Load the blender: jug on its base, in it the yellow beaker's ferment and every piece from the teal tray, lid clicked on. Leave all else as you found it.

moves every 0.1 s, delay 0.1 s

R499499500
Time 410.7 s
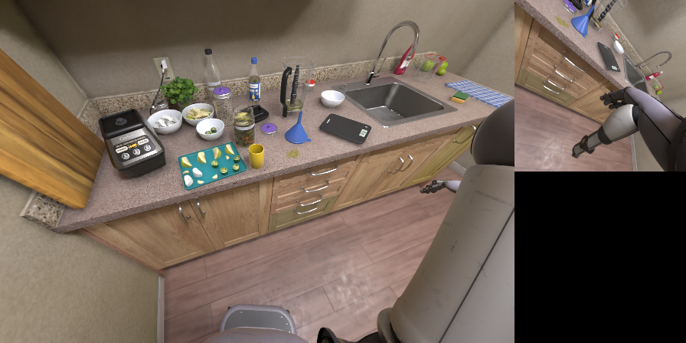C549 R621602312500600500505500600081t513490603i518589604m503590605r489590602e561519279 E503549

R499496500
R499489500e500491500
R499481499e500482500
R499475499e501475500
R499476499e502475500
R499483500e502482500
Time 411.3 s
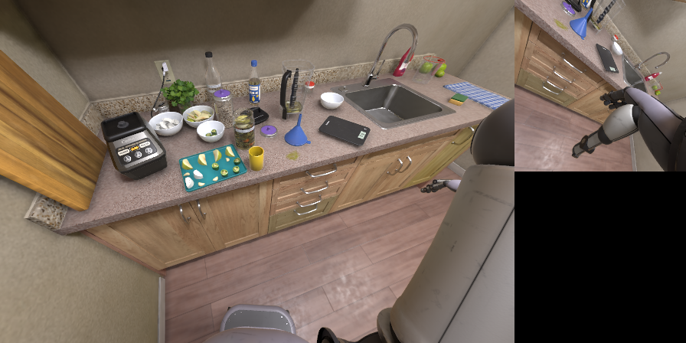C549 R621601312500600500505500600081t513490603i518589604m503590605r489590602e561518279 E503549

Re501491500
hold
hold
hold
hold
R499499500
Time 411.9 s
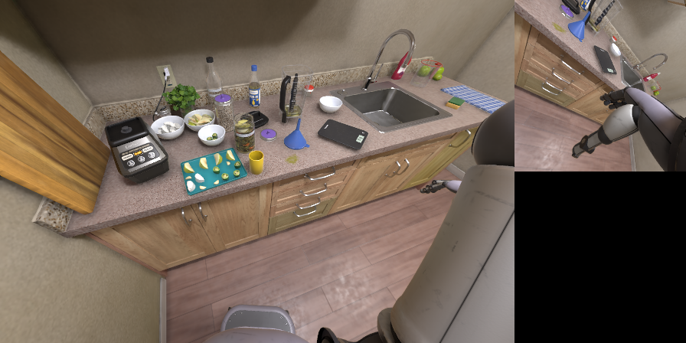C549 R621602313500600500505500600081t513490603i518589604m503590605r489590602e561519279 E503549

R501500502500500498500
R506502506499501496500e503502501
R511504511499502494500e505503501
R517506517498504491500e508504501
R522506522498505488500e510505501
R527505529499507485500e511506502
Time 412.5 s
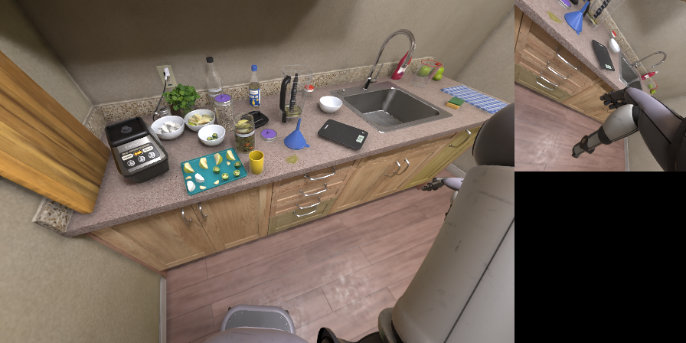C549 R626604318509600498508502600081t513490603i518589604m503590605r489590602e563520279 E503549

R531503534501508483500e513507502
R534499539502511481500e514509502
R536494543504513479500e516510501
R538487545506516477500e516511501
R539479545509519476500e518511500
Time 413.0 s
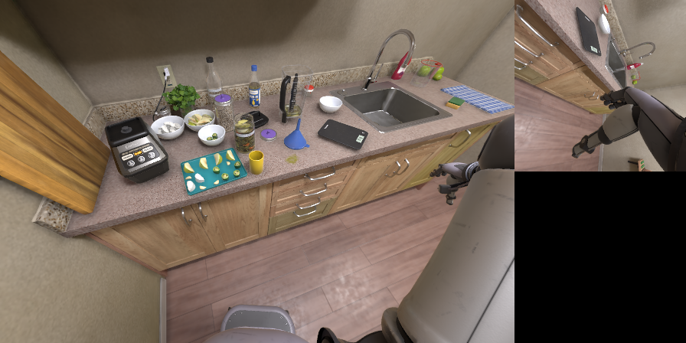C549 R642604334535594497523495597081t513490603i518589604m503590605r489590602e568524280 E503549

R538470543511522477500e519512499
R537462537514525478500e520512499
R536456529516528479500e520513498
R535450520518531480500e519515499
R532446509520534482500e518515499
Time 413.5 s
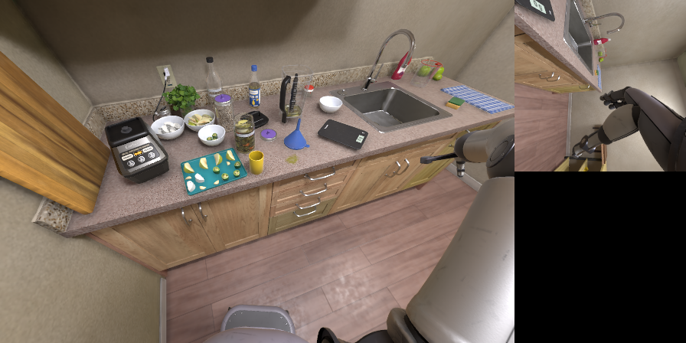C549 R657591347558581496547470583081t513490603i518589604m503590605r489590602e574528280 E503549

R527446497520536486500e517514499
R519449490522537490500e515514499
R509454487523537494500e513514500
R501460483525536498500e512514501
R497466479524535502500e510513501
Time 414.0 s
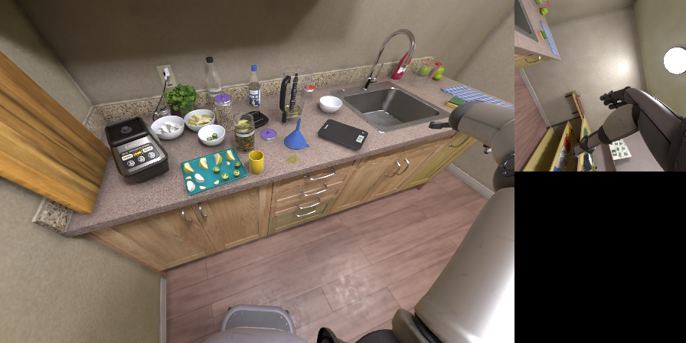C549 R666570347567573487572442537081t513490603i518589604m503590605r489590602e581534280 E503549

R495474473522533505500e509512501
R495480470519531507500e508511500
R494486469516528507500e507509500
R493490472513524507500e506507500
R493494475510520507500e504505500
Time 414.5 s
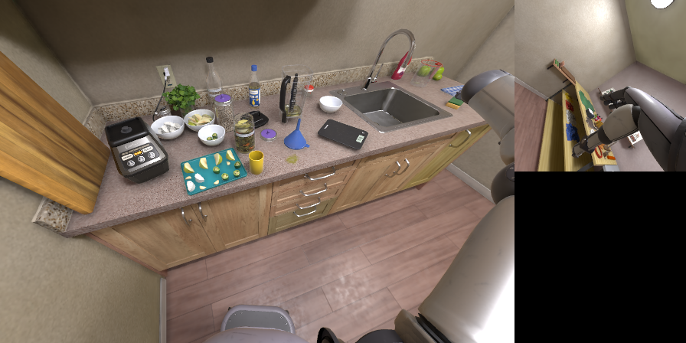C549 R664561336553583482581444484081t513490603i518589604m503590605r489590602e585538280 E503549

R494496481507515506500e503505501
R496497487504510504500
R497498493
hold
hold
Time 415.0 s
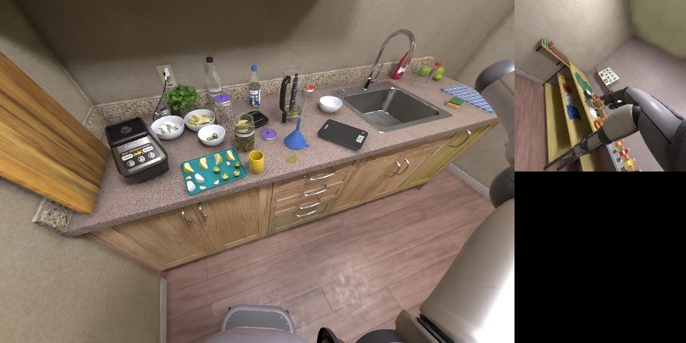C549 R662560330544588481581452466081t513490603i518589604m503590605r489590602e586540280 E503549

hold
hold
hold
R498499499
R497498498
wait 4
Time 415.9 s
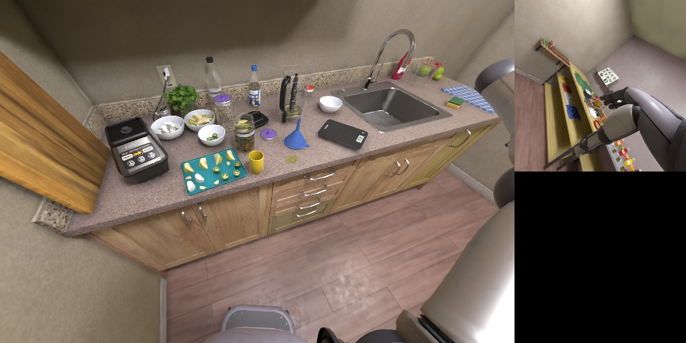C549 R662560329544587480581451466081t513490603i518589604m503590605r489590602e586539279 E503549

B501500502
B506499510
B513497521
B520495533
R499501505500500500500 B527494544
B533493555
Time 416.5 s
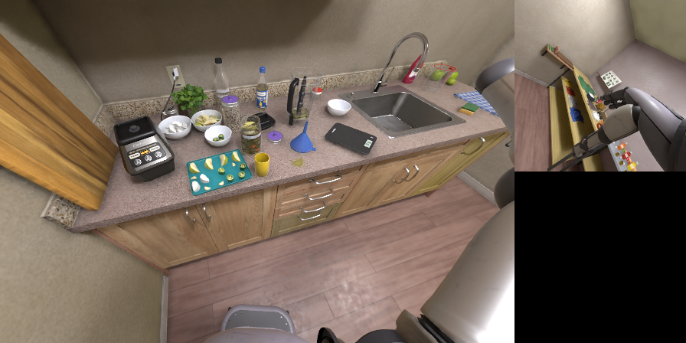C549 R662560329544588481581452466081t513490603i518589604m503590605r489590602e585539283 E503549

B538493563
B542492570
B545492575
B547492579
B548492580
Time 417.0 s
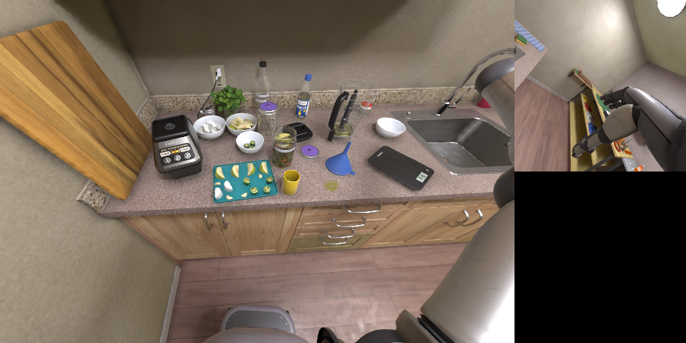C549 R662560330544588481581452466081t513490603i518589604m503590605r489590602e584539284 E503549

B548491580
B547491577
B544492573
B540493567
B536493560
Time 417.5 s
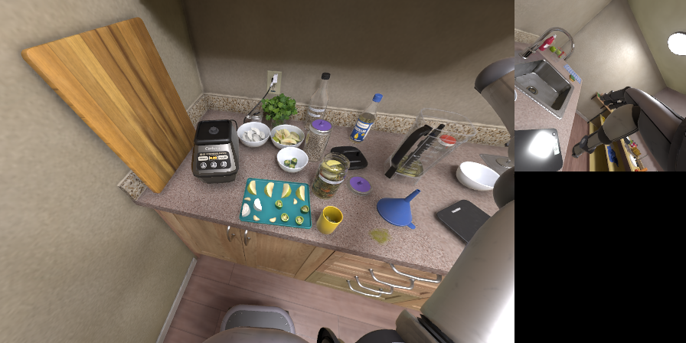C549 R662560329544588481581452466081t513490603i518589604m503590605r489590602e584539282 E503549

B530494550
B524495540
B517496528
B510498517
hold
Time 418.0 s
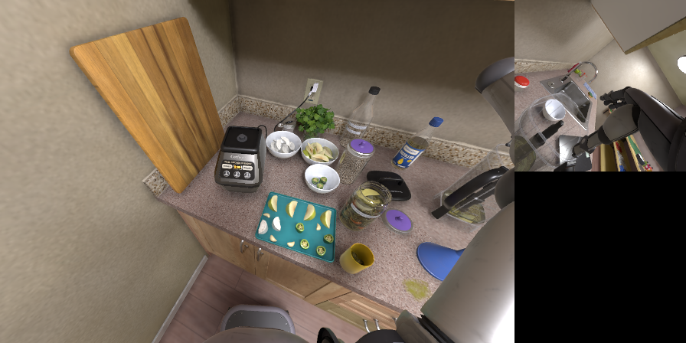C550 R662560329544587481580452466081t513490603i518589604m503590605r489590602e586539278 E503549

hold
hold
hold
hold
hold
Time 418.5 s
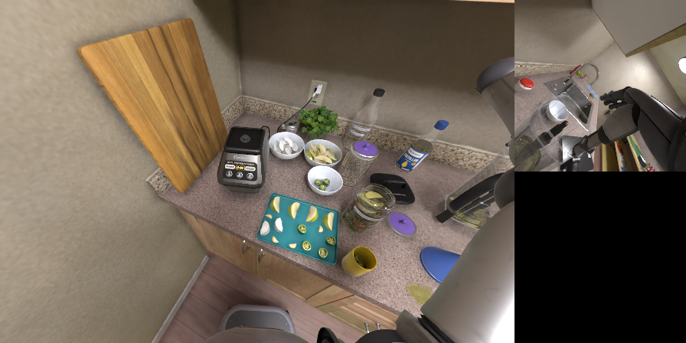C549 R662560330544588481581452466081t513490603i518589604m503590605r489590602e586539279 E503549

hold
hold
E495499
E474494
E442486
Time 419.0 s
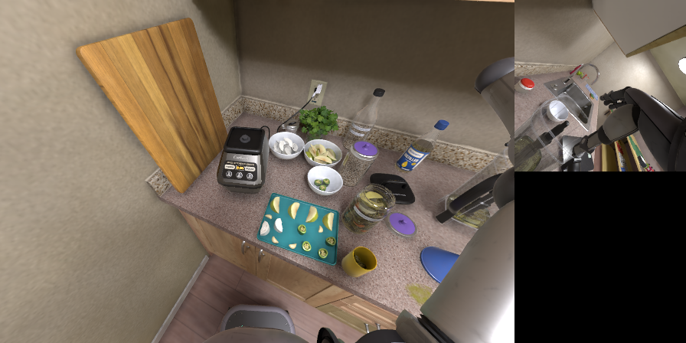C549 R661560331545588481581452466081t513490603i518589604m503590605r489590602e585539280 E502549

E410478
E389473
E387472
E404477
E437485
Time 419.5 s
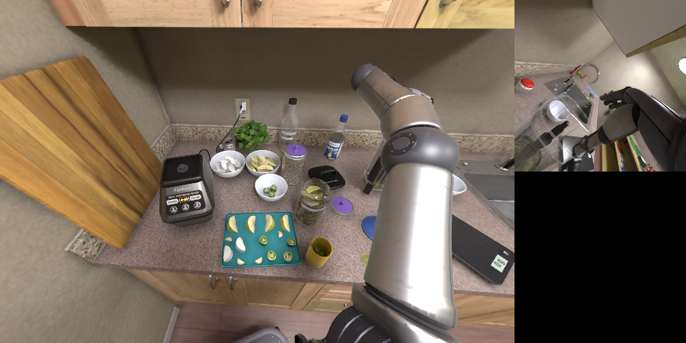C543 R606562386548588501588452503081t513490603i518589604m503590605r489590602e558541309 E478543

hold
hold
hold
hold
hold
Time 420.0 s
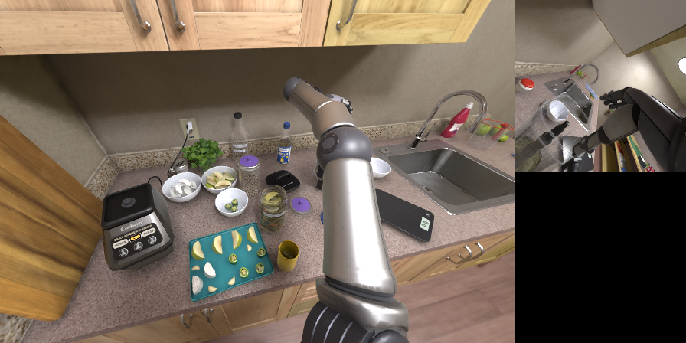C540 R570563405547588512585452522081t513490603i518589604m503590605r489590602e540542318 E465540

hold
R500507499t500503501i500497501m500497500r500497500
R500515499t500511501i500489501m500488500r500488500
R500520499t500512501i500488501m500488500r500488500
R499518499t500513500i500488500m500488500r500489500
R499512499t500510500i500491500m500490500r500490500
R499506499t500510500i500495500m500496500r500494500
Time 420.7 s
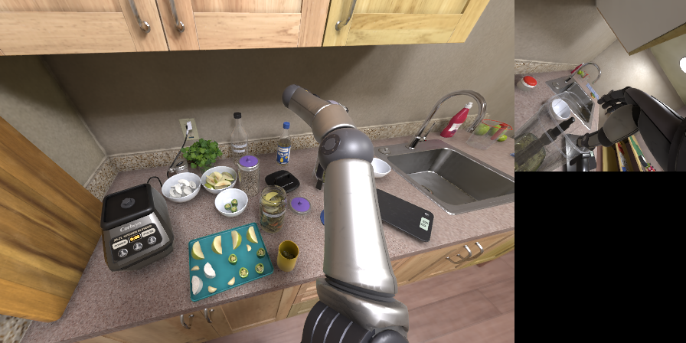C540 R570569405547588512585452522060t513503605i518575606m503576605r490576602e541543318 E465540

Rt500503500i500498500m500498500r500498500
Rt500510500i500496500m500497500r500498500
R500500498t501523496i500487499m500492499
Rt500505500i500497500m500498500
Rt500492500i500503500
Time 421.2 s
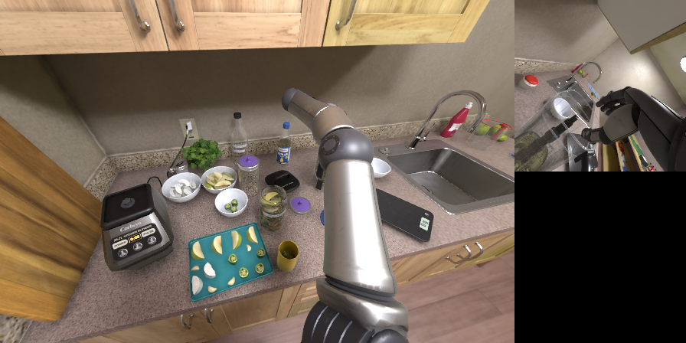C540 R570570405547588512585452522039t513517604i518567606m503569605r490571602e541543319 E465540

hold
hold
hold
R496509498500499500500
R493520497500497500500
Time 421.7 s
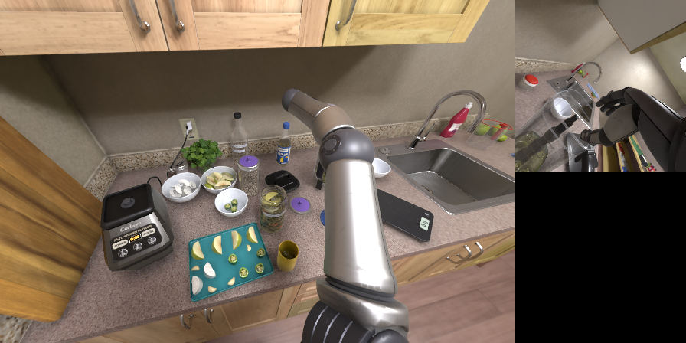C540 R570571405547588512585452522048t513509604i518570606m503570605r490570602e542543318 E465540

R492532497500496500500
R493537497
R495539497500498500500
R497537498e505512505
R498532498
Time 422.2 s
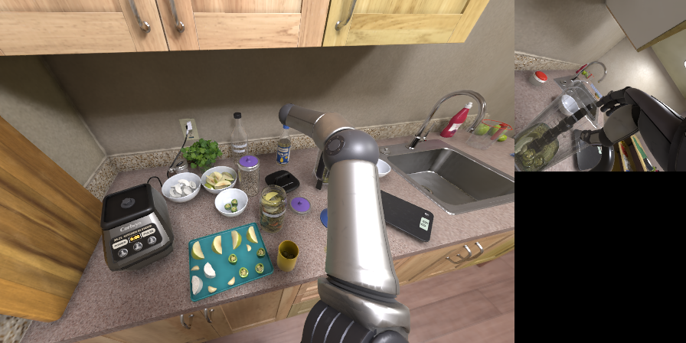C540 R567583404547587514584452525048t513509604i518570606m503570605r490570602e544544318 E465540

R499525499
R499515499
R499507499
hold
Rt500505500i500496500m500496500r500496500
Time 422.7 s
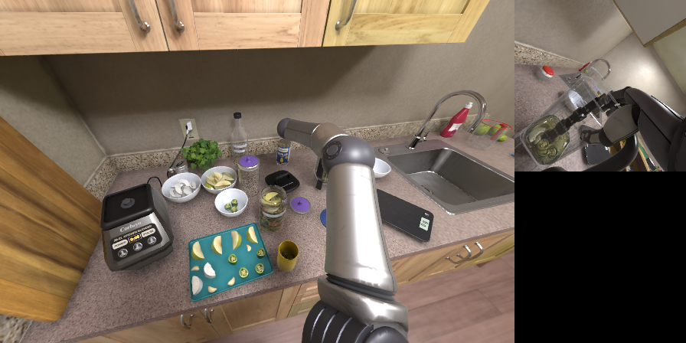C540 R567593404547587514584452526048t513509604i518570606m503570605r490570602e544547320 E465540

R500499498t500506500m500495500r500495500
Ri500495500m500495500r500495500
Rt500504500i500502500m500495500r500495500
Rt500504500m500495500r500495500
Rt500504500m500495500r500495500
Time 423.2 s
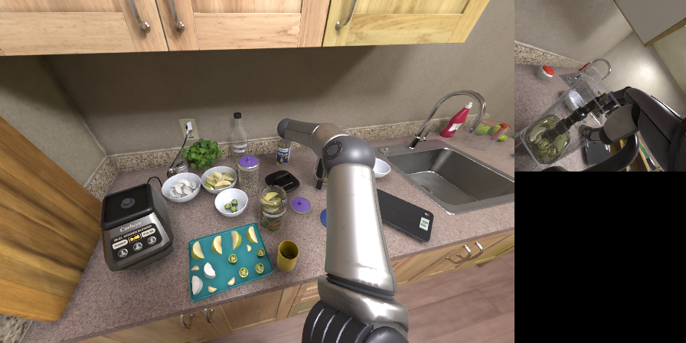C540 R567593404546588514584452526038t513515604i518566606m503564605r490565602e544547320 E465540

Rt500504500m500495500r500495500
Rt500504500m500495500r500495500
Rt500504500m500495500r500495500
Rt500504500m500495500r500494500
Rt500504500m500495500r500495500
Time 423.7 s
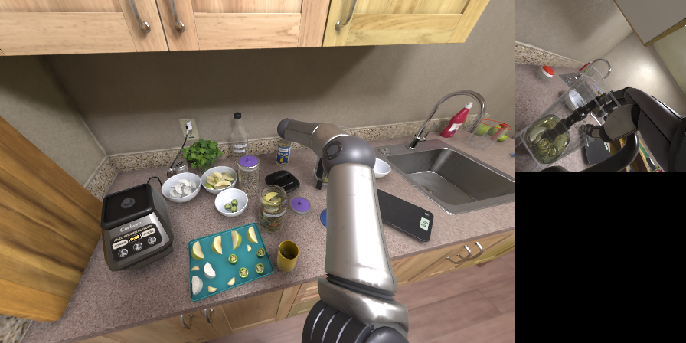C540 R567593404546588514584452526029t513521605i518569606m503556605r490556602e545547320 E465540

Rt500504500m500495500r500494500
Rt500504500m500495500r500494500
Rt500504500m500495500r500500499
Rt500504500m500495500r500501499
Rt500504500m500494500
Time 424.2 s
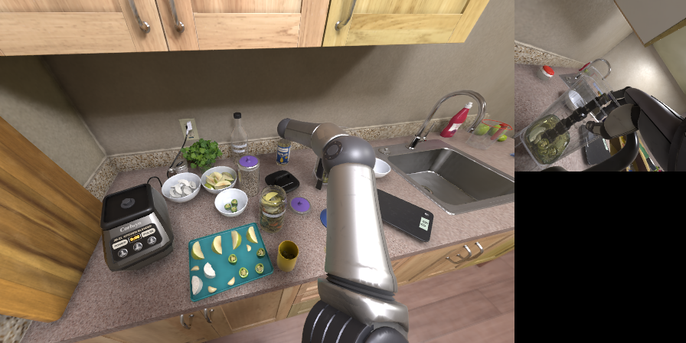C540 R567593404546588514584452526020t513526605i518569606m503549606r490551602e544547320 E465540

Rt499504500m500499500
Rt499504500m500500499
Rt500504500
Rt500505500
Rt500505500
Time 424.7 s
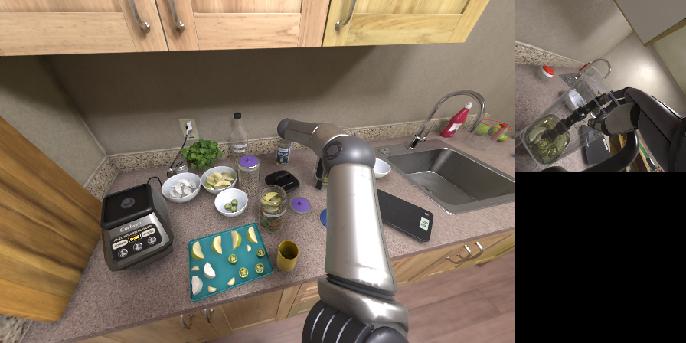C540 R567593404546588514584452526014t513532605i518569606m503549606r490552602e544547320 E465540

Rt500502500m500498500r500501500
Rt501510496i500493500m500495498r500499500
Rt503524486i500484497m501491495r500497499
Rt506535474i499475494m501486492r501495498
Rt506533475i499481495m501485492
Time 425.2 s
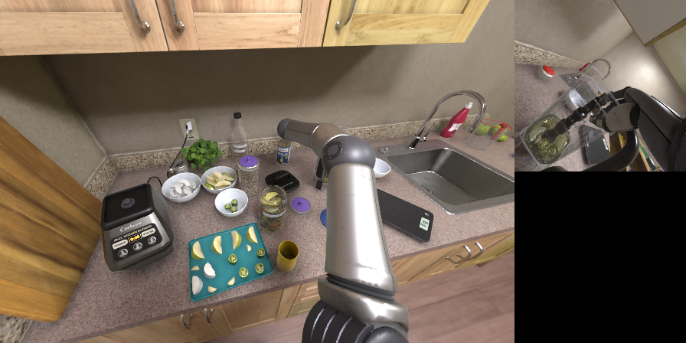C540 R567593404546588514584452526004t513539603i518563605m503548606r489552602e544547320 E465540

Rt505534475i500488497m500483491r501494498
Ri500494499m501483491
hold
Rm501483490
hold
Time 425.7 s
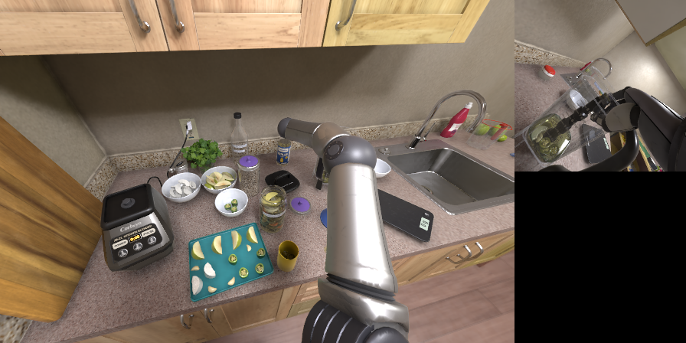C540 R567593404545588514584453526000t514540602i517554603m502546606r490550601e545547320 E465540

hold
hold
hold
R500490499
R499480499
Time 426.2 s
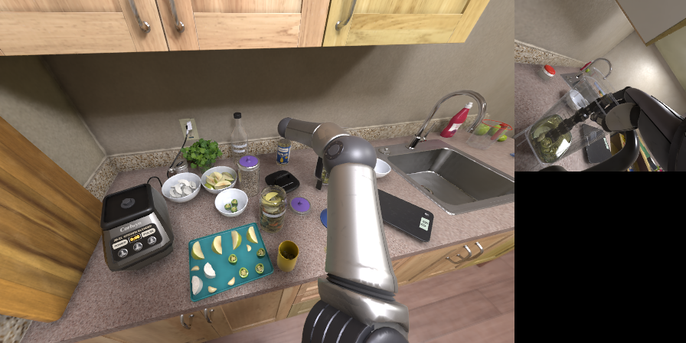C540 R567593404545588513584453526000t514540602i517554603m503546606r490549601e545547320 E465540

R498466498501499498500
R493453496501497498500
R481441491501492498500t502534475m501484490r500497499
R470439488500487498500e505470482
R460439487500482498500
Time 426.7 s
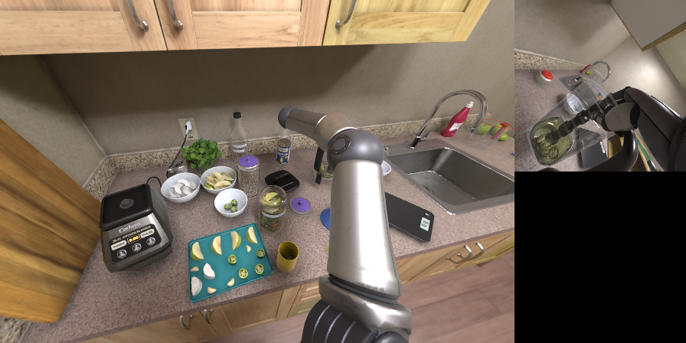C541 R564579403544589516583454530000t516541602i517555603m504545606r490547600e545539314 E465540

R455443486499479498500
R451445484499477497500t500532476i501492499m501484489r500499500
R448448482499476497500
R446451480499476498500
R445453479499476498500i500492498r499500500e502481481
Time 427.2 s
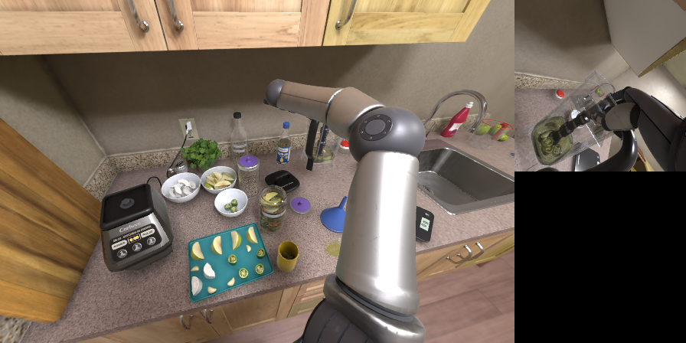C540 R545558399538589527570454555000t516541602i517555604m503545606r490546601e548526305 E465540

R444456478499476498500
R442459477499476498500
R441462476499476498500t499532476m502483488
R439465474500477498500
R438467473500477498500e492490489
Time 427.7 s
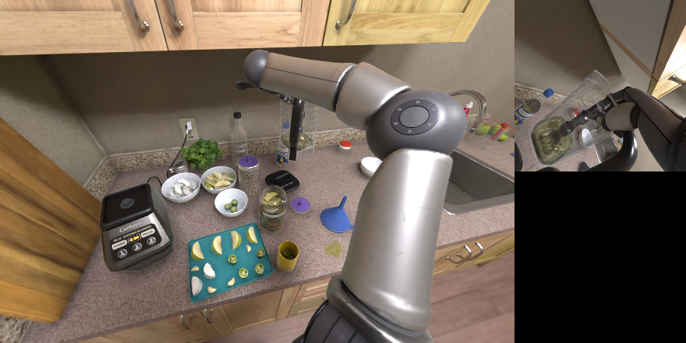C540 R524544392528590534550456575000t516541602i517554603m503544605r489547601e547521299 E465540

R438470472500477498500
R438474471500477498500t497532476i501493498r501500500
R438477471500478498500
R437479469500478498500
R437481468500478498500r500498499e484494496
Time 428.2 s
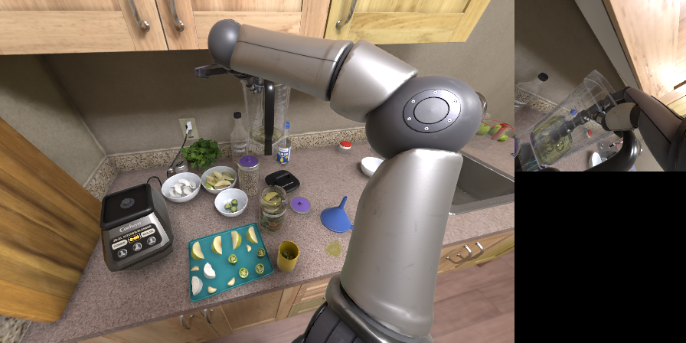C540 R498534382516590540522457588000t516541602i517554603m503545606r490547601e543517295 E465540

R437483467500478498500e484495497
R438486466501479498500e483496498
R438488465501480498500t496531477
R438490464501480499500
R438491463501480499500
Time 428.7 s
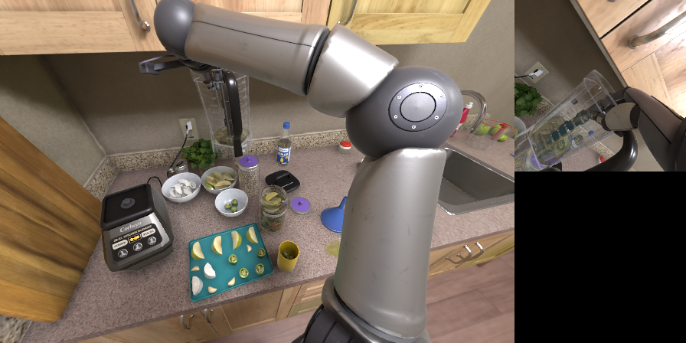C540 R472529370505591541494459591000t516541602i518554603m503545606r490547601e536515294 E465540

R439493462501480499500
R439494462501480499500e475500498
R440496462501480499500t495531477i500494499m501482487e474502499
R441498461501481499500e472503499
R441499460501481499500
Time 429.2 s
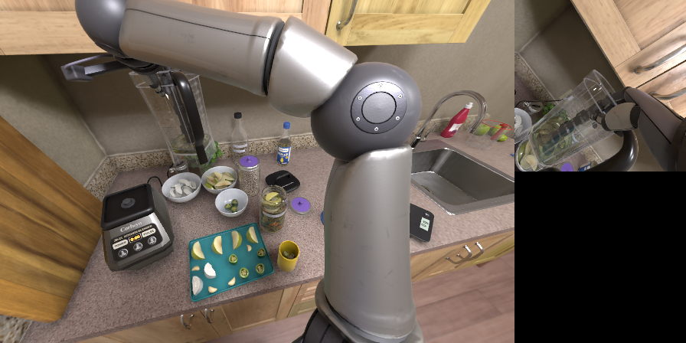C540 R443528355493592539466461585000t515541602i518555603m503545606r490547601e523515293 E465540

R442500459501481499500
R443501458501481499500
R447503458501482499500
R452503460501484499500m501481486r501497499e472507496
R462502467502487500500e477507497
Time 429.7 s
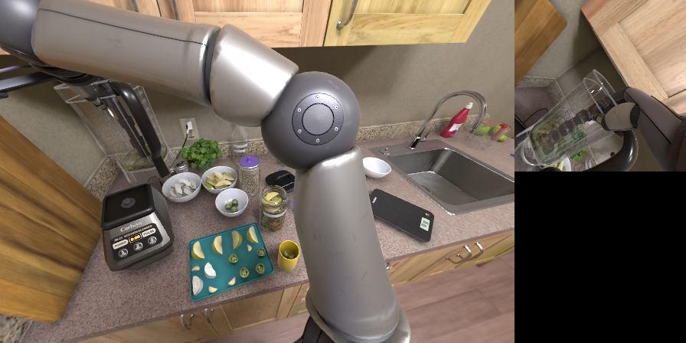C540 R419530339485593535444463574000t515541602i517555604m504545606r490548601e511517291 E465540

R472500475502490500500e483506498
R484498484e490503497
R493497490e494501498
R498495495502499501500e498500498
Re500499498
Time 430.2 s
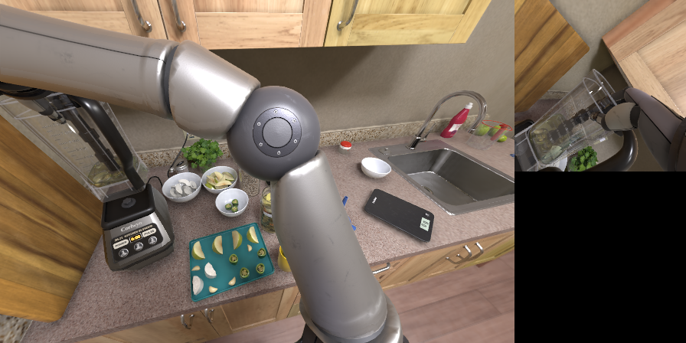C540 R410532331482593533435464567000t515541602i517555603m503545606r490548601e506519291 E465540

R501495497503499501500
Rm501480485r500496498
hold
hold
hold
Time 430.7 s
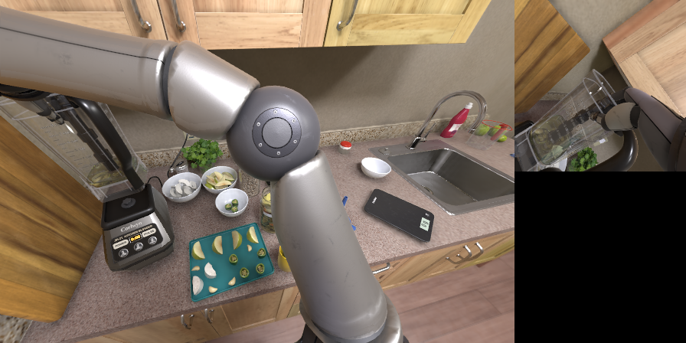C540 R409532331481592533435463566000t515541602i517555604m504545606r490547601e506518291 E465540

hold
R502495497
R503495496503500501500
hold
hold
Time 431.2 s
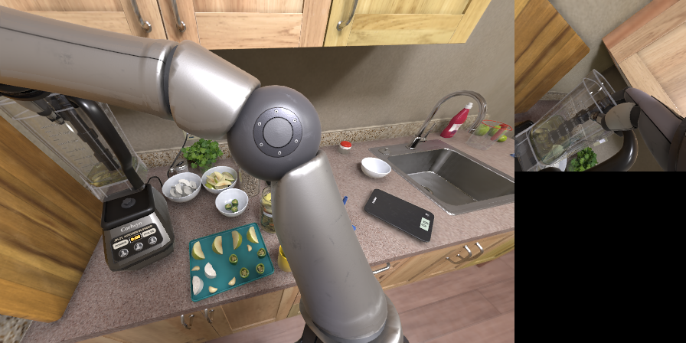C540 R409532331481592533435463566000t515541602i517555604m504545606r490547601e506518290 E465540

hold
hold
E502500
E518500
Ri501494499m501479484 E547500
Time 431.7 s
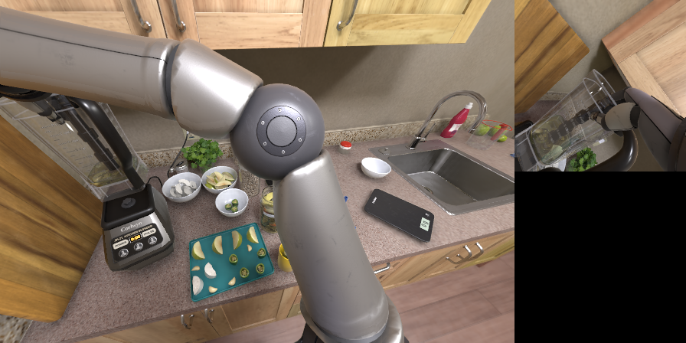C540 R410532331481592534435462566000t515541602i517555604m504545606r490547601e507518290 E465540

E582500
E609500
E622500
E617500
E594500
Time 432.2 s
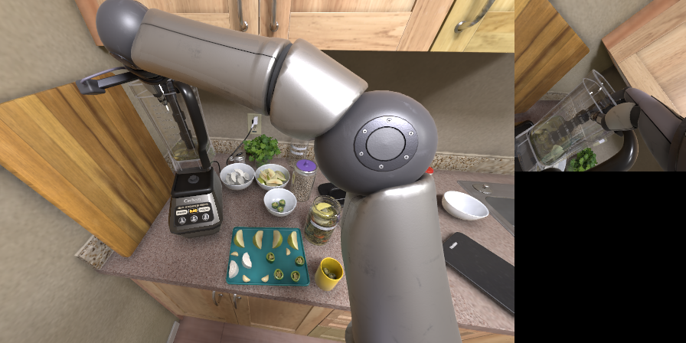C540 R466532362499592539472462588000t515541602i518555604m503545606r490547601e534518281 E492540

E559500
hold
hold
hold
hold
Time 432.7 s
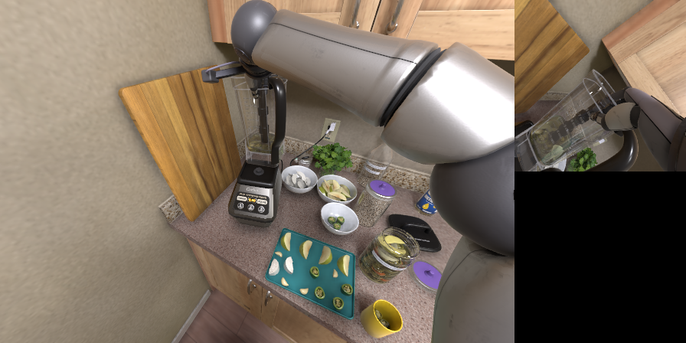C540 R502532367509592538497462592000t515541602i518555604m503545606r490547601e546518271 E508540

Ri500495499m501479483r500496498
hold
R499496497
R498501495501497499500
R498507493501493500500
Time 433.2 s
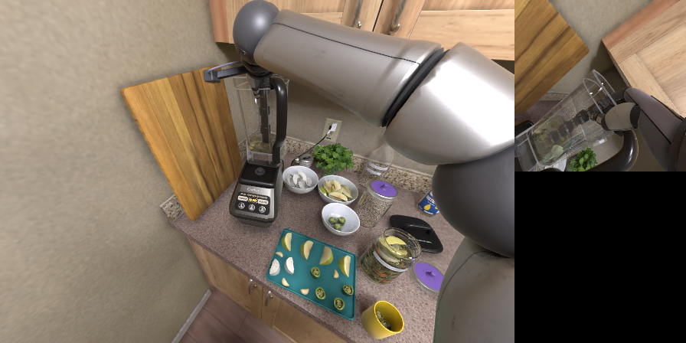C540 R502532367509592538497462593000t515541602i518555604m504545605r490547601e547518271 E508540

R497511491501490500500
R497513490501489500500
R497513490500488501500
R497513491500489501500
R498511493501492500500
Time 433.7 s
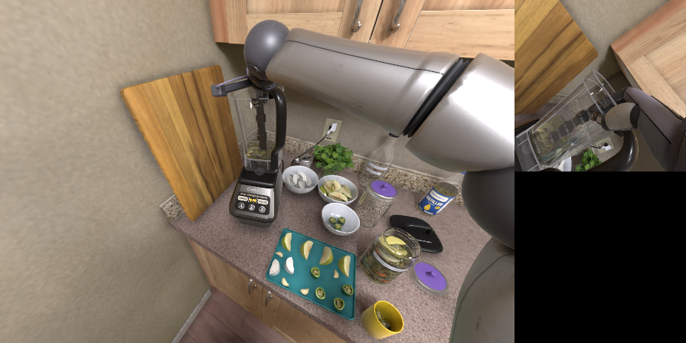C540 R501538365503593537486463592000t515541602i518555604m504545605r490547601e553518270 E508540

R498509495
R499507496
R498505497
R498502499
R497499501
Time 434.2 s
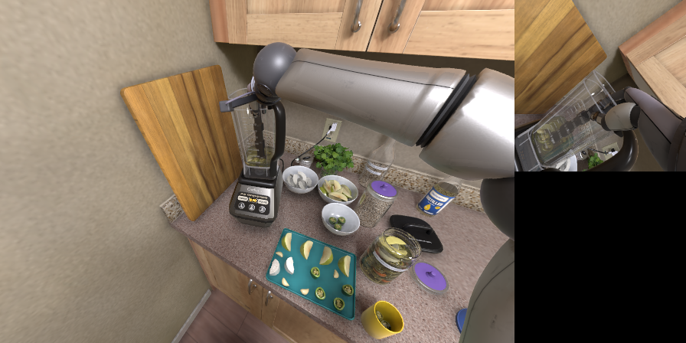C540 R501544364500593537480464591000t515541603i518555604m504545605r490547600e557519270 E508540

R495497503
R494496505502500500500
R493496507
R493496506
R497498501504502501500
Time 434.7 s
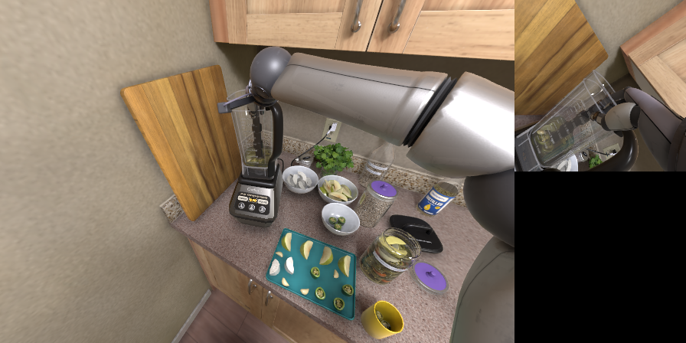C540 R500545366500593536480464591000t515541603i518555604m504545605r490547600e555520272 E508540

R502501495506503502500
R507503490508504504500t496531477i500494499r501495498e511494489
R509504487509505504500e512492485
R510505486509506505500e511491483
R510505486509505504500e508490482
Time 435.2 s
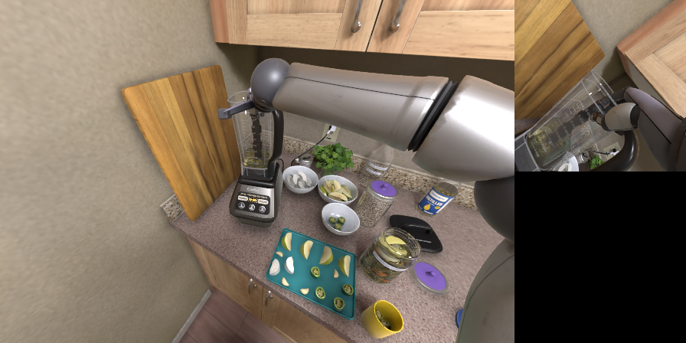C540 R500546366497591542485459590000t514540603i518555604m504545605r490547601e556519270 E508540

R508505488507504503500e507492485
R505503490e504495490
R503502493e502497494
R502501495e501498496
R501500496e500498498
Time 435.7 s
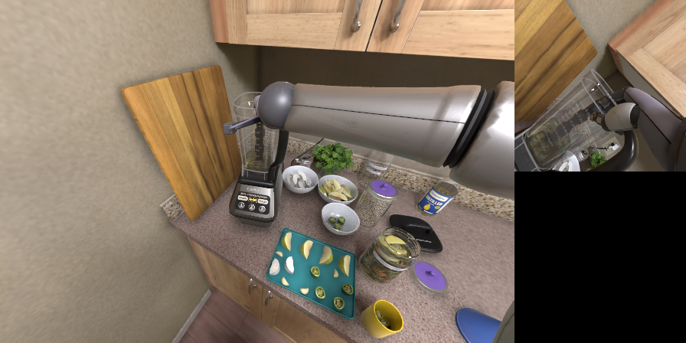C540 R504549361495588548491452587000t514540603i518554604m504545605r490548601e560516265 E508540

Re499498499
hold
hold
hold
R500497499502500499500
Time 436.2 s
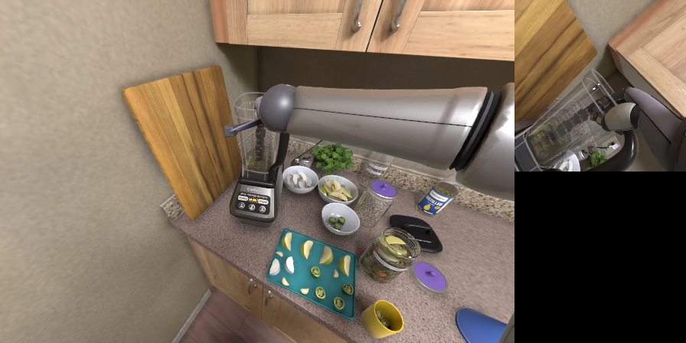C540 R504549361495588548491452587000t515540603i518555604m504545605r490548601e561516265 E508540

hold
hold
hold
R500499499500501500500t497528482i500496499m501483489
Rt497512494i500498500m500491495r500498499
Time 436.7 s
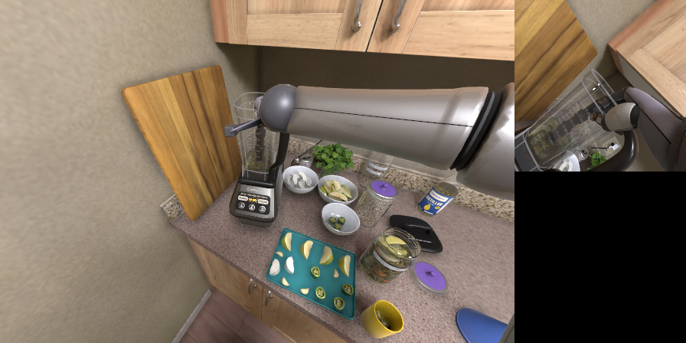C540 R504549361495588548491452587000t515540603i518555604m504545605r490548601e561516264 E508540

Rt500499500i500501500m500501500r500501500
Rt500498500i500502500m500502500r500502500
R499500498t500497500i500503500m501503500r500503500
Rt499497500i500504500m501503499r500504500
Rt498483501i500512501m500514499r500510500
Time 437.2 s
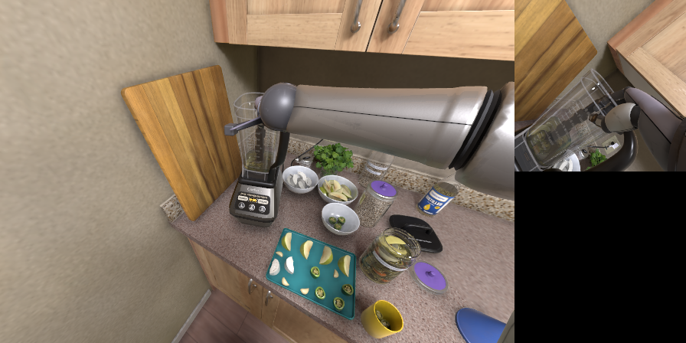C540 R504549361495588548492452587003t516538603i518558604m503548606r490550601e560516265 E508540

Rt498476501i500522501m500515499r500516501
Ri499523500m500515500r500512501
Ri499510500m500508500r500507500
Rt499495500i500497500
Ri500491500r500501500
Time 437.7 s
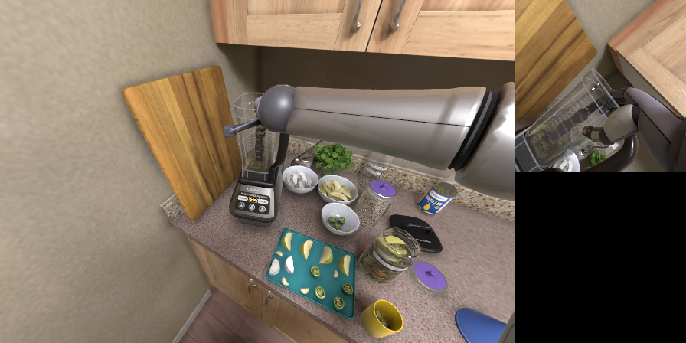C540 R504549361496588548492452587047t513514604i517581605m504566605r490566602e560516265 E508540

Ri500491500
Ri500492500
Ri500493500
hold
hold
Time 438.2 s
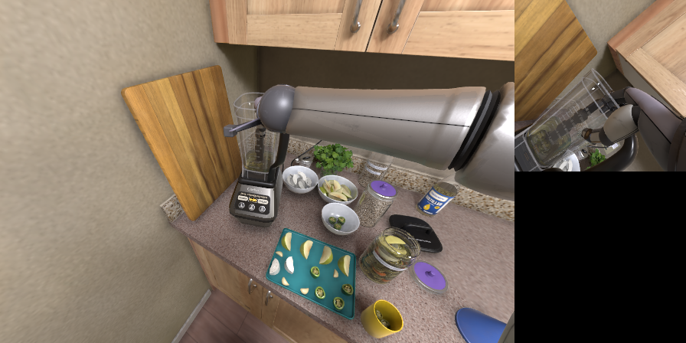C540 R504549361495588548492452587043t513512604i518569605m503566605r490567602e560516265 E508540

hold
hold
hold
R499500501499500500500
hold
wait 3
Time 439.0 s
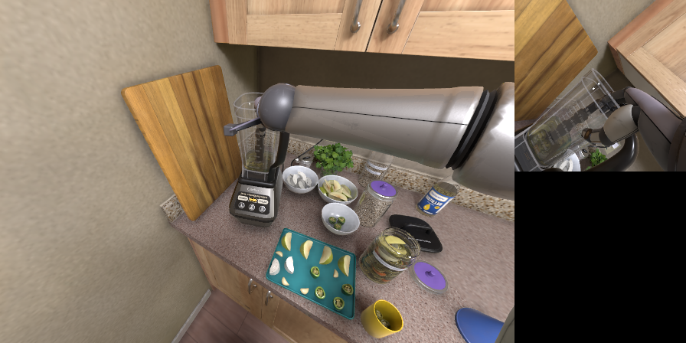C540 R504550361495588547492453588042t513512604i518566605m503566605r490567602e560516265 E508540

R499488500
R499475500
R499458500
R501450498499499501500
R509456489496496504500e515503497
R520469479491492508500t500495500i500504500m500504500r500505500
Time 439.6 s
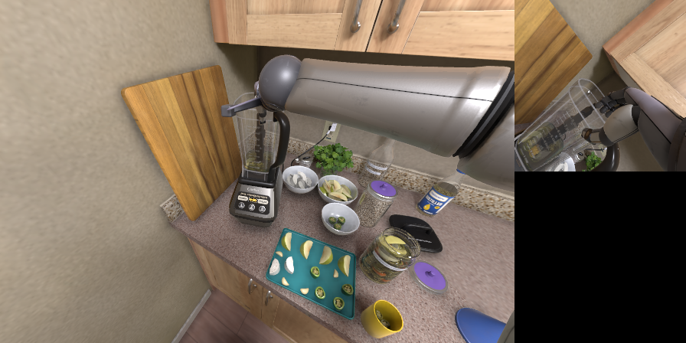C540 R504539361495588547492453588042t513512604i518566605m503567605r490567602e559515264 E508540

R531483471488489511500t500490500i500509500m500509500r500510500
R539492465486487512500t500496500i500504500m500504500r500504500
R544499461485486513500t500491500i500509500m500509500r500509500
R546504458484486513500t500487500i500513500m500513500r500513500
R548510457485487513500t500487500m500513500
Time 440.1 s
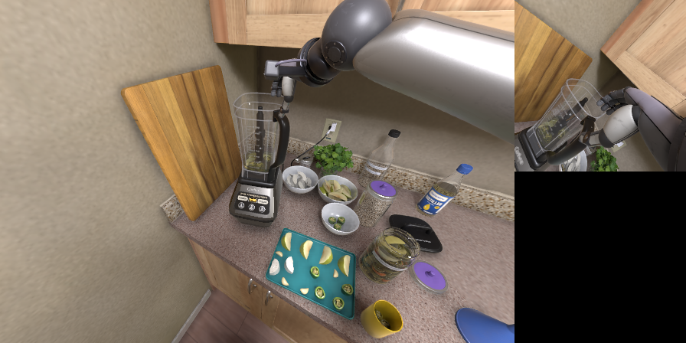C540 R517531348474593528483467593059t512504604i518576605m503575605r490576603e581524259 E508540

R549516455485488512500e551539478
R548524455486488511500
R547529456487489510500
R544535458489490509500
R541540459489491508500
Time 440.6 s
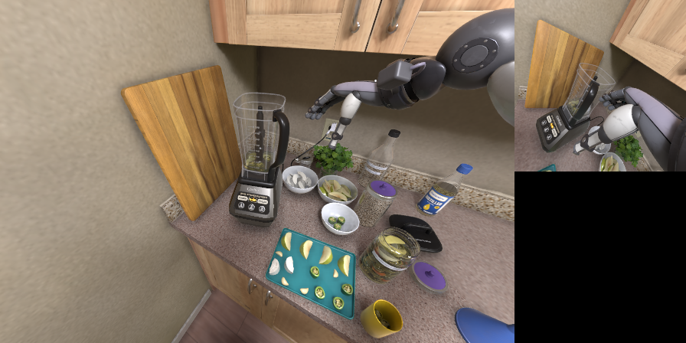C540 R535538331457590506473481594081t512492604i518586605m503586605r490586602e597537250 E508540

R539544460490492507500
R537546461491493507500
R535549463492493506500
R534551464492494506500
R532552466493494505500
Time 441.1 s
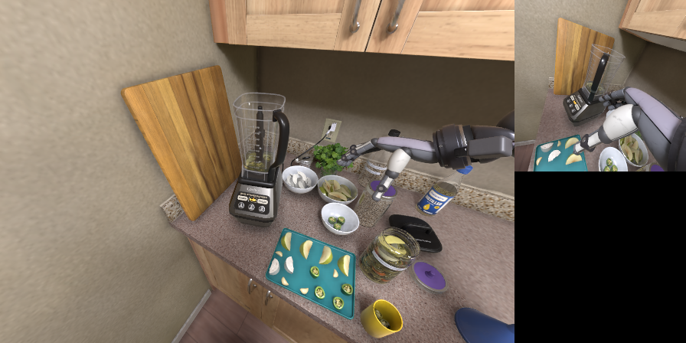C540 R553558312447584488463490592081t512492604i518586605m503586605r490586602e610561234 E508540

R531553467493494505500
R530555468494494505500
R529556468494495504500
R528557469494495504500
R527558469495496504500
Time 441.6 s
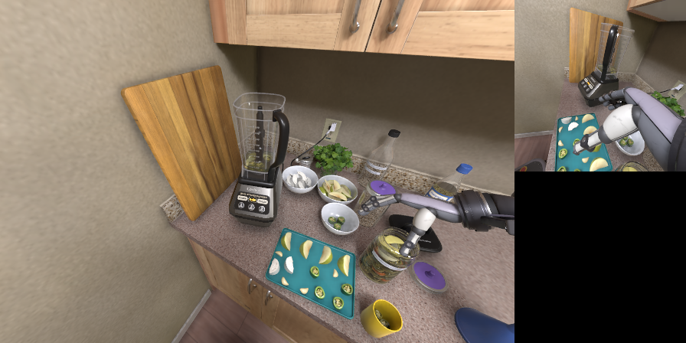C540 R565578300443579477457495590081t512492604i518586605m503586605r490587602e611576222 E508540

R527558470495496504500
R526559471495496503500e489523471
R524557473495496503500
R522553475496496503500
R518542480497497502500
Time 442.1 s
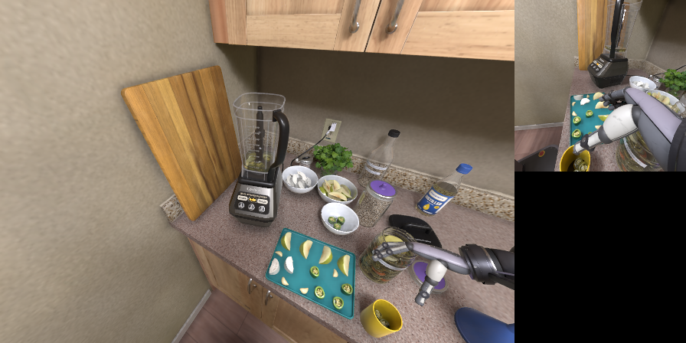C540 R577603287440573468452498588081t512492604i518586605m503586605r490587602e607589210 E508540

R513531485498498501500
R508519491
R503510495499499500500
hold
R500501500
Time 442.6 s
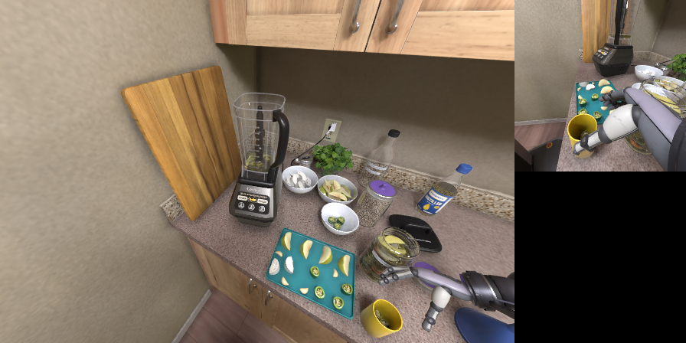C540 R582616281439571464449500586081t512492604i518586605m503586605r490587602e605592206 E508540

hold
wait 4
R498499501
hold
hold
R499500501
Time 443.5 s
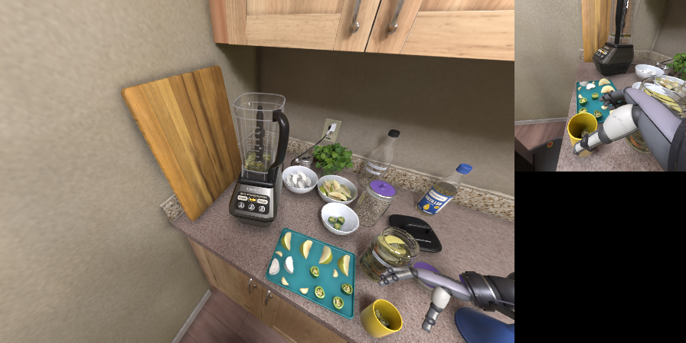C540 R582616281439571464449500586081t512492604i518586605m503586605r490587602e605591206 E508540

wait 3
E492500
E468500
E436500
E406500
E391500
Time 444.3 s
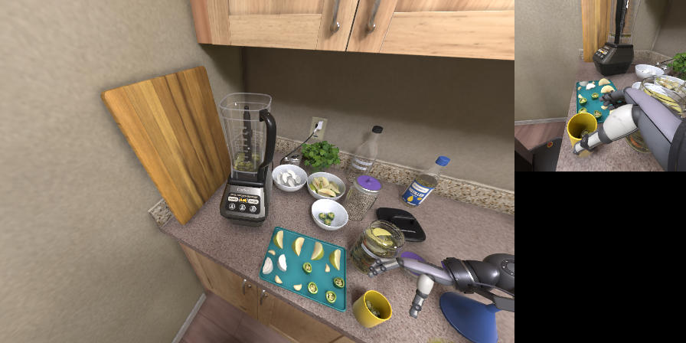C540 R574616292445571455437500577081t512492604i518586605m503586605r490587602e607591222 E499540

E396500
R499499500 E420500
hold
hold
hold
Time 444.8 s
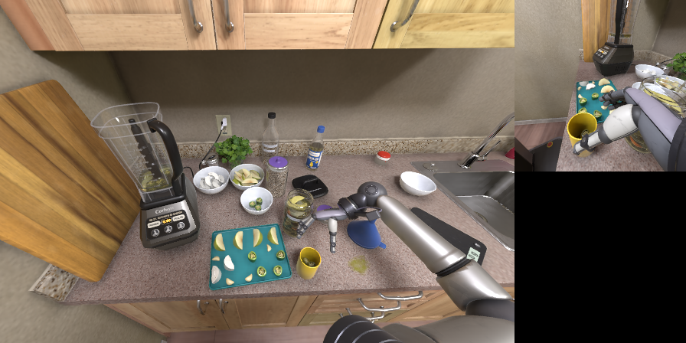C540 R541616317469571437410500544081t512492604i518586605m503586605r490587602e601591267 E474540

hold
hold
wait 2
R496510495
R494520490
R492530484
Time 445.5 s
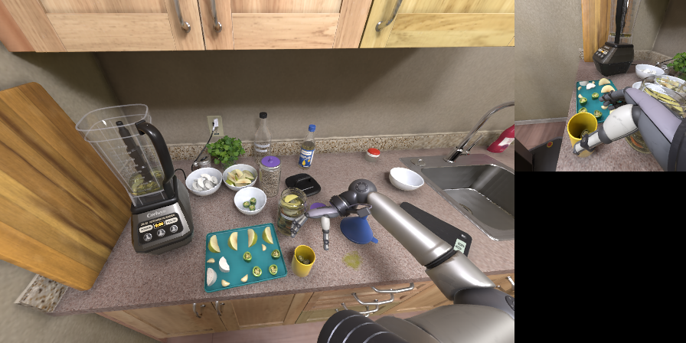C540 R538618317471571436409500541081t512493604i518586605m503586605r490587602e600592268 E473540

R491534482
R491531483
R493526486
R495516491
hold
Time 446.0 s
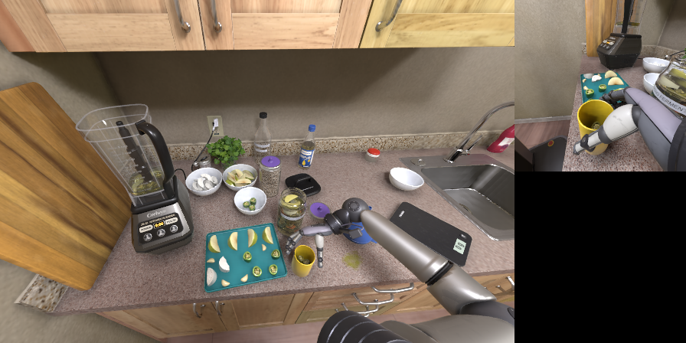C540 R536630311470571436409500541081t512492604i518586605m503586605r490587602e601594264 E473540

hold
Rt500505500i500495500m500496500r500496500
Rt500513500i500487500m500488500r500489500
Ri500488500r500489500
Rt500511500i500489500m500488500r500489500
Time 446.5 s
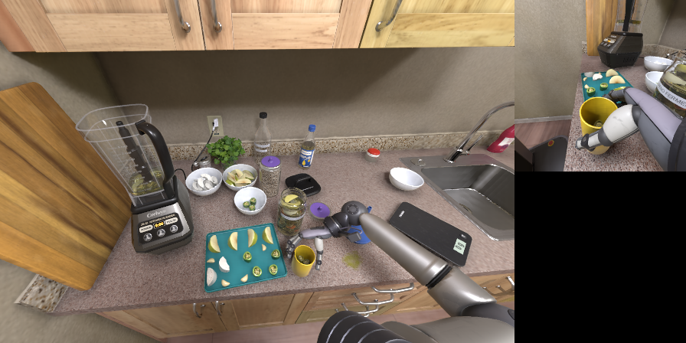C540 R535631310470571436409500542060t513503605i518575605m503577605r490577602e601594264 E473540

Rt500502500i500498500m500499500r500492500
Rt500507500i500495500m500497500r500493500
Rt501513500i500493500m500497500r500494500
Rt501516499i500491500m500495500r500498500
hold
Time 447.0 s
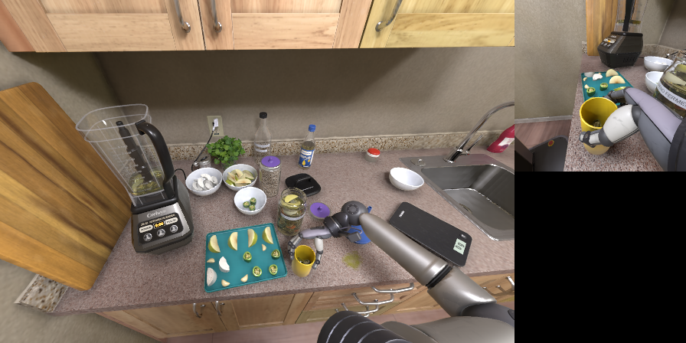C540 R535631310470571436409500542051t513507605i518570605m503572606r490571602e601594264 E473540

Rt500515498i500492499m500495499r500497499
hold
hold
hold
R499490500e499503499
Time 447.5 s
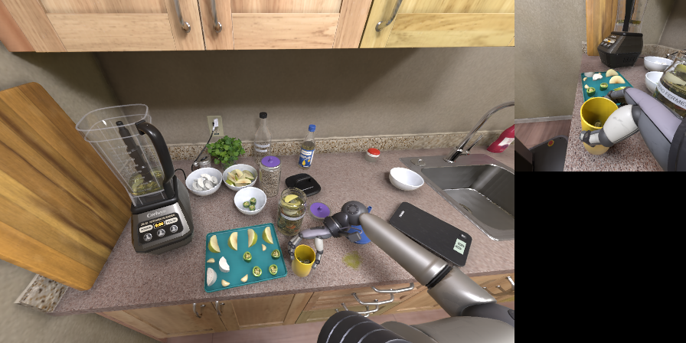C540 R535631310470571436409500542050t513508604i518569605m503572605r489571602e601594264 E473540

R499478500
R496463502500501500500
R492452505500502500500
R484446510500505500500
R475443516500507500500
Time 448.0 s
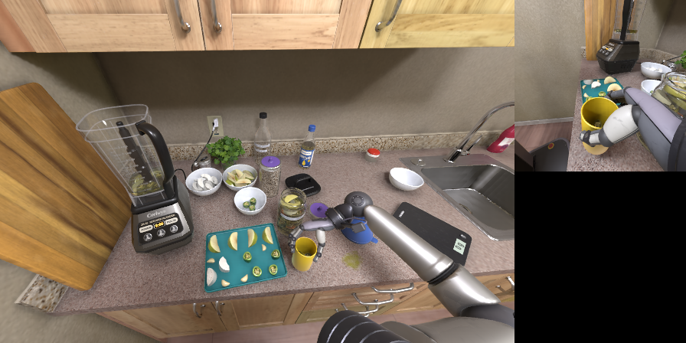C540 R534619311470571436410500543050t513508604i518569605m503572605r489571602e601594264 E473540

R469444521500509500500
R466445525499510500500
R464448528499511500500
R463450530500511500500
R462452532500511501500t499514499i499493500r501497500
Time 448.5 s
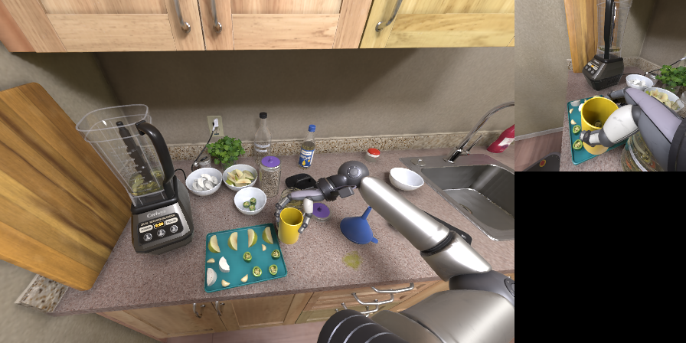C540 R520594322461571441417501556050t513508604i518569605m503572605r489571602e599584278 E473540

R462453533500511501500
R461455534500511501500
R460456534500511500500
R458458534500512500500
R457459534501512500500
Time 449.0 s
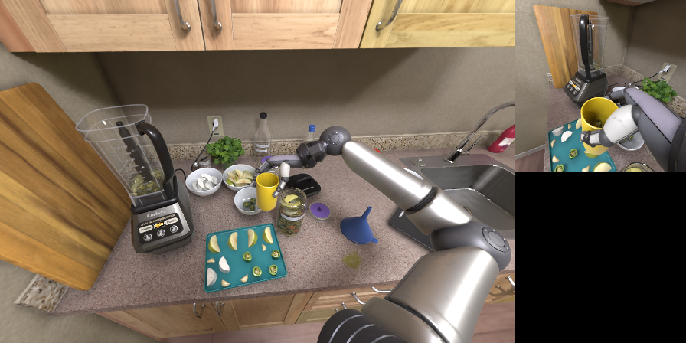C540 R504576337452570448426501568050t513508604i518569606m503572605r490571602e591568293 E473540

R456460534501513500500
R455460534501513500500
R455462534500514500500
R455463535500515501500
R456465537500515501500
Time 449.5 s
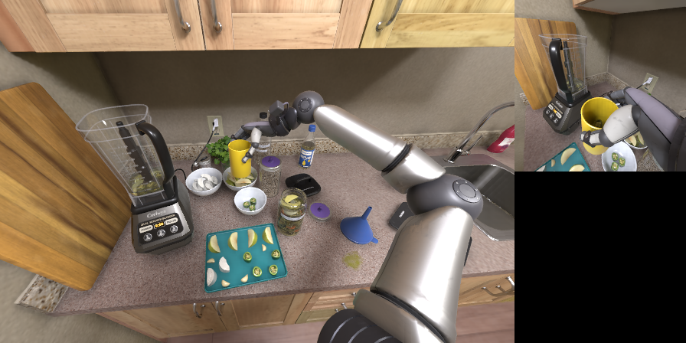C540 R487561350444571456439501579050t512508604i518569606m503572605r490571602e580555302 E473540

R456466540501516500500
R458469543501517500500
R459471545501518500500
R461474545500520500500
R464477542500521500500
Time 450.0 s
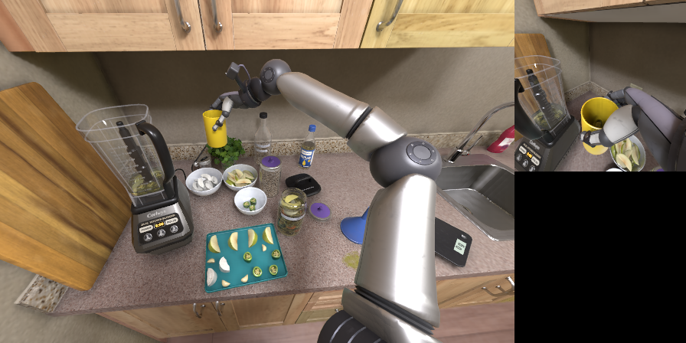C540 R470548368436571470459500591050t512508604i518569606m503572605r490571602e561541309 E473540

R470481534501522500500e455485502
R478486524501521500500
R486491513501517500500
R493494505501513500500
R497497501501508500500
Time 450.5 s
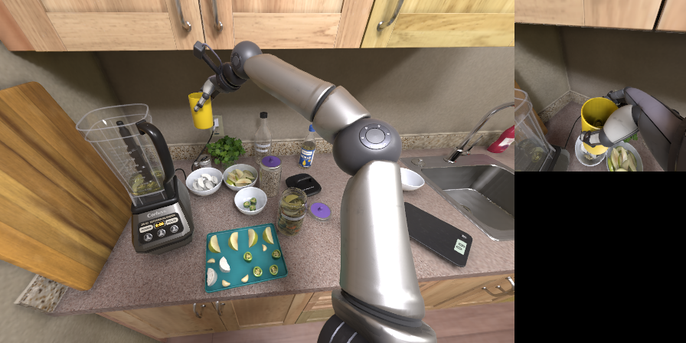C540 R459542381430571491487500599049t513508604i518568606m503572605r490571602e543533309 E473540

R499498499
hold
hold
hold
hold
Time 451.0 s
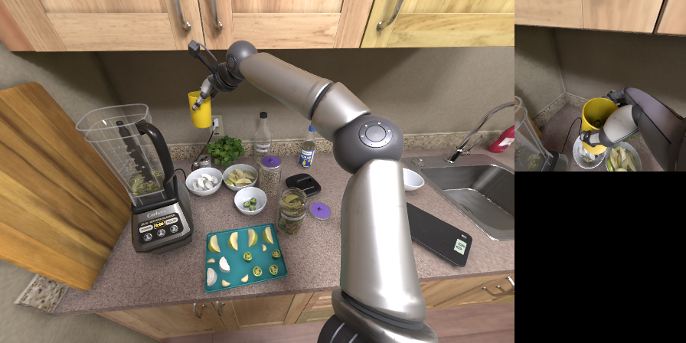C540 R459541381430571493490500600049t512508604i518568606m503572605r490571602e542532308 E473540

hold
R499499497
R499499496
hold
hold
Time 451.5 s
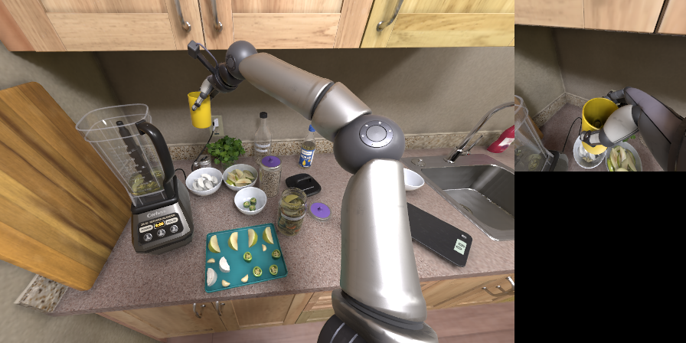C540 R459541381430571493490500600049t512508604i518568606m503572605r490571602e542532308 E473540

hold
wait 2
Re502508505
Re503513509
Re503517511
Re503517511
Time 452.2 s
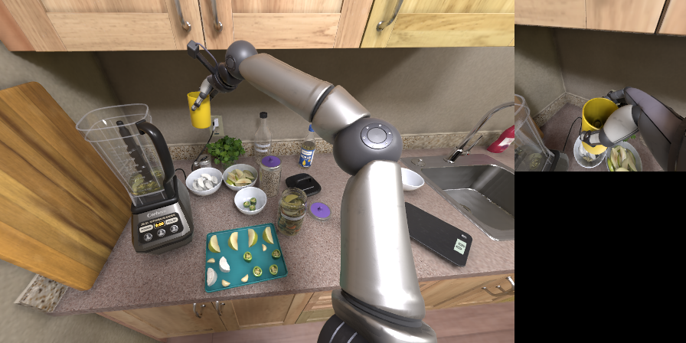C540 R459541381430571493490500600049t512508604i518568606m503572605r490571602e543535310 E473540

Re501516510
R495497496502500497500
R491495492504500494500
R484492487508500489500
R479489484511500485500
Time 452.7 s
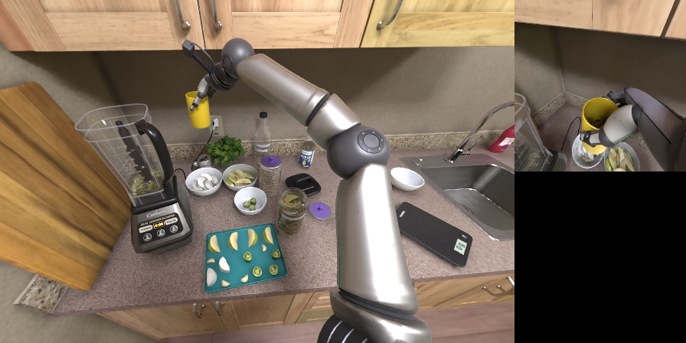C540 R457541380432574495490498599049t512508604i518568606m503572605r490571602e542538312 E473540

R476488481513500482500e475483490
R475487480514500481500
R475488481514501480500
R475487481514501480500
R476487481514500480500
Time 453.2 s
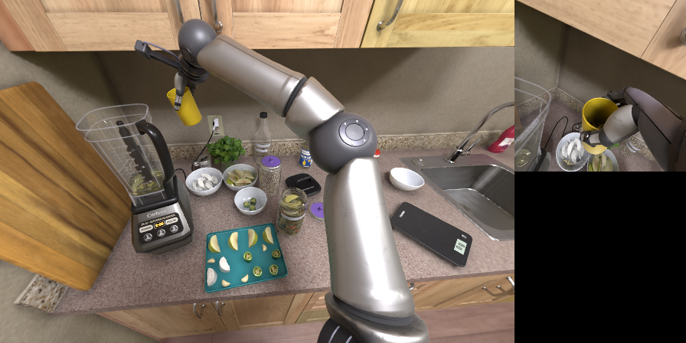C540 R449537374454588510488482598049t512508604i518568606m503572605r490571602e533531308 E473540

R476487481514500481500
R477488482514500480500
R478488483515500480500
R479488484514500480500
R481489485514500481500
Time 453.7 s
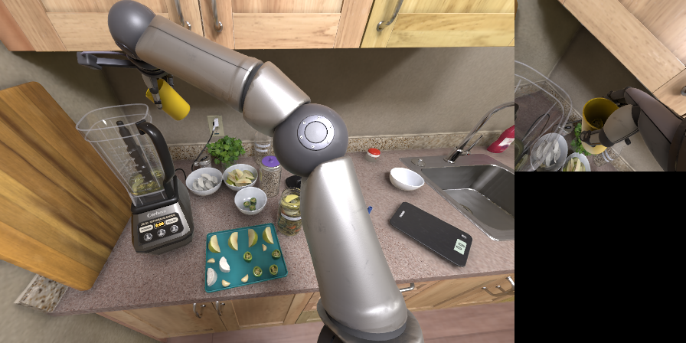C540 R439532367483594531480466592049t513508604i518568606m503572605r490571602e515525299 E473540

R483490486514500481500
R485492488515500480500e472502486
R487494489515500480500
R488496491514500480500
R490498492514500481500
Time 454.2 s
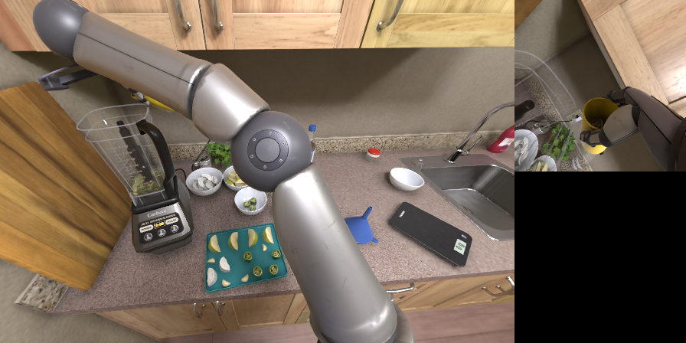C540 R434529364506588548470456585049t513508604i518568606m503572605r490571602e506525294 E473540

R491498492514500481500
R492499493514500481500
R493500493513500481500
R494500494513500481500
R494500494513500481500
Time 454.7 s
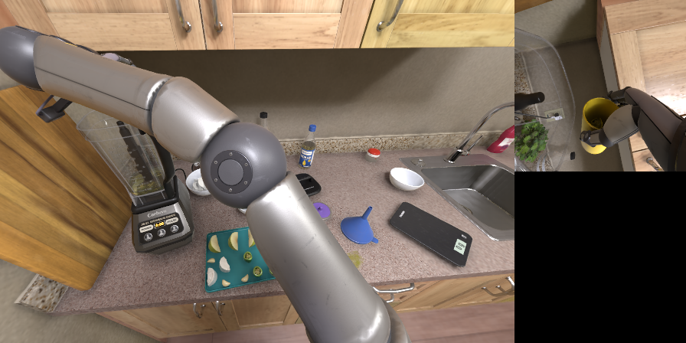C540 R432529362528572563457451575049t513508604i518568606m503572605r490571602e498526289 E473540

R493500494514500481500
R493500494514500481500
R492500494514500481500e490504494
R493499494514500481500e492505497
R493500493514500480500e492505498
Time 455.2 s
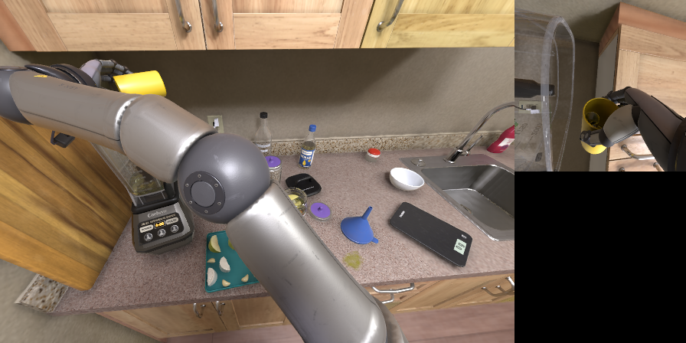C540 R429528360546546576442451565049t513508604i518568606m503572605r490571602e493528285 E473540

R493500493514500480500e493505498
R493500493514500480500e494506500
R492501493514500481500e495506502
R493501494513500482500e496506504
R494501495511500485500e497505503
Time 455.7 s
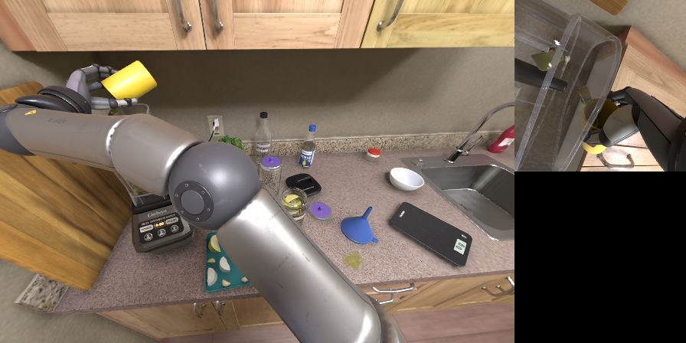C540 R426527358554518582430457556049t513508604i518568606m503572605r490571602e491530285 E473540

R497500497507500490500
hold
R500499498
hold
hold
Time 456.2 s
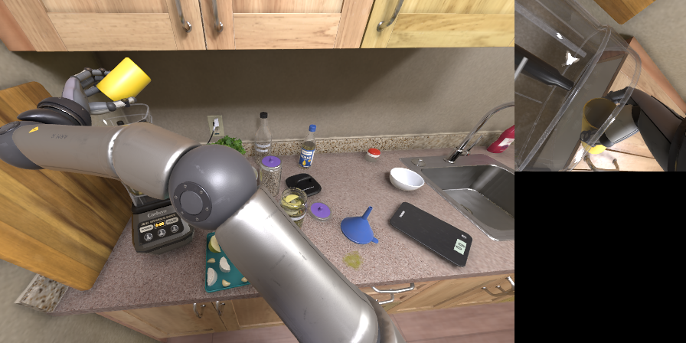C540 R425527357556505583425461553049t513508604i518568606m503572605r490571602e491531286 E473540

hold
hold
hold
R501499500
R502499500
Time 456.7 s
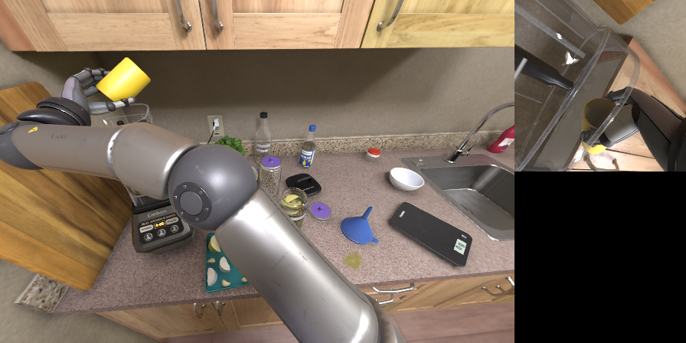C540 R425527357556505583425461553049t513508604i518568606m503572605r490571602e491531286 E473540

hold
hold
hold
hold
hold
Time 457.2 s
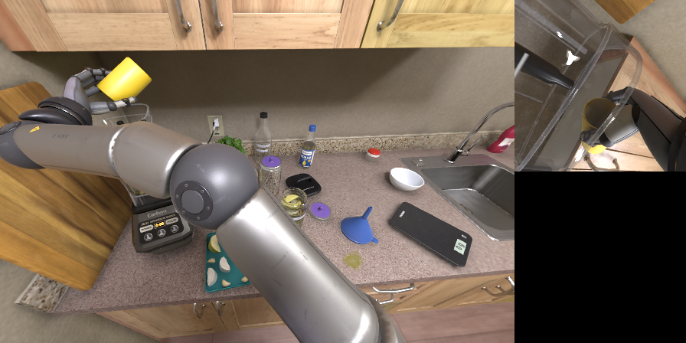C540 R426527357556505583425460553049t513508604i518568606m503572605r490571602e491531286 E473540

R502499500498500503500
R503498501495500507500
R505498502491500512500
R507498503489500516500
R508498504487500519500
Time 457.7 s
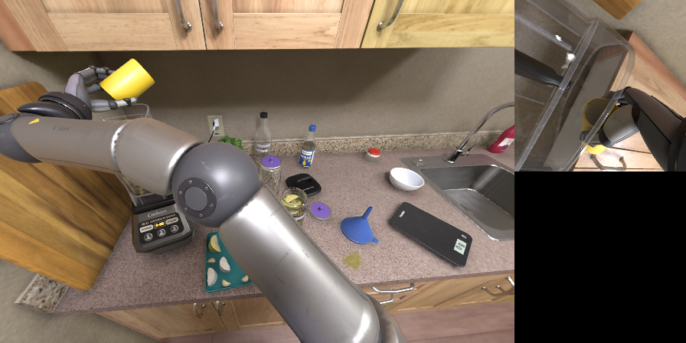C540 R427527358555515582428458555049t513508604i518568606m503572605r490571602e491530286 E473540

R508498505486500520500
R508498505486500521500
R508499505486500520500
R508498504486500520500
R508498504485500520500
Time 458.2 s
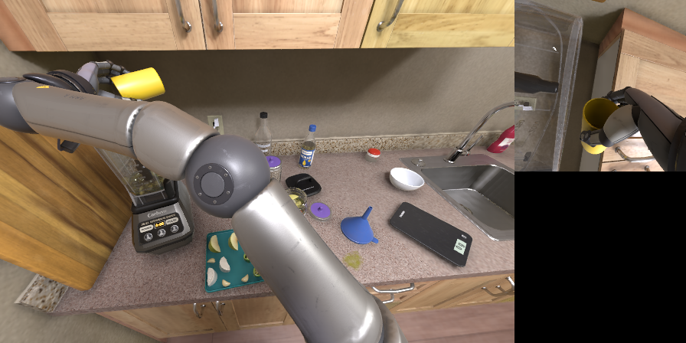C540 R430528360545549575443451566049t513508604i518568606m503572605r490571602e495529289 E473540

R508498504485500521500e510499510
R508498504485500521500e511500511
R507498504486500521500
R508498504486500520500
R507499504486500520500
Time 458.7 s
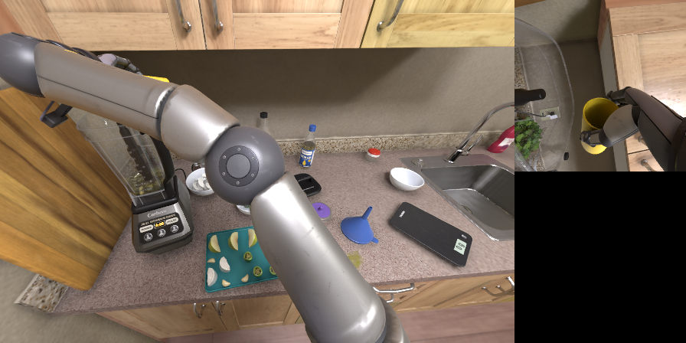C540 R432528362528572563457451575049t513508604i518568606m503572605r490571602e498529292 E473540

R508499504486500520500
R509500505486500520500
R510501506485500520500
R513503508485500521500i499494499m501496500r500497501
R515505509485500521500
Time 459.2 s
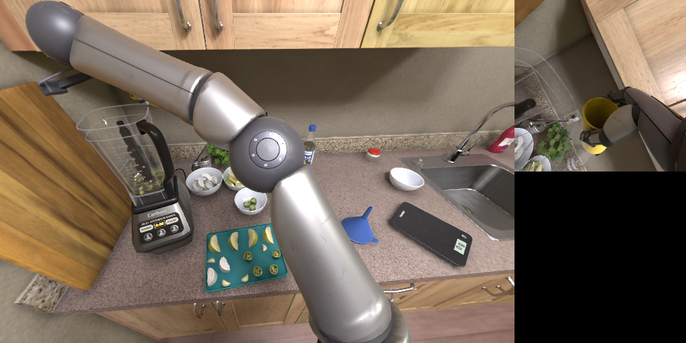C540 R435529364502590544472458586049t513508604i518568606m503572605r490571602e507528297 E473540

R519508509485500520500e535504522
R524512508485498518500
R536521504485495513500
R548530497485491508500
R556537490485488504500
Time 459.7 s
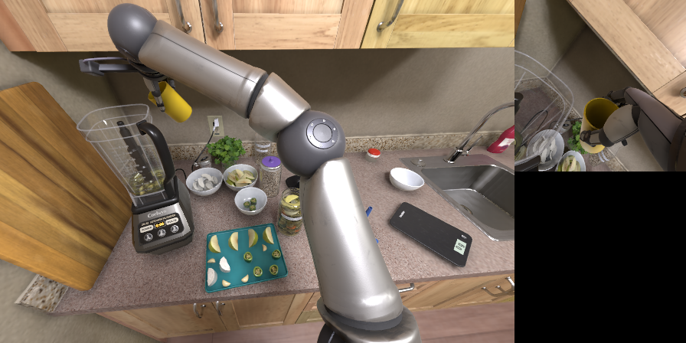C540 R444535367480595526477470593049t513509604i517568605m504572605r489571603e520529305 E473540

R555538485486487501500
R539528487490490500500
R519515491
hold
hold
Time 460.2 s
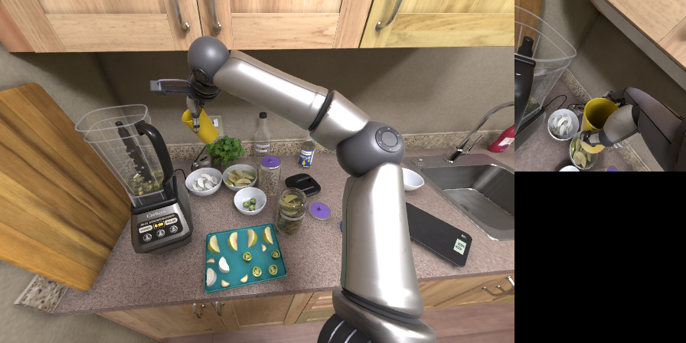C540 R460547362475597509465483592049t513509604i517568605m504572605r489571603e545536310 E473540

hold
hold
R518513493496495500500e522514503
R534528486491489501500
R548540480487485502500
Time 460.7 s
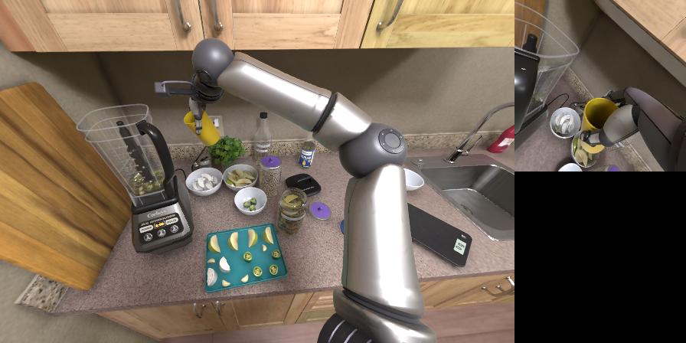C540 R465551361475597504461487591049t513509604i517568605m504572605r489571603e552539311 E473540

R553544477486484503500
R553544475486484504500
R551545473486484504500
R550544472486484505500
R550544471487485505500
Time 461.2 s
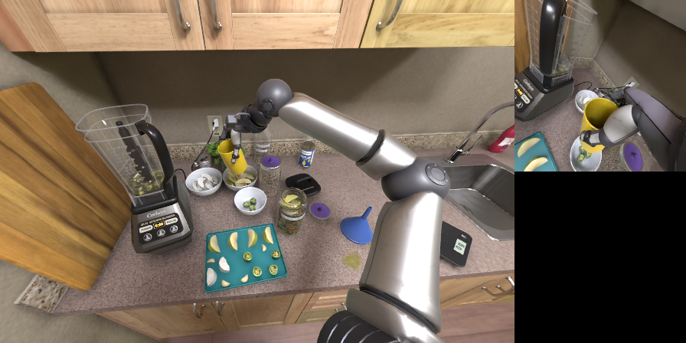C540 R486570350472594479441501581049t513509604i517568605m504572605r489571603e575555307 E473540

R550544470488485506500
R550543468488485506500
R548543466489486507500
R547542464490487507500
R545543462491487507500
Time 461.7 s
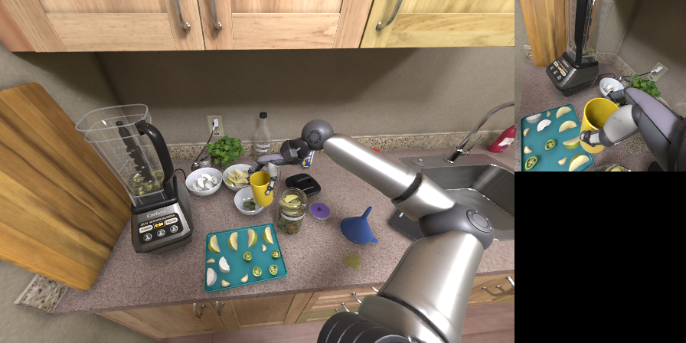C540 R507588337470586458426506567049t513509604i517568605m504572605r489571603e592570293 E473540

R543543461491487507500
R542544460492487507500
R541545461492488507500r502497499e518520455
R540546461493488508500e515516455
R538547463493488508500e511513460
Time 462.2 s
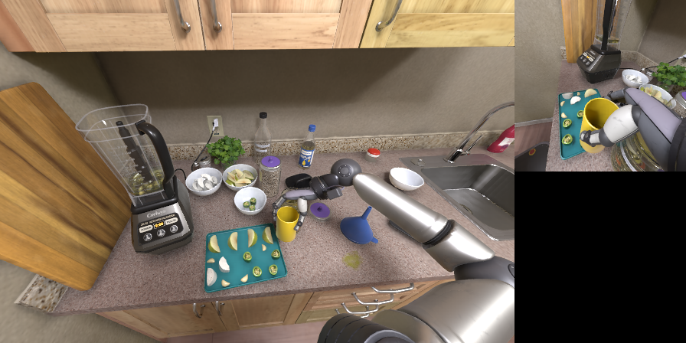C540 R523604322470578445415505553049t513509604i517568605m504572605r490571603e600580278 E473540

R533547468495490507500
R527546474496492506500
R517544483497495503500
R508539491
R502531497
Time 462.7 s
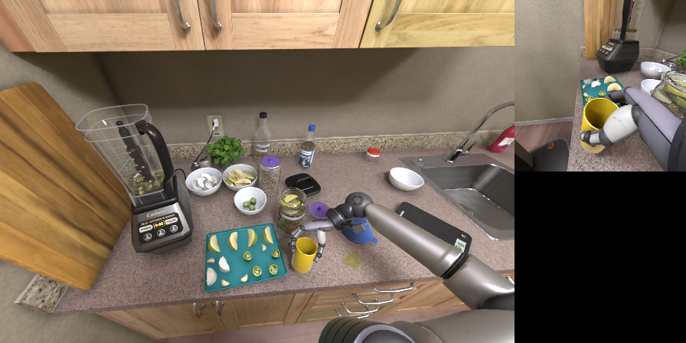C540 R535625310470570436409500542049t513509604i517568605m504572605r491571602e603584265 E473540

R500522500500499500500
R499513500
R499506500
hold
hold
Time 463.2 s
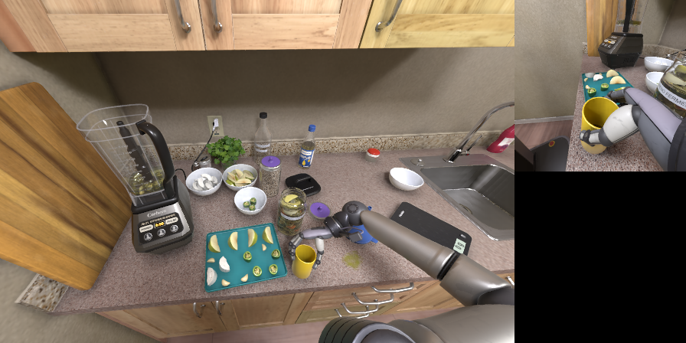C540 R536630310470570435409499541049t514508604i518568605m504572605r491571602e603584267 E473540

hold
R499500501
hold
hold
hold
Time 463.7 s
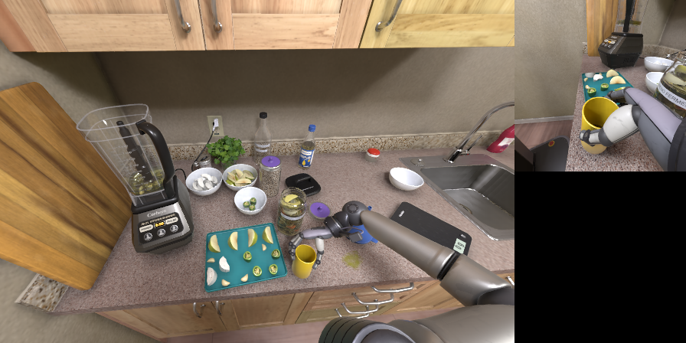C540 R536630310470570436409499541049t514508605i518568605m504572605r491571602e603584266 E473540

R499500501500500500500t499508500i499496500m500497500r500498500
R499501501t500501500i500499500m500499500r500499500
Rt500499500i500501500m500501500r500501500
Rt500498500i500503500m500503500r500503500
R499500501500501499500t499497500i500504500m500504500r500504500
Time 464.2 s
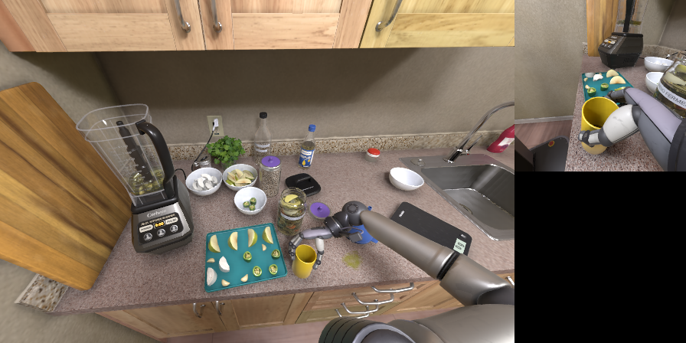C540 R536631310470570436409499541052t515506605i518569605m504572606r491571602e603584266 E473540

Rt499494500i500508500m500507500r500507500
Rt499492500i500509500m500507500r499507500
Rt499494500m499504500
Rt499497500r499503500
hold
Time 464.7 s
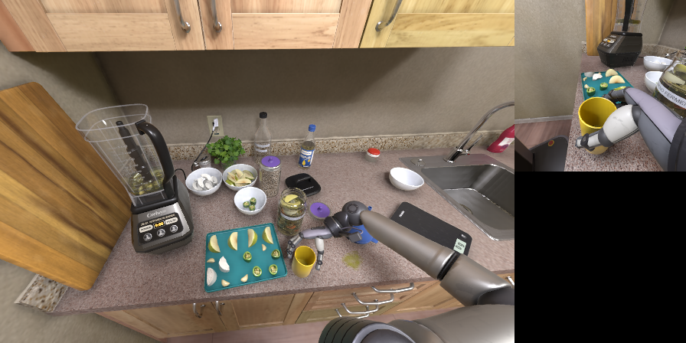C540 R536631310470571436409500542069t513498605i518580605m504580606r490580602e602584266 E473540

hold
hold
hold
hold
R498500500
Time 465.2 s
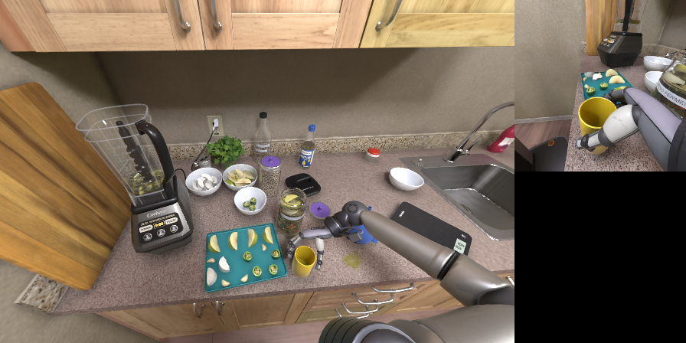C540 R536631310470571436409500542069t513498605i518580605m503580606r490581602e602584266 E473540

hold
hold
hold
R501490505t500497500i500503500m500503500r500503500
R504479511t500496500i500505500m500505500r500505500
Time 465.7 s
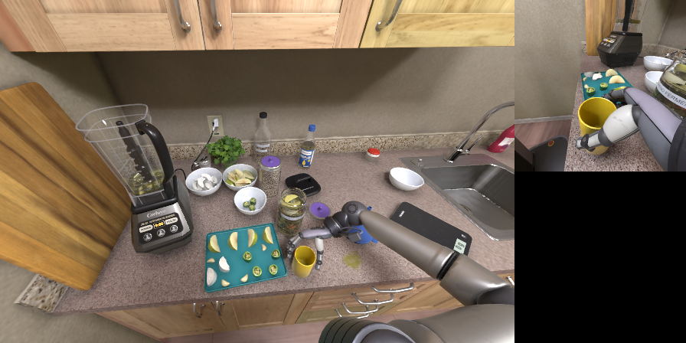C540 R535631310470571436409500542070t513498605i518580605m503580606r490581602e602584266 E473540

R506468517t500495500i500505500m500505500r500505500
R508463520i500504500m500504500r500504500
R507465518t500498500
R506470515
R503481509
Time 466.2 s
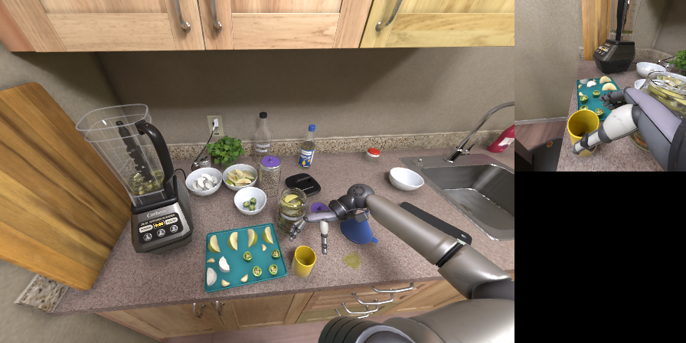C540 R539617317470571436409500542081t513492604i518586605m503586606r490587602e602583269 E473540

R502490505
hold
hold
hold
hold
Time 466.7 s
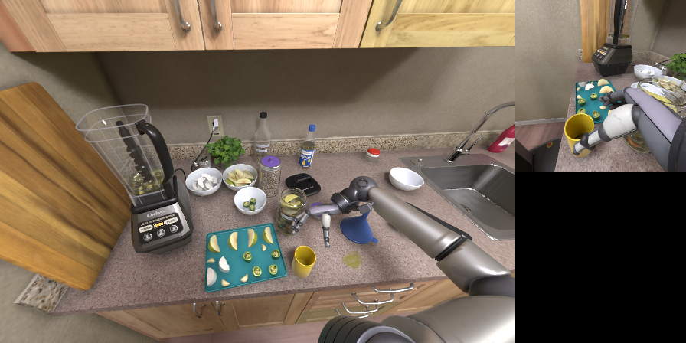C540 R539615319470571436409500542081t513492604i518586605m503586606r490587602e602582270 E473540

Rt500499500i499501500m500495500r500499500
Ri497502499m500475494r500484500
Rt500498500i496503499m501456477r501457487
Rt500498499i496503499m502459463r502450466
Rm502476467r502465455
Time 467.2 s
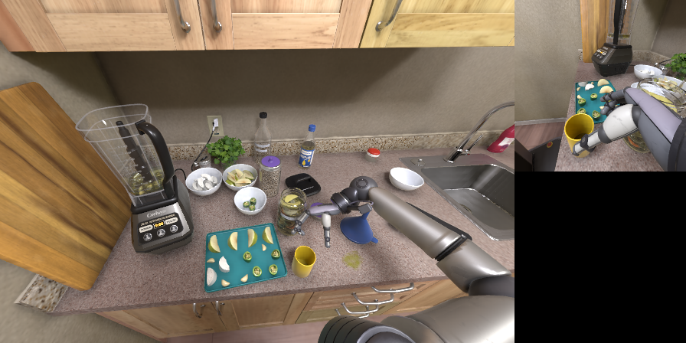C540 R539615319470571436409500542067t513491604i515588604m504552593r490557598e602582270 E473540

Rt500499500m501492481
hold
Rm500499495r500500495
hold
Rm500500497
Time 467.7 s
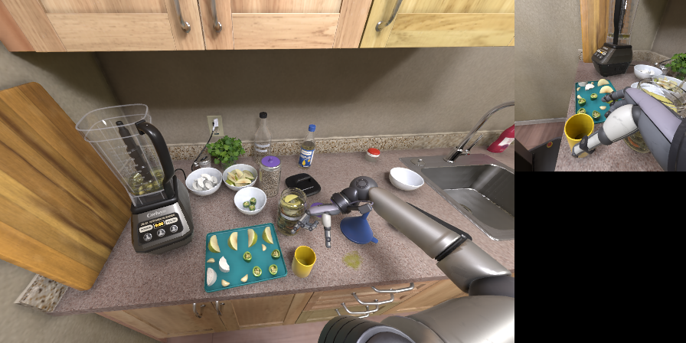C540 R539615319470571436409500542061t513490603i513589604m505537564r492534556e602582270 E473540

hold
hold
hold
R497488496503499499500
R493477493506498498500
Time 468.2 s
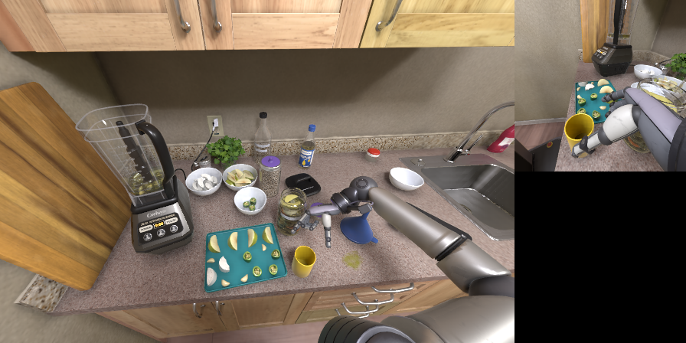C540 R539614319470571436409500542061t513490603i513589604m505537563r492534556e602582270 E473540

R480468495511497496500
R467467502514497494500
R453477512516497494500
R445490521515497494500
R441504526514497495500
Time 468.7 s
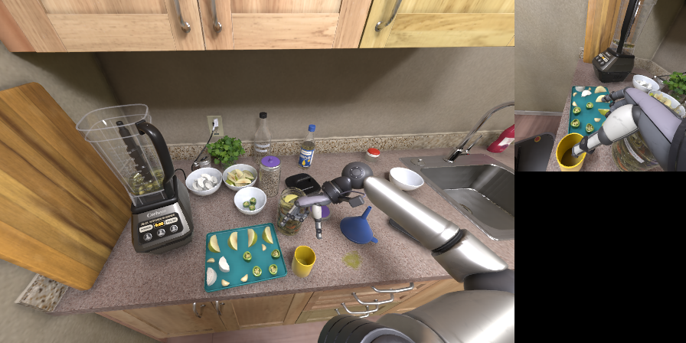C540 R529604320478582448408499538061t513490603i513589604m505537563r492534556e601581273 E473540

R440514527513497495500
R441521525513498496500
R441526522512498496500
R442530518512498496500
R443533514512498495500t500508501i500491501
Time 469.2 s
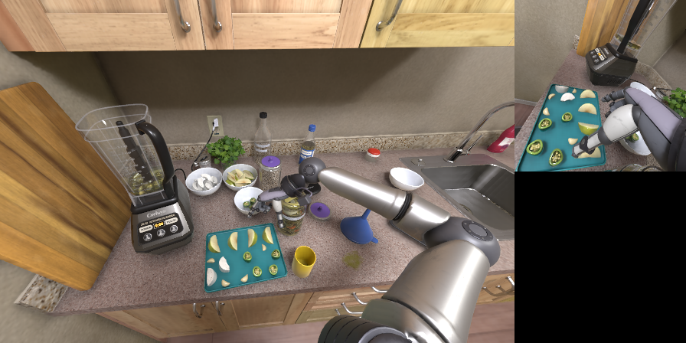C540 R505611331486592463406499534061t513490603i513589604m505537563r492534556e592573292 E473540

R447534508512498496500t500508502i500492502m500500499
R452534502512498496500t500512503i500489503m500500498r500500498
R461529497510498497500t500507500i500493500m500499500r500501500
R471523494508498498500t500509499i500490499m500500501
R482513495505499499500m500500501r500500501
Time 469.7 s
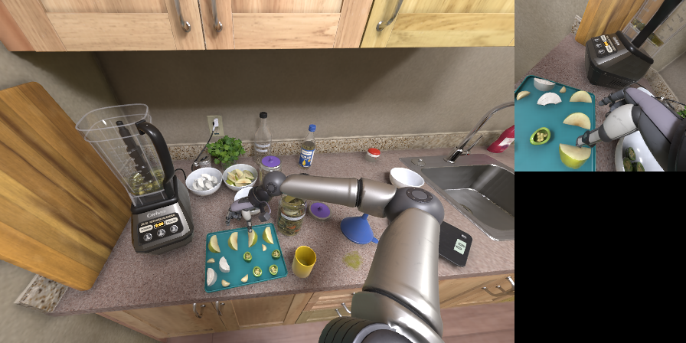C540 R485625333493597478405500531040t513503605i513574606m505536562r492534555e577568308 E473540

Rt500506499i500498499
Rt500503500i500497500
Ri500496500
Rt500507500i500490500m500500498r500500498
Rt500501500i500498500m500500499r500500499
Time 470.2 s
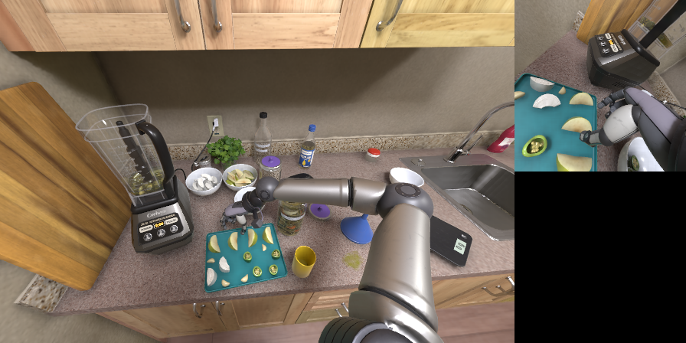C540 R482627333493598480405499530030t513509605i513567605m505537562r492534555e575568309 E473540

Ri500502500m500500501r500500501 B498497504
Rt500498500m500500501r500500501 B493489514
B486477529
B480465543
B475455555
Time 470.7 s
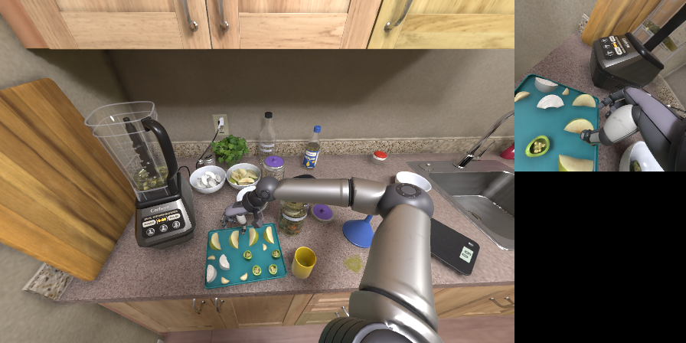C540 R483627333494598480405500530031t513510605i513569605m505537562r492534556e576568308 E473540

B471449563
B469446567
B470446567
B472449564
B475455556
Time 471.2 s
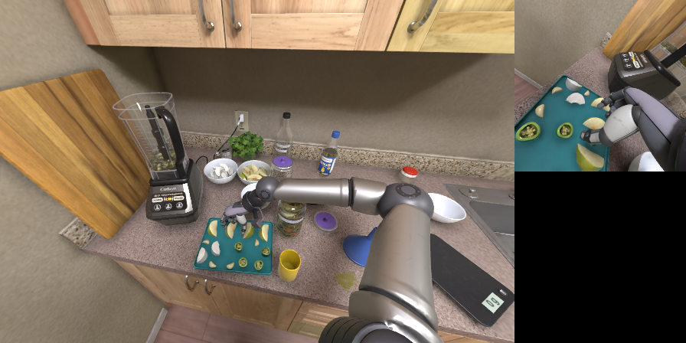C540 R482627333493598480405499530031t513510605i513569605m505537562r492534556e574568309 E473540

B480464545
B486475531
B493488516
hold
hold
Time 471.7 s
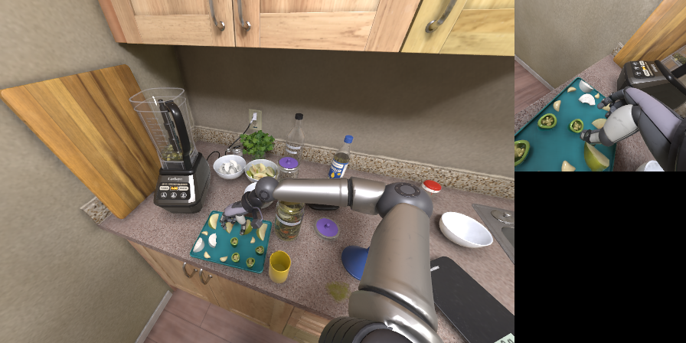C540 R482627333493598480405499530031t513510605i513569605m505537562r492534556e574568310 E473540

hold
R501500500
hold
hold
hold
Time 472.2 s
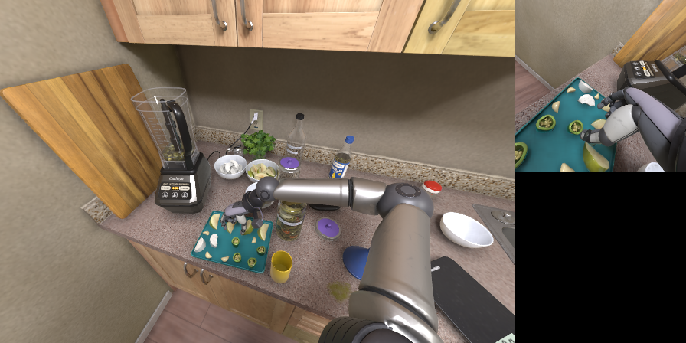C540 R482627333493598480405499530031t513510605i513569605m505537562r492534556e575568309 E473540

R501500499
R503500500
R504500500500501499500
hold
hold
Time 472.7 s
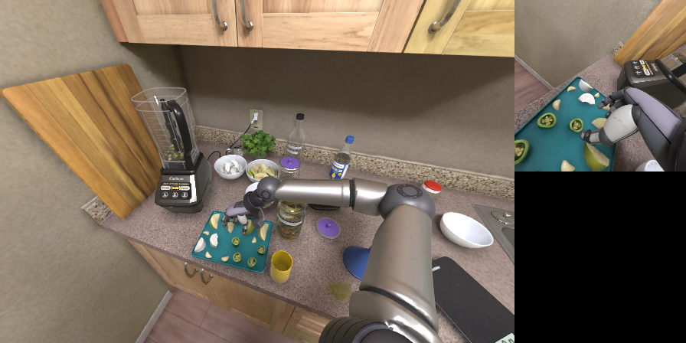C540 R483627333493598480405500531031t513510605i513569605m505537562r492534556e575568309 E473540

hold
hold
R500512496
R499524494
R499533492
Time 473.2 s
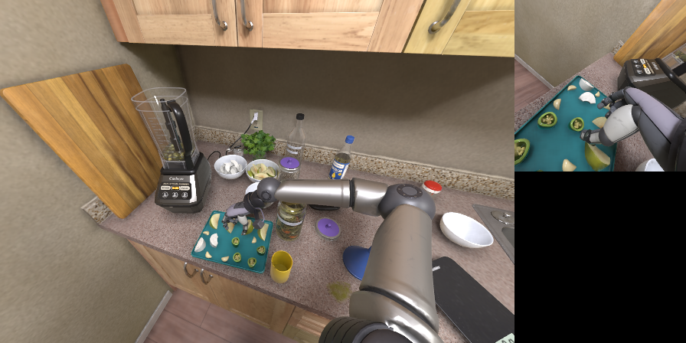C540 R484630333494598480405500531031t513510605i513569605m505537562r492534556e575568309 E473540

R498534492
R499530494
R499524496
R499514498
R499507499
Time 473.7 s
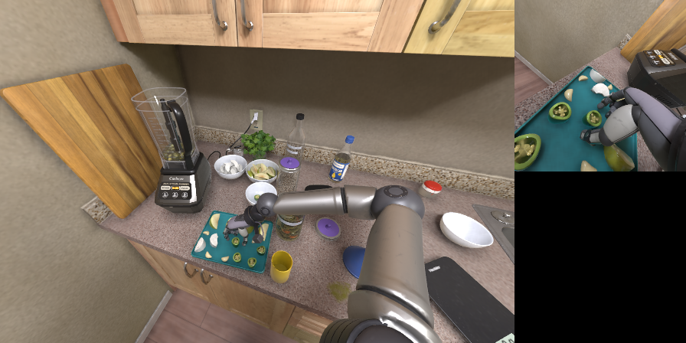C540 R483642331494598480405500531031t513510605i513569605m505537562r492534556e573571311 E473540

hold
Rt500505500i500496500
Ri500495500
Rt500505500
Rt500505500i500495500
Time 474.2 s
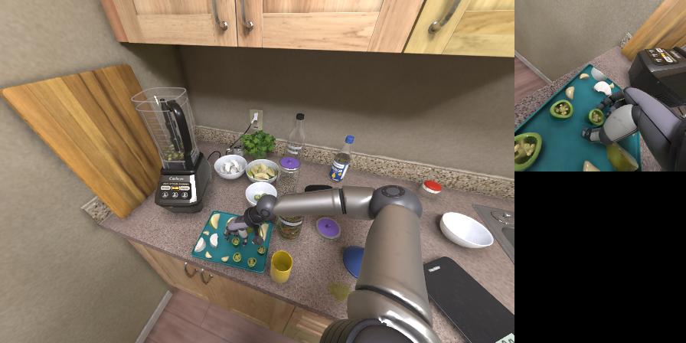C540 R483643331494598480405500531024t513514605i513565605m505537562r492534556e573571311 E473540

Rt500504500
Rt500504500i500496500
Rt499504500i499496500
Rt499504500i499496500
Rt500505500i500496500
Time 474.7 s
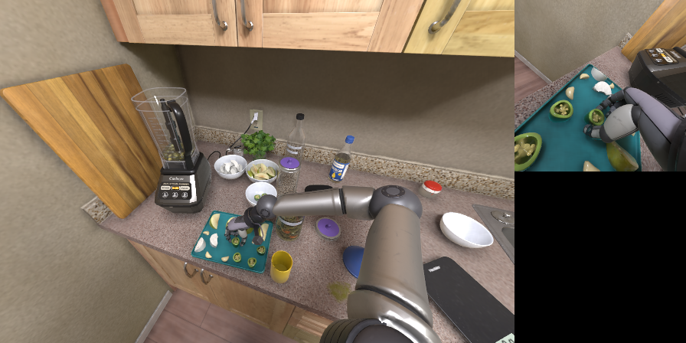C540 R483643331494598480405500531016t512519605i513559605m505537562r492534556e573571311 E473540

Rt500505500i500496500
Rt500503500i500498500
Rt500504499i500496499r500500499
Rt501507498i501493498m500500497r500500497
hold
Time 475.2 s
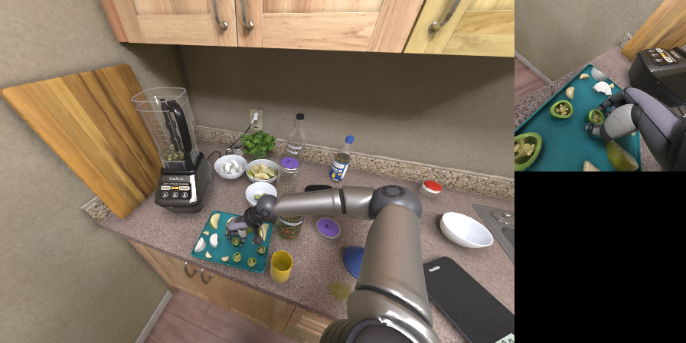C540 R483643331494598480405500531012t513522605i513557605m505537562r492534554e573571311 E473540

Rt500508498i501492498
Rm500500497r500500498
Ri501493499r500500498
Rm500500497r500500498
hold
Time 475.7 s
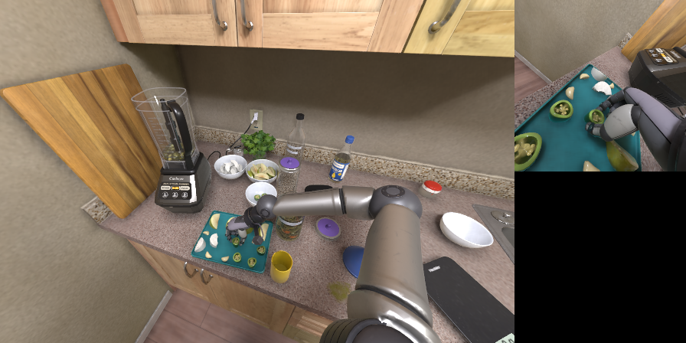C540 R483643331494598480405500531011t512523604i513556605m505537558r492534551e573571311 E473540

R500493499m500500497r500501498
R500481500
R499467503500501501500
R497456507499504503500
R494448511497507505500m500501500r500501499e509492493
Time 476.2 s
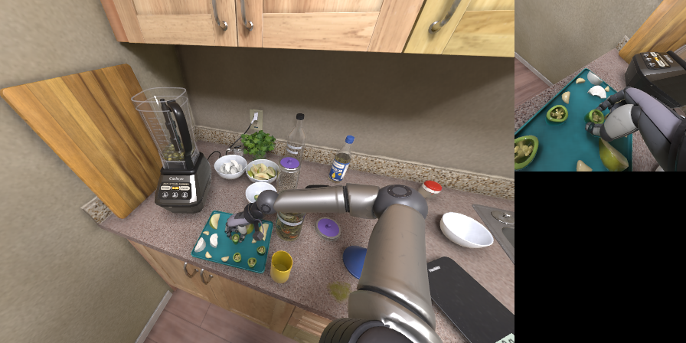C540 R483634332492598480405499533011t512523604i513556605m505537554r492535549e575569310 E473540

R492441516496510508500e507493494
R491437519495512509500
R490434521495513510500
R491434521495514510500
R491433521495514510500
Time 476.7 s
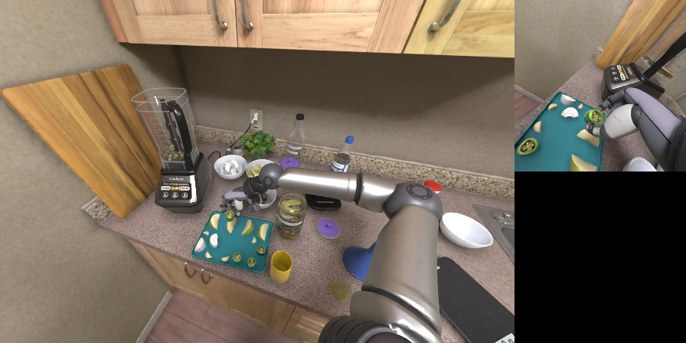C540 R479609340477594476413491548011t512523604i513556605m505538554r492536548e577565308 E473540

R492433521495514510500
R492433521495514510500
R492434521495514510500e494487501
R491434521495515510500
R491435522495515510500
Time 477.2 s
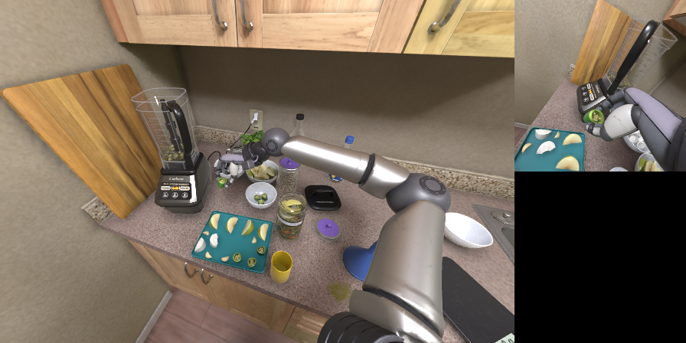C540 R476584348461589476425484564011t512523604i513556605m505538554r492536548e576559307 E473540

R489435523495515511500
R487436524495515511500
R485437526495516512500
R482438527494517512500
R479440527494517512500t501506499e472478506
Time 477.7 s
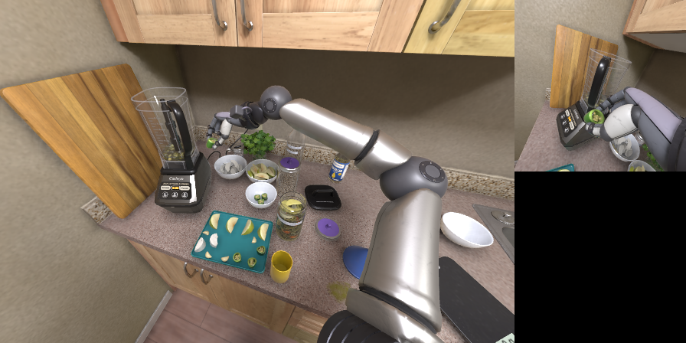C540 R471557359442579480444479580011t512523604i513556605m505538554r492536548e569551309 E473540

R475443528494518513500
R470448529494518513500
R464454529494519513500
R457460529494519514500
R450468528494519514500
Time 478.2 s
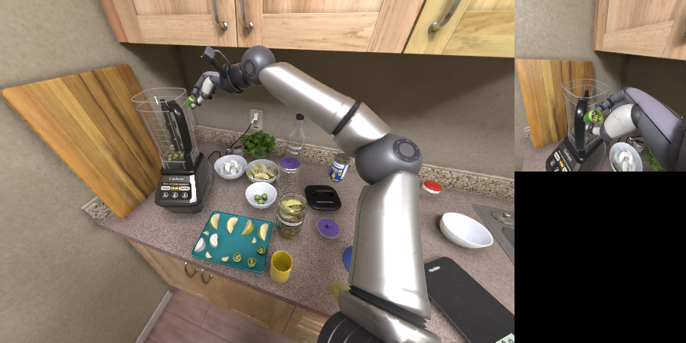C540 R459535371425566490470480593011t513523605i513556605m505538554r492536548e555541311 E473540

R444478527494519514500
R442488524494517512500
R445498521495515511500
R455507515497512508500t500503499i500496499
R471516509498508505500t499500500i500499500e472508501
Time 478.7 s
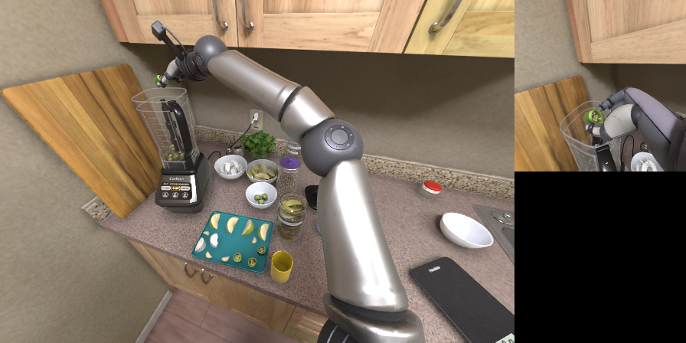C540 R437528382414551504496486599011t513523605i513556605m505538554r492536548e531535311 E473540

R485517504t500498500i500502500e489507502
R495512501t500497500i500503500
Rt500496500i500504500
Rt500493500i500507500m500499502r500499502
Rm500499504r500499504
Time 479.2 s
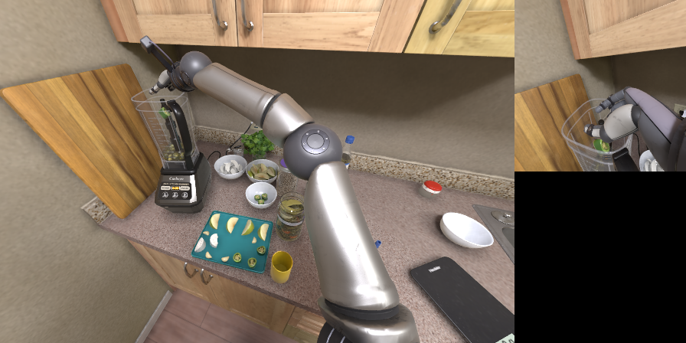C540 R431533385413549508502487599019t513518605i513561605m505537555r492536549e524537311 E473540

R499499498m500500505r500499505
Rm500500505r500499504
Rm500500504r500499503
hold
R500498497
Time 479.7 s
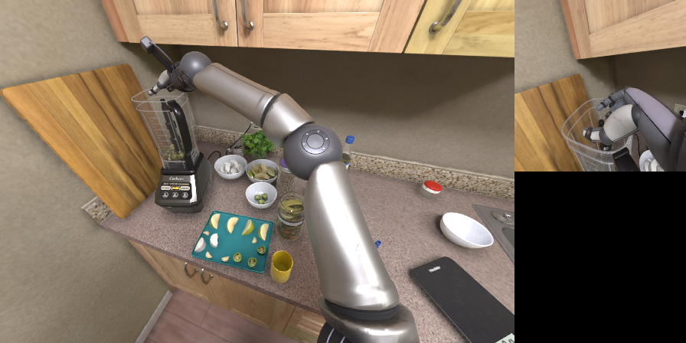C540 R431533385413549508502487599024t513514605i513565605m505537561r492534554e524537311 E473540

Rm500500501r500500501
hold
hold
hold
R500490493500500499500
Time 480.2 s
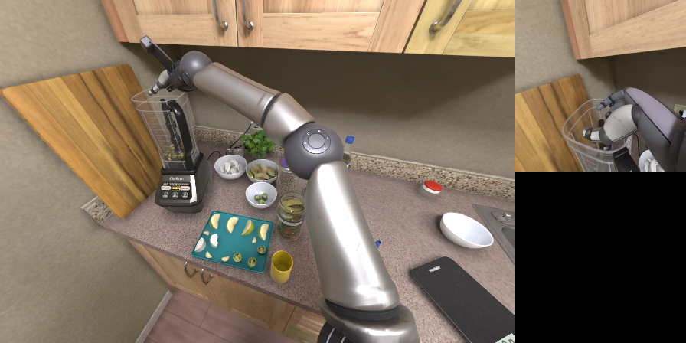C540 R431532384413549508502487599024t513514605i513565605m505537562r492534555e524537311 E473540

R501482484500500497500
R504483467500499492500
R508493451501498487500t500496500i500504500
R512505441501497482500t500493500i500507500
R514514439501496479500t500496500i500503500e530477482
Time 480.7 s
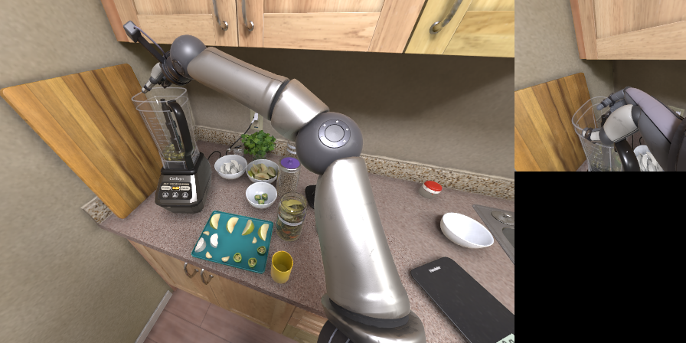C540 R433528374418557507499487599027t512512605i513567605m505537562r492534555e528531307 E473540

R514524442500495477500t500490500i500509500
R513531448500495476500t500490500i500510500
R513540455500495477500t500491500
R514548462500496477500
R515555468500496478500e509496495
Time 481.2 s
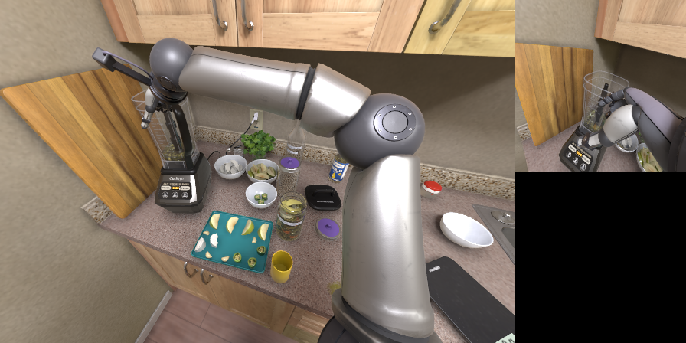C540 R440543351442581503488488599046t512499605i513580606m505537562r492534555e539522300 E473540

R515559474500496479500e506499499
R515562479500496481500e504502501
R515563483500497482500e501502502
R515564485500497484500e499503503
R515564486500497485500e496504505
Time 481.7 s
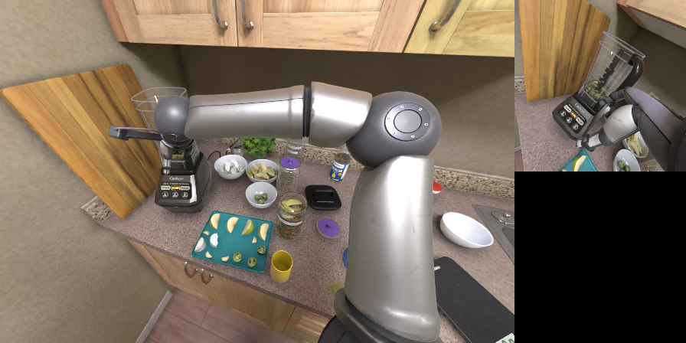C540 R448569342466594501480492598047t512499605i513580606m505537562r492534555e540522300 E473540

R515565487500497486500e493505506
R515566488500498487500e490506507
R516565489500498488500e488507508
R516565489500498489500e486508509
R517565488500498489500e483510510
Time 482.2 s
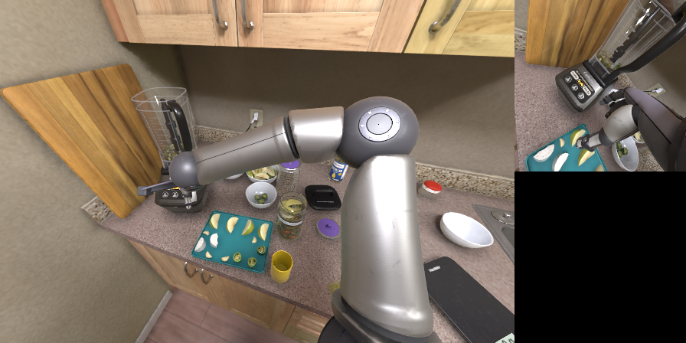C540 R455597338484599500476496597047t512499605i513580606m505537562r492534555e537525303 E473540

R517564488500498489500e481513511
R516561489500498490500e480515512
R515557489500498491500e480516512
R512546491500499493500e483515511
R509534493500499495500
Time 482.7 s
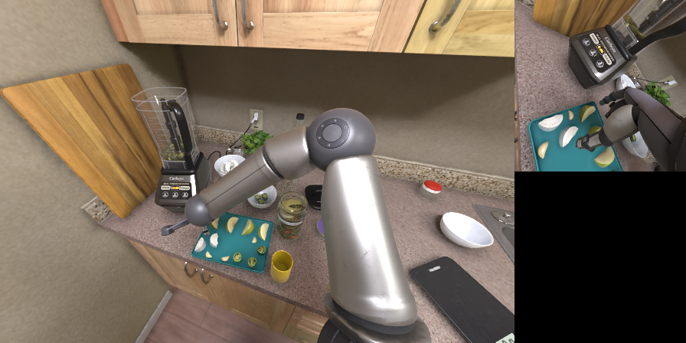C540 R462622333497600500473499596047t512499605i513580606m505537562r492534555e529531307 E473540

R506520496
R503510497
hold
hold
R500500499
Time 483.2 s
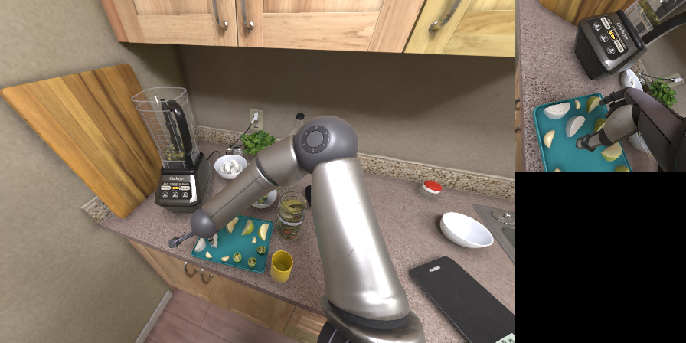C540 R464627332500600500473500596047t512499605i513580606m505537562r492534555e527533309 E473540

hold
hold
hold
hold
hold
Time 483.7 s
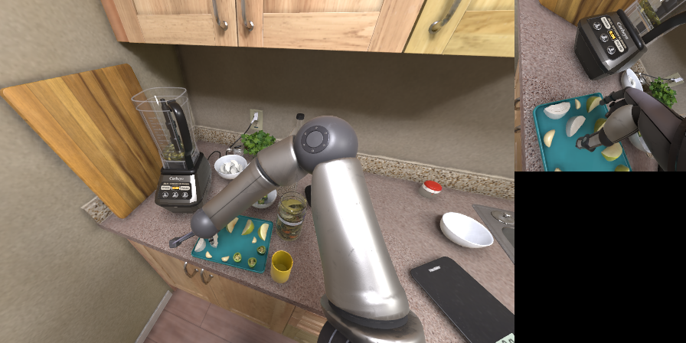C540 R464627332500600500473500596047t512499605i513580606m505537562r492534555e527533309 E473540

hold
R499500500
hold
hold
hold
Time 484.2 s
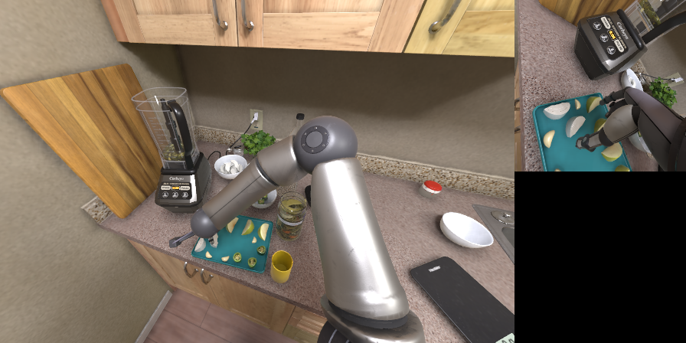C540 R464627333500600500473500596047t512499605i513580606m505537562r492534555e527533309 E473540

R501512499500502500500
R501524499500503500500t500504501i500496501m500500499r500500499
R502533499500504499500t500502500i500497500m499500500r500500501
R501534500500504500500t500502500i500497500m500500499r500500499
R501530500t500505500i500495500m500500498r500500498
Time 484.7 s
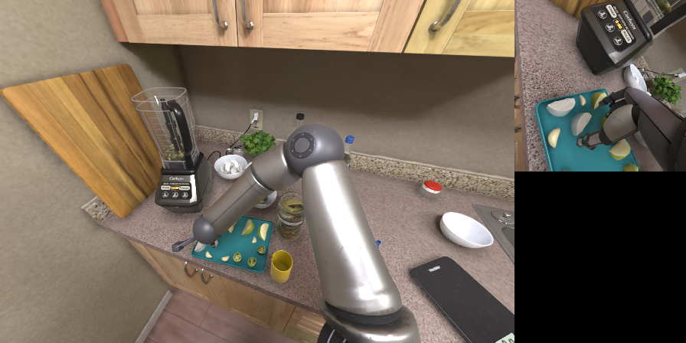C540 R464635333500600500476500597043t513501605i513577606m505537562r492534555e524536311 E473540

R500524499t500500499i500501499m500500501r499500500
R500514499t500501500i500498500m500500501r500500501
Rt500498500i500503500
R500502499i500502500
Rt500503500i500496500
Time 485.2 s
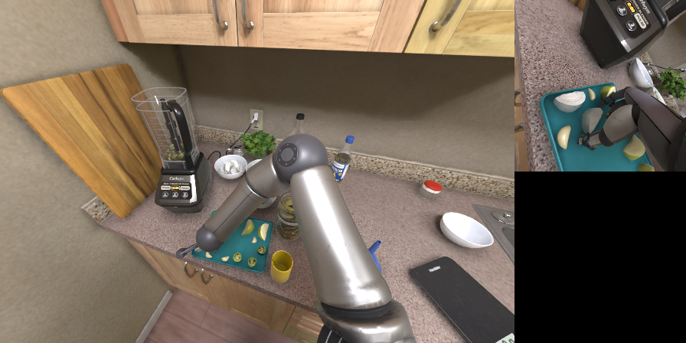C540 R464643333500600500478500597042t513502605i513577606m505537562r492534555e520543314 E473540

Rt500503500i500497500
Ri500496500
Rt500502500i500496500
Rt500502500
Rt500502500i500496500
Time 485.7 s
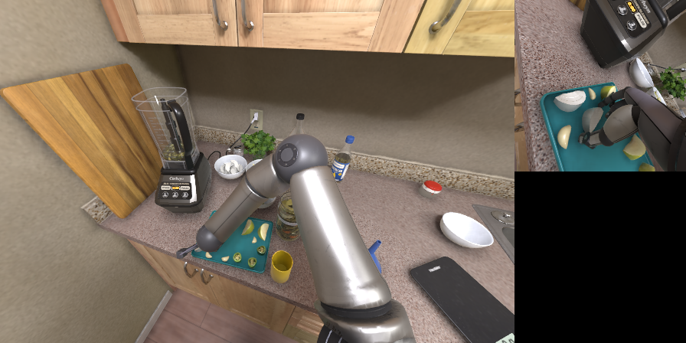C540 R464643333500600500478500597036t513505605i513571606m505537562r492534555e520543314 E473540

Rt500502500i500496500
Rt500503500i500496500
Ri500495500
Rt500503500i500495500
Rt500503500i500494500
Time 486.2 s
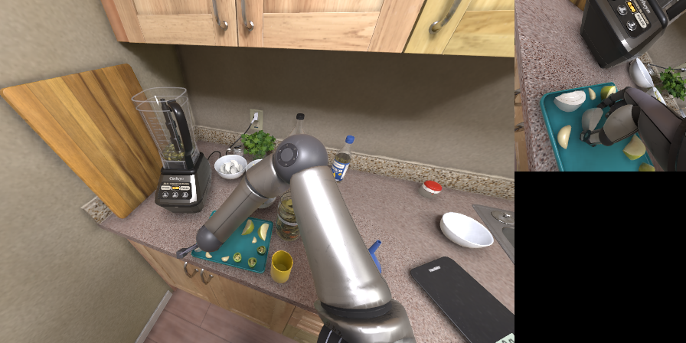C540 R464643333500600500478500597030t512508605i513565606m505537562r492534555e520543314 E473540

Rt500499500i500499500
Rt500504500i500495499m500500499r500500499
Rt501507499i501493498m500500497r500500497
hold
Rt500508499i500493499m500500497
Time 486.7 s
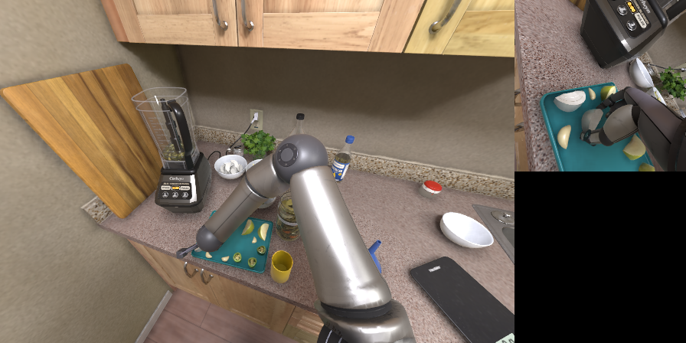C540 R464643333500600500478500597027t513509605i513562605m505537560r492534553e520543314 E473540

Rm500500497r500500498
Rr500500498
Ri501493499m500500497r500500498
hold
Rm500500498r500501498
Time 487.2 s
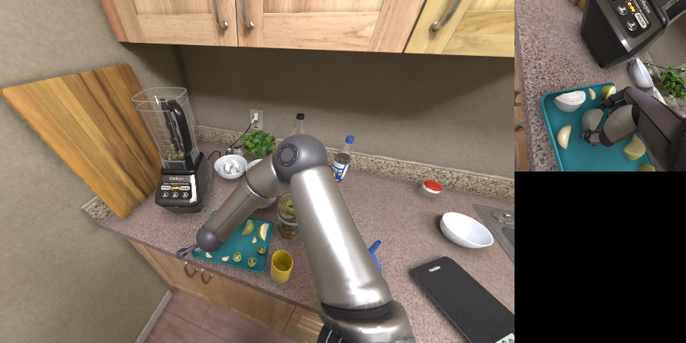C540 R464643333500600500478500597027t512510604i512562605m505537556r492534551e520543314 E473540

R499492499
R499481499
R497466500501501500500
R495455502501502502500m500501499r500501499
R491446504501503504500
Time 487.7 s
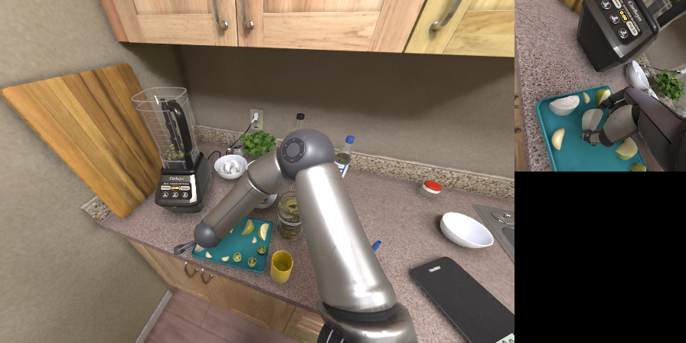C540 R464636333499600500478500598027t512510604i513562605m505537555r492535549e522539312 E473540

R487438507502503506500e520473484
R484434509502504507500e520475484
R483431510502505508500e519478484
R482431511502505508500e516480485
R482431511503505508500e513483485
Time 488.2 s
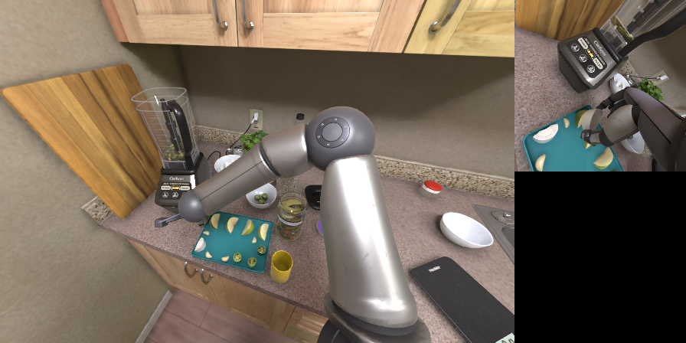C540 R457608337489599503485495599027t512510604i513562605m505538554r492536548e531527304 E473540

R482431512503505509500e511486487
R482431512503506510500e508488487
R482431513503506510500e505489489
R482432513503506511500e501490490
R482432514503507511500e498492491
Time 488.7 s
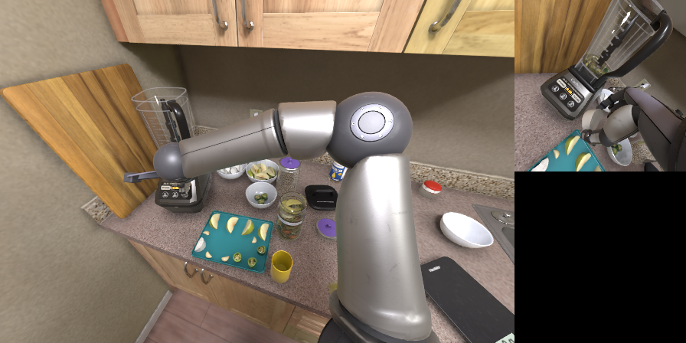C540 R450579343476597508494490599027t512510604i513562605m505538554r492536548e534522299 E473540

R482432516504507512500
R482433517504508514500
R483434519505509515500
R483436522505510517500e486497495
R484438526505511518500e484499497
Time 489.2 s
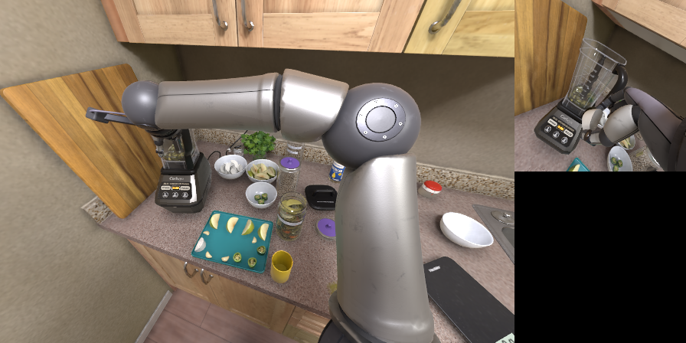C540 R442551351459590518508484598027t512510604i513562605m505538554r492536548e530519296 E473540

R485445529505511519500e482502500
R488452533506512520500
R490462535507512521500
R493470538507512521500
R496478542507512521500
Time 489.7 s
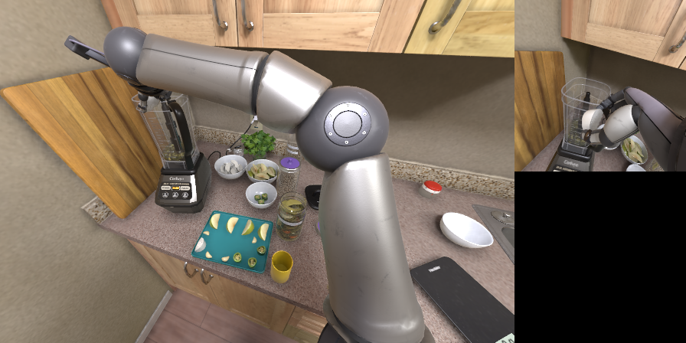C540 R437532366440573533529482594027t512510604i513562605m505538554r492536548e523520296 E473540

R498486546506512521500
R501493548506512520500
R502500547505511518500
R503508538504509514500t500504500i500496500e488518514
R502516525503506509500t501500500i500499500
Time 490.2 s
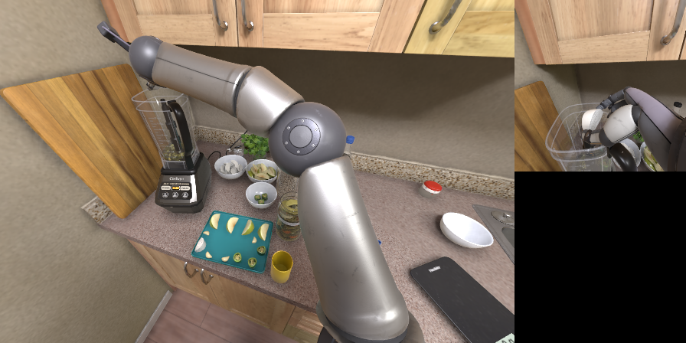C540 R437529385429553548548486587027t512510604i513562605m505538554r492536548e515526300 E473540

R501517513502503505500t500498500i500501500
R500512504t500497500i500503500
R500505500t500496500i500505500
Rt500496500i500510500m500499504r500499503
Rt500498500m500500505r500499505
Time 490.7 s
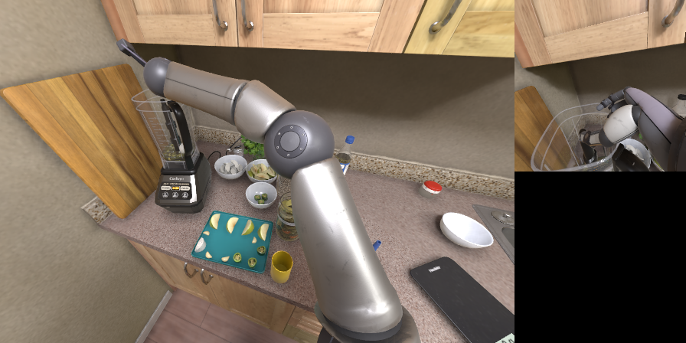C540 R437534389428549550551487585034t512506604i513567605m505537555r492535549e515529302 E473540

Rm500500505
Rm500500505r500499504
Rr500499503
hold
hold
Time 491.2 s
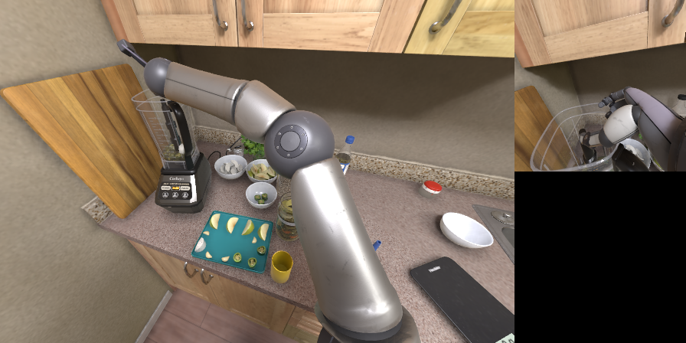C540 R437534389429549550551487585037t512505604i513573605m505537562r492534555e515529302 E473540

hold
hold
hold
hold
hold
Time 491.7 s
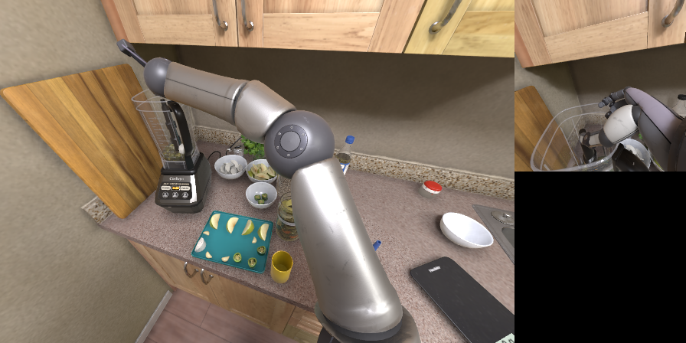C540 R437534389429549550551487585037t512505604i513573605m505537562r492534555e515529302 E473540

R503489493499500499500
R508481486498500497500
R519481472496499493500
R530490459493499488500t500496500i500505500
R537504451490499485500e546476483
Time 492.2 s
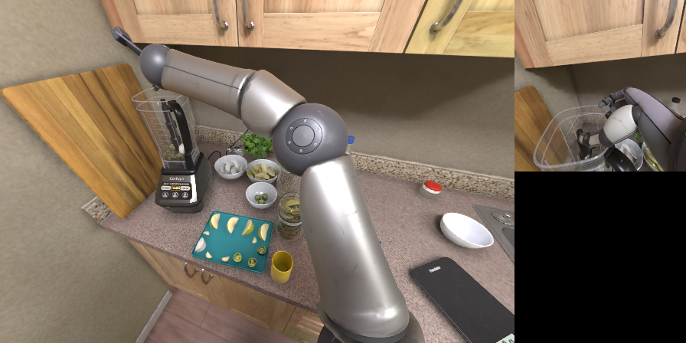C540 R442529382432555548550487586038t512505604i513574605m505537562r492534555e522523299 E473540

R540517449489498482500
R537531453488498481500t500494500i500506500
R533542459488498481500
R528552466488498481500e526497496
R524558472488498482500e519502501
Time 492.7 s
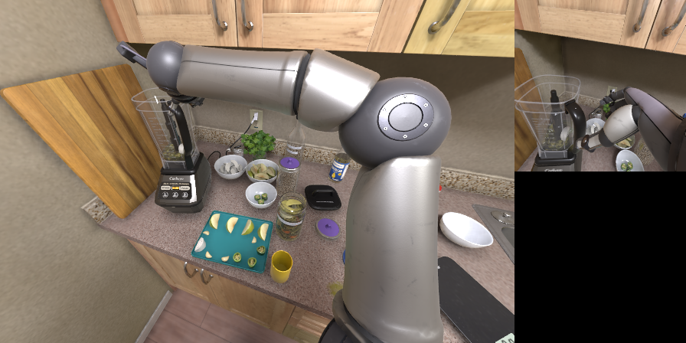C540 R456540365446575537545489589050t512497604i512582605m505537562r492534555e535517294 E473540

R521563478489498483500e512504505
R518565482489499484500e506506506
R516567485490499484500e501507509
R514568487490499485500
R512568488491498486500
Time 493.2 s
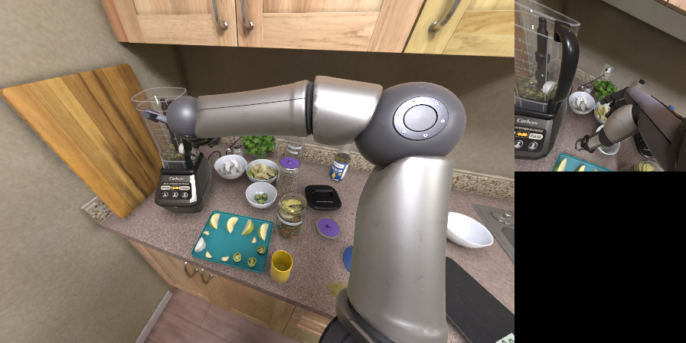C540 R466570356467592522541493591051t512497604i513582605m505537562r492534555e540519296 E473540

R512569489491499487500
R511569490492499487500e486513516
R511569491492499487500e484516518
R511569491492499487500e481519519
R511569491492498488500e479520518
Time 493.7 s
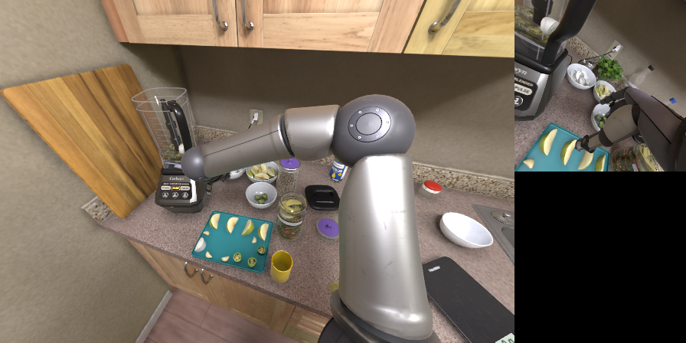C540 R471599352484598510538496592051t512497604i513582605m505537562r492534555e534525303 E473540

R511566490493499489500e478521517
R510561490493499489500e478522516
R508549492495499491500
R506536494496499494500
R504522496
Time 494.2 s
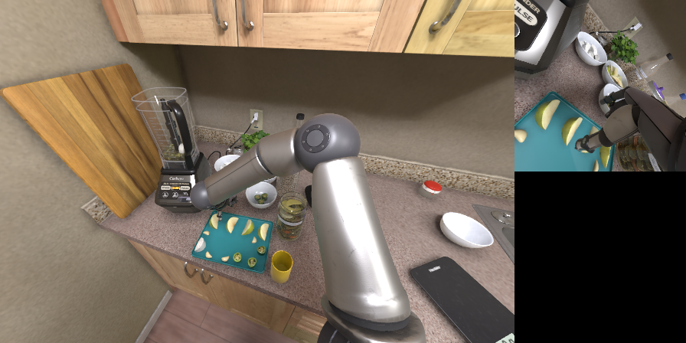C540 R476623349498600501536499593051t512497604i513582605m505537562r492534555e526533309 E473540

R502511497499500498500
hold
R500501499
hold
hold
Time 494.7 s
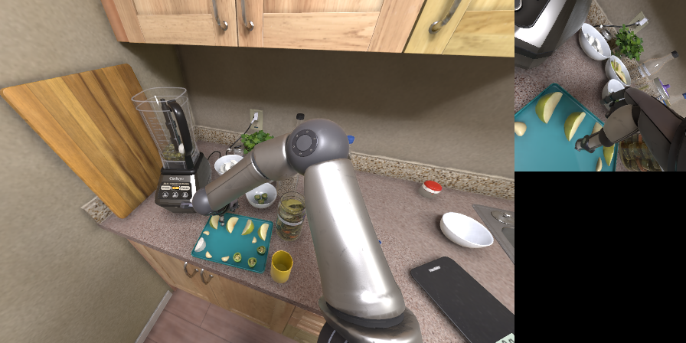C540 R477626348500600500536500593051t512497604i513582605m505537562r492534555e525534309 E473540

hold
R500511498500499500500
R500524498
R500533498
R500535499500499500500e489520510
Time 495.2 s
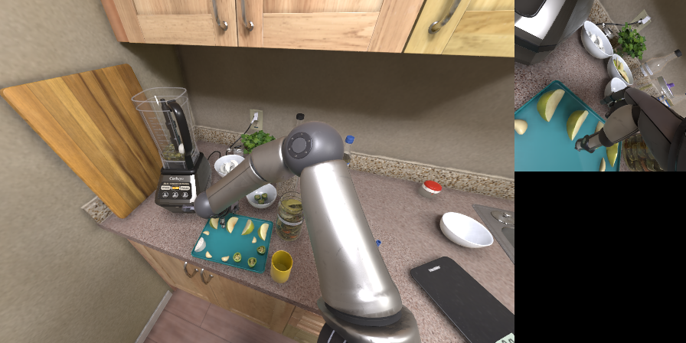C540 R477631348500600500535500594051t512497604i513582605m505537562r492534555e523536310 E473540

R500530499
R500524499
R500514499
hold
R499501496
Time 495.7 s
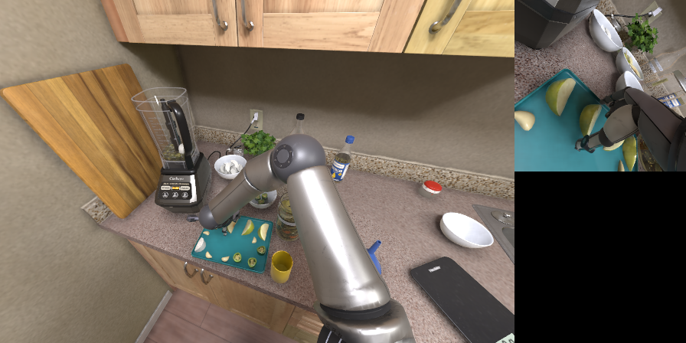C540 R477641348500600500535500594051t512497604i513582605m505537562r492534555e519542313 E473540

R498500494
R497499492
R497499492
hold
hold
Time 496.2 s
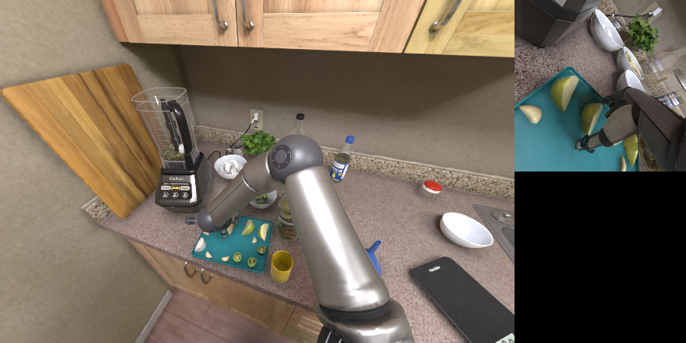C540 R476642346500600500534500594051t512497604i513582605m505537562r492534555e518542313 E473540

R501500500
R503502502
R503503502
R501504501
hold
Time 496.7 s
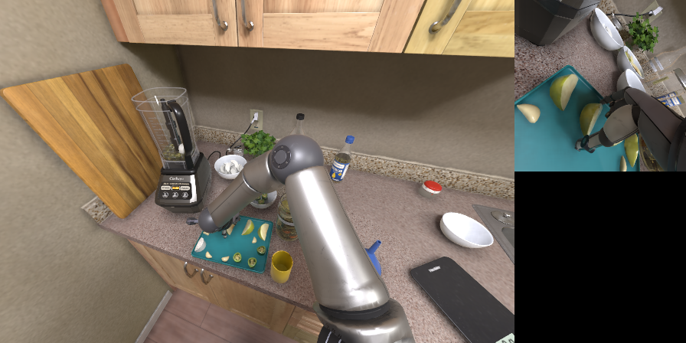C540 R477642346500600500535500594051t512497604i513582605m505537562r492534555e518543313 E473540

hold
hold
Rt500505500i500496500
Ri500495500
Rt500505500
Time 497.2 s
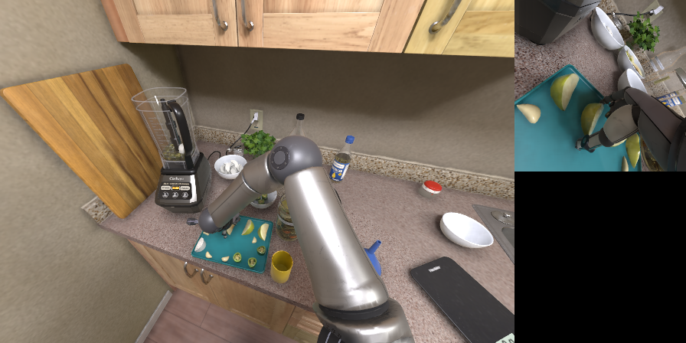C540 R477643347500600500535500594045t513500605i513579606m505537562r492534555e518543313 E473540

Rt500505500i500496500
Rt500505500i500496500
Ri500496500
Rt500504500i500496500
Rt500502500i500498500
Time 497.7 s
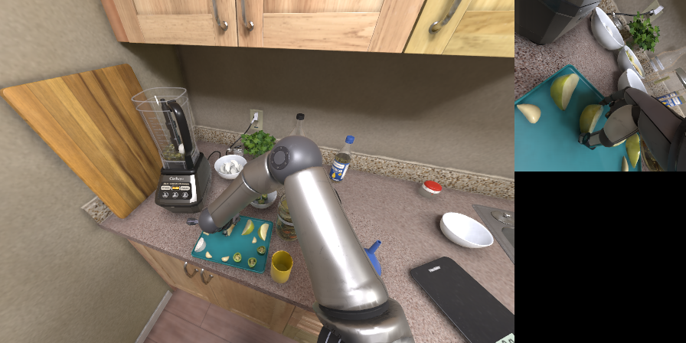C540 R477643346500600500535500594038t512505604i513575605m505537562r492534555e518543313 E473540

Rt500506500i500494500m500500498r500500498
Ri500493500m500500497
Rt501507500i501492500r500500497
Rt501508500m500500497
Rr500500498
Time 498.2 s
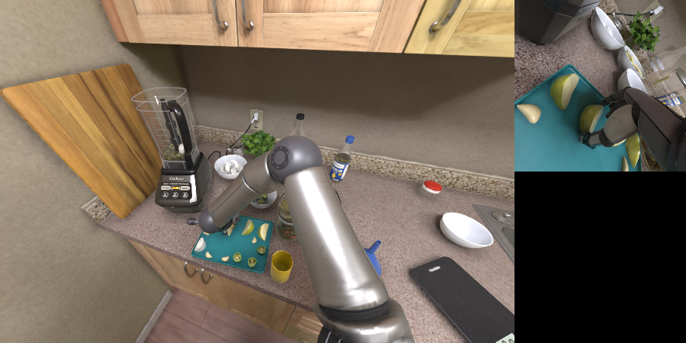C540 R477643346500600500535500594037t513506604i513573605m505537559r492534552e518543313 E473540

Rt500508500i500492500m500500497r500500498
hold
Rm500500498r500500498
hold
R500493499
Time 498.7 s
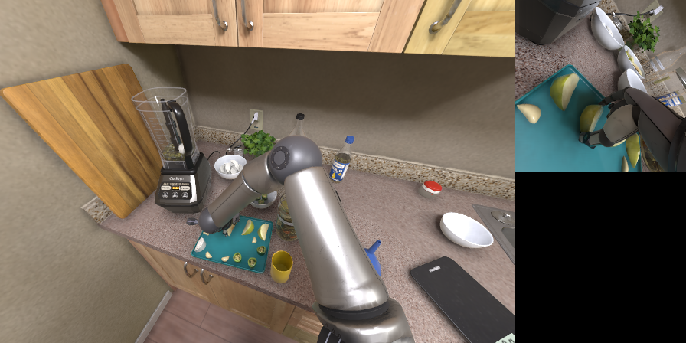C540 R477643346500600500535500594037t513506605i513573605m505537556r492534550e518543313 E473540

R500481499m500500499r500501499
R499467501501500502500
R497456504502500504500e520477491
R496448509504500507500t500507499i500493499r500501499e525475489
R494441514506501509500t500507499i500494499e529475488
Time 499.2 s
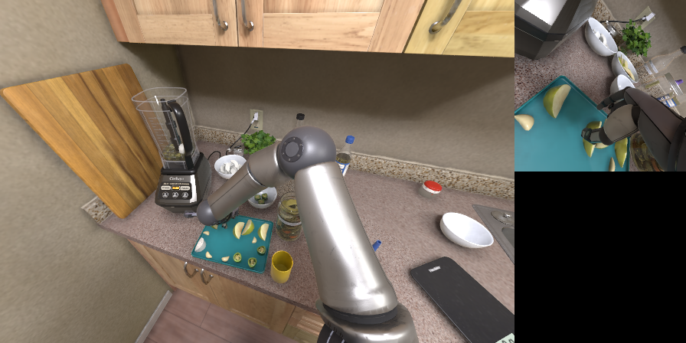C540 R476630348496600502535499594025t513514604i513565605m505537555r492535549e524536310 E473540

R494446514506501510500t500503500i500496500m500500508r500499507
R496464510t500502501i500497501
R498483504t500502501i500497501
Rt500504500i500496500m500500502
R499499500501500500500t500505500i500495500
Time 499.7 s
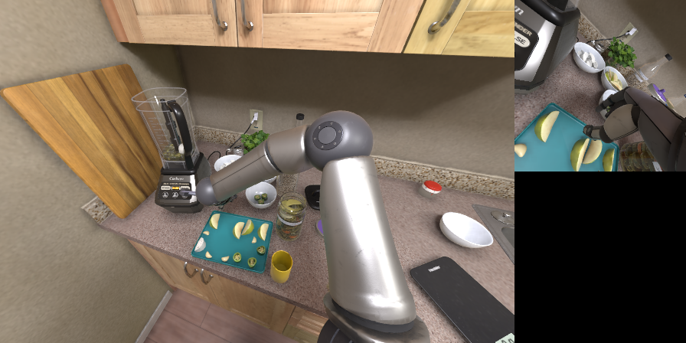C540 R474616352487599507536498593016t513519605i513559605m505537562r492534555e530530307 E473540

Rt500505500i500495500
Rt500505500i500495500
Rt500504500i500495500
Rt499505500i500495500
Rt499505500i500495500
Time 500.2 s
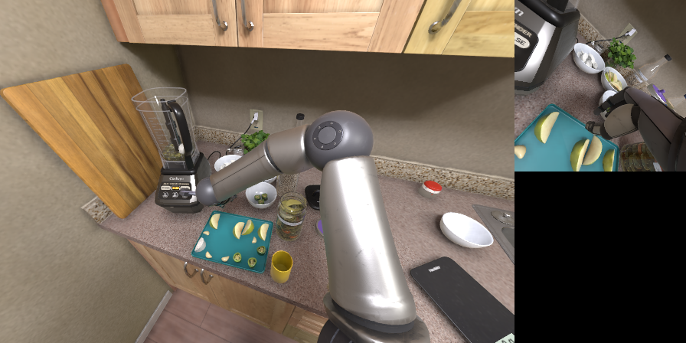C540 R474617352487599508536497593007t513525605i513552606m505537562r492534556e530530307 E473540

R502503497499499499500t500492500i500509500
R508510492498498497500t500482500i499519500
R516518485497496495500t500474500i499527500
R524524479496495493500t500475499i500525499
R526524477496494492500t500483499i500516499
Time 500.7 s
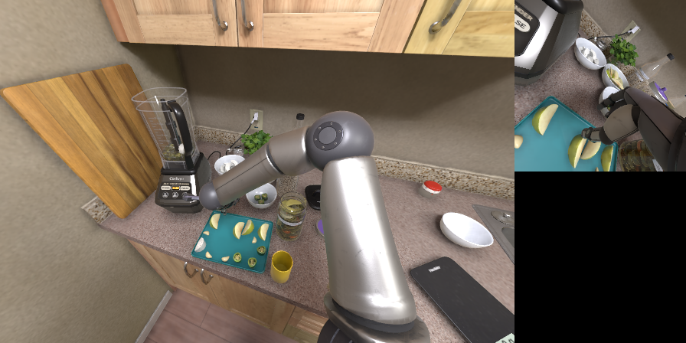C540 R478621350491599505533498594033t512508605i512572606m505537562r492534556e531531307 E473540

R521520481496495492500
R513513487497496494500
R506508493498498496500t500499500
hold
R501501498499499499500
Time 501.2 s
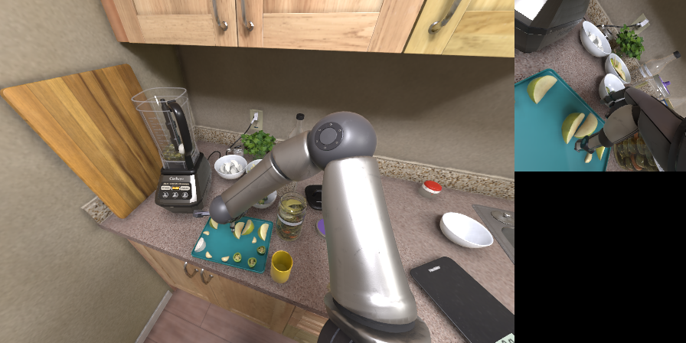C540 R485628344499600500527500596052t512496604i512583605m505537562r492534556e532531308 E473540

hold
hold
hold
hold
R499512499e496508506
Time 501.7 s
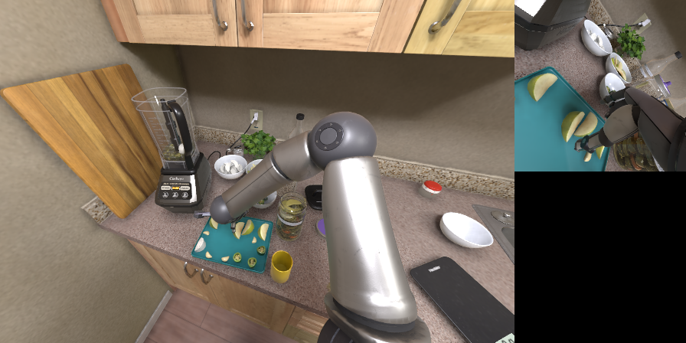C540 R485628343500600500526500596052t512496604i512583605m505537562r492534556e532531308 E473540

R499524500500499500500e492515510
R499533500e488521513
R499534500500498500500
R499530499
R499524499
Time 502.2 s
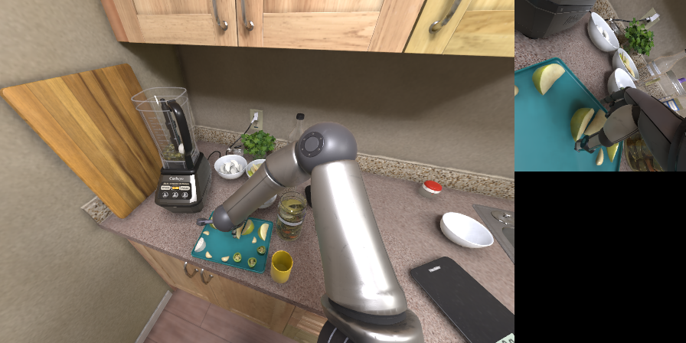C540 R485639344500600500525500597052t512496604i512583605m505537562r492534556e528538312 E473540

R499514499
hold
hold
Rt500505500i500495500
Rt500506500i500494500
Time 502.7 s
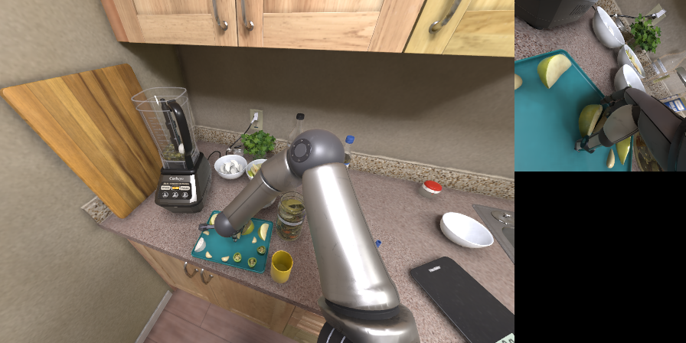C540 R485643344500600500524500597050t513497604i512582605m505537562r492534556e526540313 E473540

Ri500495500
Rt500505500i500495500
Rt500505500i500494500
Rt500505500
Rt500502500i500499500
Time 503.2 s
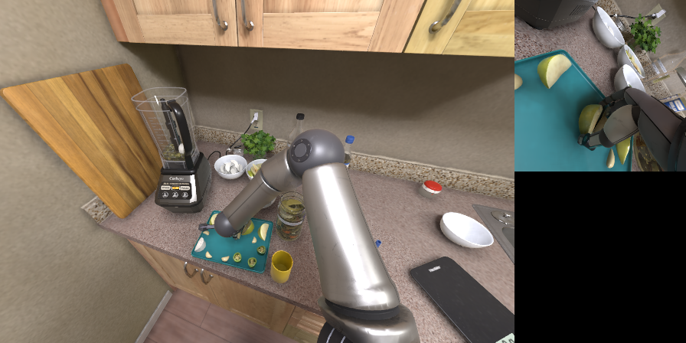C540 R485643344500600500524500597039t513504604i512574605m505537562r492534556e526540313 E473540

Rt500504500i500496500r500500499
Rt500507500i500492500m500500497r500500497
Ri501492500
Rt501508500i501491500
Rm500500497r500500498
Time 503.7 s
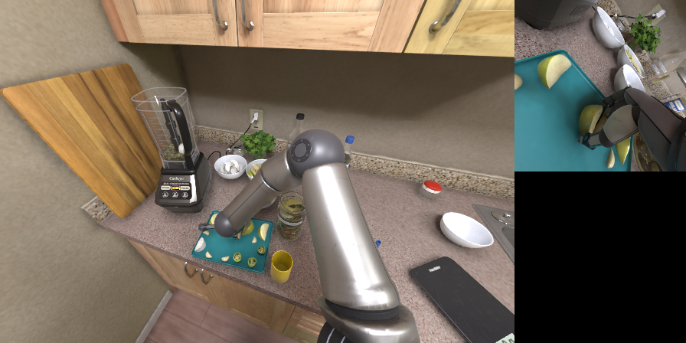C540 R485643344500600500524500597037t513505604i513573605m505537560r492534553e526540313 E473540

Rr500500498
Rt500508500m500500497r500500498
hold
R500493499m500500497r500501498
R499482499
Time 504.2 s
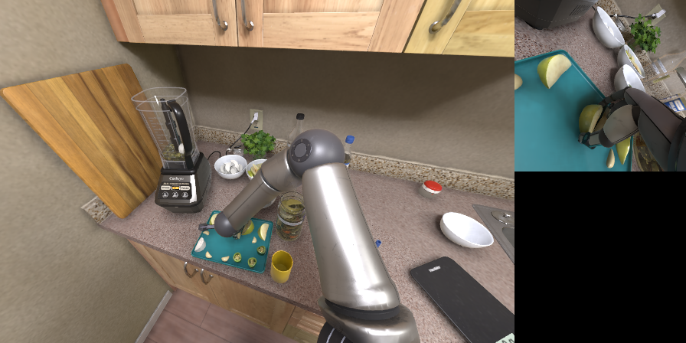C540 R485643344500600500524500597037t513505604i513573605m505537556r492534551e526540313 E473540

R496468500501500501500
R491458500502501502500
R484450502503501505500m500501500r500501499e513476485
R477444504504502507500e512477485
R472440505505502508500e511479484
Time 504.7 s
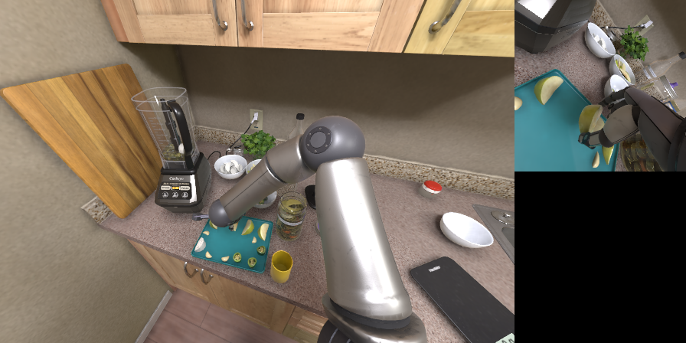C540 R481626345495600503526499597038t513505604i513573605m505537554r492536548e531531308 E473540

R469438505505502509500e508480484
R468437504505502509500e506481483
R468436503506502510500e504483484
R468437502506502510500
R469437502506502511500
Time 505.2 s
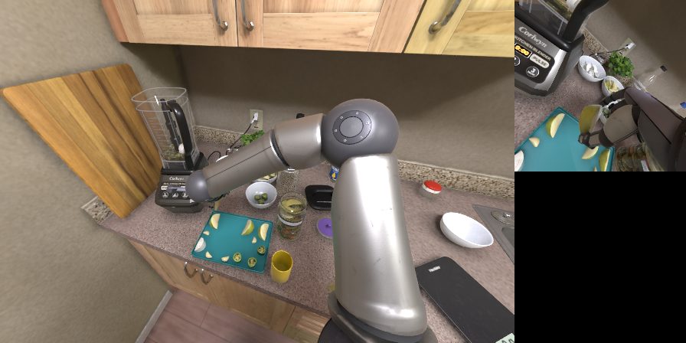C540 R469603347483598510529495596038t513505604i513573605m505538554r492536548e533525303 E473540

R469437502506502511500
R469437502506502511500e496489487
R469437502506502511500e494490489
R469437502507503512500e492492490
R469438503507503512500
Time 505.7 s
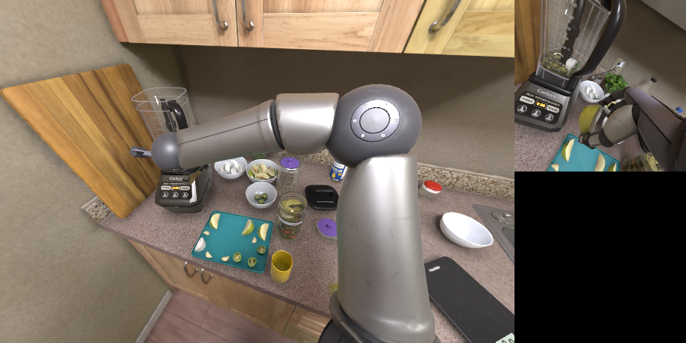C540 R454574349467592520533492594038t513505604i513573605m505538554r492536548e532519296 E473540

R470438504507503513500
R470438507508502513500
R471438509508503515500
R473439515509503516500e483499496
R475441521510503517500e482503499
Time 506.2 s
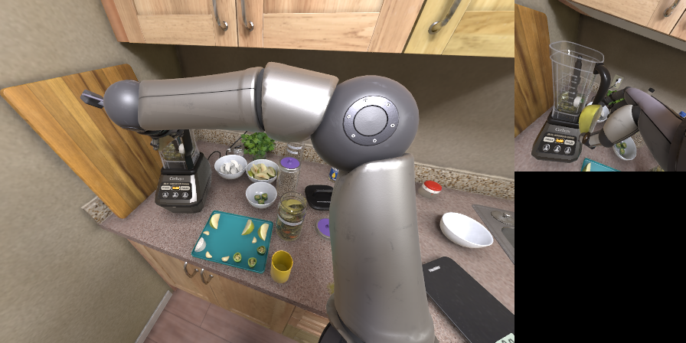C540 R442548353451582531539489591038t513505604i513573605m505538554r492536548e525517292 E473540

R479447531510504518500e482507504
R484453542511504519500
R490464552511504519500
R497475560511504518500
R502487561509503515500
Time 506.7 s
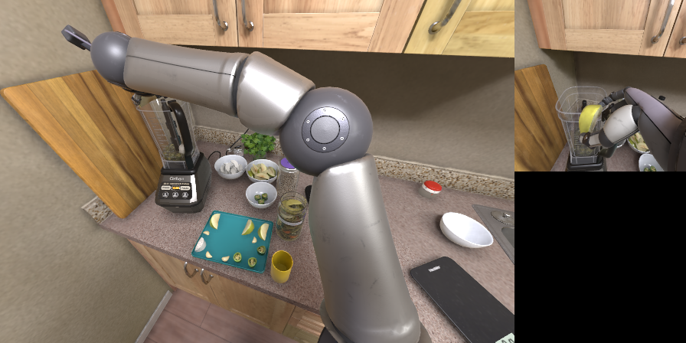C540 R435530371435561544547487587038t513505604i513573605m505538554r492536548e518521295 E473540

R506497557508503513500
R506507545506502510500t500504500i500496500
R504516528t501500500i500499500
R502516513t500498500i500502500e503508509
R501511504501500501500t500497500i500503500
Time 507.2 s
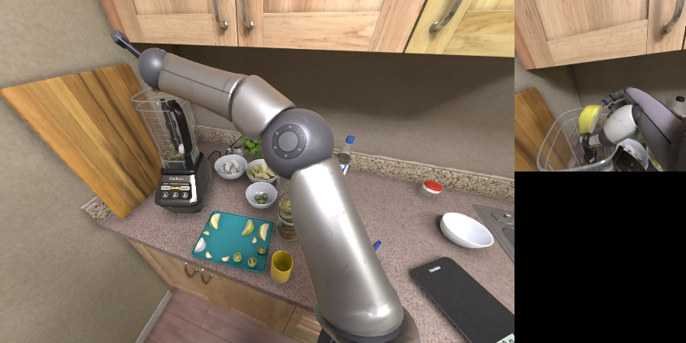C540 R437531388429549550551487585039t513504604i513573605m505538554r492536548e515527301 E473540

Rt500496500i500504500
Rt500495500i500507500m500499503r500499503
Ri500505500m500500505r500499504
Rm500500505r500499505
Rm500500505r500499504
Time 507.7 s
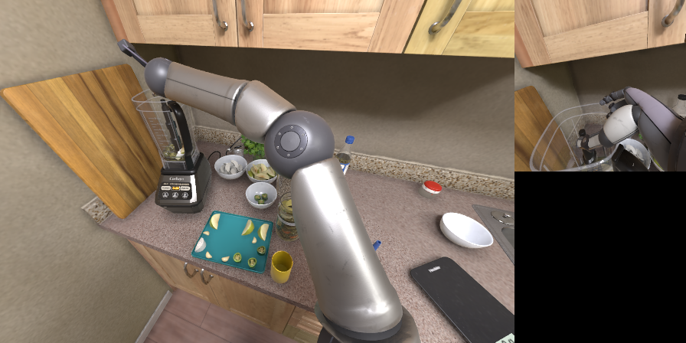C540 R437534390428549550551487585048t513498604i513581605m505537559r492535552e515529302 E473540

Rr500499503
hold
R500498497m500500501r500500501
hold
hold
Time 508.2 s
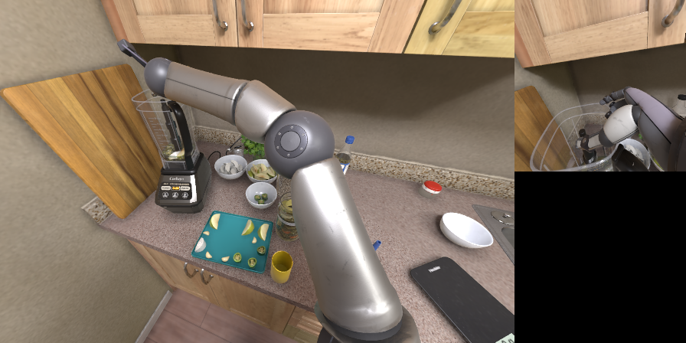C540 R437533389428549550551487585048t513498604i513581605m505537562r492534555e516528302 E473540

hold
hold
R503489494500500499500
R509480487499499497500
R520479473497497492500
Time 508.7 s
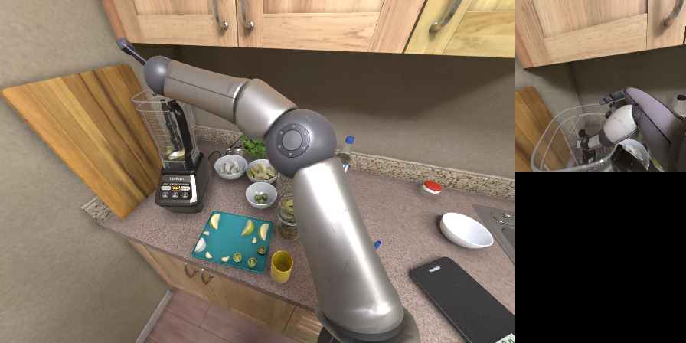C540 R438531388429550550551487585048t513498604i513581605m505537562r492534555e517527301 E473540

R532487461495495487500t500499500i500501500
R539500454493492483500e552478486
R540513453492491481500i500501500e553484487
R535528459492490479500t500499500e546492492
R528541466492491478500e536497495
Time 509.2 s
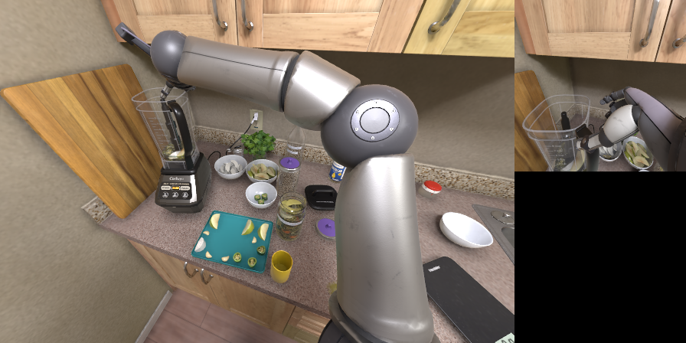C540 R451531373436566540540485590050t513497604i513582605m505537562r492534555e531520297 E473540

R521552473491491478500e526502500
R516560479491491479500e517505504
R511566484492491480500e509507507
R507569487492492482500e502508510
R504570489493493483500e496509512
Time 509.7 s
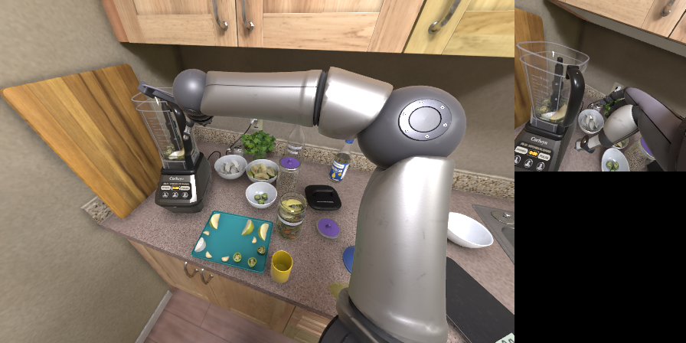C540 R460557362457587523522486596051t513496604i513582605m505537562r492534555e542521297 E473540

R502570491493493484500e491510513
R500571491494493484500e486512514
R499571491494494485500e482513515
R498570491495494486500e478514515
R497570490495494486500e476516515
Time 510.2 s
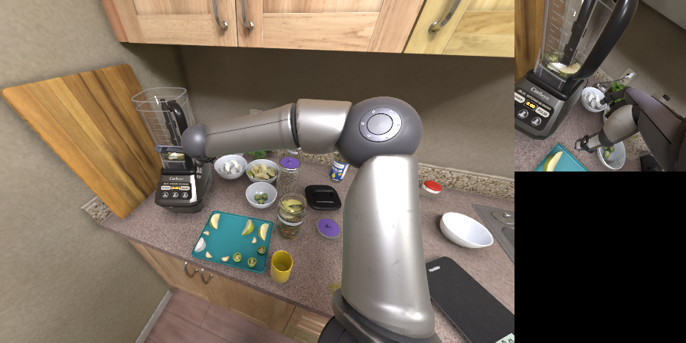C540 R461584359474596512512491599051t513496604i513582605m505537562r492534555e539524302 E473540

R497570489495494487500e473518515
R497570487495494487500e471521515
R497567487495495488500e471522514
R497562486495495489500
R498550488496496491500
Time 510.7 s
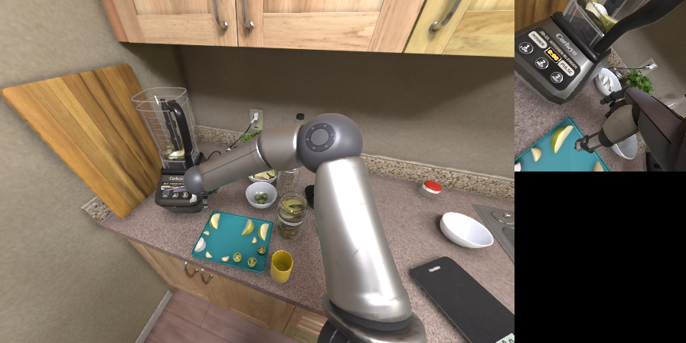C540 R461616354493600503502497600051t513496604i513582605m505537562r492534555e525534309 E473540

R499537490497497493500
R499522494
R500511496
R500504498
hold
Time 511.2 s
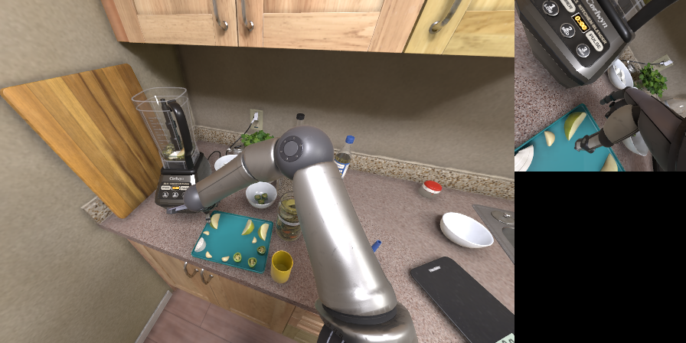C540 R461626351500600500499500600051t513496604i513582605m505537562r492534555e520538311 E473540

hold
hold
R499511499
R499523499
R500533499e489519508
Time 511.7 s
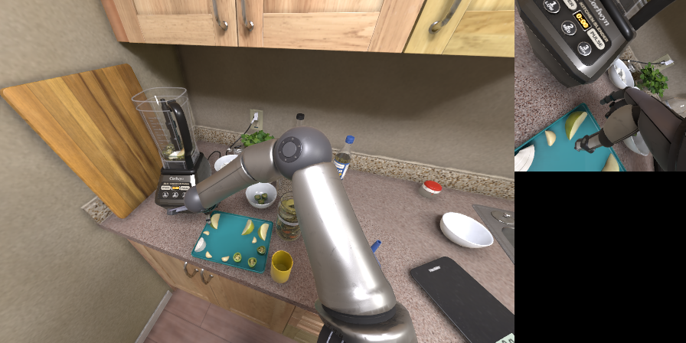C540 R461628351499600500499500600051t513496604i513582605m505537562r492534555e520538311 E473540

R500534499e490520508
R500529499e492518507
R500523499
R500514499
R500506498
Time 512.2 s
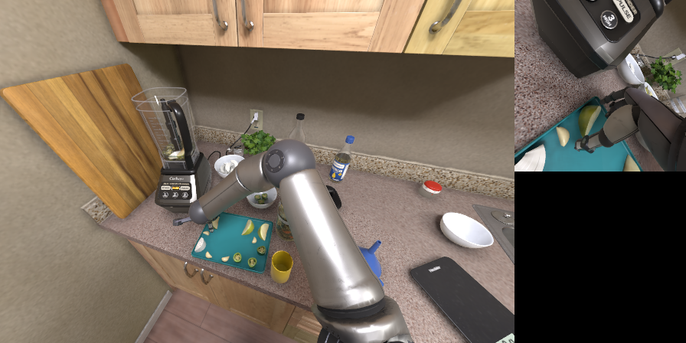C540 R461641351500600500499500600051t513496604i513582605m505537562r492534555e516545313 E473540

R500501497
R500499495
R500499494
R500499493
hold
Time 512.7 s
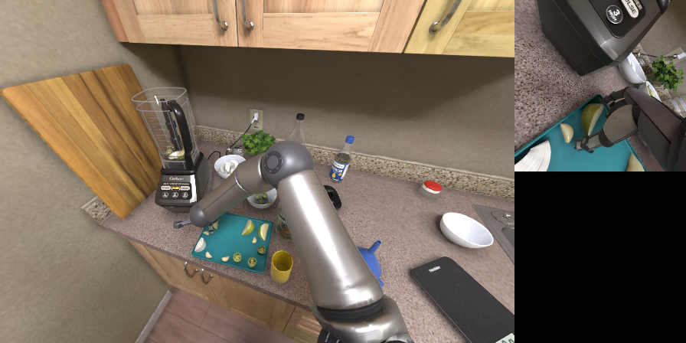C540 R461642350500600500499500600051t513496604i513582605m505537562r492534555e515546314 E473540

hold
R500500500
R501501503
R501503503
R501503502
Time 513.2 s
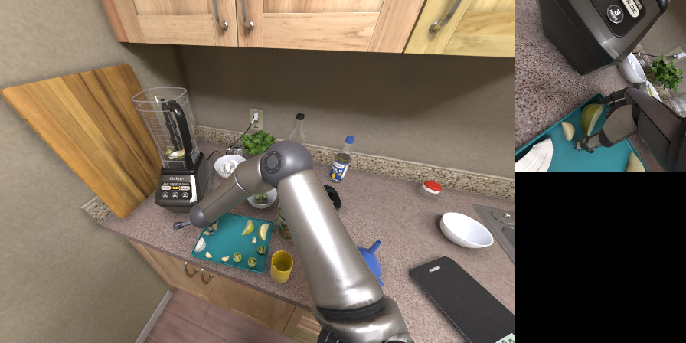C540 R461642350500600500499500600051t513496604i513582605m505537562r492534555e515546314 E473540

hold
hold
hold
Rt500506500i500494500
hold
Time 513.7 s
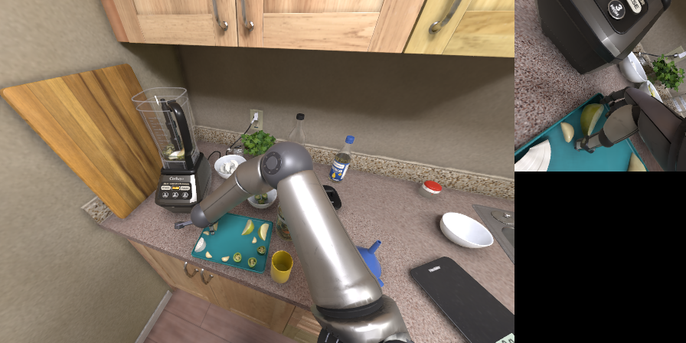C540 R461643351500600500499500600051t513496604i513582605m505537562r492534555e515547314 E473540

Rt500506500i500495500
Rt500505500i500495500
Rt500505500i500494500
Rt500505500
Rt500501500i500498500
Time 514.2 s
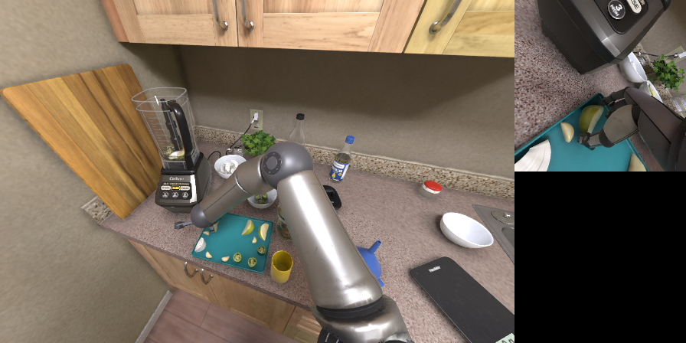C540 R461643351500600500499500600038t513504604i513573605m505537562r492534555e515546314 E473540

Rt500506500i501494500m500500499r500500499
Rt500507500i501492500m500500497r500500497
Rt500509500i500492500
Ri500492500m500500497
Ri500492500m500500497r500500498
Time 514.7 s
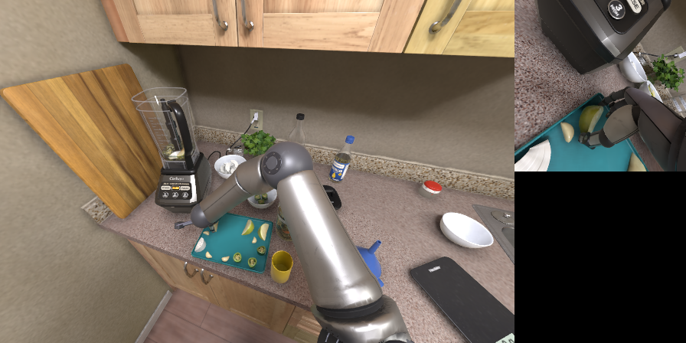C540 R461643351500600500499500600037t513505604i513572605m505537559r492534552e515546314 E473540

Rr500500498
Rm500500497r500500498
hold
Rt501508500m500500498r500501498
hold
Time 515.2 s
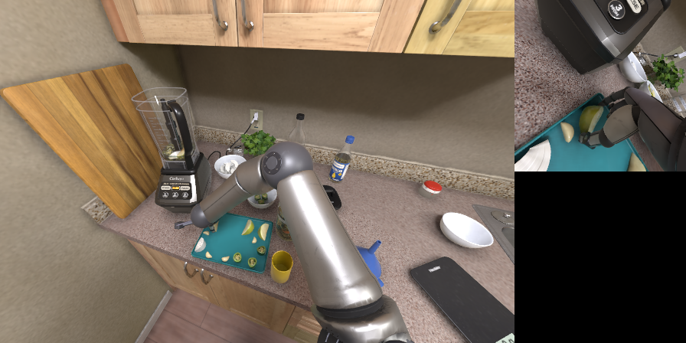C540 R461643351499600500499500600037t513505604i513572605m505537555r492534550e515546314 E473540

hold
R500500499
hold
hold
R500488499
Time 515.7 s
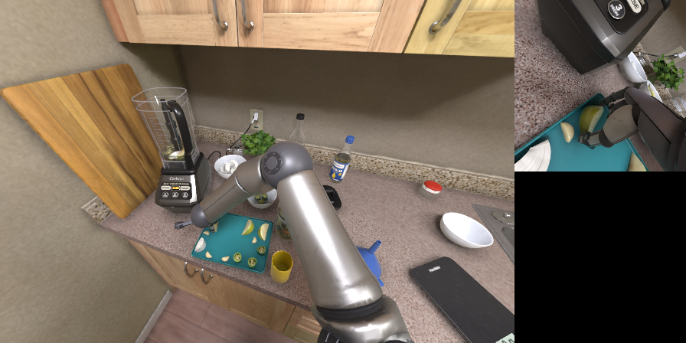C540 R461643351499600500499500600037t513505604i513572605m505537555r492535549e515547314 E473540

R500475500
R501460504501500501500
R503451507501501502500e522476493
R505443513502502504500
R506438518502503506500
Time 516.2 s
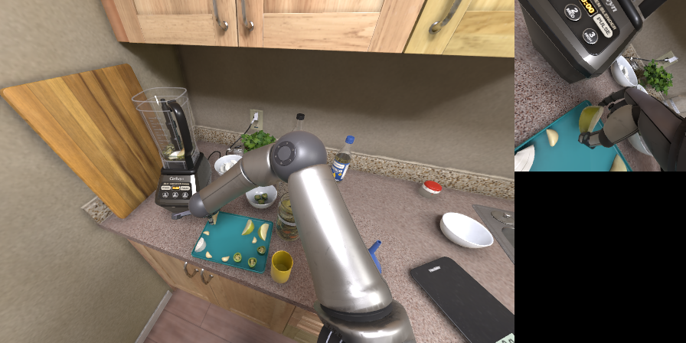C540 R462630352498600501499499600037t513505604i513572605m505537555r492535549e519540312 E473540

R507435522503503507500
R507433522503503507500e531480490
R506432522503503508500e529484490
R505432522503504508500e526487491
R505433522504504509500
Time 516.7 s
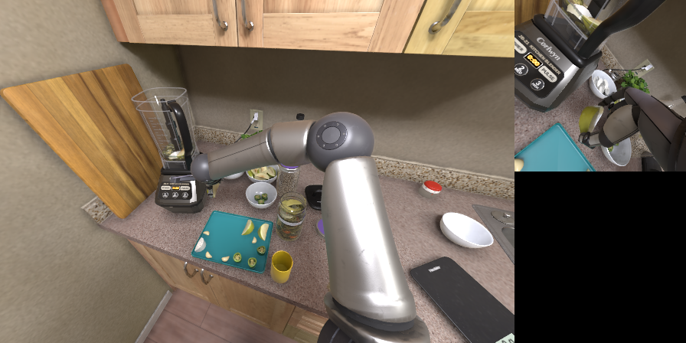C540 R465601363487599505505495600037t513505604i513572605m505537555r492535549e534530307 E473540

R503433522504504509500
R502433522504504509500
R501433521504504510500e509494494
R500433522505505511500e506495496
R498433522505505512500e501496497
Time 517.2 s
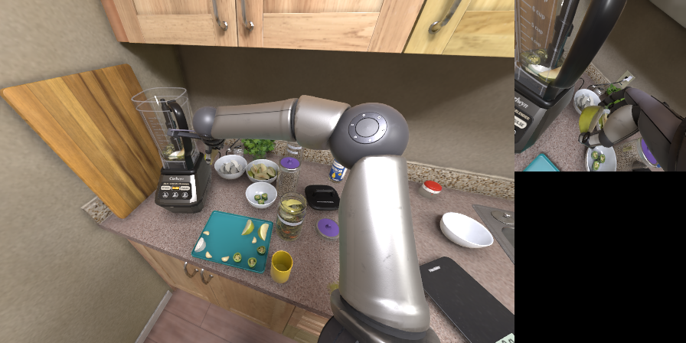C540 R465576372475596511511491599037t513505604i513572605m505537555r492535549e538527304 E473540

R496434522505506513500e495496497
R493434521506506514500e490497497
R489435520507507516500
R485437520507507517500
R481442518508508519500
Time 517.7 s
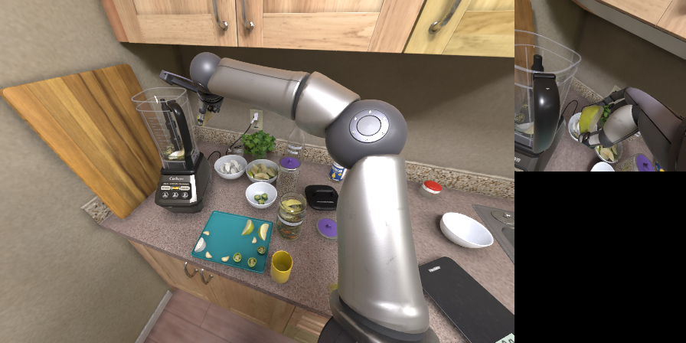C540 R462546383456587523523487596037t513505604i513572605m505537555r492535549e534525303 E473540

R476448516508509520500
R472458512509509521500
R468468509509509521500
R465479505509509521500
R462488502509509520500
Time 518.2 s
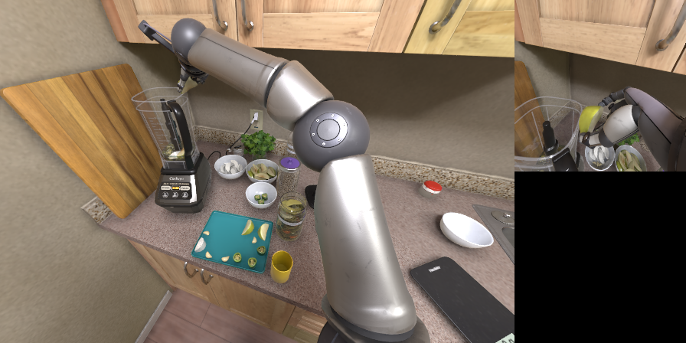C540 R450529389437568538539485591037t513505604i513572605m505537555r492535549e522526302 E473540

R463498500508508519500e476505497
R466506498507507517500t500506500i500494500e479505498
R475515498505505512500t500502500i500498500
R485520498503503507500t500499500i500501500
R493516498t500498500i500502500
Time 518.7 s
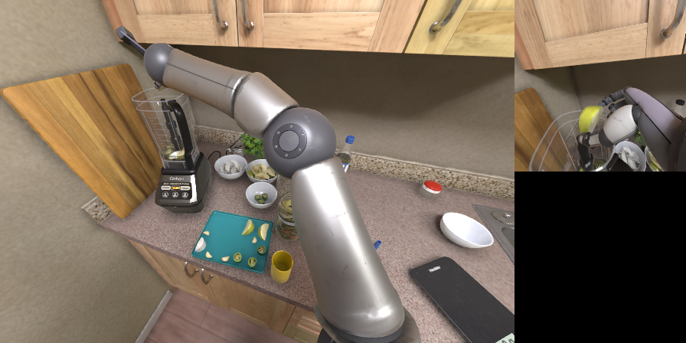C540 R438531389429549550551487585038t513504604i512573605m505537555r492535549e515527300 E473540

Rt500497500i500503500
Rt500494500i500507500m500500502r500499502
Rm500500505r500499504
Rm500500505r500499505
Rm500500505r500500504
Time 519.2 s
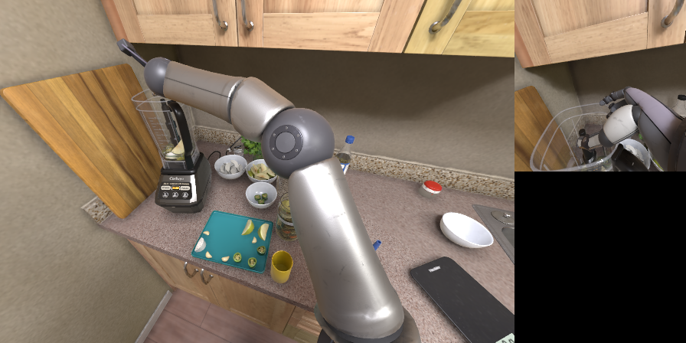C540 R437533389429549550551487585047t513498604i512580605m505537559r492534552e514527300 E473540

Rr500500503
Rm500500502
hold
Rm500500501
hold
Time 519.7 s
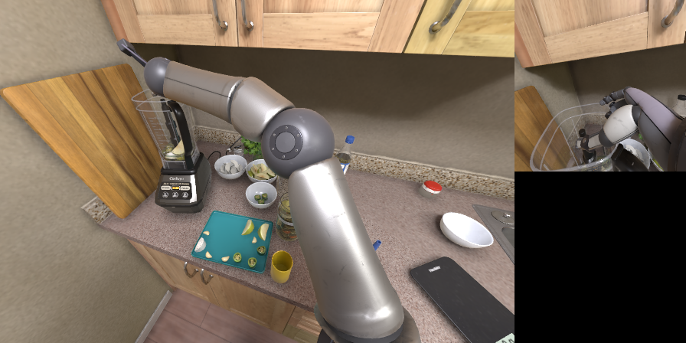C540 R437533389429549550551487585048t513498604i512580605m505537562r492534555e514527300 E473540

hold
hold
hold
hold
R503489494499500499500
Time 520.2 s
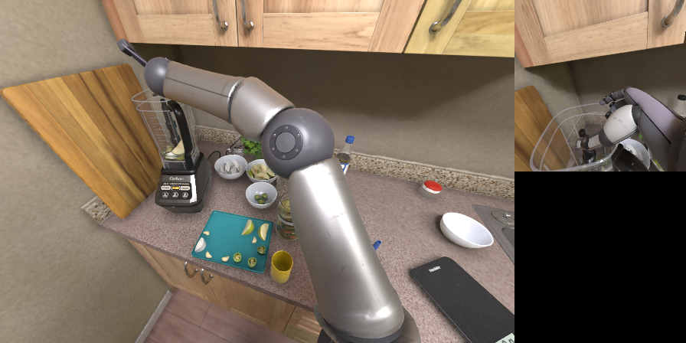C540 R437533389429549550551487585048t513498604i512580605m505537562r492534555e514527300 E473540

R507481487498500497500
R516480473496499493500
R525489460493498488500t500499500i500501500
R533501452491498484500e542475483
R537513451489498482500t500499500i500502500
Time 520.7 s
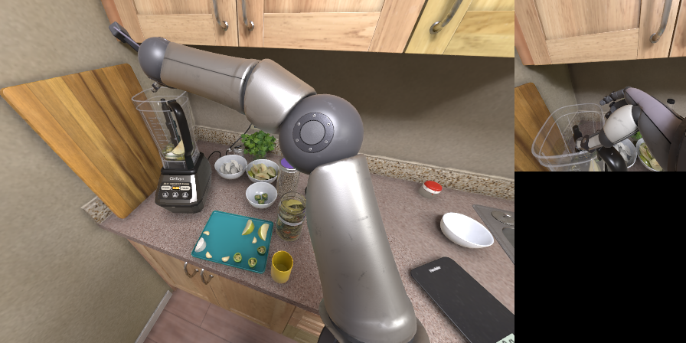C540 R444529379434560546548487587049t513497604i512581605m505537562r492534555e523520296 E473540

R538526456488497481500t500499500
R537537463488497480500
R534546470488497480500
R532552475488498481500e525500498
R530556480489498483500e521503502
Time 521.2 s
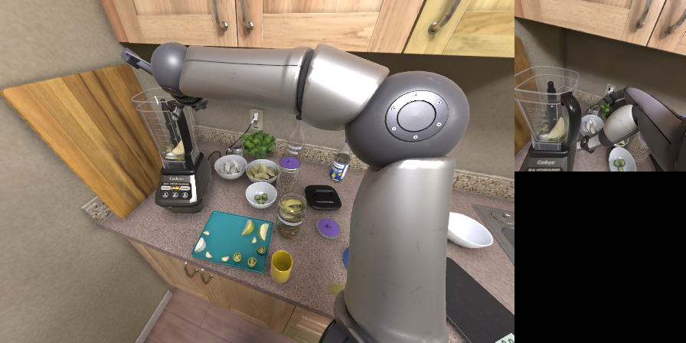C540 R458543364450580534542489590051t513496604i512582605m505537562r492534555e536516292 E473540

R528558483490498484500e518505505
R526560486491498485500
R525561487491498486500
R524561488492499487500
R523562488492499488500e505508509
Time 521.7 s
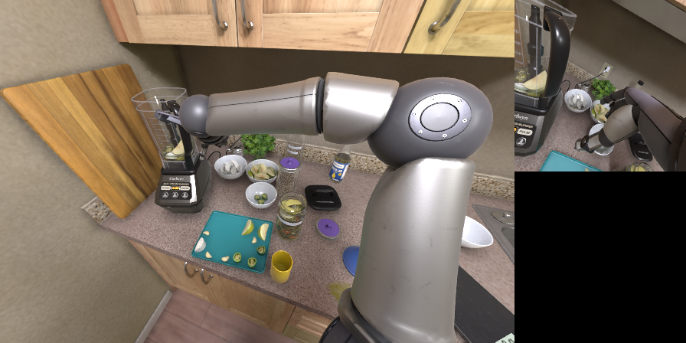C540 R471568358468592521538492592051t513496604i512582605m505537562r492534555e543517293 E473540

R523562488493499488500e502509511
R523563487493498489500e501510513
R522562487493498489500e497510512
R522562486493498489500e494510513
R522562485494499490500e491512514
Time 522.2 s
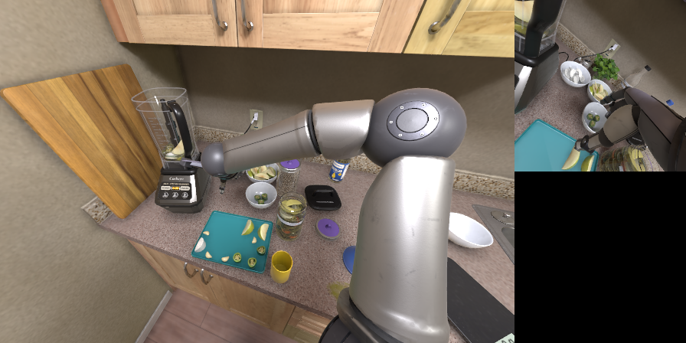C540 R482597352485598509535496594051t513496604i512582605m505537562r492534555e543521298 E473540

R522561484494499490500e489513515
R521559484495499491500e488514516
R519554485495499492500e487515516
R515543488496499493500
R511532490497499495500
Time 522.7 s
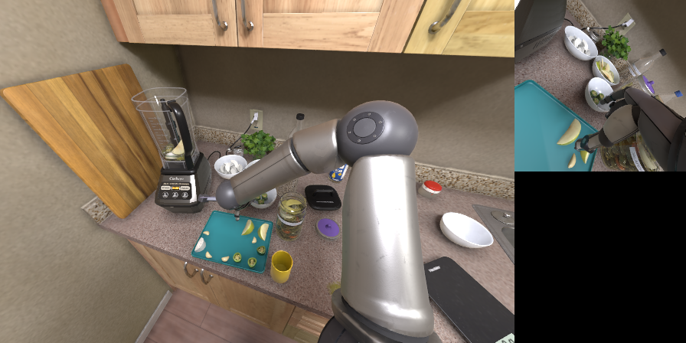C540 R490619346496600502533499594051t513496604i512582605m505537562r492534555e539526303 E473540

R506519494
R503510496
hold
hold
hold
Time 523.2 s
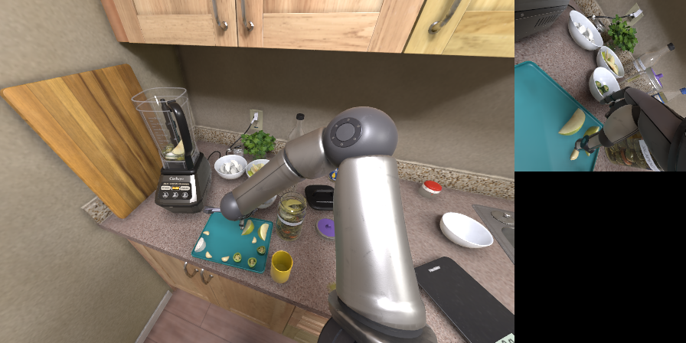C540 R493626345500600500532500595051t513496604i512582605m505537562r492534555e537529306 E473540

R500512498500501500500
R500524498500502500500
R499534498500503499500
R498534499500503500500
R498530499500502500500e487520513
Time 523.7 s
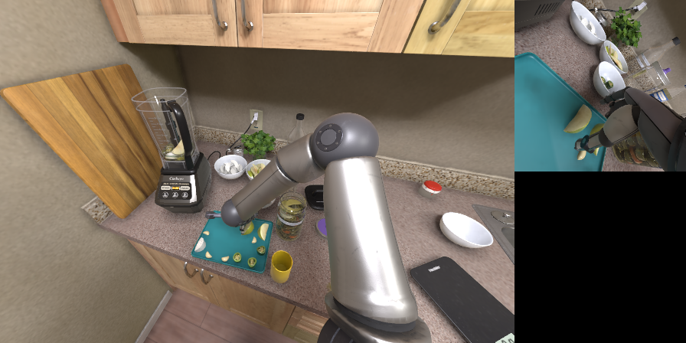C540 R493635344500600500535500594051t513496604i512582605m505537562r492534555e532533310 E473540

R499523499
R500514499
R500506499
R499502496
R498500494
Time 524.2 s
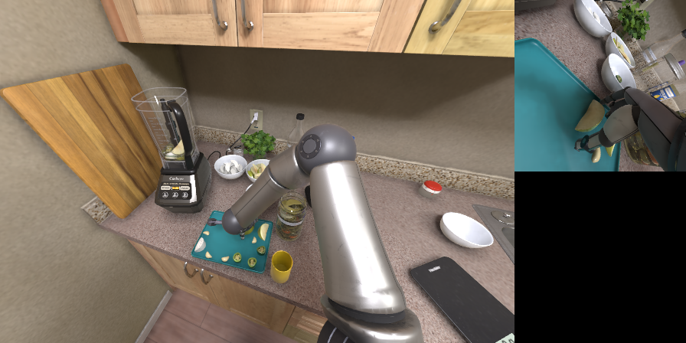C540 R493641344500600500536500593051t513496604i512582605m505537562r492534555e529538312 E473540

R497499492
R496499492
R497499494
hold
R499501501
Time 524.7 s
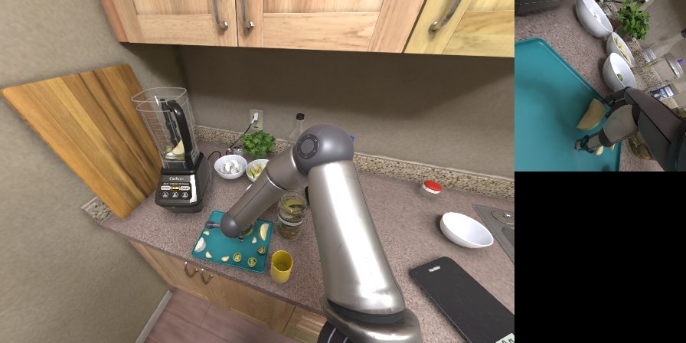C540 R492641342500600500536500593051t513496604i512582605m505537562r492534555e528537312 E473540

R500502504
R500504504
R500504502
R499503500
hold
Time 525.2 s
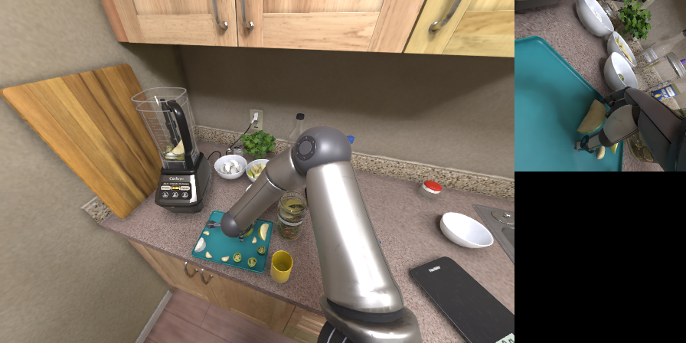C540 R492643343500600500536500593051t513496604i512582605m505537562r492534555e528538312 E473540

R499500499
Rt500505500i500495500
Rt500506500i500494500
Rt500506500i500495500
Rt499505500i500495500
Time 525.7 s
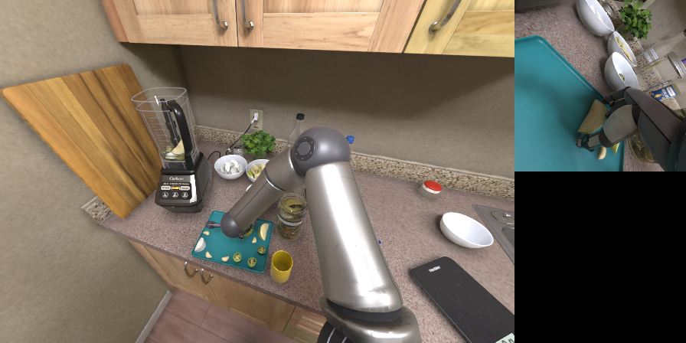C540 R492643343500600500536500593044t513501604i512577605m505537562r492534555e528539313 E473540

Rt499505500i500495500
Rt500505500i500495500
Rt501500500i500499500
Rt501504500i501495500m500500499
Rt500507500i501492500m500500497r500500498
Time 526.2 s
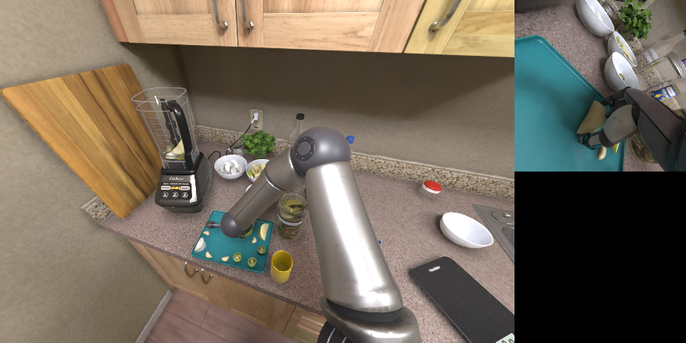C540 R492643343500600500536500593038t513504604i512573605m505537562r492534555e528539313 E473540

hold
Rt500508500i500492500m500500497r500500497
Rt500508500i500492500m500500497
Rr500500498
Rm500500497r500500498
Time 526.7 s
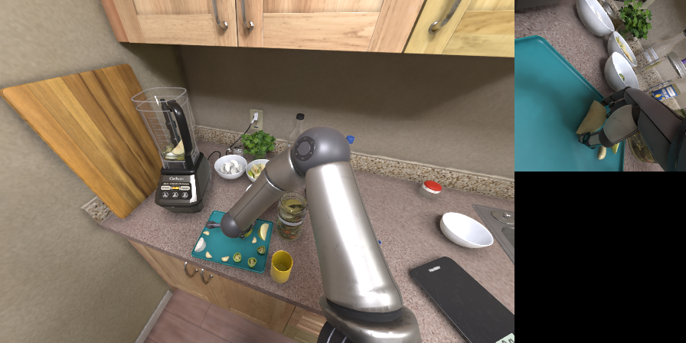C540 R492643343500600500536500593037t512505604i512572605m505537558r492534552e528539313 E473540

hold
R500493499m500500498r500500498
R499481499
R497466502501500501500
R494455506502500503500m500501499r500501499
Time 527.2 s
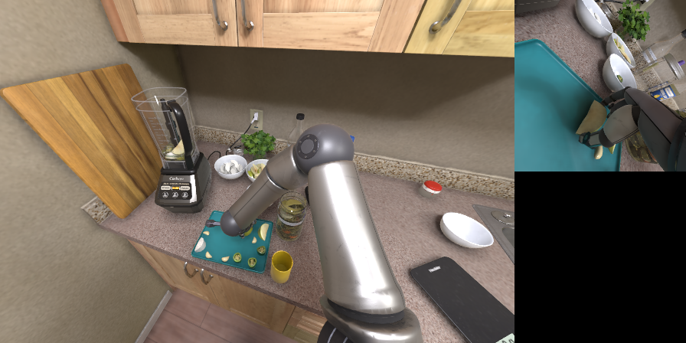C540 R492638343500600500536500593037t512505604i512572605m505537555r492534549e530536311 E473540

R490446512504501506500e524476484
R487441518505501508500
R484437522506501510500
R484435524507501510500
R483433525507501511500e521485484
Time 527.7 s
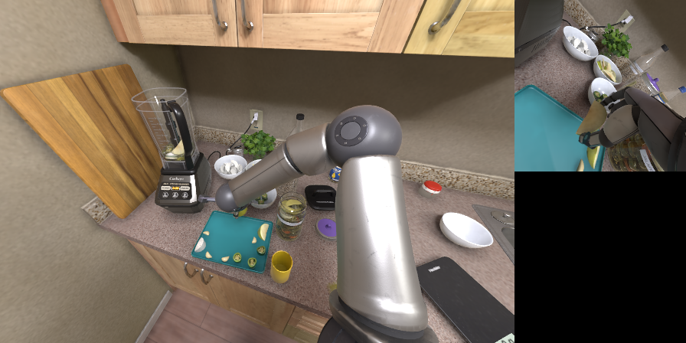C540 R486615351488599507537498593037t512505604i512572605m505538554r492535549e539526304 E473540

R484433525507501511500e519489486
R484434525507501511500e516492488
R484434525507501511500e511493490
R484435526507501511500e507494492
R483434526508501511500e503495494
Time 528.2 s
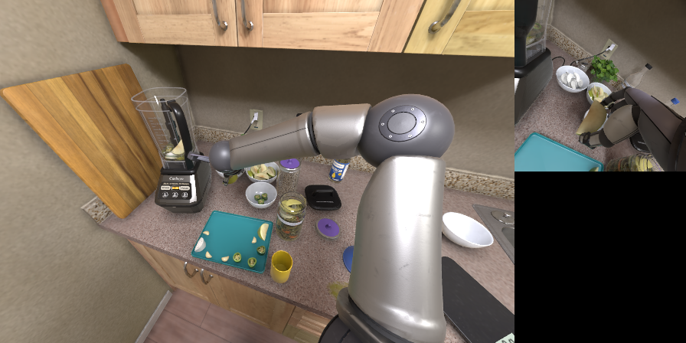C540 R480590361475595516539495592037t512505604i512572605m505538554r492535549e544523299 E473540

R483435525508501511500e499496496
R482435525508501511500e496497497
R481436525508501512500e491497499
R479436525508501513500e487498501
R477437525509502513500e483499502
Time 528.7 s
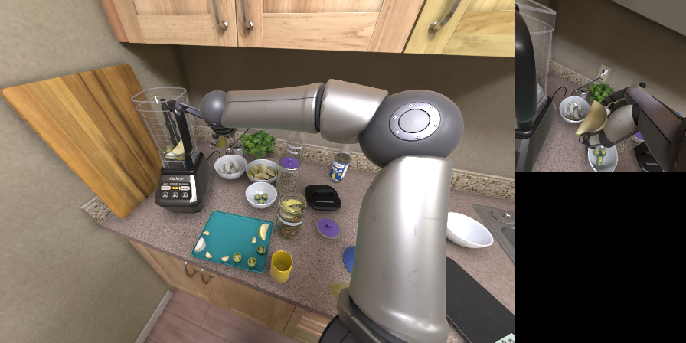C540 R472560374458587527542491591037t512505604i512572605m505538554r492535549e543521298 E473540

R474438525509502514500
R470441524510502515500
R466443524510502516500
R459449521512502517500
R451457518513502519500
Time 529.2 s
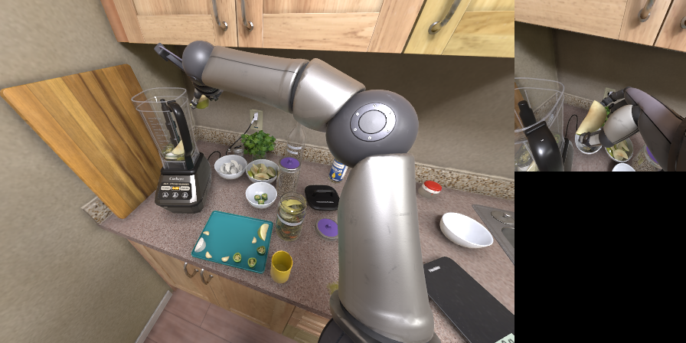C540 R459536385442572539546489588037t512505604i512572605m505538554r492535549e531522299 E473540

R445471512513502519500
R444487507512501518500
R453502502509501514500t500504500i500496500e467513502
R469515500506501509500t500499500i500500501
R484517499504500505500t500498500i500502500
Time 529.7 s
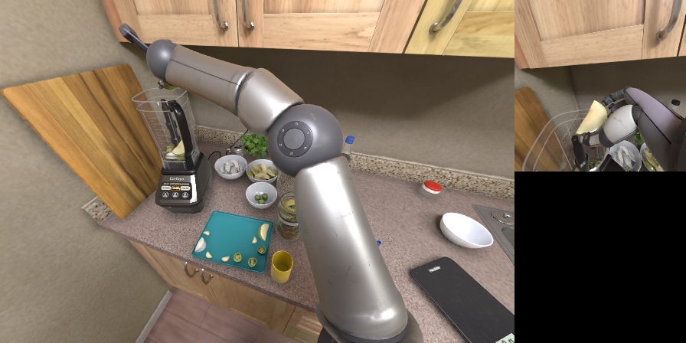C540 R439530389430551550551487585038t512505604i512573605m505538554r492535549e515527300 E473540

R494512499502500502500t500497500i500503500
Rt500496500i500504499
Rt500494500i500506500m500499502r500500502
Rt500496500m500499504r500499504
Rm500500505r500499505
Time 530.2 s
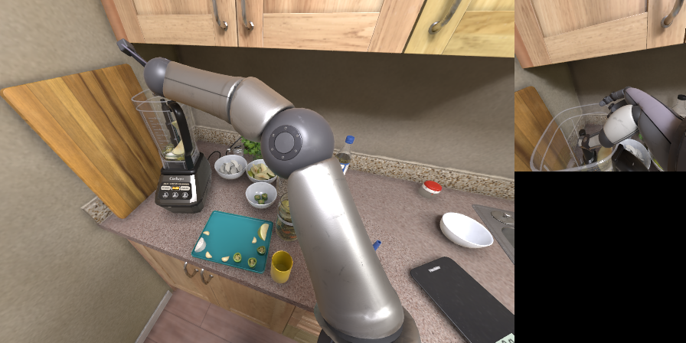C540 R437533389429548551551487585046t512499604i512579605m505537555r492535550e514527300 E473540

Rt501500500m500500505r500499504
Rm500500504r500500503
R500499498
R500498498
R499489495500498499500m500500501
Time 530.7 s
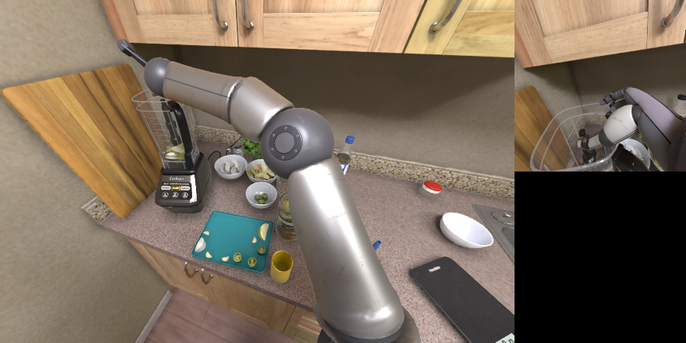C540 R437533389429549550551487585048t513499604i512580605m505537562r492534555e514527300 E473540

R498481491501495498500
R496482484502490495500
R494488477503485492500
R493495471503482489500
R492498469503480488500t500503500i501497500
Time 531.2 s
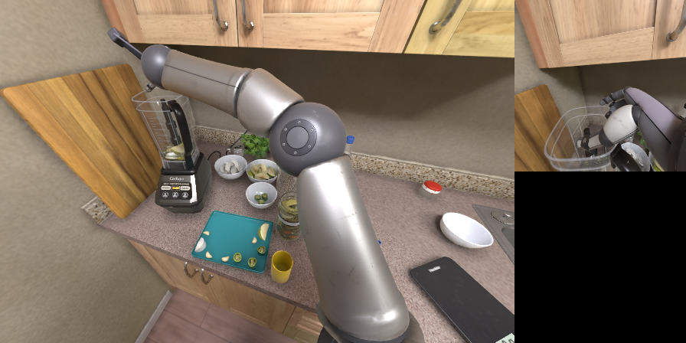C540 R435529383426553541537481591048t513499604i512580605m505537562r492534555e519524299 E473540

R492501469503479488500t500505501i501496501
R492503470503478488500t500503500i500498500
R493505471503478489500t500510500i500491500
R493506472503479489500t500510500i500491500
R494509472503479488500t500510500i500490500e517508510
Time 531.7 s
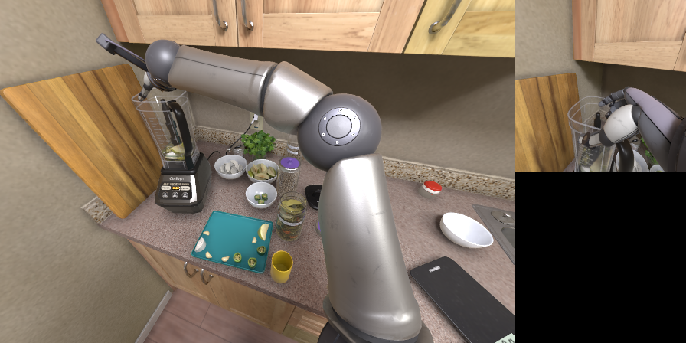C540 R432530370426564521505474596034t513508605i513571606m505537562r492534555e527523300 E473540

R494511473503479488500t500501500i500499500
R496515474503478488500t500505499i500495499m500500498r500500498
R497518475503478488500t500502500i500497500m500499500r500500501
R499521475503478488500t500499500i500499500r500500501
R500525475503479488500t500504500i500495500m500499500r499500500
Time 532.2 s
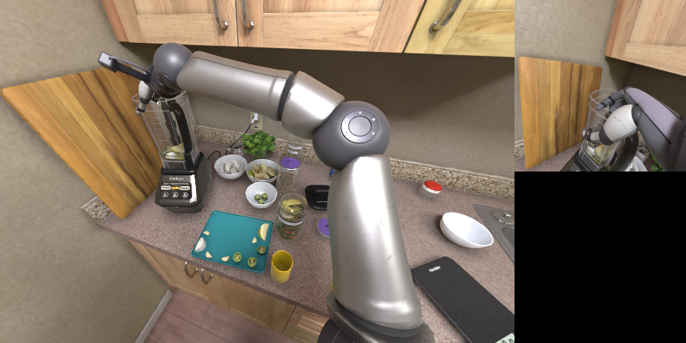C540 R431536360434575505474471592025t513514604i513565605m505536562r492534555e532526304 E473540

R502529475503479488500t500501500i500499500m500500501r499500500
R504534476503479488500
R506539477503478488500r500500501
R508544477503478488500e514522515
R510550477503478488500e515524515
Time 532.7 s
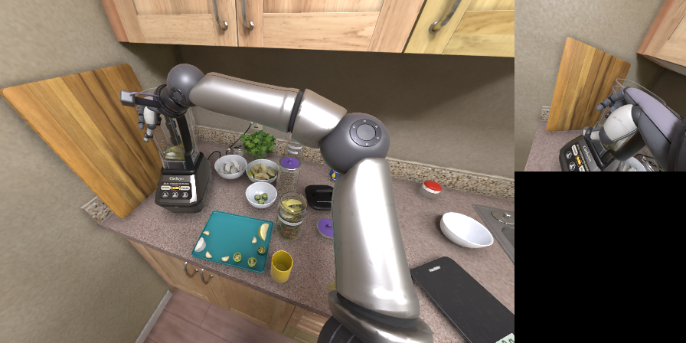C540 R433552350450586489440475576023t513514605i513564606m505536563r491534556e538534310 E473540

R512555478503479488500e515525515
R514560478503480489500e515525513
R516562479503480489500e514525512
R517564480503481490500e514526511
R518565482502482490500e512526510
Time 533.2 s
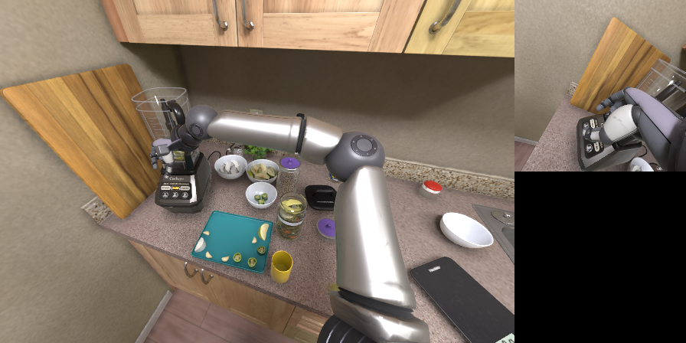C540 R440577341469593481418484554023t513514605i513564606m505536563r491534556e544544315 E473540

R518566483502484491500e511526509
R518566484502485491500e509526508
R519566484502486492500
R519566485502487492500
R519563486502488493500
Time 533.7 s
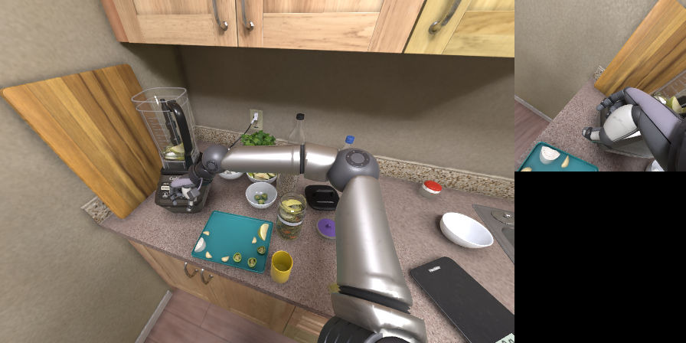C540 R448602335484596479407492537023t513514605i513564606m505536563r491534556e548553318 E473540

R517558488502489494500
R514547490501491495500
R510535492501493496500
R506521495
R503511497
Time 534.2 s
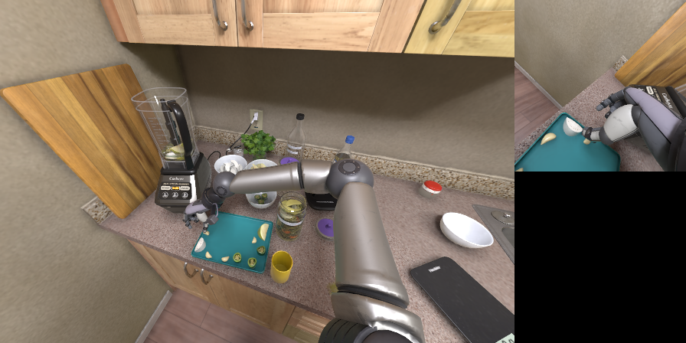C540 R454623331494598480403499523023t513514605i513564606m505536563r491534556e549560319 E473540

R500504498500499499500
hold
hold
hold
hold
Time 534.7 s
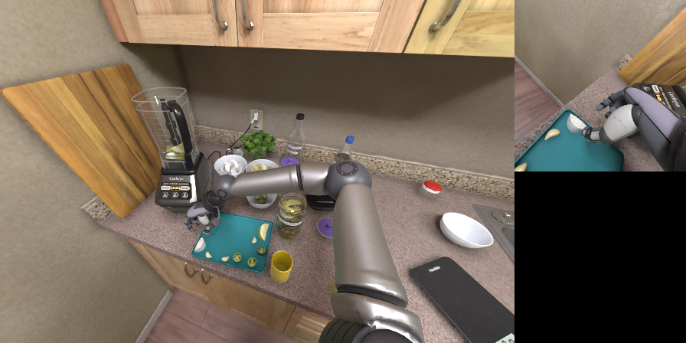C540 R455625331496598479402500522023t513514605i513564606m505536563r491534556e549561320 E473540

hold
R499512496i500501500e501507501
R499524494e498511502
R499533493e496514503
R499533493e494513503
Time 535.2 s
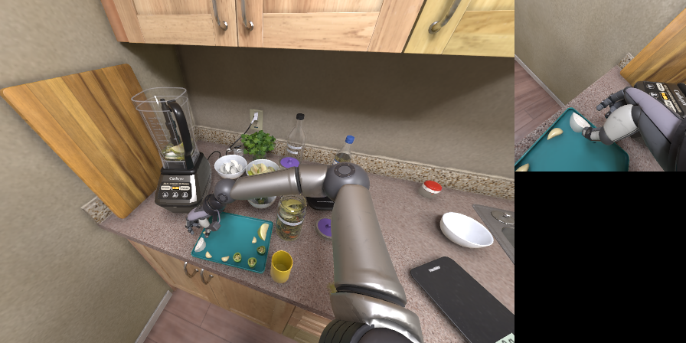C540 R455630330496598479402500522024t513514605i513565606m505536563r491534556e548563320 E473540

R498529494
R499524496
R499514498
R500507498
R504502497
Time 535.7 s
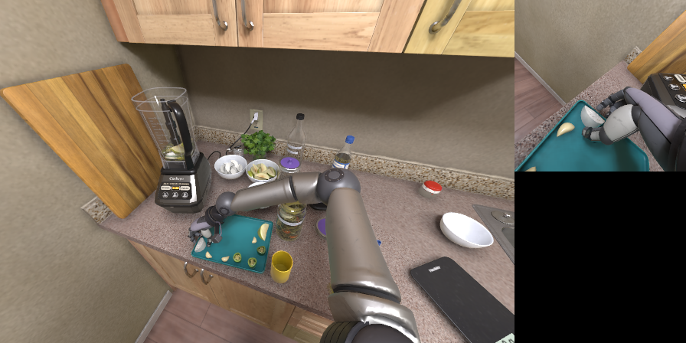C540 R454640329496598479402500522024t513514605i513565606m505536563r491534556e546568321 E473540

R508500496
R512499496
R513499496
hold
hold
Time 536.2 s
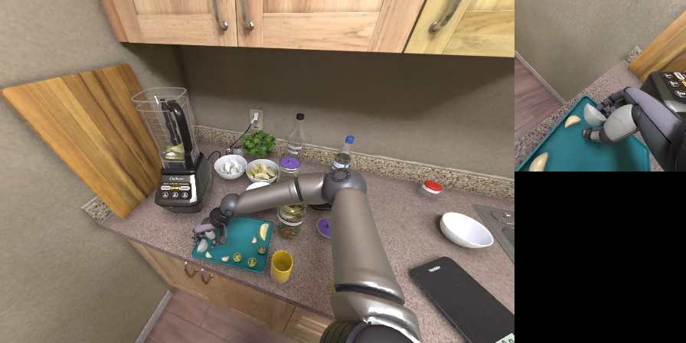C540 R459641327495598480402500522024t513514605i513565606m505536563r491534556e550567320 E473540

R499501499
R496503500
R496505500
R498506500
R499505499
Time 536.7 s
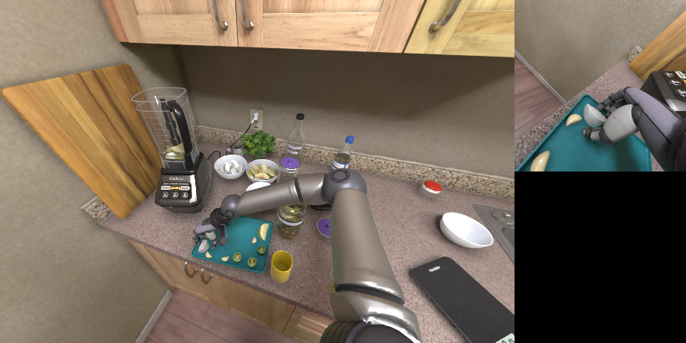C540 R458642328496598479402500522024t513514605i513565606m505536563r491534556e549567321 E473540

hold
hold
Rt500504500i500495500
Rt500505500i500494500
Rt500505500i500494500
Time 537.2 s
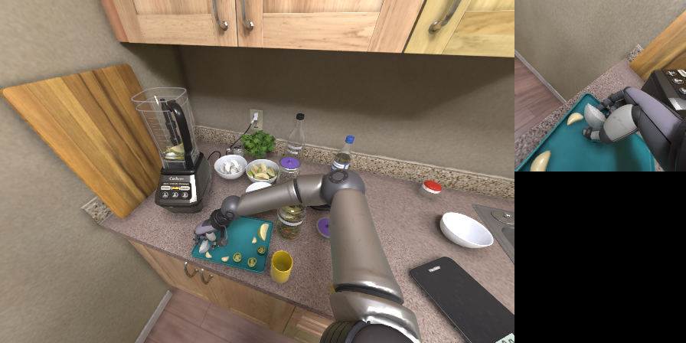C540 R458643328496598479402500522020t513517605i513562606m505536563r491534556e549568321 E473540

Rt500505500i500494500
Rt500504500i500494500
Rt500504500i500494500
Rt500503499i500496499m500500499r500500499
Rt500507498i501492497m500500498r500500498
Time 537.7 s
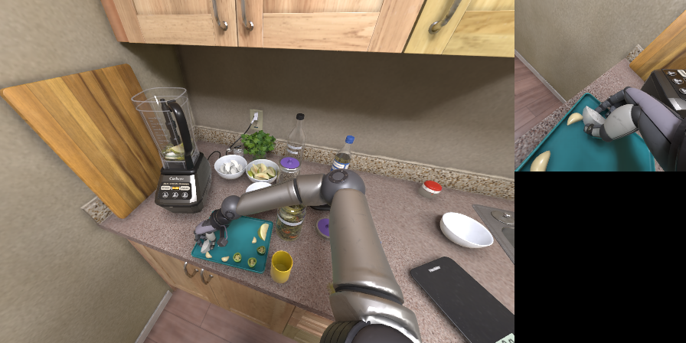C540 R458643328495598479402500522014t513520605i513557606m505536563r491534556e549568321 E473540

Rm500500497
Rt500509498i501492498r500500497
Rm500500497
Rm500500497r500500498
Rr500500498
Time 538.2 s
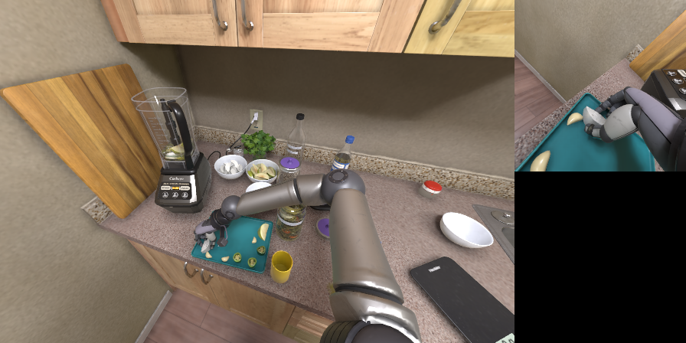C540 R458643328496598479402500522013t512521604i513556605m505536558r491534552e549568321 E473540

Rm500500497r500500498
hold
R500493500t501508498m500500498r500501498
R500481500
R498467502500501501500
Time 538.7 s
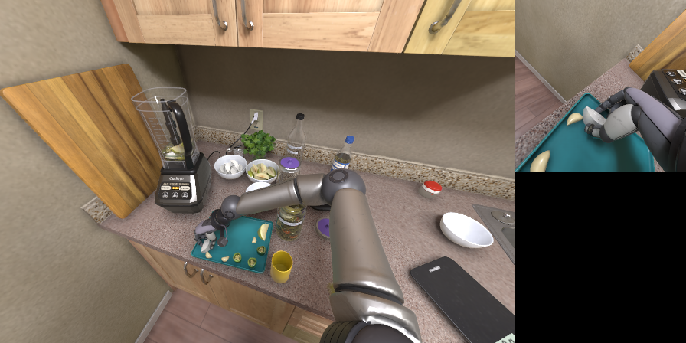C540 R458641328495598480402500522013t512521604i513556605m505536555r491535549e549567321 E473540

R495456502500502501500t501508499m500501499r500501499e509484496
R491446504499504503500e506483496
R487439505498506503500e503482496
R485434507497507504500
R484432508497508505500
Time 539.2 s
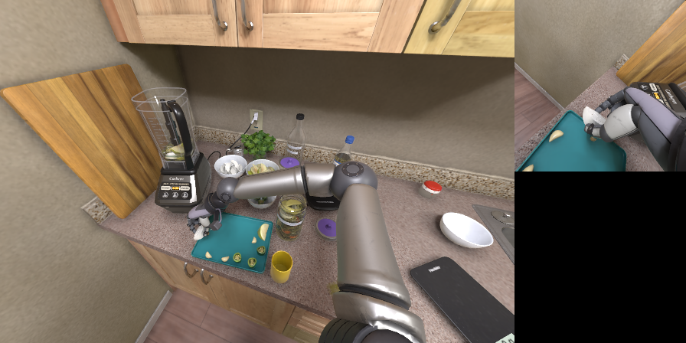C540 R454619330491597478404497528013t512521605i513556605m505537554r491536548e552560319 E473540

R483431508497508506500
R483431509497508506500
R483431510497509506500
R483432511496509506500e491482496
R484432513496510506500
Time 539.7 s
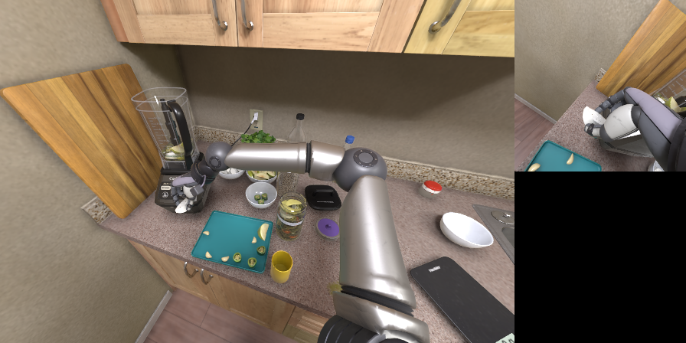C540 R448594334481595476408491538013t512521605i513556605m505537554r491536548e550552317 E473540

R484433514496510507500
R484433517496511508500
R484434518496512508500
R485434520495513509500
R485435523495515509500e480484494
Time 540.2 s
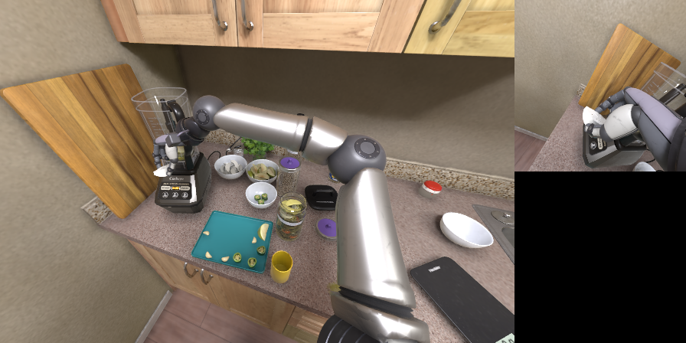C540 R441566341467591474416485553013t512521605i513556605m505537554r491536548e545544315 E473540

R486437526495516510500
R487439529494517511500
R488444532494518512500
R490450534493519513500
R492458535493519513500
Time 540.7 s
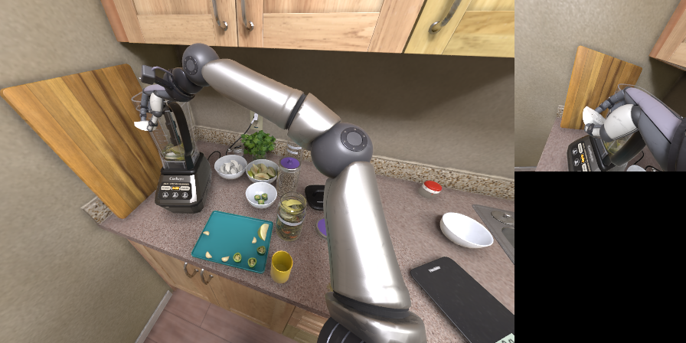C540 R435539355446581477436479574013t512521605i513556605m505537554r491536548e533536311 E473540

R494466535493520513500
R495473534494520513500
R496479533494520513500
R497485531494519513500
R498490530493519513500
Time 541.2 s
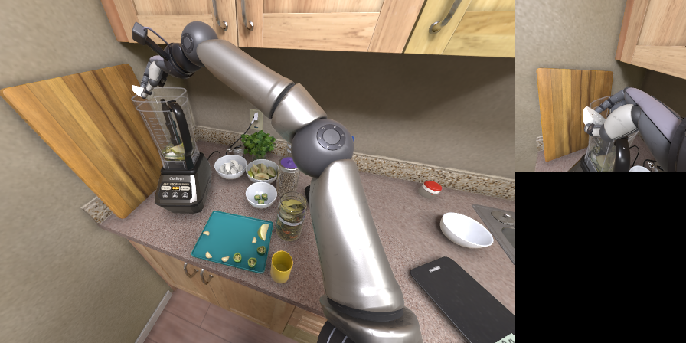C540 R433528368429569486461478589013t512521605i513556605m505537554r491536548e526535310 E473540

R498495529493519513500t502509498
R498498527493520512500
R498501524493519512500
R498505519494517511500e497500499
R499511514495514509500t500504499i500496499e501500500
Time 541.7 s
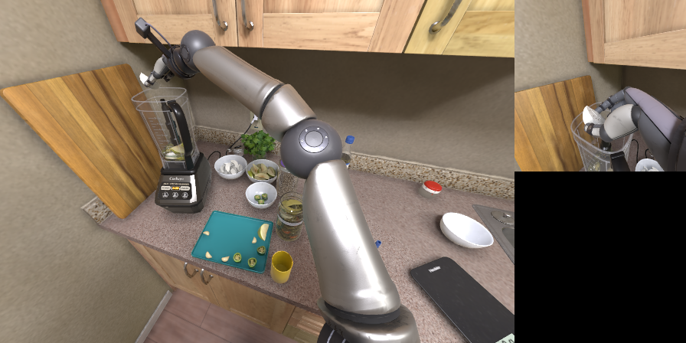C540 R432526381416554501490484598013t513521605i513556605m505537554r491536548e522534309 E473540

R499518508497509506500t499500500i500499500e506500501
R500518504498505503500t500498500i500502500e507500501
Rt500497500i500503500
R499505499t500497500i500504500
R499501498t500494500i500507500m500500502r500499502
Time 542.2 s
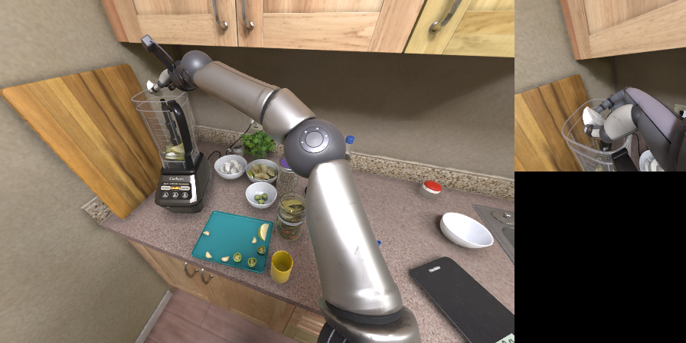C540 R432532385413548508502487599018t513518605i512559605m505537554r491536548e523534309 E473540

Rt500495500m500499505r500499504
Rt500497500m500500505r500499504
Rm500500505r500499504
R500497497r500499503
R501490491500501499500m500500503r500499503
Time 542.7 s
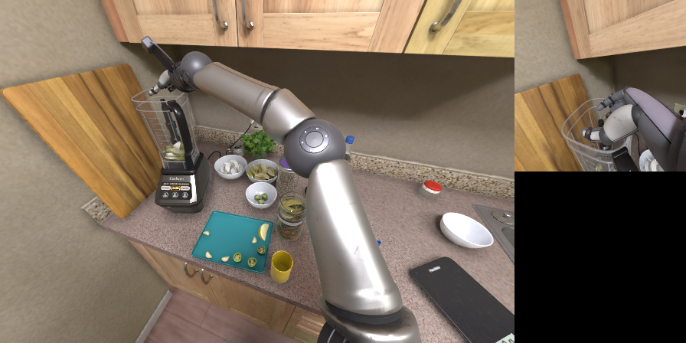C540 R431532385413549507502487599025t513514605i512565605m505537561r491534554e524534309 E473540

R502483482500501497500
R504486464499501492500
R507495448498501488500t500501500i500499500
R511508437497502483500t500506499i501495499m500500499r500500499e527465470
R515519435496503481500t500503500i500497500m499500500r500501500
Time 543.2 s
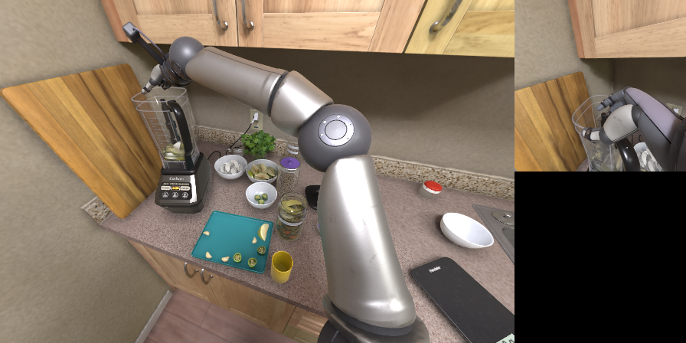C540 R434530370419558508502489599023t513515605i513564605m505537562r491533555e530524301 E473540

R517531440496503478500t500504500i500496500
R518541448496503477500t500499500i500501500m500500501r500500501
R518552459496503478500t500499500i499500500
R518559469496502479500t500499500i500501500e505492488
R517564478496502481500e501496495
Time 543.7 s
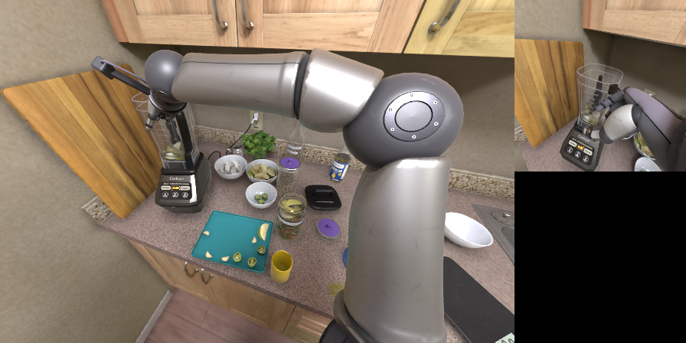C540 R441545351438578508504493600020t513517604i512562605m505537563r491534556e535516292 E473540

R516567484496502483500e497499499
R516569488497502485500e493500500
R514569489497501487500e489501501
R514569491498501488500e485503503
R513569492498501489500e480504504
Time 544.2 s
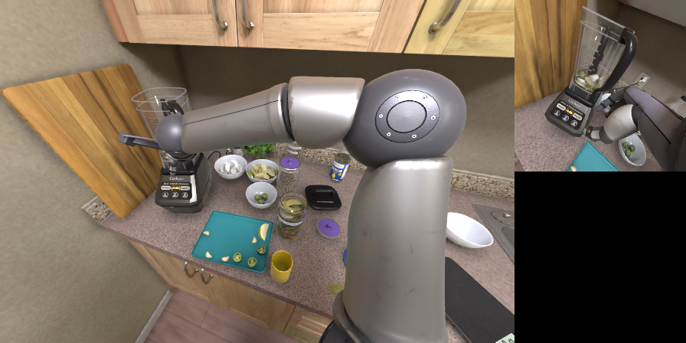C540 R449577345459591505505497600021t513517604i513562605m505537563r491534556e533515291 E473540

R513570493498501490500e476506506
R512571493498501491500e472509508
R512571493498501491500e470512510
R512570493498501491500e468516512
R512567492499501492500e469519513
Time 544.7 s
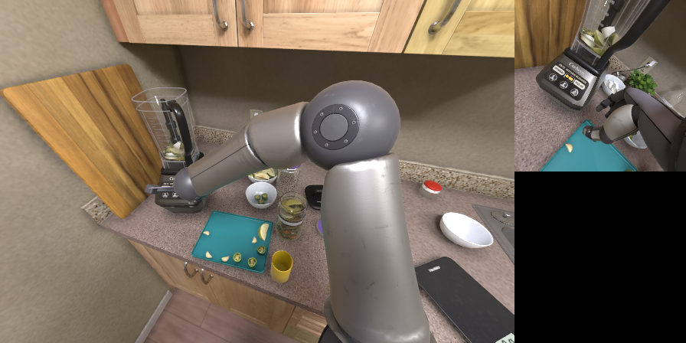C540 R454603343470595503506499600021t513517604i513562605m505537563r491534556e524518293 E473540

R511562493499501493500
R509551493499501495500
R507538495499501496500
R504523496
R502512498
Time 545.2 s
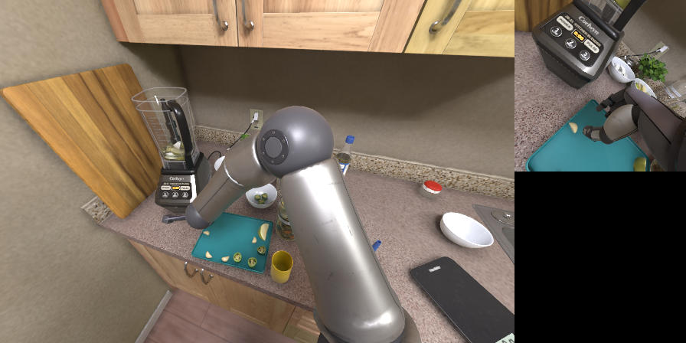C540 R459627340479598501508500600021t513517604i513562605m505537563r491534556e512527299 E473540

hold
hold
R500499499
hold
hold
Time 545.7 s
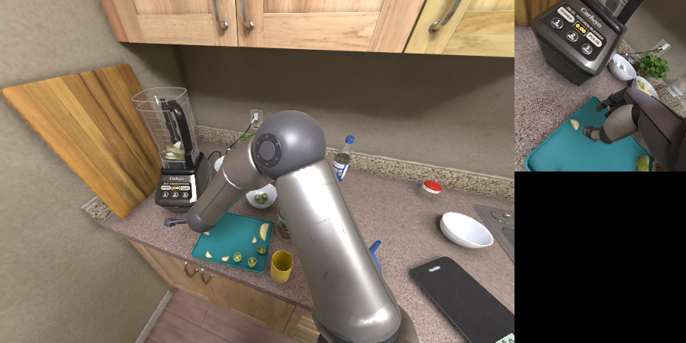C540 R459628340479598501508500600021t513517604i513562605m505537563r491534556e512527300 E473540

R497511499
R495524499
R493533500
R493534500
R495529500
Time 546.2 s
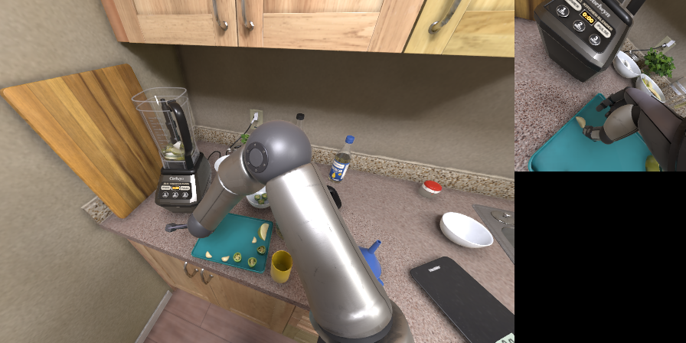C540 R457637340479598501508500600021t513517604i513562605m505537563r491534556e507534303 E473540

R497523499
R498514499
hold
hold
Rt500504500i500496500
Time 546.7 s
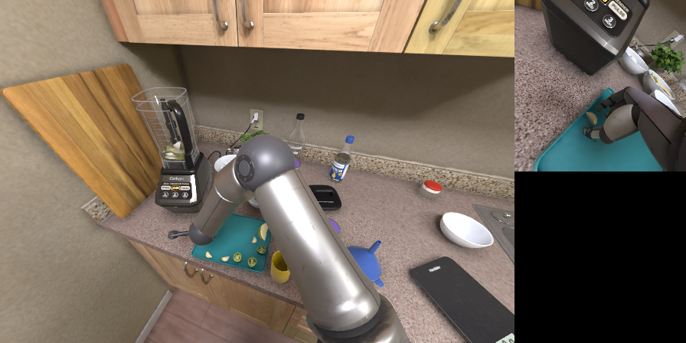C540 R457643340479598501508500600021t513517604i513562605m505537563r491534556e505539305 E473540

Rt500505500i500495500
Rt500505500
Rt500504500i500495500
Rt500504500i500495500
Rt500504500i500495500
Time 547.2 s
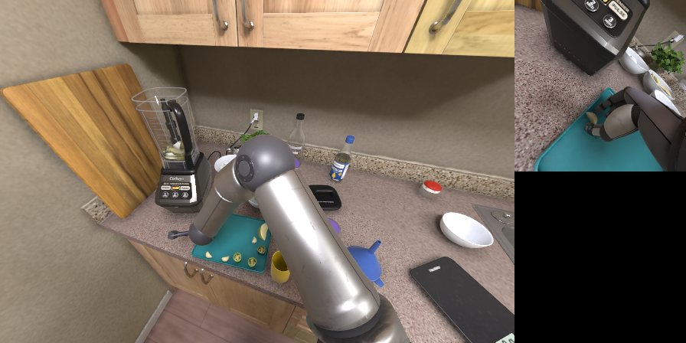C540 R456643340479598501508500600011t513523605i513556605m505537563r491534556e505539305 E473540

Rt499504500i500495500
Rt499504500i500495500
Rt500504500i501495500
Rt500505500i501495500
Rt500502499i500497499
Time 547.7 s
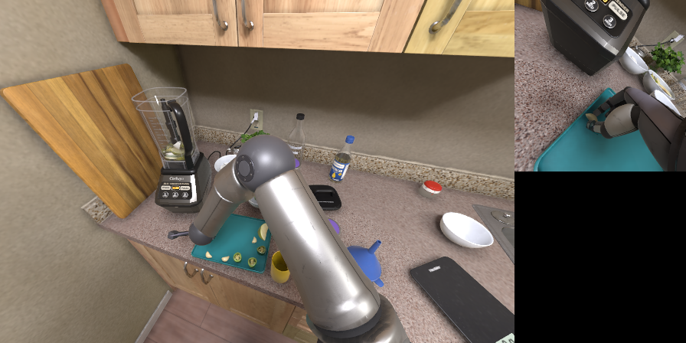C540 R456643340479598502508500600004t512527605i513550606m505537563r491534556e505539305 E473540

Rt501505498i501495498m500500498r500500498
Rm500500497
Rt501507498i501494498r500500497
Rm500500497
R500500499m500500497r500500498
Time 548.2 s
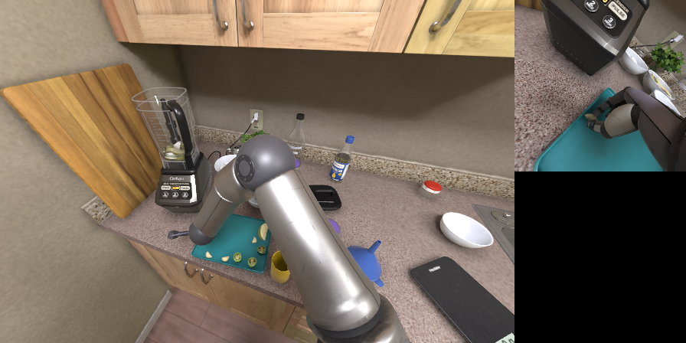C540 R456643340479598502508500600002t513528604i514548605m505537560r491534553e505538305 E473540

Rr500500498
Ri501494499m500500497r500500498
Rr500501498
R500494499t501507498
R501483499t501508498i501493497m500500499r500501498
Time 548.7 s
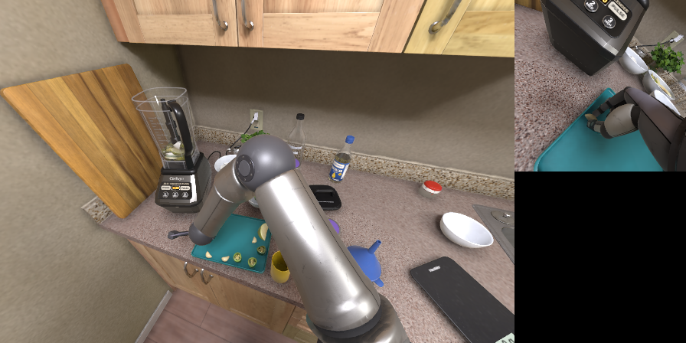C540 R456643340479598502508500600002t513528604i514548606m505537556r491534551e505538305 E473540

R499469500501500501500m500500499
R496458502501500502500i500496498r500501498
R490449504501500504500m500500499
R485444507502501506500t499498502i499502502m500499507r500499507
R487457506t499500502i499501502
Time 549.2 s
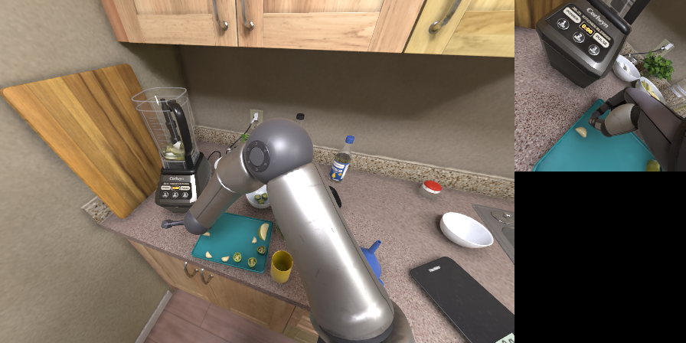C540 R455628341477597503508499600000t513534603i514543604m505537555r491536548e509530301 E473540

R492475503t499501501i500499501
Rt500505500i501497500
Rt501505499i501495499r501500500
Rt501508497i501491497m500500498r500500497
R502502498i501492497r500500498
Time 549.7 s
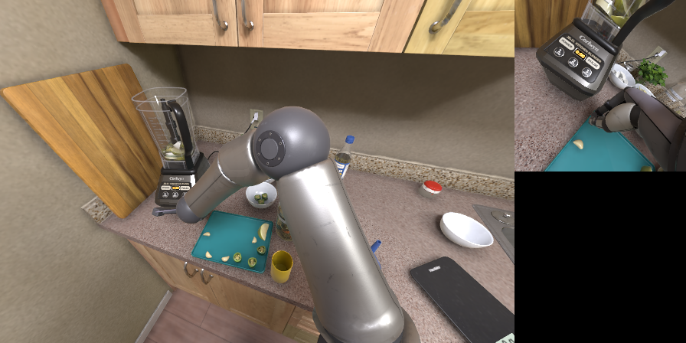C540 R452620343473596504509498600000t513535605i514544606m505536562r492534555e512526298 E473540

R509510495499500498500t500499499i500500499
R516518492499501496500t500489500i499512500m500500501r500500501
R519521491498501495500t500483500i499518500m500500502r500500502
R517518492
R512511494499500497500
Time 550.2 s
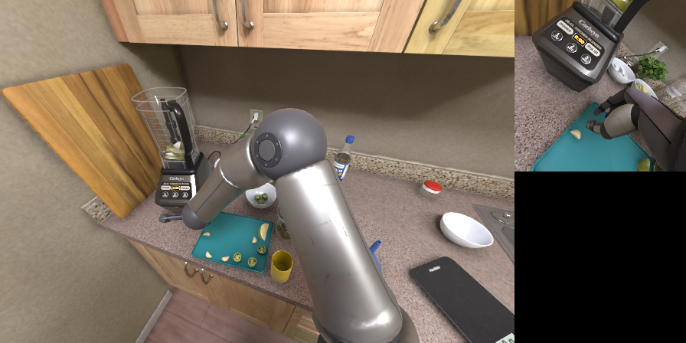C540 R458626340477597502509500600013t512521604i513558605m505536562r492534555e511527299 E473540

R507506496
hold
R501501499
hold
hold
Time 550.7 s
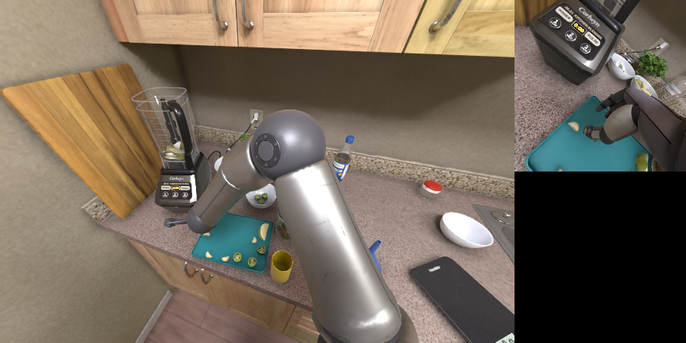C540 R460628340479598502509500600019t512517604i513561605m505536562r491534555e511527299 E473540

hold
R497512499
R494524498
R493533498
R493533499
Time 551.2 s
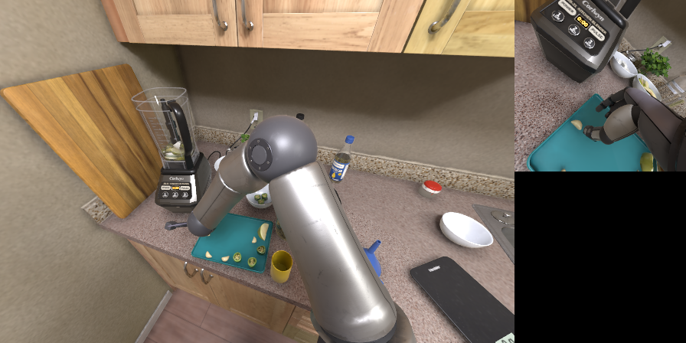C540 R459632340479598502509500600019t512517604i513561605m505536562r491534555e509529300 E473540

R494529499
R496523499
R498514498
hold
hold
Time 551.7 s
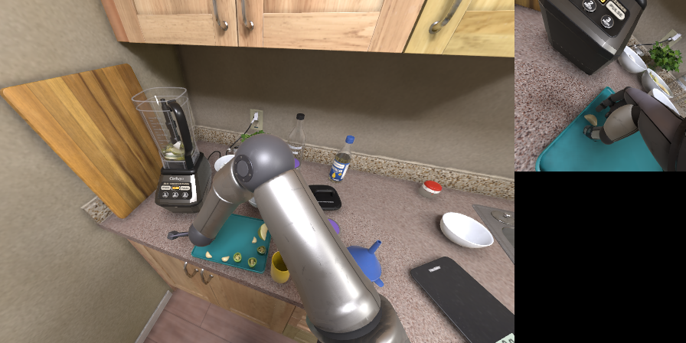C540 R457643339479598502509500600019t512517604i513561605m505536562r491534555e504538304 E473540

R500500499t500504500i499496500
Rt500505500i499495500
Ri500495500
Rt500504500i500494500
Rt500503500i501494500
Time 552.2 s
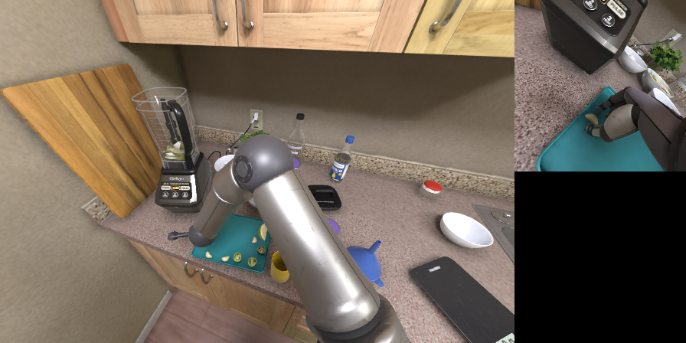C540 R457643339479598502509500600011t513522604i513556605m505536562r491534555e504538304 E473540

Rt500503500i501494500
Rt500503500i501494500
Rt500504500i500495500
Rt500504500i500494500
Rt500501500i500498499
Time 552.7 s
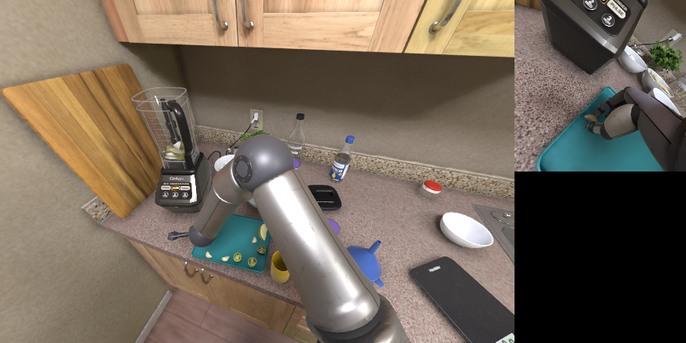C540 R457643339479598502509500600004t513526605i513549606m505536562r491534555e504538304 E473540

Rt500503499i501494498m500500499r500500499
Rt500506498i501493497m500500498r500500497
Rt500507498i501493498m500500497
Rt501507498m500500497
Rm500500497r500500498
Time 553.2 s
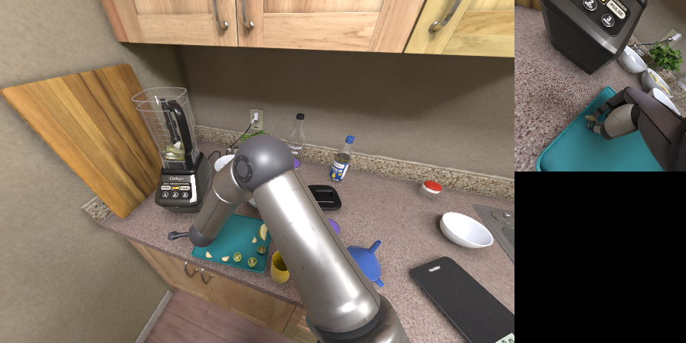C540 R457643339479598502509500600002t512527604i514546605m506536559r492534553e504538304 E473540

Rm500500497r500500498
Rr500500498
Rm500500498r500500498
Rm500500498r500501498
R500494499
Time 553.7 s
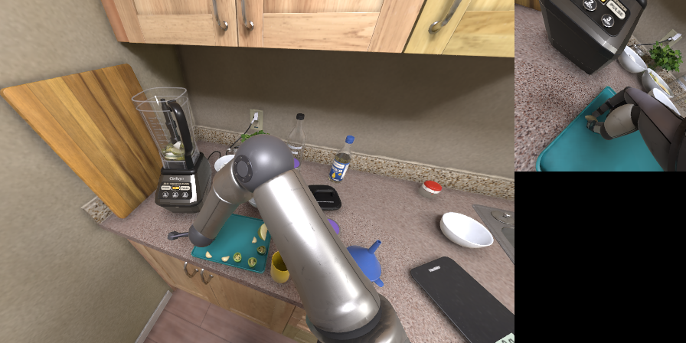C540 R457643339479598502509500600002t512527604i514546605m506536556r492534550e504538304 E473540

R501483499
R499469500500501501500t501507499i501493498m500501499r500501499
R495457502501501502500
R489448505501501504500
R484444507502501506500t500499501i500501501m500499508r500498507
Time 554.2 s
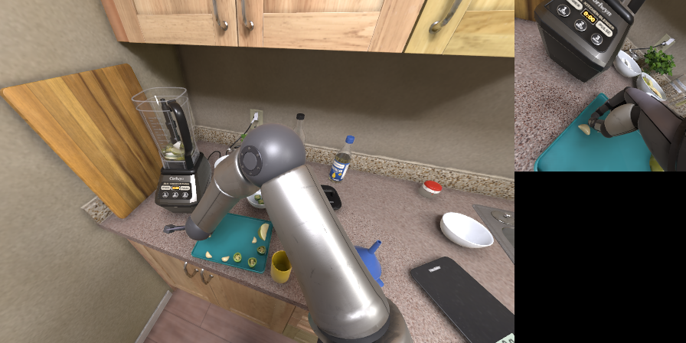C540 R456631340477597503510499599000t513532604i514542604m506537554r491536548e508530300 E473540

R486457506t500502501i500500501
hold
Rt500504500
hold
Rt500506498i501494498m500501499r500500499
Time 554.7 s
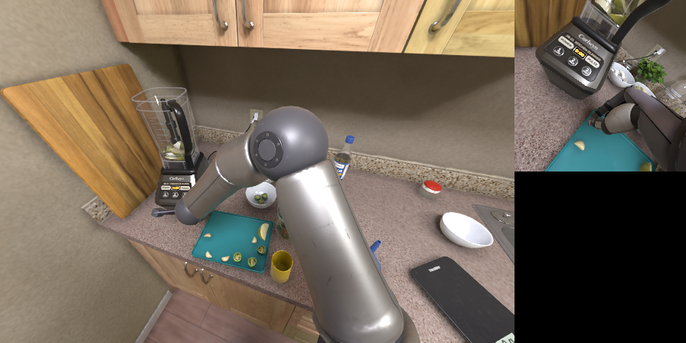C540 R452620342473596504511499599000t513533605i514543606m506536562r492534555e511525297 E473540

R501501498i501493498
R505506497500499499500t500499499i500501500
R511512494499499498500i499504500m500500501r500500501
R516516492499499497500t500489500i498516500
R519517491499499496500t500486500i498520500
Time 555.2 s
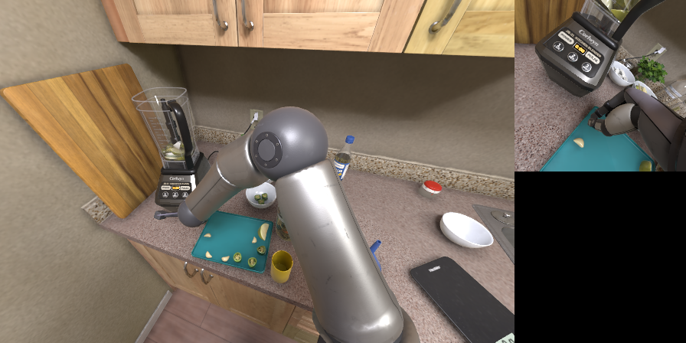C540 R455623341475597503510499600000t513530604i514545606m506537562r492534555e511526298 E473540

R517514492499498496500i499516499
R513511494499498496500
R508506496
R504503497
R501501498
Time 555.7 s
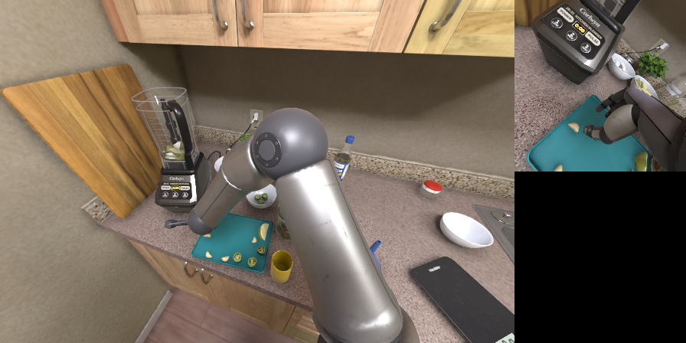C540 R460628339479598502508500600019t513518604i513561605m506537562r492534556e512526298 E473540

hold
hold
R497511499
R494523498
R493533498
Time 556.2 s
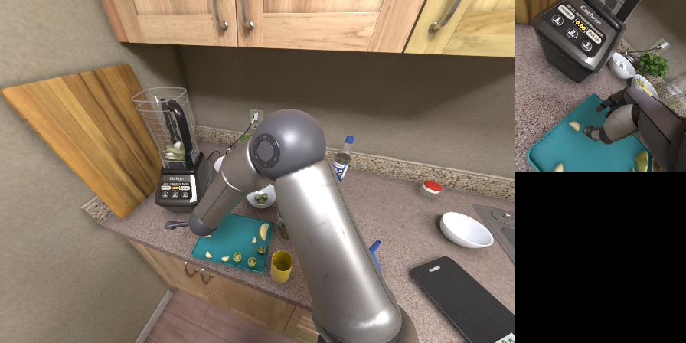C540 R460630338479598502508500600019t513518604i513561605m506537562r492534556e511527299 E473540

R493534498
R495530499
R496523499
R498514499
hold
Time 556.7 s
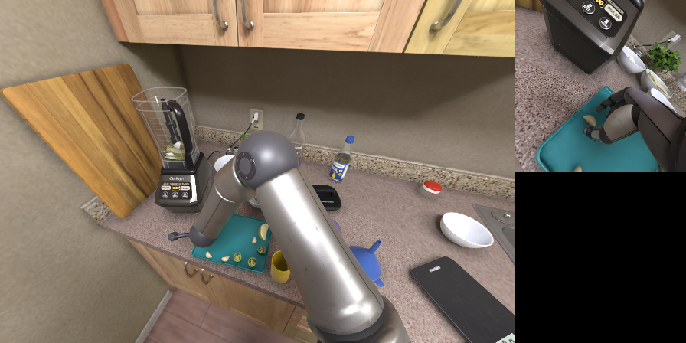C540 R458642338479598502508500600019t513518604i513561605m506537562r492534556e505536303 E473540

hold
R500500499t500504500i500497500
Rt500505500i500496500
Rt500505500i500496500
Rt500504500i500496500
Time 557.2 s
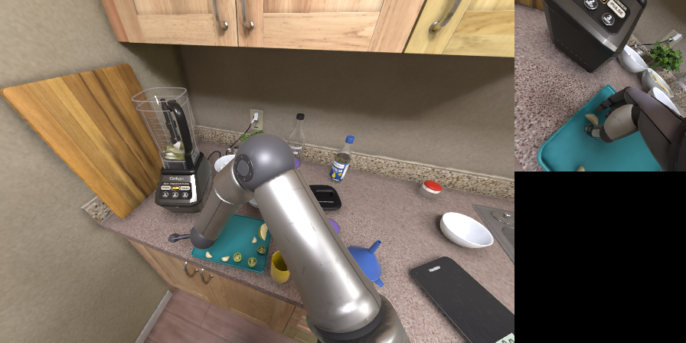C540 R458643338479598502508500600013t513522604i513558605m506537562r491534556e505538304 E473540

Rt500504500i500496500
Ri500496500
Rt500503500i500496500
Rt500503500i501496500
Rt500504500i501496500
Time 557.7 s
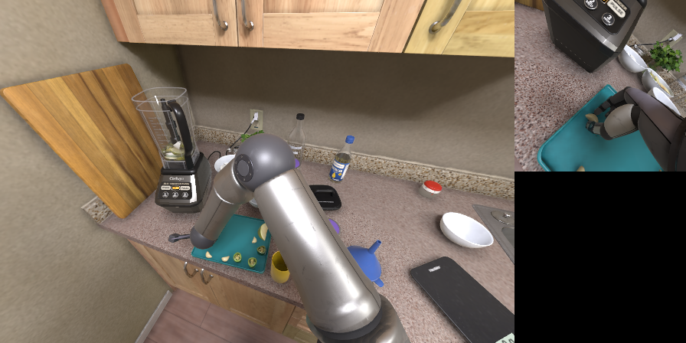C540 R458643338479598502508500600006t513526604i513552605m506537562r492534556e505538304 E473540

Ri500496500
Rt500504500i500496500
Rt500502499i500498499
Rt500504498i501496498m500500498r500500498
Rm500500497
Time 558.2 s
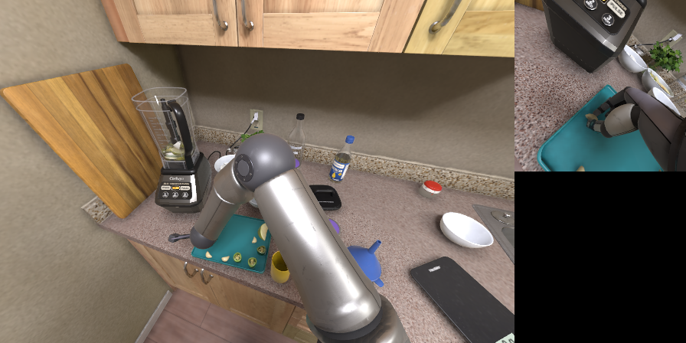C540 R458643338479598502508500600002t513528604i513550605m506537562r492534555e505537304 E473540

Rt500506499i501494499r500500497
Rm500500497
Rm500500497r500500498
Rt501506498r500500498
Rt501507498i501494498m500500497r500500498
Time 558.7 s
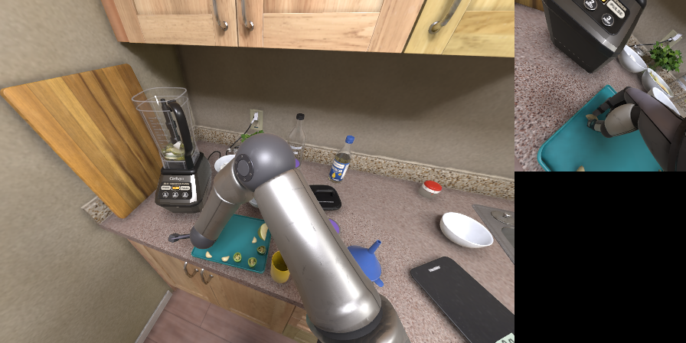C540 R458643338479598502508500600001t512529604i514549605m506537557r492534552e505537304 E473540

R500494499r500501498
R501483499i501493498m500500498r500501498
R499469500500500501500t501507498
R496457502501501502500r500501498
R490448505502501504500
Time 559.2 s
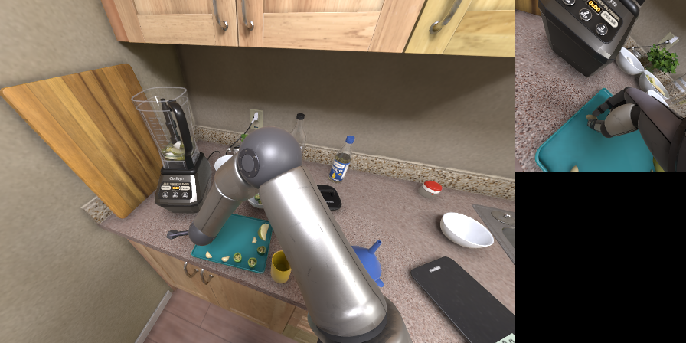C540 R458635338478598502508500600000t513530604i514548606m506537555r491535549e507532301 E473540

R485441507502501506500
R481437509503501508500i500498499
R478435510503501509500t499498501i499501501m499500508r500498508
R481444508502501508500t499500501i499499501
R487464505m500500506
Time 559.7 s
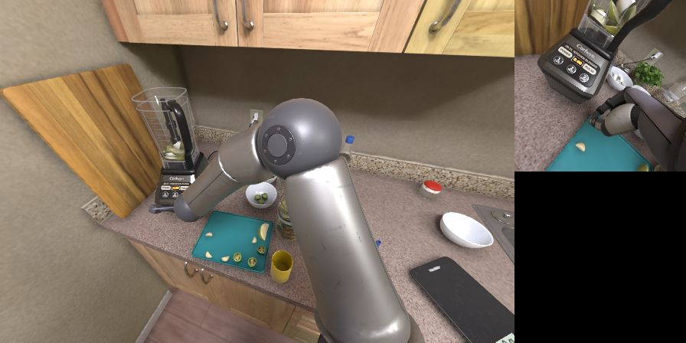C540 R451612342469595506510497599000t513533603i514545605m505536559r492534552e513522295 E473540

Rt500503501i500497500r500500502
hold
Rt500502499i500497499
Rt501506498i502492498m500500499r500500499
R503506498500500499500t501503498i501495498
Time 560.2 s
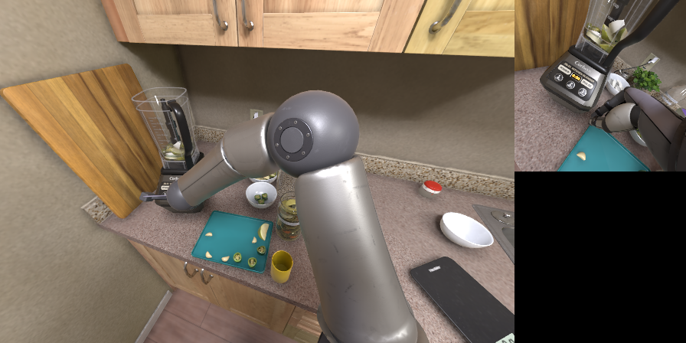C540 R449606343467594506510497599000t512534605i514543606m505537562r492533556e516520293 E473540

R508515496500500497500t500501499i500499499
R515527494500500495500t500492500i498510500m500500501r500500501
R521536492501501494500t500484500i498518500r500500501
R524541490501501494500i499517500
R524541490501501494500
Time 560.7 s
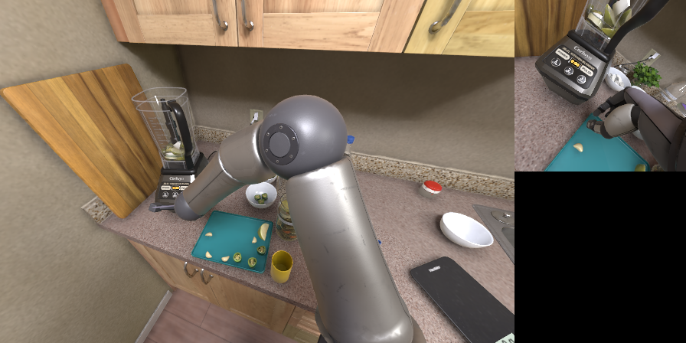C540 R454615341471596506510496599008t513524604i513554605m505537562r492533556e514521294 E473540

R520535491500500494500
R515527493500500494500
R509517495500500495500
R504509497
hold
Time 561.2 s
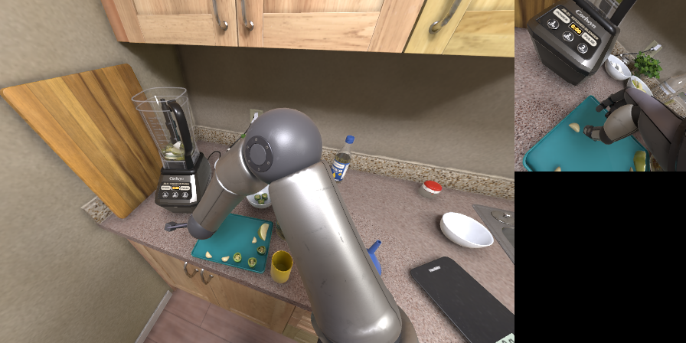C540 R461628338479598507510495599019t513517604i513561605m505537562r492534556e509525296 E473540

R500501499
hold
hold
R498512500500499500500
R495524500500498500500
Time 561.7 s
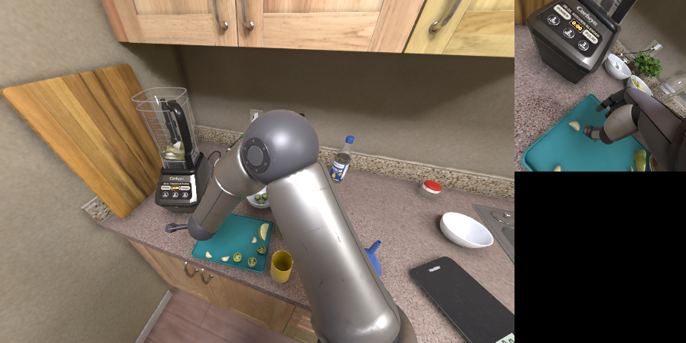C540 R461629338480598507510495599019t513517604i513561605m505537562r492534556e508526297 E473540

R494533501500497500500
R494534501500497500500
R495529501e496526519
R497523499501498500500e503524520
R498514499e505517515
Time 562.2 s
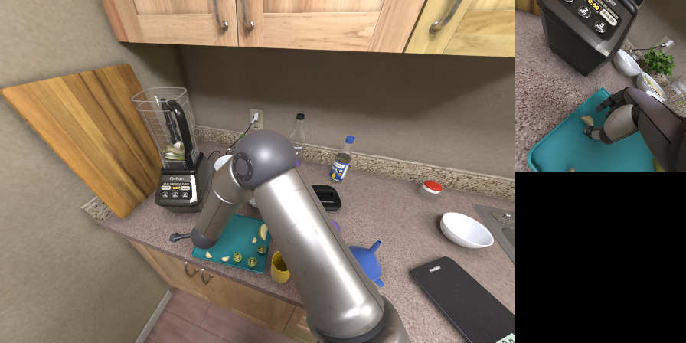C540 R459642339480598506507495600019t513517604i513561605m505537562r492534556e505537304 E473540

Re504509508
R500502499500500500500
Rt500504500i500497500
Rt500504500i500496500
hold
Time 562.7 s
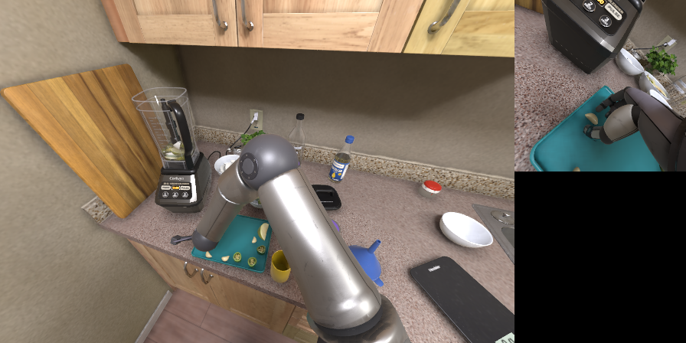C540 R459643339479598506506495600017t513518604i513559605m505537562r492534556e506539306 E473540

Rt500504500i500496500
Rt500504500i500496500
Ri500496500
Rt500504500i500496500
Ri500496500
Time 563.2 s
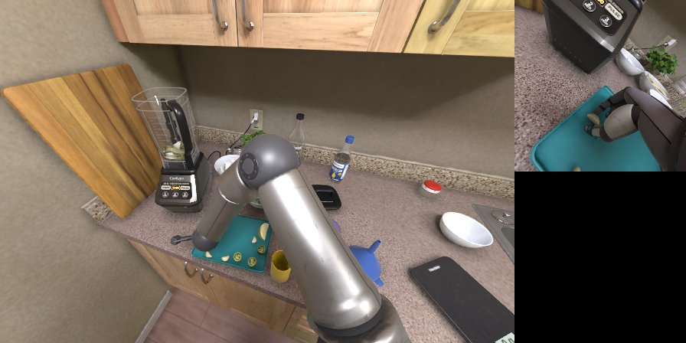C540 R459643339479598506506495600011t513521604i513554605m505537562r492534556e506539306 E473540

Rt499504500i500496500
Rt499504500i500496500
Rt499505500i500496500
Rt499505500i500495500
Rt499505500i500495500
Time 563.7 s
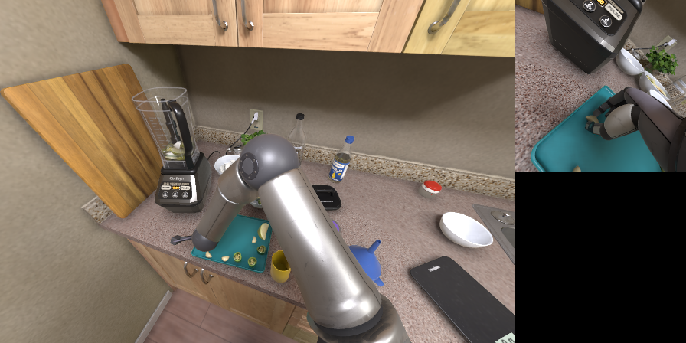C540 R459643339479598506506495600004t513525605i513548606m505537562r492534556e506539306 E473540

Rt499506500
Rt500505499i501496499m500500499r500500499
Rt500508497i501493497m500500497r500500498
Rr500500497
Rt500510497i501491497m500500497
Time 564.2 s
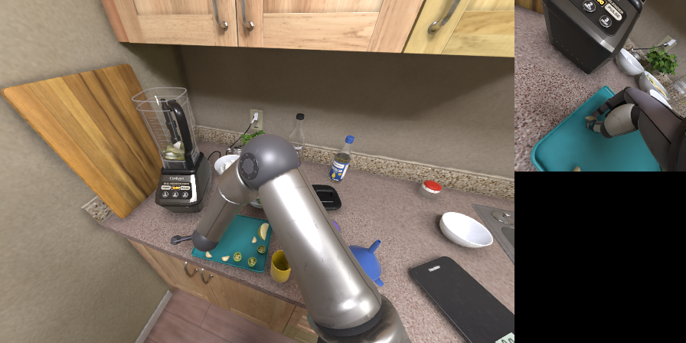C540 R459643339479598506506495600002t513527605i514546605m506537561r492534554e506539306 E473540

Rm500500497r500500498
R500502500r500500498
hold
Rm500500497r500500498
hold
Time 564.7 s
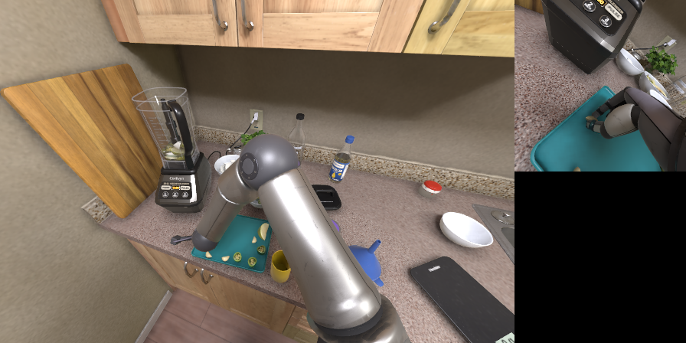C540 R459643339479598506506495600002t513527605i514546606m506537557r492534551e506539306 E473540

R500496500
R501484500r500501498
R499470500500500501500
R495457500501500502500
R489448502501501504500
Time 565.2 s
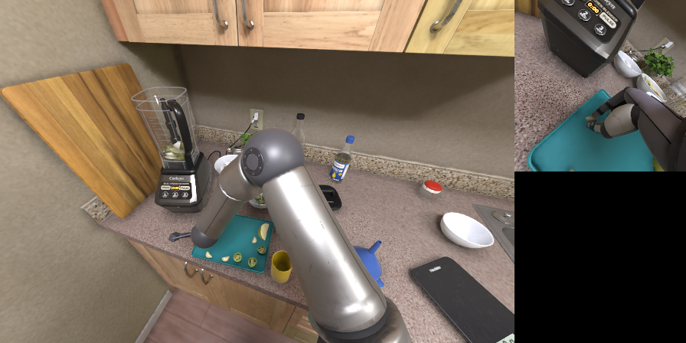C540 R459635339479597507506495600001t512528604i514546606m506537555r492535549e509533303 E473540

R483441504502501506500
R478437506502501507500
R476435507502501508500
R475434507502501508500
R476435507502501509500
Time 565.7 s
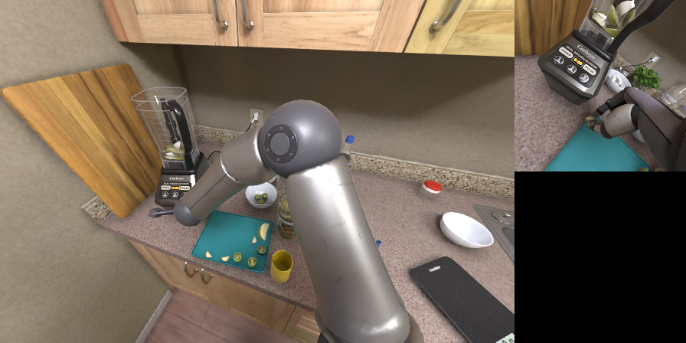C540 R450610342470595509509493599001t512528604i514546606m506537555r492535549e515522295 E473540

R476435507502501509500e515486489
R476435508503502509500t502509498m500501499r500501500e514490492
R476435508503502510500
R476435509503502510500
R476435509503501511500
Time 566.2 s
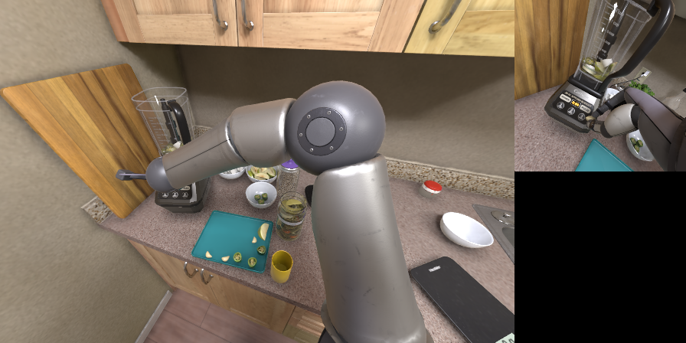C540 R440583346457589514512491599002t513528605i514546606m506538554r492535548e520517291 E473540

R476435510503501511500e503498498
R477436512503502512500e500500501
R477437515503502513500e497502502
R479437519504502514500e494503503
R481438522504502515500e492505504
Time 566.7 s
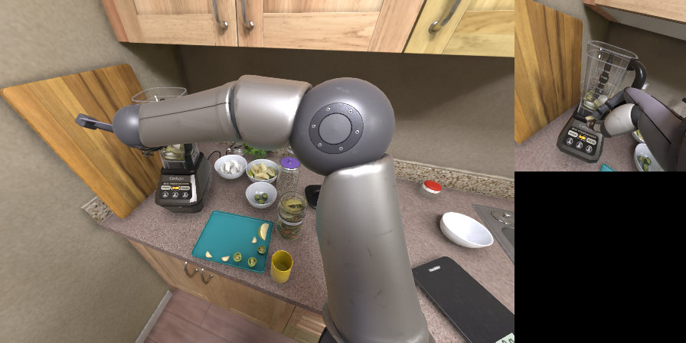C540 R430556352443580518516489598002t513528605i514546606m506538554r492535548e520517291 E473540

R485440528505503516500e491507507
R489444534505503517500
R495451543505503518500
R501458550505503519500
R507469554505503518500
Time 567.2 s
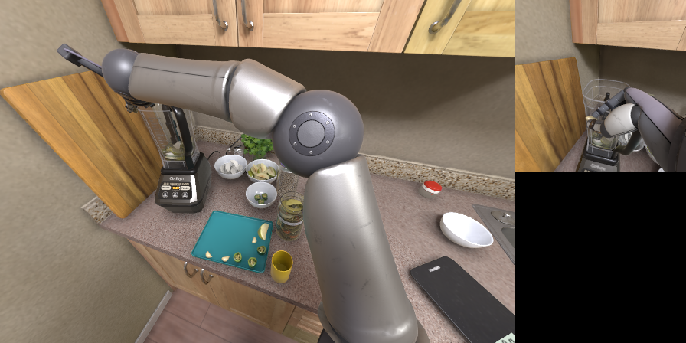C540 R425535365428565525522488597002t513528605i514546606m506538554r492535548e517520294 E473540

R512480553505503516500
R512494543504502512500t501504499i501495499
R510507529503501508500t499500500i500499500
R505513514t500498500i500501500
R502510505t500497500i500502499
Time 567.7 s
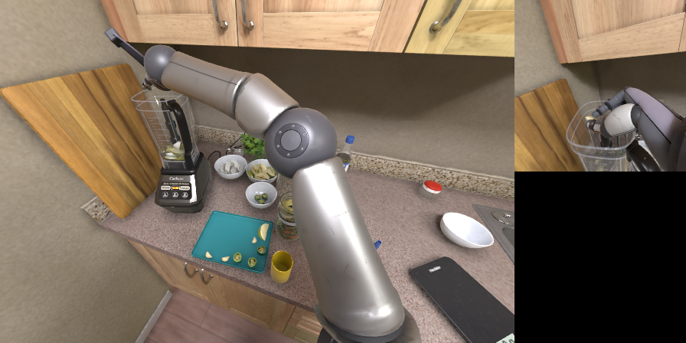C540 R429531384418549530527487595004t513526605i513547606m506538554r492535548e516527301 E473540

Rt500496500i499504500
Rt500494500i499510500m500500502r500499502
Rt500497500i499508500m500499504r500499504
Rm500500504r500499505
R500499498t500501499m500499505r500499504
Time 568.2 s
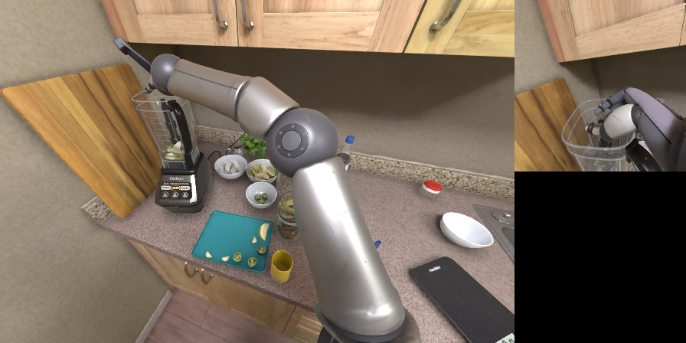C540 R429532385418549530527487595012t513521605i513555606m506537557r492534551e516528302 E473540

Rm500499504r500499503
Rr500500502
Rm500500502
hold
R502493496499501500500
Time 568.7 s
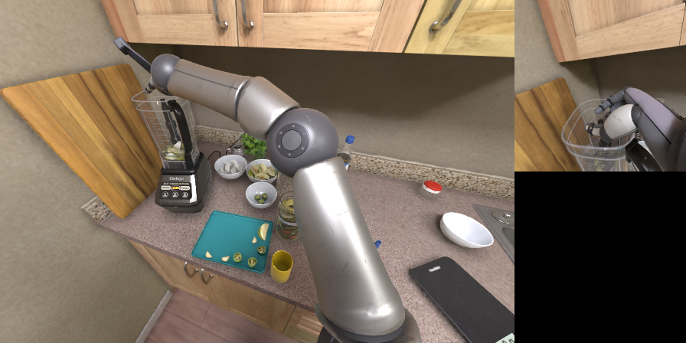C540 R429532384418549530527487595011t513522604i512556606m506536562r492534555e516527302 E473540

R507484493498503499500
R519480486496507498500e513487492
R533484477493511495500
R543494470490514493500
R547501467488516492500t500499501i500501500
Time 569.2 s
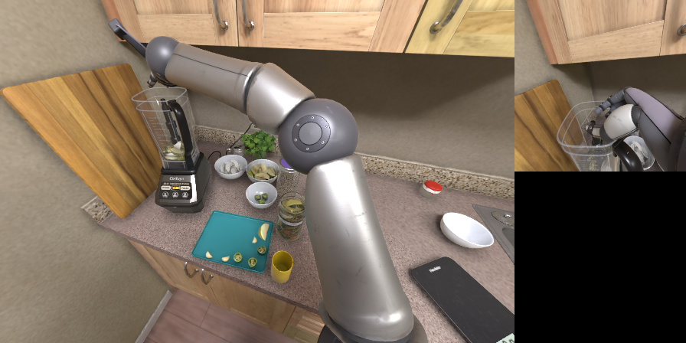C540 R438528379424554535537492593012t513522604i512556606m506537562r492534555e522521297 E473540

R546509467486518492500t500497501i500503500
R542515469486518492500t500499500i500501499
R538521472486519492500t500496500i500504500
R535526474486518491500
R532531475486518491500e507493490
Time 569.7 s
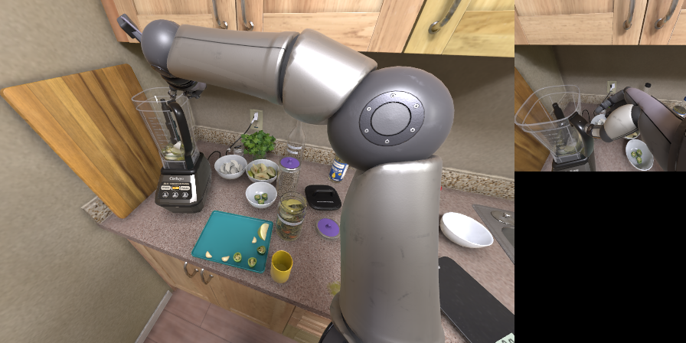C540 R455533368438567540557503582016t513519605i513559605m506537562r492534555e530514289 E473540

R529536476486518491500
R527540477486519491500
R525544478486519491500
R523547479486518492500
R522551479486518492500e494503503
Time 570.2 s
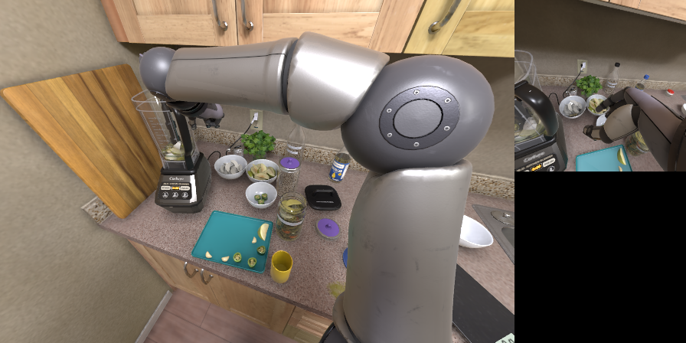C540 R467550359458582539577509563019t513517605i513561606m506537562r492534555e531512285 E473540

R522554480486518492500e492505507
R521558480486518491500e490506509
R521559480486518491500e488507511
R520561479487518492500e487509513
R520562479487517492500e487512515
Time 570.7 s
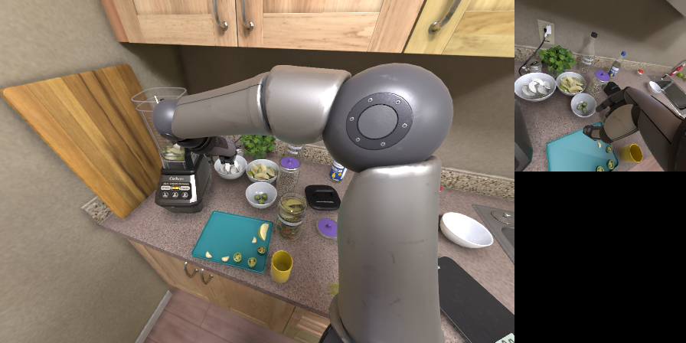C540 R477573350477593530592510539019t513517605i513561606m506537562r492534555e528514288 E473540

R521562480488517492500e486514517
R521562480488516492500e486516519
R522562480488516493500e486518520
R522562480488515493500e487521521
R523562480488515493500e488523522
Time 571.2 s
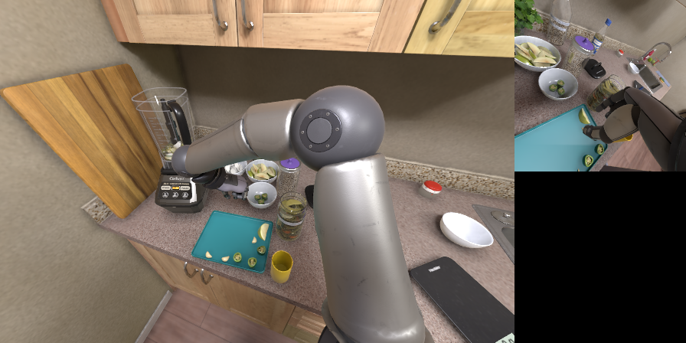C540 R487600342493598517599504515019t513517605i513561606m506537562r492534555e522519295 E473540

R523559480489514494500e483522518
R523556481490513494500e475518510
R520547484492511495500e471514503
R515536487494509496500e473512499
R510523491496506498500e480508498
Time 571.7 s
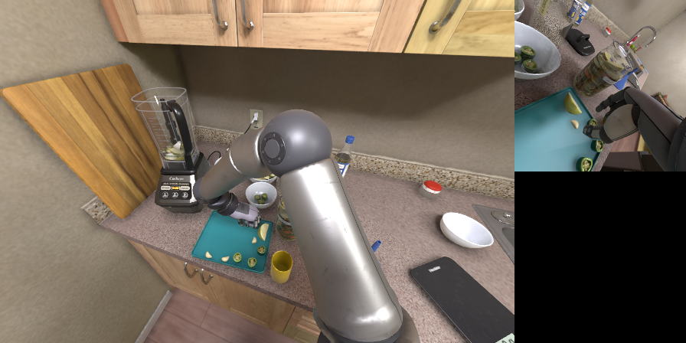C540 R497625334504600502600496495019t513517605i513561606m506537562r492534555e512529301 E473540

R506512495e486504496
R503505497e490501495
Re491500495
hold
hold
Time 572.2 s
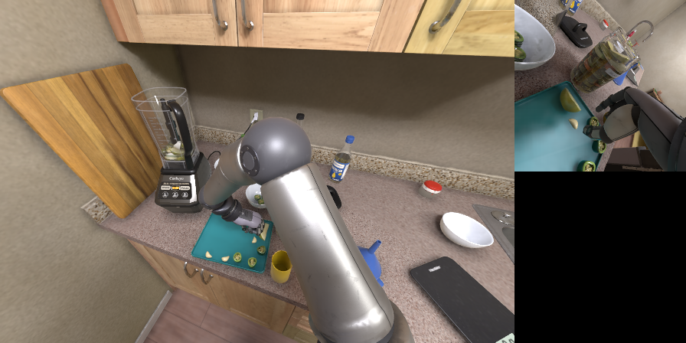C540 R499628332505600500600495492019t513517605i513561606m506537562r492534555e507529299 E473540

hold
R500502499500501500500
R500512499500502500500e487508499
R501524499500504500500e482515502
R501532499500505499500
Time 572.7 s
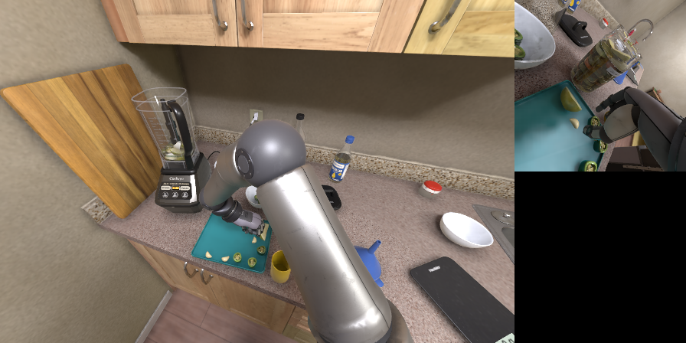C540 R499630332505600500599495491019t513517605i513561606m506537562r492534555e506530299 E473540

R501534499500505500500
R501530499
R501523499
R501514499
hold
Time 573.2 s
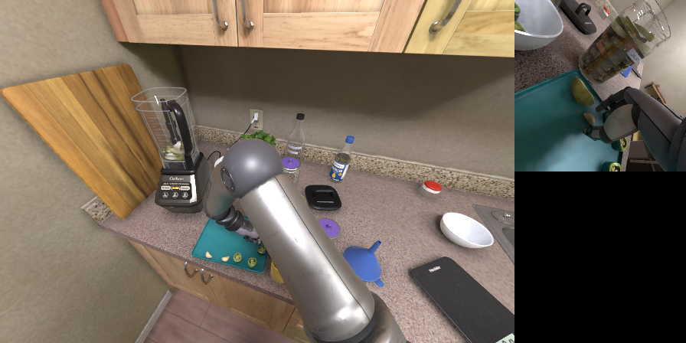C540 R499643332505600499599495486019t513517605i513561606m506537562r492534555e500538302 E473540

hold
Rt500506500i500495500
R500502499i500494500
Ri500494500
Rt500507500i500493500
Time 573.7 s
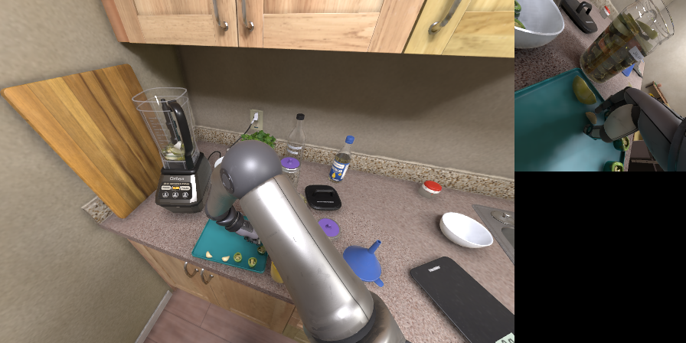C540 R499643333504600500599496486015t513519605i513557606m506537562r492534555e500539302 E473540

Ri501494500
Rt500506500i501493500
Rt500507500i501493500
Rt500507499i501493499
hold
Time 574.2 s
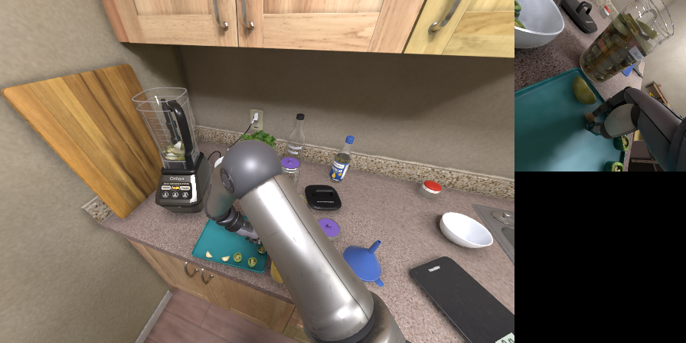C540 R499643333504600500599496486004t513525605i514548606m506537562r492534555e500539302 E473540

Rt500506498i501494498
Rt500510497i501491497m500500497r500500497
Ri501492497
Rt501509498i501491497
Rm500500497r500500498
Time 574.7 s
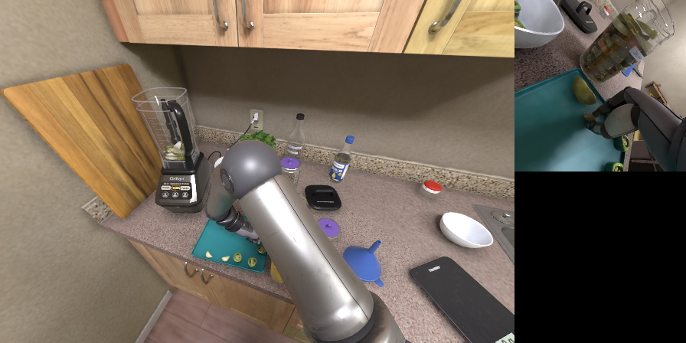C540 R499643333505600500599495485003t512526605i513547606m506537559r492534553e500539302 E473540

hold
Rm500500497r500500498
hold
Rm500500498r500500498
R500495499
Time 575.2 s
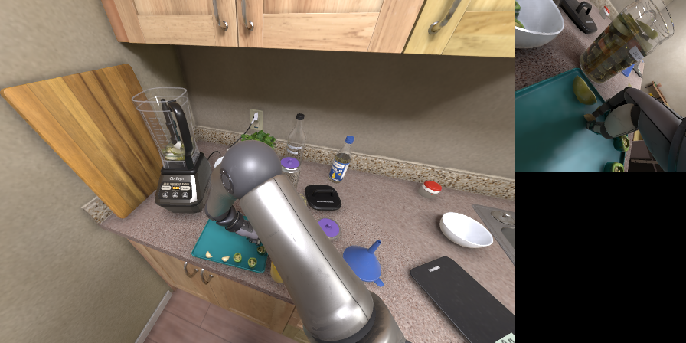C540 R499643333505600500599495485003t512526605i513546606m506537556r492534550e500539302 E473540

R499483499
R496468502501499500500m500501499r500501499e509480491
R492456506503497501500i501496499e512473486
R487448511505493503500t500504499i500497499r500501499e514469482
R483443516507490504500t500501501i500501501m499499508r500499507
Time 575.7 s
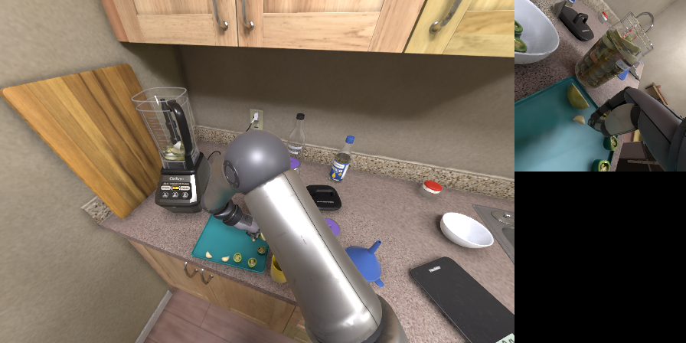C540 R498633334504600501599496487000t513532604i514541604m506538554r492535549e502534300 E473540

R485457513506492504500t500503501
Rt500504500
R497492502i500499500
Rt500506498i501493498m501500500r500500499
R500499500t500507497i501492497m501500497r500500497
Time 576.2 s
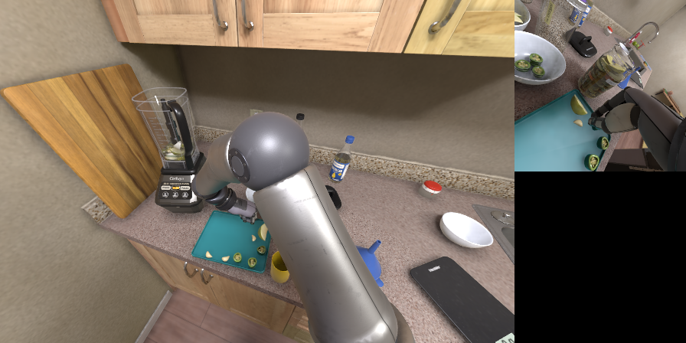C540 R493620338500600507600501495000t513533605i514543606m505536562r492534556e505525294 E473540

Rt501505498i501494498
Rt501504499i501496499m500500498
Rt500497501i499506502
Rt500482503i498520503m500500501r500500501
Rt500473502i498538501m500500502
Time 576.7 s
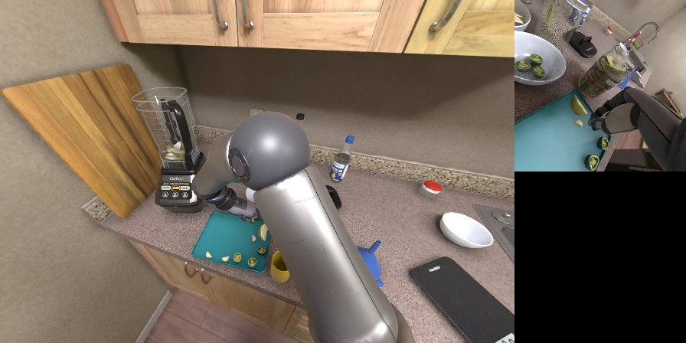C540 R494620338500600507600501495000t512529606i514547607m506536560r492534553e505525294 E473540

Rt501466499i499538498m500500503r500500502
Rt500471497r500500502
Rt500480496i500515496
hold
hold
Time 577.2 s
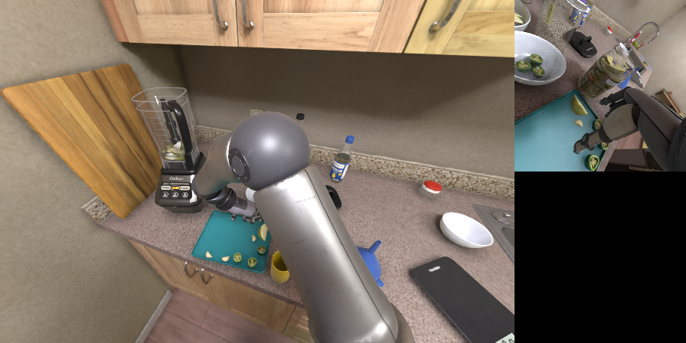C540 R494620338500600507600501495056t513491604i512584605m506536562r492534555e505525294 E473540

R503508497499496500500t500506501i500498500
R507518494497492500500t500510498i500493496
R511528492496487499500t500514494i500490491
R512533491495485499500t500513488i500492489
R512530492496486499500t500511488i500492488
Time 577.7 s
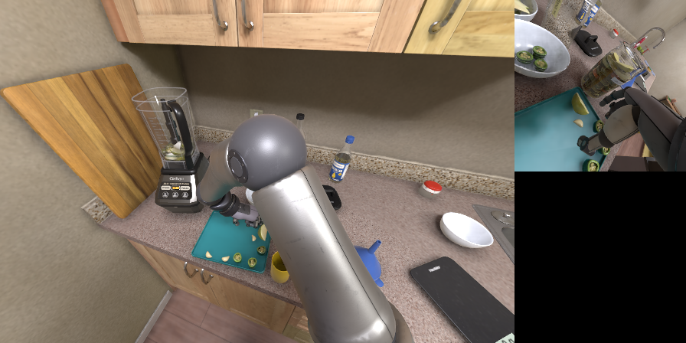C540 R496628336500600503600500507037t513505599i513573598m506536562r492534555e504527295 E473540

R509524493497489499500t501510492i501490493e498508507
R506515495498493500500t501510496i501490496e500505506
R503508497i501491499
Rt500504500
Rt500501500
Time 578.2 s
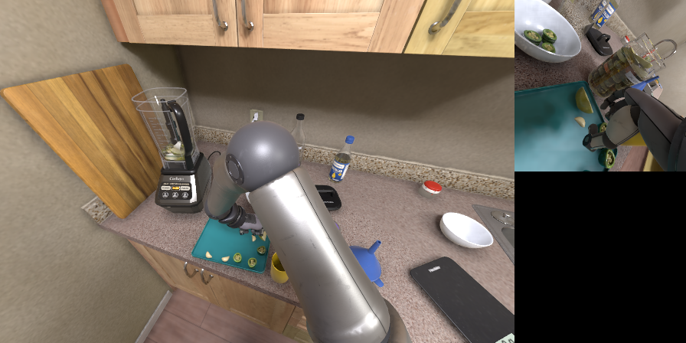C540 R499635335500600500598500518018t514518590i514560591m506536562r492534555e503530297 E473540

hold
Rt500501500
Rt500499500i500499500
Rt500502499i500496499m500500498r500500499
Rt500501500i500499500m499500500r500500501
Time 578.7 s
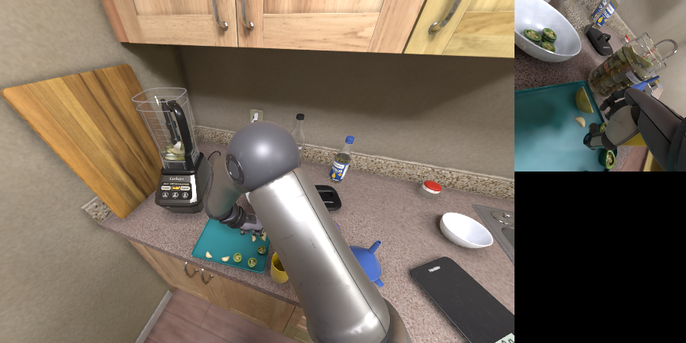C540 R499635335500600500598500518017t514518591i514558591m506536562r492534555e503530297 E473540

Rt500504499i500498499m500500499r500500499
R500504497t501501500i500502500m500500501r500500501
R500512494
R500520491
R499524490i500501501
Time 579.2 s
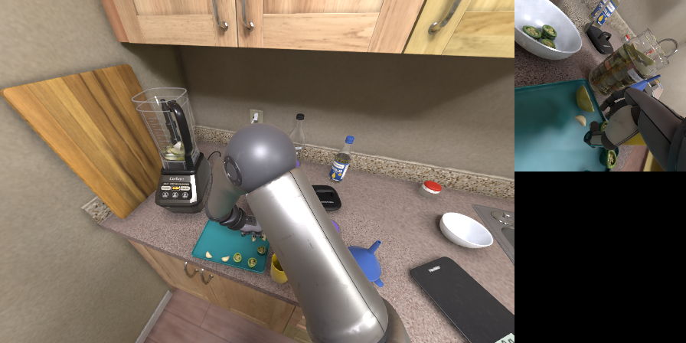C540 R499637334500600500598500517014t514520590i514558591m505536562r492534556e503530297 E473540

R499522492
R499517497
R499512503
R499508507
R499506507
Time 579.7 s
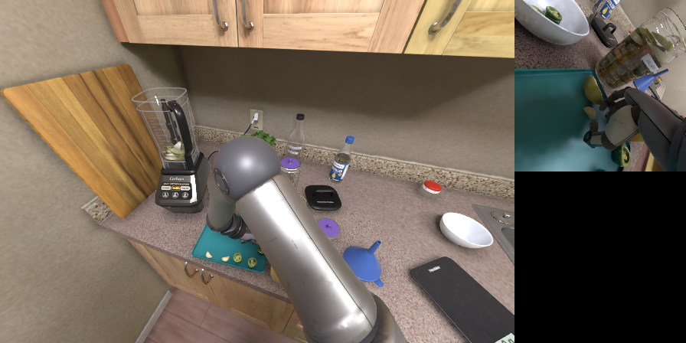C540 R499645333500600500598500517015t514520590i514559592m505536562r492534556e498536299 E473540

hold
hold
hold
hold
hold
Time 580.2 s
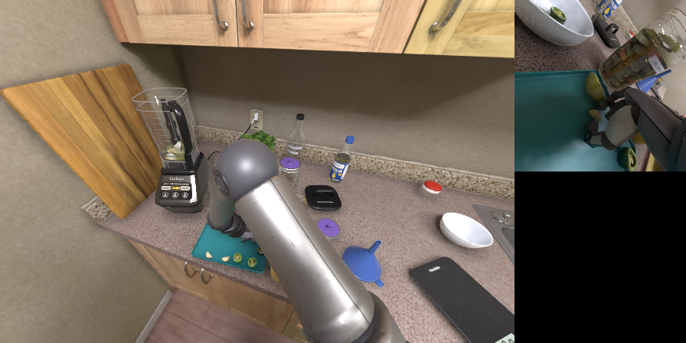C540 R499646334500600500598500517015t514520590i514559592m505536562r492534556e498537300 E473540

hold
hold
R500500499
Rt500505500i500495500
hold
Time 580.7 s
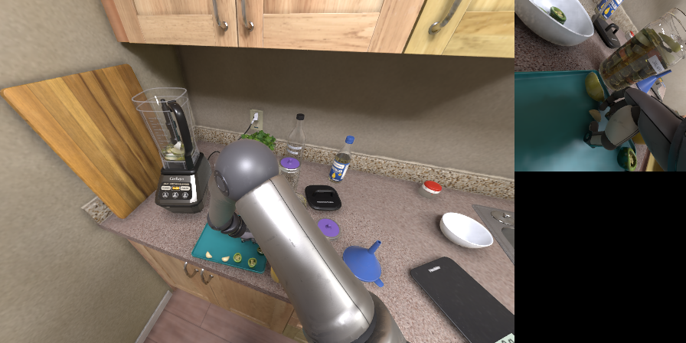C540 R499646334500600500598500517014t515521590i514558592m505536562r492534556e498538300 E473540

Ri500495500
Ri501495500
Rt500501500i501495500
Rt500501500i501495500
Rt500502500i500495500
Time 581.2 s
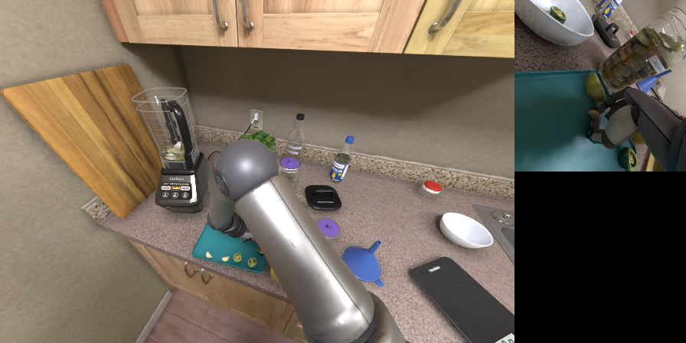C540 R499646334500600500598500517006t515525590i515550592m505536562r492534556e498538300 E473540

Rt500503500i500495500
Rt500499500i500499499
R499500499t501502499i501497498m500500499r500500498
Rt501503498i501497497m500500497
Rt501505498i501496498r500500497
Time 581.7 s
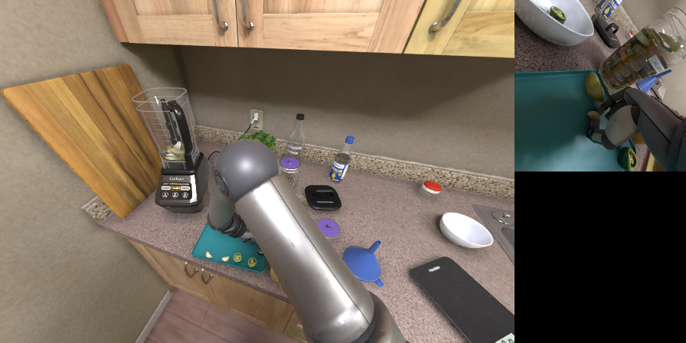C540 R499646334500600500598500517003t515526590i516547592m505536561r492534554e498538300 E473540

Rt500504499m500500497
R500500499m500500497r500500498
Ri500496498r500500498
Rm500500497r500500498
hold
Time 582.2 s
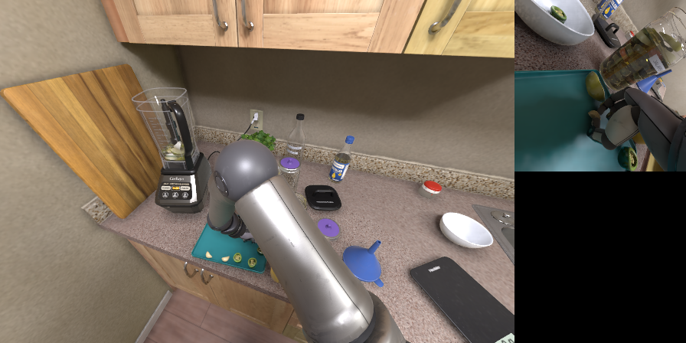C540 R499647334500600500598500518002t515527590i515547592m505537557r492534551e498538300 E473540

Rm500500498r500500498
hold
hold
R500501500m500501499r500501499
hold
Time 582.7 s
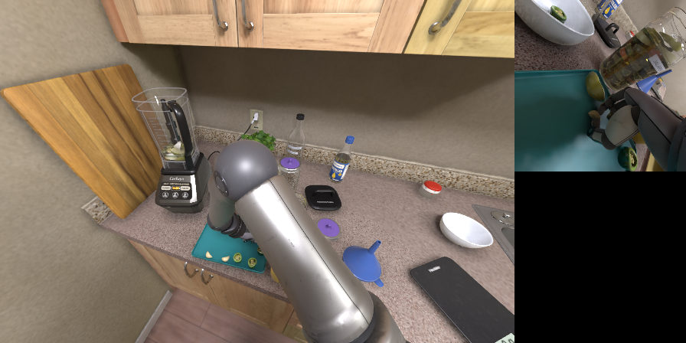C540 R499647334500600500598500518002t515527590i515547592m506537555r492534549e498538300 E473540

R500502499
R500502499
hold
hold
R500498500
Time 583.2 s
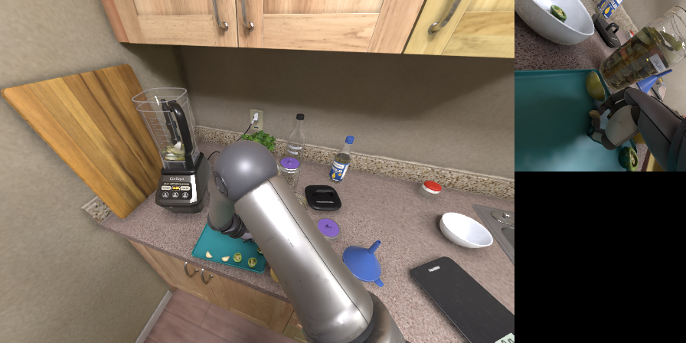C540 R499647334500600500598500518003t514527590i516547591m505538554r492535549e498538300 E473540

R500493500
R500485500
R499476500
R494465504502498501500
R488455509505495503500e515471483
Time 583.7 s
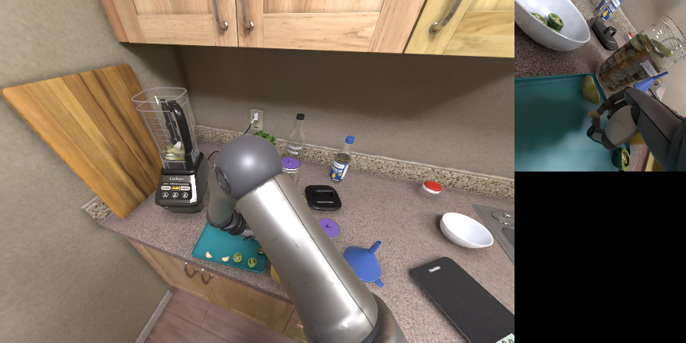C540 R498640334499600501598501518003t514527590i515547592m505538554r492535549e500533298 E473540

R482445515508491505500
R479439519509489507500
R478436522510487507500
R479434523511487508500e523471475
R480434523512487508500e525473476
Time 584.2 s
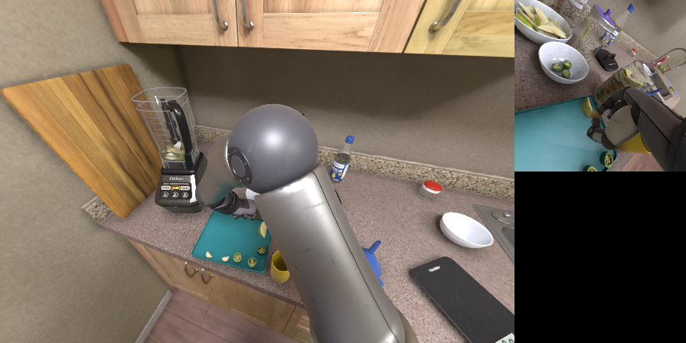C540 R490616343489599512594506533003t514527590i515547592m505538554r492535549e507520288 E473540

R481433522512487508500e527476478
R483433522512487508500
R484433523512486508500
R484433523512486509500
R484433523512486509500e526489488
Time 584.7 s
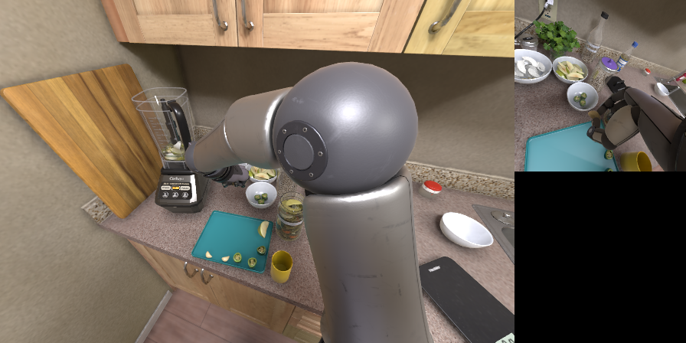C540 R483591352476594524586509550003t514527590i515547592m505538554r492535549e516512281 E473540

R483433523513485509500e526491492
R482434523513485509500e524494496
R480435524514485509500e520496499
R478436524514484510500
R474438525514484510500
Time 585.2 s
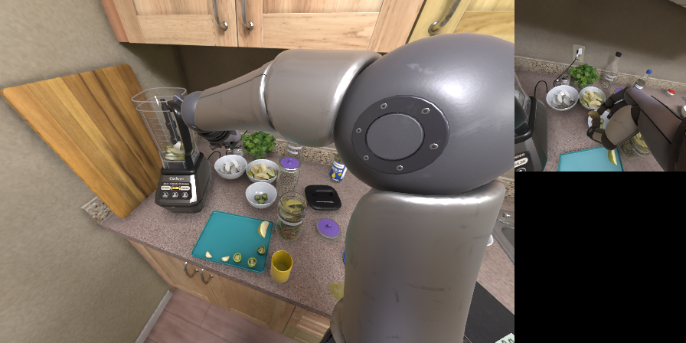C540 R475563363458584533572509569003t514527590i515547592m505538554r492535549e526509277 E473540

R470441525514483510500
R464446525515483510500
R458451525515483511500
R451458525515483511500
R445465526515483511500e481518528
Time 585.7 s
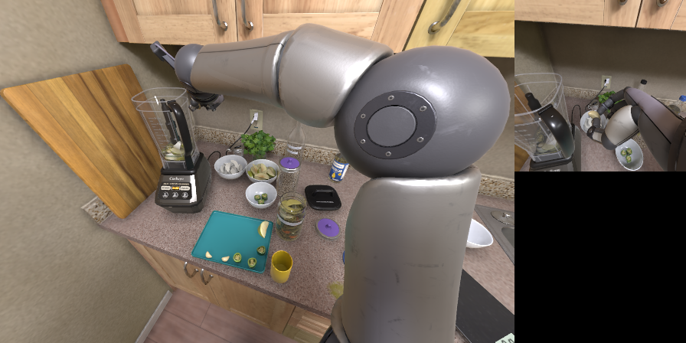C540 R460540373438570536552502585003t514527590i515547592m505538554r492535549e528510282 E473540

R439474525515484510500e473524530
R436482524514485510500
R438492520512487509500
R444500517510489508500t500503499i500497499r500501499
R459510511507492506500t500501500i500499500r500501500
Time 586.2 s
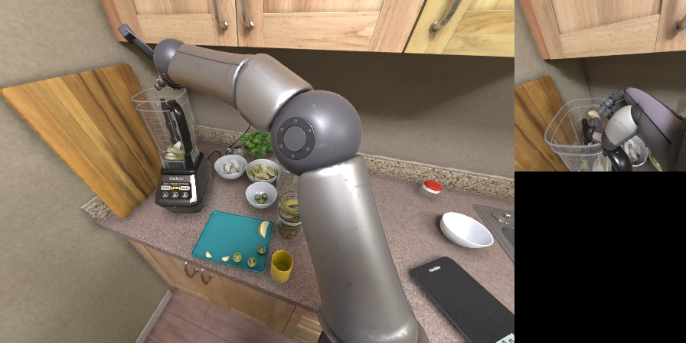C540 R436531384422554533533491594003t514527590i515547592m505538554r492535549e517520294 E473540

R475516506505495504500t500499500i500501500r500499500
R488514501t500497500i500502499r500499501
R496508499t500496500i500503499
Rt500493501i499509499m500500502r500500501
Rt500496500i499508500m500499504r500499504
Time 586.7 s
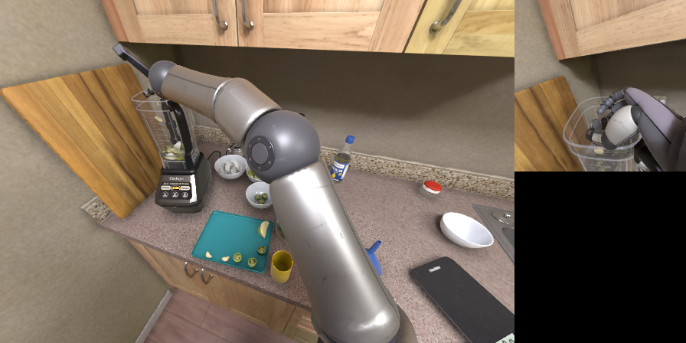C540 R427535386418548531528487595009t514523590i515551591m505537555r492535549e509527298 E473540

Rt500498500m500499506r500499505
Rm500500505
Rm500500504r500500503
hold
hold
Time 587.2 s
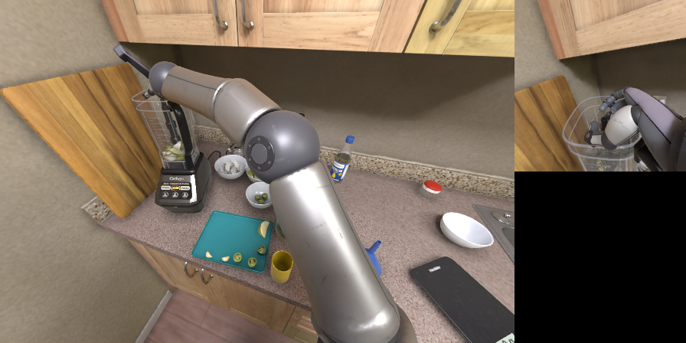C540 R427536386418548531528487595013t514521590i514557591m505537562r492534555e509527298 E473540

hold
Rt500499502i499503503
Rt500492510i498511511
Rt501480514i498523513
Rt499473511i499526509
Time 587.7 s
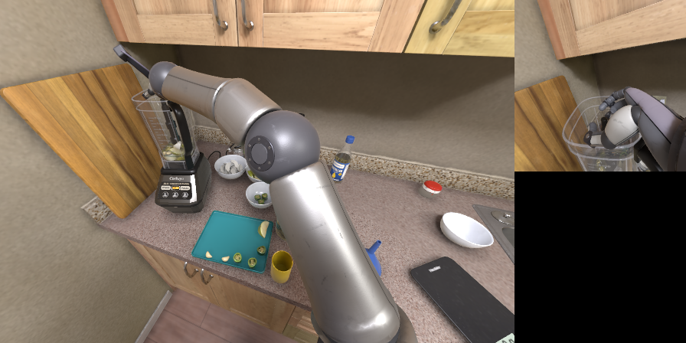C540 R427536386418548531528487595027t515513600i512569602m505537562r492534555e509527298 E473540

Rt499477504i501520502
Rt498487499
Rt499494498
Rt499497499
hold
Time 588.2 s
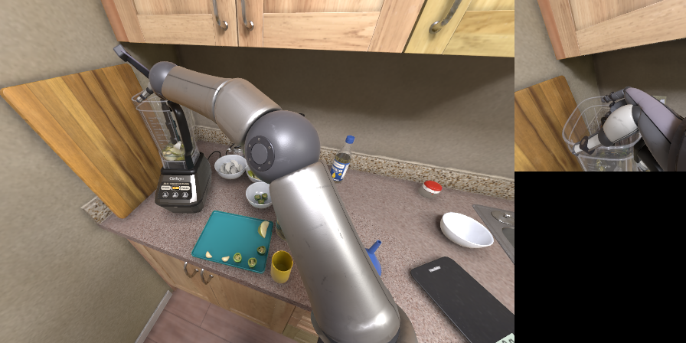C540 R427536386418548531528487595059t513491603i513588604m505537562r492534555e509527298 E473540

hold
hold
hold
hold
hold
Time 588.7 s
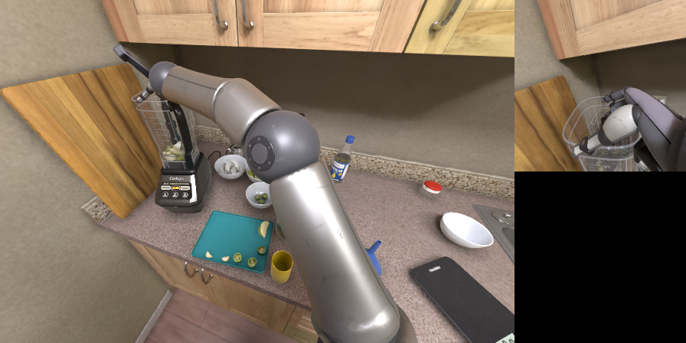C540 R427536386418548531528487595061t512489603i513588604m505537562r492534555e509527298 E473540

R504489497500498499500
R512480494501496498500
R528477489501492496500
R543482483502488494500
R554491477502483492500
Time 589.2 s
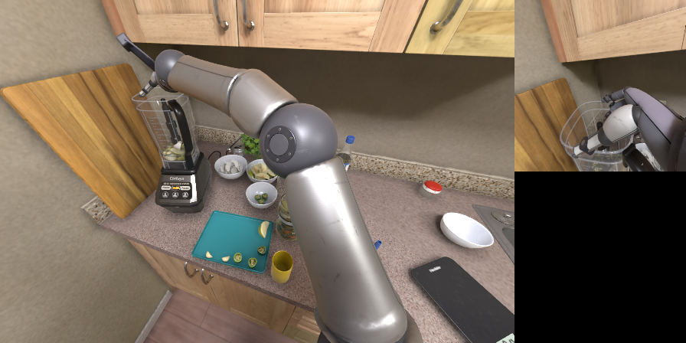C540 R434530384418551525521486597061t512489603i513588604m505537562r492534555e519523298 E473540

R557498473503480491500t500509501i499496501
R555506471503479490500t500515501i499488501e581508509
R550513471503478490500t500515501i500488501
R544521472503478490500t500513500i500490500
R539527473503478490500t500506500i500491499
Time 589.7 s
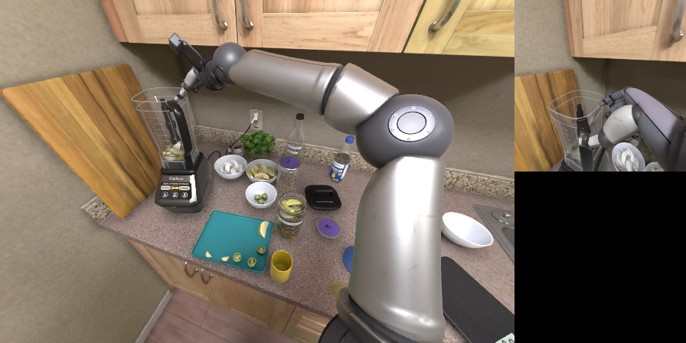C540 R454532374421560507494481598040t513503604i513576606m505537562r492534555e544523300 E473540

R535534472503478490500t500507500i500491500
R531539472503479489500i500499500
R527545472503479489500t500510499i500496500m500500498r500500498
R524550472503479489500t500499500i500499500m500500501r500500501
R521554471502479490500t500502500i500493500m499500500r500500499
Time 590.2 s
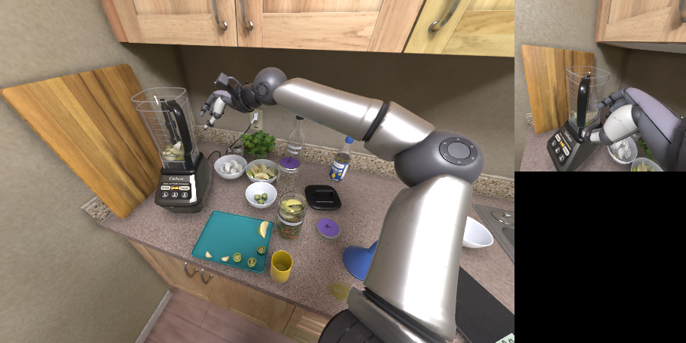C540 R469550361433573485459480589025t513515604i513567605m506537561r492534554e568538303 E473540

R519557472502479490500t500499500i500499500m500500501r500500501
R516559473502479491500t500500501
R513561474503480490500t500499500
R511562475503481491500e513528503
R510562474503482491500e511526502
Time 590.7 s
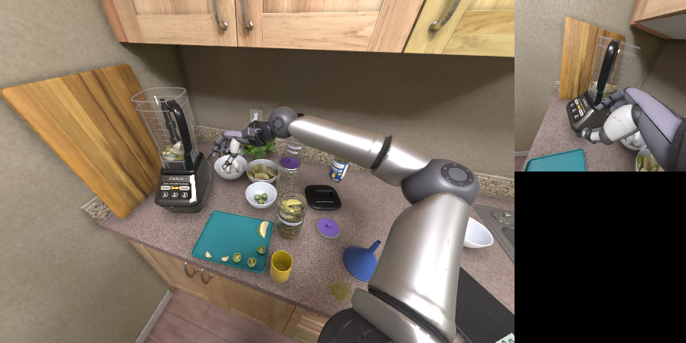C540 R477575349450581471433484573026t513513605i512566605m505537562r492534555e576551304 E473540

R511561473502482491500e511526501
R511560471502483492500e509521500
R511559470502483492500e507518500
R510559469502484492500e507516499
R510558468502484492500
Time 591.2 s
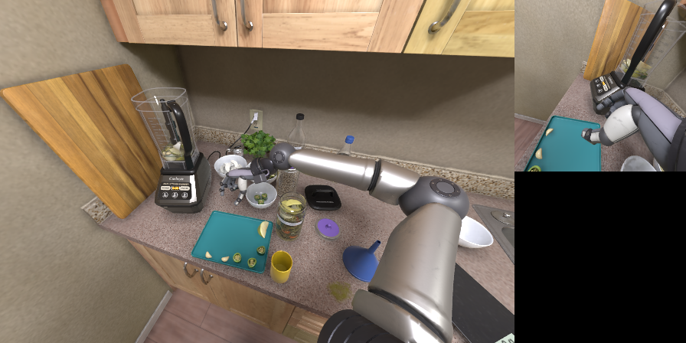C540 R482601338468587464416491553027t513512604i512566605m505537562r492534555e580560304 E473540

R510558468502485492500
R510555469502486493500
R509550470502487494500
R508540475501489495500
R506530481501492496500
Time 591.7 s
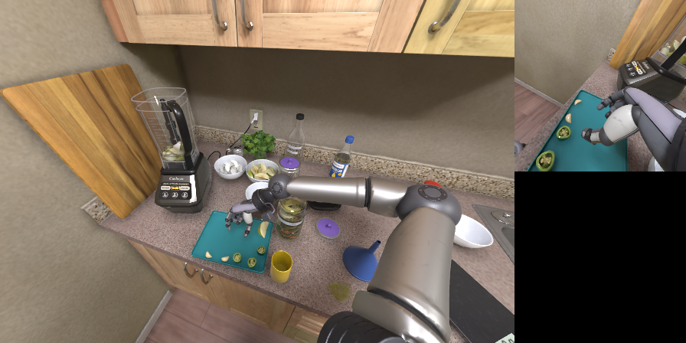C540 R487623325484591461407498536027t513512604i512566605m505537562r492534555e580565304 E473540

R503518488
R501509494
R500503497
hold
hold
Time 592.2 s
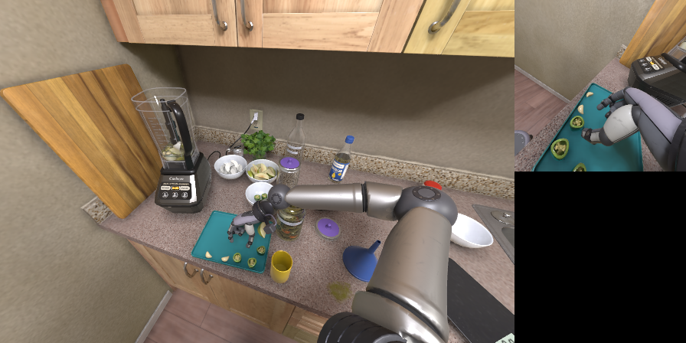C540 R488628323487591461405500532027t513512604i512566605m505537562r492534555e580565305 E473540

hold
R498506496504501498500
R496514492507502497500
R494521487511504495500
R494524485513505495500e491492505
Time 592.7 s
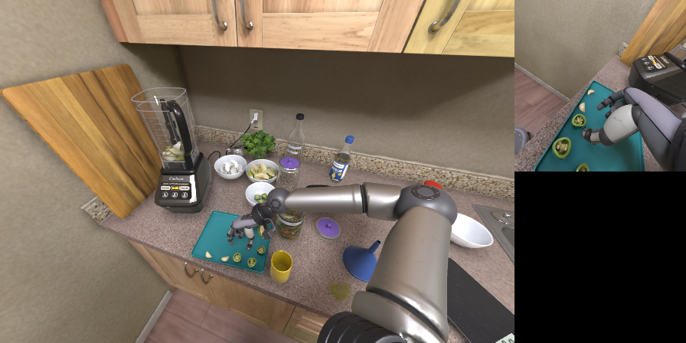C540 R488631321489593466406501533027t513512604i512566605m505537562r492534555e580565305 E473540

R494524486511504496500
R495521489508503498500
R497519492505502499500
R498516495
hold
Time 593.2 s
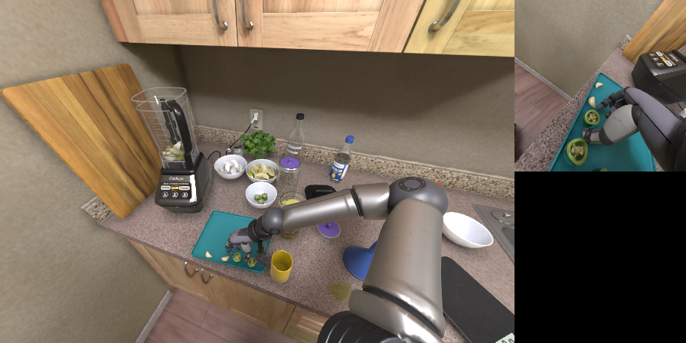C540 R486641317491597478408500538027t513512604i512566605m505537562r492534555e576562308 E473540

R499505499
hold
Rt500505500i500496500
Ri500495500
R499499499t500505500i500495500
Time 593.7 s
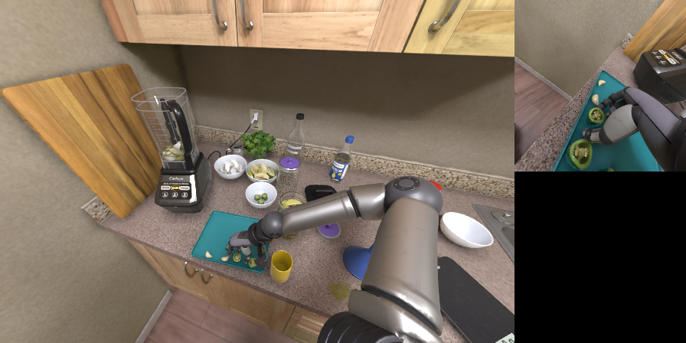C540 R486643317491597479408500538024t513514604i512565605m505537562r492534555e575562308 E473540

Rt500504500i500494500
Rt500504500i500494500
Rt500504500i500494500
Rt500504500i500494500
Rt500504500i500496500
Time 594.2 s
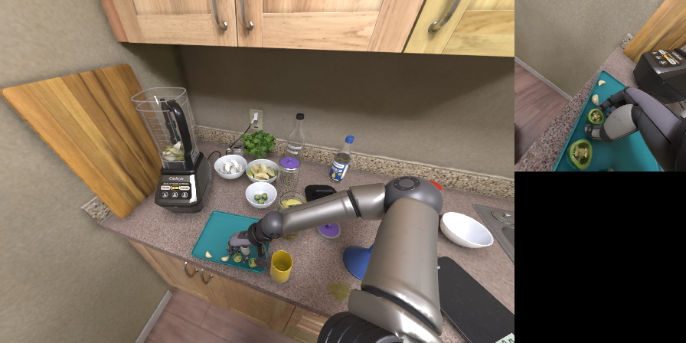C540 R486642317491597479408500538014t513520604i513557606m506537562r492534555e575562308 E473540

Ri501495499
Rt500507498i501492497m500500498r500500498
Rm500500497
Rt501509498i501491498r500500497
Rm500500497
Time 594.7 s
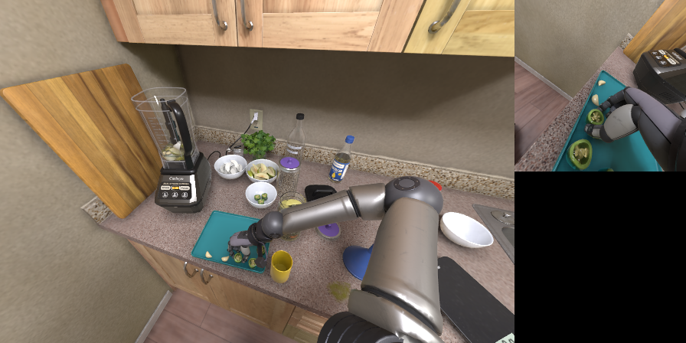C540 R486642317491597479408500538012t512521604i513554605m506537559r492534553e575562308 E473540

Rm500500497r500500498
Rr500500498
hold
Rm500500498r500500498
hold
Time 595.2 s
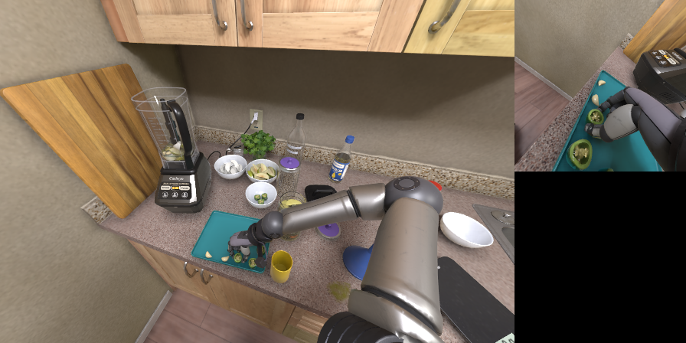C540 R486642317491597479408500538012t513521604i513554606m506537556r492534550e575562308 E473540

hold
R499500500m500501499r500501499
hold
hold
hold
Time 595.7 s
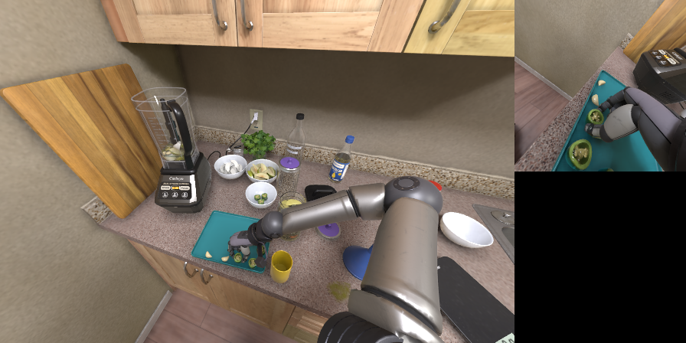C540 R486643317491597479408500538012t513521604i513554606m506538555r492535549e575562309 E473540

R499488501r500501499
R499475502
R496462505500502502500
R492454507499505503500
R487446512498508506500
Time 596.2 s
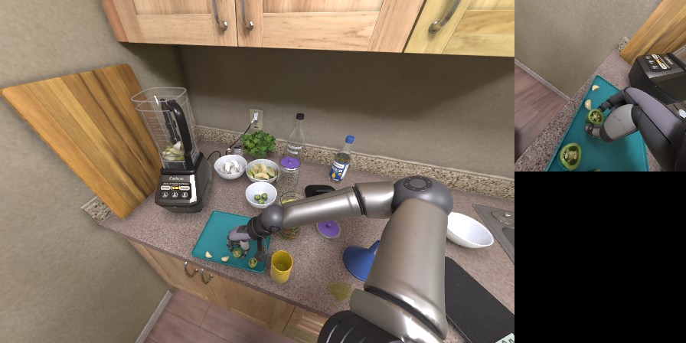C540 R486635318490597479408499540012t513521604i513554606m506538554r492536548e577561307 E473540

R483441516498511507500
R480438518497513509500
R479437519497514509500e499486496
R478437519497514509500e496485498
R478437519497514509500
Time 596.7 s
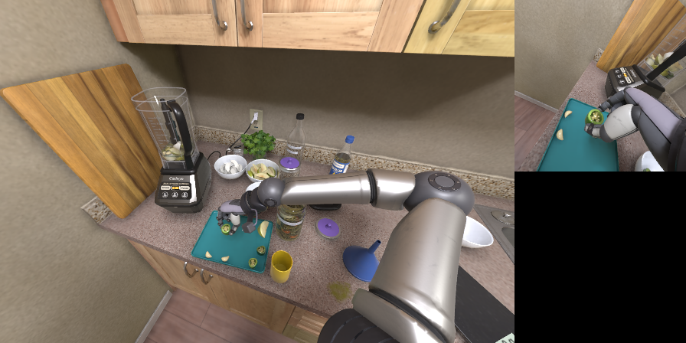C540 R477607326475594478418491556012t513521604i513554606m506538554r492536548e578554304 E473540

R477438520497515510500
R476438520497515510500
R475438521497515510500
R475439521497515510500
R475440521497516511500e481475498
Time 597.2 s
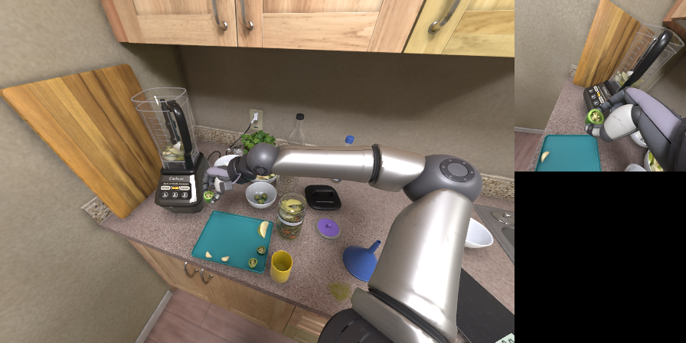C540 R468584334459589481431484571012t513521604i513554606m506538554r492536548e574546303 E473540

R475440521498516511500e480475498
R475440522497517511500e478474497
R474440522497518512500e475473495
R473442524497518512500
R472443526497519513500
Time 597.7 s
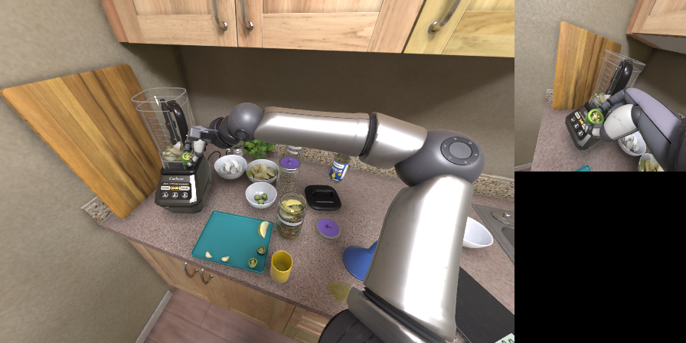C540 R456557345440580490456479587012t513521604i513554606m506538554r492536548e563533302 E473540

R472447529497519513500
R472451532497520513500
R472456534497520513500
R471460536497520513500e455485498
R471467538496520513500
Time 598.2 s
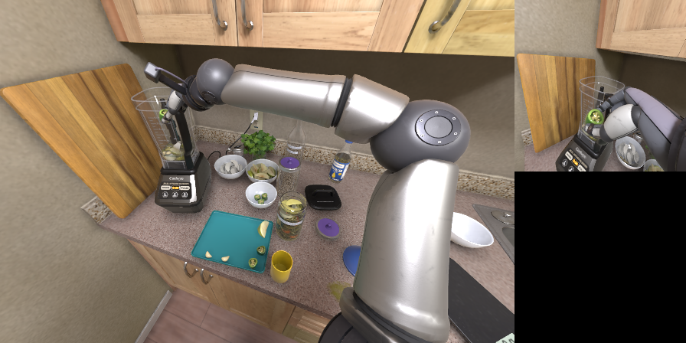C540 R445537359426567505486478597012t513521604i513554606m506538554r492536548e546523300 E473540

R471473540496520513500
R472480542496520513500
R472486542497519513500
R474493540498518512500
R478501536498516510500t500506499i501494499
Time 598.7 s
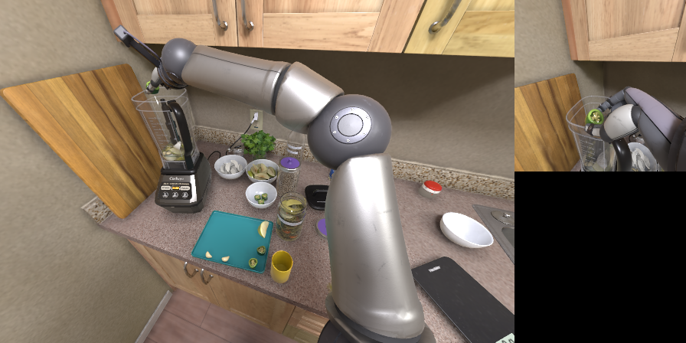C540 R434528376419555521514484598012t513521604i513554606m506538554r492536548e529523300 E473540

R484510526498511508500t500502500i500498500
R491517516499507505500t500499500i500501500
R496514507t500498500i500502500
Rt500497500i500503500
Rt500496500i500504500
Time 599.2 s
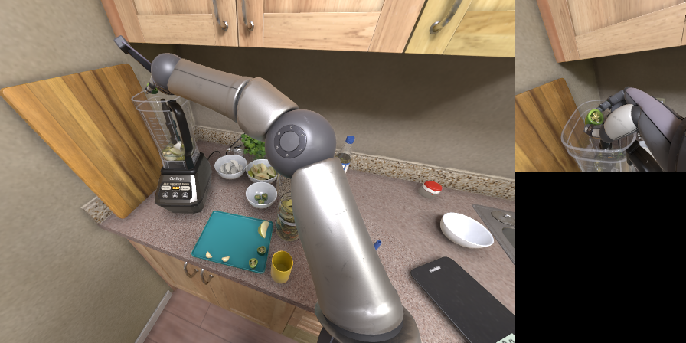C540 R429533385418548530528488595016t512519605i513557606m506538554r492536548e515528302 E473540

R500500498t500494500i500507500m500500502r500499503
Rt500498500i500505499m500499505r500498505
Rm500499506r500498505
Rm499499505r500499504
Rr500500503
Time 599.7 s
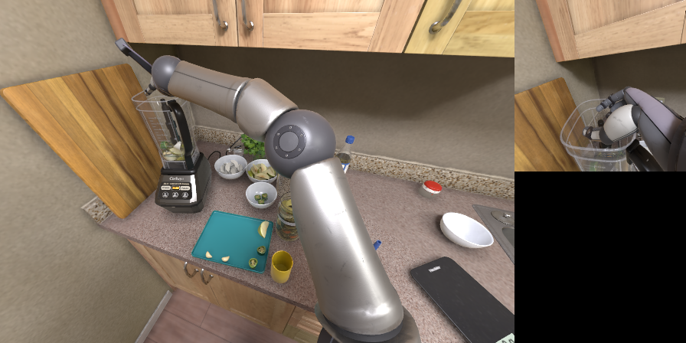C540 R429533385418549530528487595022t512516605i513562605m506537560r492534553e516528302 E473540

Rm500500502
R500493494500500499500e502499500
R502485487499500497500e504496497
R506484472498501493500e511485490
R510491455496501488500
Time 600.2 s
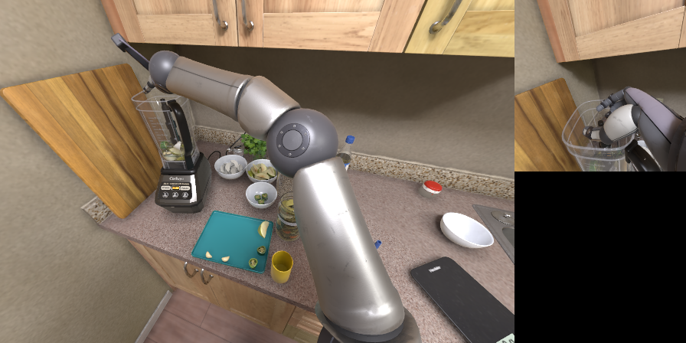C540 R430530382420551530528488595021t512516605i513563605m506536562r492534555e517526301 E473540

R515503443494501484500
R520513438493501481500t500498500i500502500
R525522440492501479500t500495500i500505500
R528529445492501478500t500498500i500502500e526481477
R531536451492501478500t500495500i500504500e524486482
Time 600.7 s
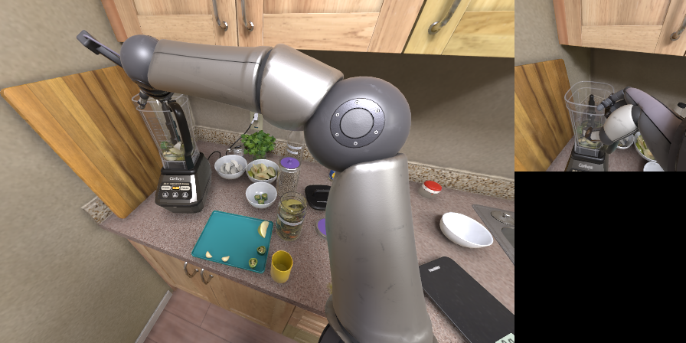C540 R437535361434570526527489596025t512513605i512566605m506537562r492534555e525517292 E473540

R533542457492501478500e522490486
R535546463492501478500e520493489
R536549468492501479500
R536551473492501480500
R536553478492501480500
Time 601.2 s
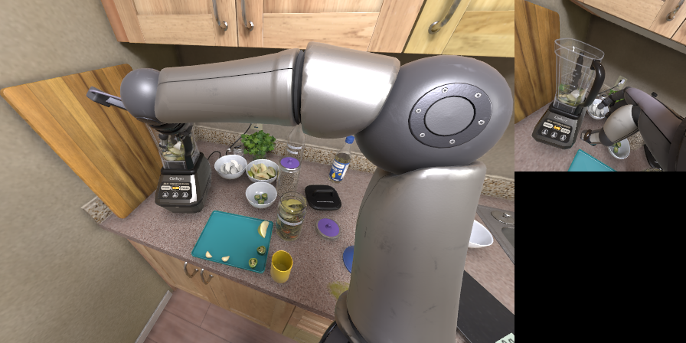C540 R452553345458589519525492596030t512510605i512568605m506537562r492534555e534512286 E473540

R537554481492501481500e508500500
R537555484493501481500e506502503
R536556485493501482500e503503505
R536557486493501482500e499503506
R536558487493501482500e495504508
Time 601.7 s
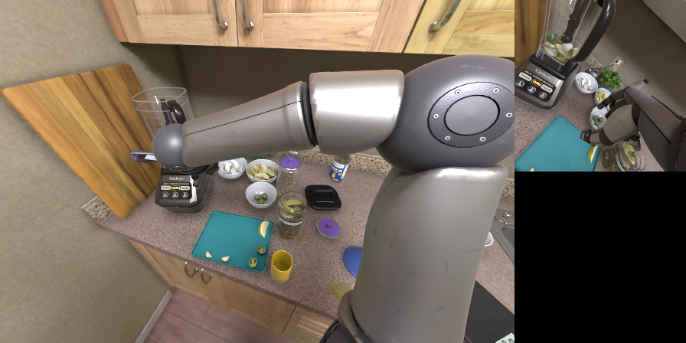C540 R470579337486599508525495597030t512510605i512568605m506537562r492534555e538512286 E473540

R536558488494501483500e492505509
R535558488494501483500e488506511
R535558487494501483500e484507512
R534559486494501483500e479509514
R534559486494501484500e476512516
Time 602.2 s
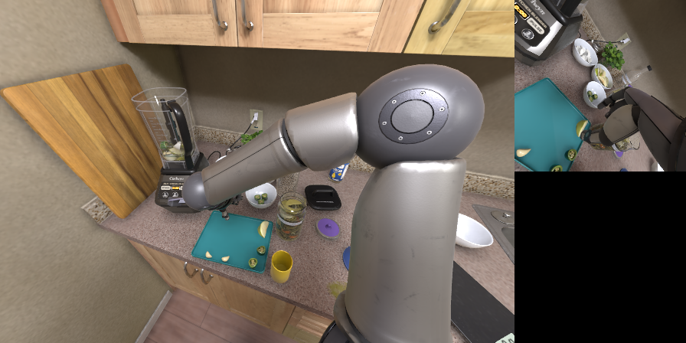C540 R484601332508600500525498597030t512510605i512568605m506537562r492534555e535514289 E473540

R532557485494501484500e473515518
R530553485494501485500
R525545487495501487500
R519534490497501490500
R512522492498500494500
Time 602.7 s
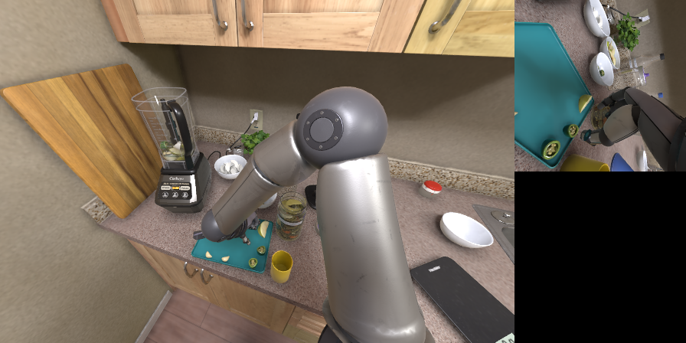C540 R498623326529595492526500596030t512510605i512568605m506537562r492534555e524520296 E473540

R507512495499500497500
hold
hold
R500500499
hold
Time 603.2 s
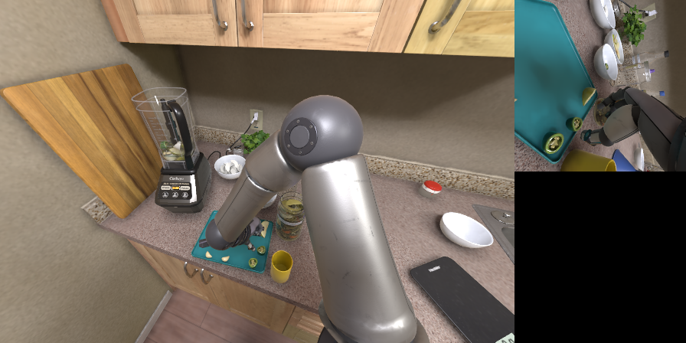C540 R500628325533594491527500596030t512510605i512568605m506537562r492534555e520523298 E473540

hold
R498500502498496501500
R497500504496492503500
R495500508494488506500
R494500509493484508500e529500507
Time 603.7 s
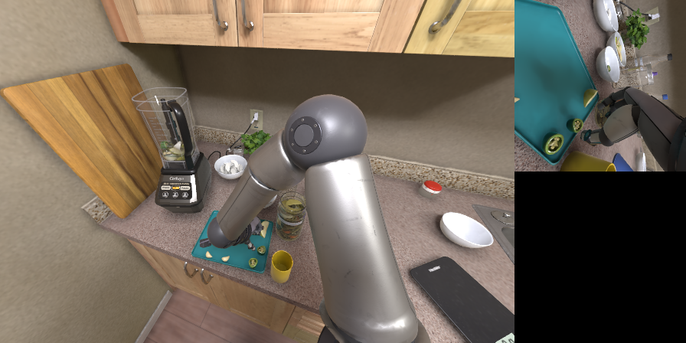C540 R500628326532594490521503598030t512510605i512568605m506537562r492534555e521523298 E473540

R494500510492482509500
R495500509491480510500t500502500i500499500
R496500507491480510500t501507499i501494500m500500499r500500499
R496499505491479511500t500503500i500498500m499500500r500500501
R497498503492480511500t500505500i500496500r500500499
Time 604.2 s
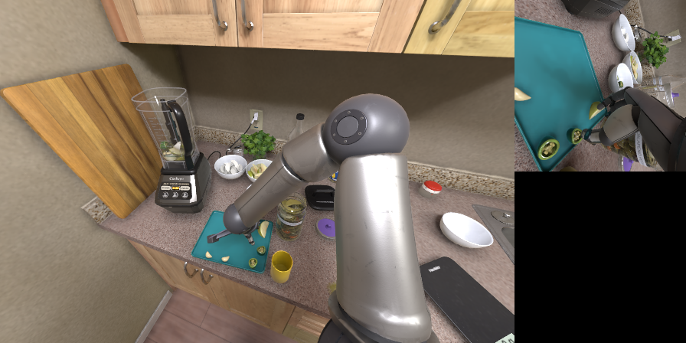C540 R497629330521597484491518598024t513514604i513565605m505537562r492534555e537523301 E473540

R498498501492480511500t500499500i500501500m500500501r500500501
R499498499492480512500
R500497497493479512500
R500497495493479512500e540512498
R501497494494480512500
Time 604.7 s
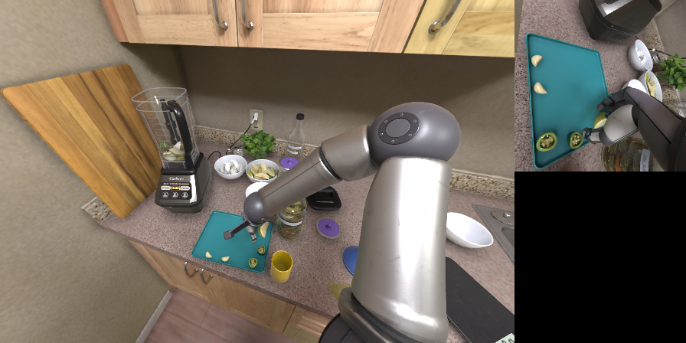C540 R497628329510597478459524588026t513513604i513566605m505537563r492534556e552526301 E473540

R502497492494480512500
R502497491494480513500
R503497490494479513500
R503498490495479513500
R503498489496479513500
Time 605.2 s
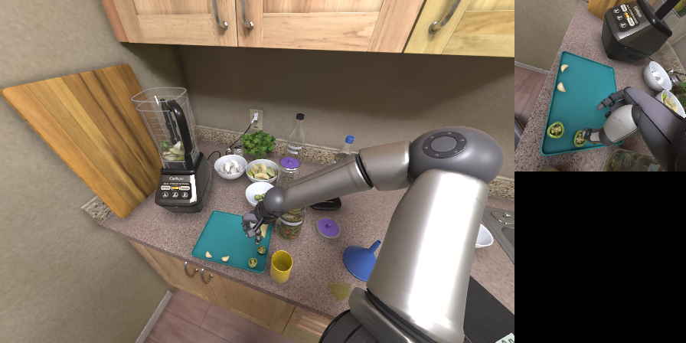C540 R498627326501596472435522572026t513513604i513566605m505537563r492534556e566533300 E473540

R503499488496479513500
R503500487496479513500
R503501487497479513500
R502503488497480513500
R501504489498482512500
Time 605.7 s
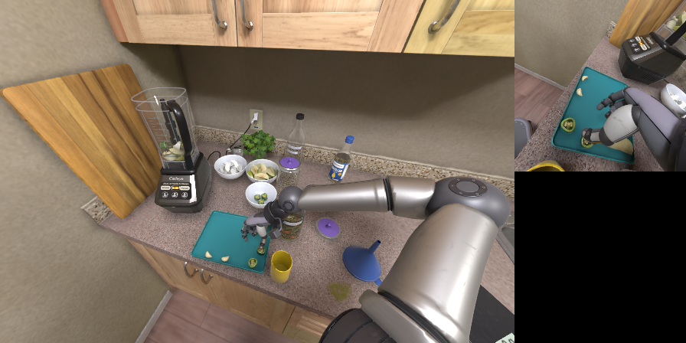C540 R499627321492593465413511549026t513513604i513566605m505537563r492534556e584553298 E473540

R501504492498485510500
R500503494499489507500
R500502496499493504500
hold
R499500498500498501500
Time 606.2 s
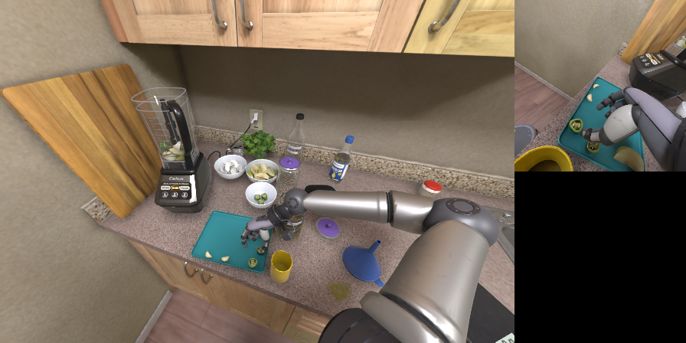C540 R499628318488591461405501532026t513513604i513566605m505537563r492534556e588564296 E473540

hold
hold
hold
R498511495505499498500
R496521489510498497500
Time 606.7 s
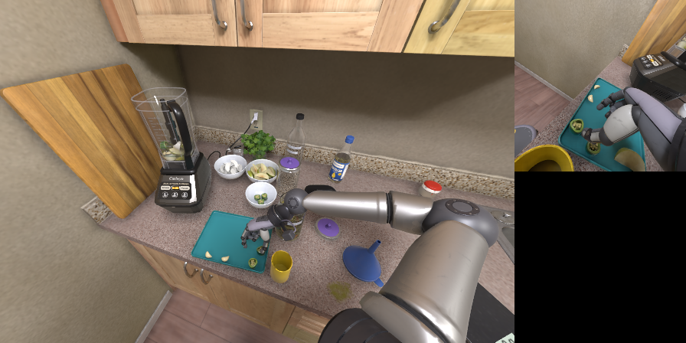C540 R499628318488591461405500531026t513513604i513566605m505537563r492534556e589565296 E473540

R495530485513498496500
R495531485513498496500e487486511
R496528489509498497500e487488512
R497522493e486493512
R498514496e493497507
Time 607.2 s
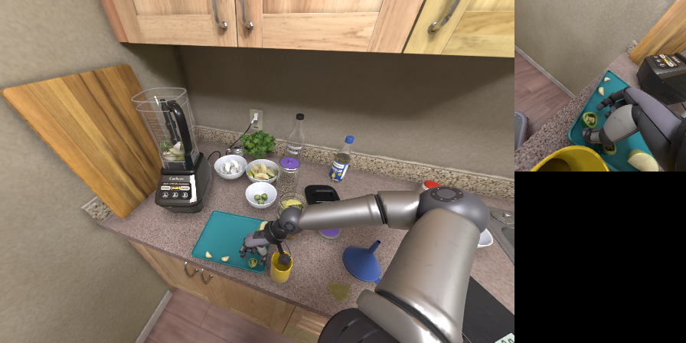C540 R498640314493597476404501529026t513513604i513566605m505537563r492534556e585560300 E473540

Re495499504
hold
Rt500504500i500496500
Rt500505500i500495500
hold
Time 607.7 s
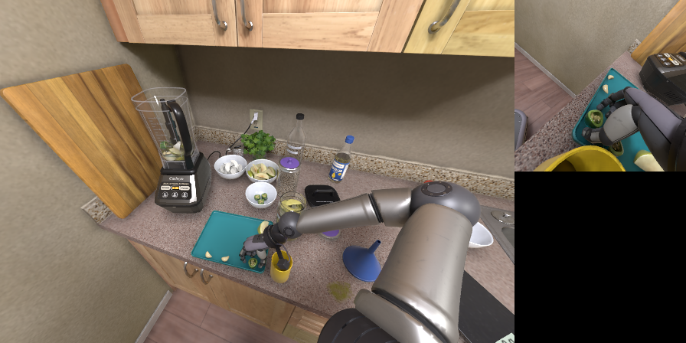C540 R498643313494597476404501528022t513515604i513563605m505537563r492534556e582559302 E473540

Rt500504500i500496500
Rt500503500i500496500
Rt500503500i500496500
Rt500503500i500496500
Rt500504500i500496500
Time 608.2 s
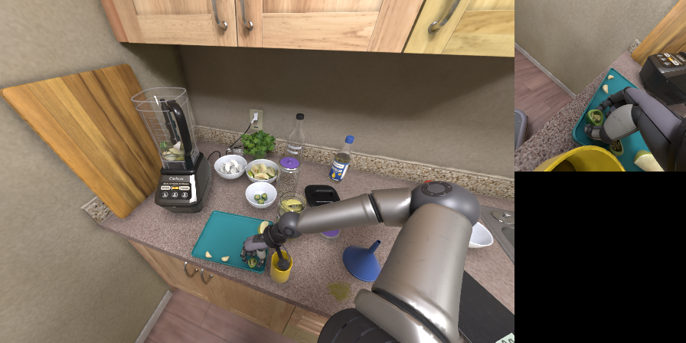C540 R498643313494597476404501528015t513520604i513558605m505537563r492534556e582559302 E473540

Ri500496500
Rt500501500i500498500
Rt500505499i500494499m500500498r500500498
Rt500506498i501494498m500500497
Rt500508498i501492498r500500497
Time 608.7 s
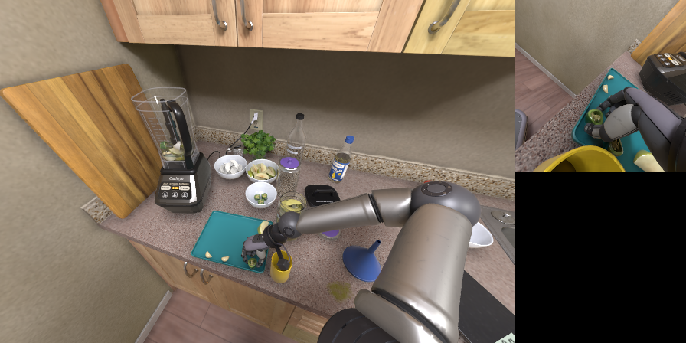C540 R498643313494597476404501528012t513521604i513555605m505537561r492534554e582559302 E473540

Rm500500497
Rm500500497r500500498
Rr500500498
Rm500500497r500500498
hold
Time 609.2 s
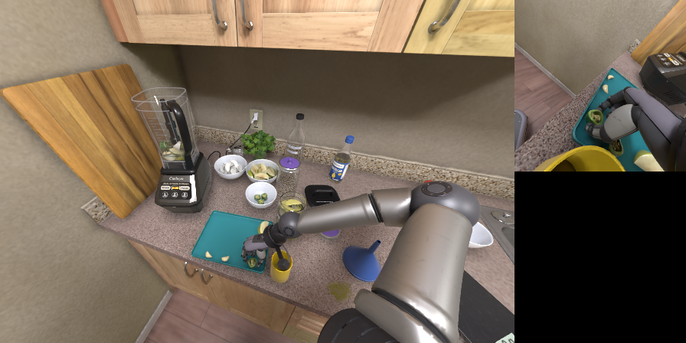C540 R498643313494597476404501528011t512522604i513555605m506537557r492534552e582559302 E473540

Rm500500498r500500498
R499493500
R499482501
R497469504500501501500
R494460507499503502500t502507499m500501499r500501499
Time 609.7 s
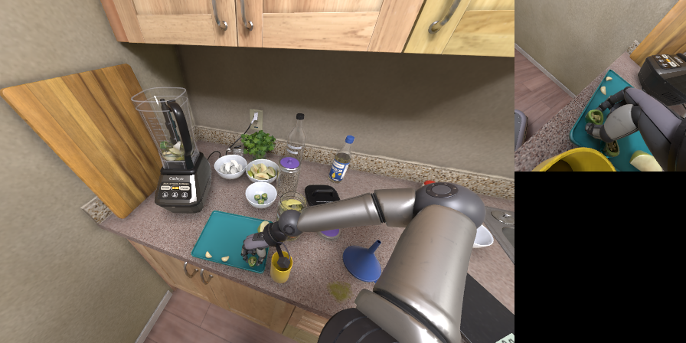C540 R498638314493597476404500528011t512522604i513555605m506537555r492534549e584559299 E473540

R488452512498506504500
R482446516497509506500e505496493
R478442520496512508500e500491496
R476441521495513509500e497486498
R475440522495513509500e493480500
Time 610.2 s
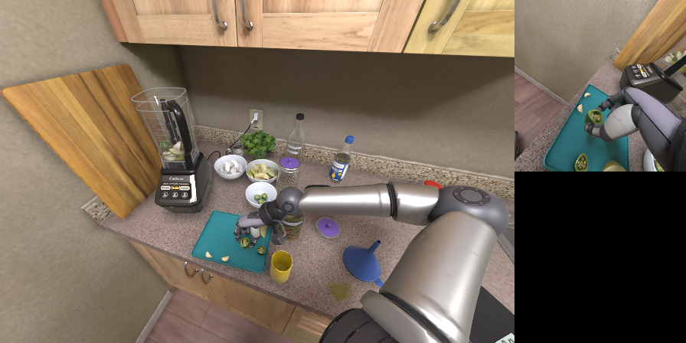C540 R491616321482595474409494541012t513522604i513555605m506538554r492535548e586556297 E473540

R474440521496513509500e489478501
R473440521496513509500e487476502
R473441521496513509500e485475502
R472441521495513509500e483474502
R472441521495514509500e481474501
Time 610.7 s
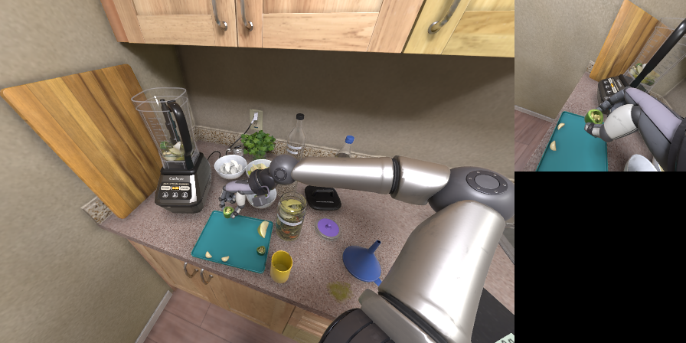C540 R481594329467590473418487556012t513522604i513555605m506538554r492535548e582548297 E473540

R471442521495514509500
R471442521496514509500
R471443522496514510500
R470443522495515510500
R470443522495516510500
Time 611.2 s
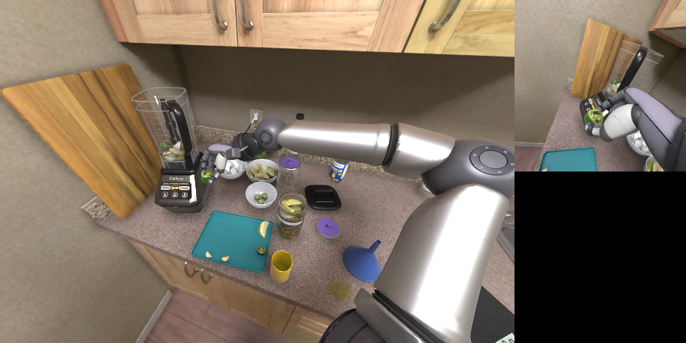C540 R467567339449582475435481574012t513522604i513555605m506538554r492535548e571534297 E473540

R469444523495516510500
R468446525495516511500
R468448528495516511500t500507498r500501500
R467452532495517512500
R466455536495518512500
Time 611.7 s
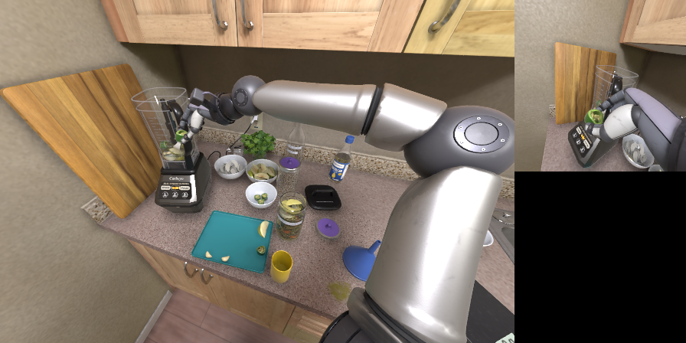C540 R456547350434573482454480587012t513522604i513555605m506538554r492535548e559525296 E473540

R465460540495518512500
R465464543494518512500
R465470547494518512500
R466476551494519512500e442509513
R468485551495518512500
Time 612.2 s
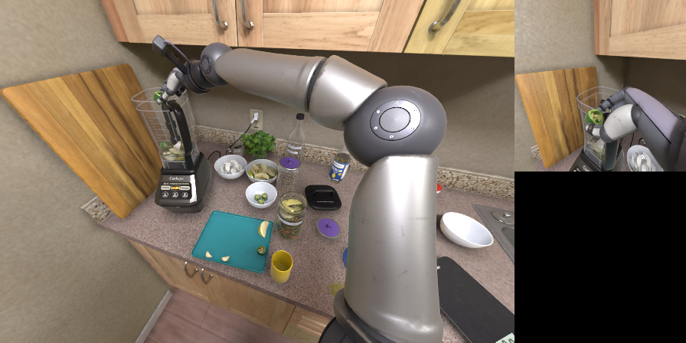C540 R440530370419558496484483597011t513522604i513555605m506538554r492536548e534521298 E473540

R471494548495516511500
R478504538497512508500t500503499i500497499
R486513524498508505500t500499500i500499500
R493515512500505503500t500499500i500502500
R498510503t500498500i500503500
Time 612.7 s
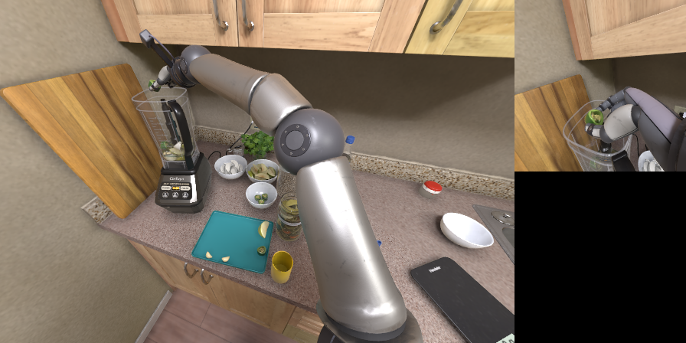C540 R432531385413549507501487599013t513521604i513555605m506538554r492536548e519528303 E473540

Rt500497500i500504500
Rt500493500i500507500m500499502r500499502
Rt500495500m500499504r500499504
Rt500496500i500505500m500499506r500499505
Rm500500505r500499504
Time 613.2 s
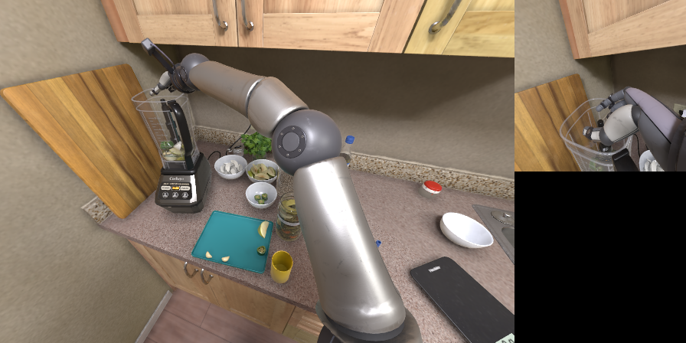C540 R431533386413549509503487599023t512515604i513564605m506536558r492535552e518529303 E473540

Rm500500504r500499503
hold
R500498497
Rr500500501
hold
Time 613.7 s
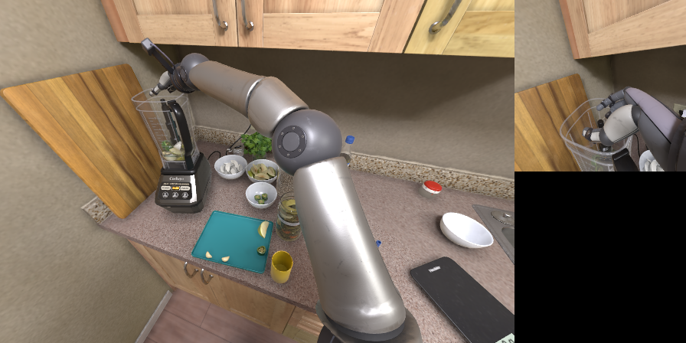C540 R431533385413549509502487599024t512514604i513565605m506536562r492534555e518528303 E473540

hold
hold
R504490496499500499500t500499500i500501500
R510481493499501496500t500496500i500504500
R524480486497503491500
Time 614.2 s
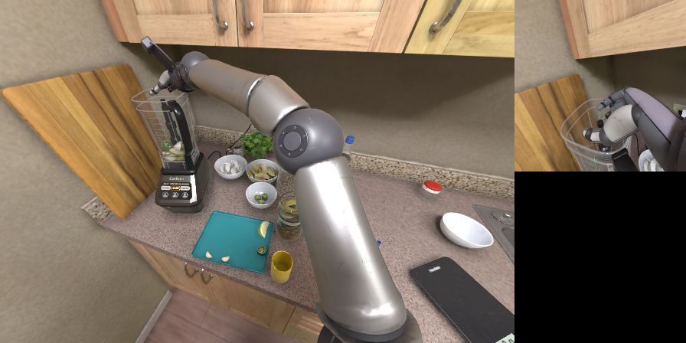C540 R433531385414550508503488599026t512513604i513566605m506536562r492534556e519527302 E473540

R538487478496504486500
R548499472495506483500
R551508468494506481500
R547517469494506481500
R540521471494506482500
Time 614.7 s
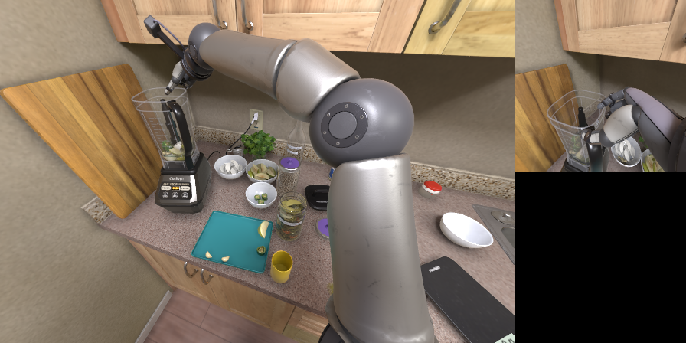C540 R450531375428568510508493599030t512510604i513568605m506536562r492534556e529515291 E473540

R531521476495505485500
R523517482496503488500
R514511489498502492500
hold
hold
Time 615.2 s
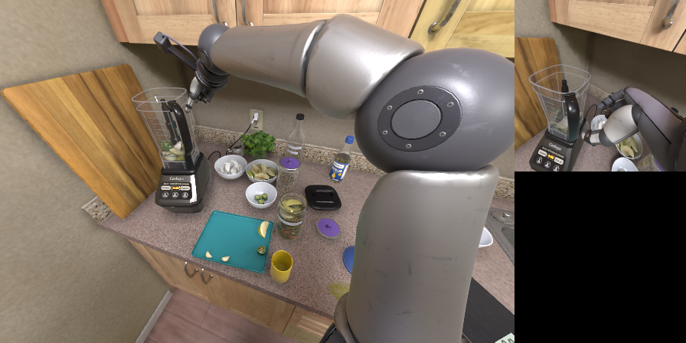C540 R460538368439579510512496599030t512510604i513568605m506536562r492534556e533511283 E473540

hold
hold
hold
hold
hold
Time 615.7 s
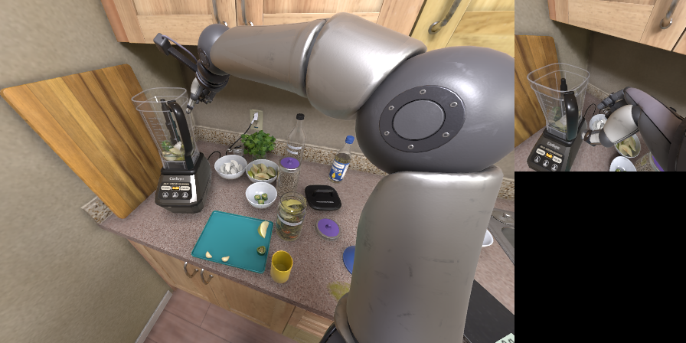C540 R461538368440579510512496599030t512510604i513568605m506536562r492534556e533511283 E473540

R498500499
hold
hold
hold
hold
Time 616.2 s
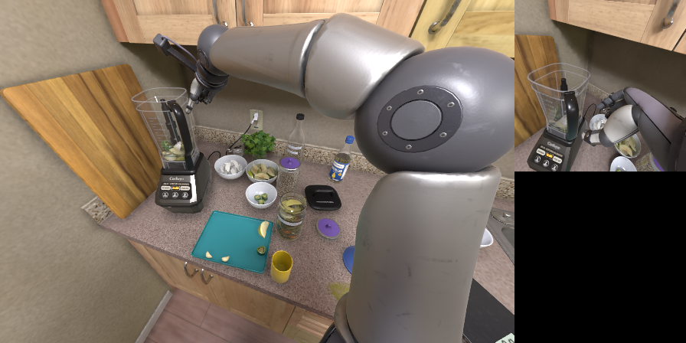C540 R460538368440579510512496599030t512510604i513568605m506536562r492534556e533511283 E473540

R499503498499500500500e503502503
R501520496495501497500e503504507
R505550492488503491500e503507513
R512586484480506483500e501511519
R522617472473509475500e501515527
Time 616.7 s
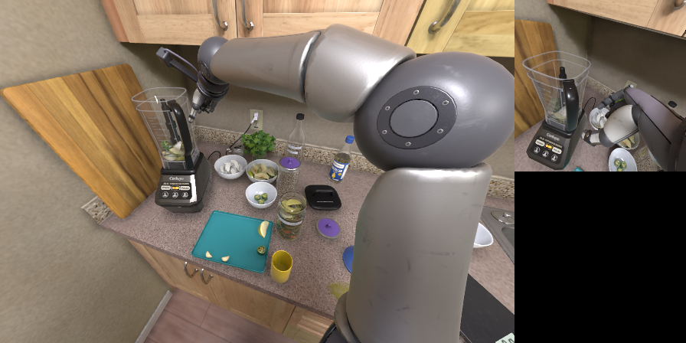C540 R462552366447585502515506599030t512510604i513568605m506536562r492534556e534512286 E473540

R535637458471511467500e502521533
R548640444474512461500e504526537
R558630435480510458500e505531539
R563610432489507459500e506534538
R560586436498503463500e507535535
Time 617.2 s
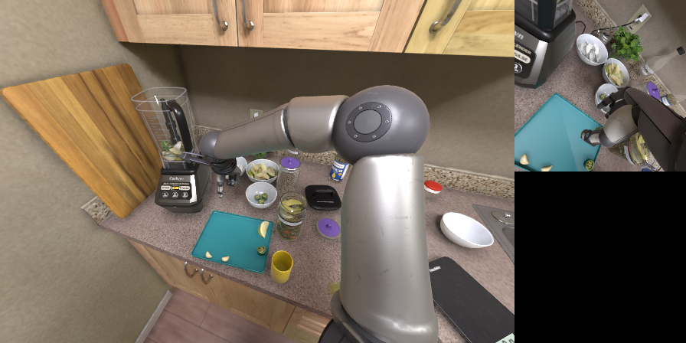C540 R483607343494597476539525589030t512510604i513568605m506536562r492534556e535523300 E473540

R551563445506499471500e507533530
R539544456510496479500e507530525
R527528466511495487500e506525519
R516517477509496493500e505518513
R508508487506497497500e503511507
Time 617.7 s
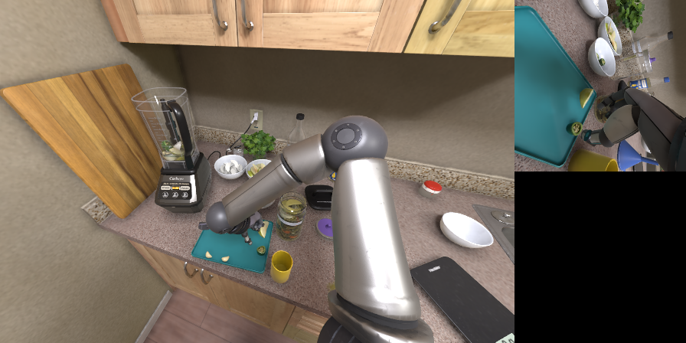C540 R500627326524596487541502591030t512510604i513568605m506536562r492534556e538535310 E473540

R503503494
hold
hold
hold
R503512498
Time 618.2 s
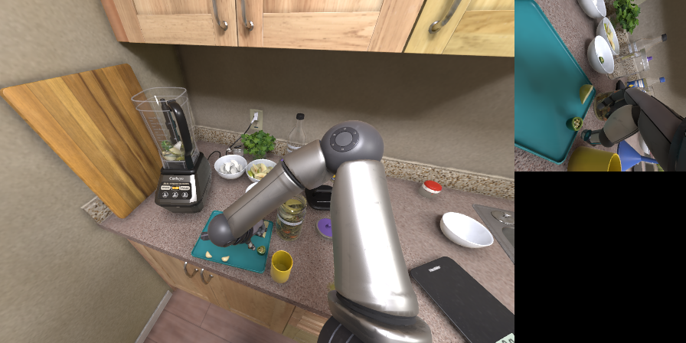C540 R501627325525596490539500592030t512510604i513568605m506536562r492534556e538536311 E473540

R506523496
R508532495499500500500
R507533496
R506529497e492518510
R504523497e493516508
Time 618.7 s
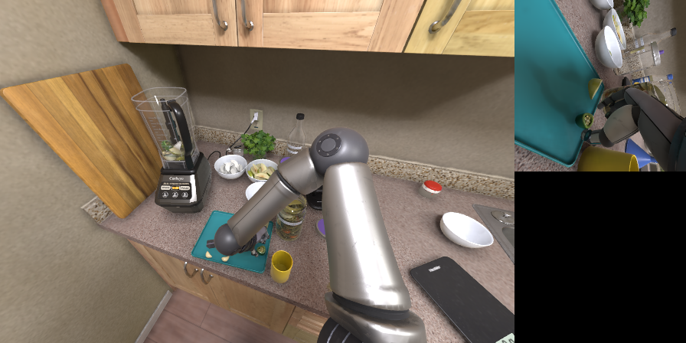C540 R504638324525596489539500592030t512510604i513568605m506536562r492534556e536540314 E473540

R502514498
hold
R499502499
Rt500505500i500496500
Rt500506500i500495500
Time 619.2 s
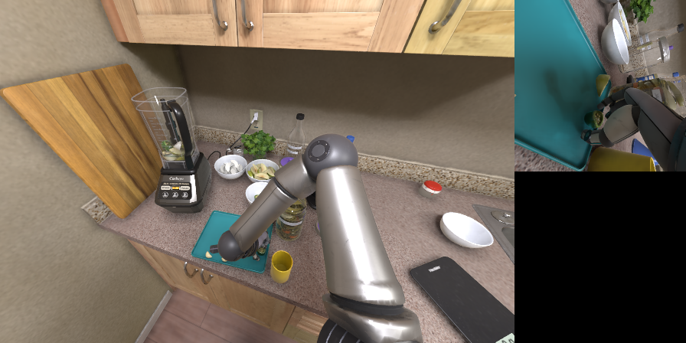C540 R505643323525596489539501592030t512510604i513568605m506536562r492534556e534544316 E473540

Ri500495500
Rt500504500i500495500
Rt500503500i500495500
Rt500503500i500495500
Rt500503500i500495500
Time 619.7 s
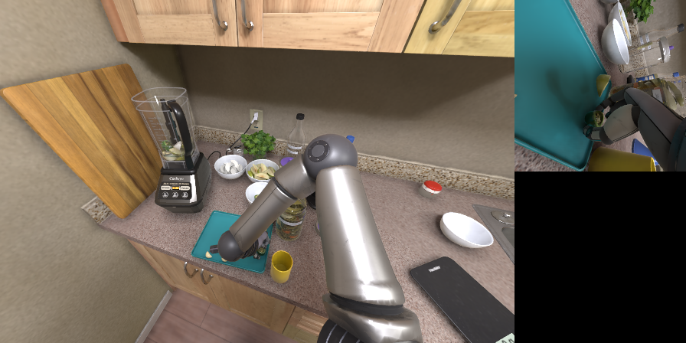C540 R505643323525596489539501592018t512517604i513560605m506536562r492534556e534544316 E473540

Rt500503500i500495500
Rt500503500i500495500
Rt500503500i500495500
Rt500504500
Rt500503500i500496499r500500499
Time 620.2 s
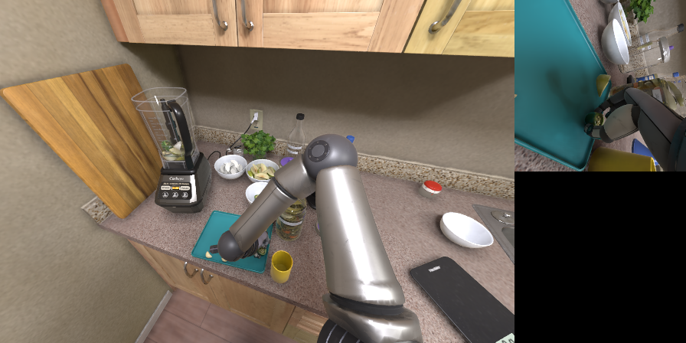C540 R505643323525596489539501592013t513520604i513555606m506536562r492534556e534544316 E473540

Rt501504499i501495498m500500498r500500498
Rt500506499i501493498m500500497r500500497
Rt500507499
Rm500500497r500500498
Rr500500498
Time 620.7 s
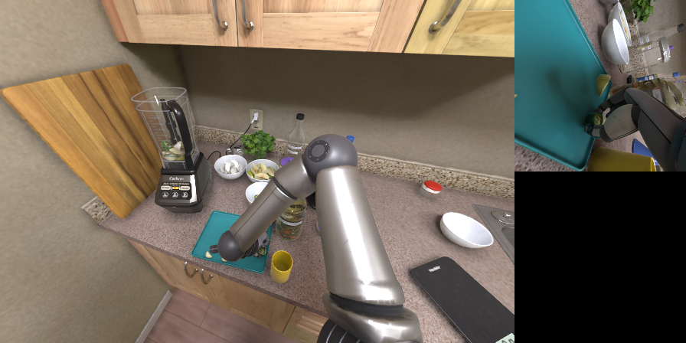C540 R505643323525596489539501592011t512521605i513554605m506537559r492534552e534544316 E473540

Rm500500498
Ri501493499m500500498r500501498
R499493499
R498482500t501507498i501493498
R495469503501500501500m500501499r500501499
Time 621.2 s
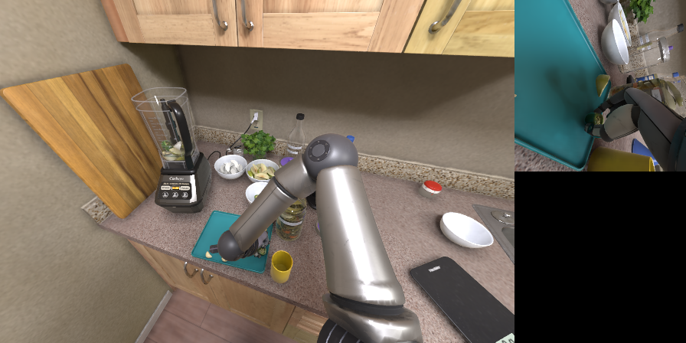C540 R505641323525596489539501592011t512521605i513553606m506537556r492535550e534543315 E473540

R491458507502500503500e519478487
R486451513503499506500e524477485
R481445518504499509500i501493498m500500499r500500499e527478483
R479442523505498511500e528480482
R478440525506498512500e527483482
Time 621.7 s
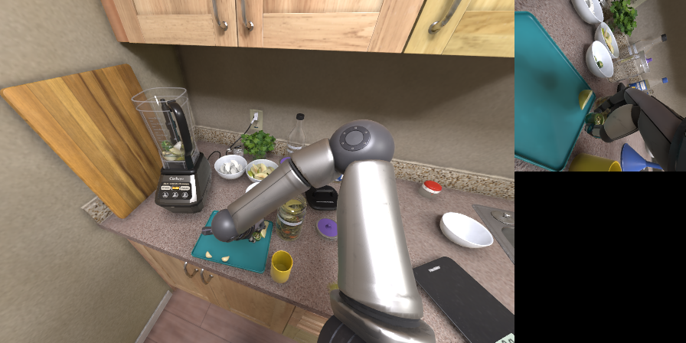C540 R499621329516598493538500592011t513522604i513553605m506537555r492535549e544533309 E473540

R479439525506498512500e525486483
R479438525506498513500e522488485
R480438526506498513500e519490486
R480438526506498513500e516492488
R481439526506498513500e513494490
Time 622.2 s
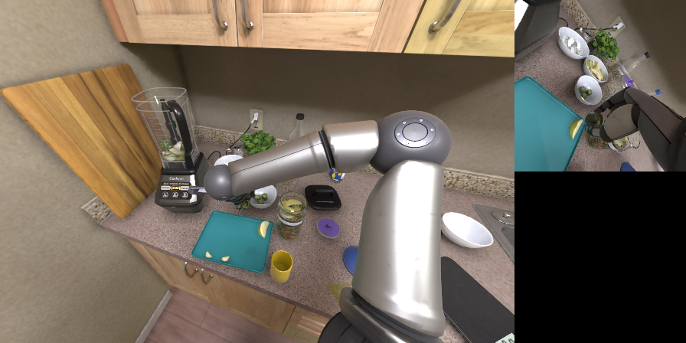C540 R490596341498600501536499593011t513522604i513553605m506537555r492535549e553528303 E473540

R481439526507498514500e510495491
R481439527507498514500e507495493
R481439527507498515500e503496495
R481439527507498515500e500496496
R479440527507497515500e496496498
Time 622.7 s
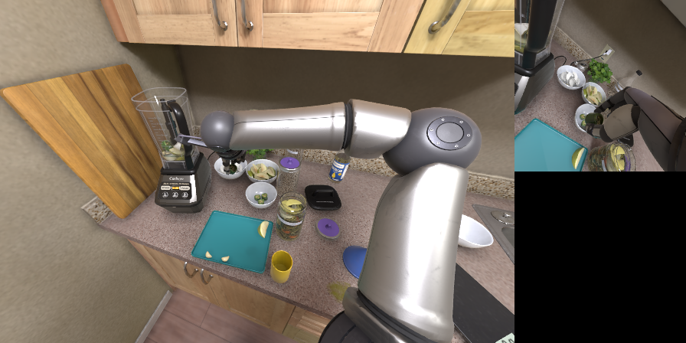C540 R482573352480597509533498594011t513522604i513553605m506537555r492535549e555527300 E473540

R478442527508497515500e492496499
R475443528508497516500e488496501
R473445528508498517500e485497503
R470446528508498518500e480498505
R466449528509498519500
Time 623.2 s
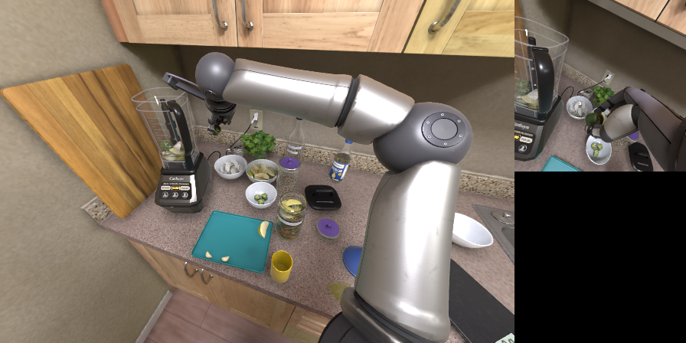C540 R472549364458589518531496595011t513522604i513553605m506537555r492535549e551525300 E473540

R461454528510497519500
R455459528510497520500
R450466527510497520500
R444474525510497521500
R440482523510497520500
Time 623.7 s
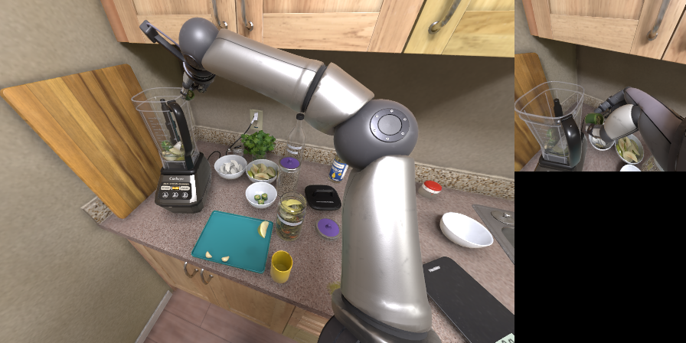C540 R454531376435571526529492595011t513522604i513553605m506537555r492535549e539525303 E473540

R440491520509497519500
R444499516508498516500e455519508
R455508511506498512500t500504499i500496499
R471516506504499508500t500499500i500499500
R485517503t500499500i500502500
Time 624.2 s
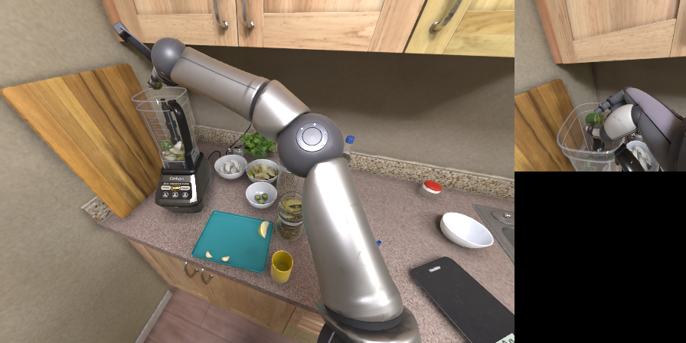C540 R431530384419550530528488595012t512521604i513554605m506537555r492535549e519532306 E473540

Rt500497500i500503500
Rt500497500i500504500
R499501498t500494500i500508500m500500502r500499502
R500500498500500500500t500497500m500499504r500499504
Rm500500505r500499505
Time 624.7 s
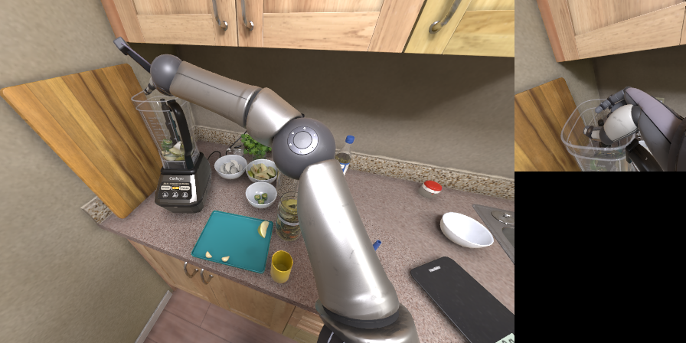C540 R429533385418549530528487595021t512516604i513561606m506537556r492534550e519533307 E473540

Rm499500505r500499504
Rm499500504r500500503
hold
R500498498
R504491495500500499500r500500501
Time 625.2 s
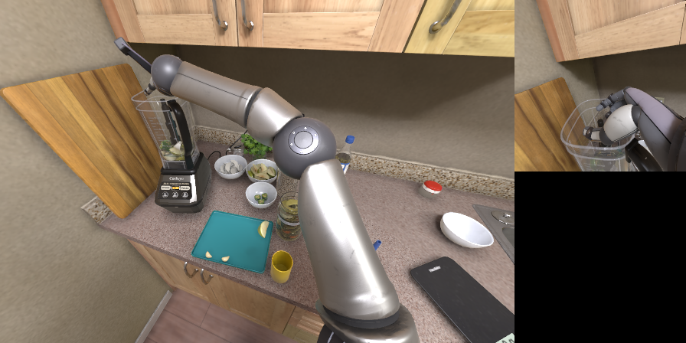C540 R429533385418549530528488595022t512516604i513563606m505537562r492534555e519533307 E473540

R511483490499500496500
R525485481497500492500
R538493471495501487500t501496500i500503500
R549506465493501483500t501495500i500505500
R554516464492501480500t500497500i499503500e551486491
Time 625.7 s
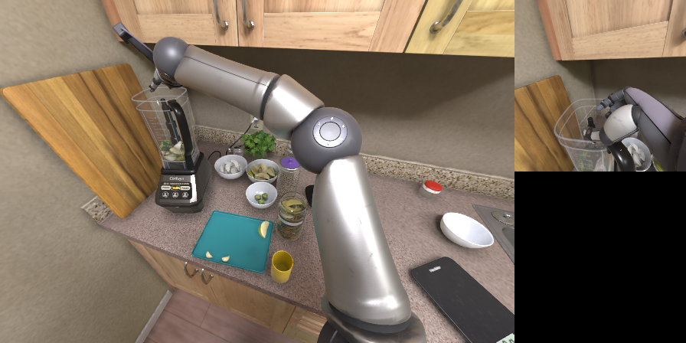C540 R438529379423557529527488596024t513514604i513565606m505537562r492534556e525529305 E473540

R553527466491501479500t500490500i500509500
R550535469491501478500t500484500i500515500
R546542472492501478500i500514500
R543547475492501479500t500491500
R540552477492501480500e528505498
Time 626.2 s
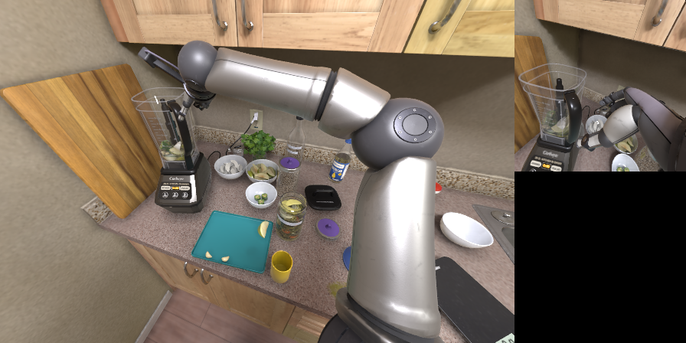C540 R462545365447582522526491596050t513497604i512582606m505537562r492534556e547524301 E473540

R538555480492501480500e524507500
R535558482492501481500e519509502
R533559484493501481500e515508502
R531560485493501482500e512509503
R530560486493501483500e509509504
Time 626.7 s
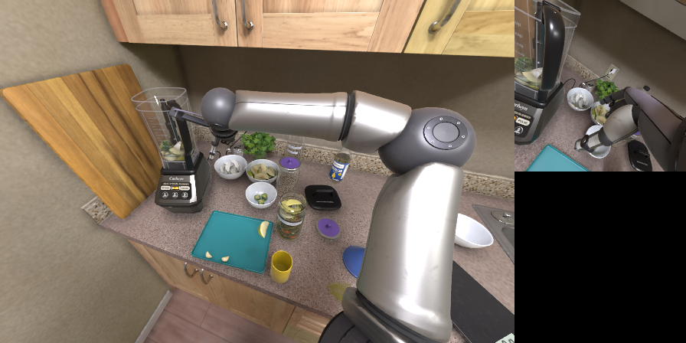C540 R478570358471595513525495597051t513496605i512582606m505537562r492534556e555528301 E473540

R529561487493501484500e507510506
R529562487494501484500e504510507
R528563486494501484500e502511509
R528563486494501484500
R528563486494501485500
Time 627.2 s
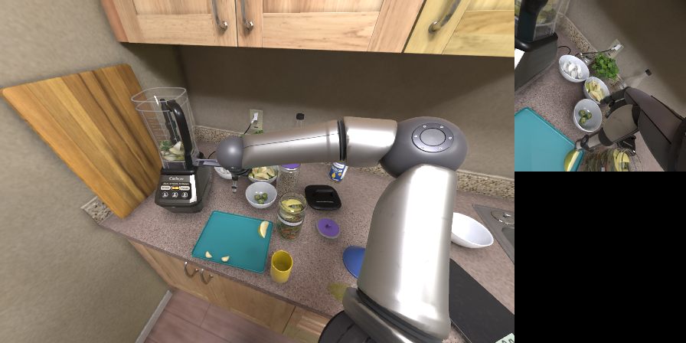C540 R491596352493600504526498597051t513496605i512582606m505537562r492534556e557532304 E473540

R528562486494501486500
R527560485495501487500e493514513
R526555486495500488500
R522546488496500489500
R516534491497500492500
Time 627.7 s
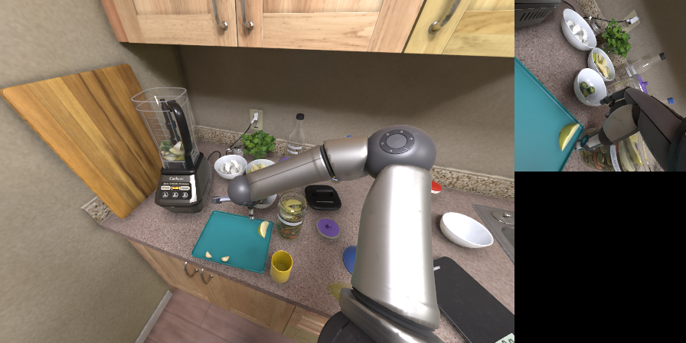C540 R503620347512599497527500596051t513496605i512582606m505537562r492534556e554537309 E473540

R509521494
R505511496499500497500
hold
hold
hold
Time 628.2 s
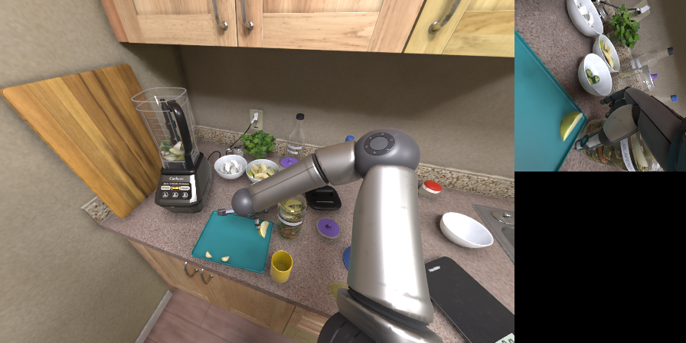C540 R506626345517598495526500596051t513496605i512582606m505537562r492534556e552538310 E473540

hold
R501512498500501500500
R503524497
R504533496e494517511
R504533497
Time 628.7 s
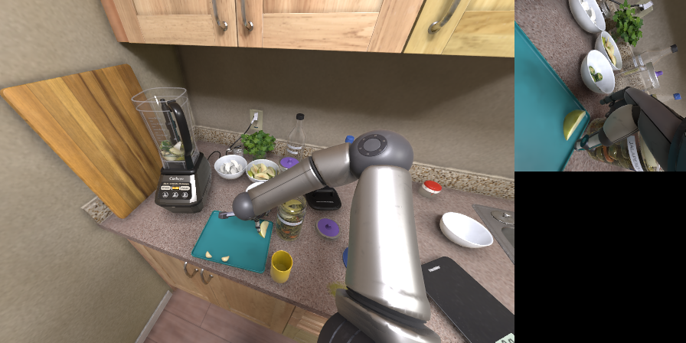C540 R506632345517598495527501596051t513496605i512582606m505537562r492534556e551541312 E473540

R504529497
R503523498
R501514498
R499507498
R498502493
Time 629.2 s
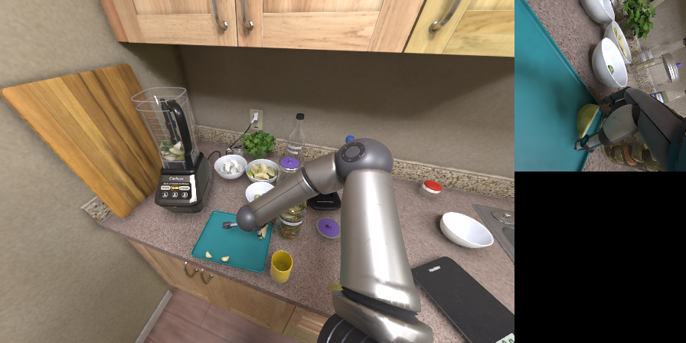C540 R508641344517598495527501596051t513496605i512582606m505537562r492534556e548546315 E473540

R497500488
R495499484
R495498483
R496499487
hold
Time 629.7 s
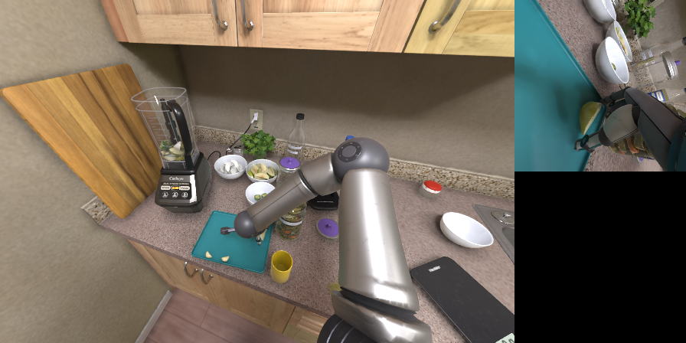C540 R506641339517598495527500596051t513496605i512582606m505537562r492534556e547545315 E473540

R500501500
R502502503
R502504504
R501505502
R500504500
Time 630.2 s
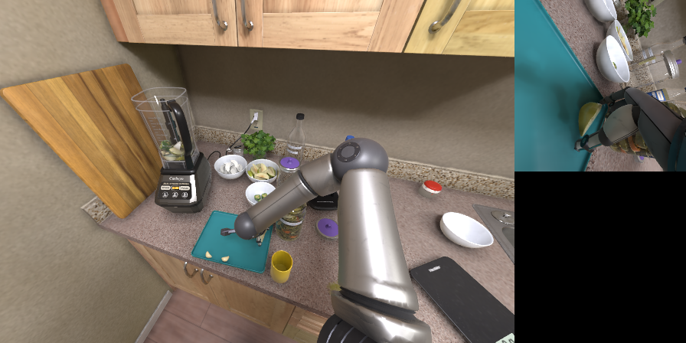C540 R507642340517598495527501596051t513496605i512582606m505537562r492534556e547546315 E473540

hold
hold
Rt500504500i500497500
Rt500505500i500496500
Rt500505500
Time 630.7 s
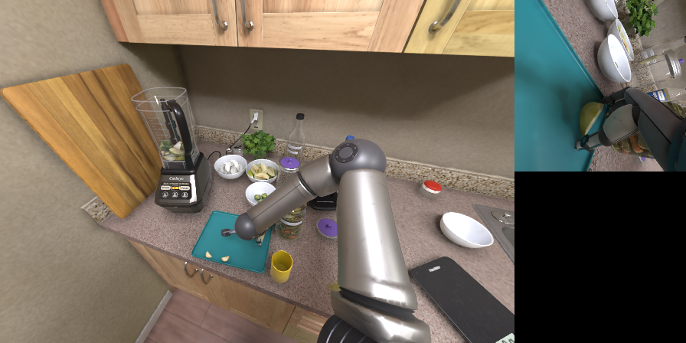C540 R507643340517598495527500596047t513499605i512580606m505537562r492534556e547546316 E473540

Rt500504500i500497500
Rt500504500i500497500
Rt500504500i500497500
Rt500504500i500497500
Rt500501500i500499500
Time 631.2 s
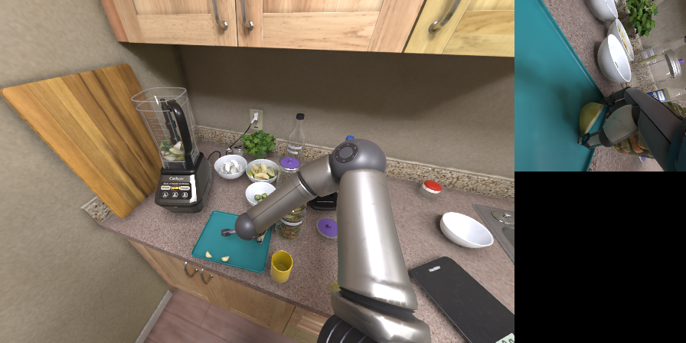C540 R507643340517598495527501596041t513503605i513576606m505537562r492534556e547546316 E473540

Rt500505500i500495500m500500499r500500499
Rt500506500i500494500m500500497r500500497
Rt500507500i500493500
Rt500508500i500493500m500500497
Rm501500497r500500498
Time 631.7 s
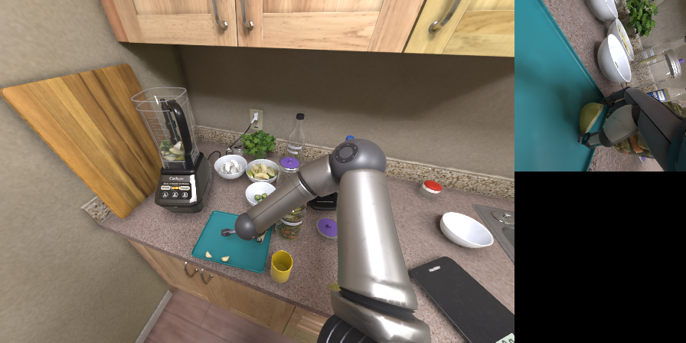C540 R507643340517598495527501596039t513505604i512575605m505537559r492534553e547546316 E473540

Ri501493500r500500498
Rm500500497r500500498
hold
Rm500500498r500500498
R499493499
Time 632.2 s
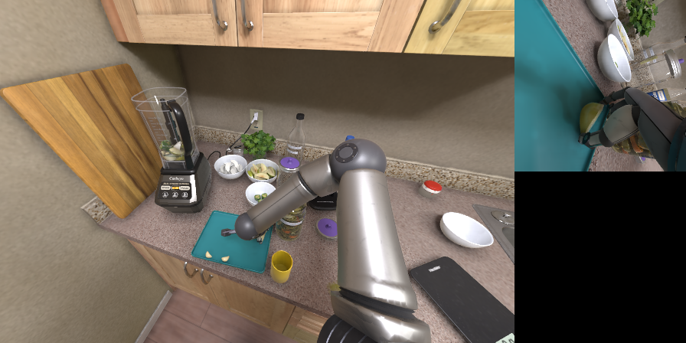C540 R507643340517598495527501596039t512505604i513575605m505537555r492534550e547546316 E473540

R498481500
R495467502501500502500e513485490
R490457507502500504500t501507500m500501499r500501499e517482487
R485449513503500506500e518482486
R480444519503500508500
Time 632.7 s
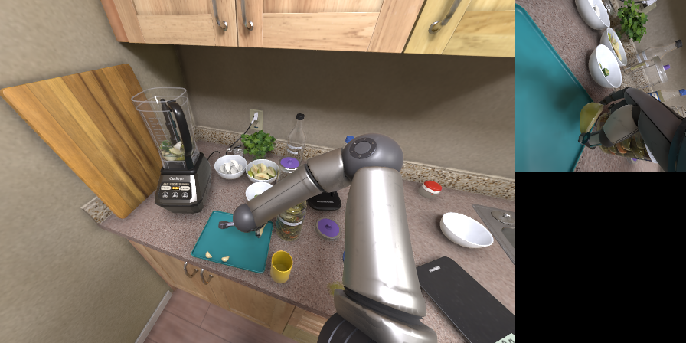C540 R505633341514599496527500596039t513505605i513575605m506537554r492534549e550542313 E473540

R477441523504499510500
R475439525504499512500
R475438525505499512500e511488488
R475438525505499512500e508490490
R476438525505499512500e505492492
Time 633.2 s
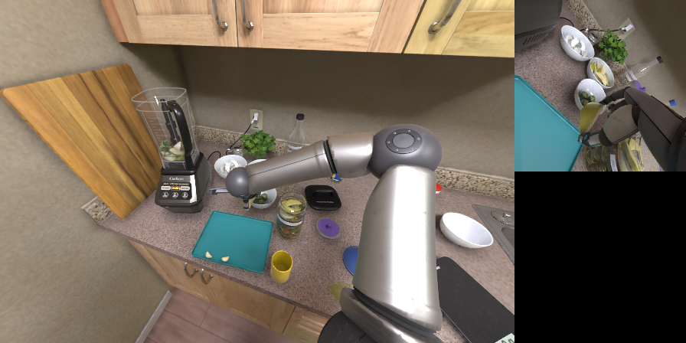C540 R494606352498600502527499596039t513505605i513575605m506538554r492535548e556535306 E473540

R476438526505499513500
R476438526505500513500
R476438526506500513500
R476439525506499513500
R475439525506499514500e491495499
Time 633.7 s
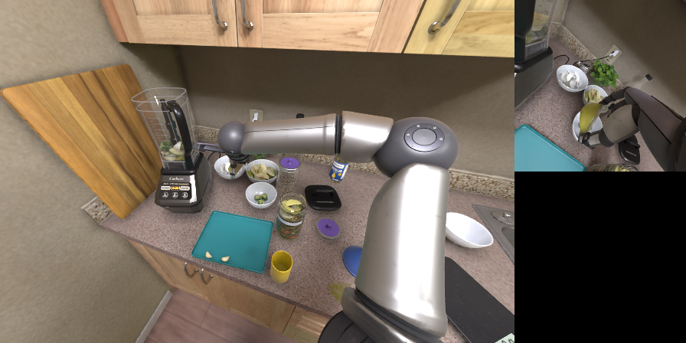C540 R484581364479597509526496596039t513505605i513575605m506538554r492535548e555531304 E473540

R475439525506499515500e488497501
R474440526506499515500e485497502
R473440526507499516500e481496502
R472441525507499516500e478496503
R470442525507499517500e475497504
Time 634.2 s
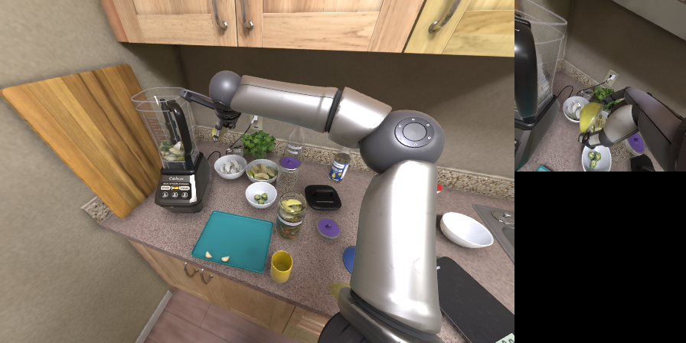C540 R474558374461591516526494596039t513505605i513575605m506538554r492535548e550529304 E473540

R467444525507499518500e471500505
R463448525508499520500
R459452524509499521500
R456459522509499522500
R452467519510499522500
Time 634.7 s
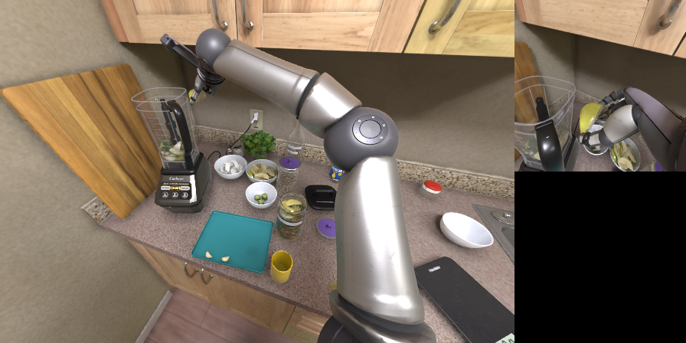C540 R456534386436572524526491596039t513505605i513575605m506538554r492535548e534529306 E473540

R452480516509499522500
R452493512509499520500
R461505508507499516500t501504500i500496500
R474516504505499511500t500501500i500500501
R486517500t500498500i500502500
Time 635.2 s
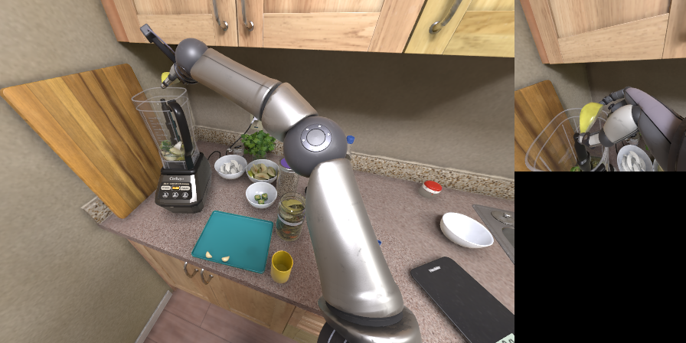C540 R439531392419551530528488595040t513504604i513576605m506538554r492535548e522533308 E473540

R495512499t500497500i500503500
Rt500493500i500506499m500500502r500500501
Rt500493500i500506500m500499504r500499504
Rm500500505r500499505
Rm500500505r500499505
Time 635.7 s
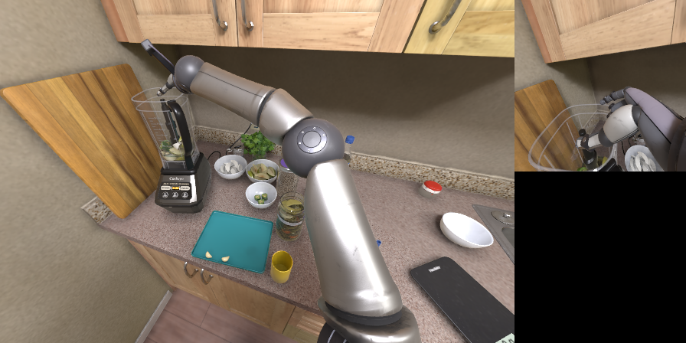C540 R437534392418549530528487595051t513497604i513583605m506537557r492534552e523534309 E473540

Rm500500504
Rm500499503r500500502
Rm500499502
R500498498
Rr500500501
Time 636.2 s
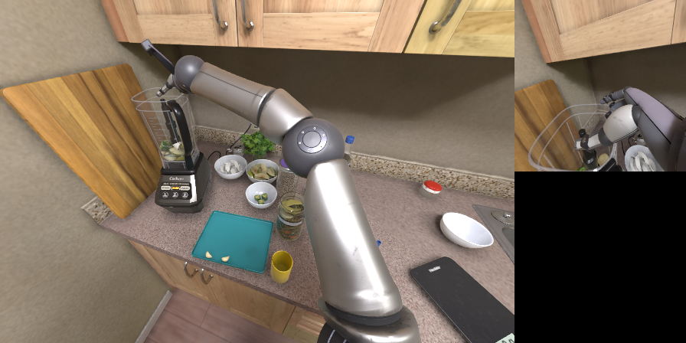C540 R437534392418549530528488595051t513496605i513583605m506536562r492534555e523534309 E473540

hold
hold
R504489493499501499500
R510480487498502497500
R522479474496503493500e522483490
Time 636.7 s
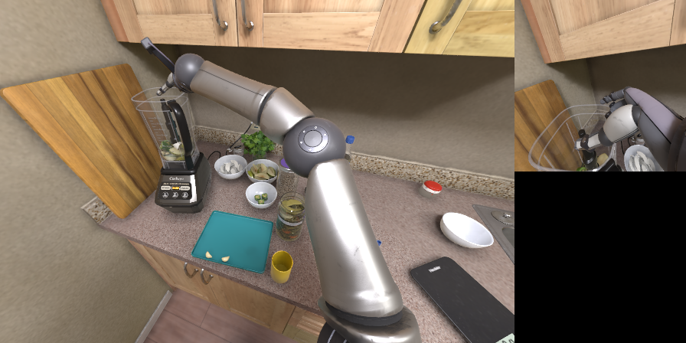C540 R439531391419550531528488595051t513496605i513583605m506536562r492534556e524532307 E473540

R532487461493505489500t500503500i500496500e534478486
R539498452490507486500t500504501i500496501r500500499e541476482
R541509448488508483500t500503500i500497500r499500500e539477480
R536523448487509482500t500504500i500496500e532481481
R530534450487509481500i500497499e523486483
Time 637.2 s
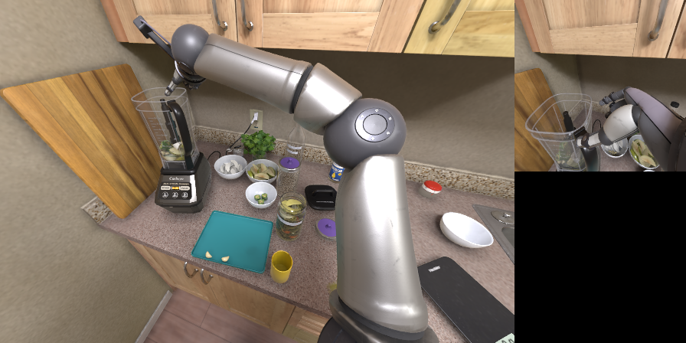C540 R452531376431565530535494594045t513500605i513579606m506536562r491534555e535525303 E473540

R522545454487509481500t500503500i500497500e514490487
R517552458487509481500t500503500i500496500r501500500e505493491
R511558462488508482500t500503500i500496500e498495495
R507561466489508483500e492497498
R504563468490507485500t499500500i500499500e487499501
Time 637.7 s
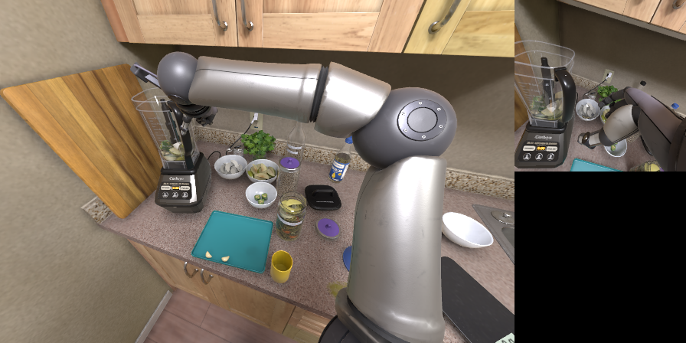C540 R462554356456587523546500589037t513505605i513572605m506536562r492534556e541520297 E473540

R502565470490507486500t499505500i500494500m500500499r500500499e483501503
R501565471491506487500t500499500i500499500m500500501r499500500e480504505
R500566472491506487500t500504500i500495500m500500499r500500499e476506507
R500566472492506488500t500500499i500503500m500500501r500500501e473508508
R499566473492506489500e471510509
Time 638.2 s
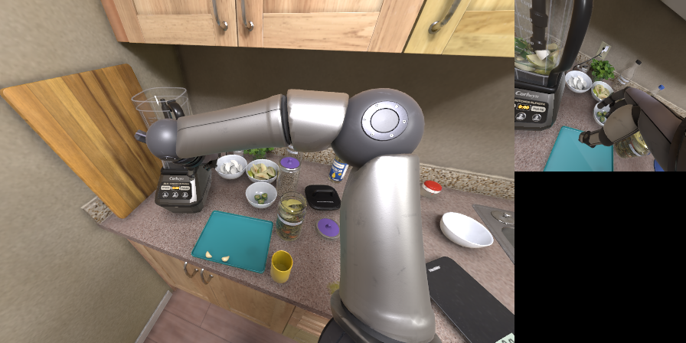C540 R463581344475596515554501584032t513508605i513569605m506536562r492534555e533522299 E473540

R500566473493505489500t500499500e469513510
R500566472493505489500e467516510
R500566472493505490500e465519510
R501565472493505491500e465522510
R501562473493504491500e466524509
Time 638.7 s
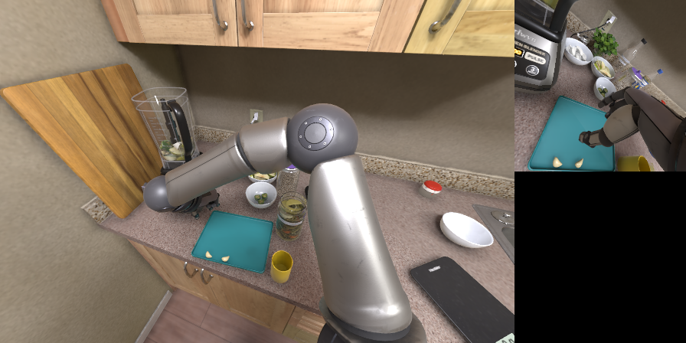C540 R464606334489599507560501580035t513507605i513572605m506536562r492534556e522526302 E473540

R502557474494504492500e468525508
R501546478495503493500e473522506
R501535483497502495500e480518505
R501521490498501497500
R501511494
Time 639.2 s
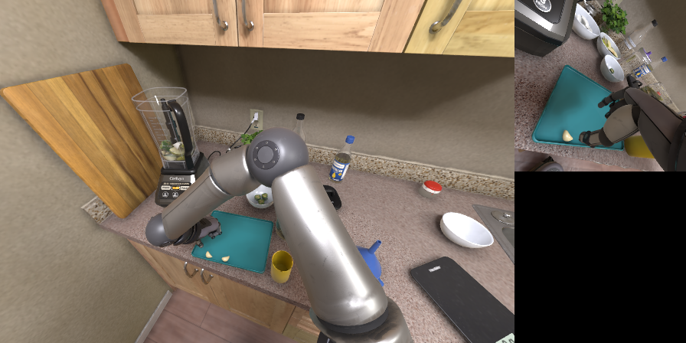C540 R465628325500600500564500577035t513507605i513572605m506536562r492534556e509537306 E473540

hold
hold
hold
hold
hold
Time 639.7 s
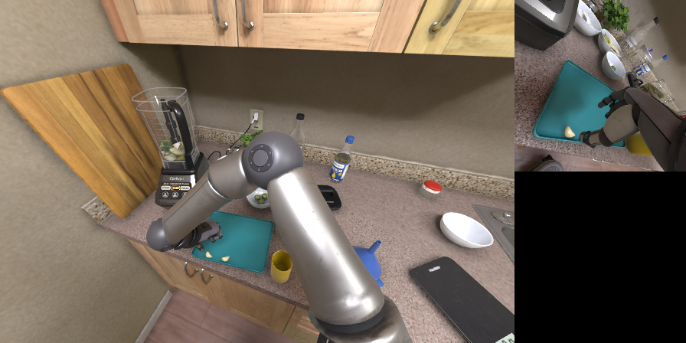C540 R465629324500600500564500577035t513507605i513572605m506536562r492534556e508537306 E473540

R499500500
hold
hold
hold
hold
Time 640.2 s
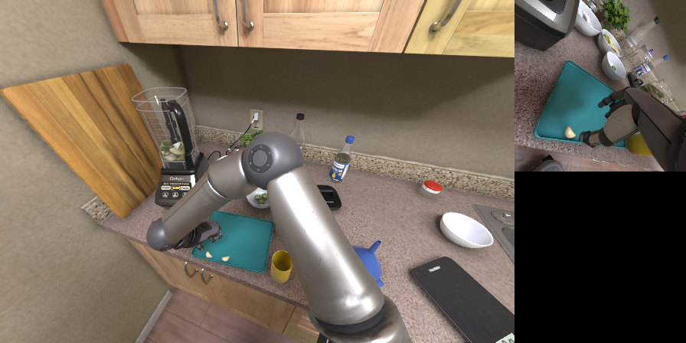C540 R465629324500600500564500577035t513507605i513572605m506536562r492534556e508538306 E473540

Ri500501500
Rt500496500i500505500
Rt500490500i500511500
Rt500486499i500512499
Ri500511498
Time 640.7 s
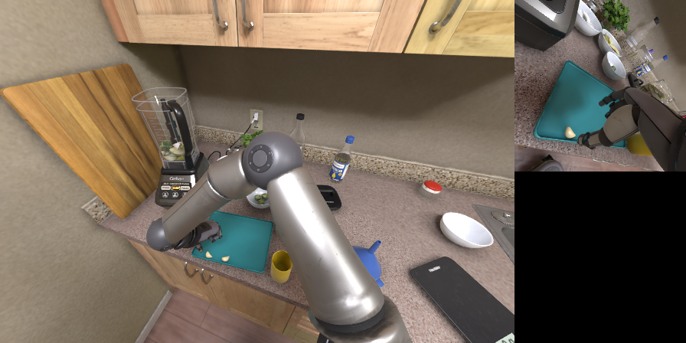C540 R465629324500600500564500577049t513498605i513582605m506536562r492534556e508538306 E473540

Rt500493499
Rt500495499i500504499
hold
hold
hold
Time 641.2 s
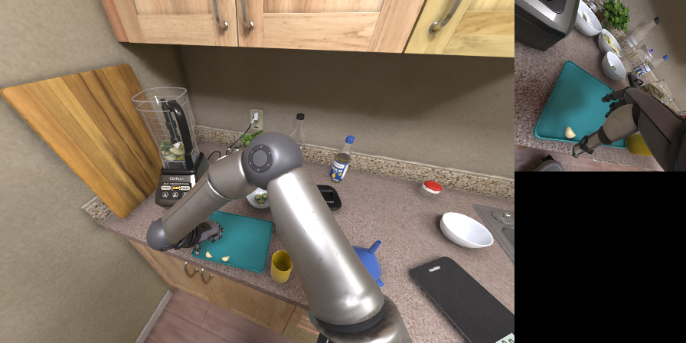C540 R465629324500600500564500577060t513490603i513589604m506536562r492534556e508538306 E473540

hold
R503508502500501500500
R506516506
R508523508500502500500
R508524508
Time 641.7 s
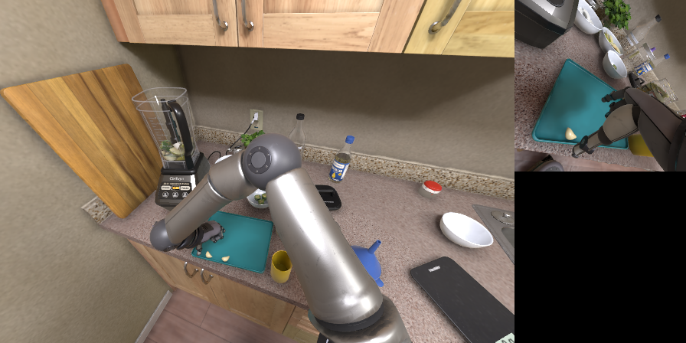C540 R466633326500600499565500576061t513489603i513589604m506536562r492534556e507540307 E473540

R505521505
R503517503
R501513501
R501511500
R500508499
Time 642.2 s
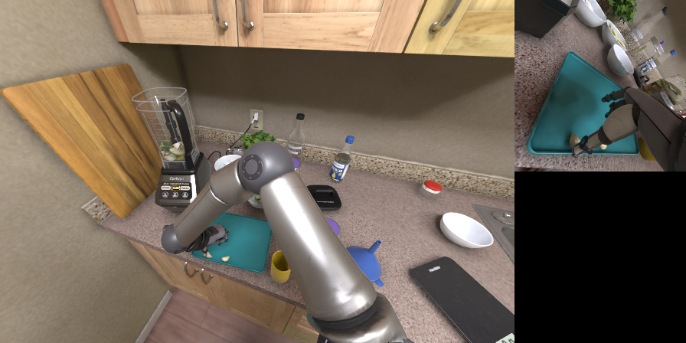C540 R468641328500600499566500575061t513489603i513589604m506536562r492534556e505544308 E473540

Rt500502501i500498501
R500501500e502503503
R502500501t500504501i500496501
R503500502i500493502r500500499
R503500502t500506502i500491502m500500498r500500498
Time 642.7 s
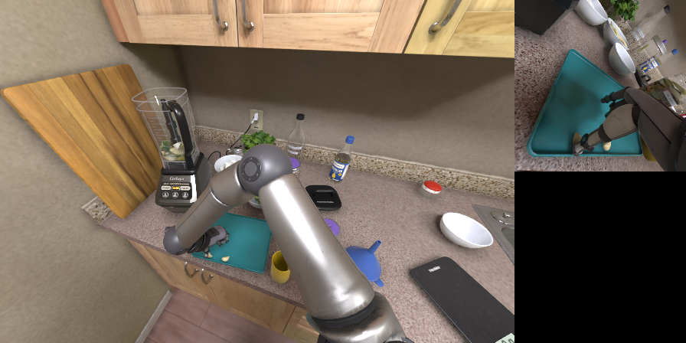C540 R468642328500600500566500575056t513492604i513585605m506536562r492534556e505545309 E473540

R504501504t500504500i500497500m500501500r500500499
R505503505t500502500i500498500
R506502506t500504501i500496500m500500498r500500498
R505501505t500499500i500501499m500500501r500500501
R504500504t500502498i500498494m500500501
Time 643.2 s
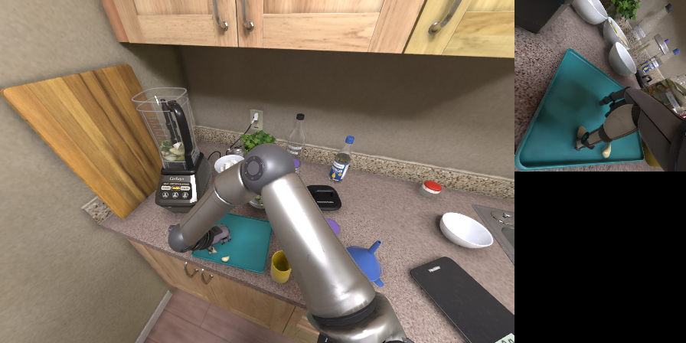C540 R470643330500600499566501575047t513497605i513577606m506537561r492534554e507545310 E473540

Rt500503495i500499493
Rt500508490i500498493
R498499498t500504494i500497494
R496497495t500504493i500496494
R494494492t500504494i500495494
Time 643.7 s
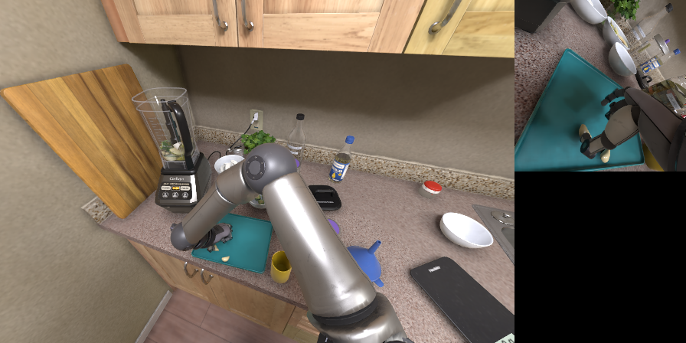C540 R471643331500600499566500575039t513504598i513574597m506537563r492534556e507545310 E473540

R493491491t500505494i500496496
R492490490t500507496i500493498
R492490490t501512497i501489499
R493491491t500505500i500499499
R495493493t500504499i501496499m500500498r500500498
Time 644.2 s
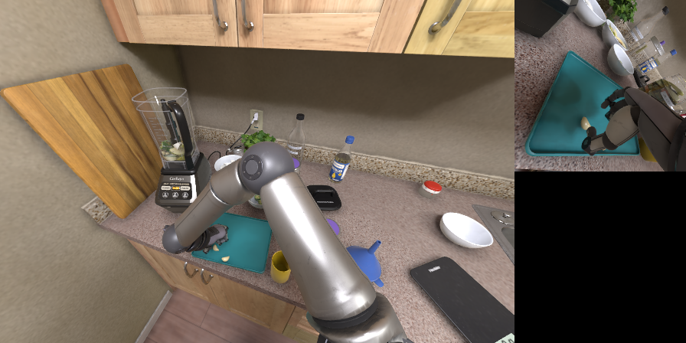C540 R468640328500600500566500575023t514515591i513563592m506537563r492534556e506544309 E473540

Rt500501500i500496500m500499500r499500500
Ri500495500r500500501
Rt500502500m500500501r500500501
Rt500503500i500499500
Rt500501499i500498499m500500499
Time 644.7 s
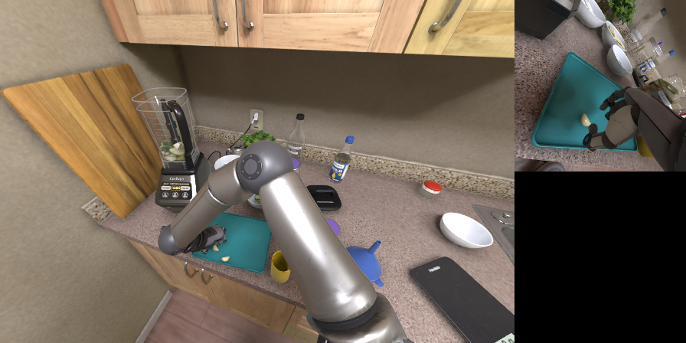C540 R467639326500600499566500575017t513518591i514559591m506537563r492534556e505543308 E473540

Rt501503499i501495499m500500497r500500498
Rt500499500i500499500m499500500r500500499
Rt500503500i500498500m500500499r500500499
Rt500501500i499502501m500500502r500500501
R499503499500503500500t500501500i500499500m500500501
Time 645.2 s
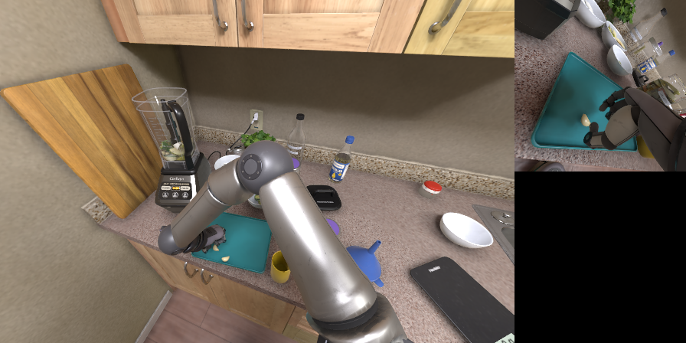C540 R467639326500600499566500575013t514521590i514557591m505536561r492534555e505543308 E473540

R499511498500508500500t500502499i500497499m500500499r500500499e494513503
R499517498500511500500t500501500i500499500m500500501r500500501e491518504
R499518499500510500500t500503499i500497499m500500499r500500499e491518504
R499516499t501500501i500502501m500500501r500500501e492514502
R499513499500503500500e493511501
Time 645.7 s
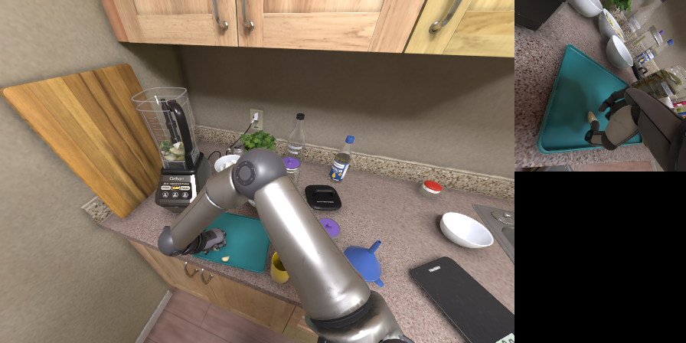C540 R467644326500600499573501568010t514523590i515555591m505536562r492534555e503547309 E473540

R500510499t500499501e496508501
hold
R500502499
hold
Rt500504500i500496500
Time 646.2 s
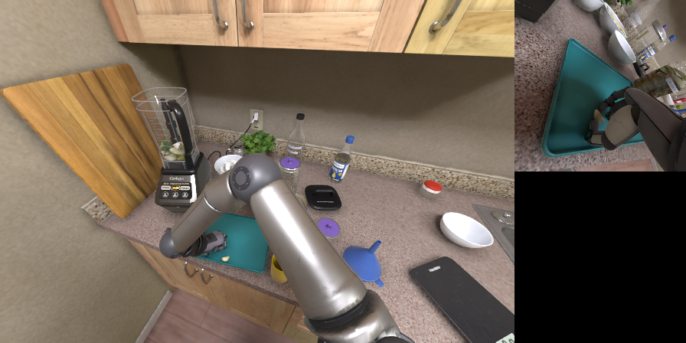C540 R467647326500600499575501567012t514522591i515557591m505536562r492534555e502550309 E473540

Rt500505500i500495500
hold
Ri500495500
Ri500495500
Rt500501500
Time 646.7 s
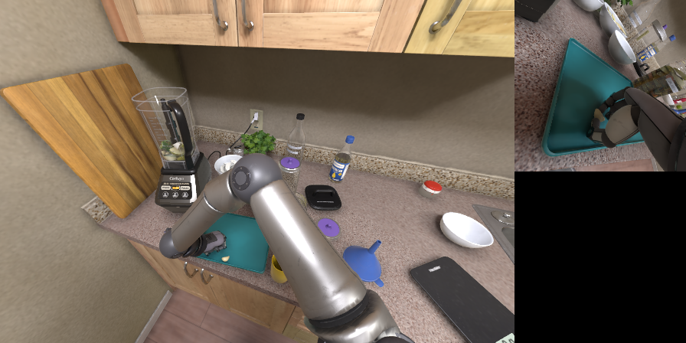C540 R466647326500600499574501567004t514527591i515551592m505536562r492534555e501550309 E473540

Rt500499499i500499499
Rt501502498i501498498m500500498r500500498
Rm500500497
Rt501504498i501497499r500500497
Rm500500497
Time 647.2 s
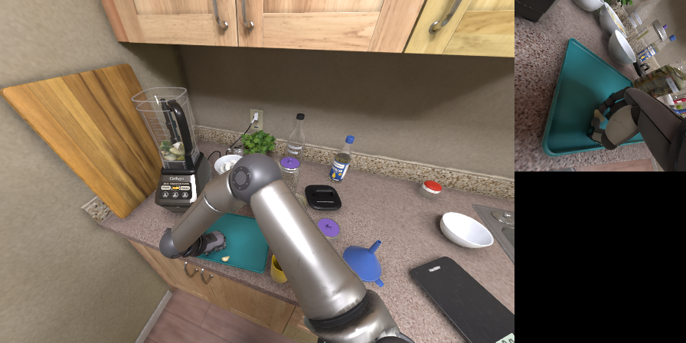C540 R466647326500600499574501567004t515527590i516549591m505536560r492534554e502550309 E473540

Rt500503499m500500497r500500498
Ri500497499r500500498
Rm500500497r500500498
Rr500500498
R500498499i500497499r500501498
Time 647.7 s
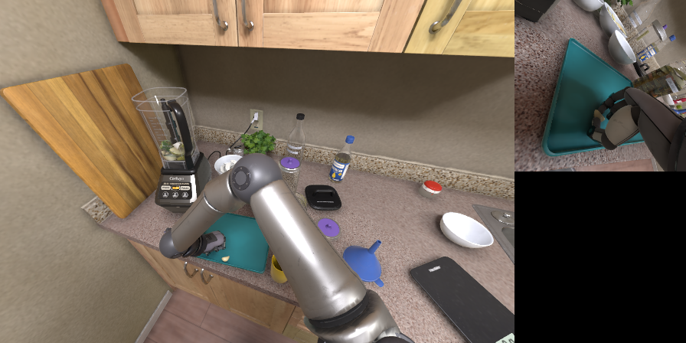C540 R466647326500600499574501567003t515527590i516549591m505537556r492534550e502550309 E473540

R500495499
R500489499t501503499m500501499
R500483499
R498474501501499501500
R496463503503498503500e513478496
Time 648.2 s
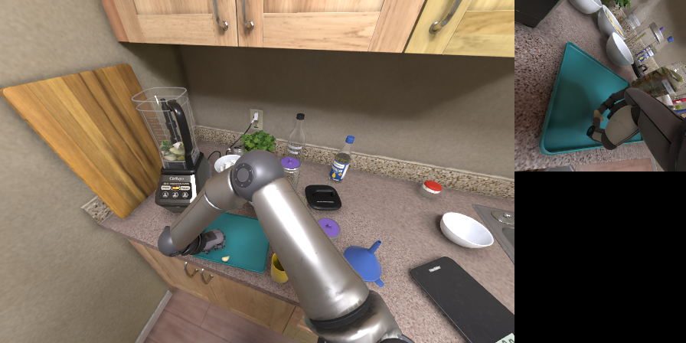C540 R466643326500600499574501567003t515527590i515548591m505537554r492535549e502548309 E473540

R493452505505496505500e518471493
R489443508507495508500e523466491
R487438510508493510500e525464488
R485435511509493511500r500501499e527465486
R484434511509492511500t500502500i500498500m500500501r500501500e527469486
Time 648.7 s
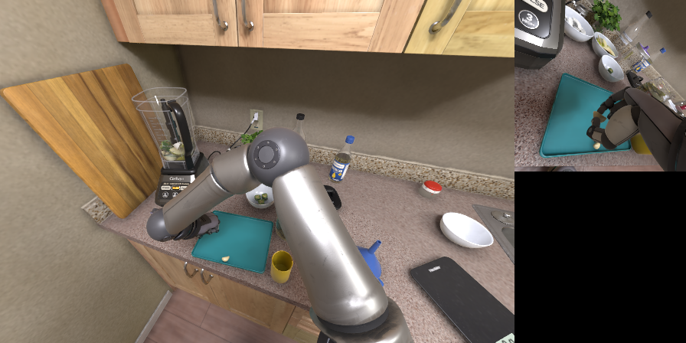C540 R462620330488599508569502572003t515528590i515548591m505537554r492535549e512533305 E473540

R484434511509493511500m500500502r500500501e526472485
R484434510509493511500e525475486
R484434511509493511500e524479486
R484434511509493511500e522482487
R484435513509493511500e520485488
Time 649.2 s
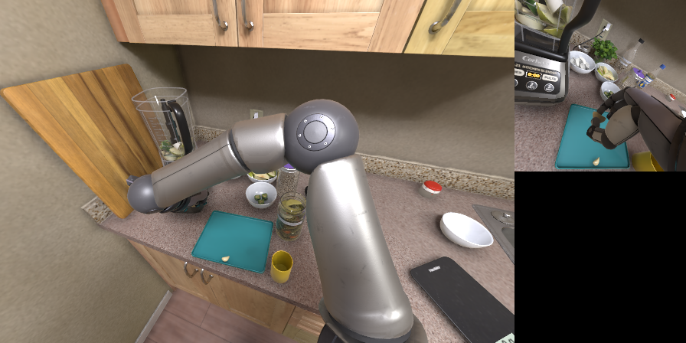C540 R455592336471594518561503580003t515527591i515548592m505537556r492535550e522523299 E473540

R483435514509493511500e517487490
R483436515509493511500e514490492
R482436517509492511500e512493493
R482437519509492511500e509495495
R481438522509492511500e506497497
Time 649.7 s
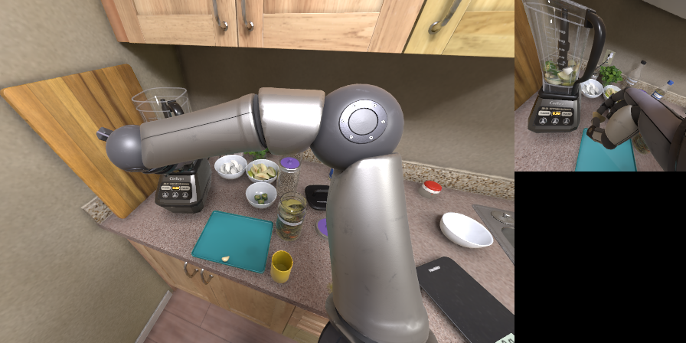C540 R447565343455585526551501586003t515527591i515548592m505537556r492535550e528519295 E473540

R481440525510492512500e502499500
R480443529510492512500e499502502
R480446534511492513500t500503499i501496498m500499501r500500501e496505505
R479451540511491513500t500504499
R478457546511491514500m500500499r500500499
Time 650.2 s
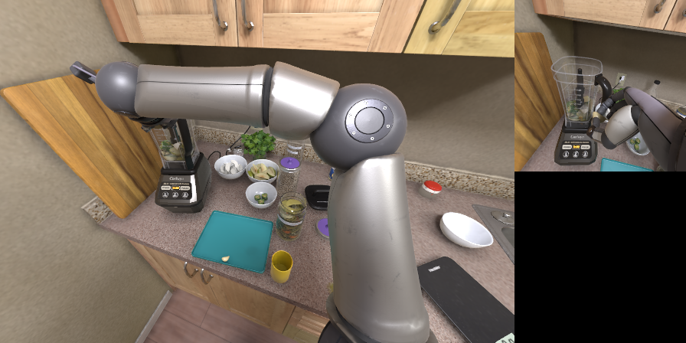C540 R438542356438572530541497591002t515528591i516548592m505537557r492535550e527520297 E473540

R478465551511491514500t500505498i501496498
R478473556511491514500
R480483557511492513500t500504498m500500499
R482493554510493512500
R487505543508494510500t500502499i500498499
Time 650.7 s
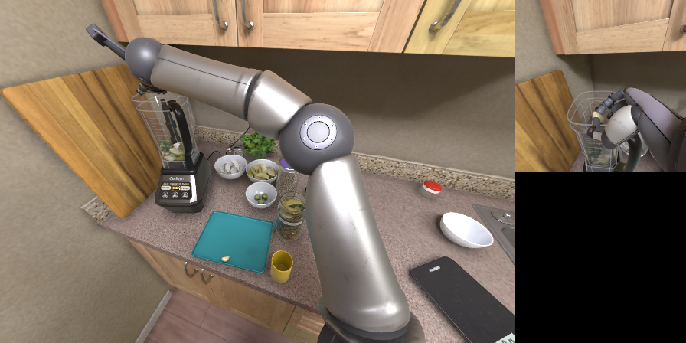C540 R429530378422555531530490595002t515528591i516548592m505537555r492535549e518529303 E473540

R491515527t500500501i499500500e491522515
R496516513503498503500t500498500i500502500m500500501
R498511504t500497500i500503500
Rt500496500i500504500
Rt499493500i499509500m500500502r500500502
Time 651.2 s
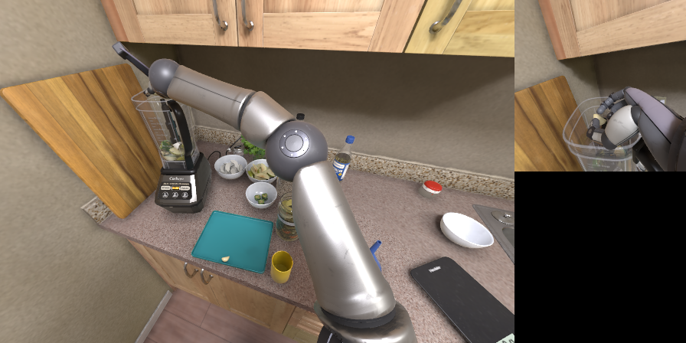C540 R427535386418549530528487595006t514525591i516551592m505537556r492535549e516534307 E473540

Ri499508500m500500504r500499504
Ri499506500m500500505r500499504
Rt500499500m500500504r500499504
Rm500500503
Rr500500502
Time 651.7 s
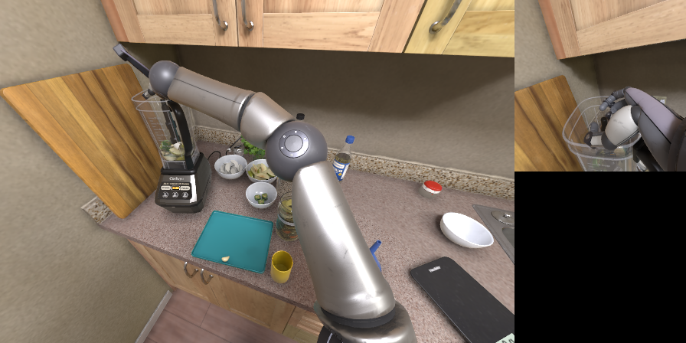C540 R427535386418549530528487595015t514520591i514559592m505537561r492534554e516534307 E473540

hold
R500498498
hold
hold
R500499498
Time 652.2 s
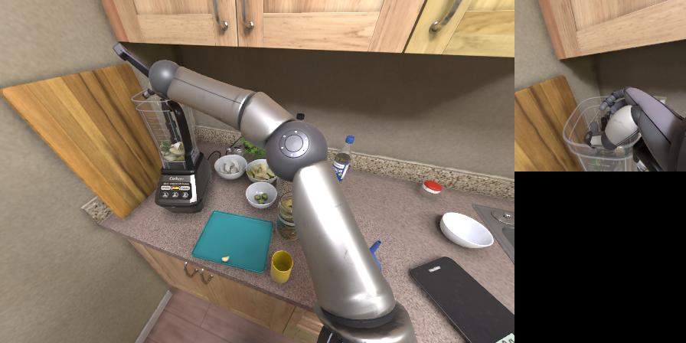C540 R427535386418549530528487595016t514520591i514559592m505537562r492534555e516534307 E473540

hold
R500498497
R500489492500499499500
R502481484500499496500
R505481466499497491500
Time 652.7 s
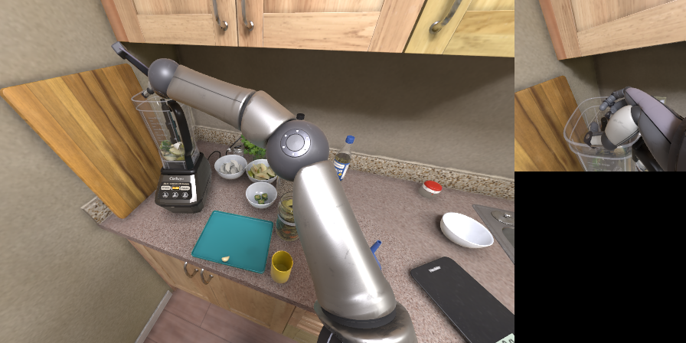C540 R427534385418549530527487595016t514520591i514559592m505537562r492534555e517534307 E473540

R509488450498495486500t500496500i499504500
R514501439497493482500t500493500i499507500
R519512437497492479500t500497500i499503500e535478487
R522526441496492478500t499492500i499509501e534484490
R524537447496492477500t499492502i499508502e532490493
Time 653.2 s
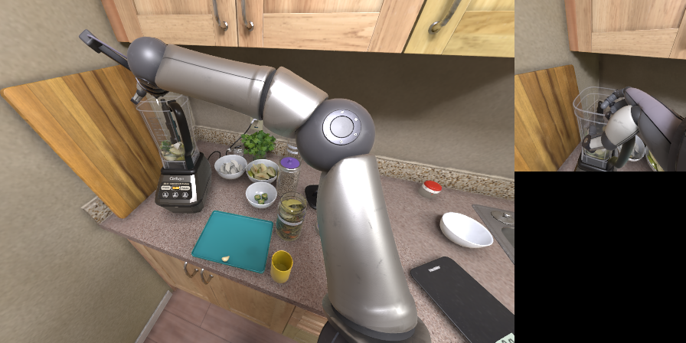C540 R433534362431569521515485598024t514514591i513565592m505537562r492534555e529523301 E473540

R525546455496492478500e529494495
R526552462497493479500e526498498
R526557468497493480500
R526560472497494481500
R525561476497494483500
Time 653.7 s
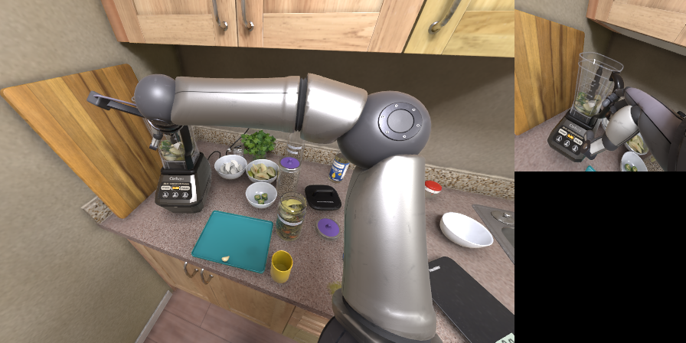C540 R444554347450586513502487599035t513507593i512572594m505537562r492534555e538522300 E473540

R525562478497494484500e514506505
R525563479497494485500e511508507
R525563480497495485500e508509507
R525564480498495486500e505508507
R525563480498496487500e501508508
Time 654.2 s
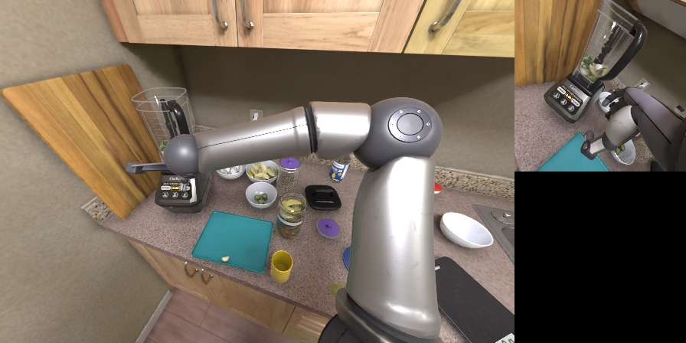C540 R455580338470595506492491599035t513507593i512572594m505537562r492534555e544524301 E473540

R524563479498496487500e498508509
R524563479498496488500
R524564479498496488500
R524563479498496488500
R523560478498496489500e485515514
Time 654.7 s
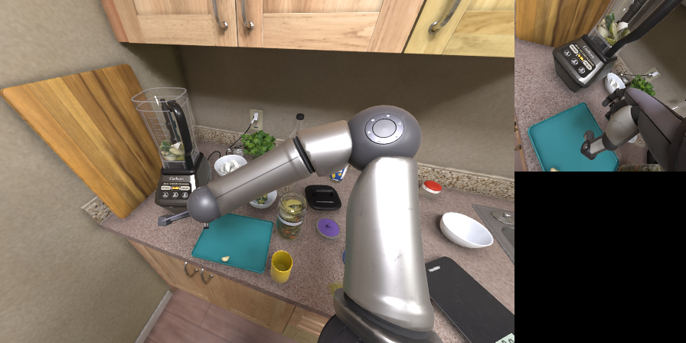C540 R467610329488599502484496599035t513507593i512572594m505537562r492534555e541529306 E473540

R522556479498496490500
R517545482499497492500
R513534487499498494500
R508520492
R504510495
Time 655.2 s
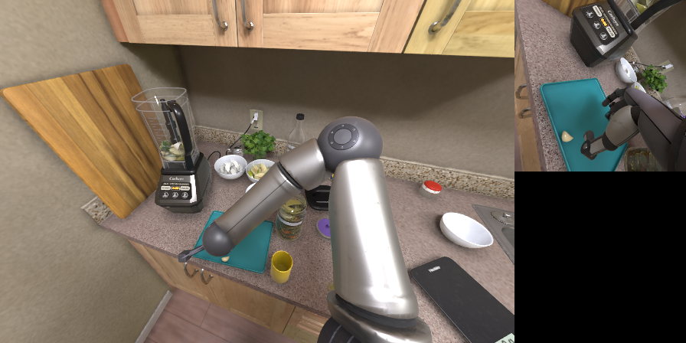C540 R474627323499600500480500598035t513507593i512572594m505537562r492534555e536534310 E473540

R501504497500500499500
hold
hold
hold
hold
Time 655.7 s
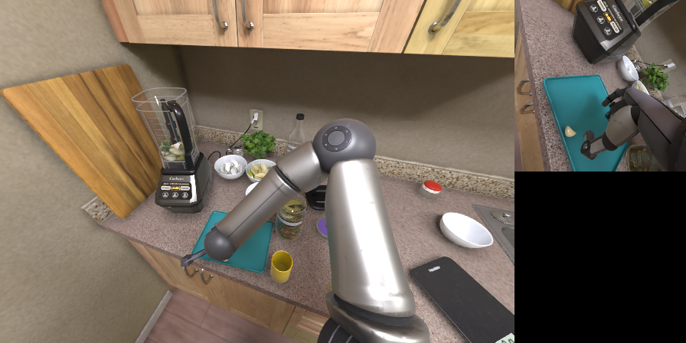C540 R475629322500600500480500598035t513507593i512572594m505537562r492534555e535535311 E473540

hold
R500500500
hold
hold
R499500500
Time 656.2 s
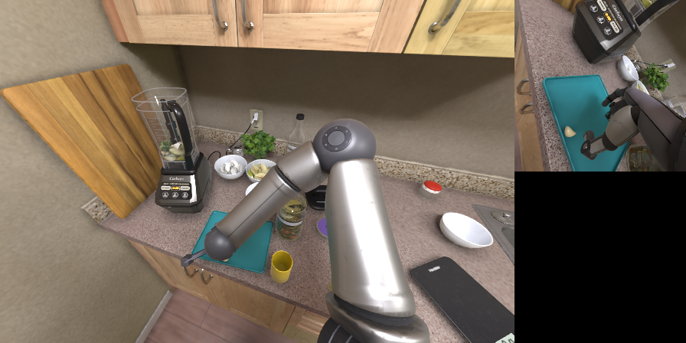C540 R475629322500600500480500598035t513507593i512572594m505537562r492534555e535535311 E473540

hold
hold
hold
R499502500500499500500t500497503i500504504
R499504501500498500500t500493509i500510511
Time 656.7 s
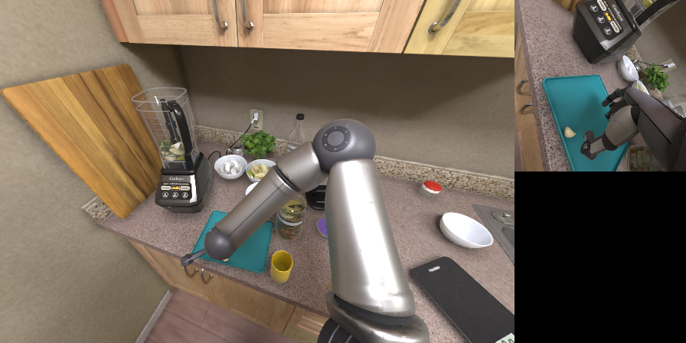C540 R475630323500600500480500598036t513506594i512573595m505537562r492534555e535535311 E473540

R498509503t500487511i500514510
R498512505t503486507
R497514506t501491502i501506500
R497515506t499495499
R497515506
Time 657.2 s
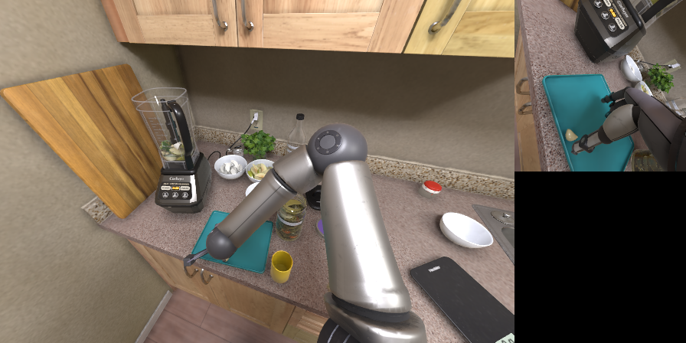C540 R474634325500600500478500598060t514491604i513588604m505537562r492534555e533538313 E473540

R497515505
R498514504
R498513502
R499511500
R499509500
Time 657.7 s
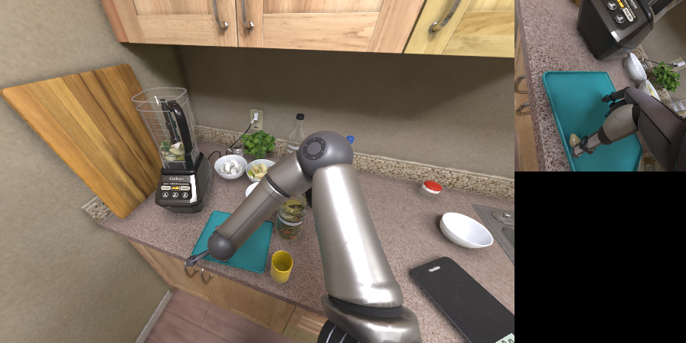C540 R474640327500600500478500598061t513489603i513589604m505537562r492534555e530542315 E473540

R499506499
hold
R499501500t500505502i500495502m500500499
R499500501t500503501i500497501m500500501
R499500503
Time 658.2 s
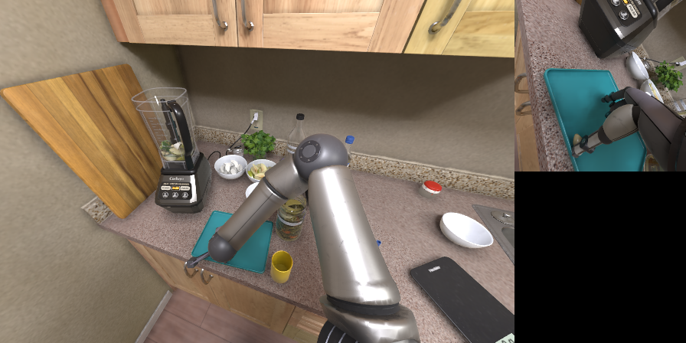C540 R473642327500600500478500598058t513491604i513587605m505537562r492534555e530544315 E473540

R499500504t500505501i500495501m500500499
R498501506t500508502i500493502m500500497r500500497
R498502507
R497502509t500506501i500495501m500500497
R497501509t500498499i500502499m500500502r500500503
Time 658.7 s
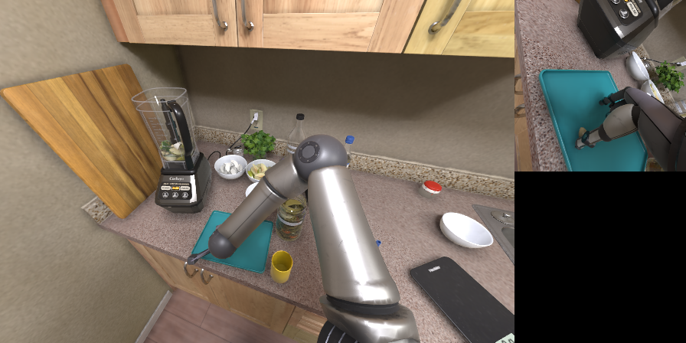C540 R473643329500600500478500598047t513499606i513580607m505537560r492534553e530544316 E473540

R497500508t500498497i500502497r500500503
R498499506t500500495i500498493
R499499502t500502495i500497494
R500499498t500504494i500497494
R501497494t500504493i500497494
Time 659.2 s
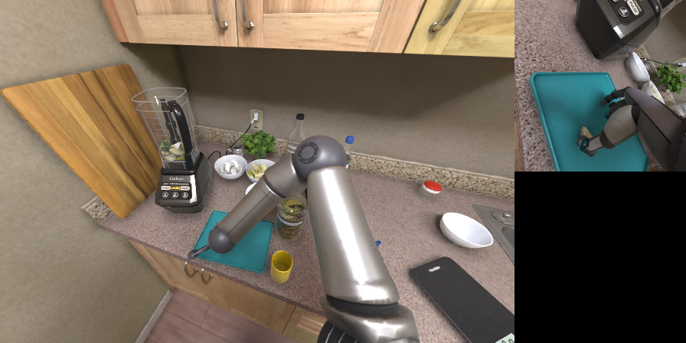C540 R472643332500600500478500598043t513501601i513576601m505537562r492534555e529545316 E473540

R502494491t500505493i500496494
R502491489t500505493i500496494
R503490487t500508495i500492496
R502490487t501512497i501488498
R502491489t501512498i501489499
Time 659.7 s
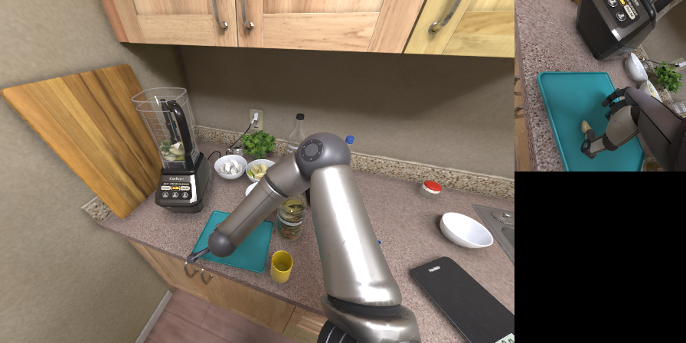C540 R473640328500600500478500598027t513512591i513566592m505537562r492534555e531542315 E473540

R501494492t500503499i500498499
R500496495t500503499i500498498m500500498r500500498
Rt500499500i500498500m500500501r500500501
Rt500501500m500500501r500500501
Ri500500501r500500501
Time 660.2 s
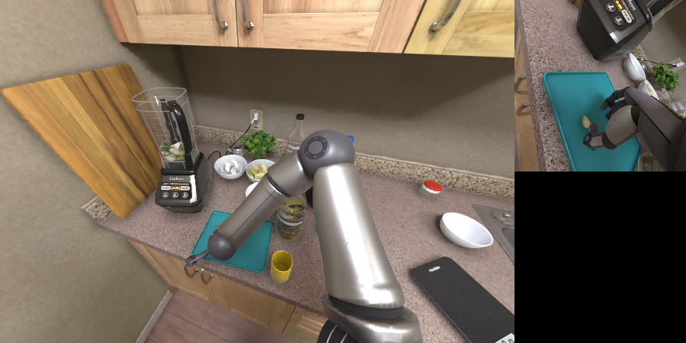C540 R474639326500600500478500598018t514518590i514559591m505537562r492534556e531541314 E473540

Rt500503499i500498499m500500499r500500499
Rt500502500i500499500m500499500r500500499
Ri500497499m500500499
Ri500500501m500500501r500500501
Ri500501500
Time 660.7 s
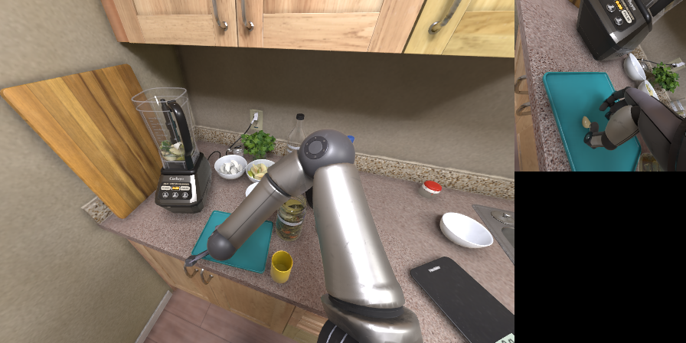C540 R474639326500600500478500598015t514520590i514557591m505536562r492534555e531541314 E473540

R500504498i500499500
R502512498500502500500t501503499i501496499m500500498r500500498
R503518497500503500500t500501500i500499500m500500499r500500499
R502519498500503500500t501504499i501497499m500500498r500500498
R501516498t500500501i499501501m500500501r500500501
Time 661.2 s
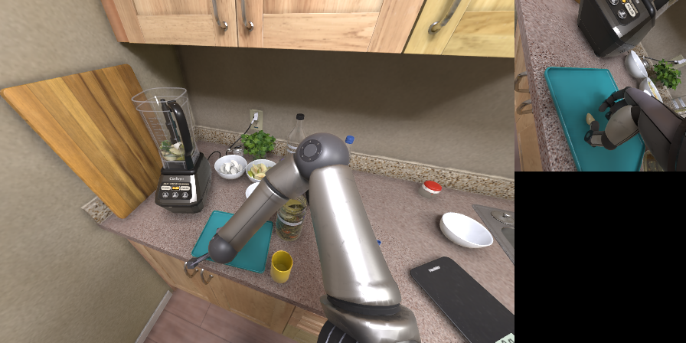C540 R474642326500600499480500598012t514522590i515556591m505537561r492534554e530543315 E473540

R500513499
R500509499
R500505499i500501500
hold
hold
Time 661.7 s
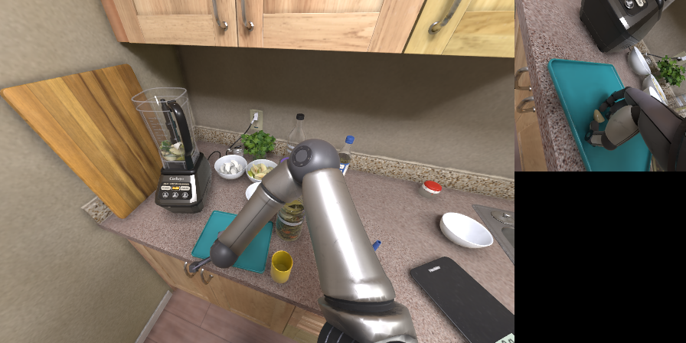C540 R475647326500600500481500598012t514522591i514556592m505537562r492534555e528547317 E473540

hold
Rt501505499i501495500
R499500499
hold
R499500499t500502500i500495500
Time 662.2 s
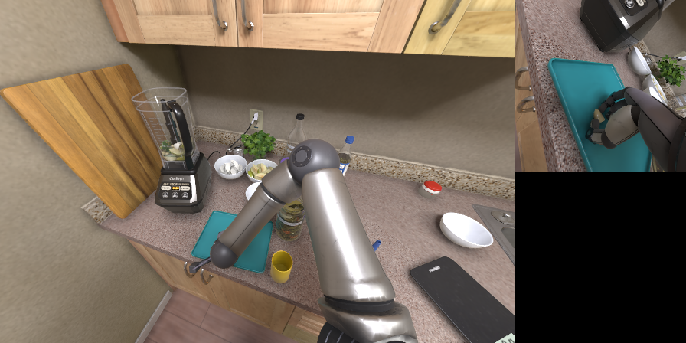C540 R475647326500600500481500598007t515526590i515553591m505537562r492534555e528547317 E473540

hold
Ri500498500
Rt500500499
Rt500502498i500498498m500500497r500500497
hold
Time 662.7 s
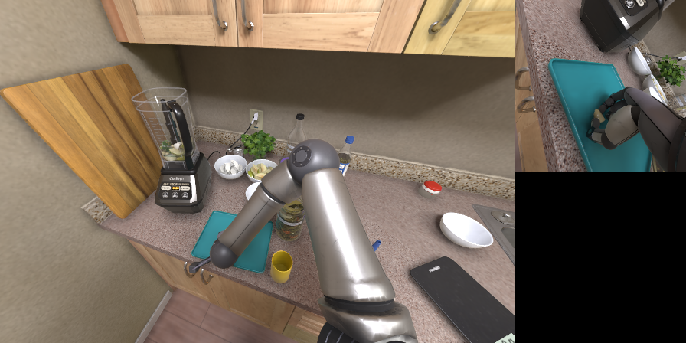C540 R475647326500600500481500598005t515526590i515550591m505537562r492534555e527547317 E473540

Rt501504499i501496499
Rm500500497r500500498
Rr500500498
Rm500500497r500500498
Rt500504499i500496499m500500497r500500498
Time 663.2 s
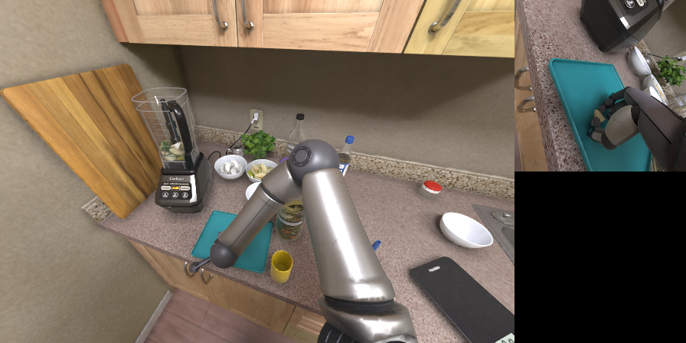C540 R475647326500600500481500598003t515527590i516549591m505537557r492534551e527547317 E473540

Rr500501498
R499496499
R500492499
R500485499
R499478500
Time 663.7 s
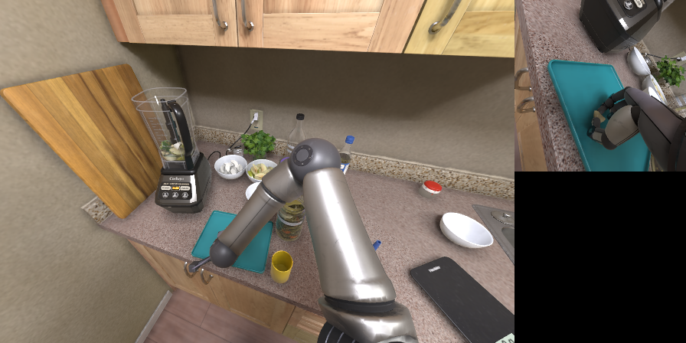C540 R475646325500600500481500598003t514527590i515548592m506537555r492535549e528546317 E473540

R495467502500501501500
R491457504501501503500
R486446508501502505500e520474485
R482440510501502507500
R479436512501503508500
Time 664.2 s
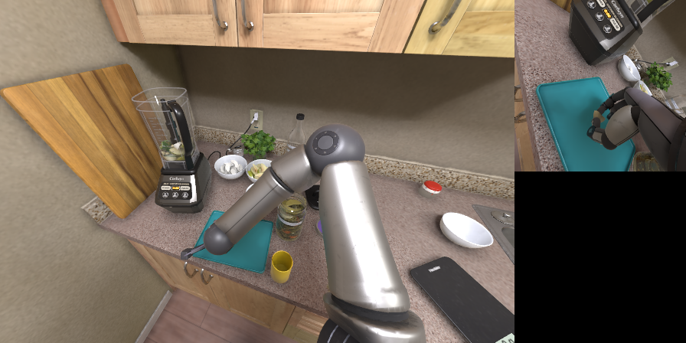C540 R472630328496600500483499598003t514527590i515548592m506537555r492535549e533538312 E473540

R478434513501503509500
R477434513502503509500
R477434513502503509500e513484486
R477434514502503510500e511487488
R477434514502503510500m500501499r500501499e508490490
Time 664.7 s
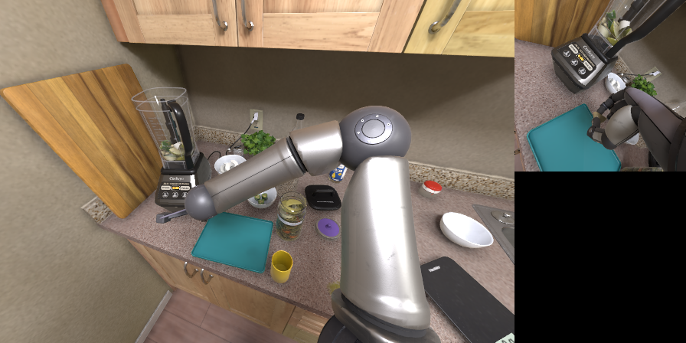C540 R461600334482598503488495599002t514528590i515548592m506537555r492535549e541527305 E473540

R477435514502504511500t501503500m500501500r500501500
R477435514502504511500m500500501r500500501
R477435515502504512500m500500502
R477436516502504513500t500503499i500498499e496494494
R477437518502505514500e493495496
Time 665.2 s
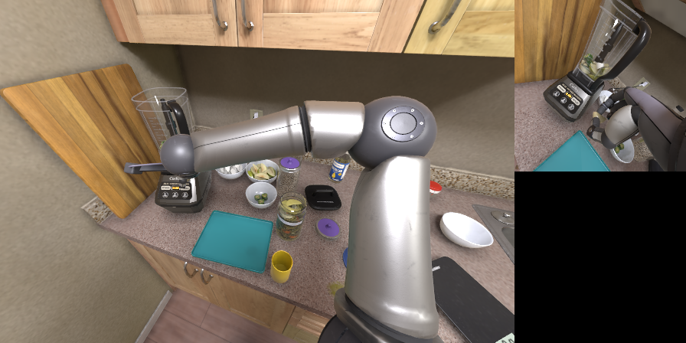C540 R451573341467594507495491599002t515528591i515548592m506537556r492535550e541523301 E473540

R477438520503505515500e490496497
R477439522503505516500e487497498
R476440524503506517500m500500501r500500501e484498499
R476443529503506519500t501503498i501497498
R476447534504507520500t501504498i501496498m500500499r500500499
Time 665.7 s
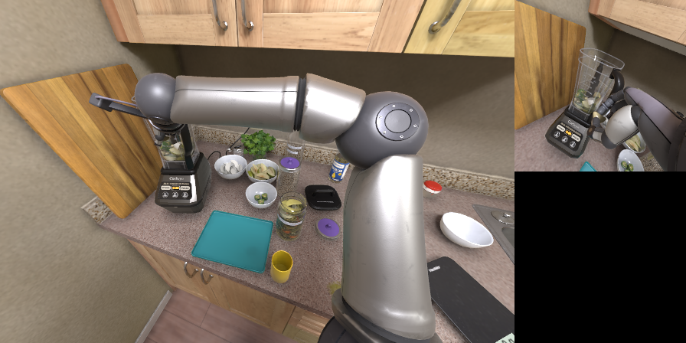C540 R441548351447584513505487599002t515528591i515548592m506537557r492535550e536522300 E473540

R476455540504507522500t501505498i501495498
R477462545504508522500m500500498
R478471552504508523500r500500499
R479479556504508522500e466521514
R482489556504507520500
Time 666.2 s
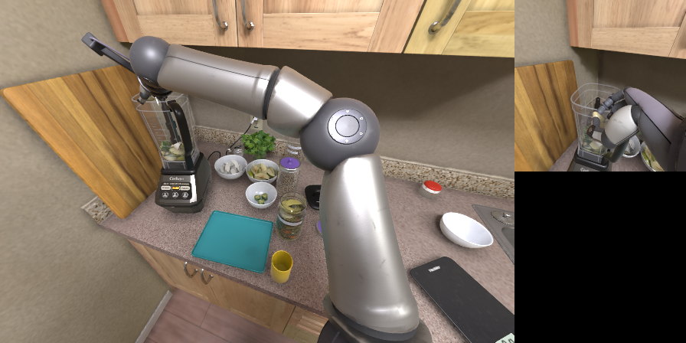C540 R432533368428565523518487597002t515528591i516547592m506537555r492535549e527524302 E473540

R485499550504506517500t500503498i500497498
R490509536503504513500t500501500i500499500
R494516521t500499500i500501500
R497514508501501504500t500498500i500502500
Rt500497500i500504500
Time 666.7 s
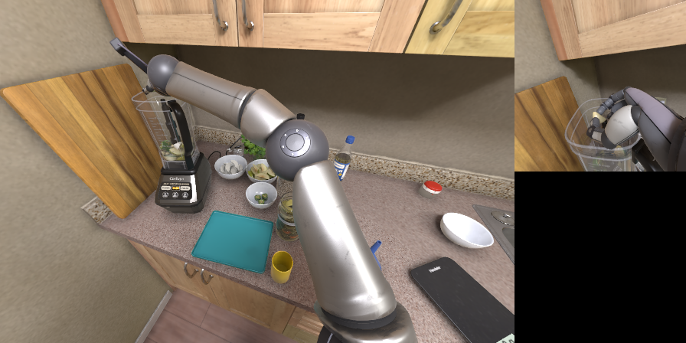C540 R427534385418549529527488596003t515527591i515548592m506537555r492535549e516533306 E473540

Rt500495500i500504500
Rt499493500i499509500m500499503r500499503
Rt499495500m500500505r500499505
Rm500499506
Rm500500505r500500504
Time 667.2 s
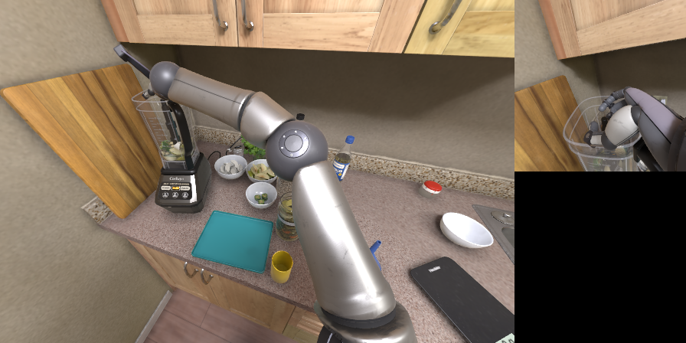C540 R427536386418548530527488595015t514520591i515557592m506537558r492534552e516534307 E473540

hold
R500498498
hold
hold
hold
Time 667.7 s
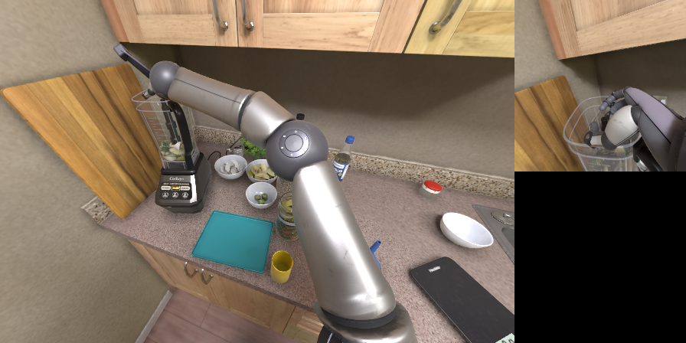C540 R427535386418548530527488595015t514520591i514559592m506536562r492534555e516534307 E473540

R505488499501500499500
R512479501502498497500
R529478505504495492500
R545485509506491488500
R557497513508489484500e549503511
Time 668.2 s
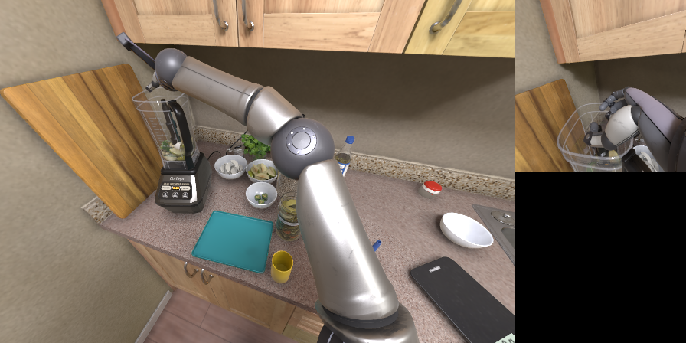C540 R435530388420553528522482596015t514520591i514559592m506536562r492534555e522533308 E473540

R560508514509487483500e553509512
R558520514510487482500e552515512
R554530514510487482500
R551539513510487482500
R548544513509487482500
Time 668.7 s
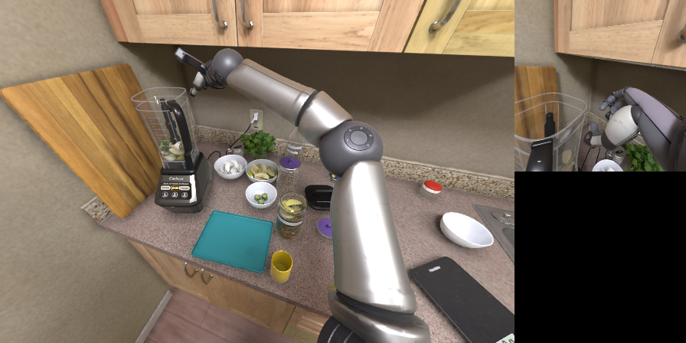C540 R456537393430567523501468595015t514520591i514559592m506536562r492534555e538536311 E473540

R546548512509488483500
R544551512508488484500
R543553511508489485500
R542554511508489485500i500501500
R540551510507490486500
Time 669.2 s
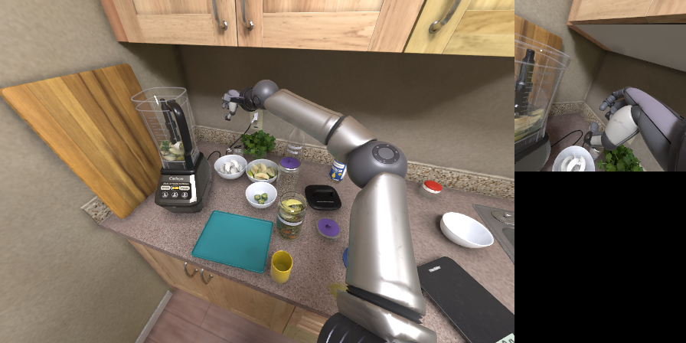C540 R478560399444580521475459588015t514520591i514559592m506536562r492534555e557549314 E473540

R537547509507491487500t500499500i500502500e522528501
R530538507505493490500e517523500
R524529505504495492500e512519501
R514517503
hold
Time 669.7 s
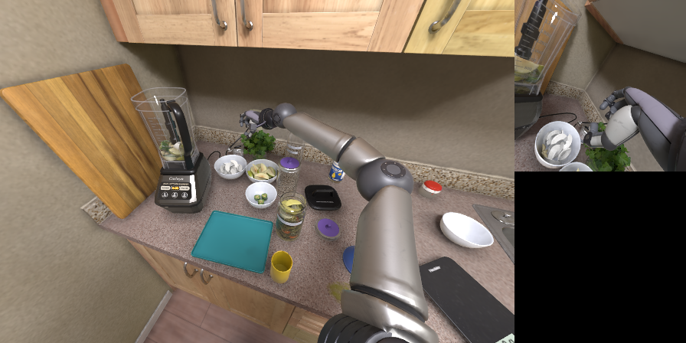C540 R490576403453586522461457582017t514519591i514561592m506536562r492534555e563557314 E473540

R501502499
hold
hold
hold
Rt500499500i499501501m500500501
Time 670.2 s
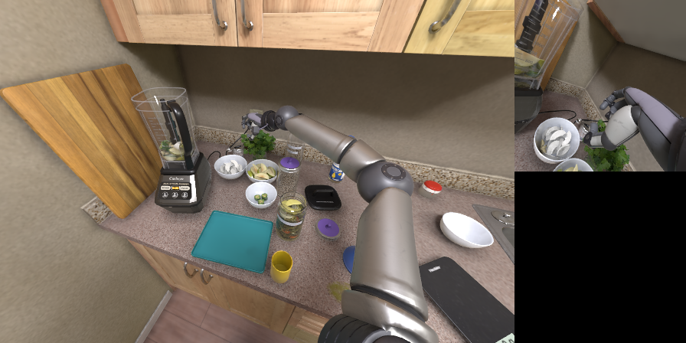C540 R491577403454586522460458581017t514519591i514561592m506536562r492534555e564558314 E473540

Rt500495506i500507508m499501510
Rt500485513i501517513m498511529
Rt501476512i503524510m499537540
Rt501476506i505520504m500549532
Rt499484501i505511500m501538516
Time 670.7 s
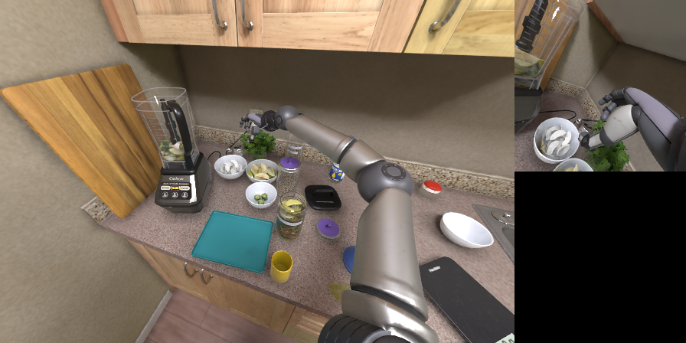C540 R491577403454586522460458581056t514501604i515582605m504556599r492534555e564558314 E473540

Rm502524502
Rm501510499
hold
B501502497
B505508490
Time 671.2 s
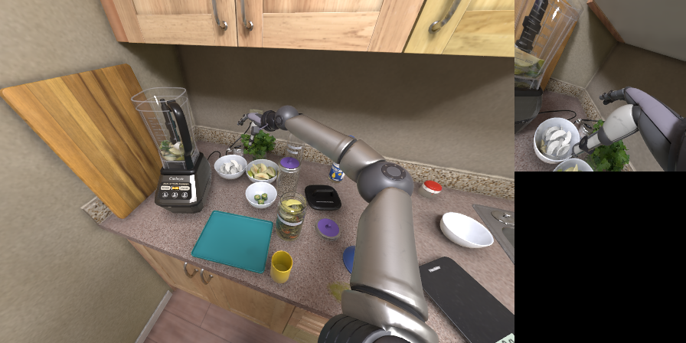C540 R491577403454586522460458581081t513490603i520589604m505589605r492534555e564558314 E473540

B510516479
B516525466
B521533455
B526539446
B530545438
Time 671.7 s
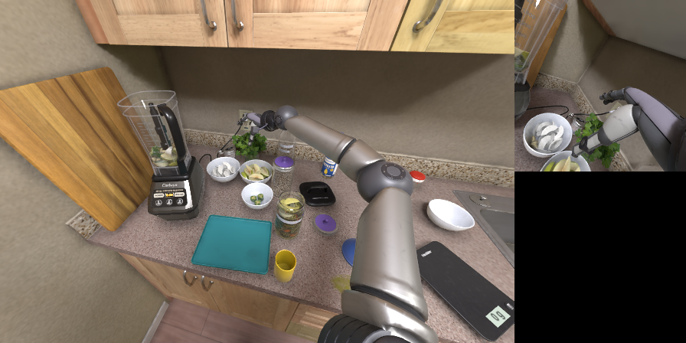C540 R490577403454586522460457581081t513490603i520589604m505590605r492534555e563558314 E473540

B534550431
B537553425
B539555421
B540557420
B540558420
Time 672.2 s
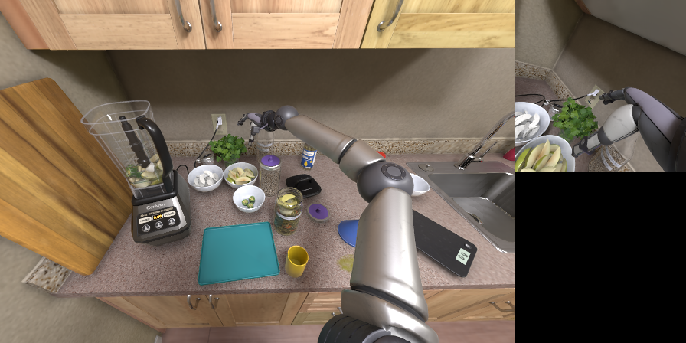C540 R491577403454586522460457581081t513490603i520589604m505590605r492534555e564558316 E473540

B539556421
B538553424
B535550430
B531546437
B526540444
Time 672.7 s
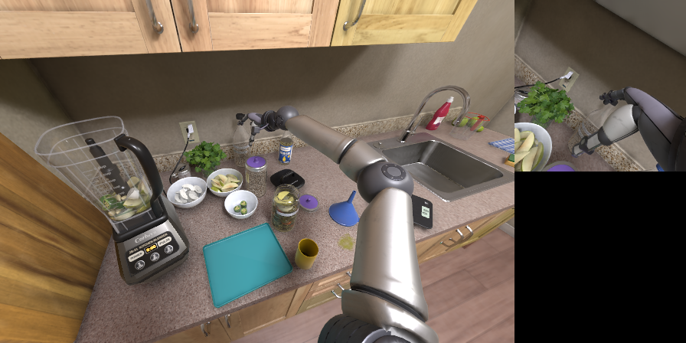C540 R491577403454586522460458581081t513490603i520589604m505590605r492534555e565558315 E473540

B522533454
B517525464
B511517476
B505509487
hold
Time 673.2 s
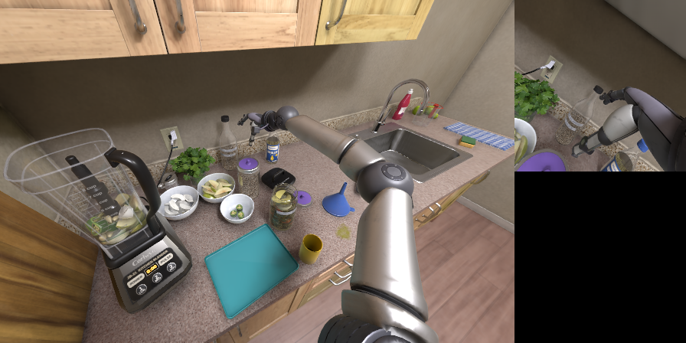C540 R491577403454586522460458581081t513490603i520589604m505590605r492534555e565558314 E473540

hold
hold
hold
hold
hold
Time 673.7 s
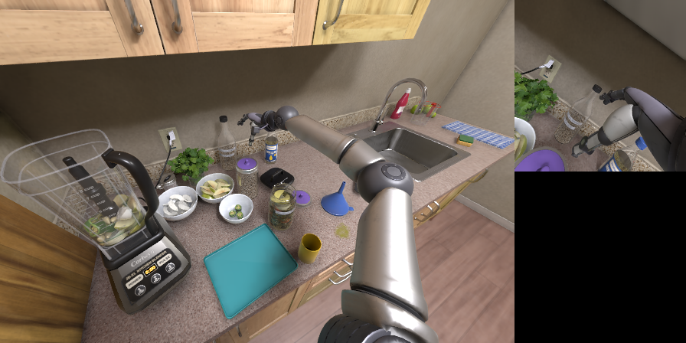C540 R491577403454586522460458581081t513490603i520589604m505590605r492534555e564558314 E473540

hold
R501500499
R508506502500499498500
R517513505500498496500t499508501i500496501m500496500
R528523508501496494500t499509501i500490501m500489500
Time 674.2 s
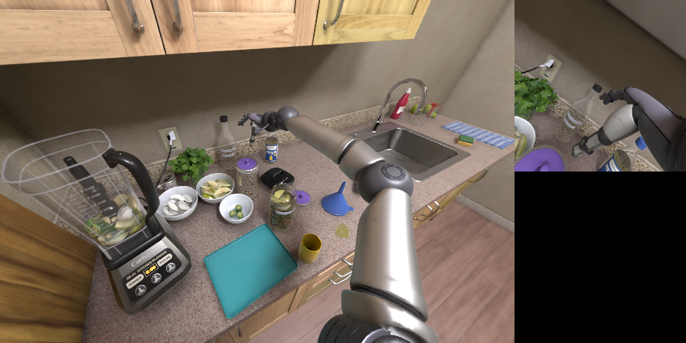C540 R492578403455586522459458581081t513490603i520589604m505590605r492534555e564558314 E473540

R536530509501495493500t500512501i500487501m500488500
R542538510501495492500t500513500i500489500m500488500
R544542509501495492500t500512500i500490500m500488500
R544545508501495491500t500512500i500490500m500488500
R543547507501495491500t500512500i500489500m500488500
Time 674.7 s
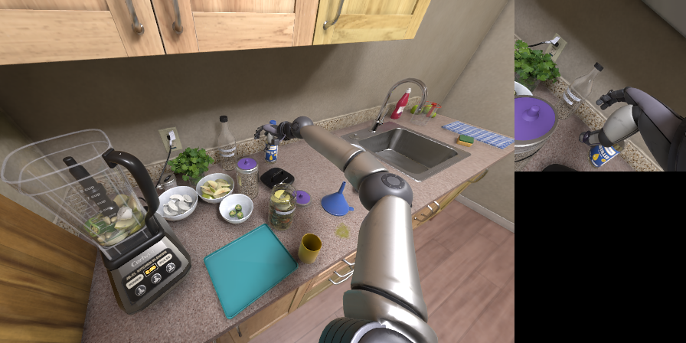C540 R510595408463591520449462577048t513510604i520570606m505570605r492534555e567566314 E473540

R541548506501495491500t500505500i500490500m500493500
R539549505501494491500t500504500i500495500m500495500
R534548503501494490500t500500499m500499500
R527545502501493489500t500504499i500498499m500498499
R516535500501494489500t500502500i500499500m500498500
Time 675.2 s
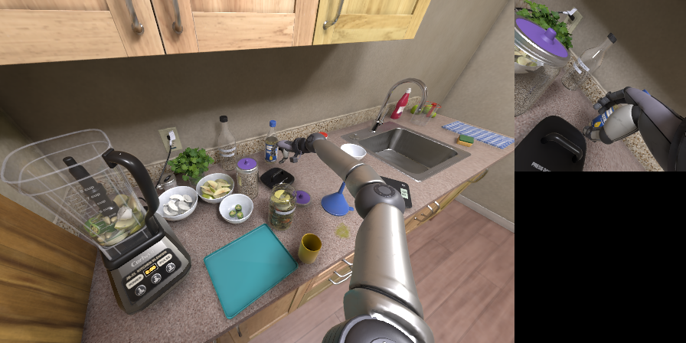C540 R526615410474595518438469572032t513517604i520561606m505562605r492534555e567574314 E473540

R507523499501495491500i500497500
R501511498501497494500t500505500i500496500m500497500r500500498
Rt500501500i500499500m500499500r500499501
R499501498i500502500
R500500498500499499500t500498500m500501500
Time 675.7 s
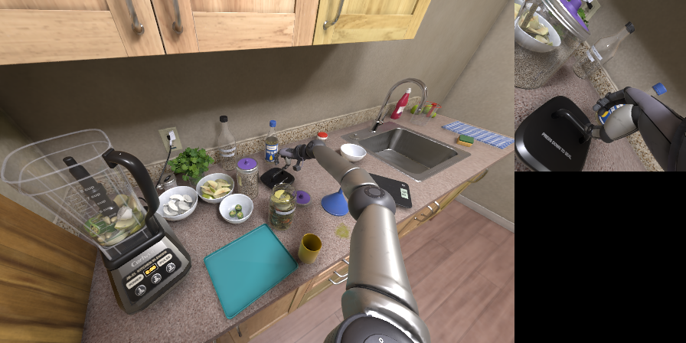C540 R528621410481597518432474569027t513520604i520559605m505559605r492533555e565576315 E473540

hold
hold
hold
E503499
E519497
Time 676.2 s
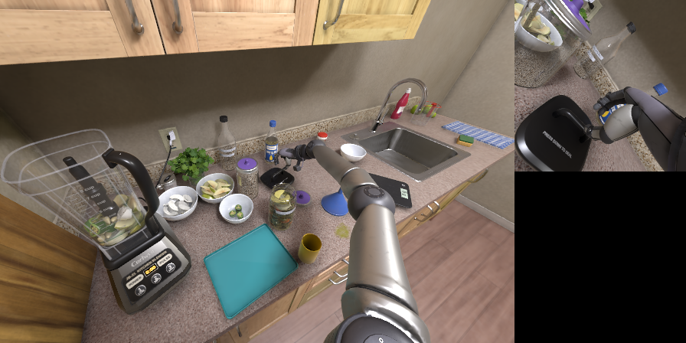C540 R528622410482597518432474568029t513519604i520560605m505560605r492533556e565576315 E473540

E547492
E575488
E588485
E578487
hold
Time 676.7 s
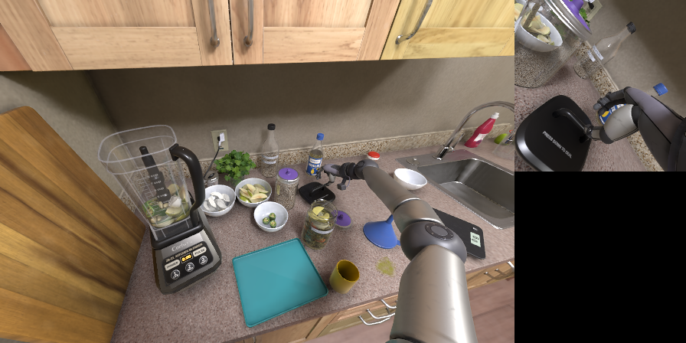C537 R587623391489597523458474587029t513519604i520560605m505560605r492533556e590577289 E492537

hold
hold
hold
hold
hold
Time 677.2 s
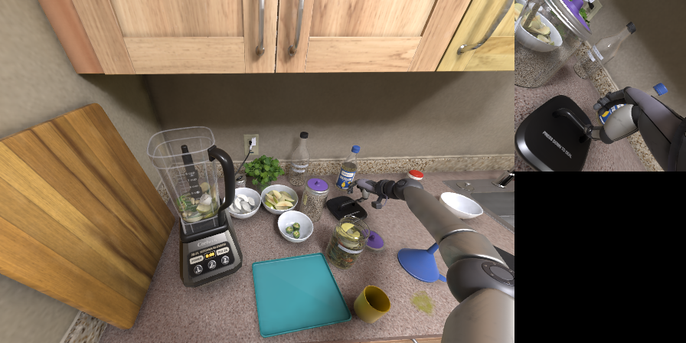C536 R600623383491597524466474590029t513519604i520560605m505560605r492533556e594577281 E497536

hold
R497509501
R496519503
R495529504
R495532505t500503500i500497500m500497500
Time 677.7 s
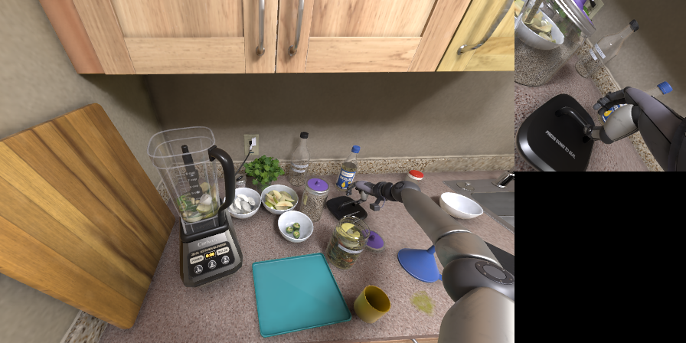C536 R599627384491597524466474590029t513519604i520560605m505560605r492533556e594579282 E497536

R496530504t501508499i500495499m500496499r500501499
R497524503t500502500i500497500m500497500
R498515502t500509498i500495499m500496499
Rt501518494i499491497m500491497r500500498
Rt500498501i500501500m500501501r500500501
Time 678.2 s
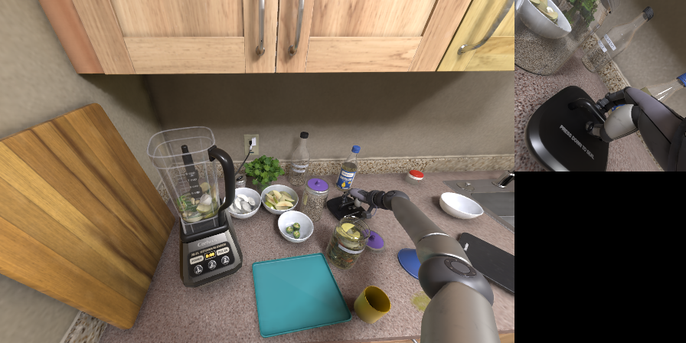C536 R598637385491597524466474590017t513526603i520555605m505555604r492534555e589585286 E497536

Rt500496502i501499501m500499501
Rt499489503i501501502m500499502
Ri500497500
Ri500495500m500496500
Rt500499500i500495500m500495500
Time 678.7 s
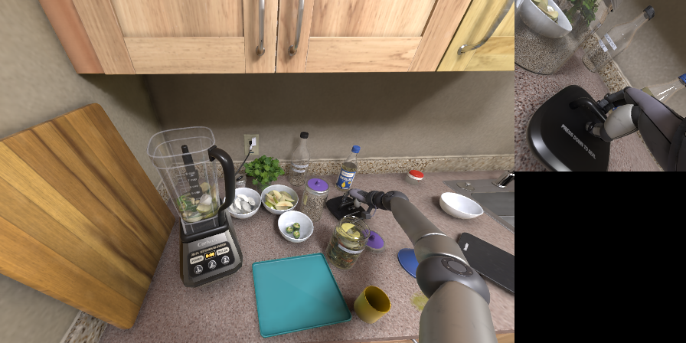C536 R598638385491597524466474590016t512523604i520552605m505551605r492534556e588585286 E497536

Ri500496500m500495500
Ri500495500m500495500
Ri500495500m500495500
Ri500495500m500495500
Rt501506499i499498499m500498499
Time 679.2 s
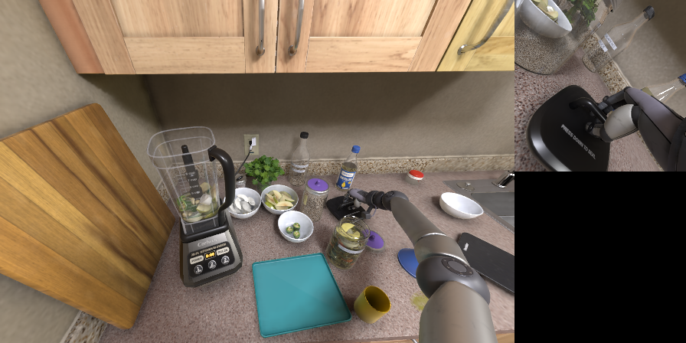C536 R598638385491597524466474590009t512523604i520545606m505543605r492534556e588585286 E497536

Rt502519494i498493496m499493495r500500498
Rt504533485i496487492m499488491
Rt505537477i495482489m498483488r500500497
Rt505530481m499486491
Ri494484491m499489493r500500498
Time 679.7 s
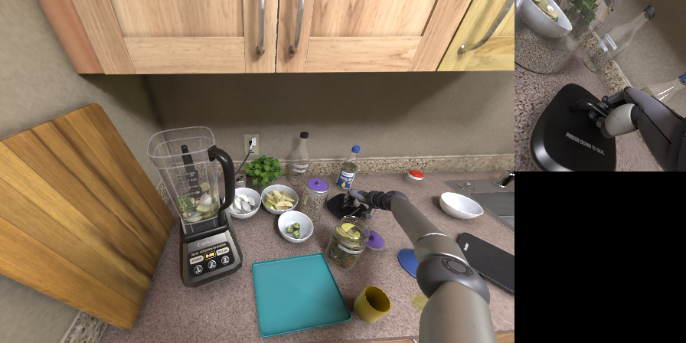C536 R598638385491597524466474590000t513542598i520540603m504532598r492534553e588585286 E497536

Rt505523485i494482491m499494498r500500498
Rt505524484i494481490r500500498
Rt506525483r500500498
Rt506527482i494480489r500500498
Rt506527481r500500498
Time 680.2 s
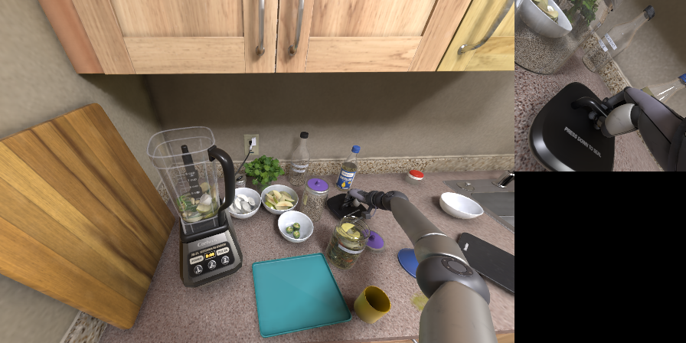C536 R598638385491597524466474590000t513540600i519539604m504531598r492534550e588585286 E497536

Rt506528480r500501498
Rm499495498r500501498
hold
R499493498t507529479m500496498r500501499
R499482498
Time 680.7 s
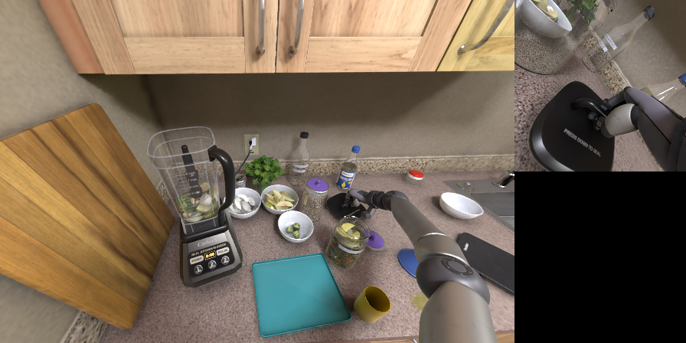C536 R598638385491597524466475590000t513539600i519539604m504530599r492535547e588585286 E497536

R499466499e509487493
R499451499m500497499
R500439499
R500431499
R499427498
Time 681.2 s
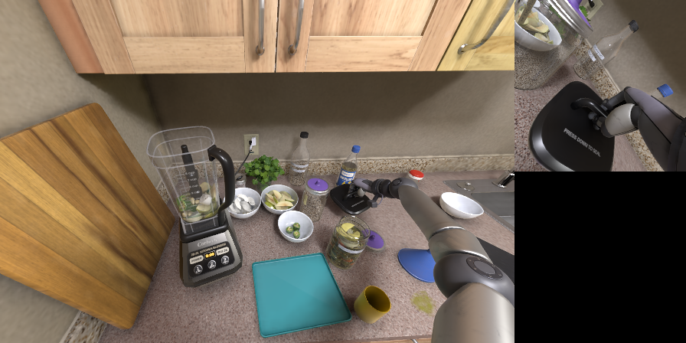C536 R598622385491597524466474590000t512539600i519539604m504530599r492536547e592579284 E497536

R495425496t507530478i493480487m500498500
R490426493
R484428489
R478430486e506474487
R471433484
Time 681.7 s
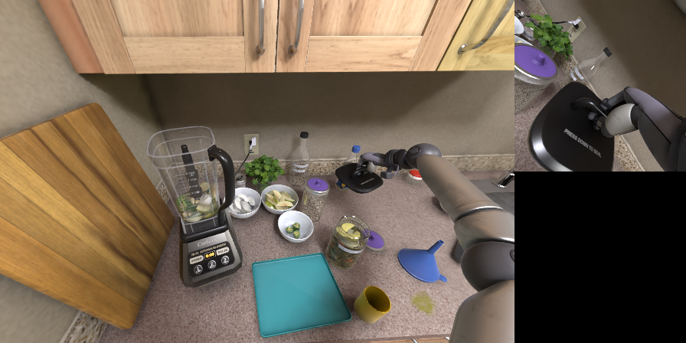C536 R594589383491597524466474590000t512540600i519538604m504530599r492536547e594563280 E497536

R465437481t508530478i493481488m500499501
R459441479
R455445477
R451449475
R448452474
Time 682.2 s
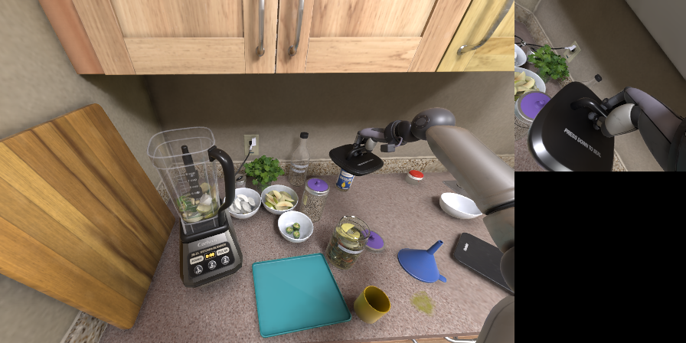C536 R580568376491597524466474590000t513540600i519538604m504530599r492536547e595556276 E497536

R445456473e498483492
R443458474t508530477m500500502e495483495
R441461474e492482498
R440463474e489479499
R439464474e486478501
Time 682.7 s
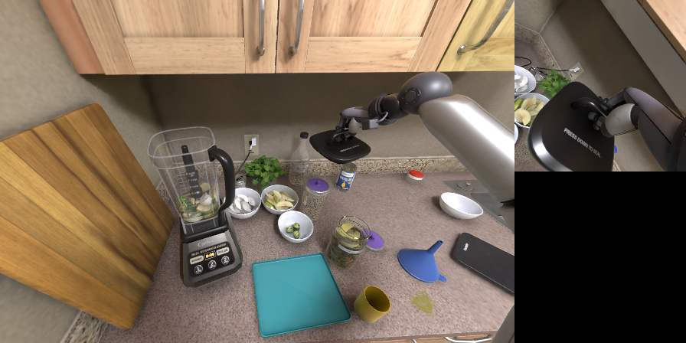C536 R558550366491597524466474590000t513540600i519538604m504530599r492536547e594548272 E497536

R438465475
R437466476
R436468478500501500500i493480487m500501502
R435470480
R434471482e466473509
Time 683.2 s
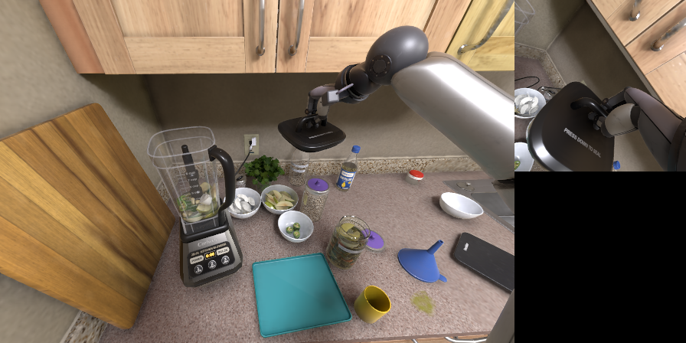C536 R530535355491597524466474591000t513540600i519538604m504530599r492536547e584535274 E497536

R433472483e462475510
R432474484
R431476485t508531476m500502503
R430479485
R429482485e448481505
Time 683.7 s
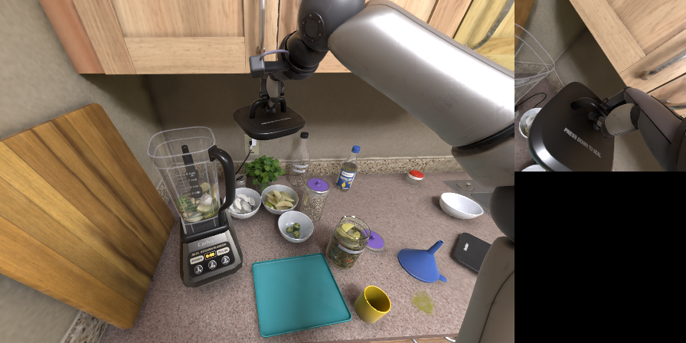C536 R502525349491597524467475591000t513540600i519538604m504530599r492536547e566524277 E497536

R428485485e446485504
R427488485i493479487m500504504e443488503
R429493486e443492500
R432499486e445495499
R443506488e455499499
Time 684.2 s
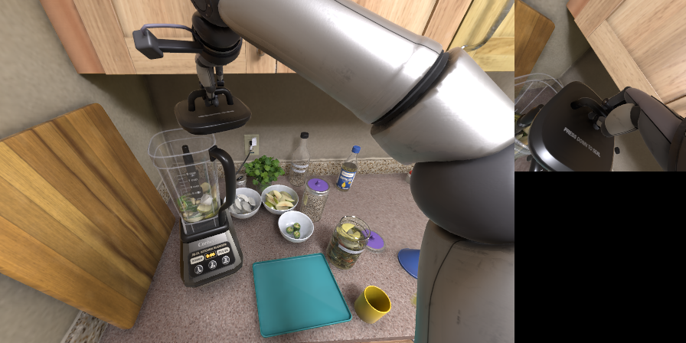C536 R473521343492597524467475591000t513540600i519539604m504531600r492536547e543519278 E497536

R457511491
R473512495
R486508498
hold
R498501499
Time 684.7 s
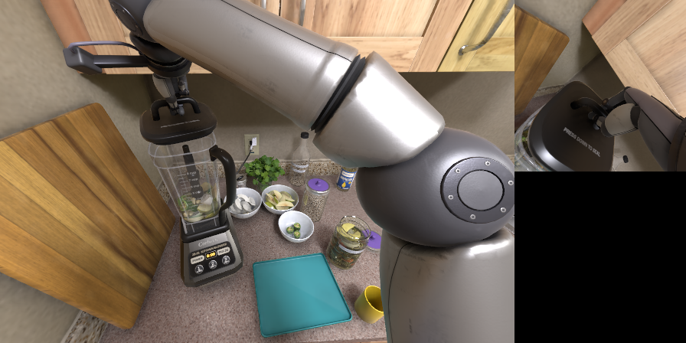C536 R461525341491597524467474591000t513540600i519539604m504531600r492536547e534520278 E497536

hold
hold
hold
hold
hold
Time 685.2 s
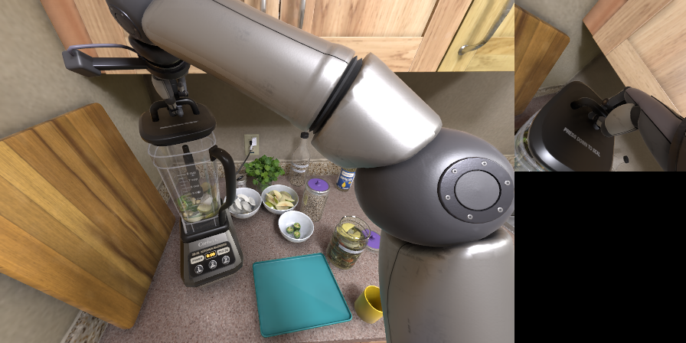C536 R461525341491597524467474591000t513540600i519539604m504531600r492536547e534520278 E497536

Rt508531475i492478486m501504504
R500499499
hold
hold
R500504500496505500500
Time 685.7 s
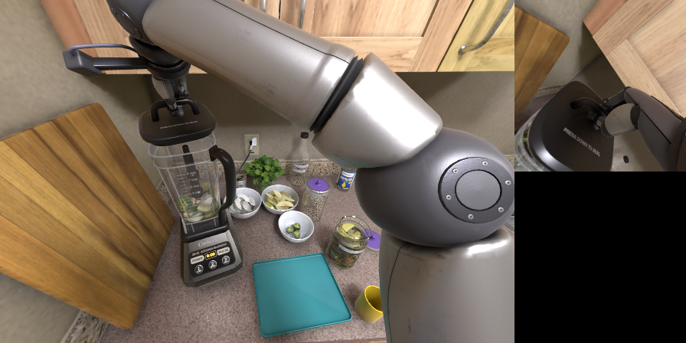C536 R461525342491597524467474591000t514540600i520539604m504531600r492536547e534520278 E497536

R499509501492509499500
R499514501491511499500
R498514501492509498500
R499513500495506499500
R500512500
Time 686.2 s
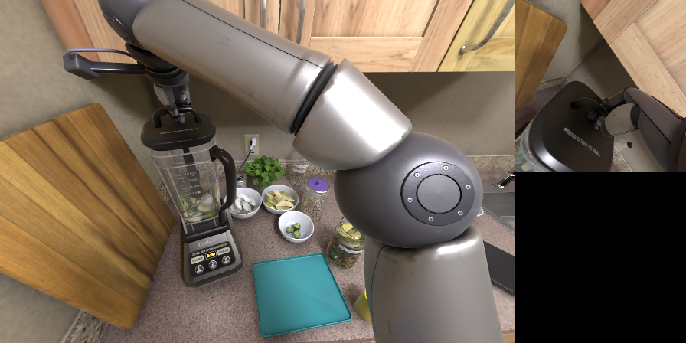C536 R461529342495599516477484596000t514540600i520539604m504531600r492536547e530521278 E497536

R501512499
R500511499
R500507499
hold
hold
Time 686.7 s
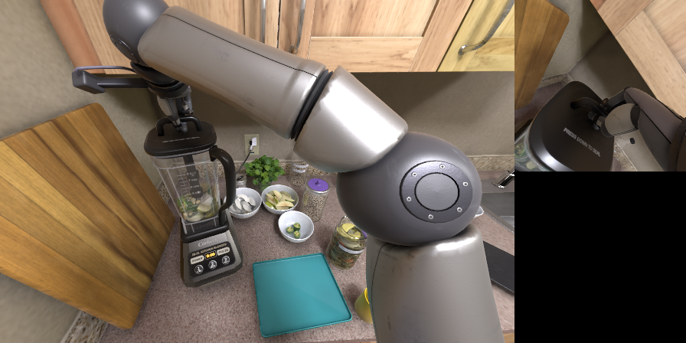C536 R461534342495599514478485596000t514540600i520539604m504531600r492536547e531521279 E497536

hold
hold
Rt508532474i492478485m501505504
R500502499
R499505500
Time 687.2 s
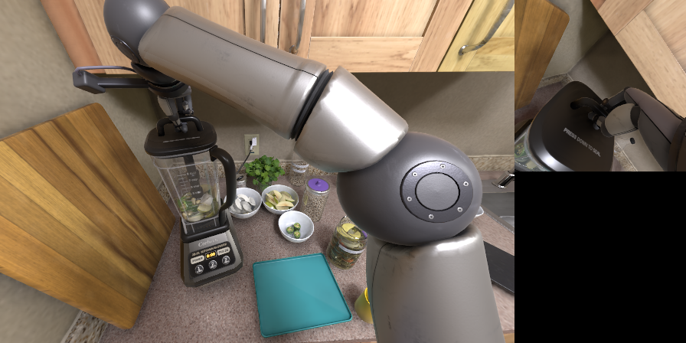C536 R461534342495599514478485596000t514540600i520539604m504531600r492536547e531521279 E497536

R499508500
R498510501
R498513502
R497515502
R497516502t505527482i494482490m499491492
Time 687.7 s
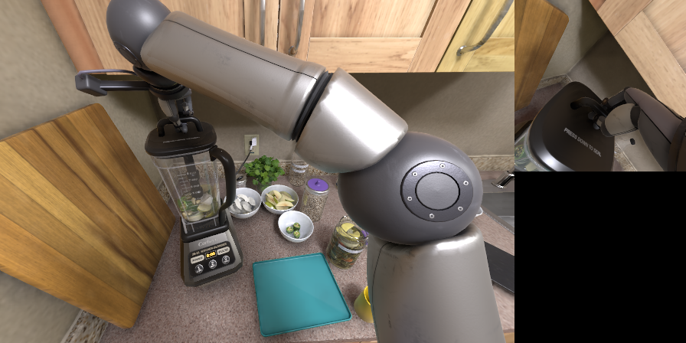C536 R461534343494599516479483596000t514540600i519539604m504531600r492536547e531521280 E497536

hold
hold
R498516502
hold
hold
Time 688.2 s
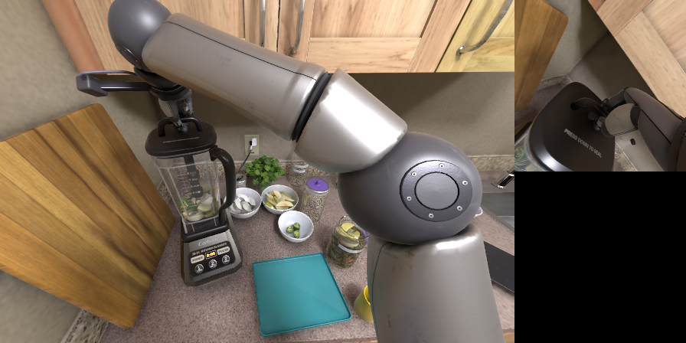C536 R460534343493598516479483596000t512540600i519538604m504530598r492536547e531521280 E497536

R499513501
R499509500e501503504
R500505500498500498500
R500502499
R501499498
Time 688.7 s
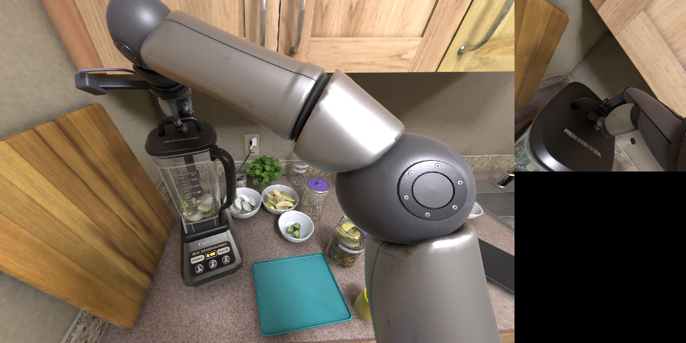C536 R461534343494599515479484596000t512540600i519538604m504530598r492536547e531522280 E497536

R501497498
R501496498
hold
hold
hold
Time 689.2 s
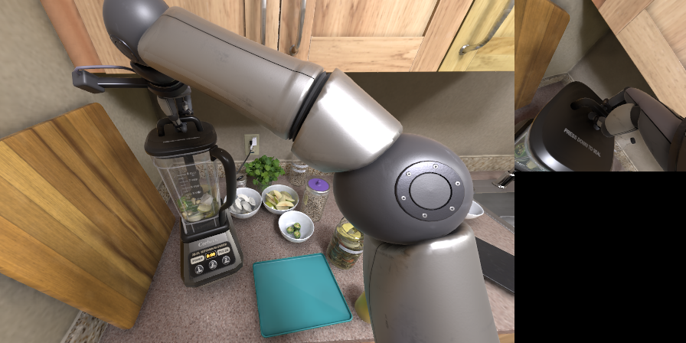C536 R461534342495599514478486597000t512540600i519539604m504530598r492536547e531521279 E497536

hold
hold
R501498498t503517491i497489495m499496497
R501499498t500502500i500499500m500499500
R501500497t500499500i500501500m500501500
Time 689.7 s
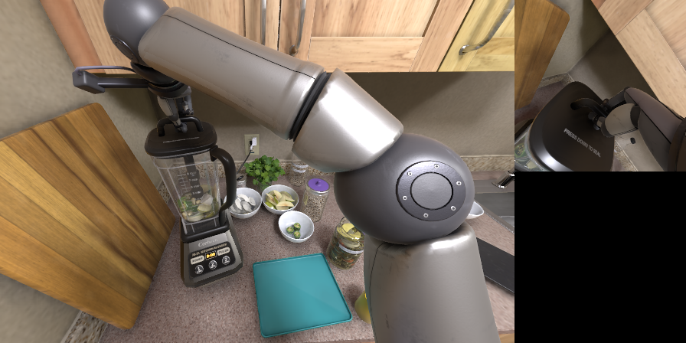C536 R461534342495599514479485597000t512539600i519541605m504530598r492536547e531521280 E497536

Rt500498500i500501499m500503500
Rt500497500i500504500m500504500
Rt500490502i501510500m500513503r500499502
Rt500477504i501518498m500527506r500499504
Rt500475504i501520497m499529506r500498505
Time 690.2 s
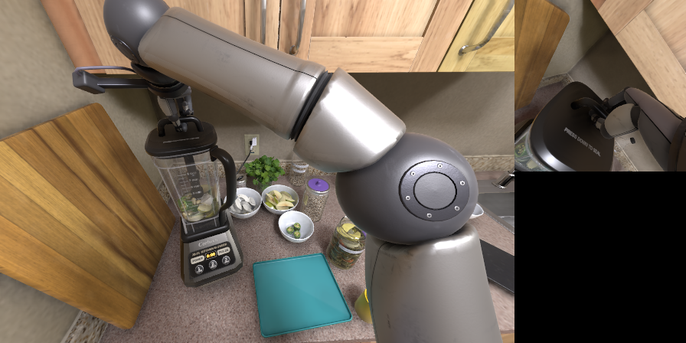C536 R461534342495599514479485597000t514535600i520547606m504537599r492535548e531521280 E497536

Rt500486503i500514498m501520504r500499505
Rt499490502i499503500m502507501r500499504
Rt498491502i499498501m502500501r500500503
R498503499t498491502
Rt498490502i500498501r500500501
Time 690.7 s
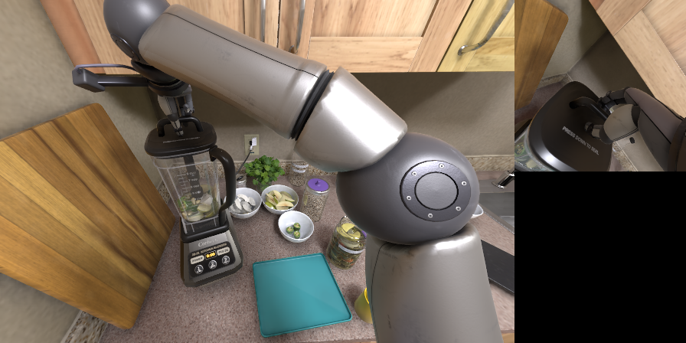C536 R461533342495599514479485597027t513521604i520561605m506560605r492534555e531521280 E497536

Rt498489502
Rt498489501
Rt498488501
Rt498488501
Rt498488501
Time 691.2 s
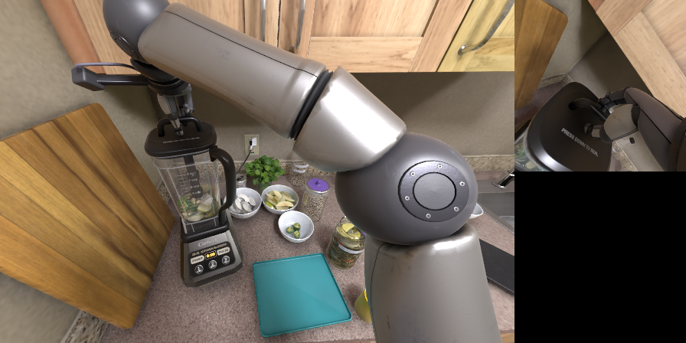C536 R461533342495599514479485597027t513520604i520559605m506559605r492534555e531521280 E497536

R499502498t498485500i500503500m500503500
R500491497t498484500
R501479494t498481499i500505500m500505500
R507470487t500491500
R513468477t501502500i500506500m500506500
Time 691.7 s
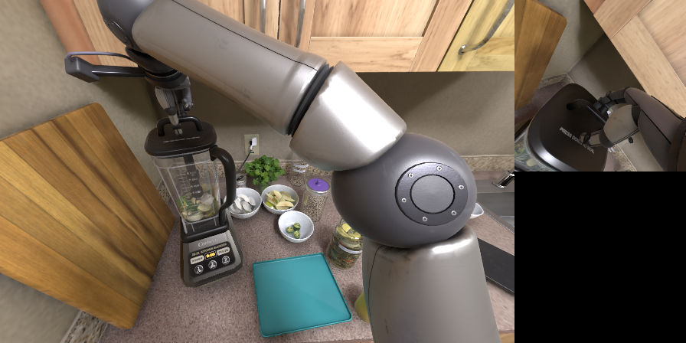C536 R462529341495599514479485597047t511504604i520563605m506563605r492534555e529521279 E497536

R525475463t501507500i500504500e531484485
R535483453t501504500i500506500m500505500e549483482
R540490447e557485480
R539493449t500499500i500504500m500504500e552489478
R531495458t500499500e540494481
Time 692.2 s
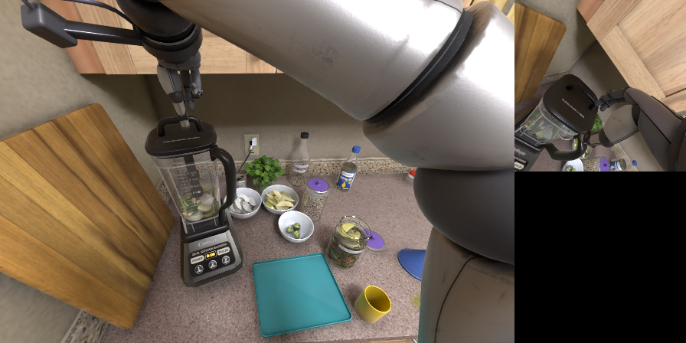C536 R475521323495599515479485596051t512508604i520571605m506570605r492534555e546514270 E497536

R521497469e528497486
R512498482
R505499491
R502500496
hold
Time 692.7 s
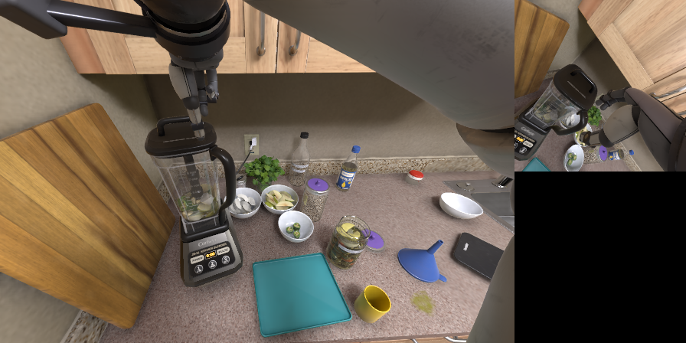C536 R481520315495599514478485596053t512507604i520572605m506572605r492534555e554513266 E497536

hold
hold
hold
hold
hold
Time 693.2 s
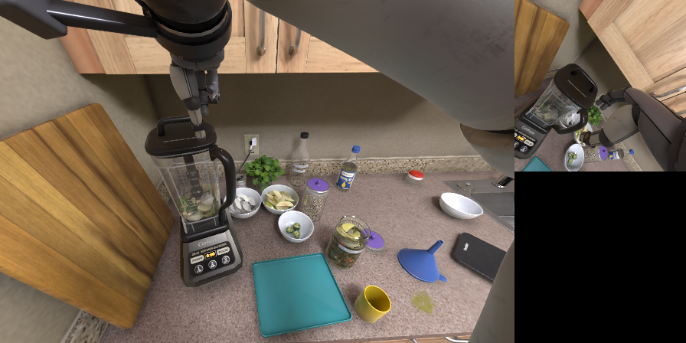C536 R481520315495599514478485597053t512507604i520572605m506572605r492534555e554513266 E497536

R498500501
hold
hold
hold
hold
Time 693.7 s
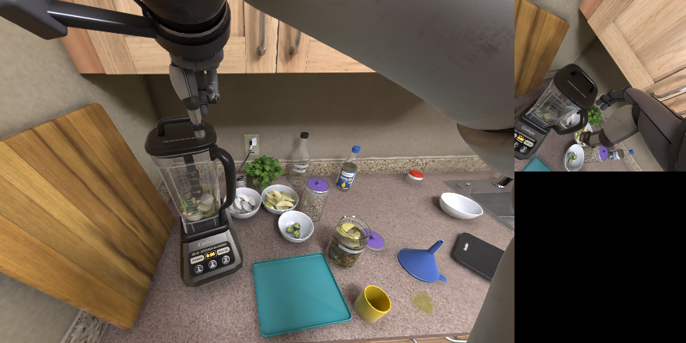C536 R481520315495599514478485597053t512507604i520572605m506572605r492534555e553513267 E497536

hold
hold
hold
hold
hold
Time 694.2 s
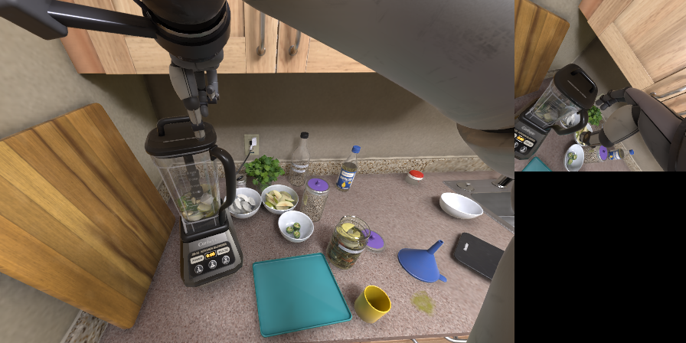C536 R481520315495599514478485597053t512507604i520572605m506572605r492534555e553513267 E497536

hold
hold
hold
hold
hold
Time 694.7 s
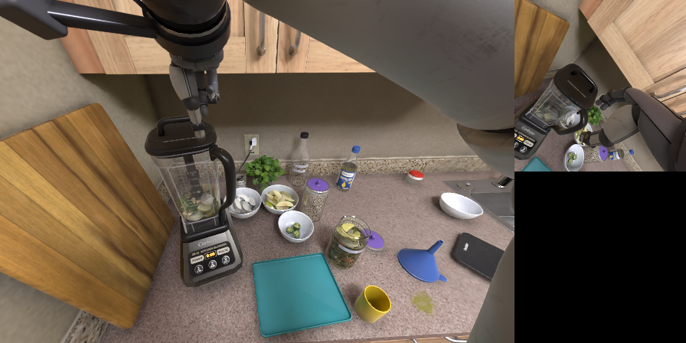C536 R481520315495599514478485597053t512507604i520572605m506572605r492534555e553513267 E497536

hold
hold
hold
hold
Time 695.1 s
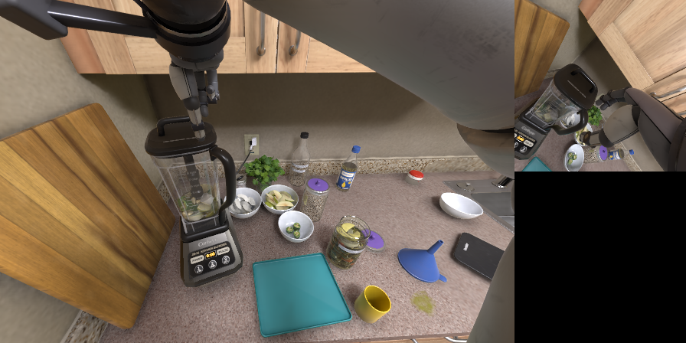C536 R481520315495599514478485597053t512507604i520572605m506572605r492534555e553513267 E497536

hold
hold
hold
hold
hold
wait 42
done
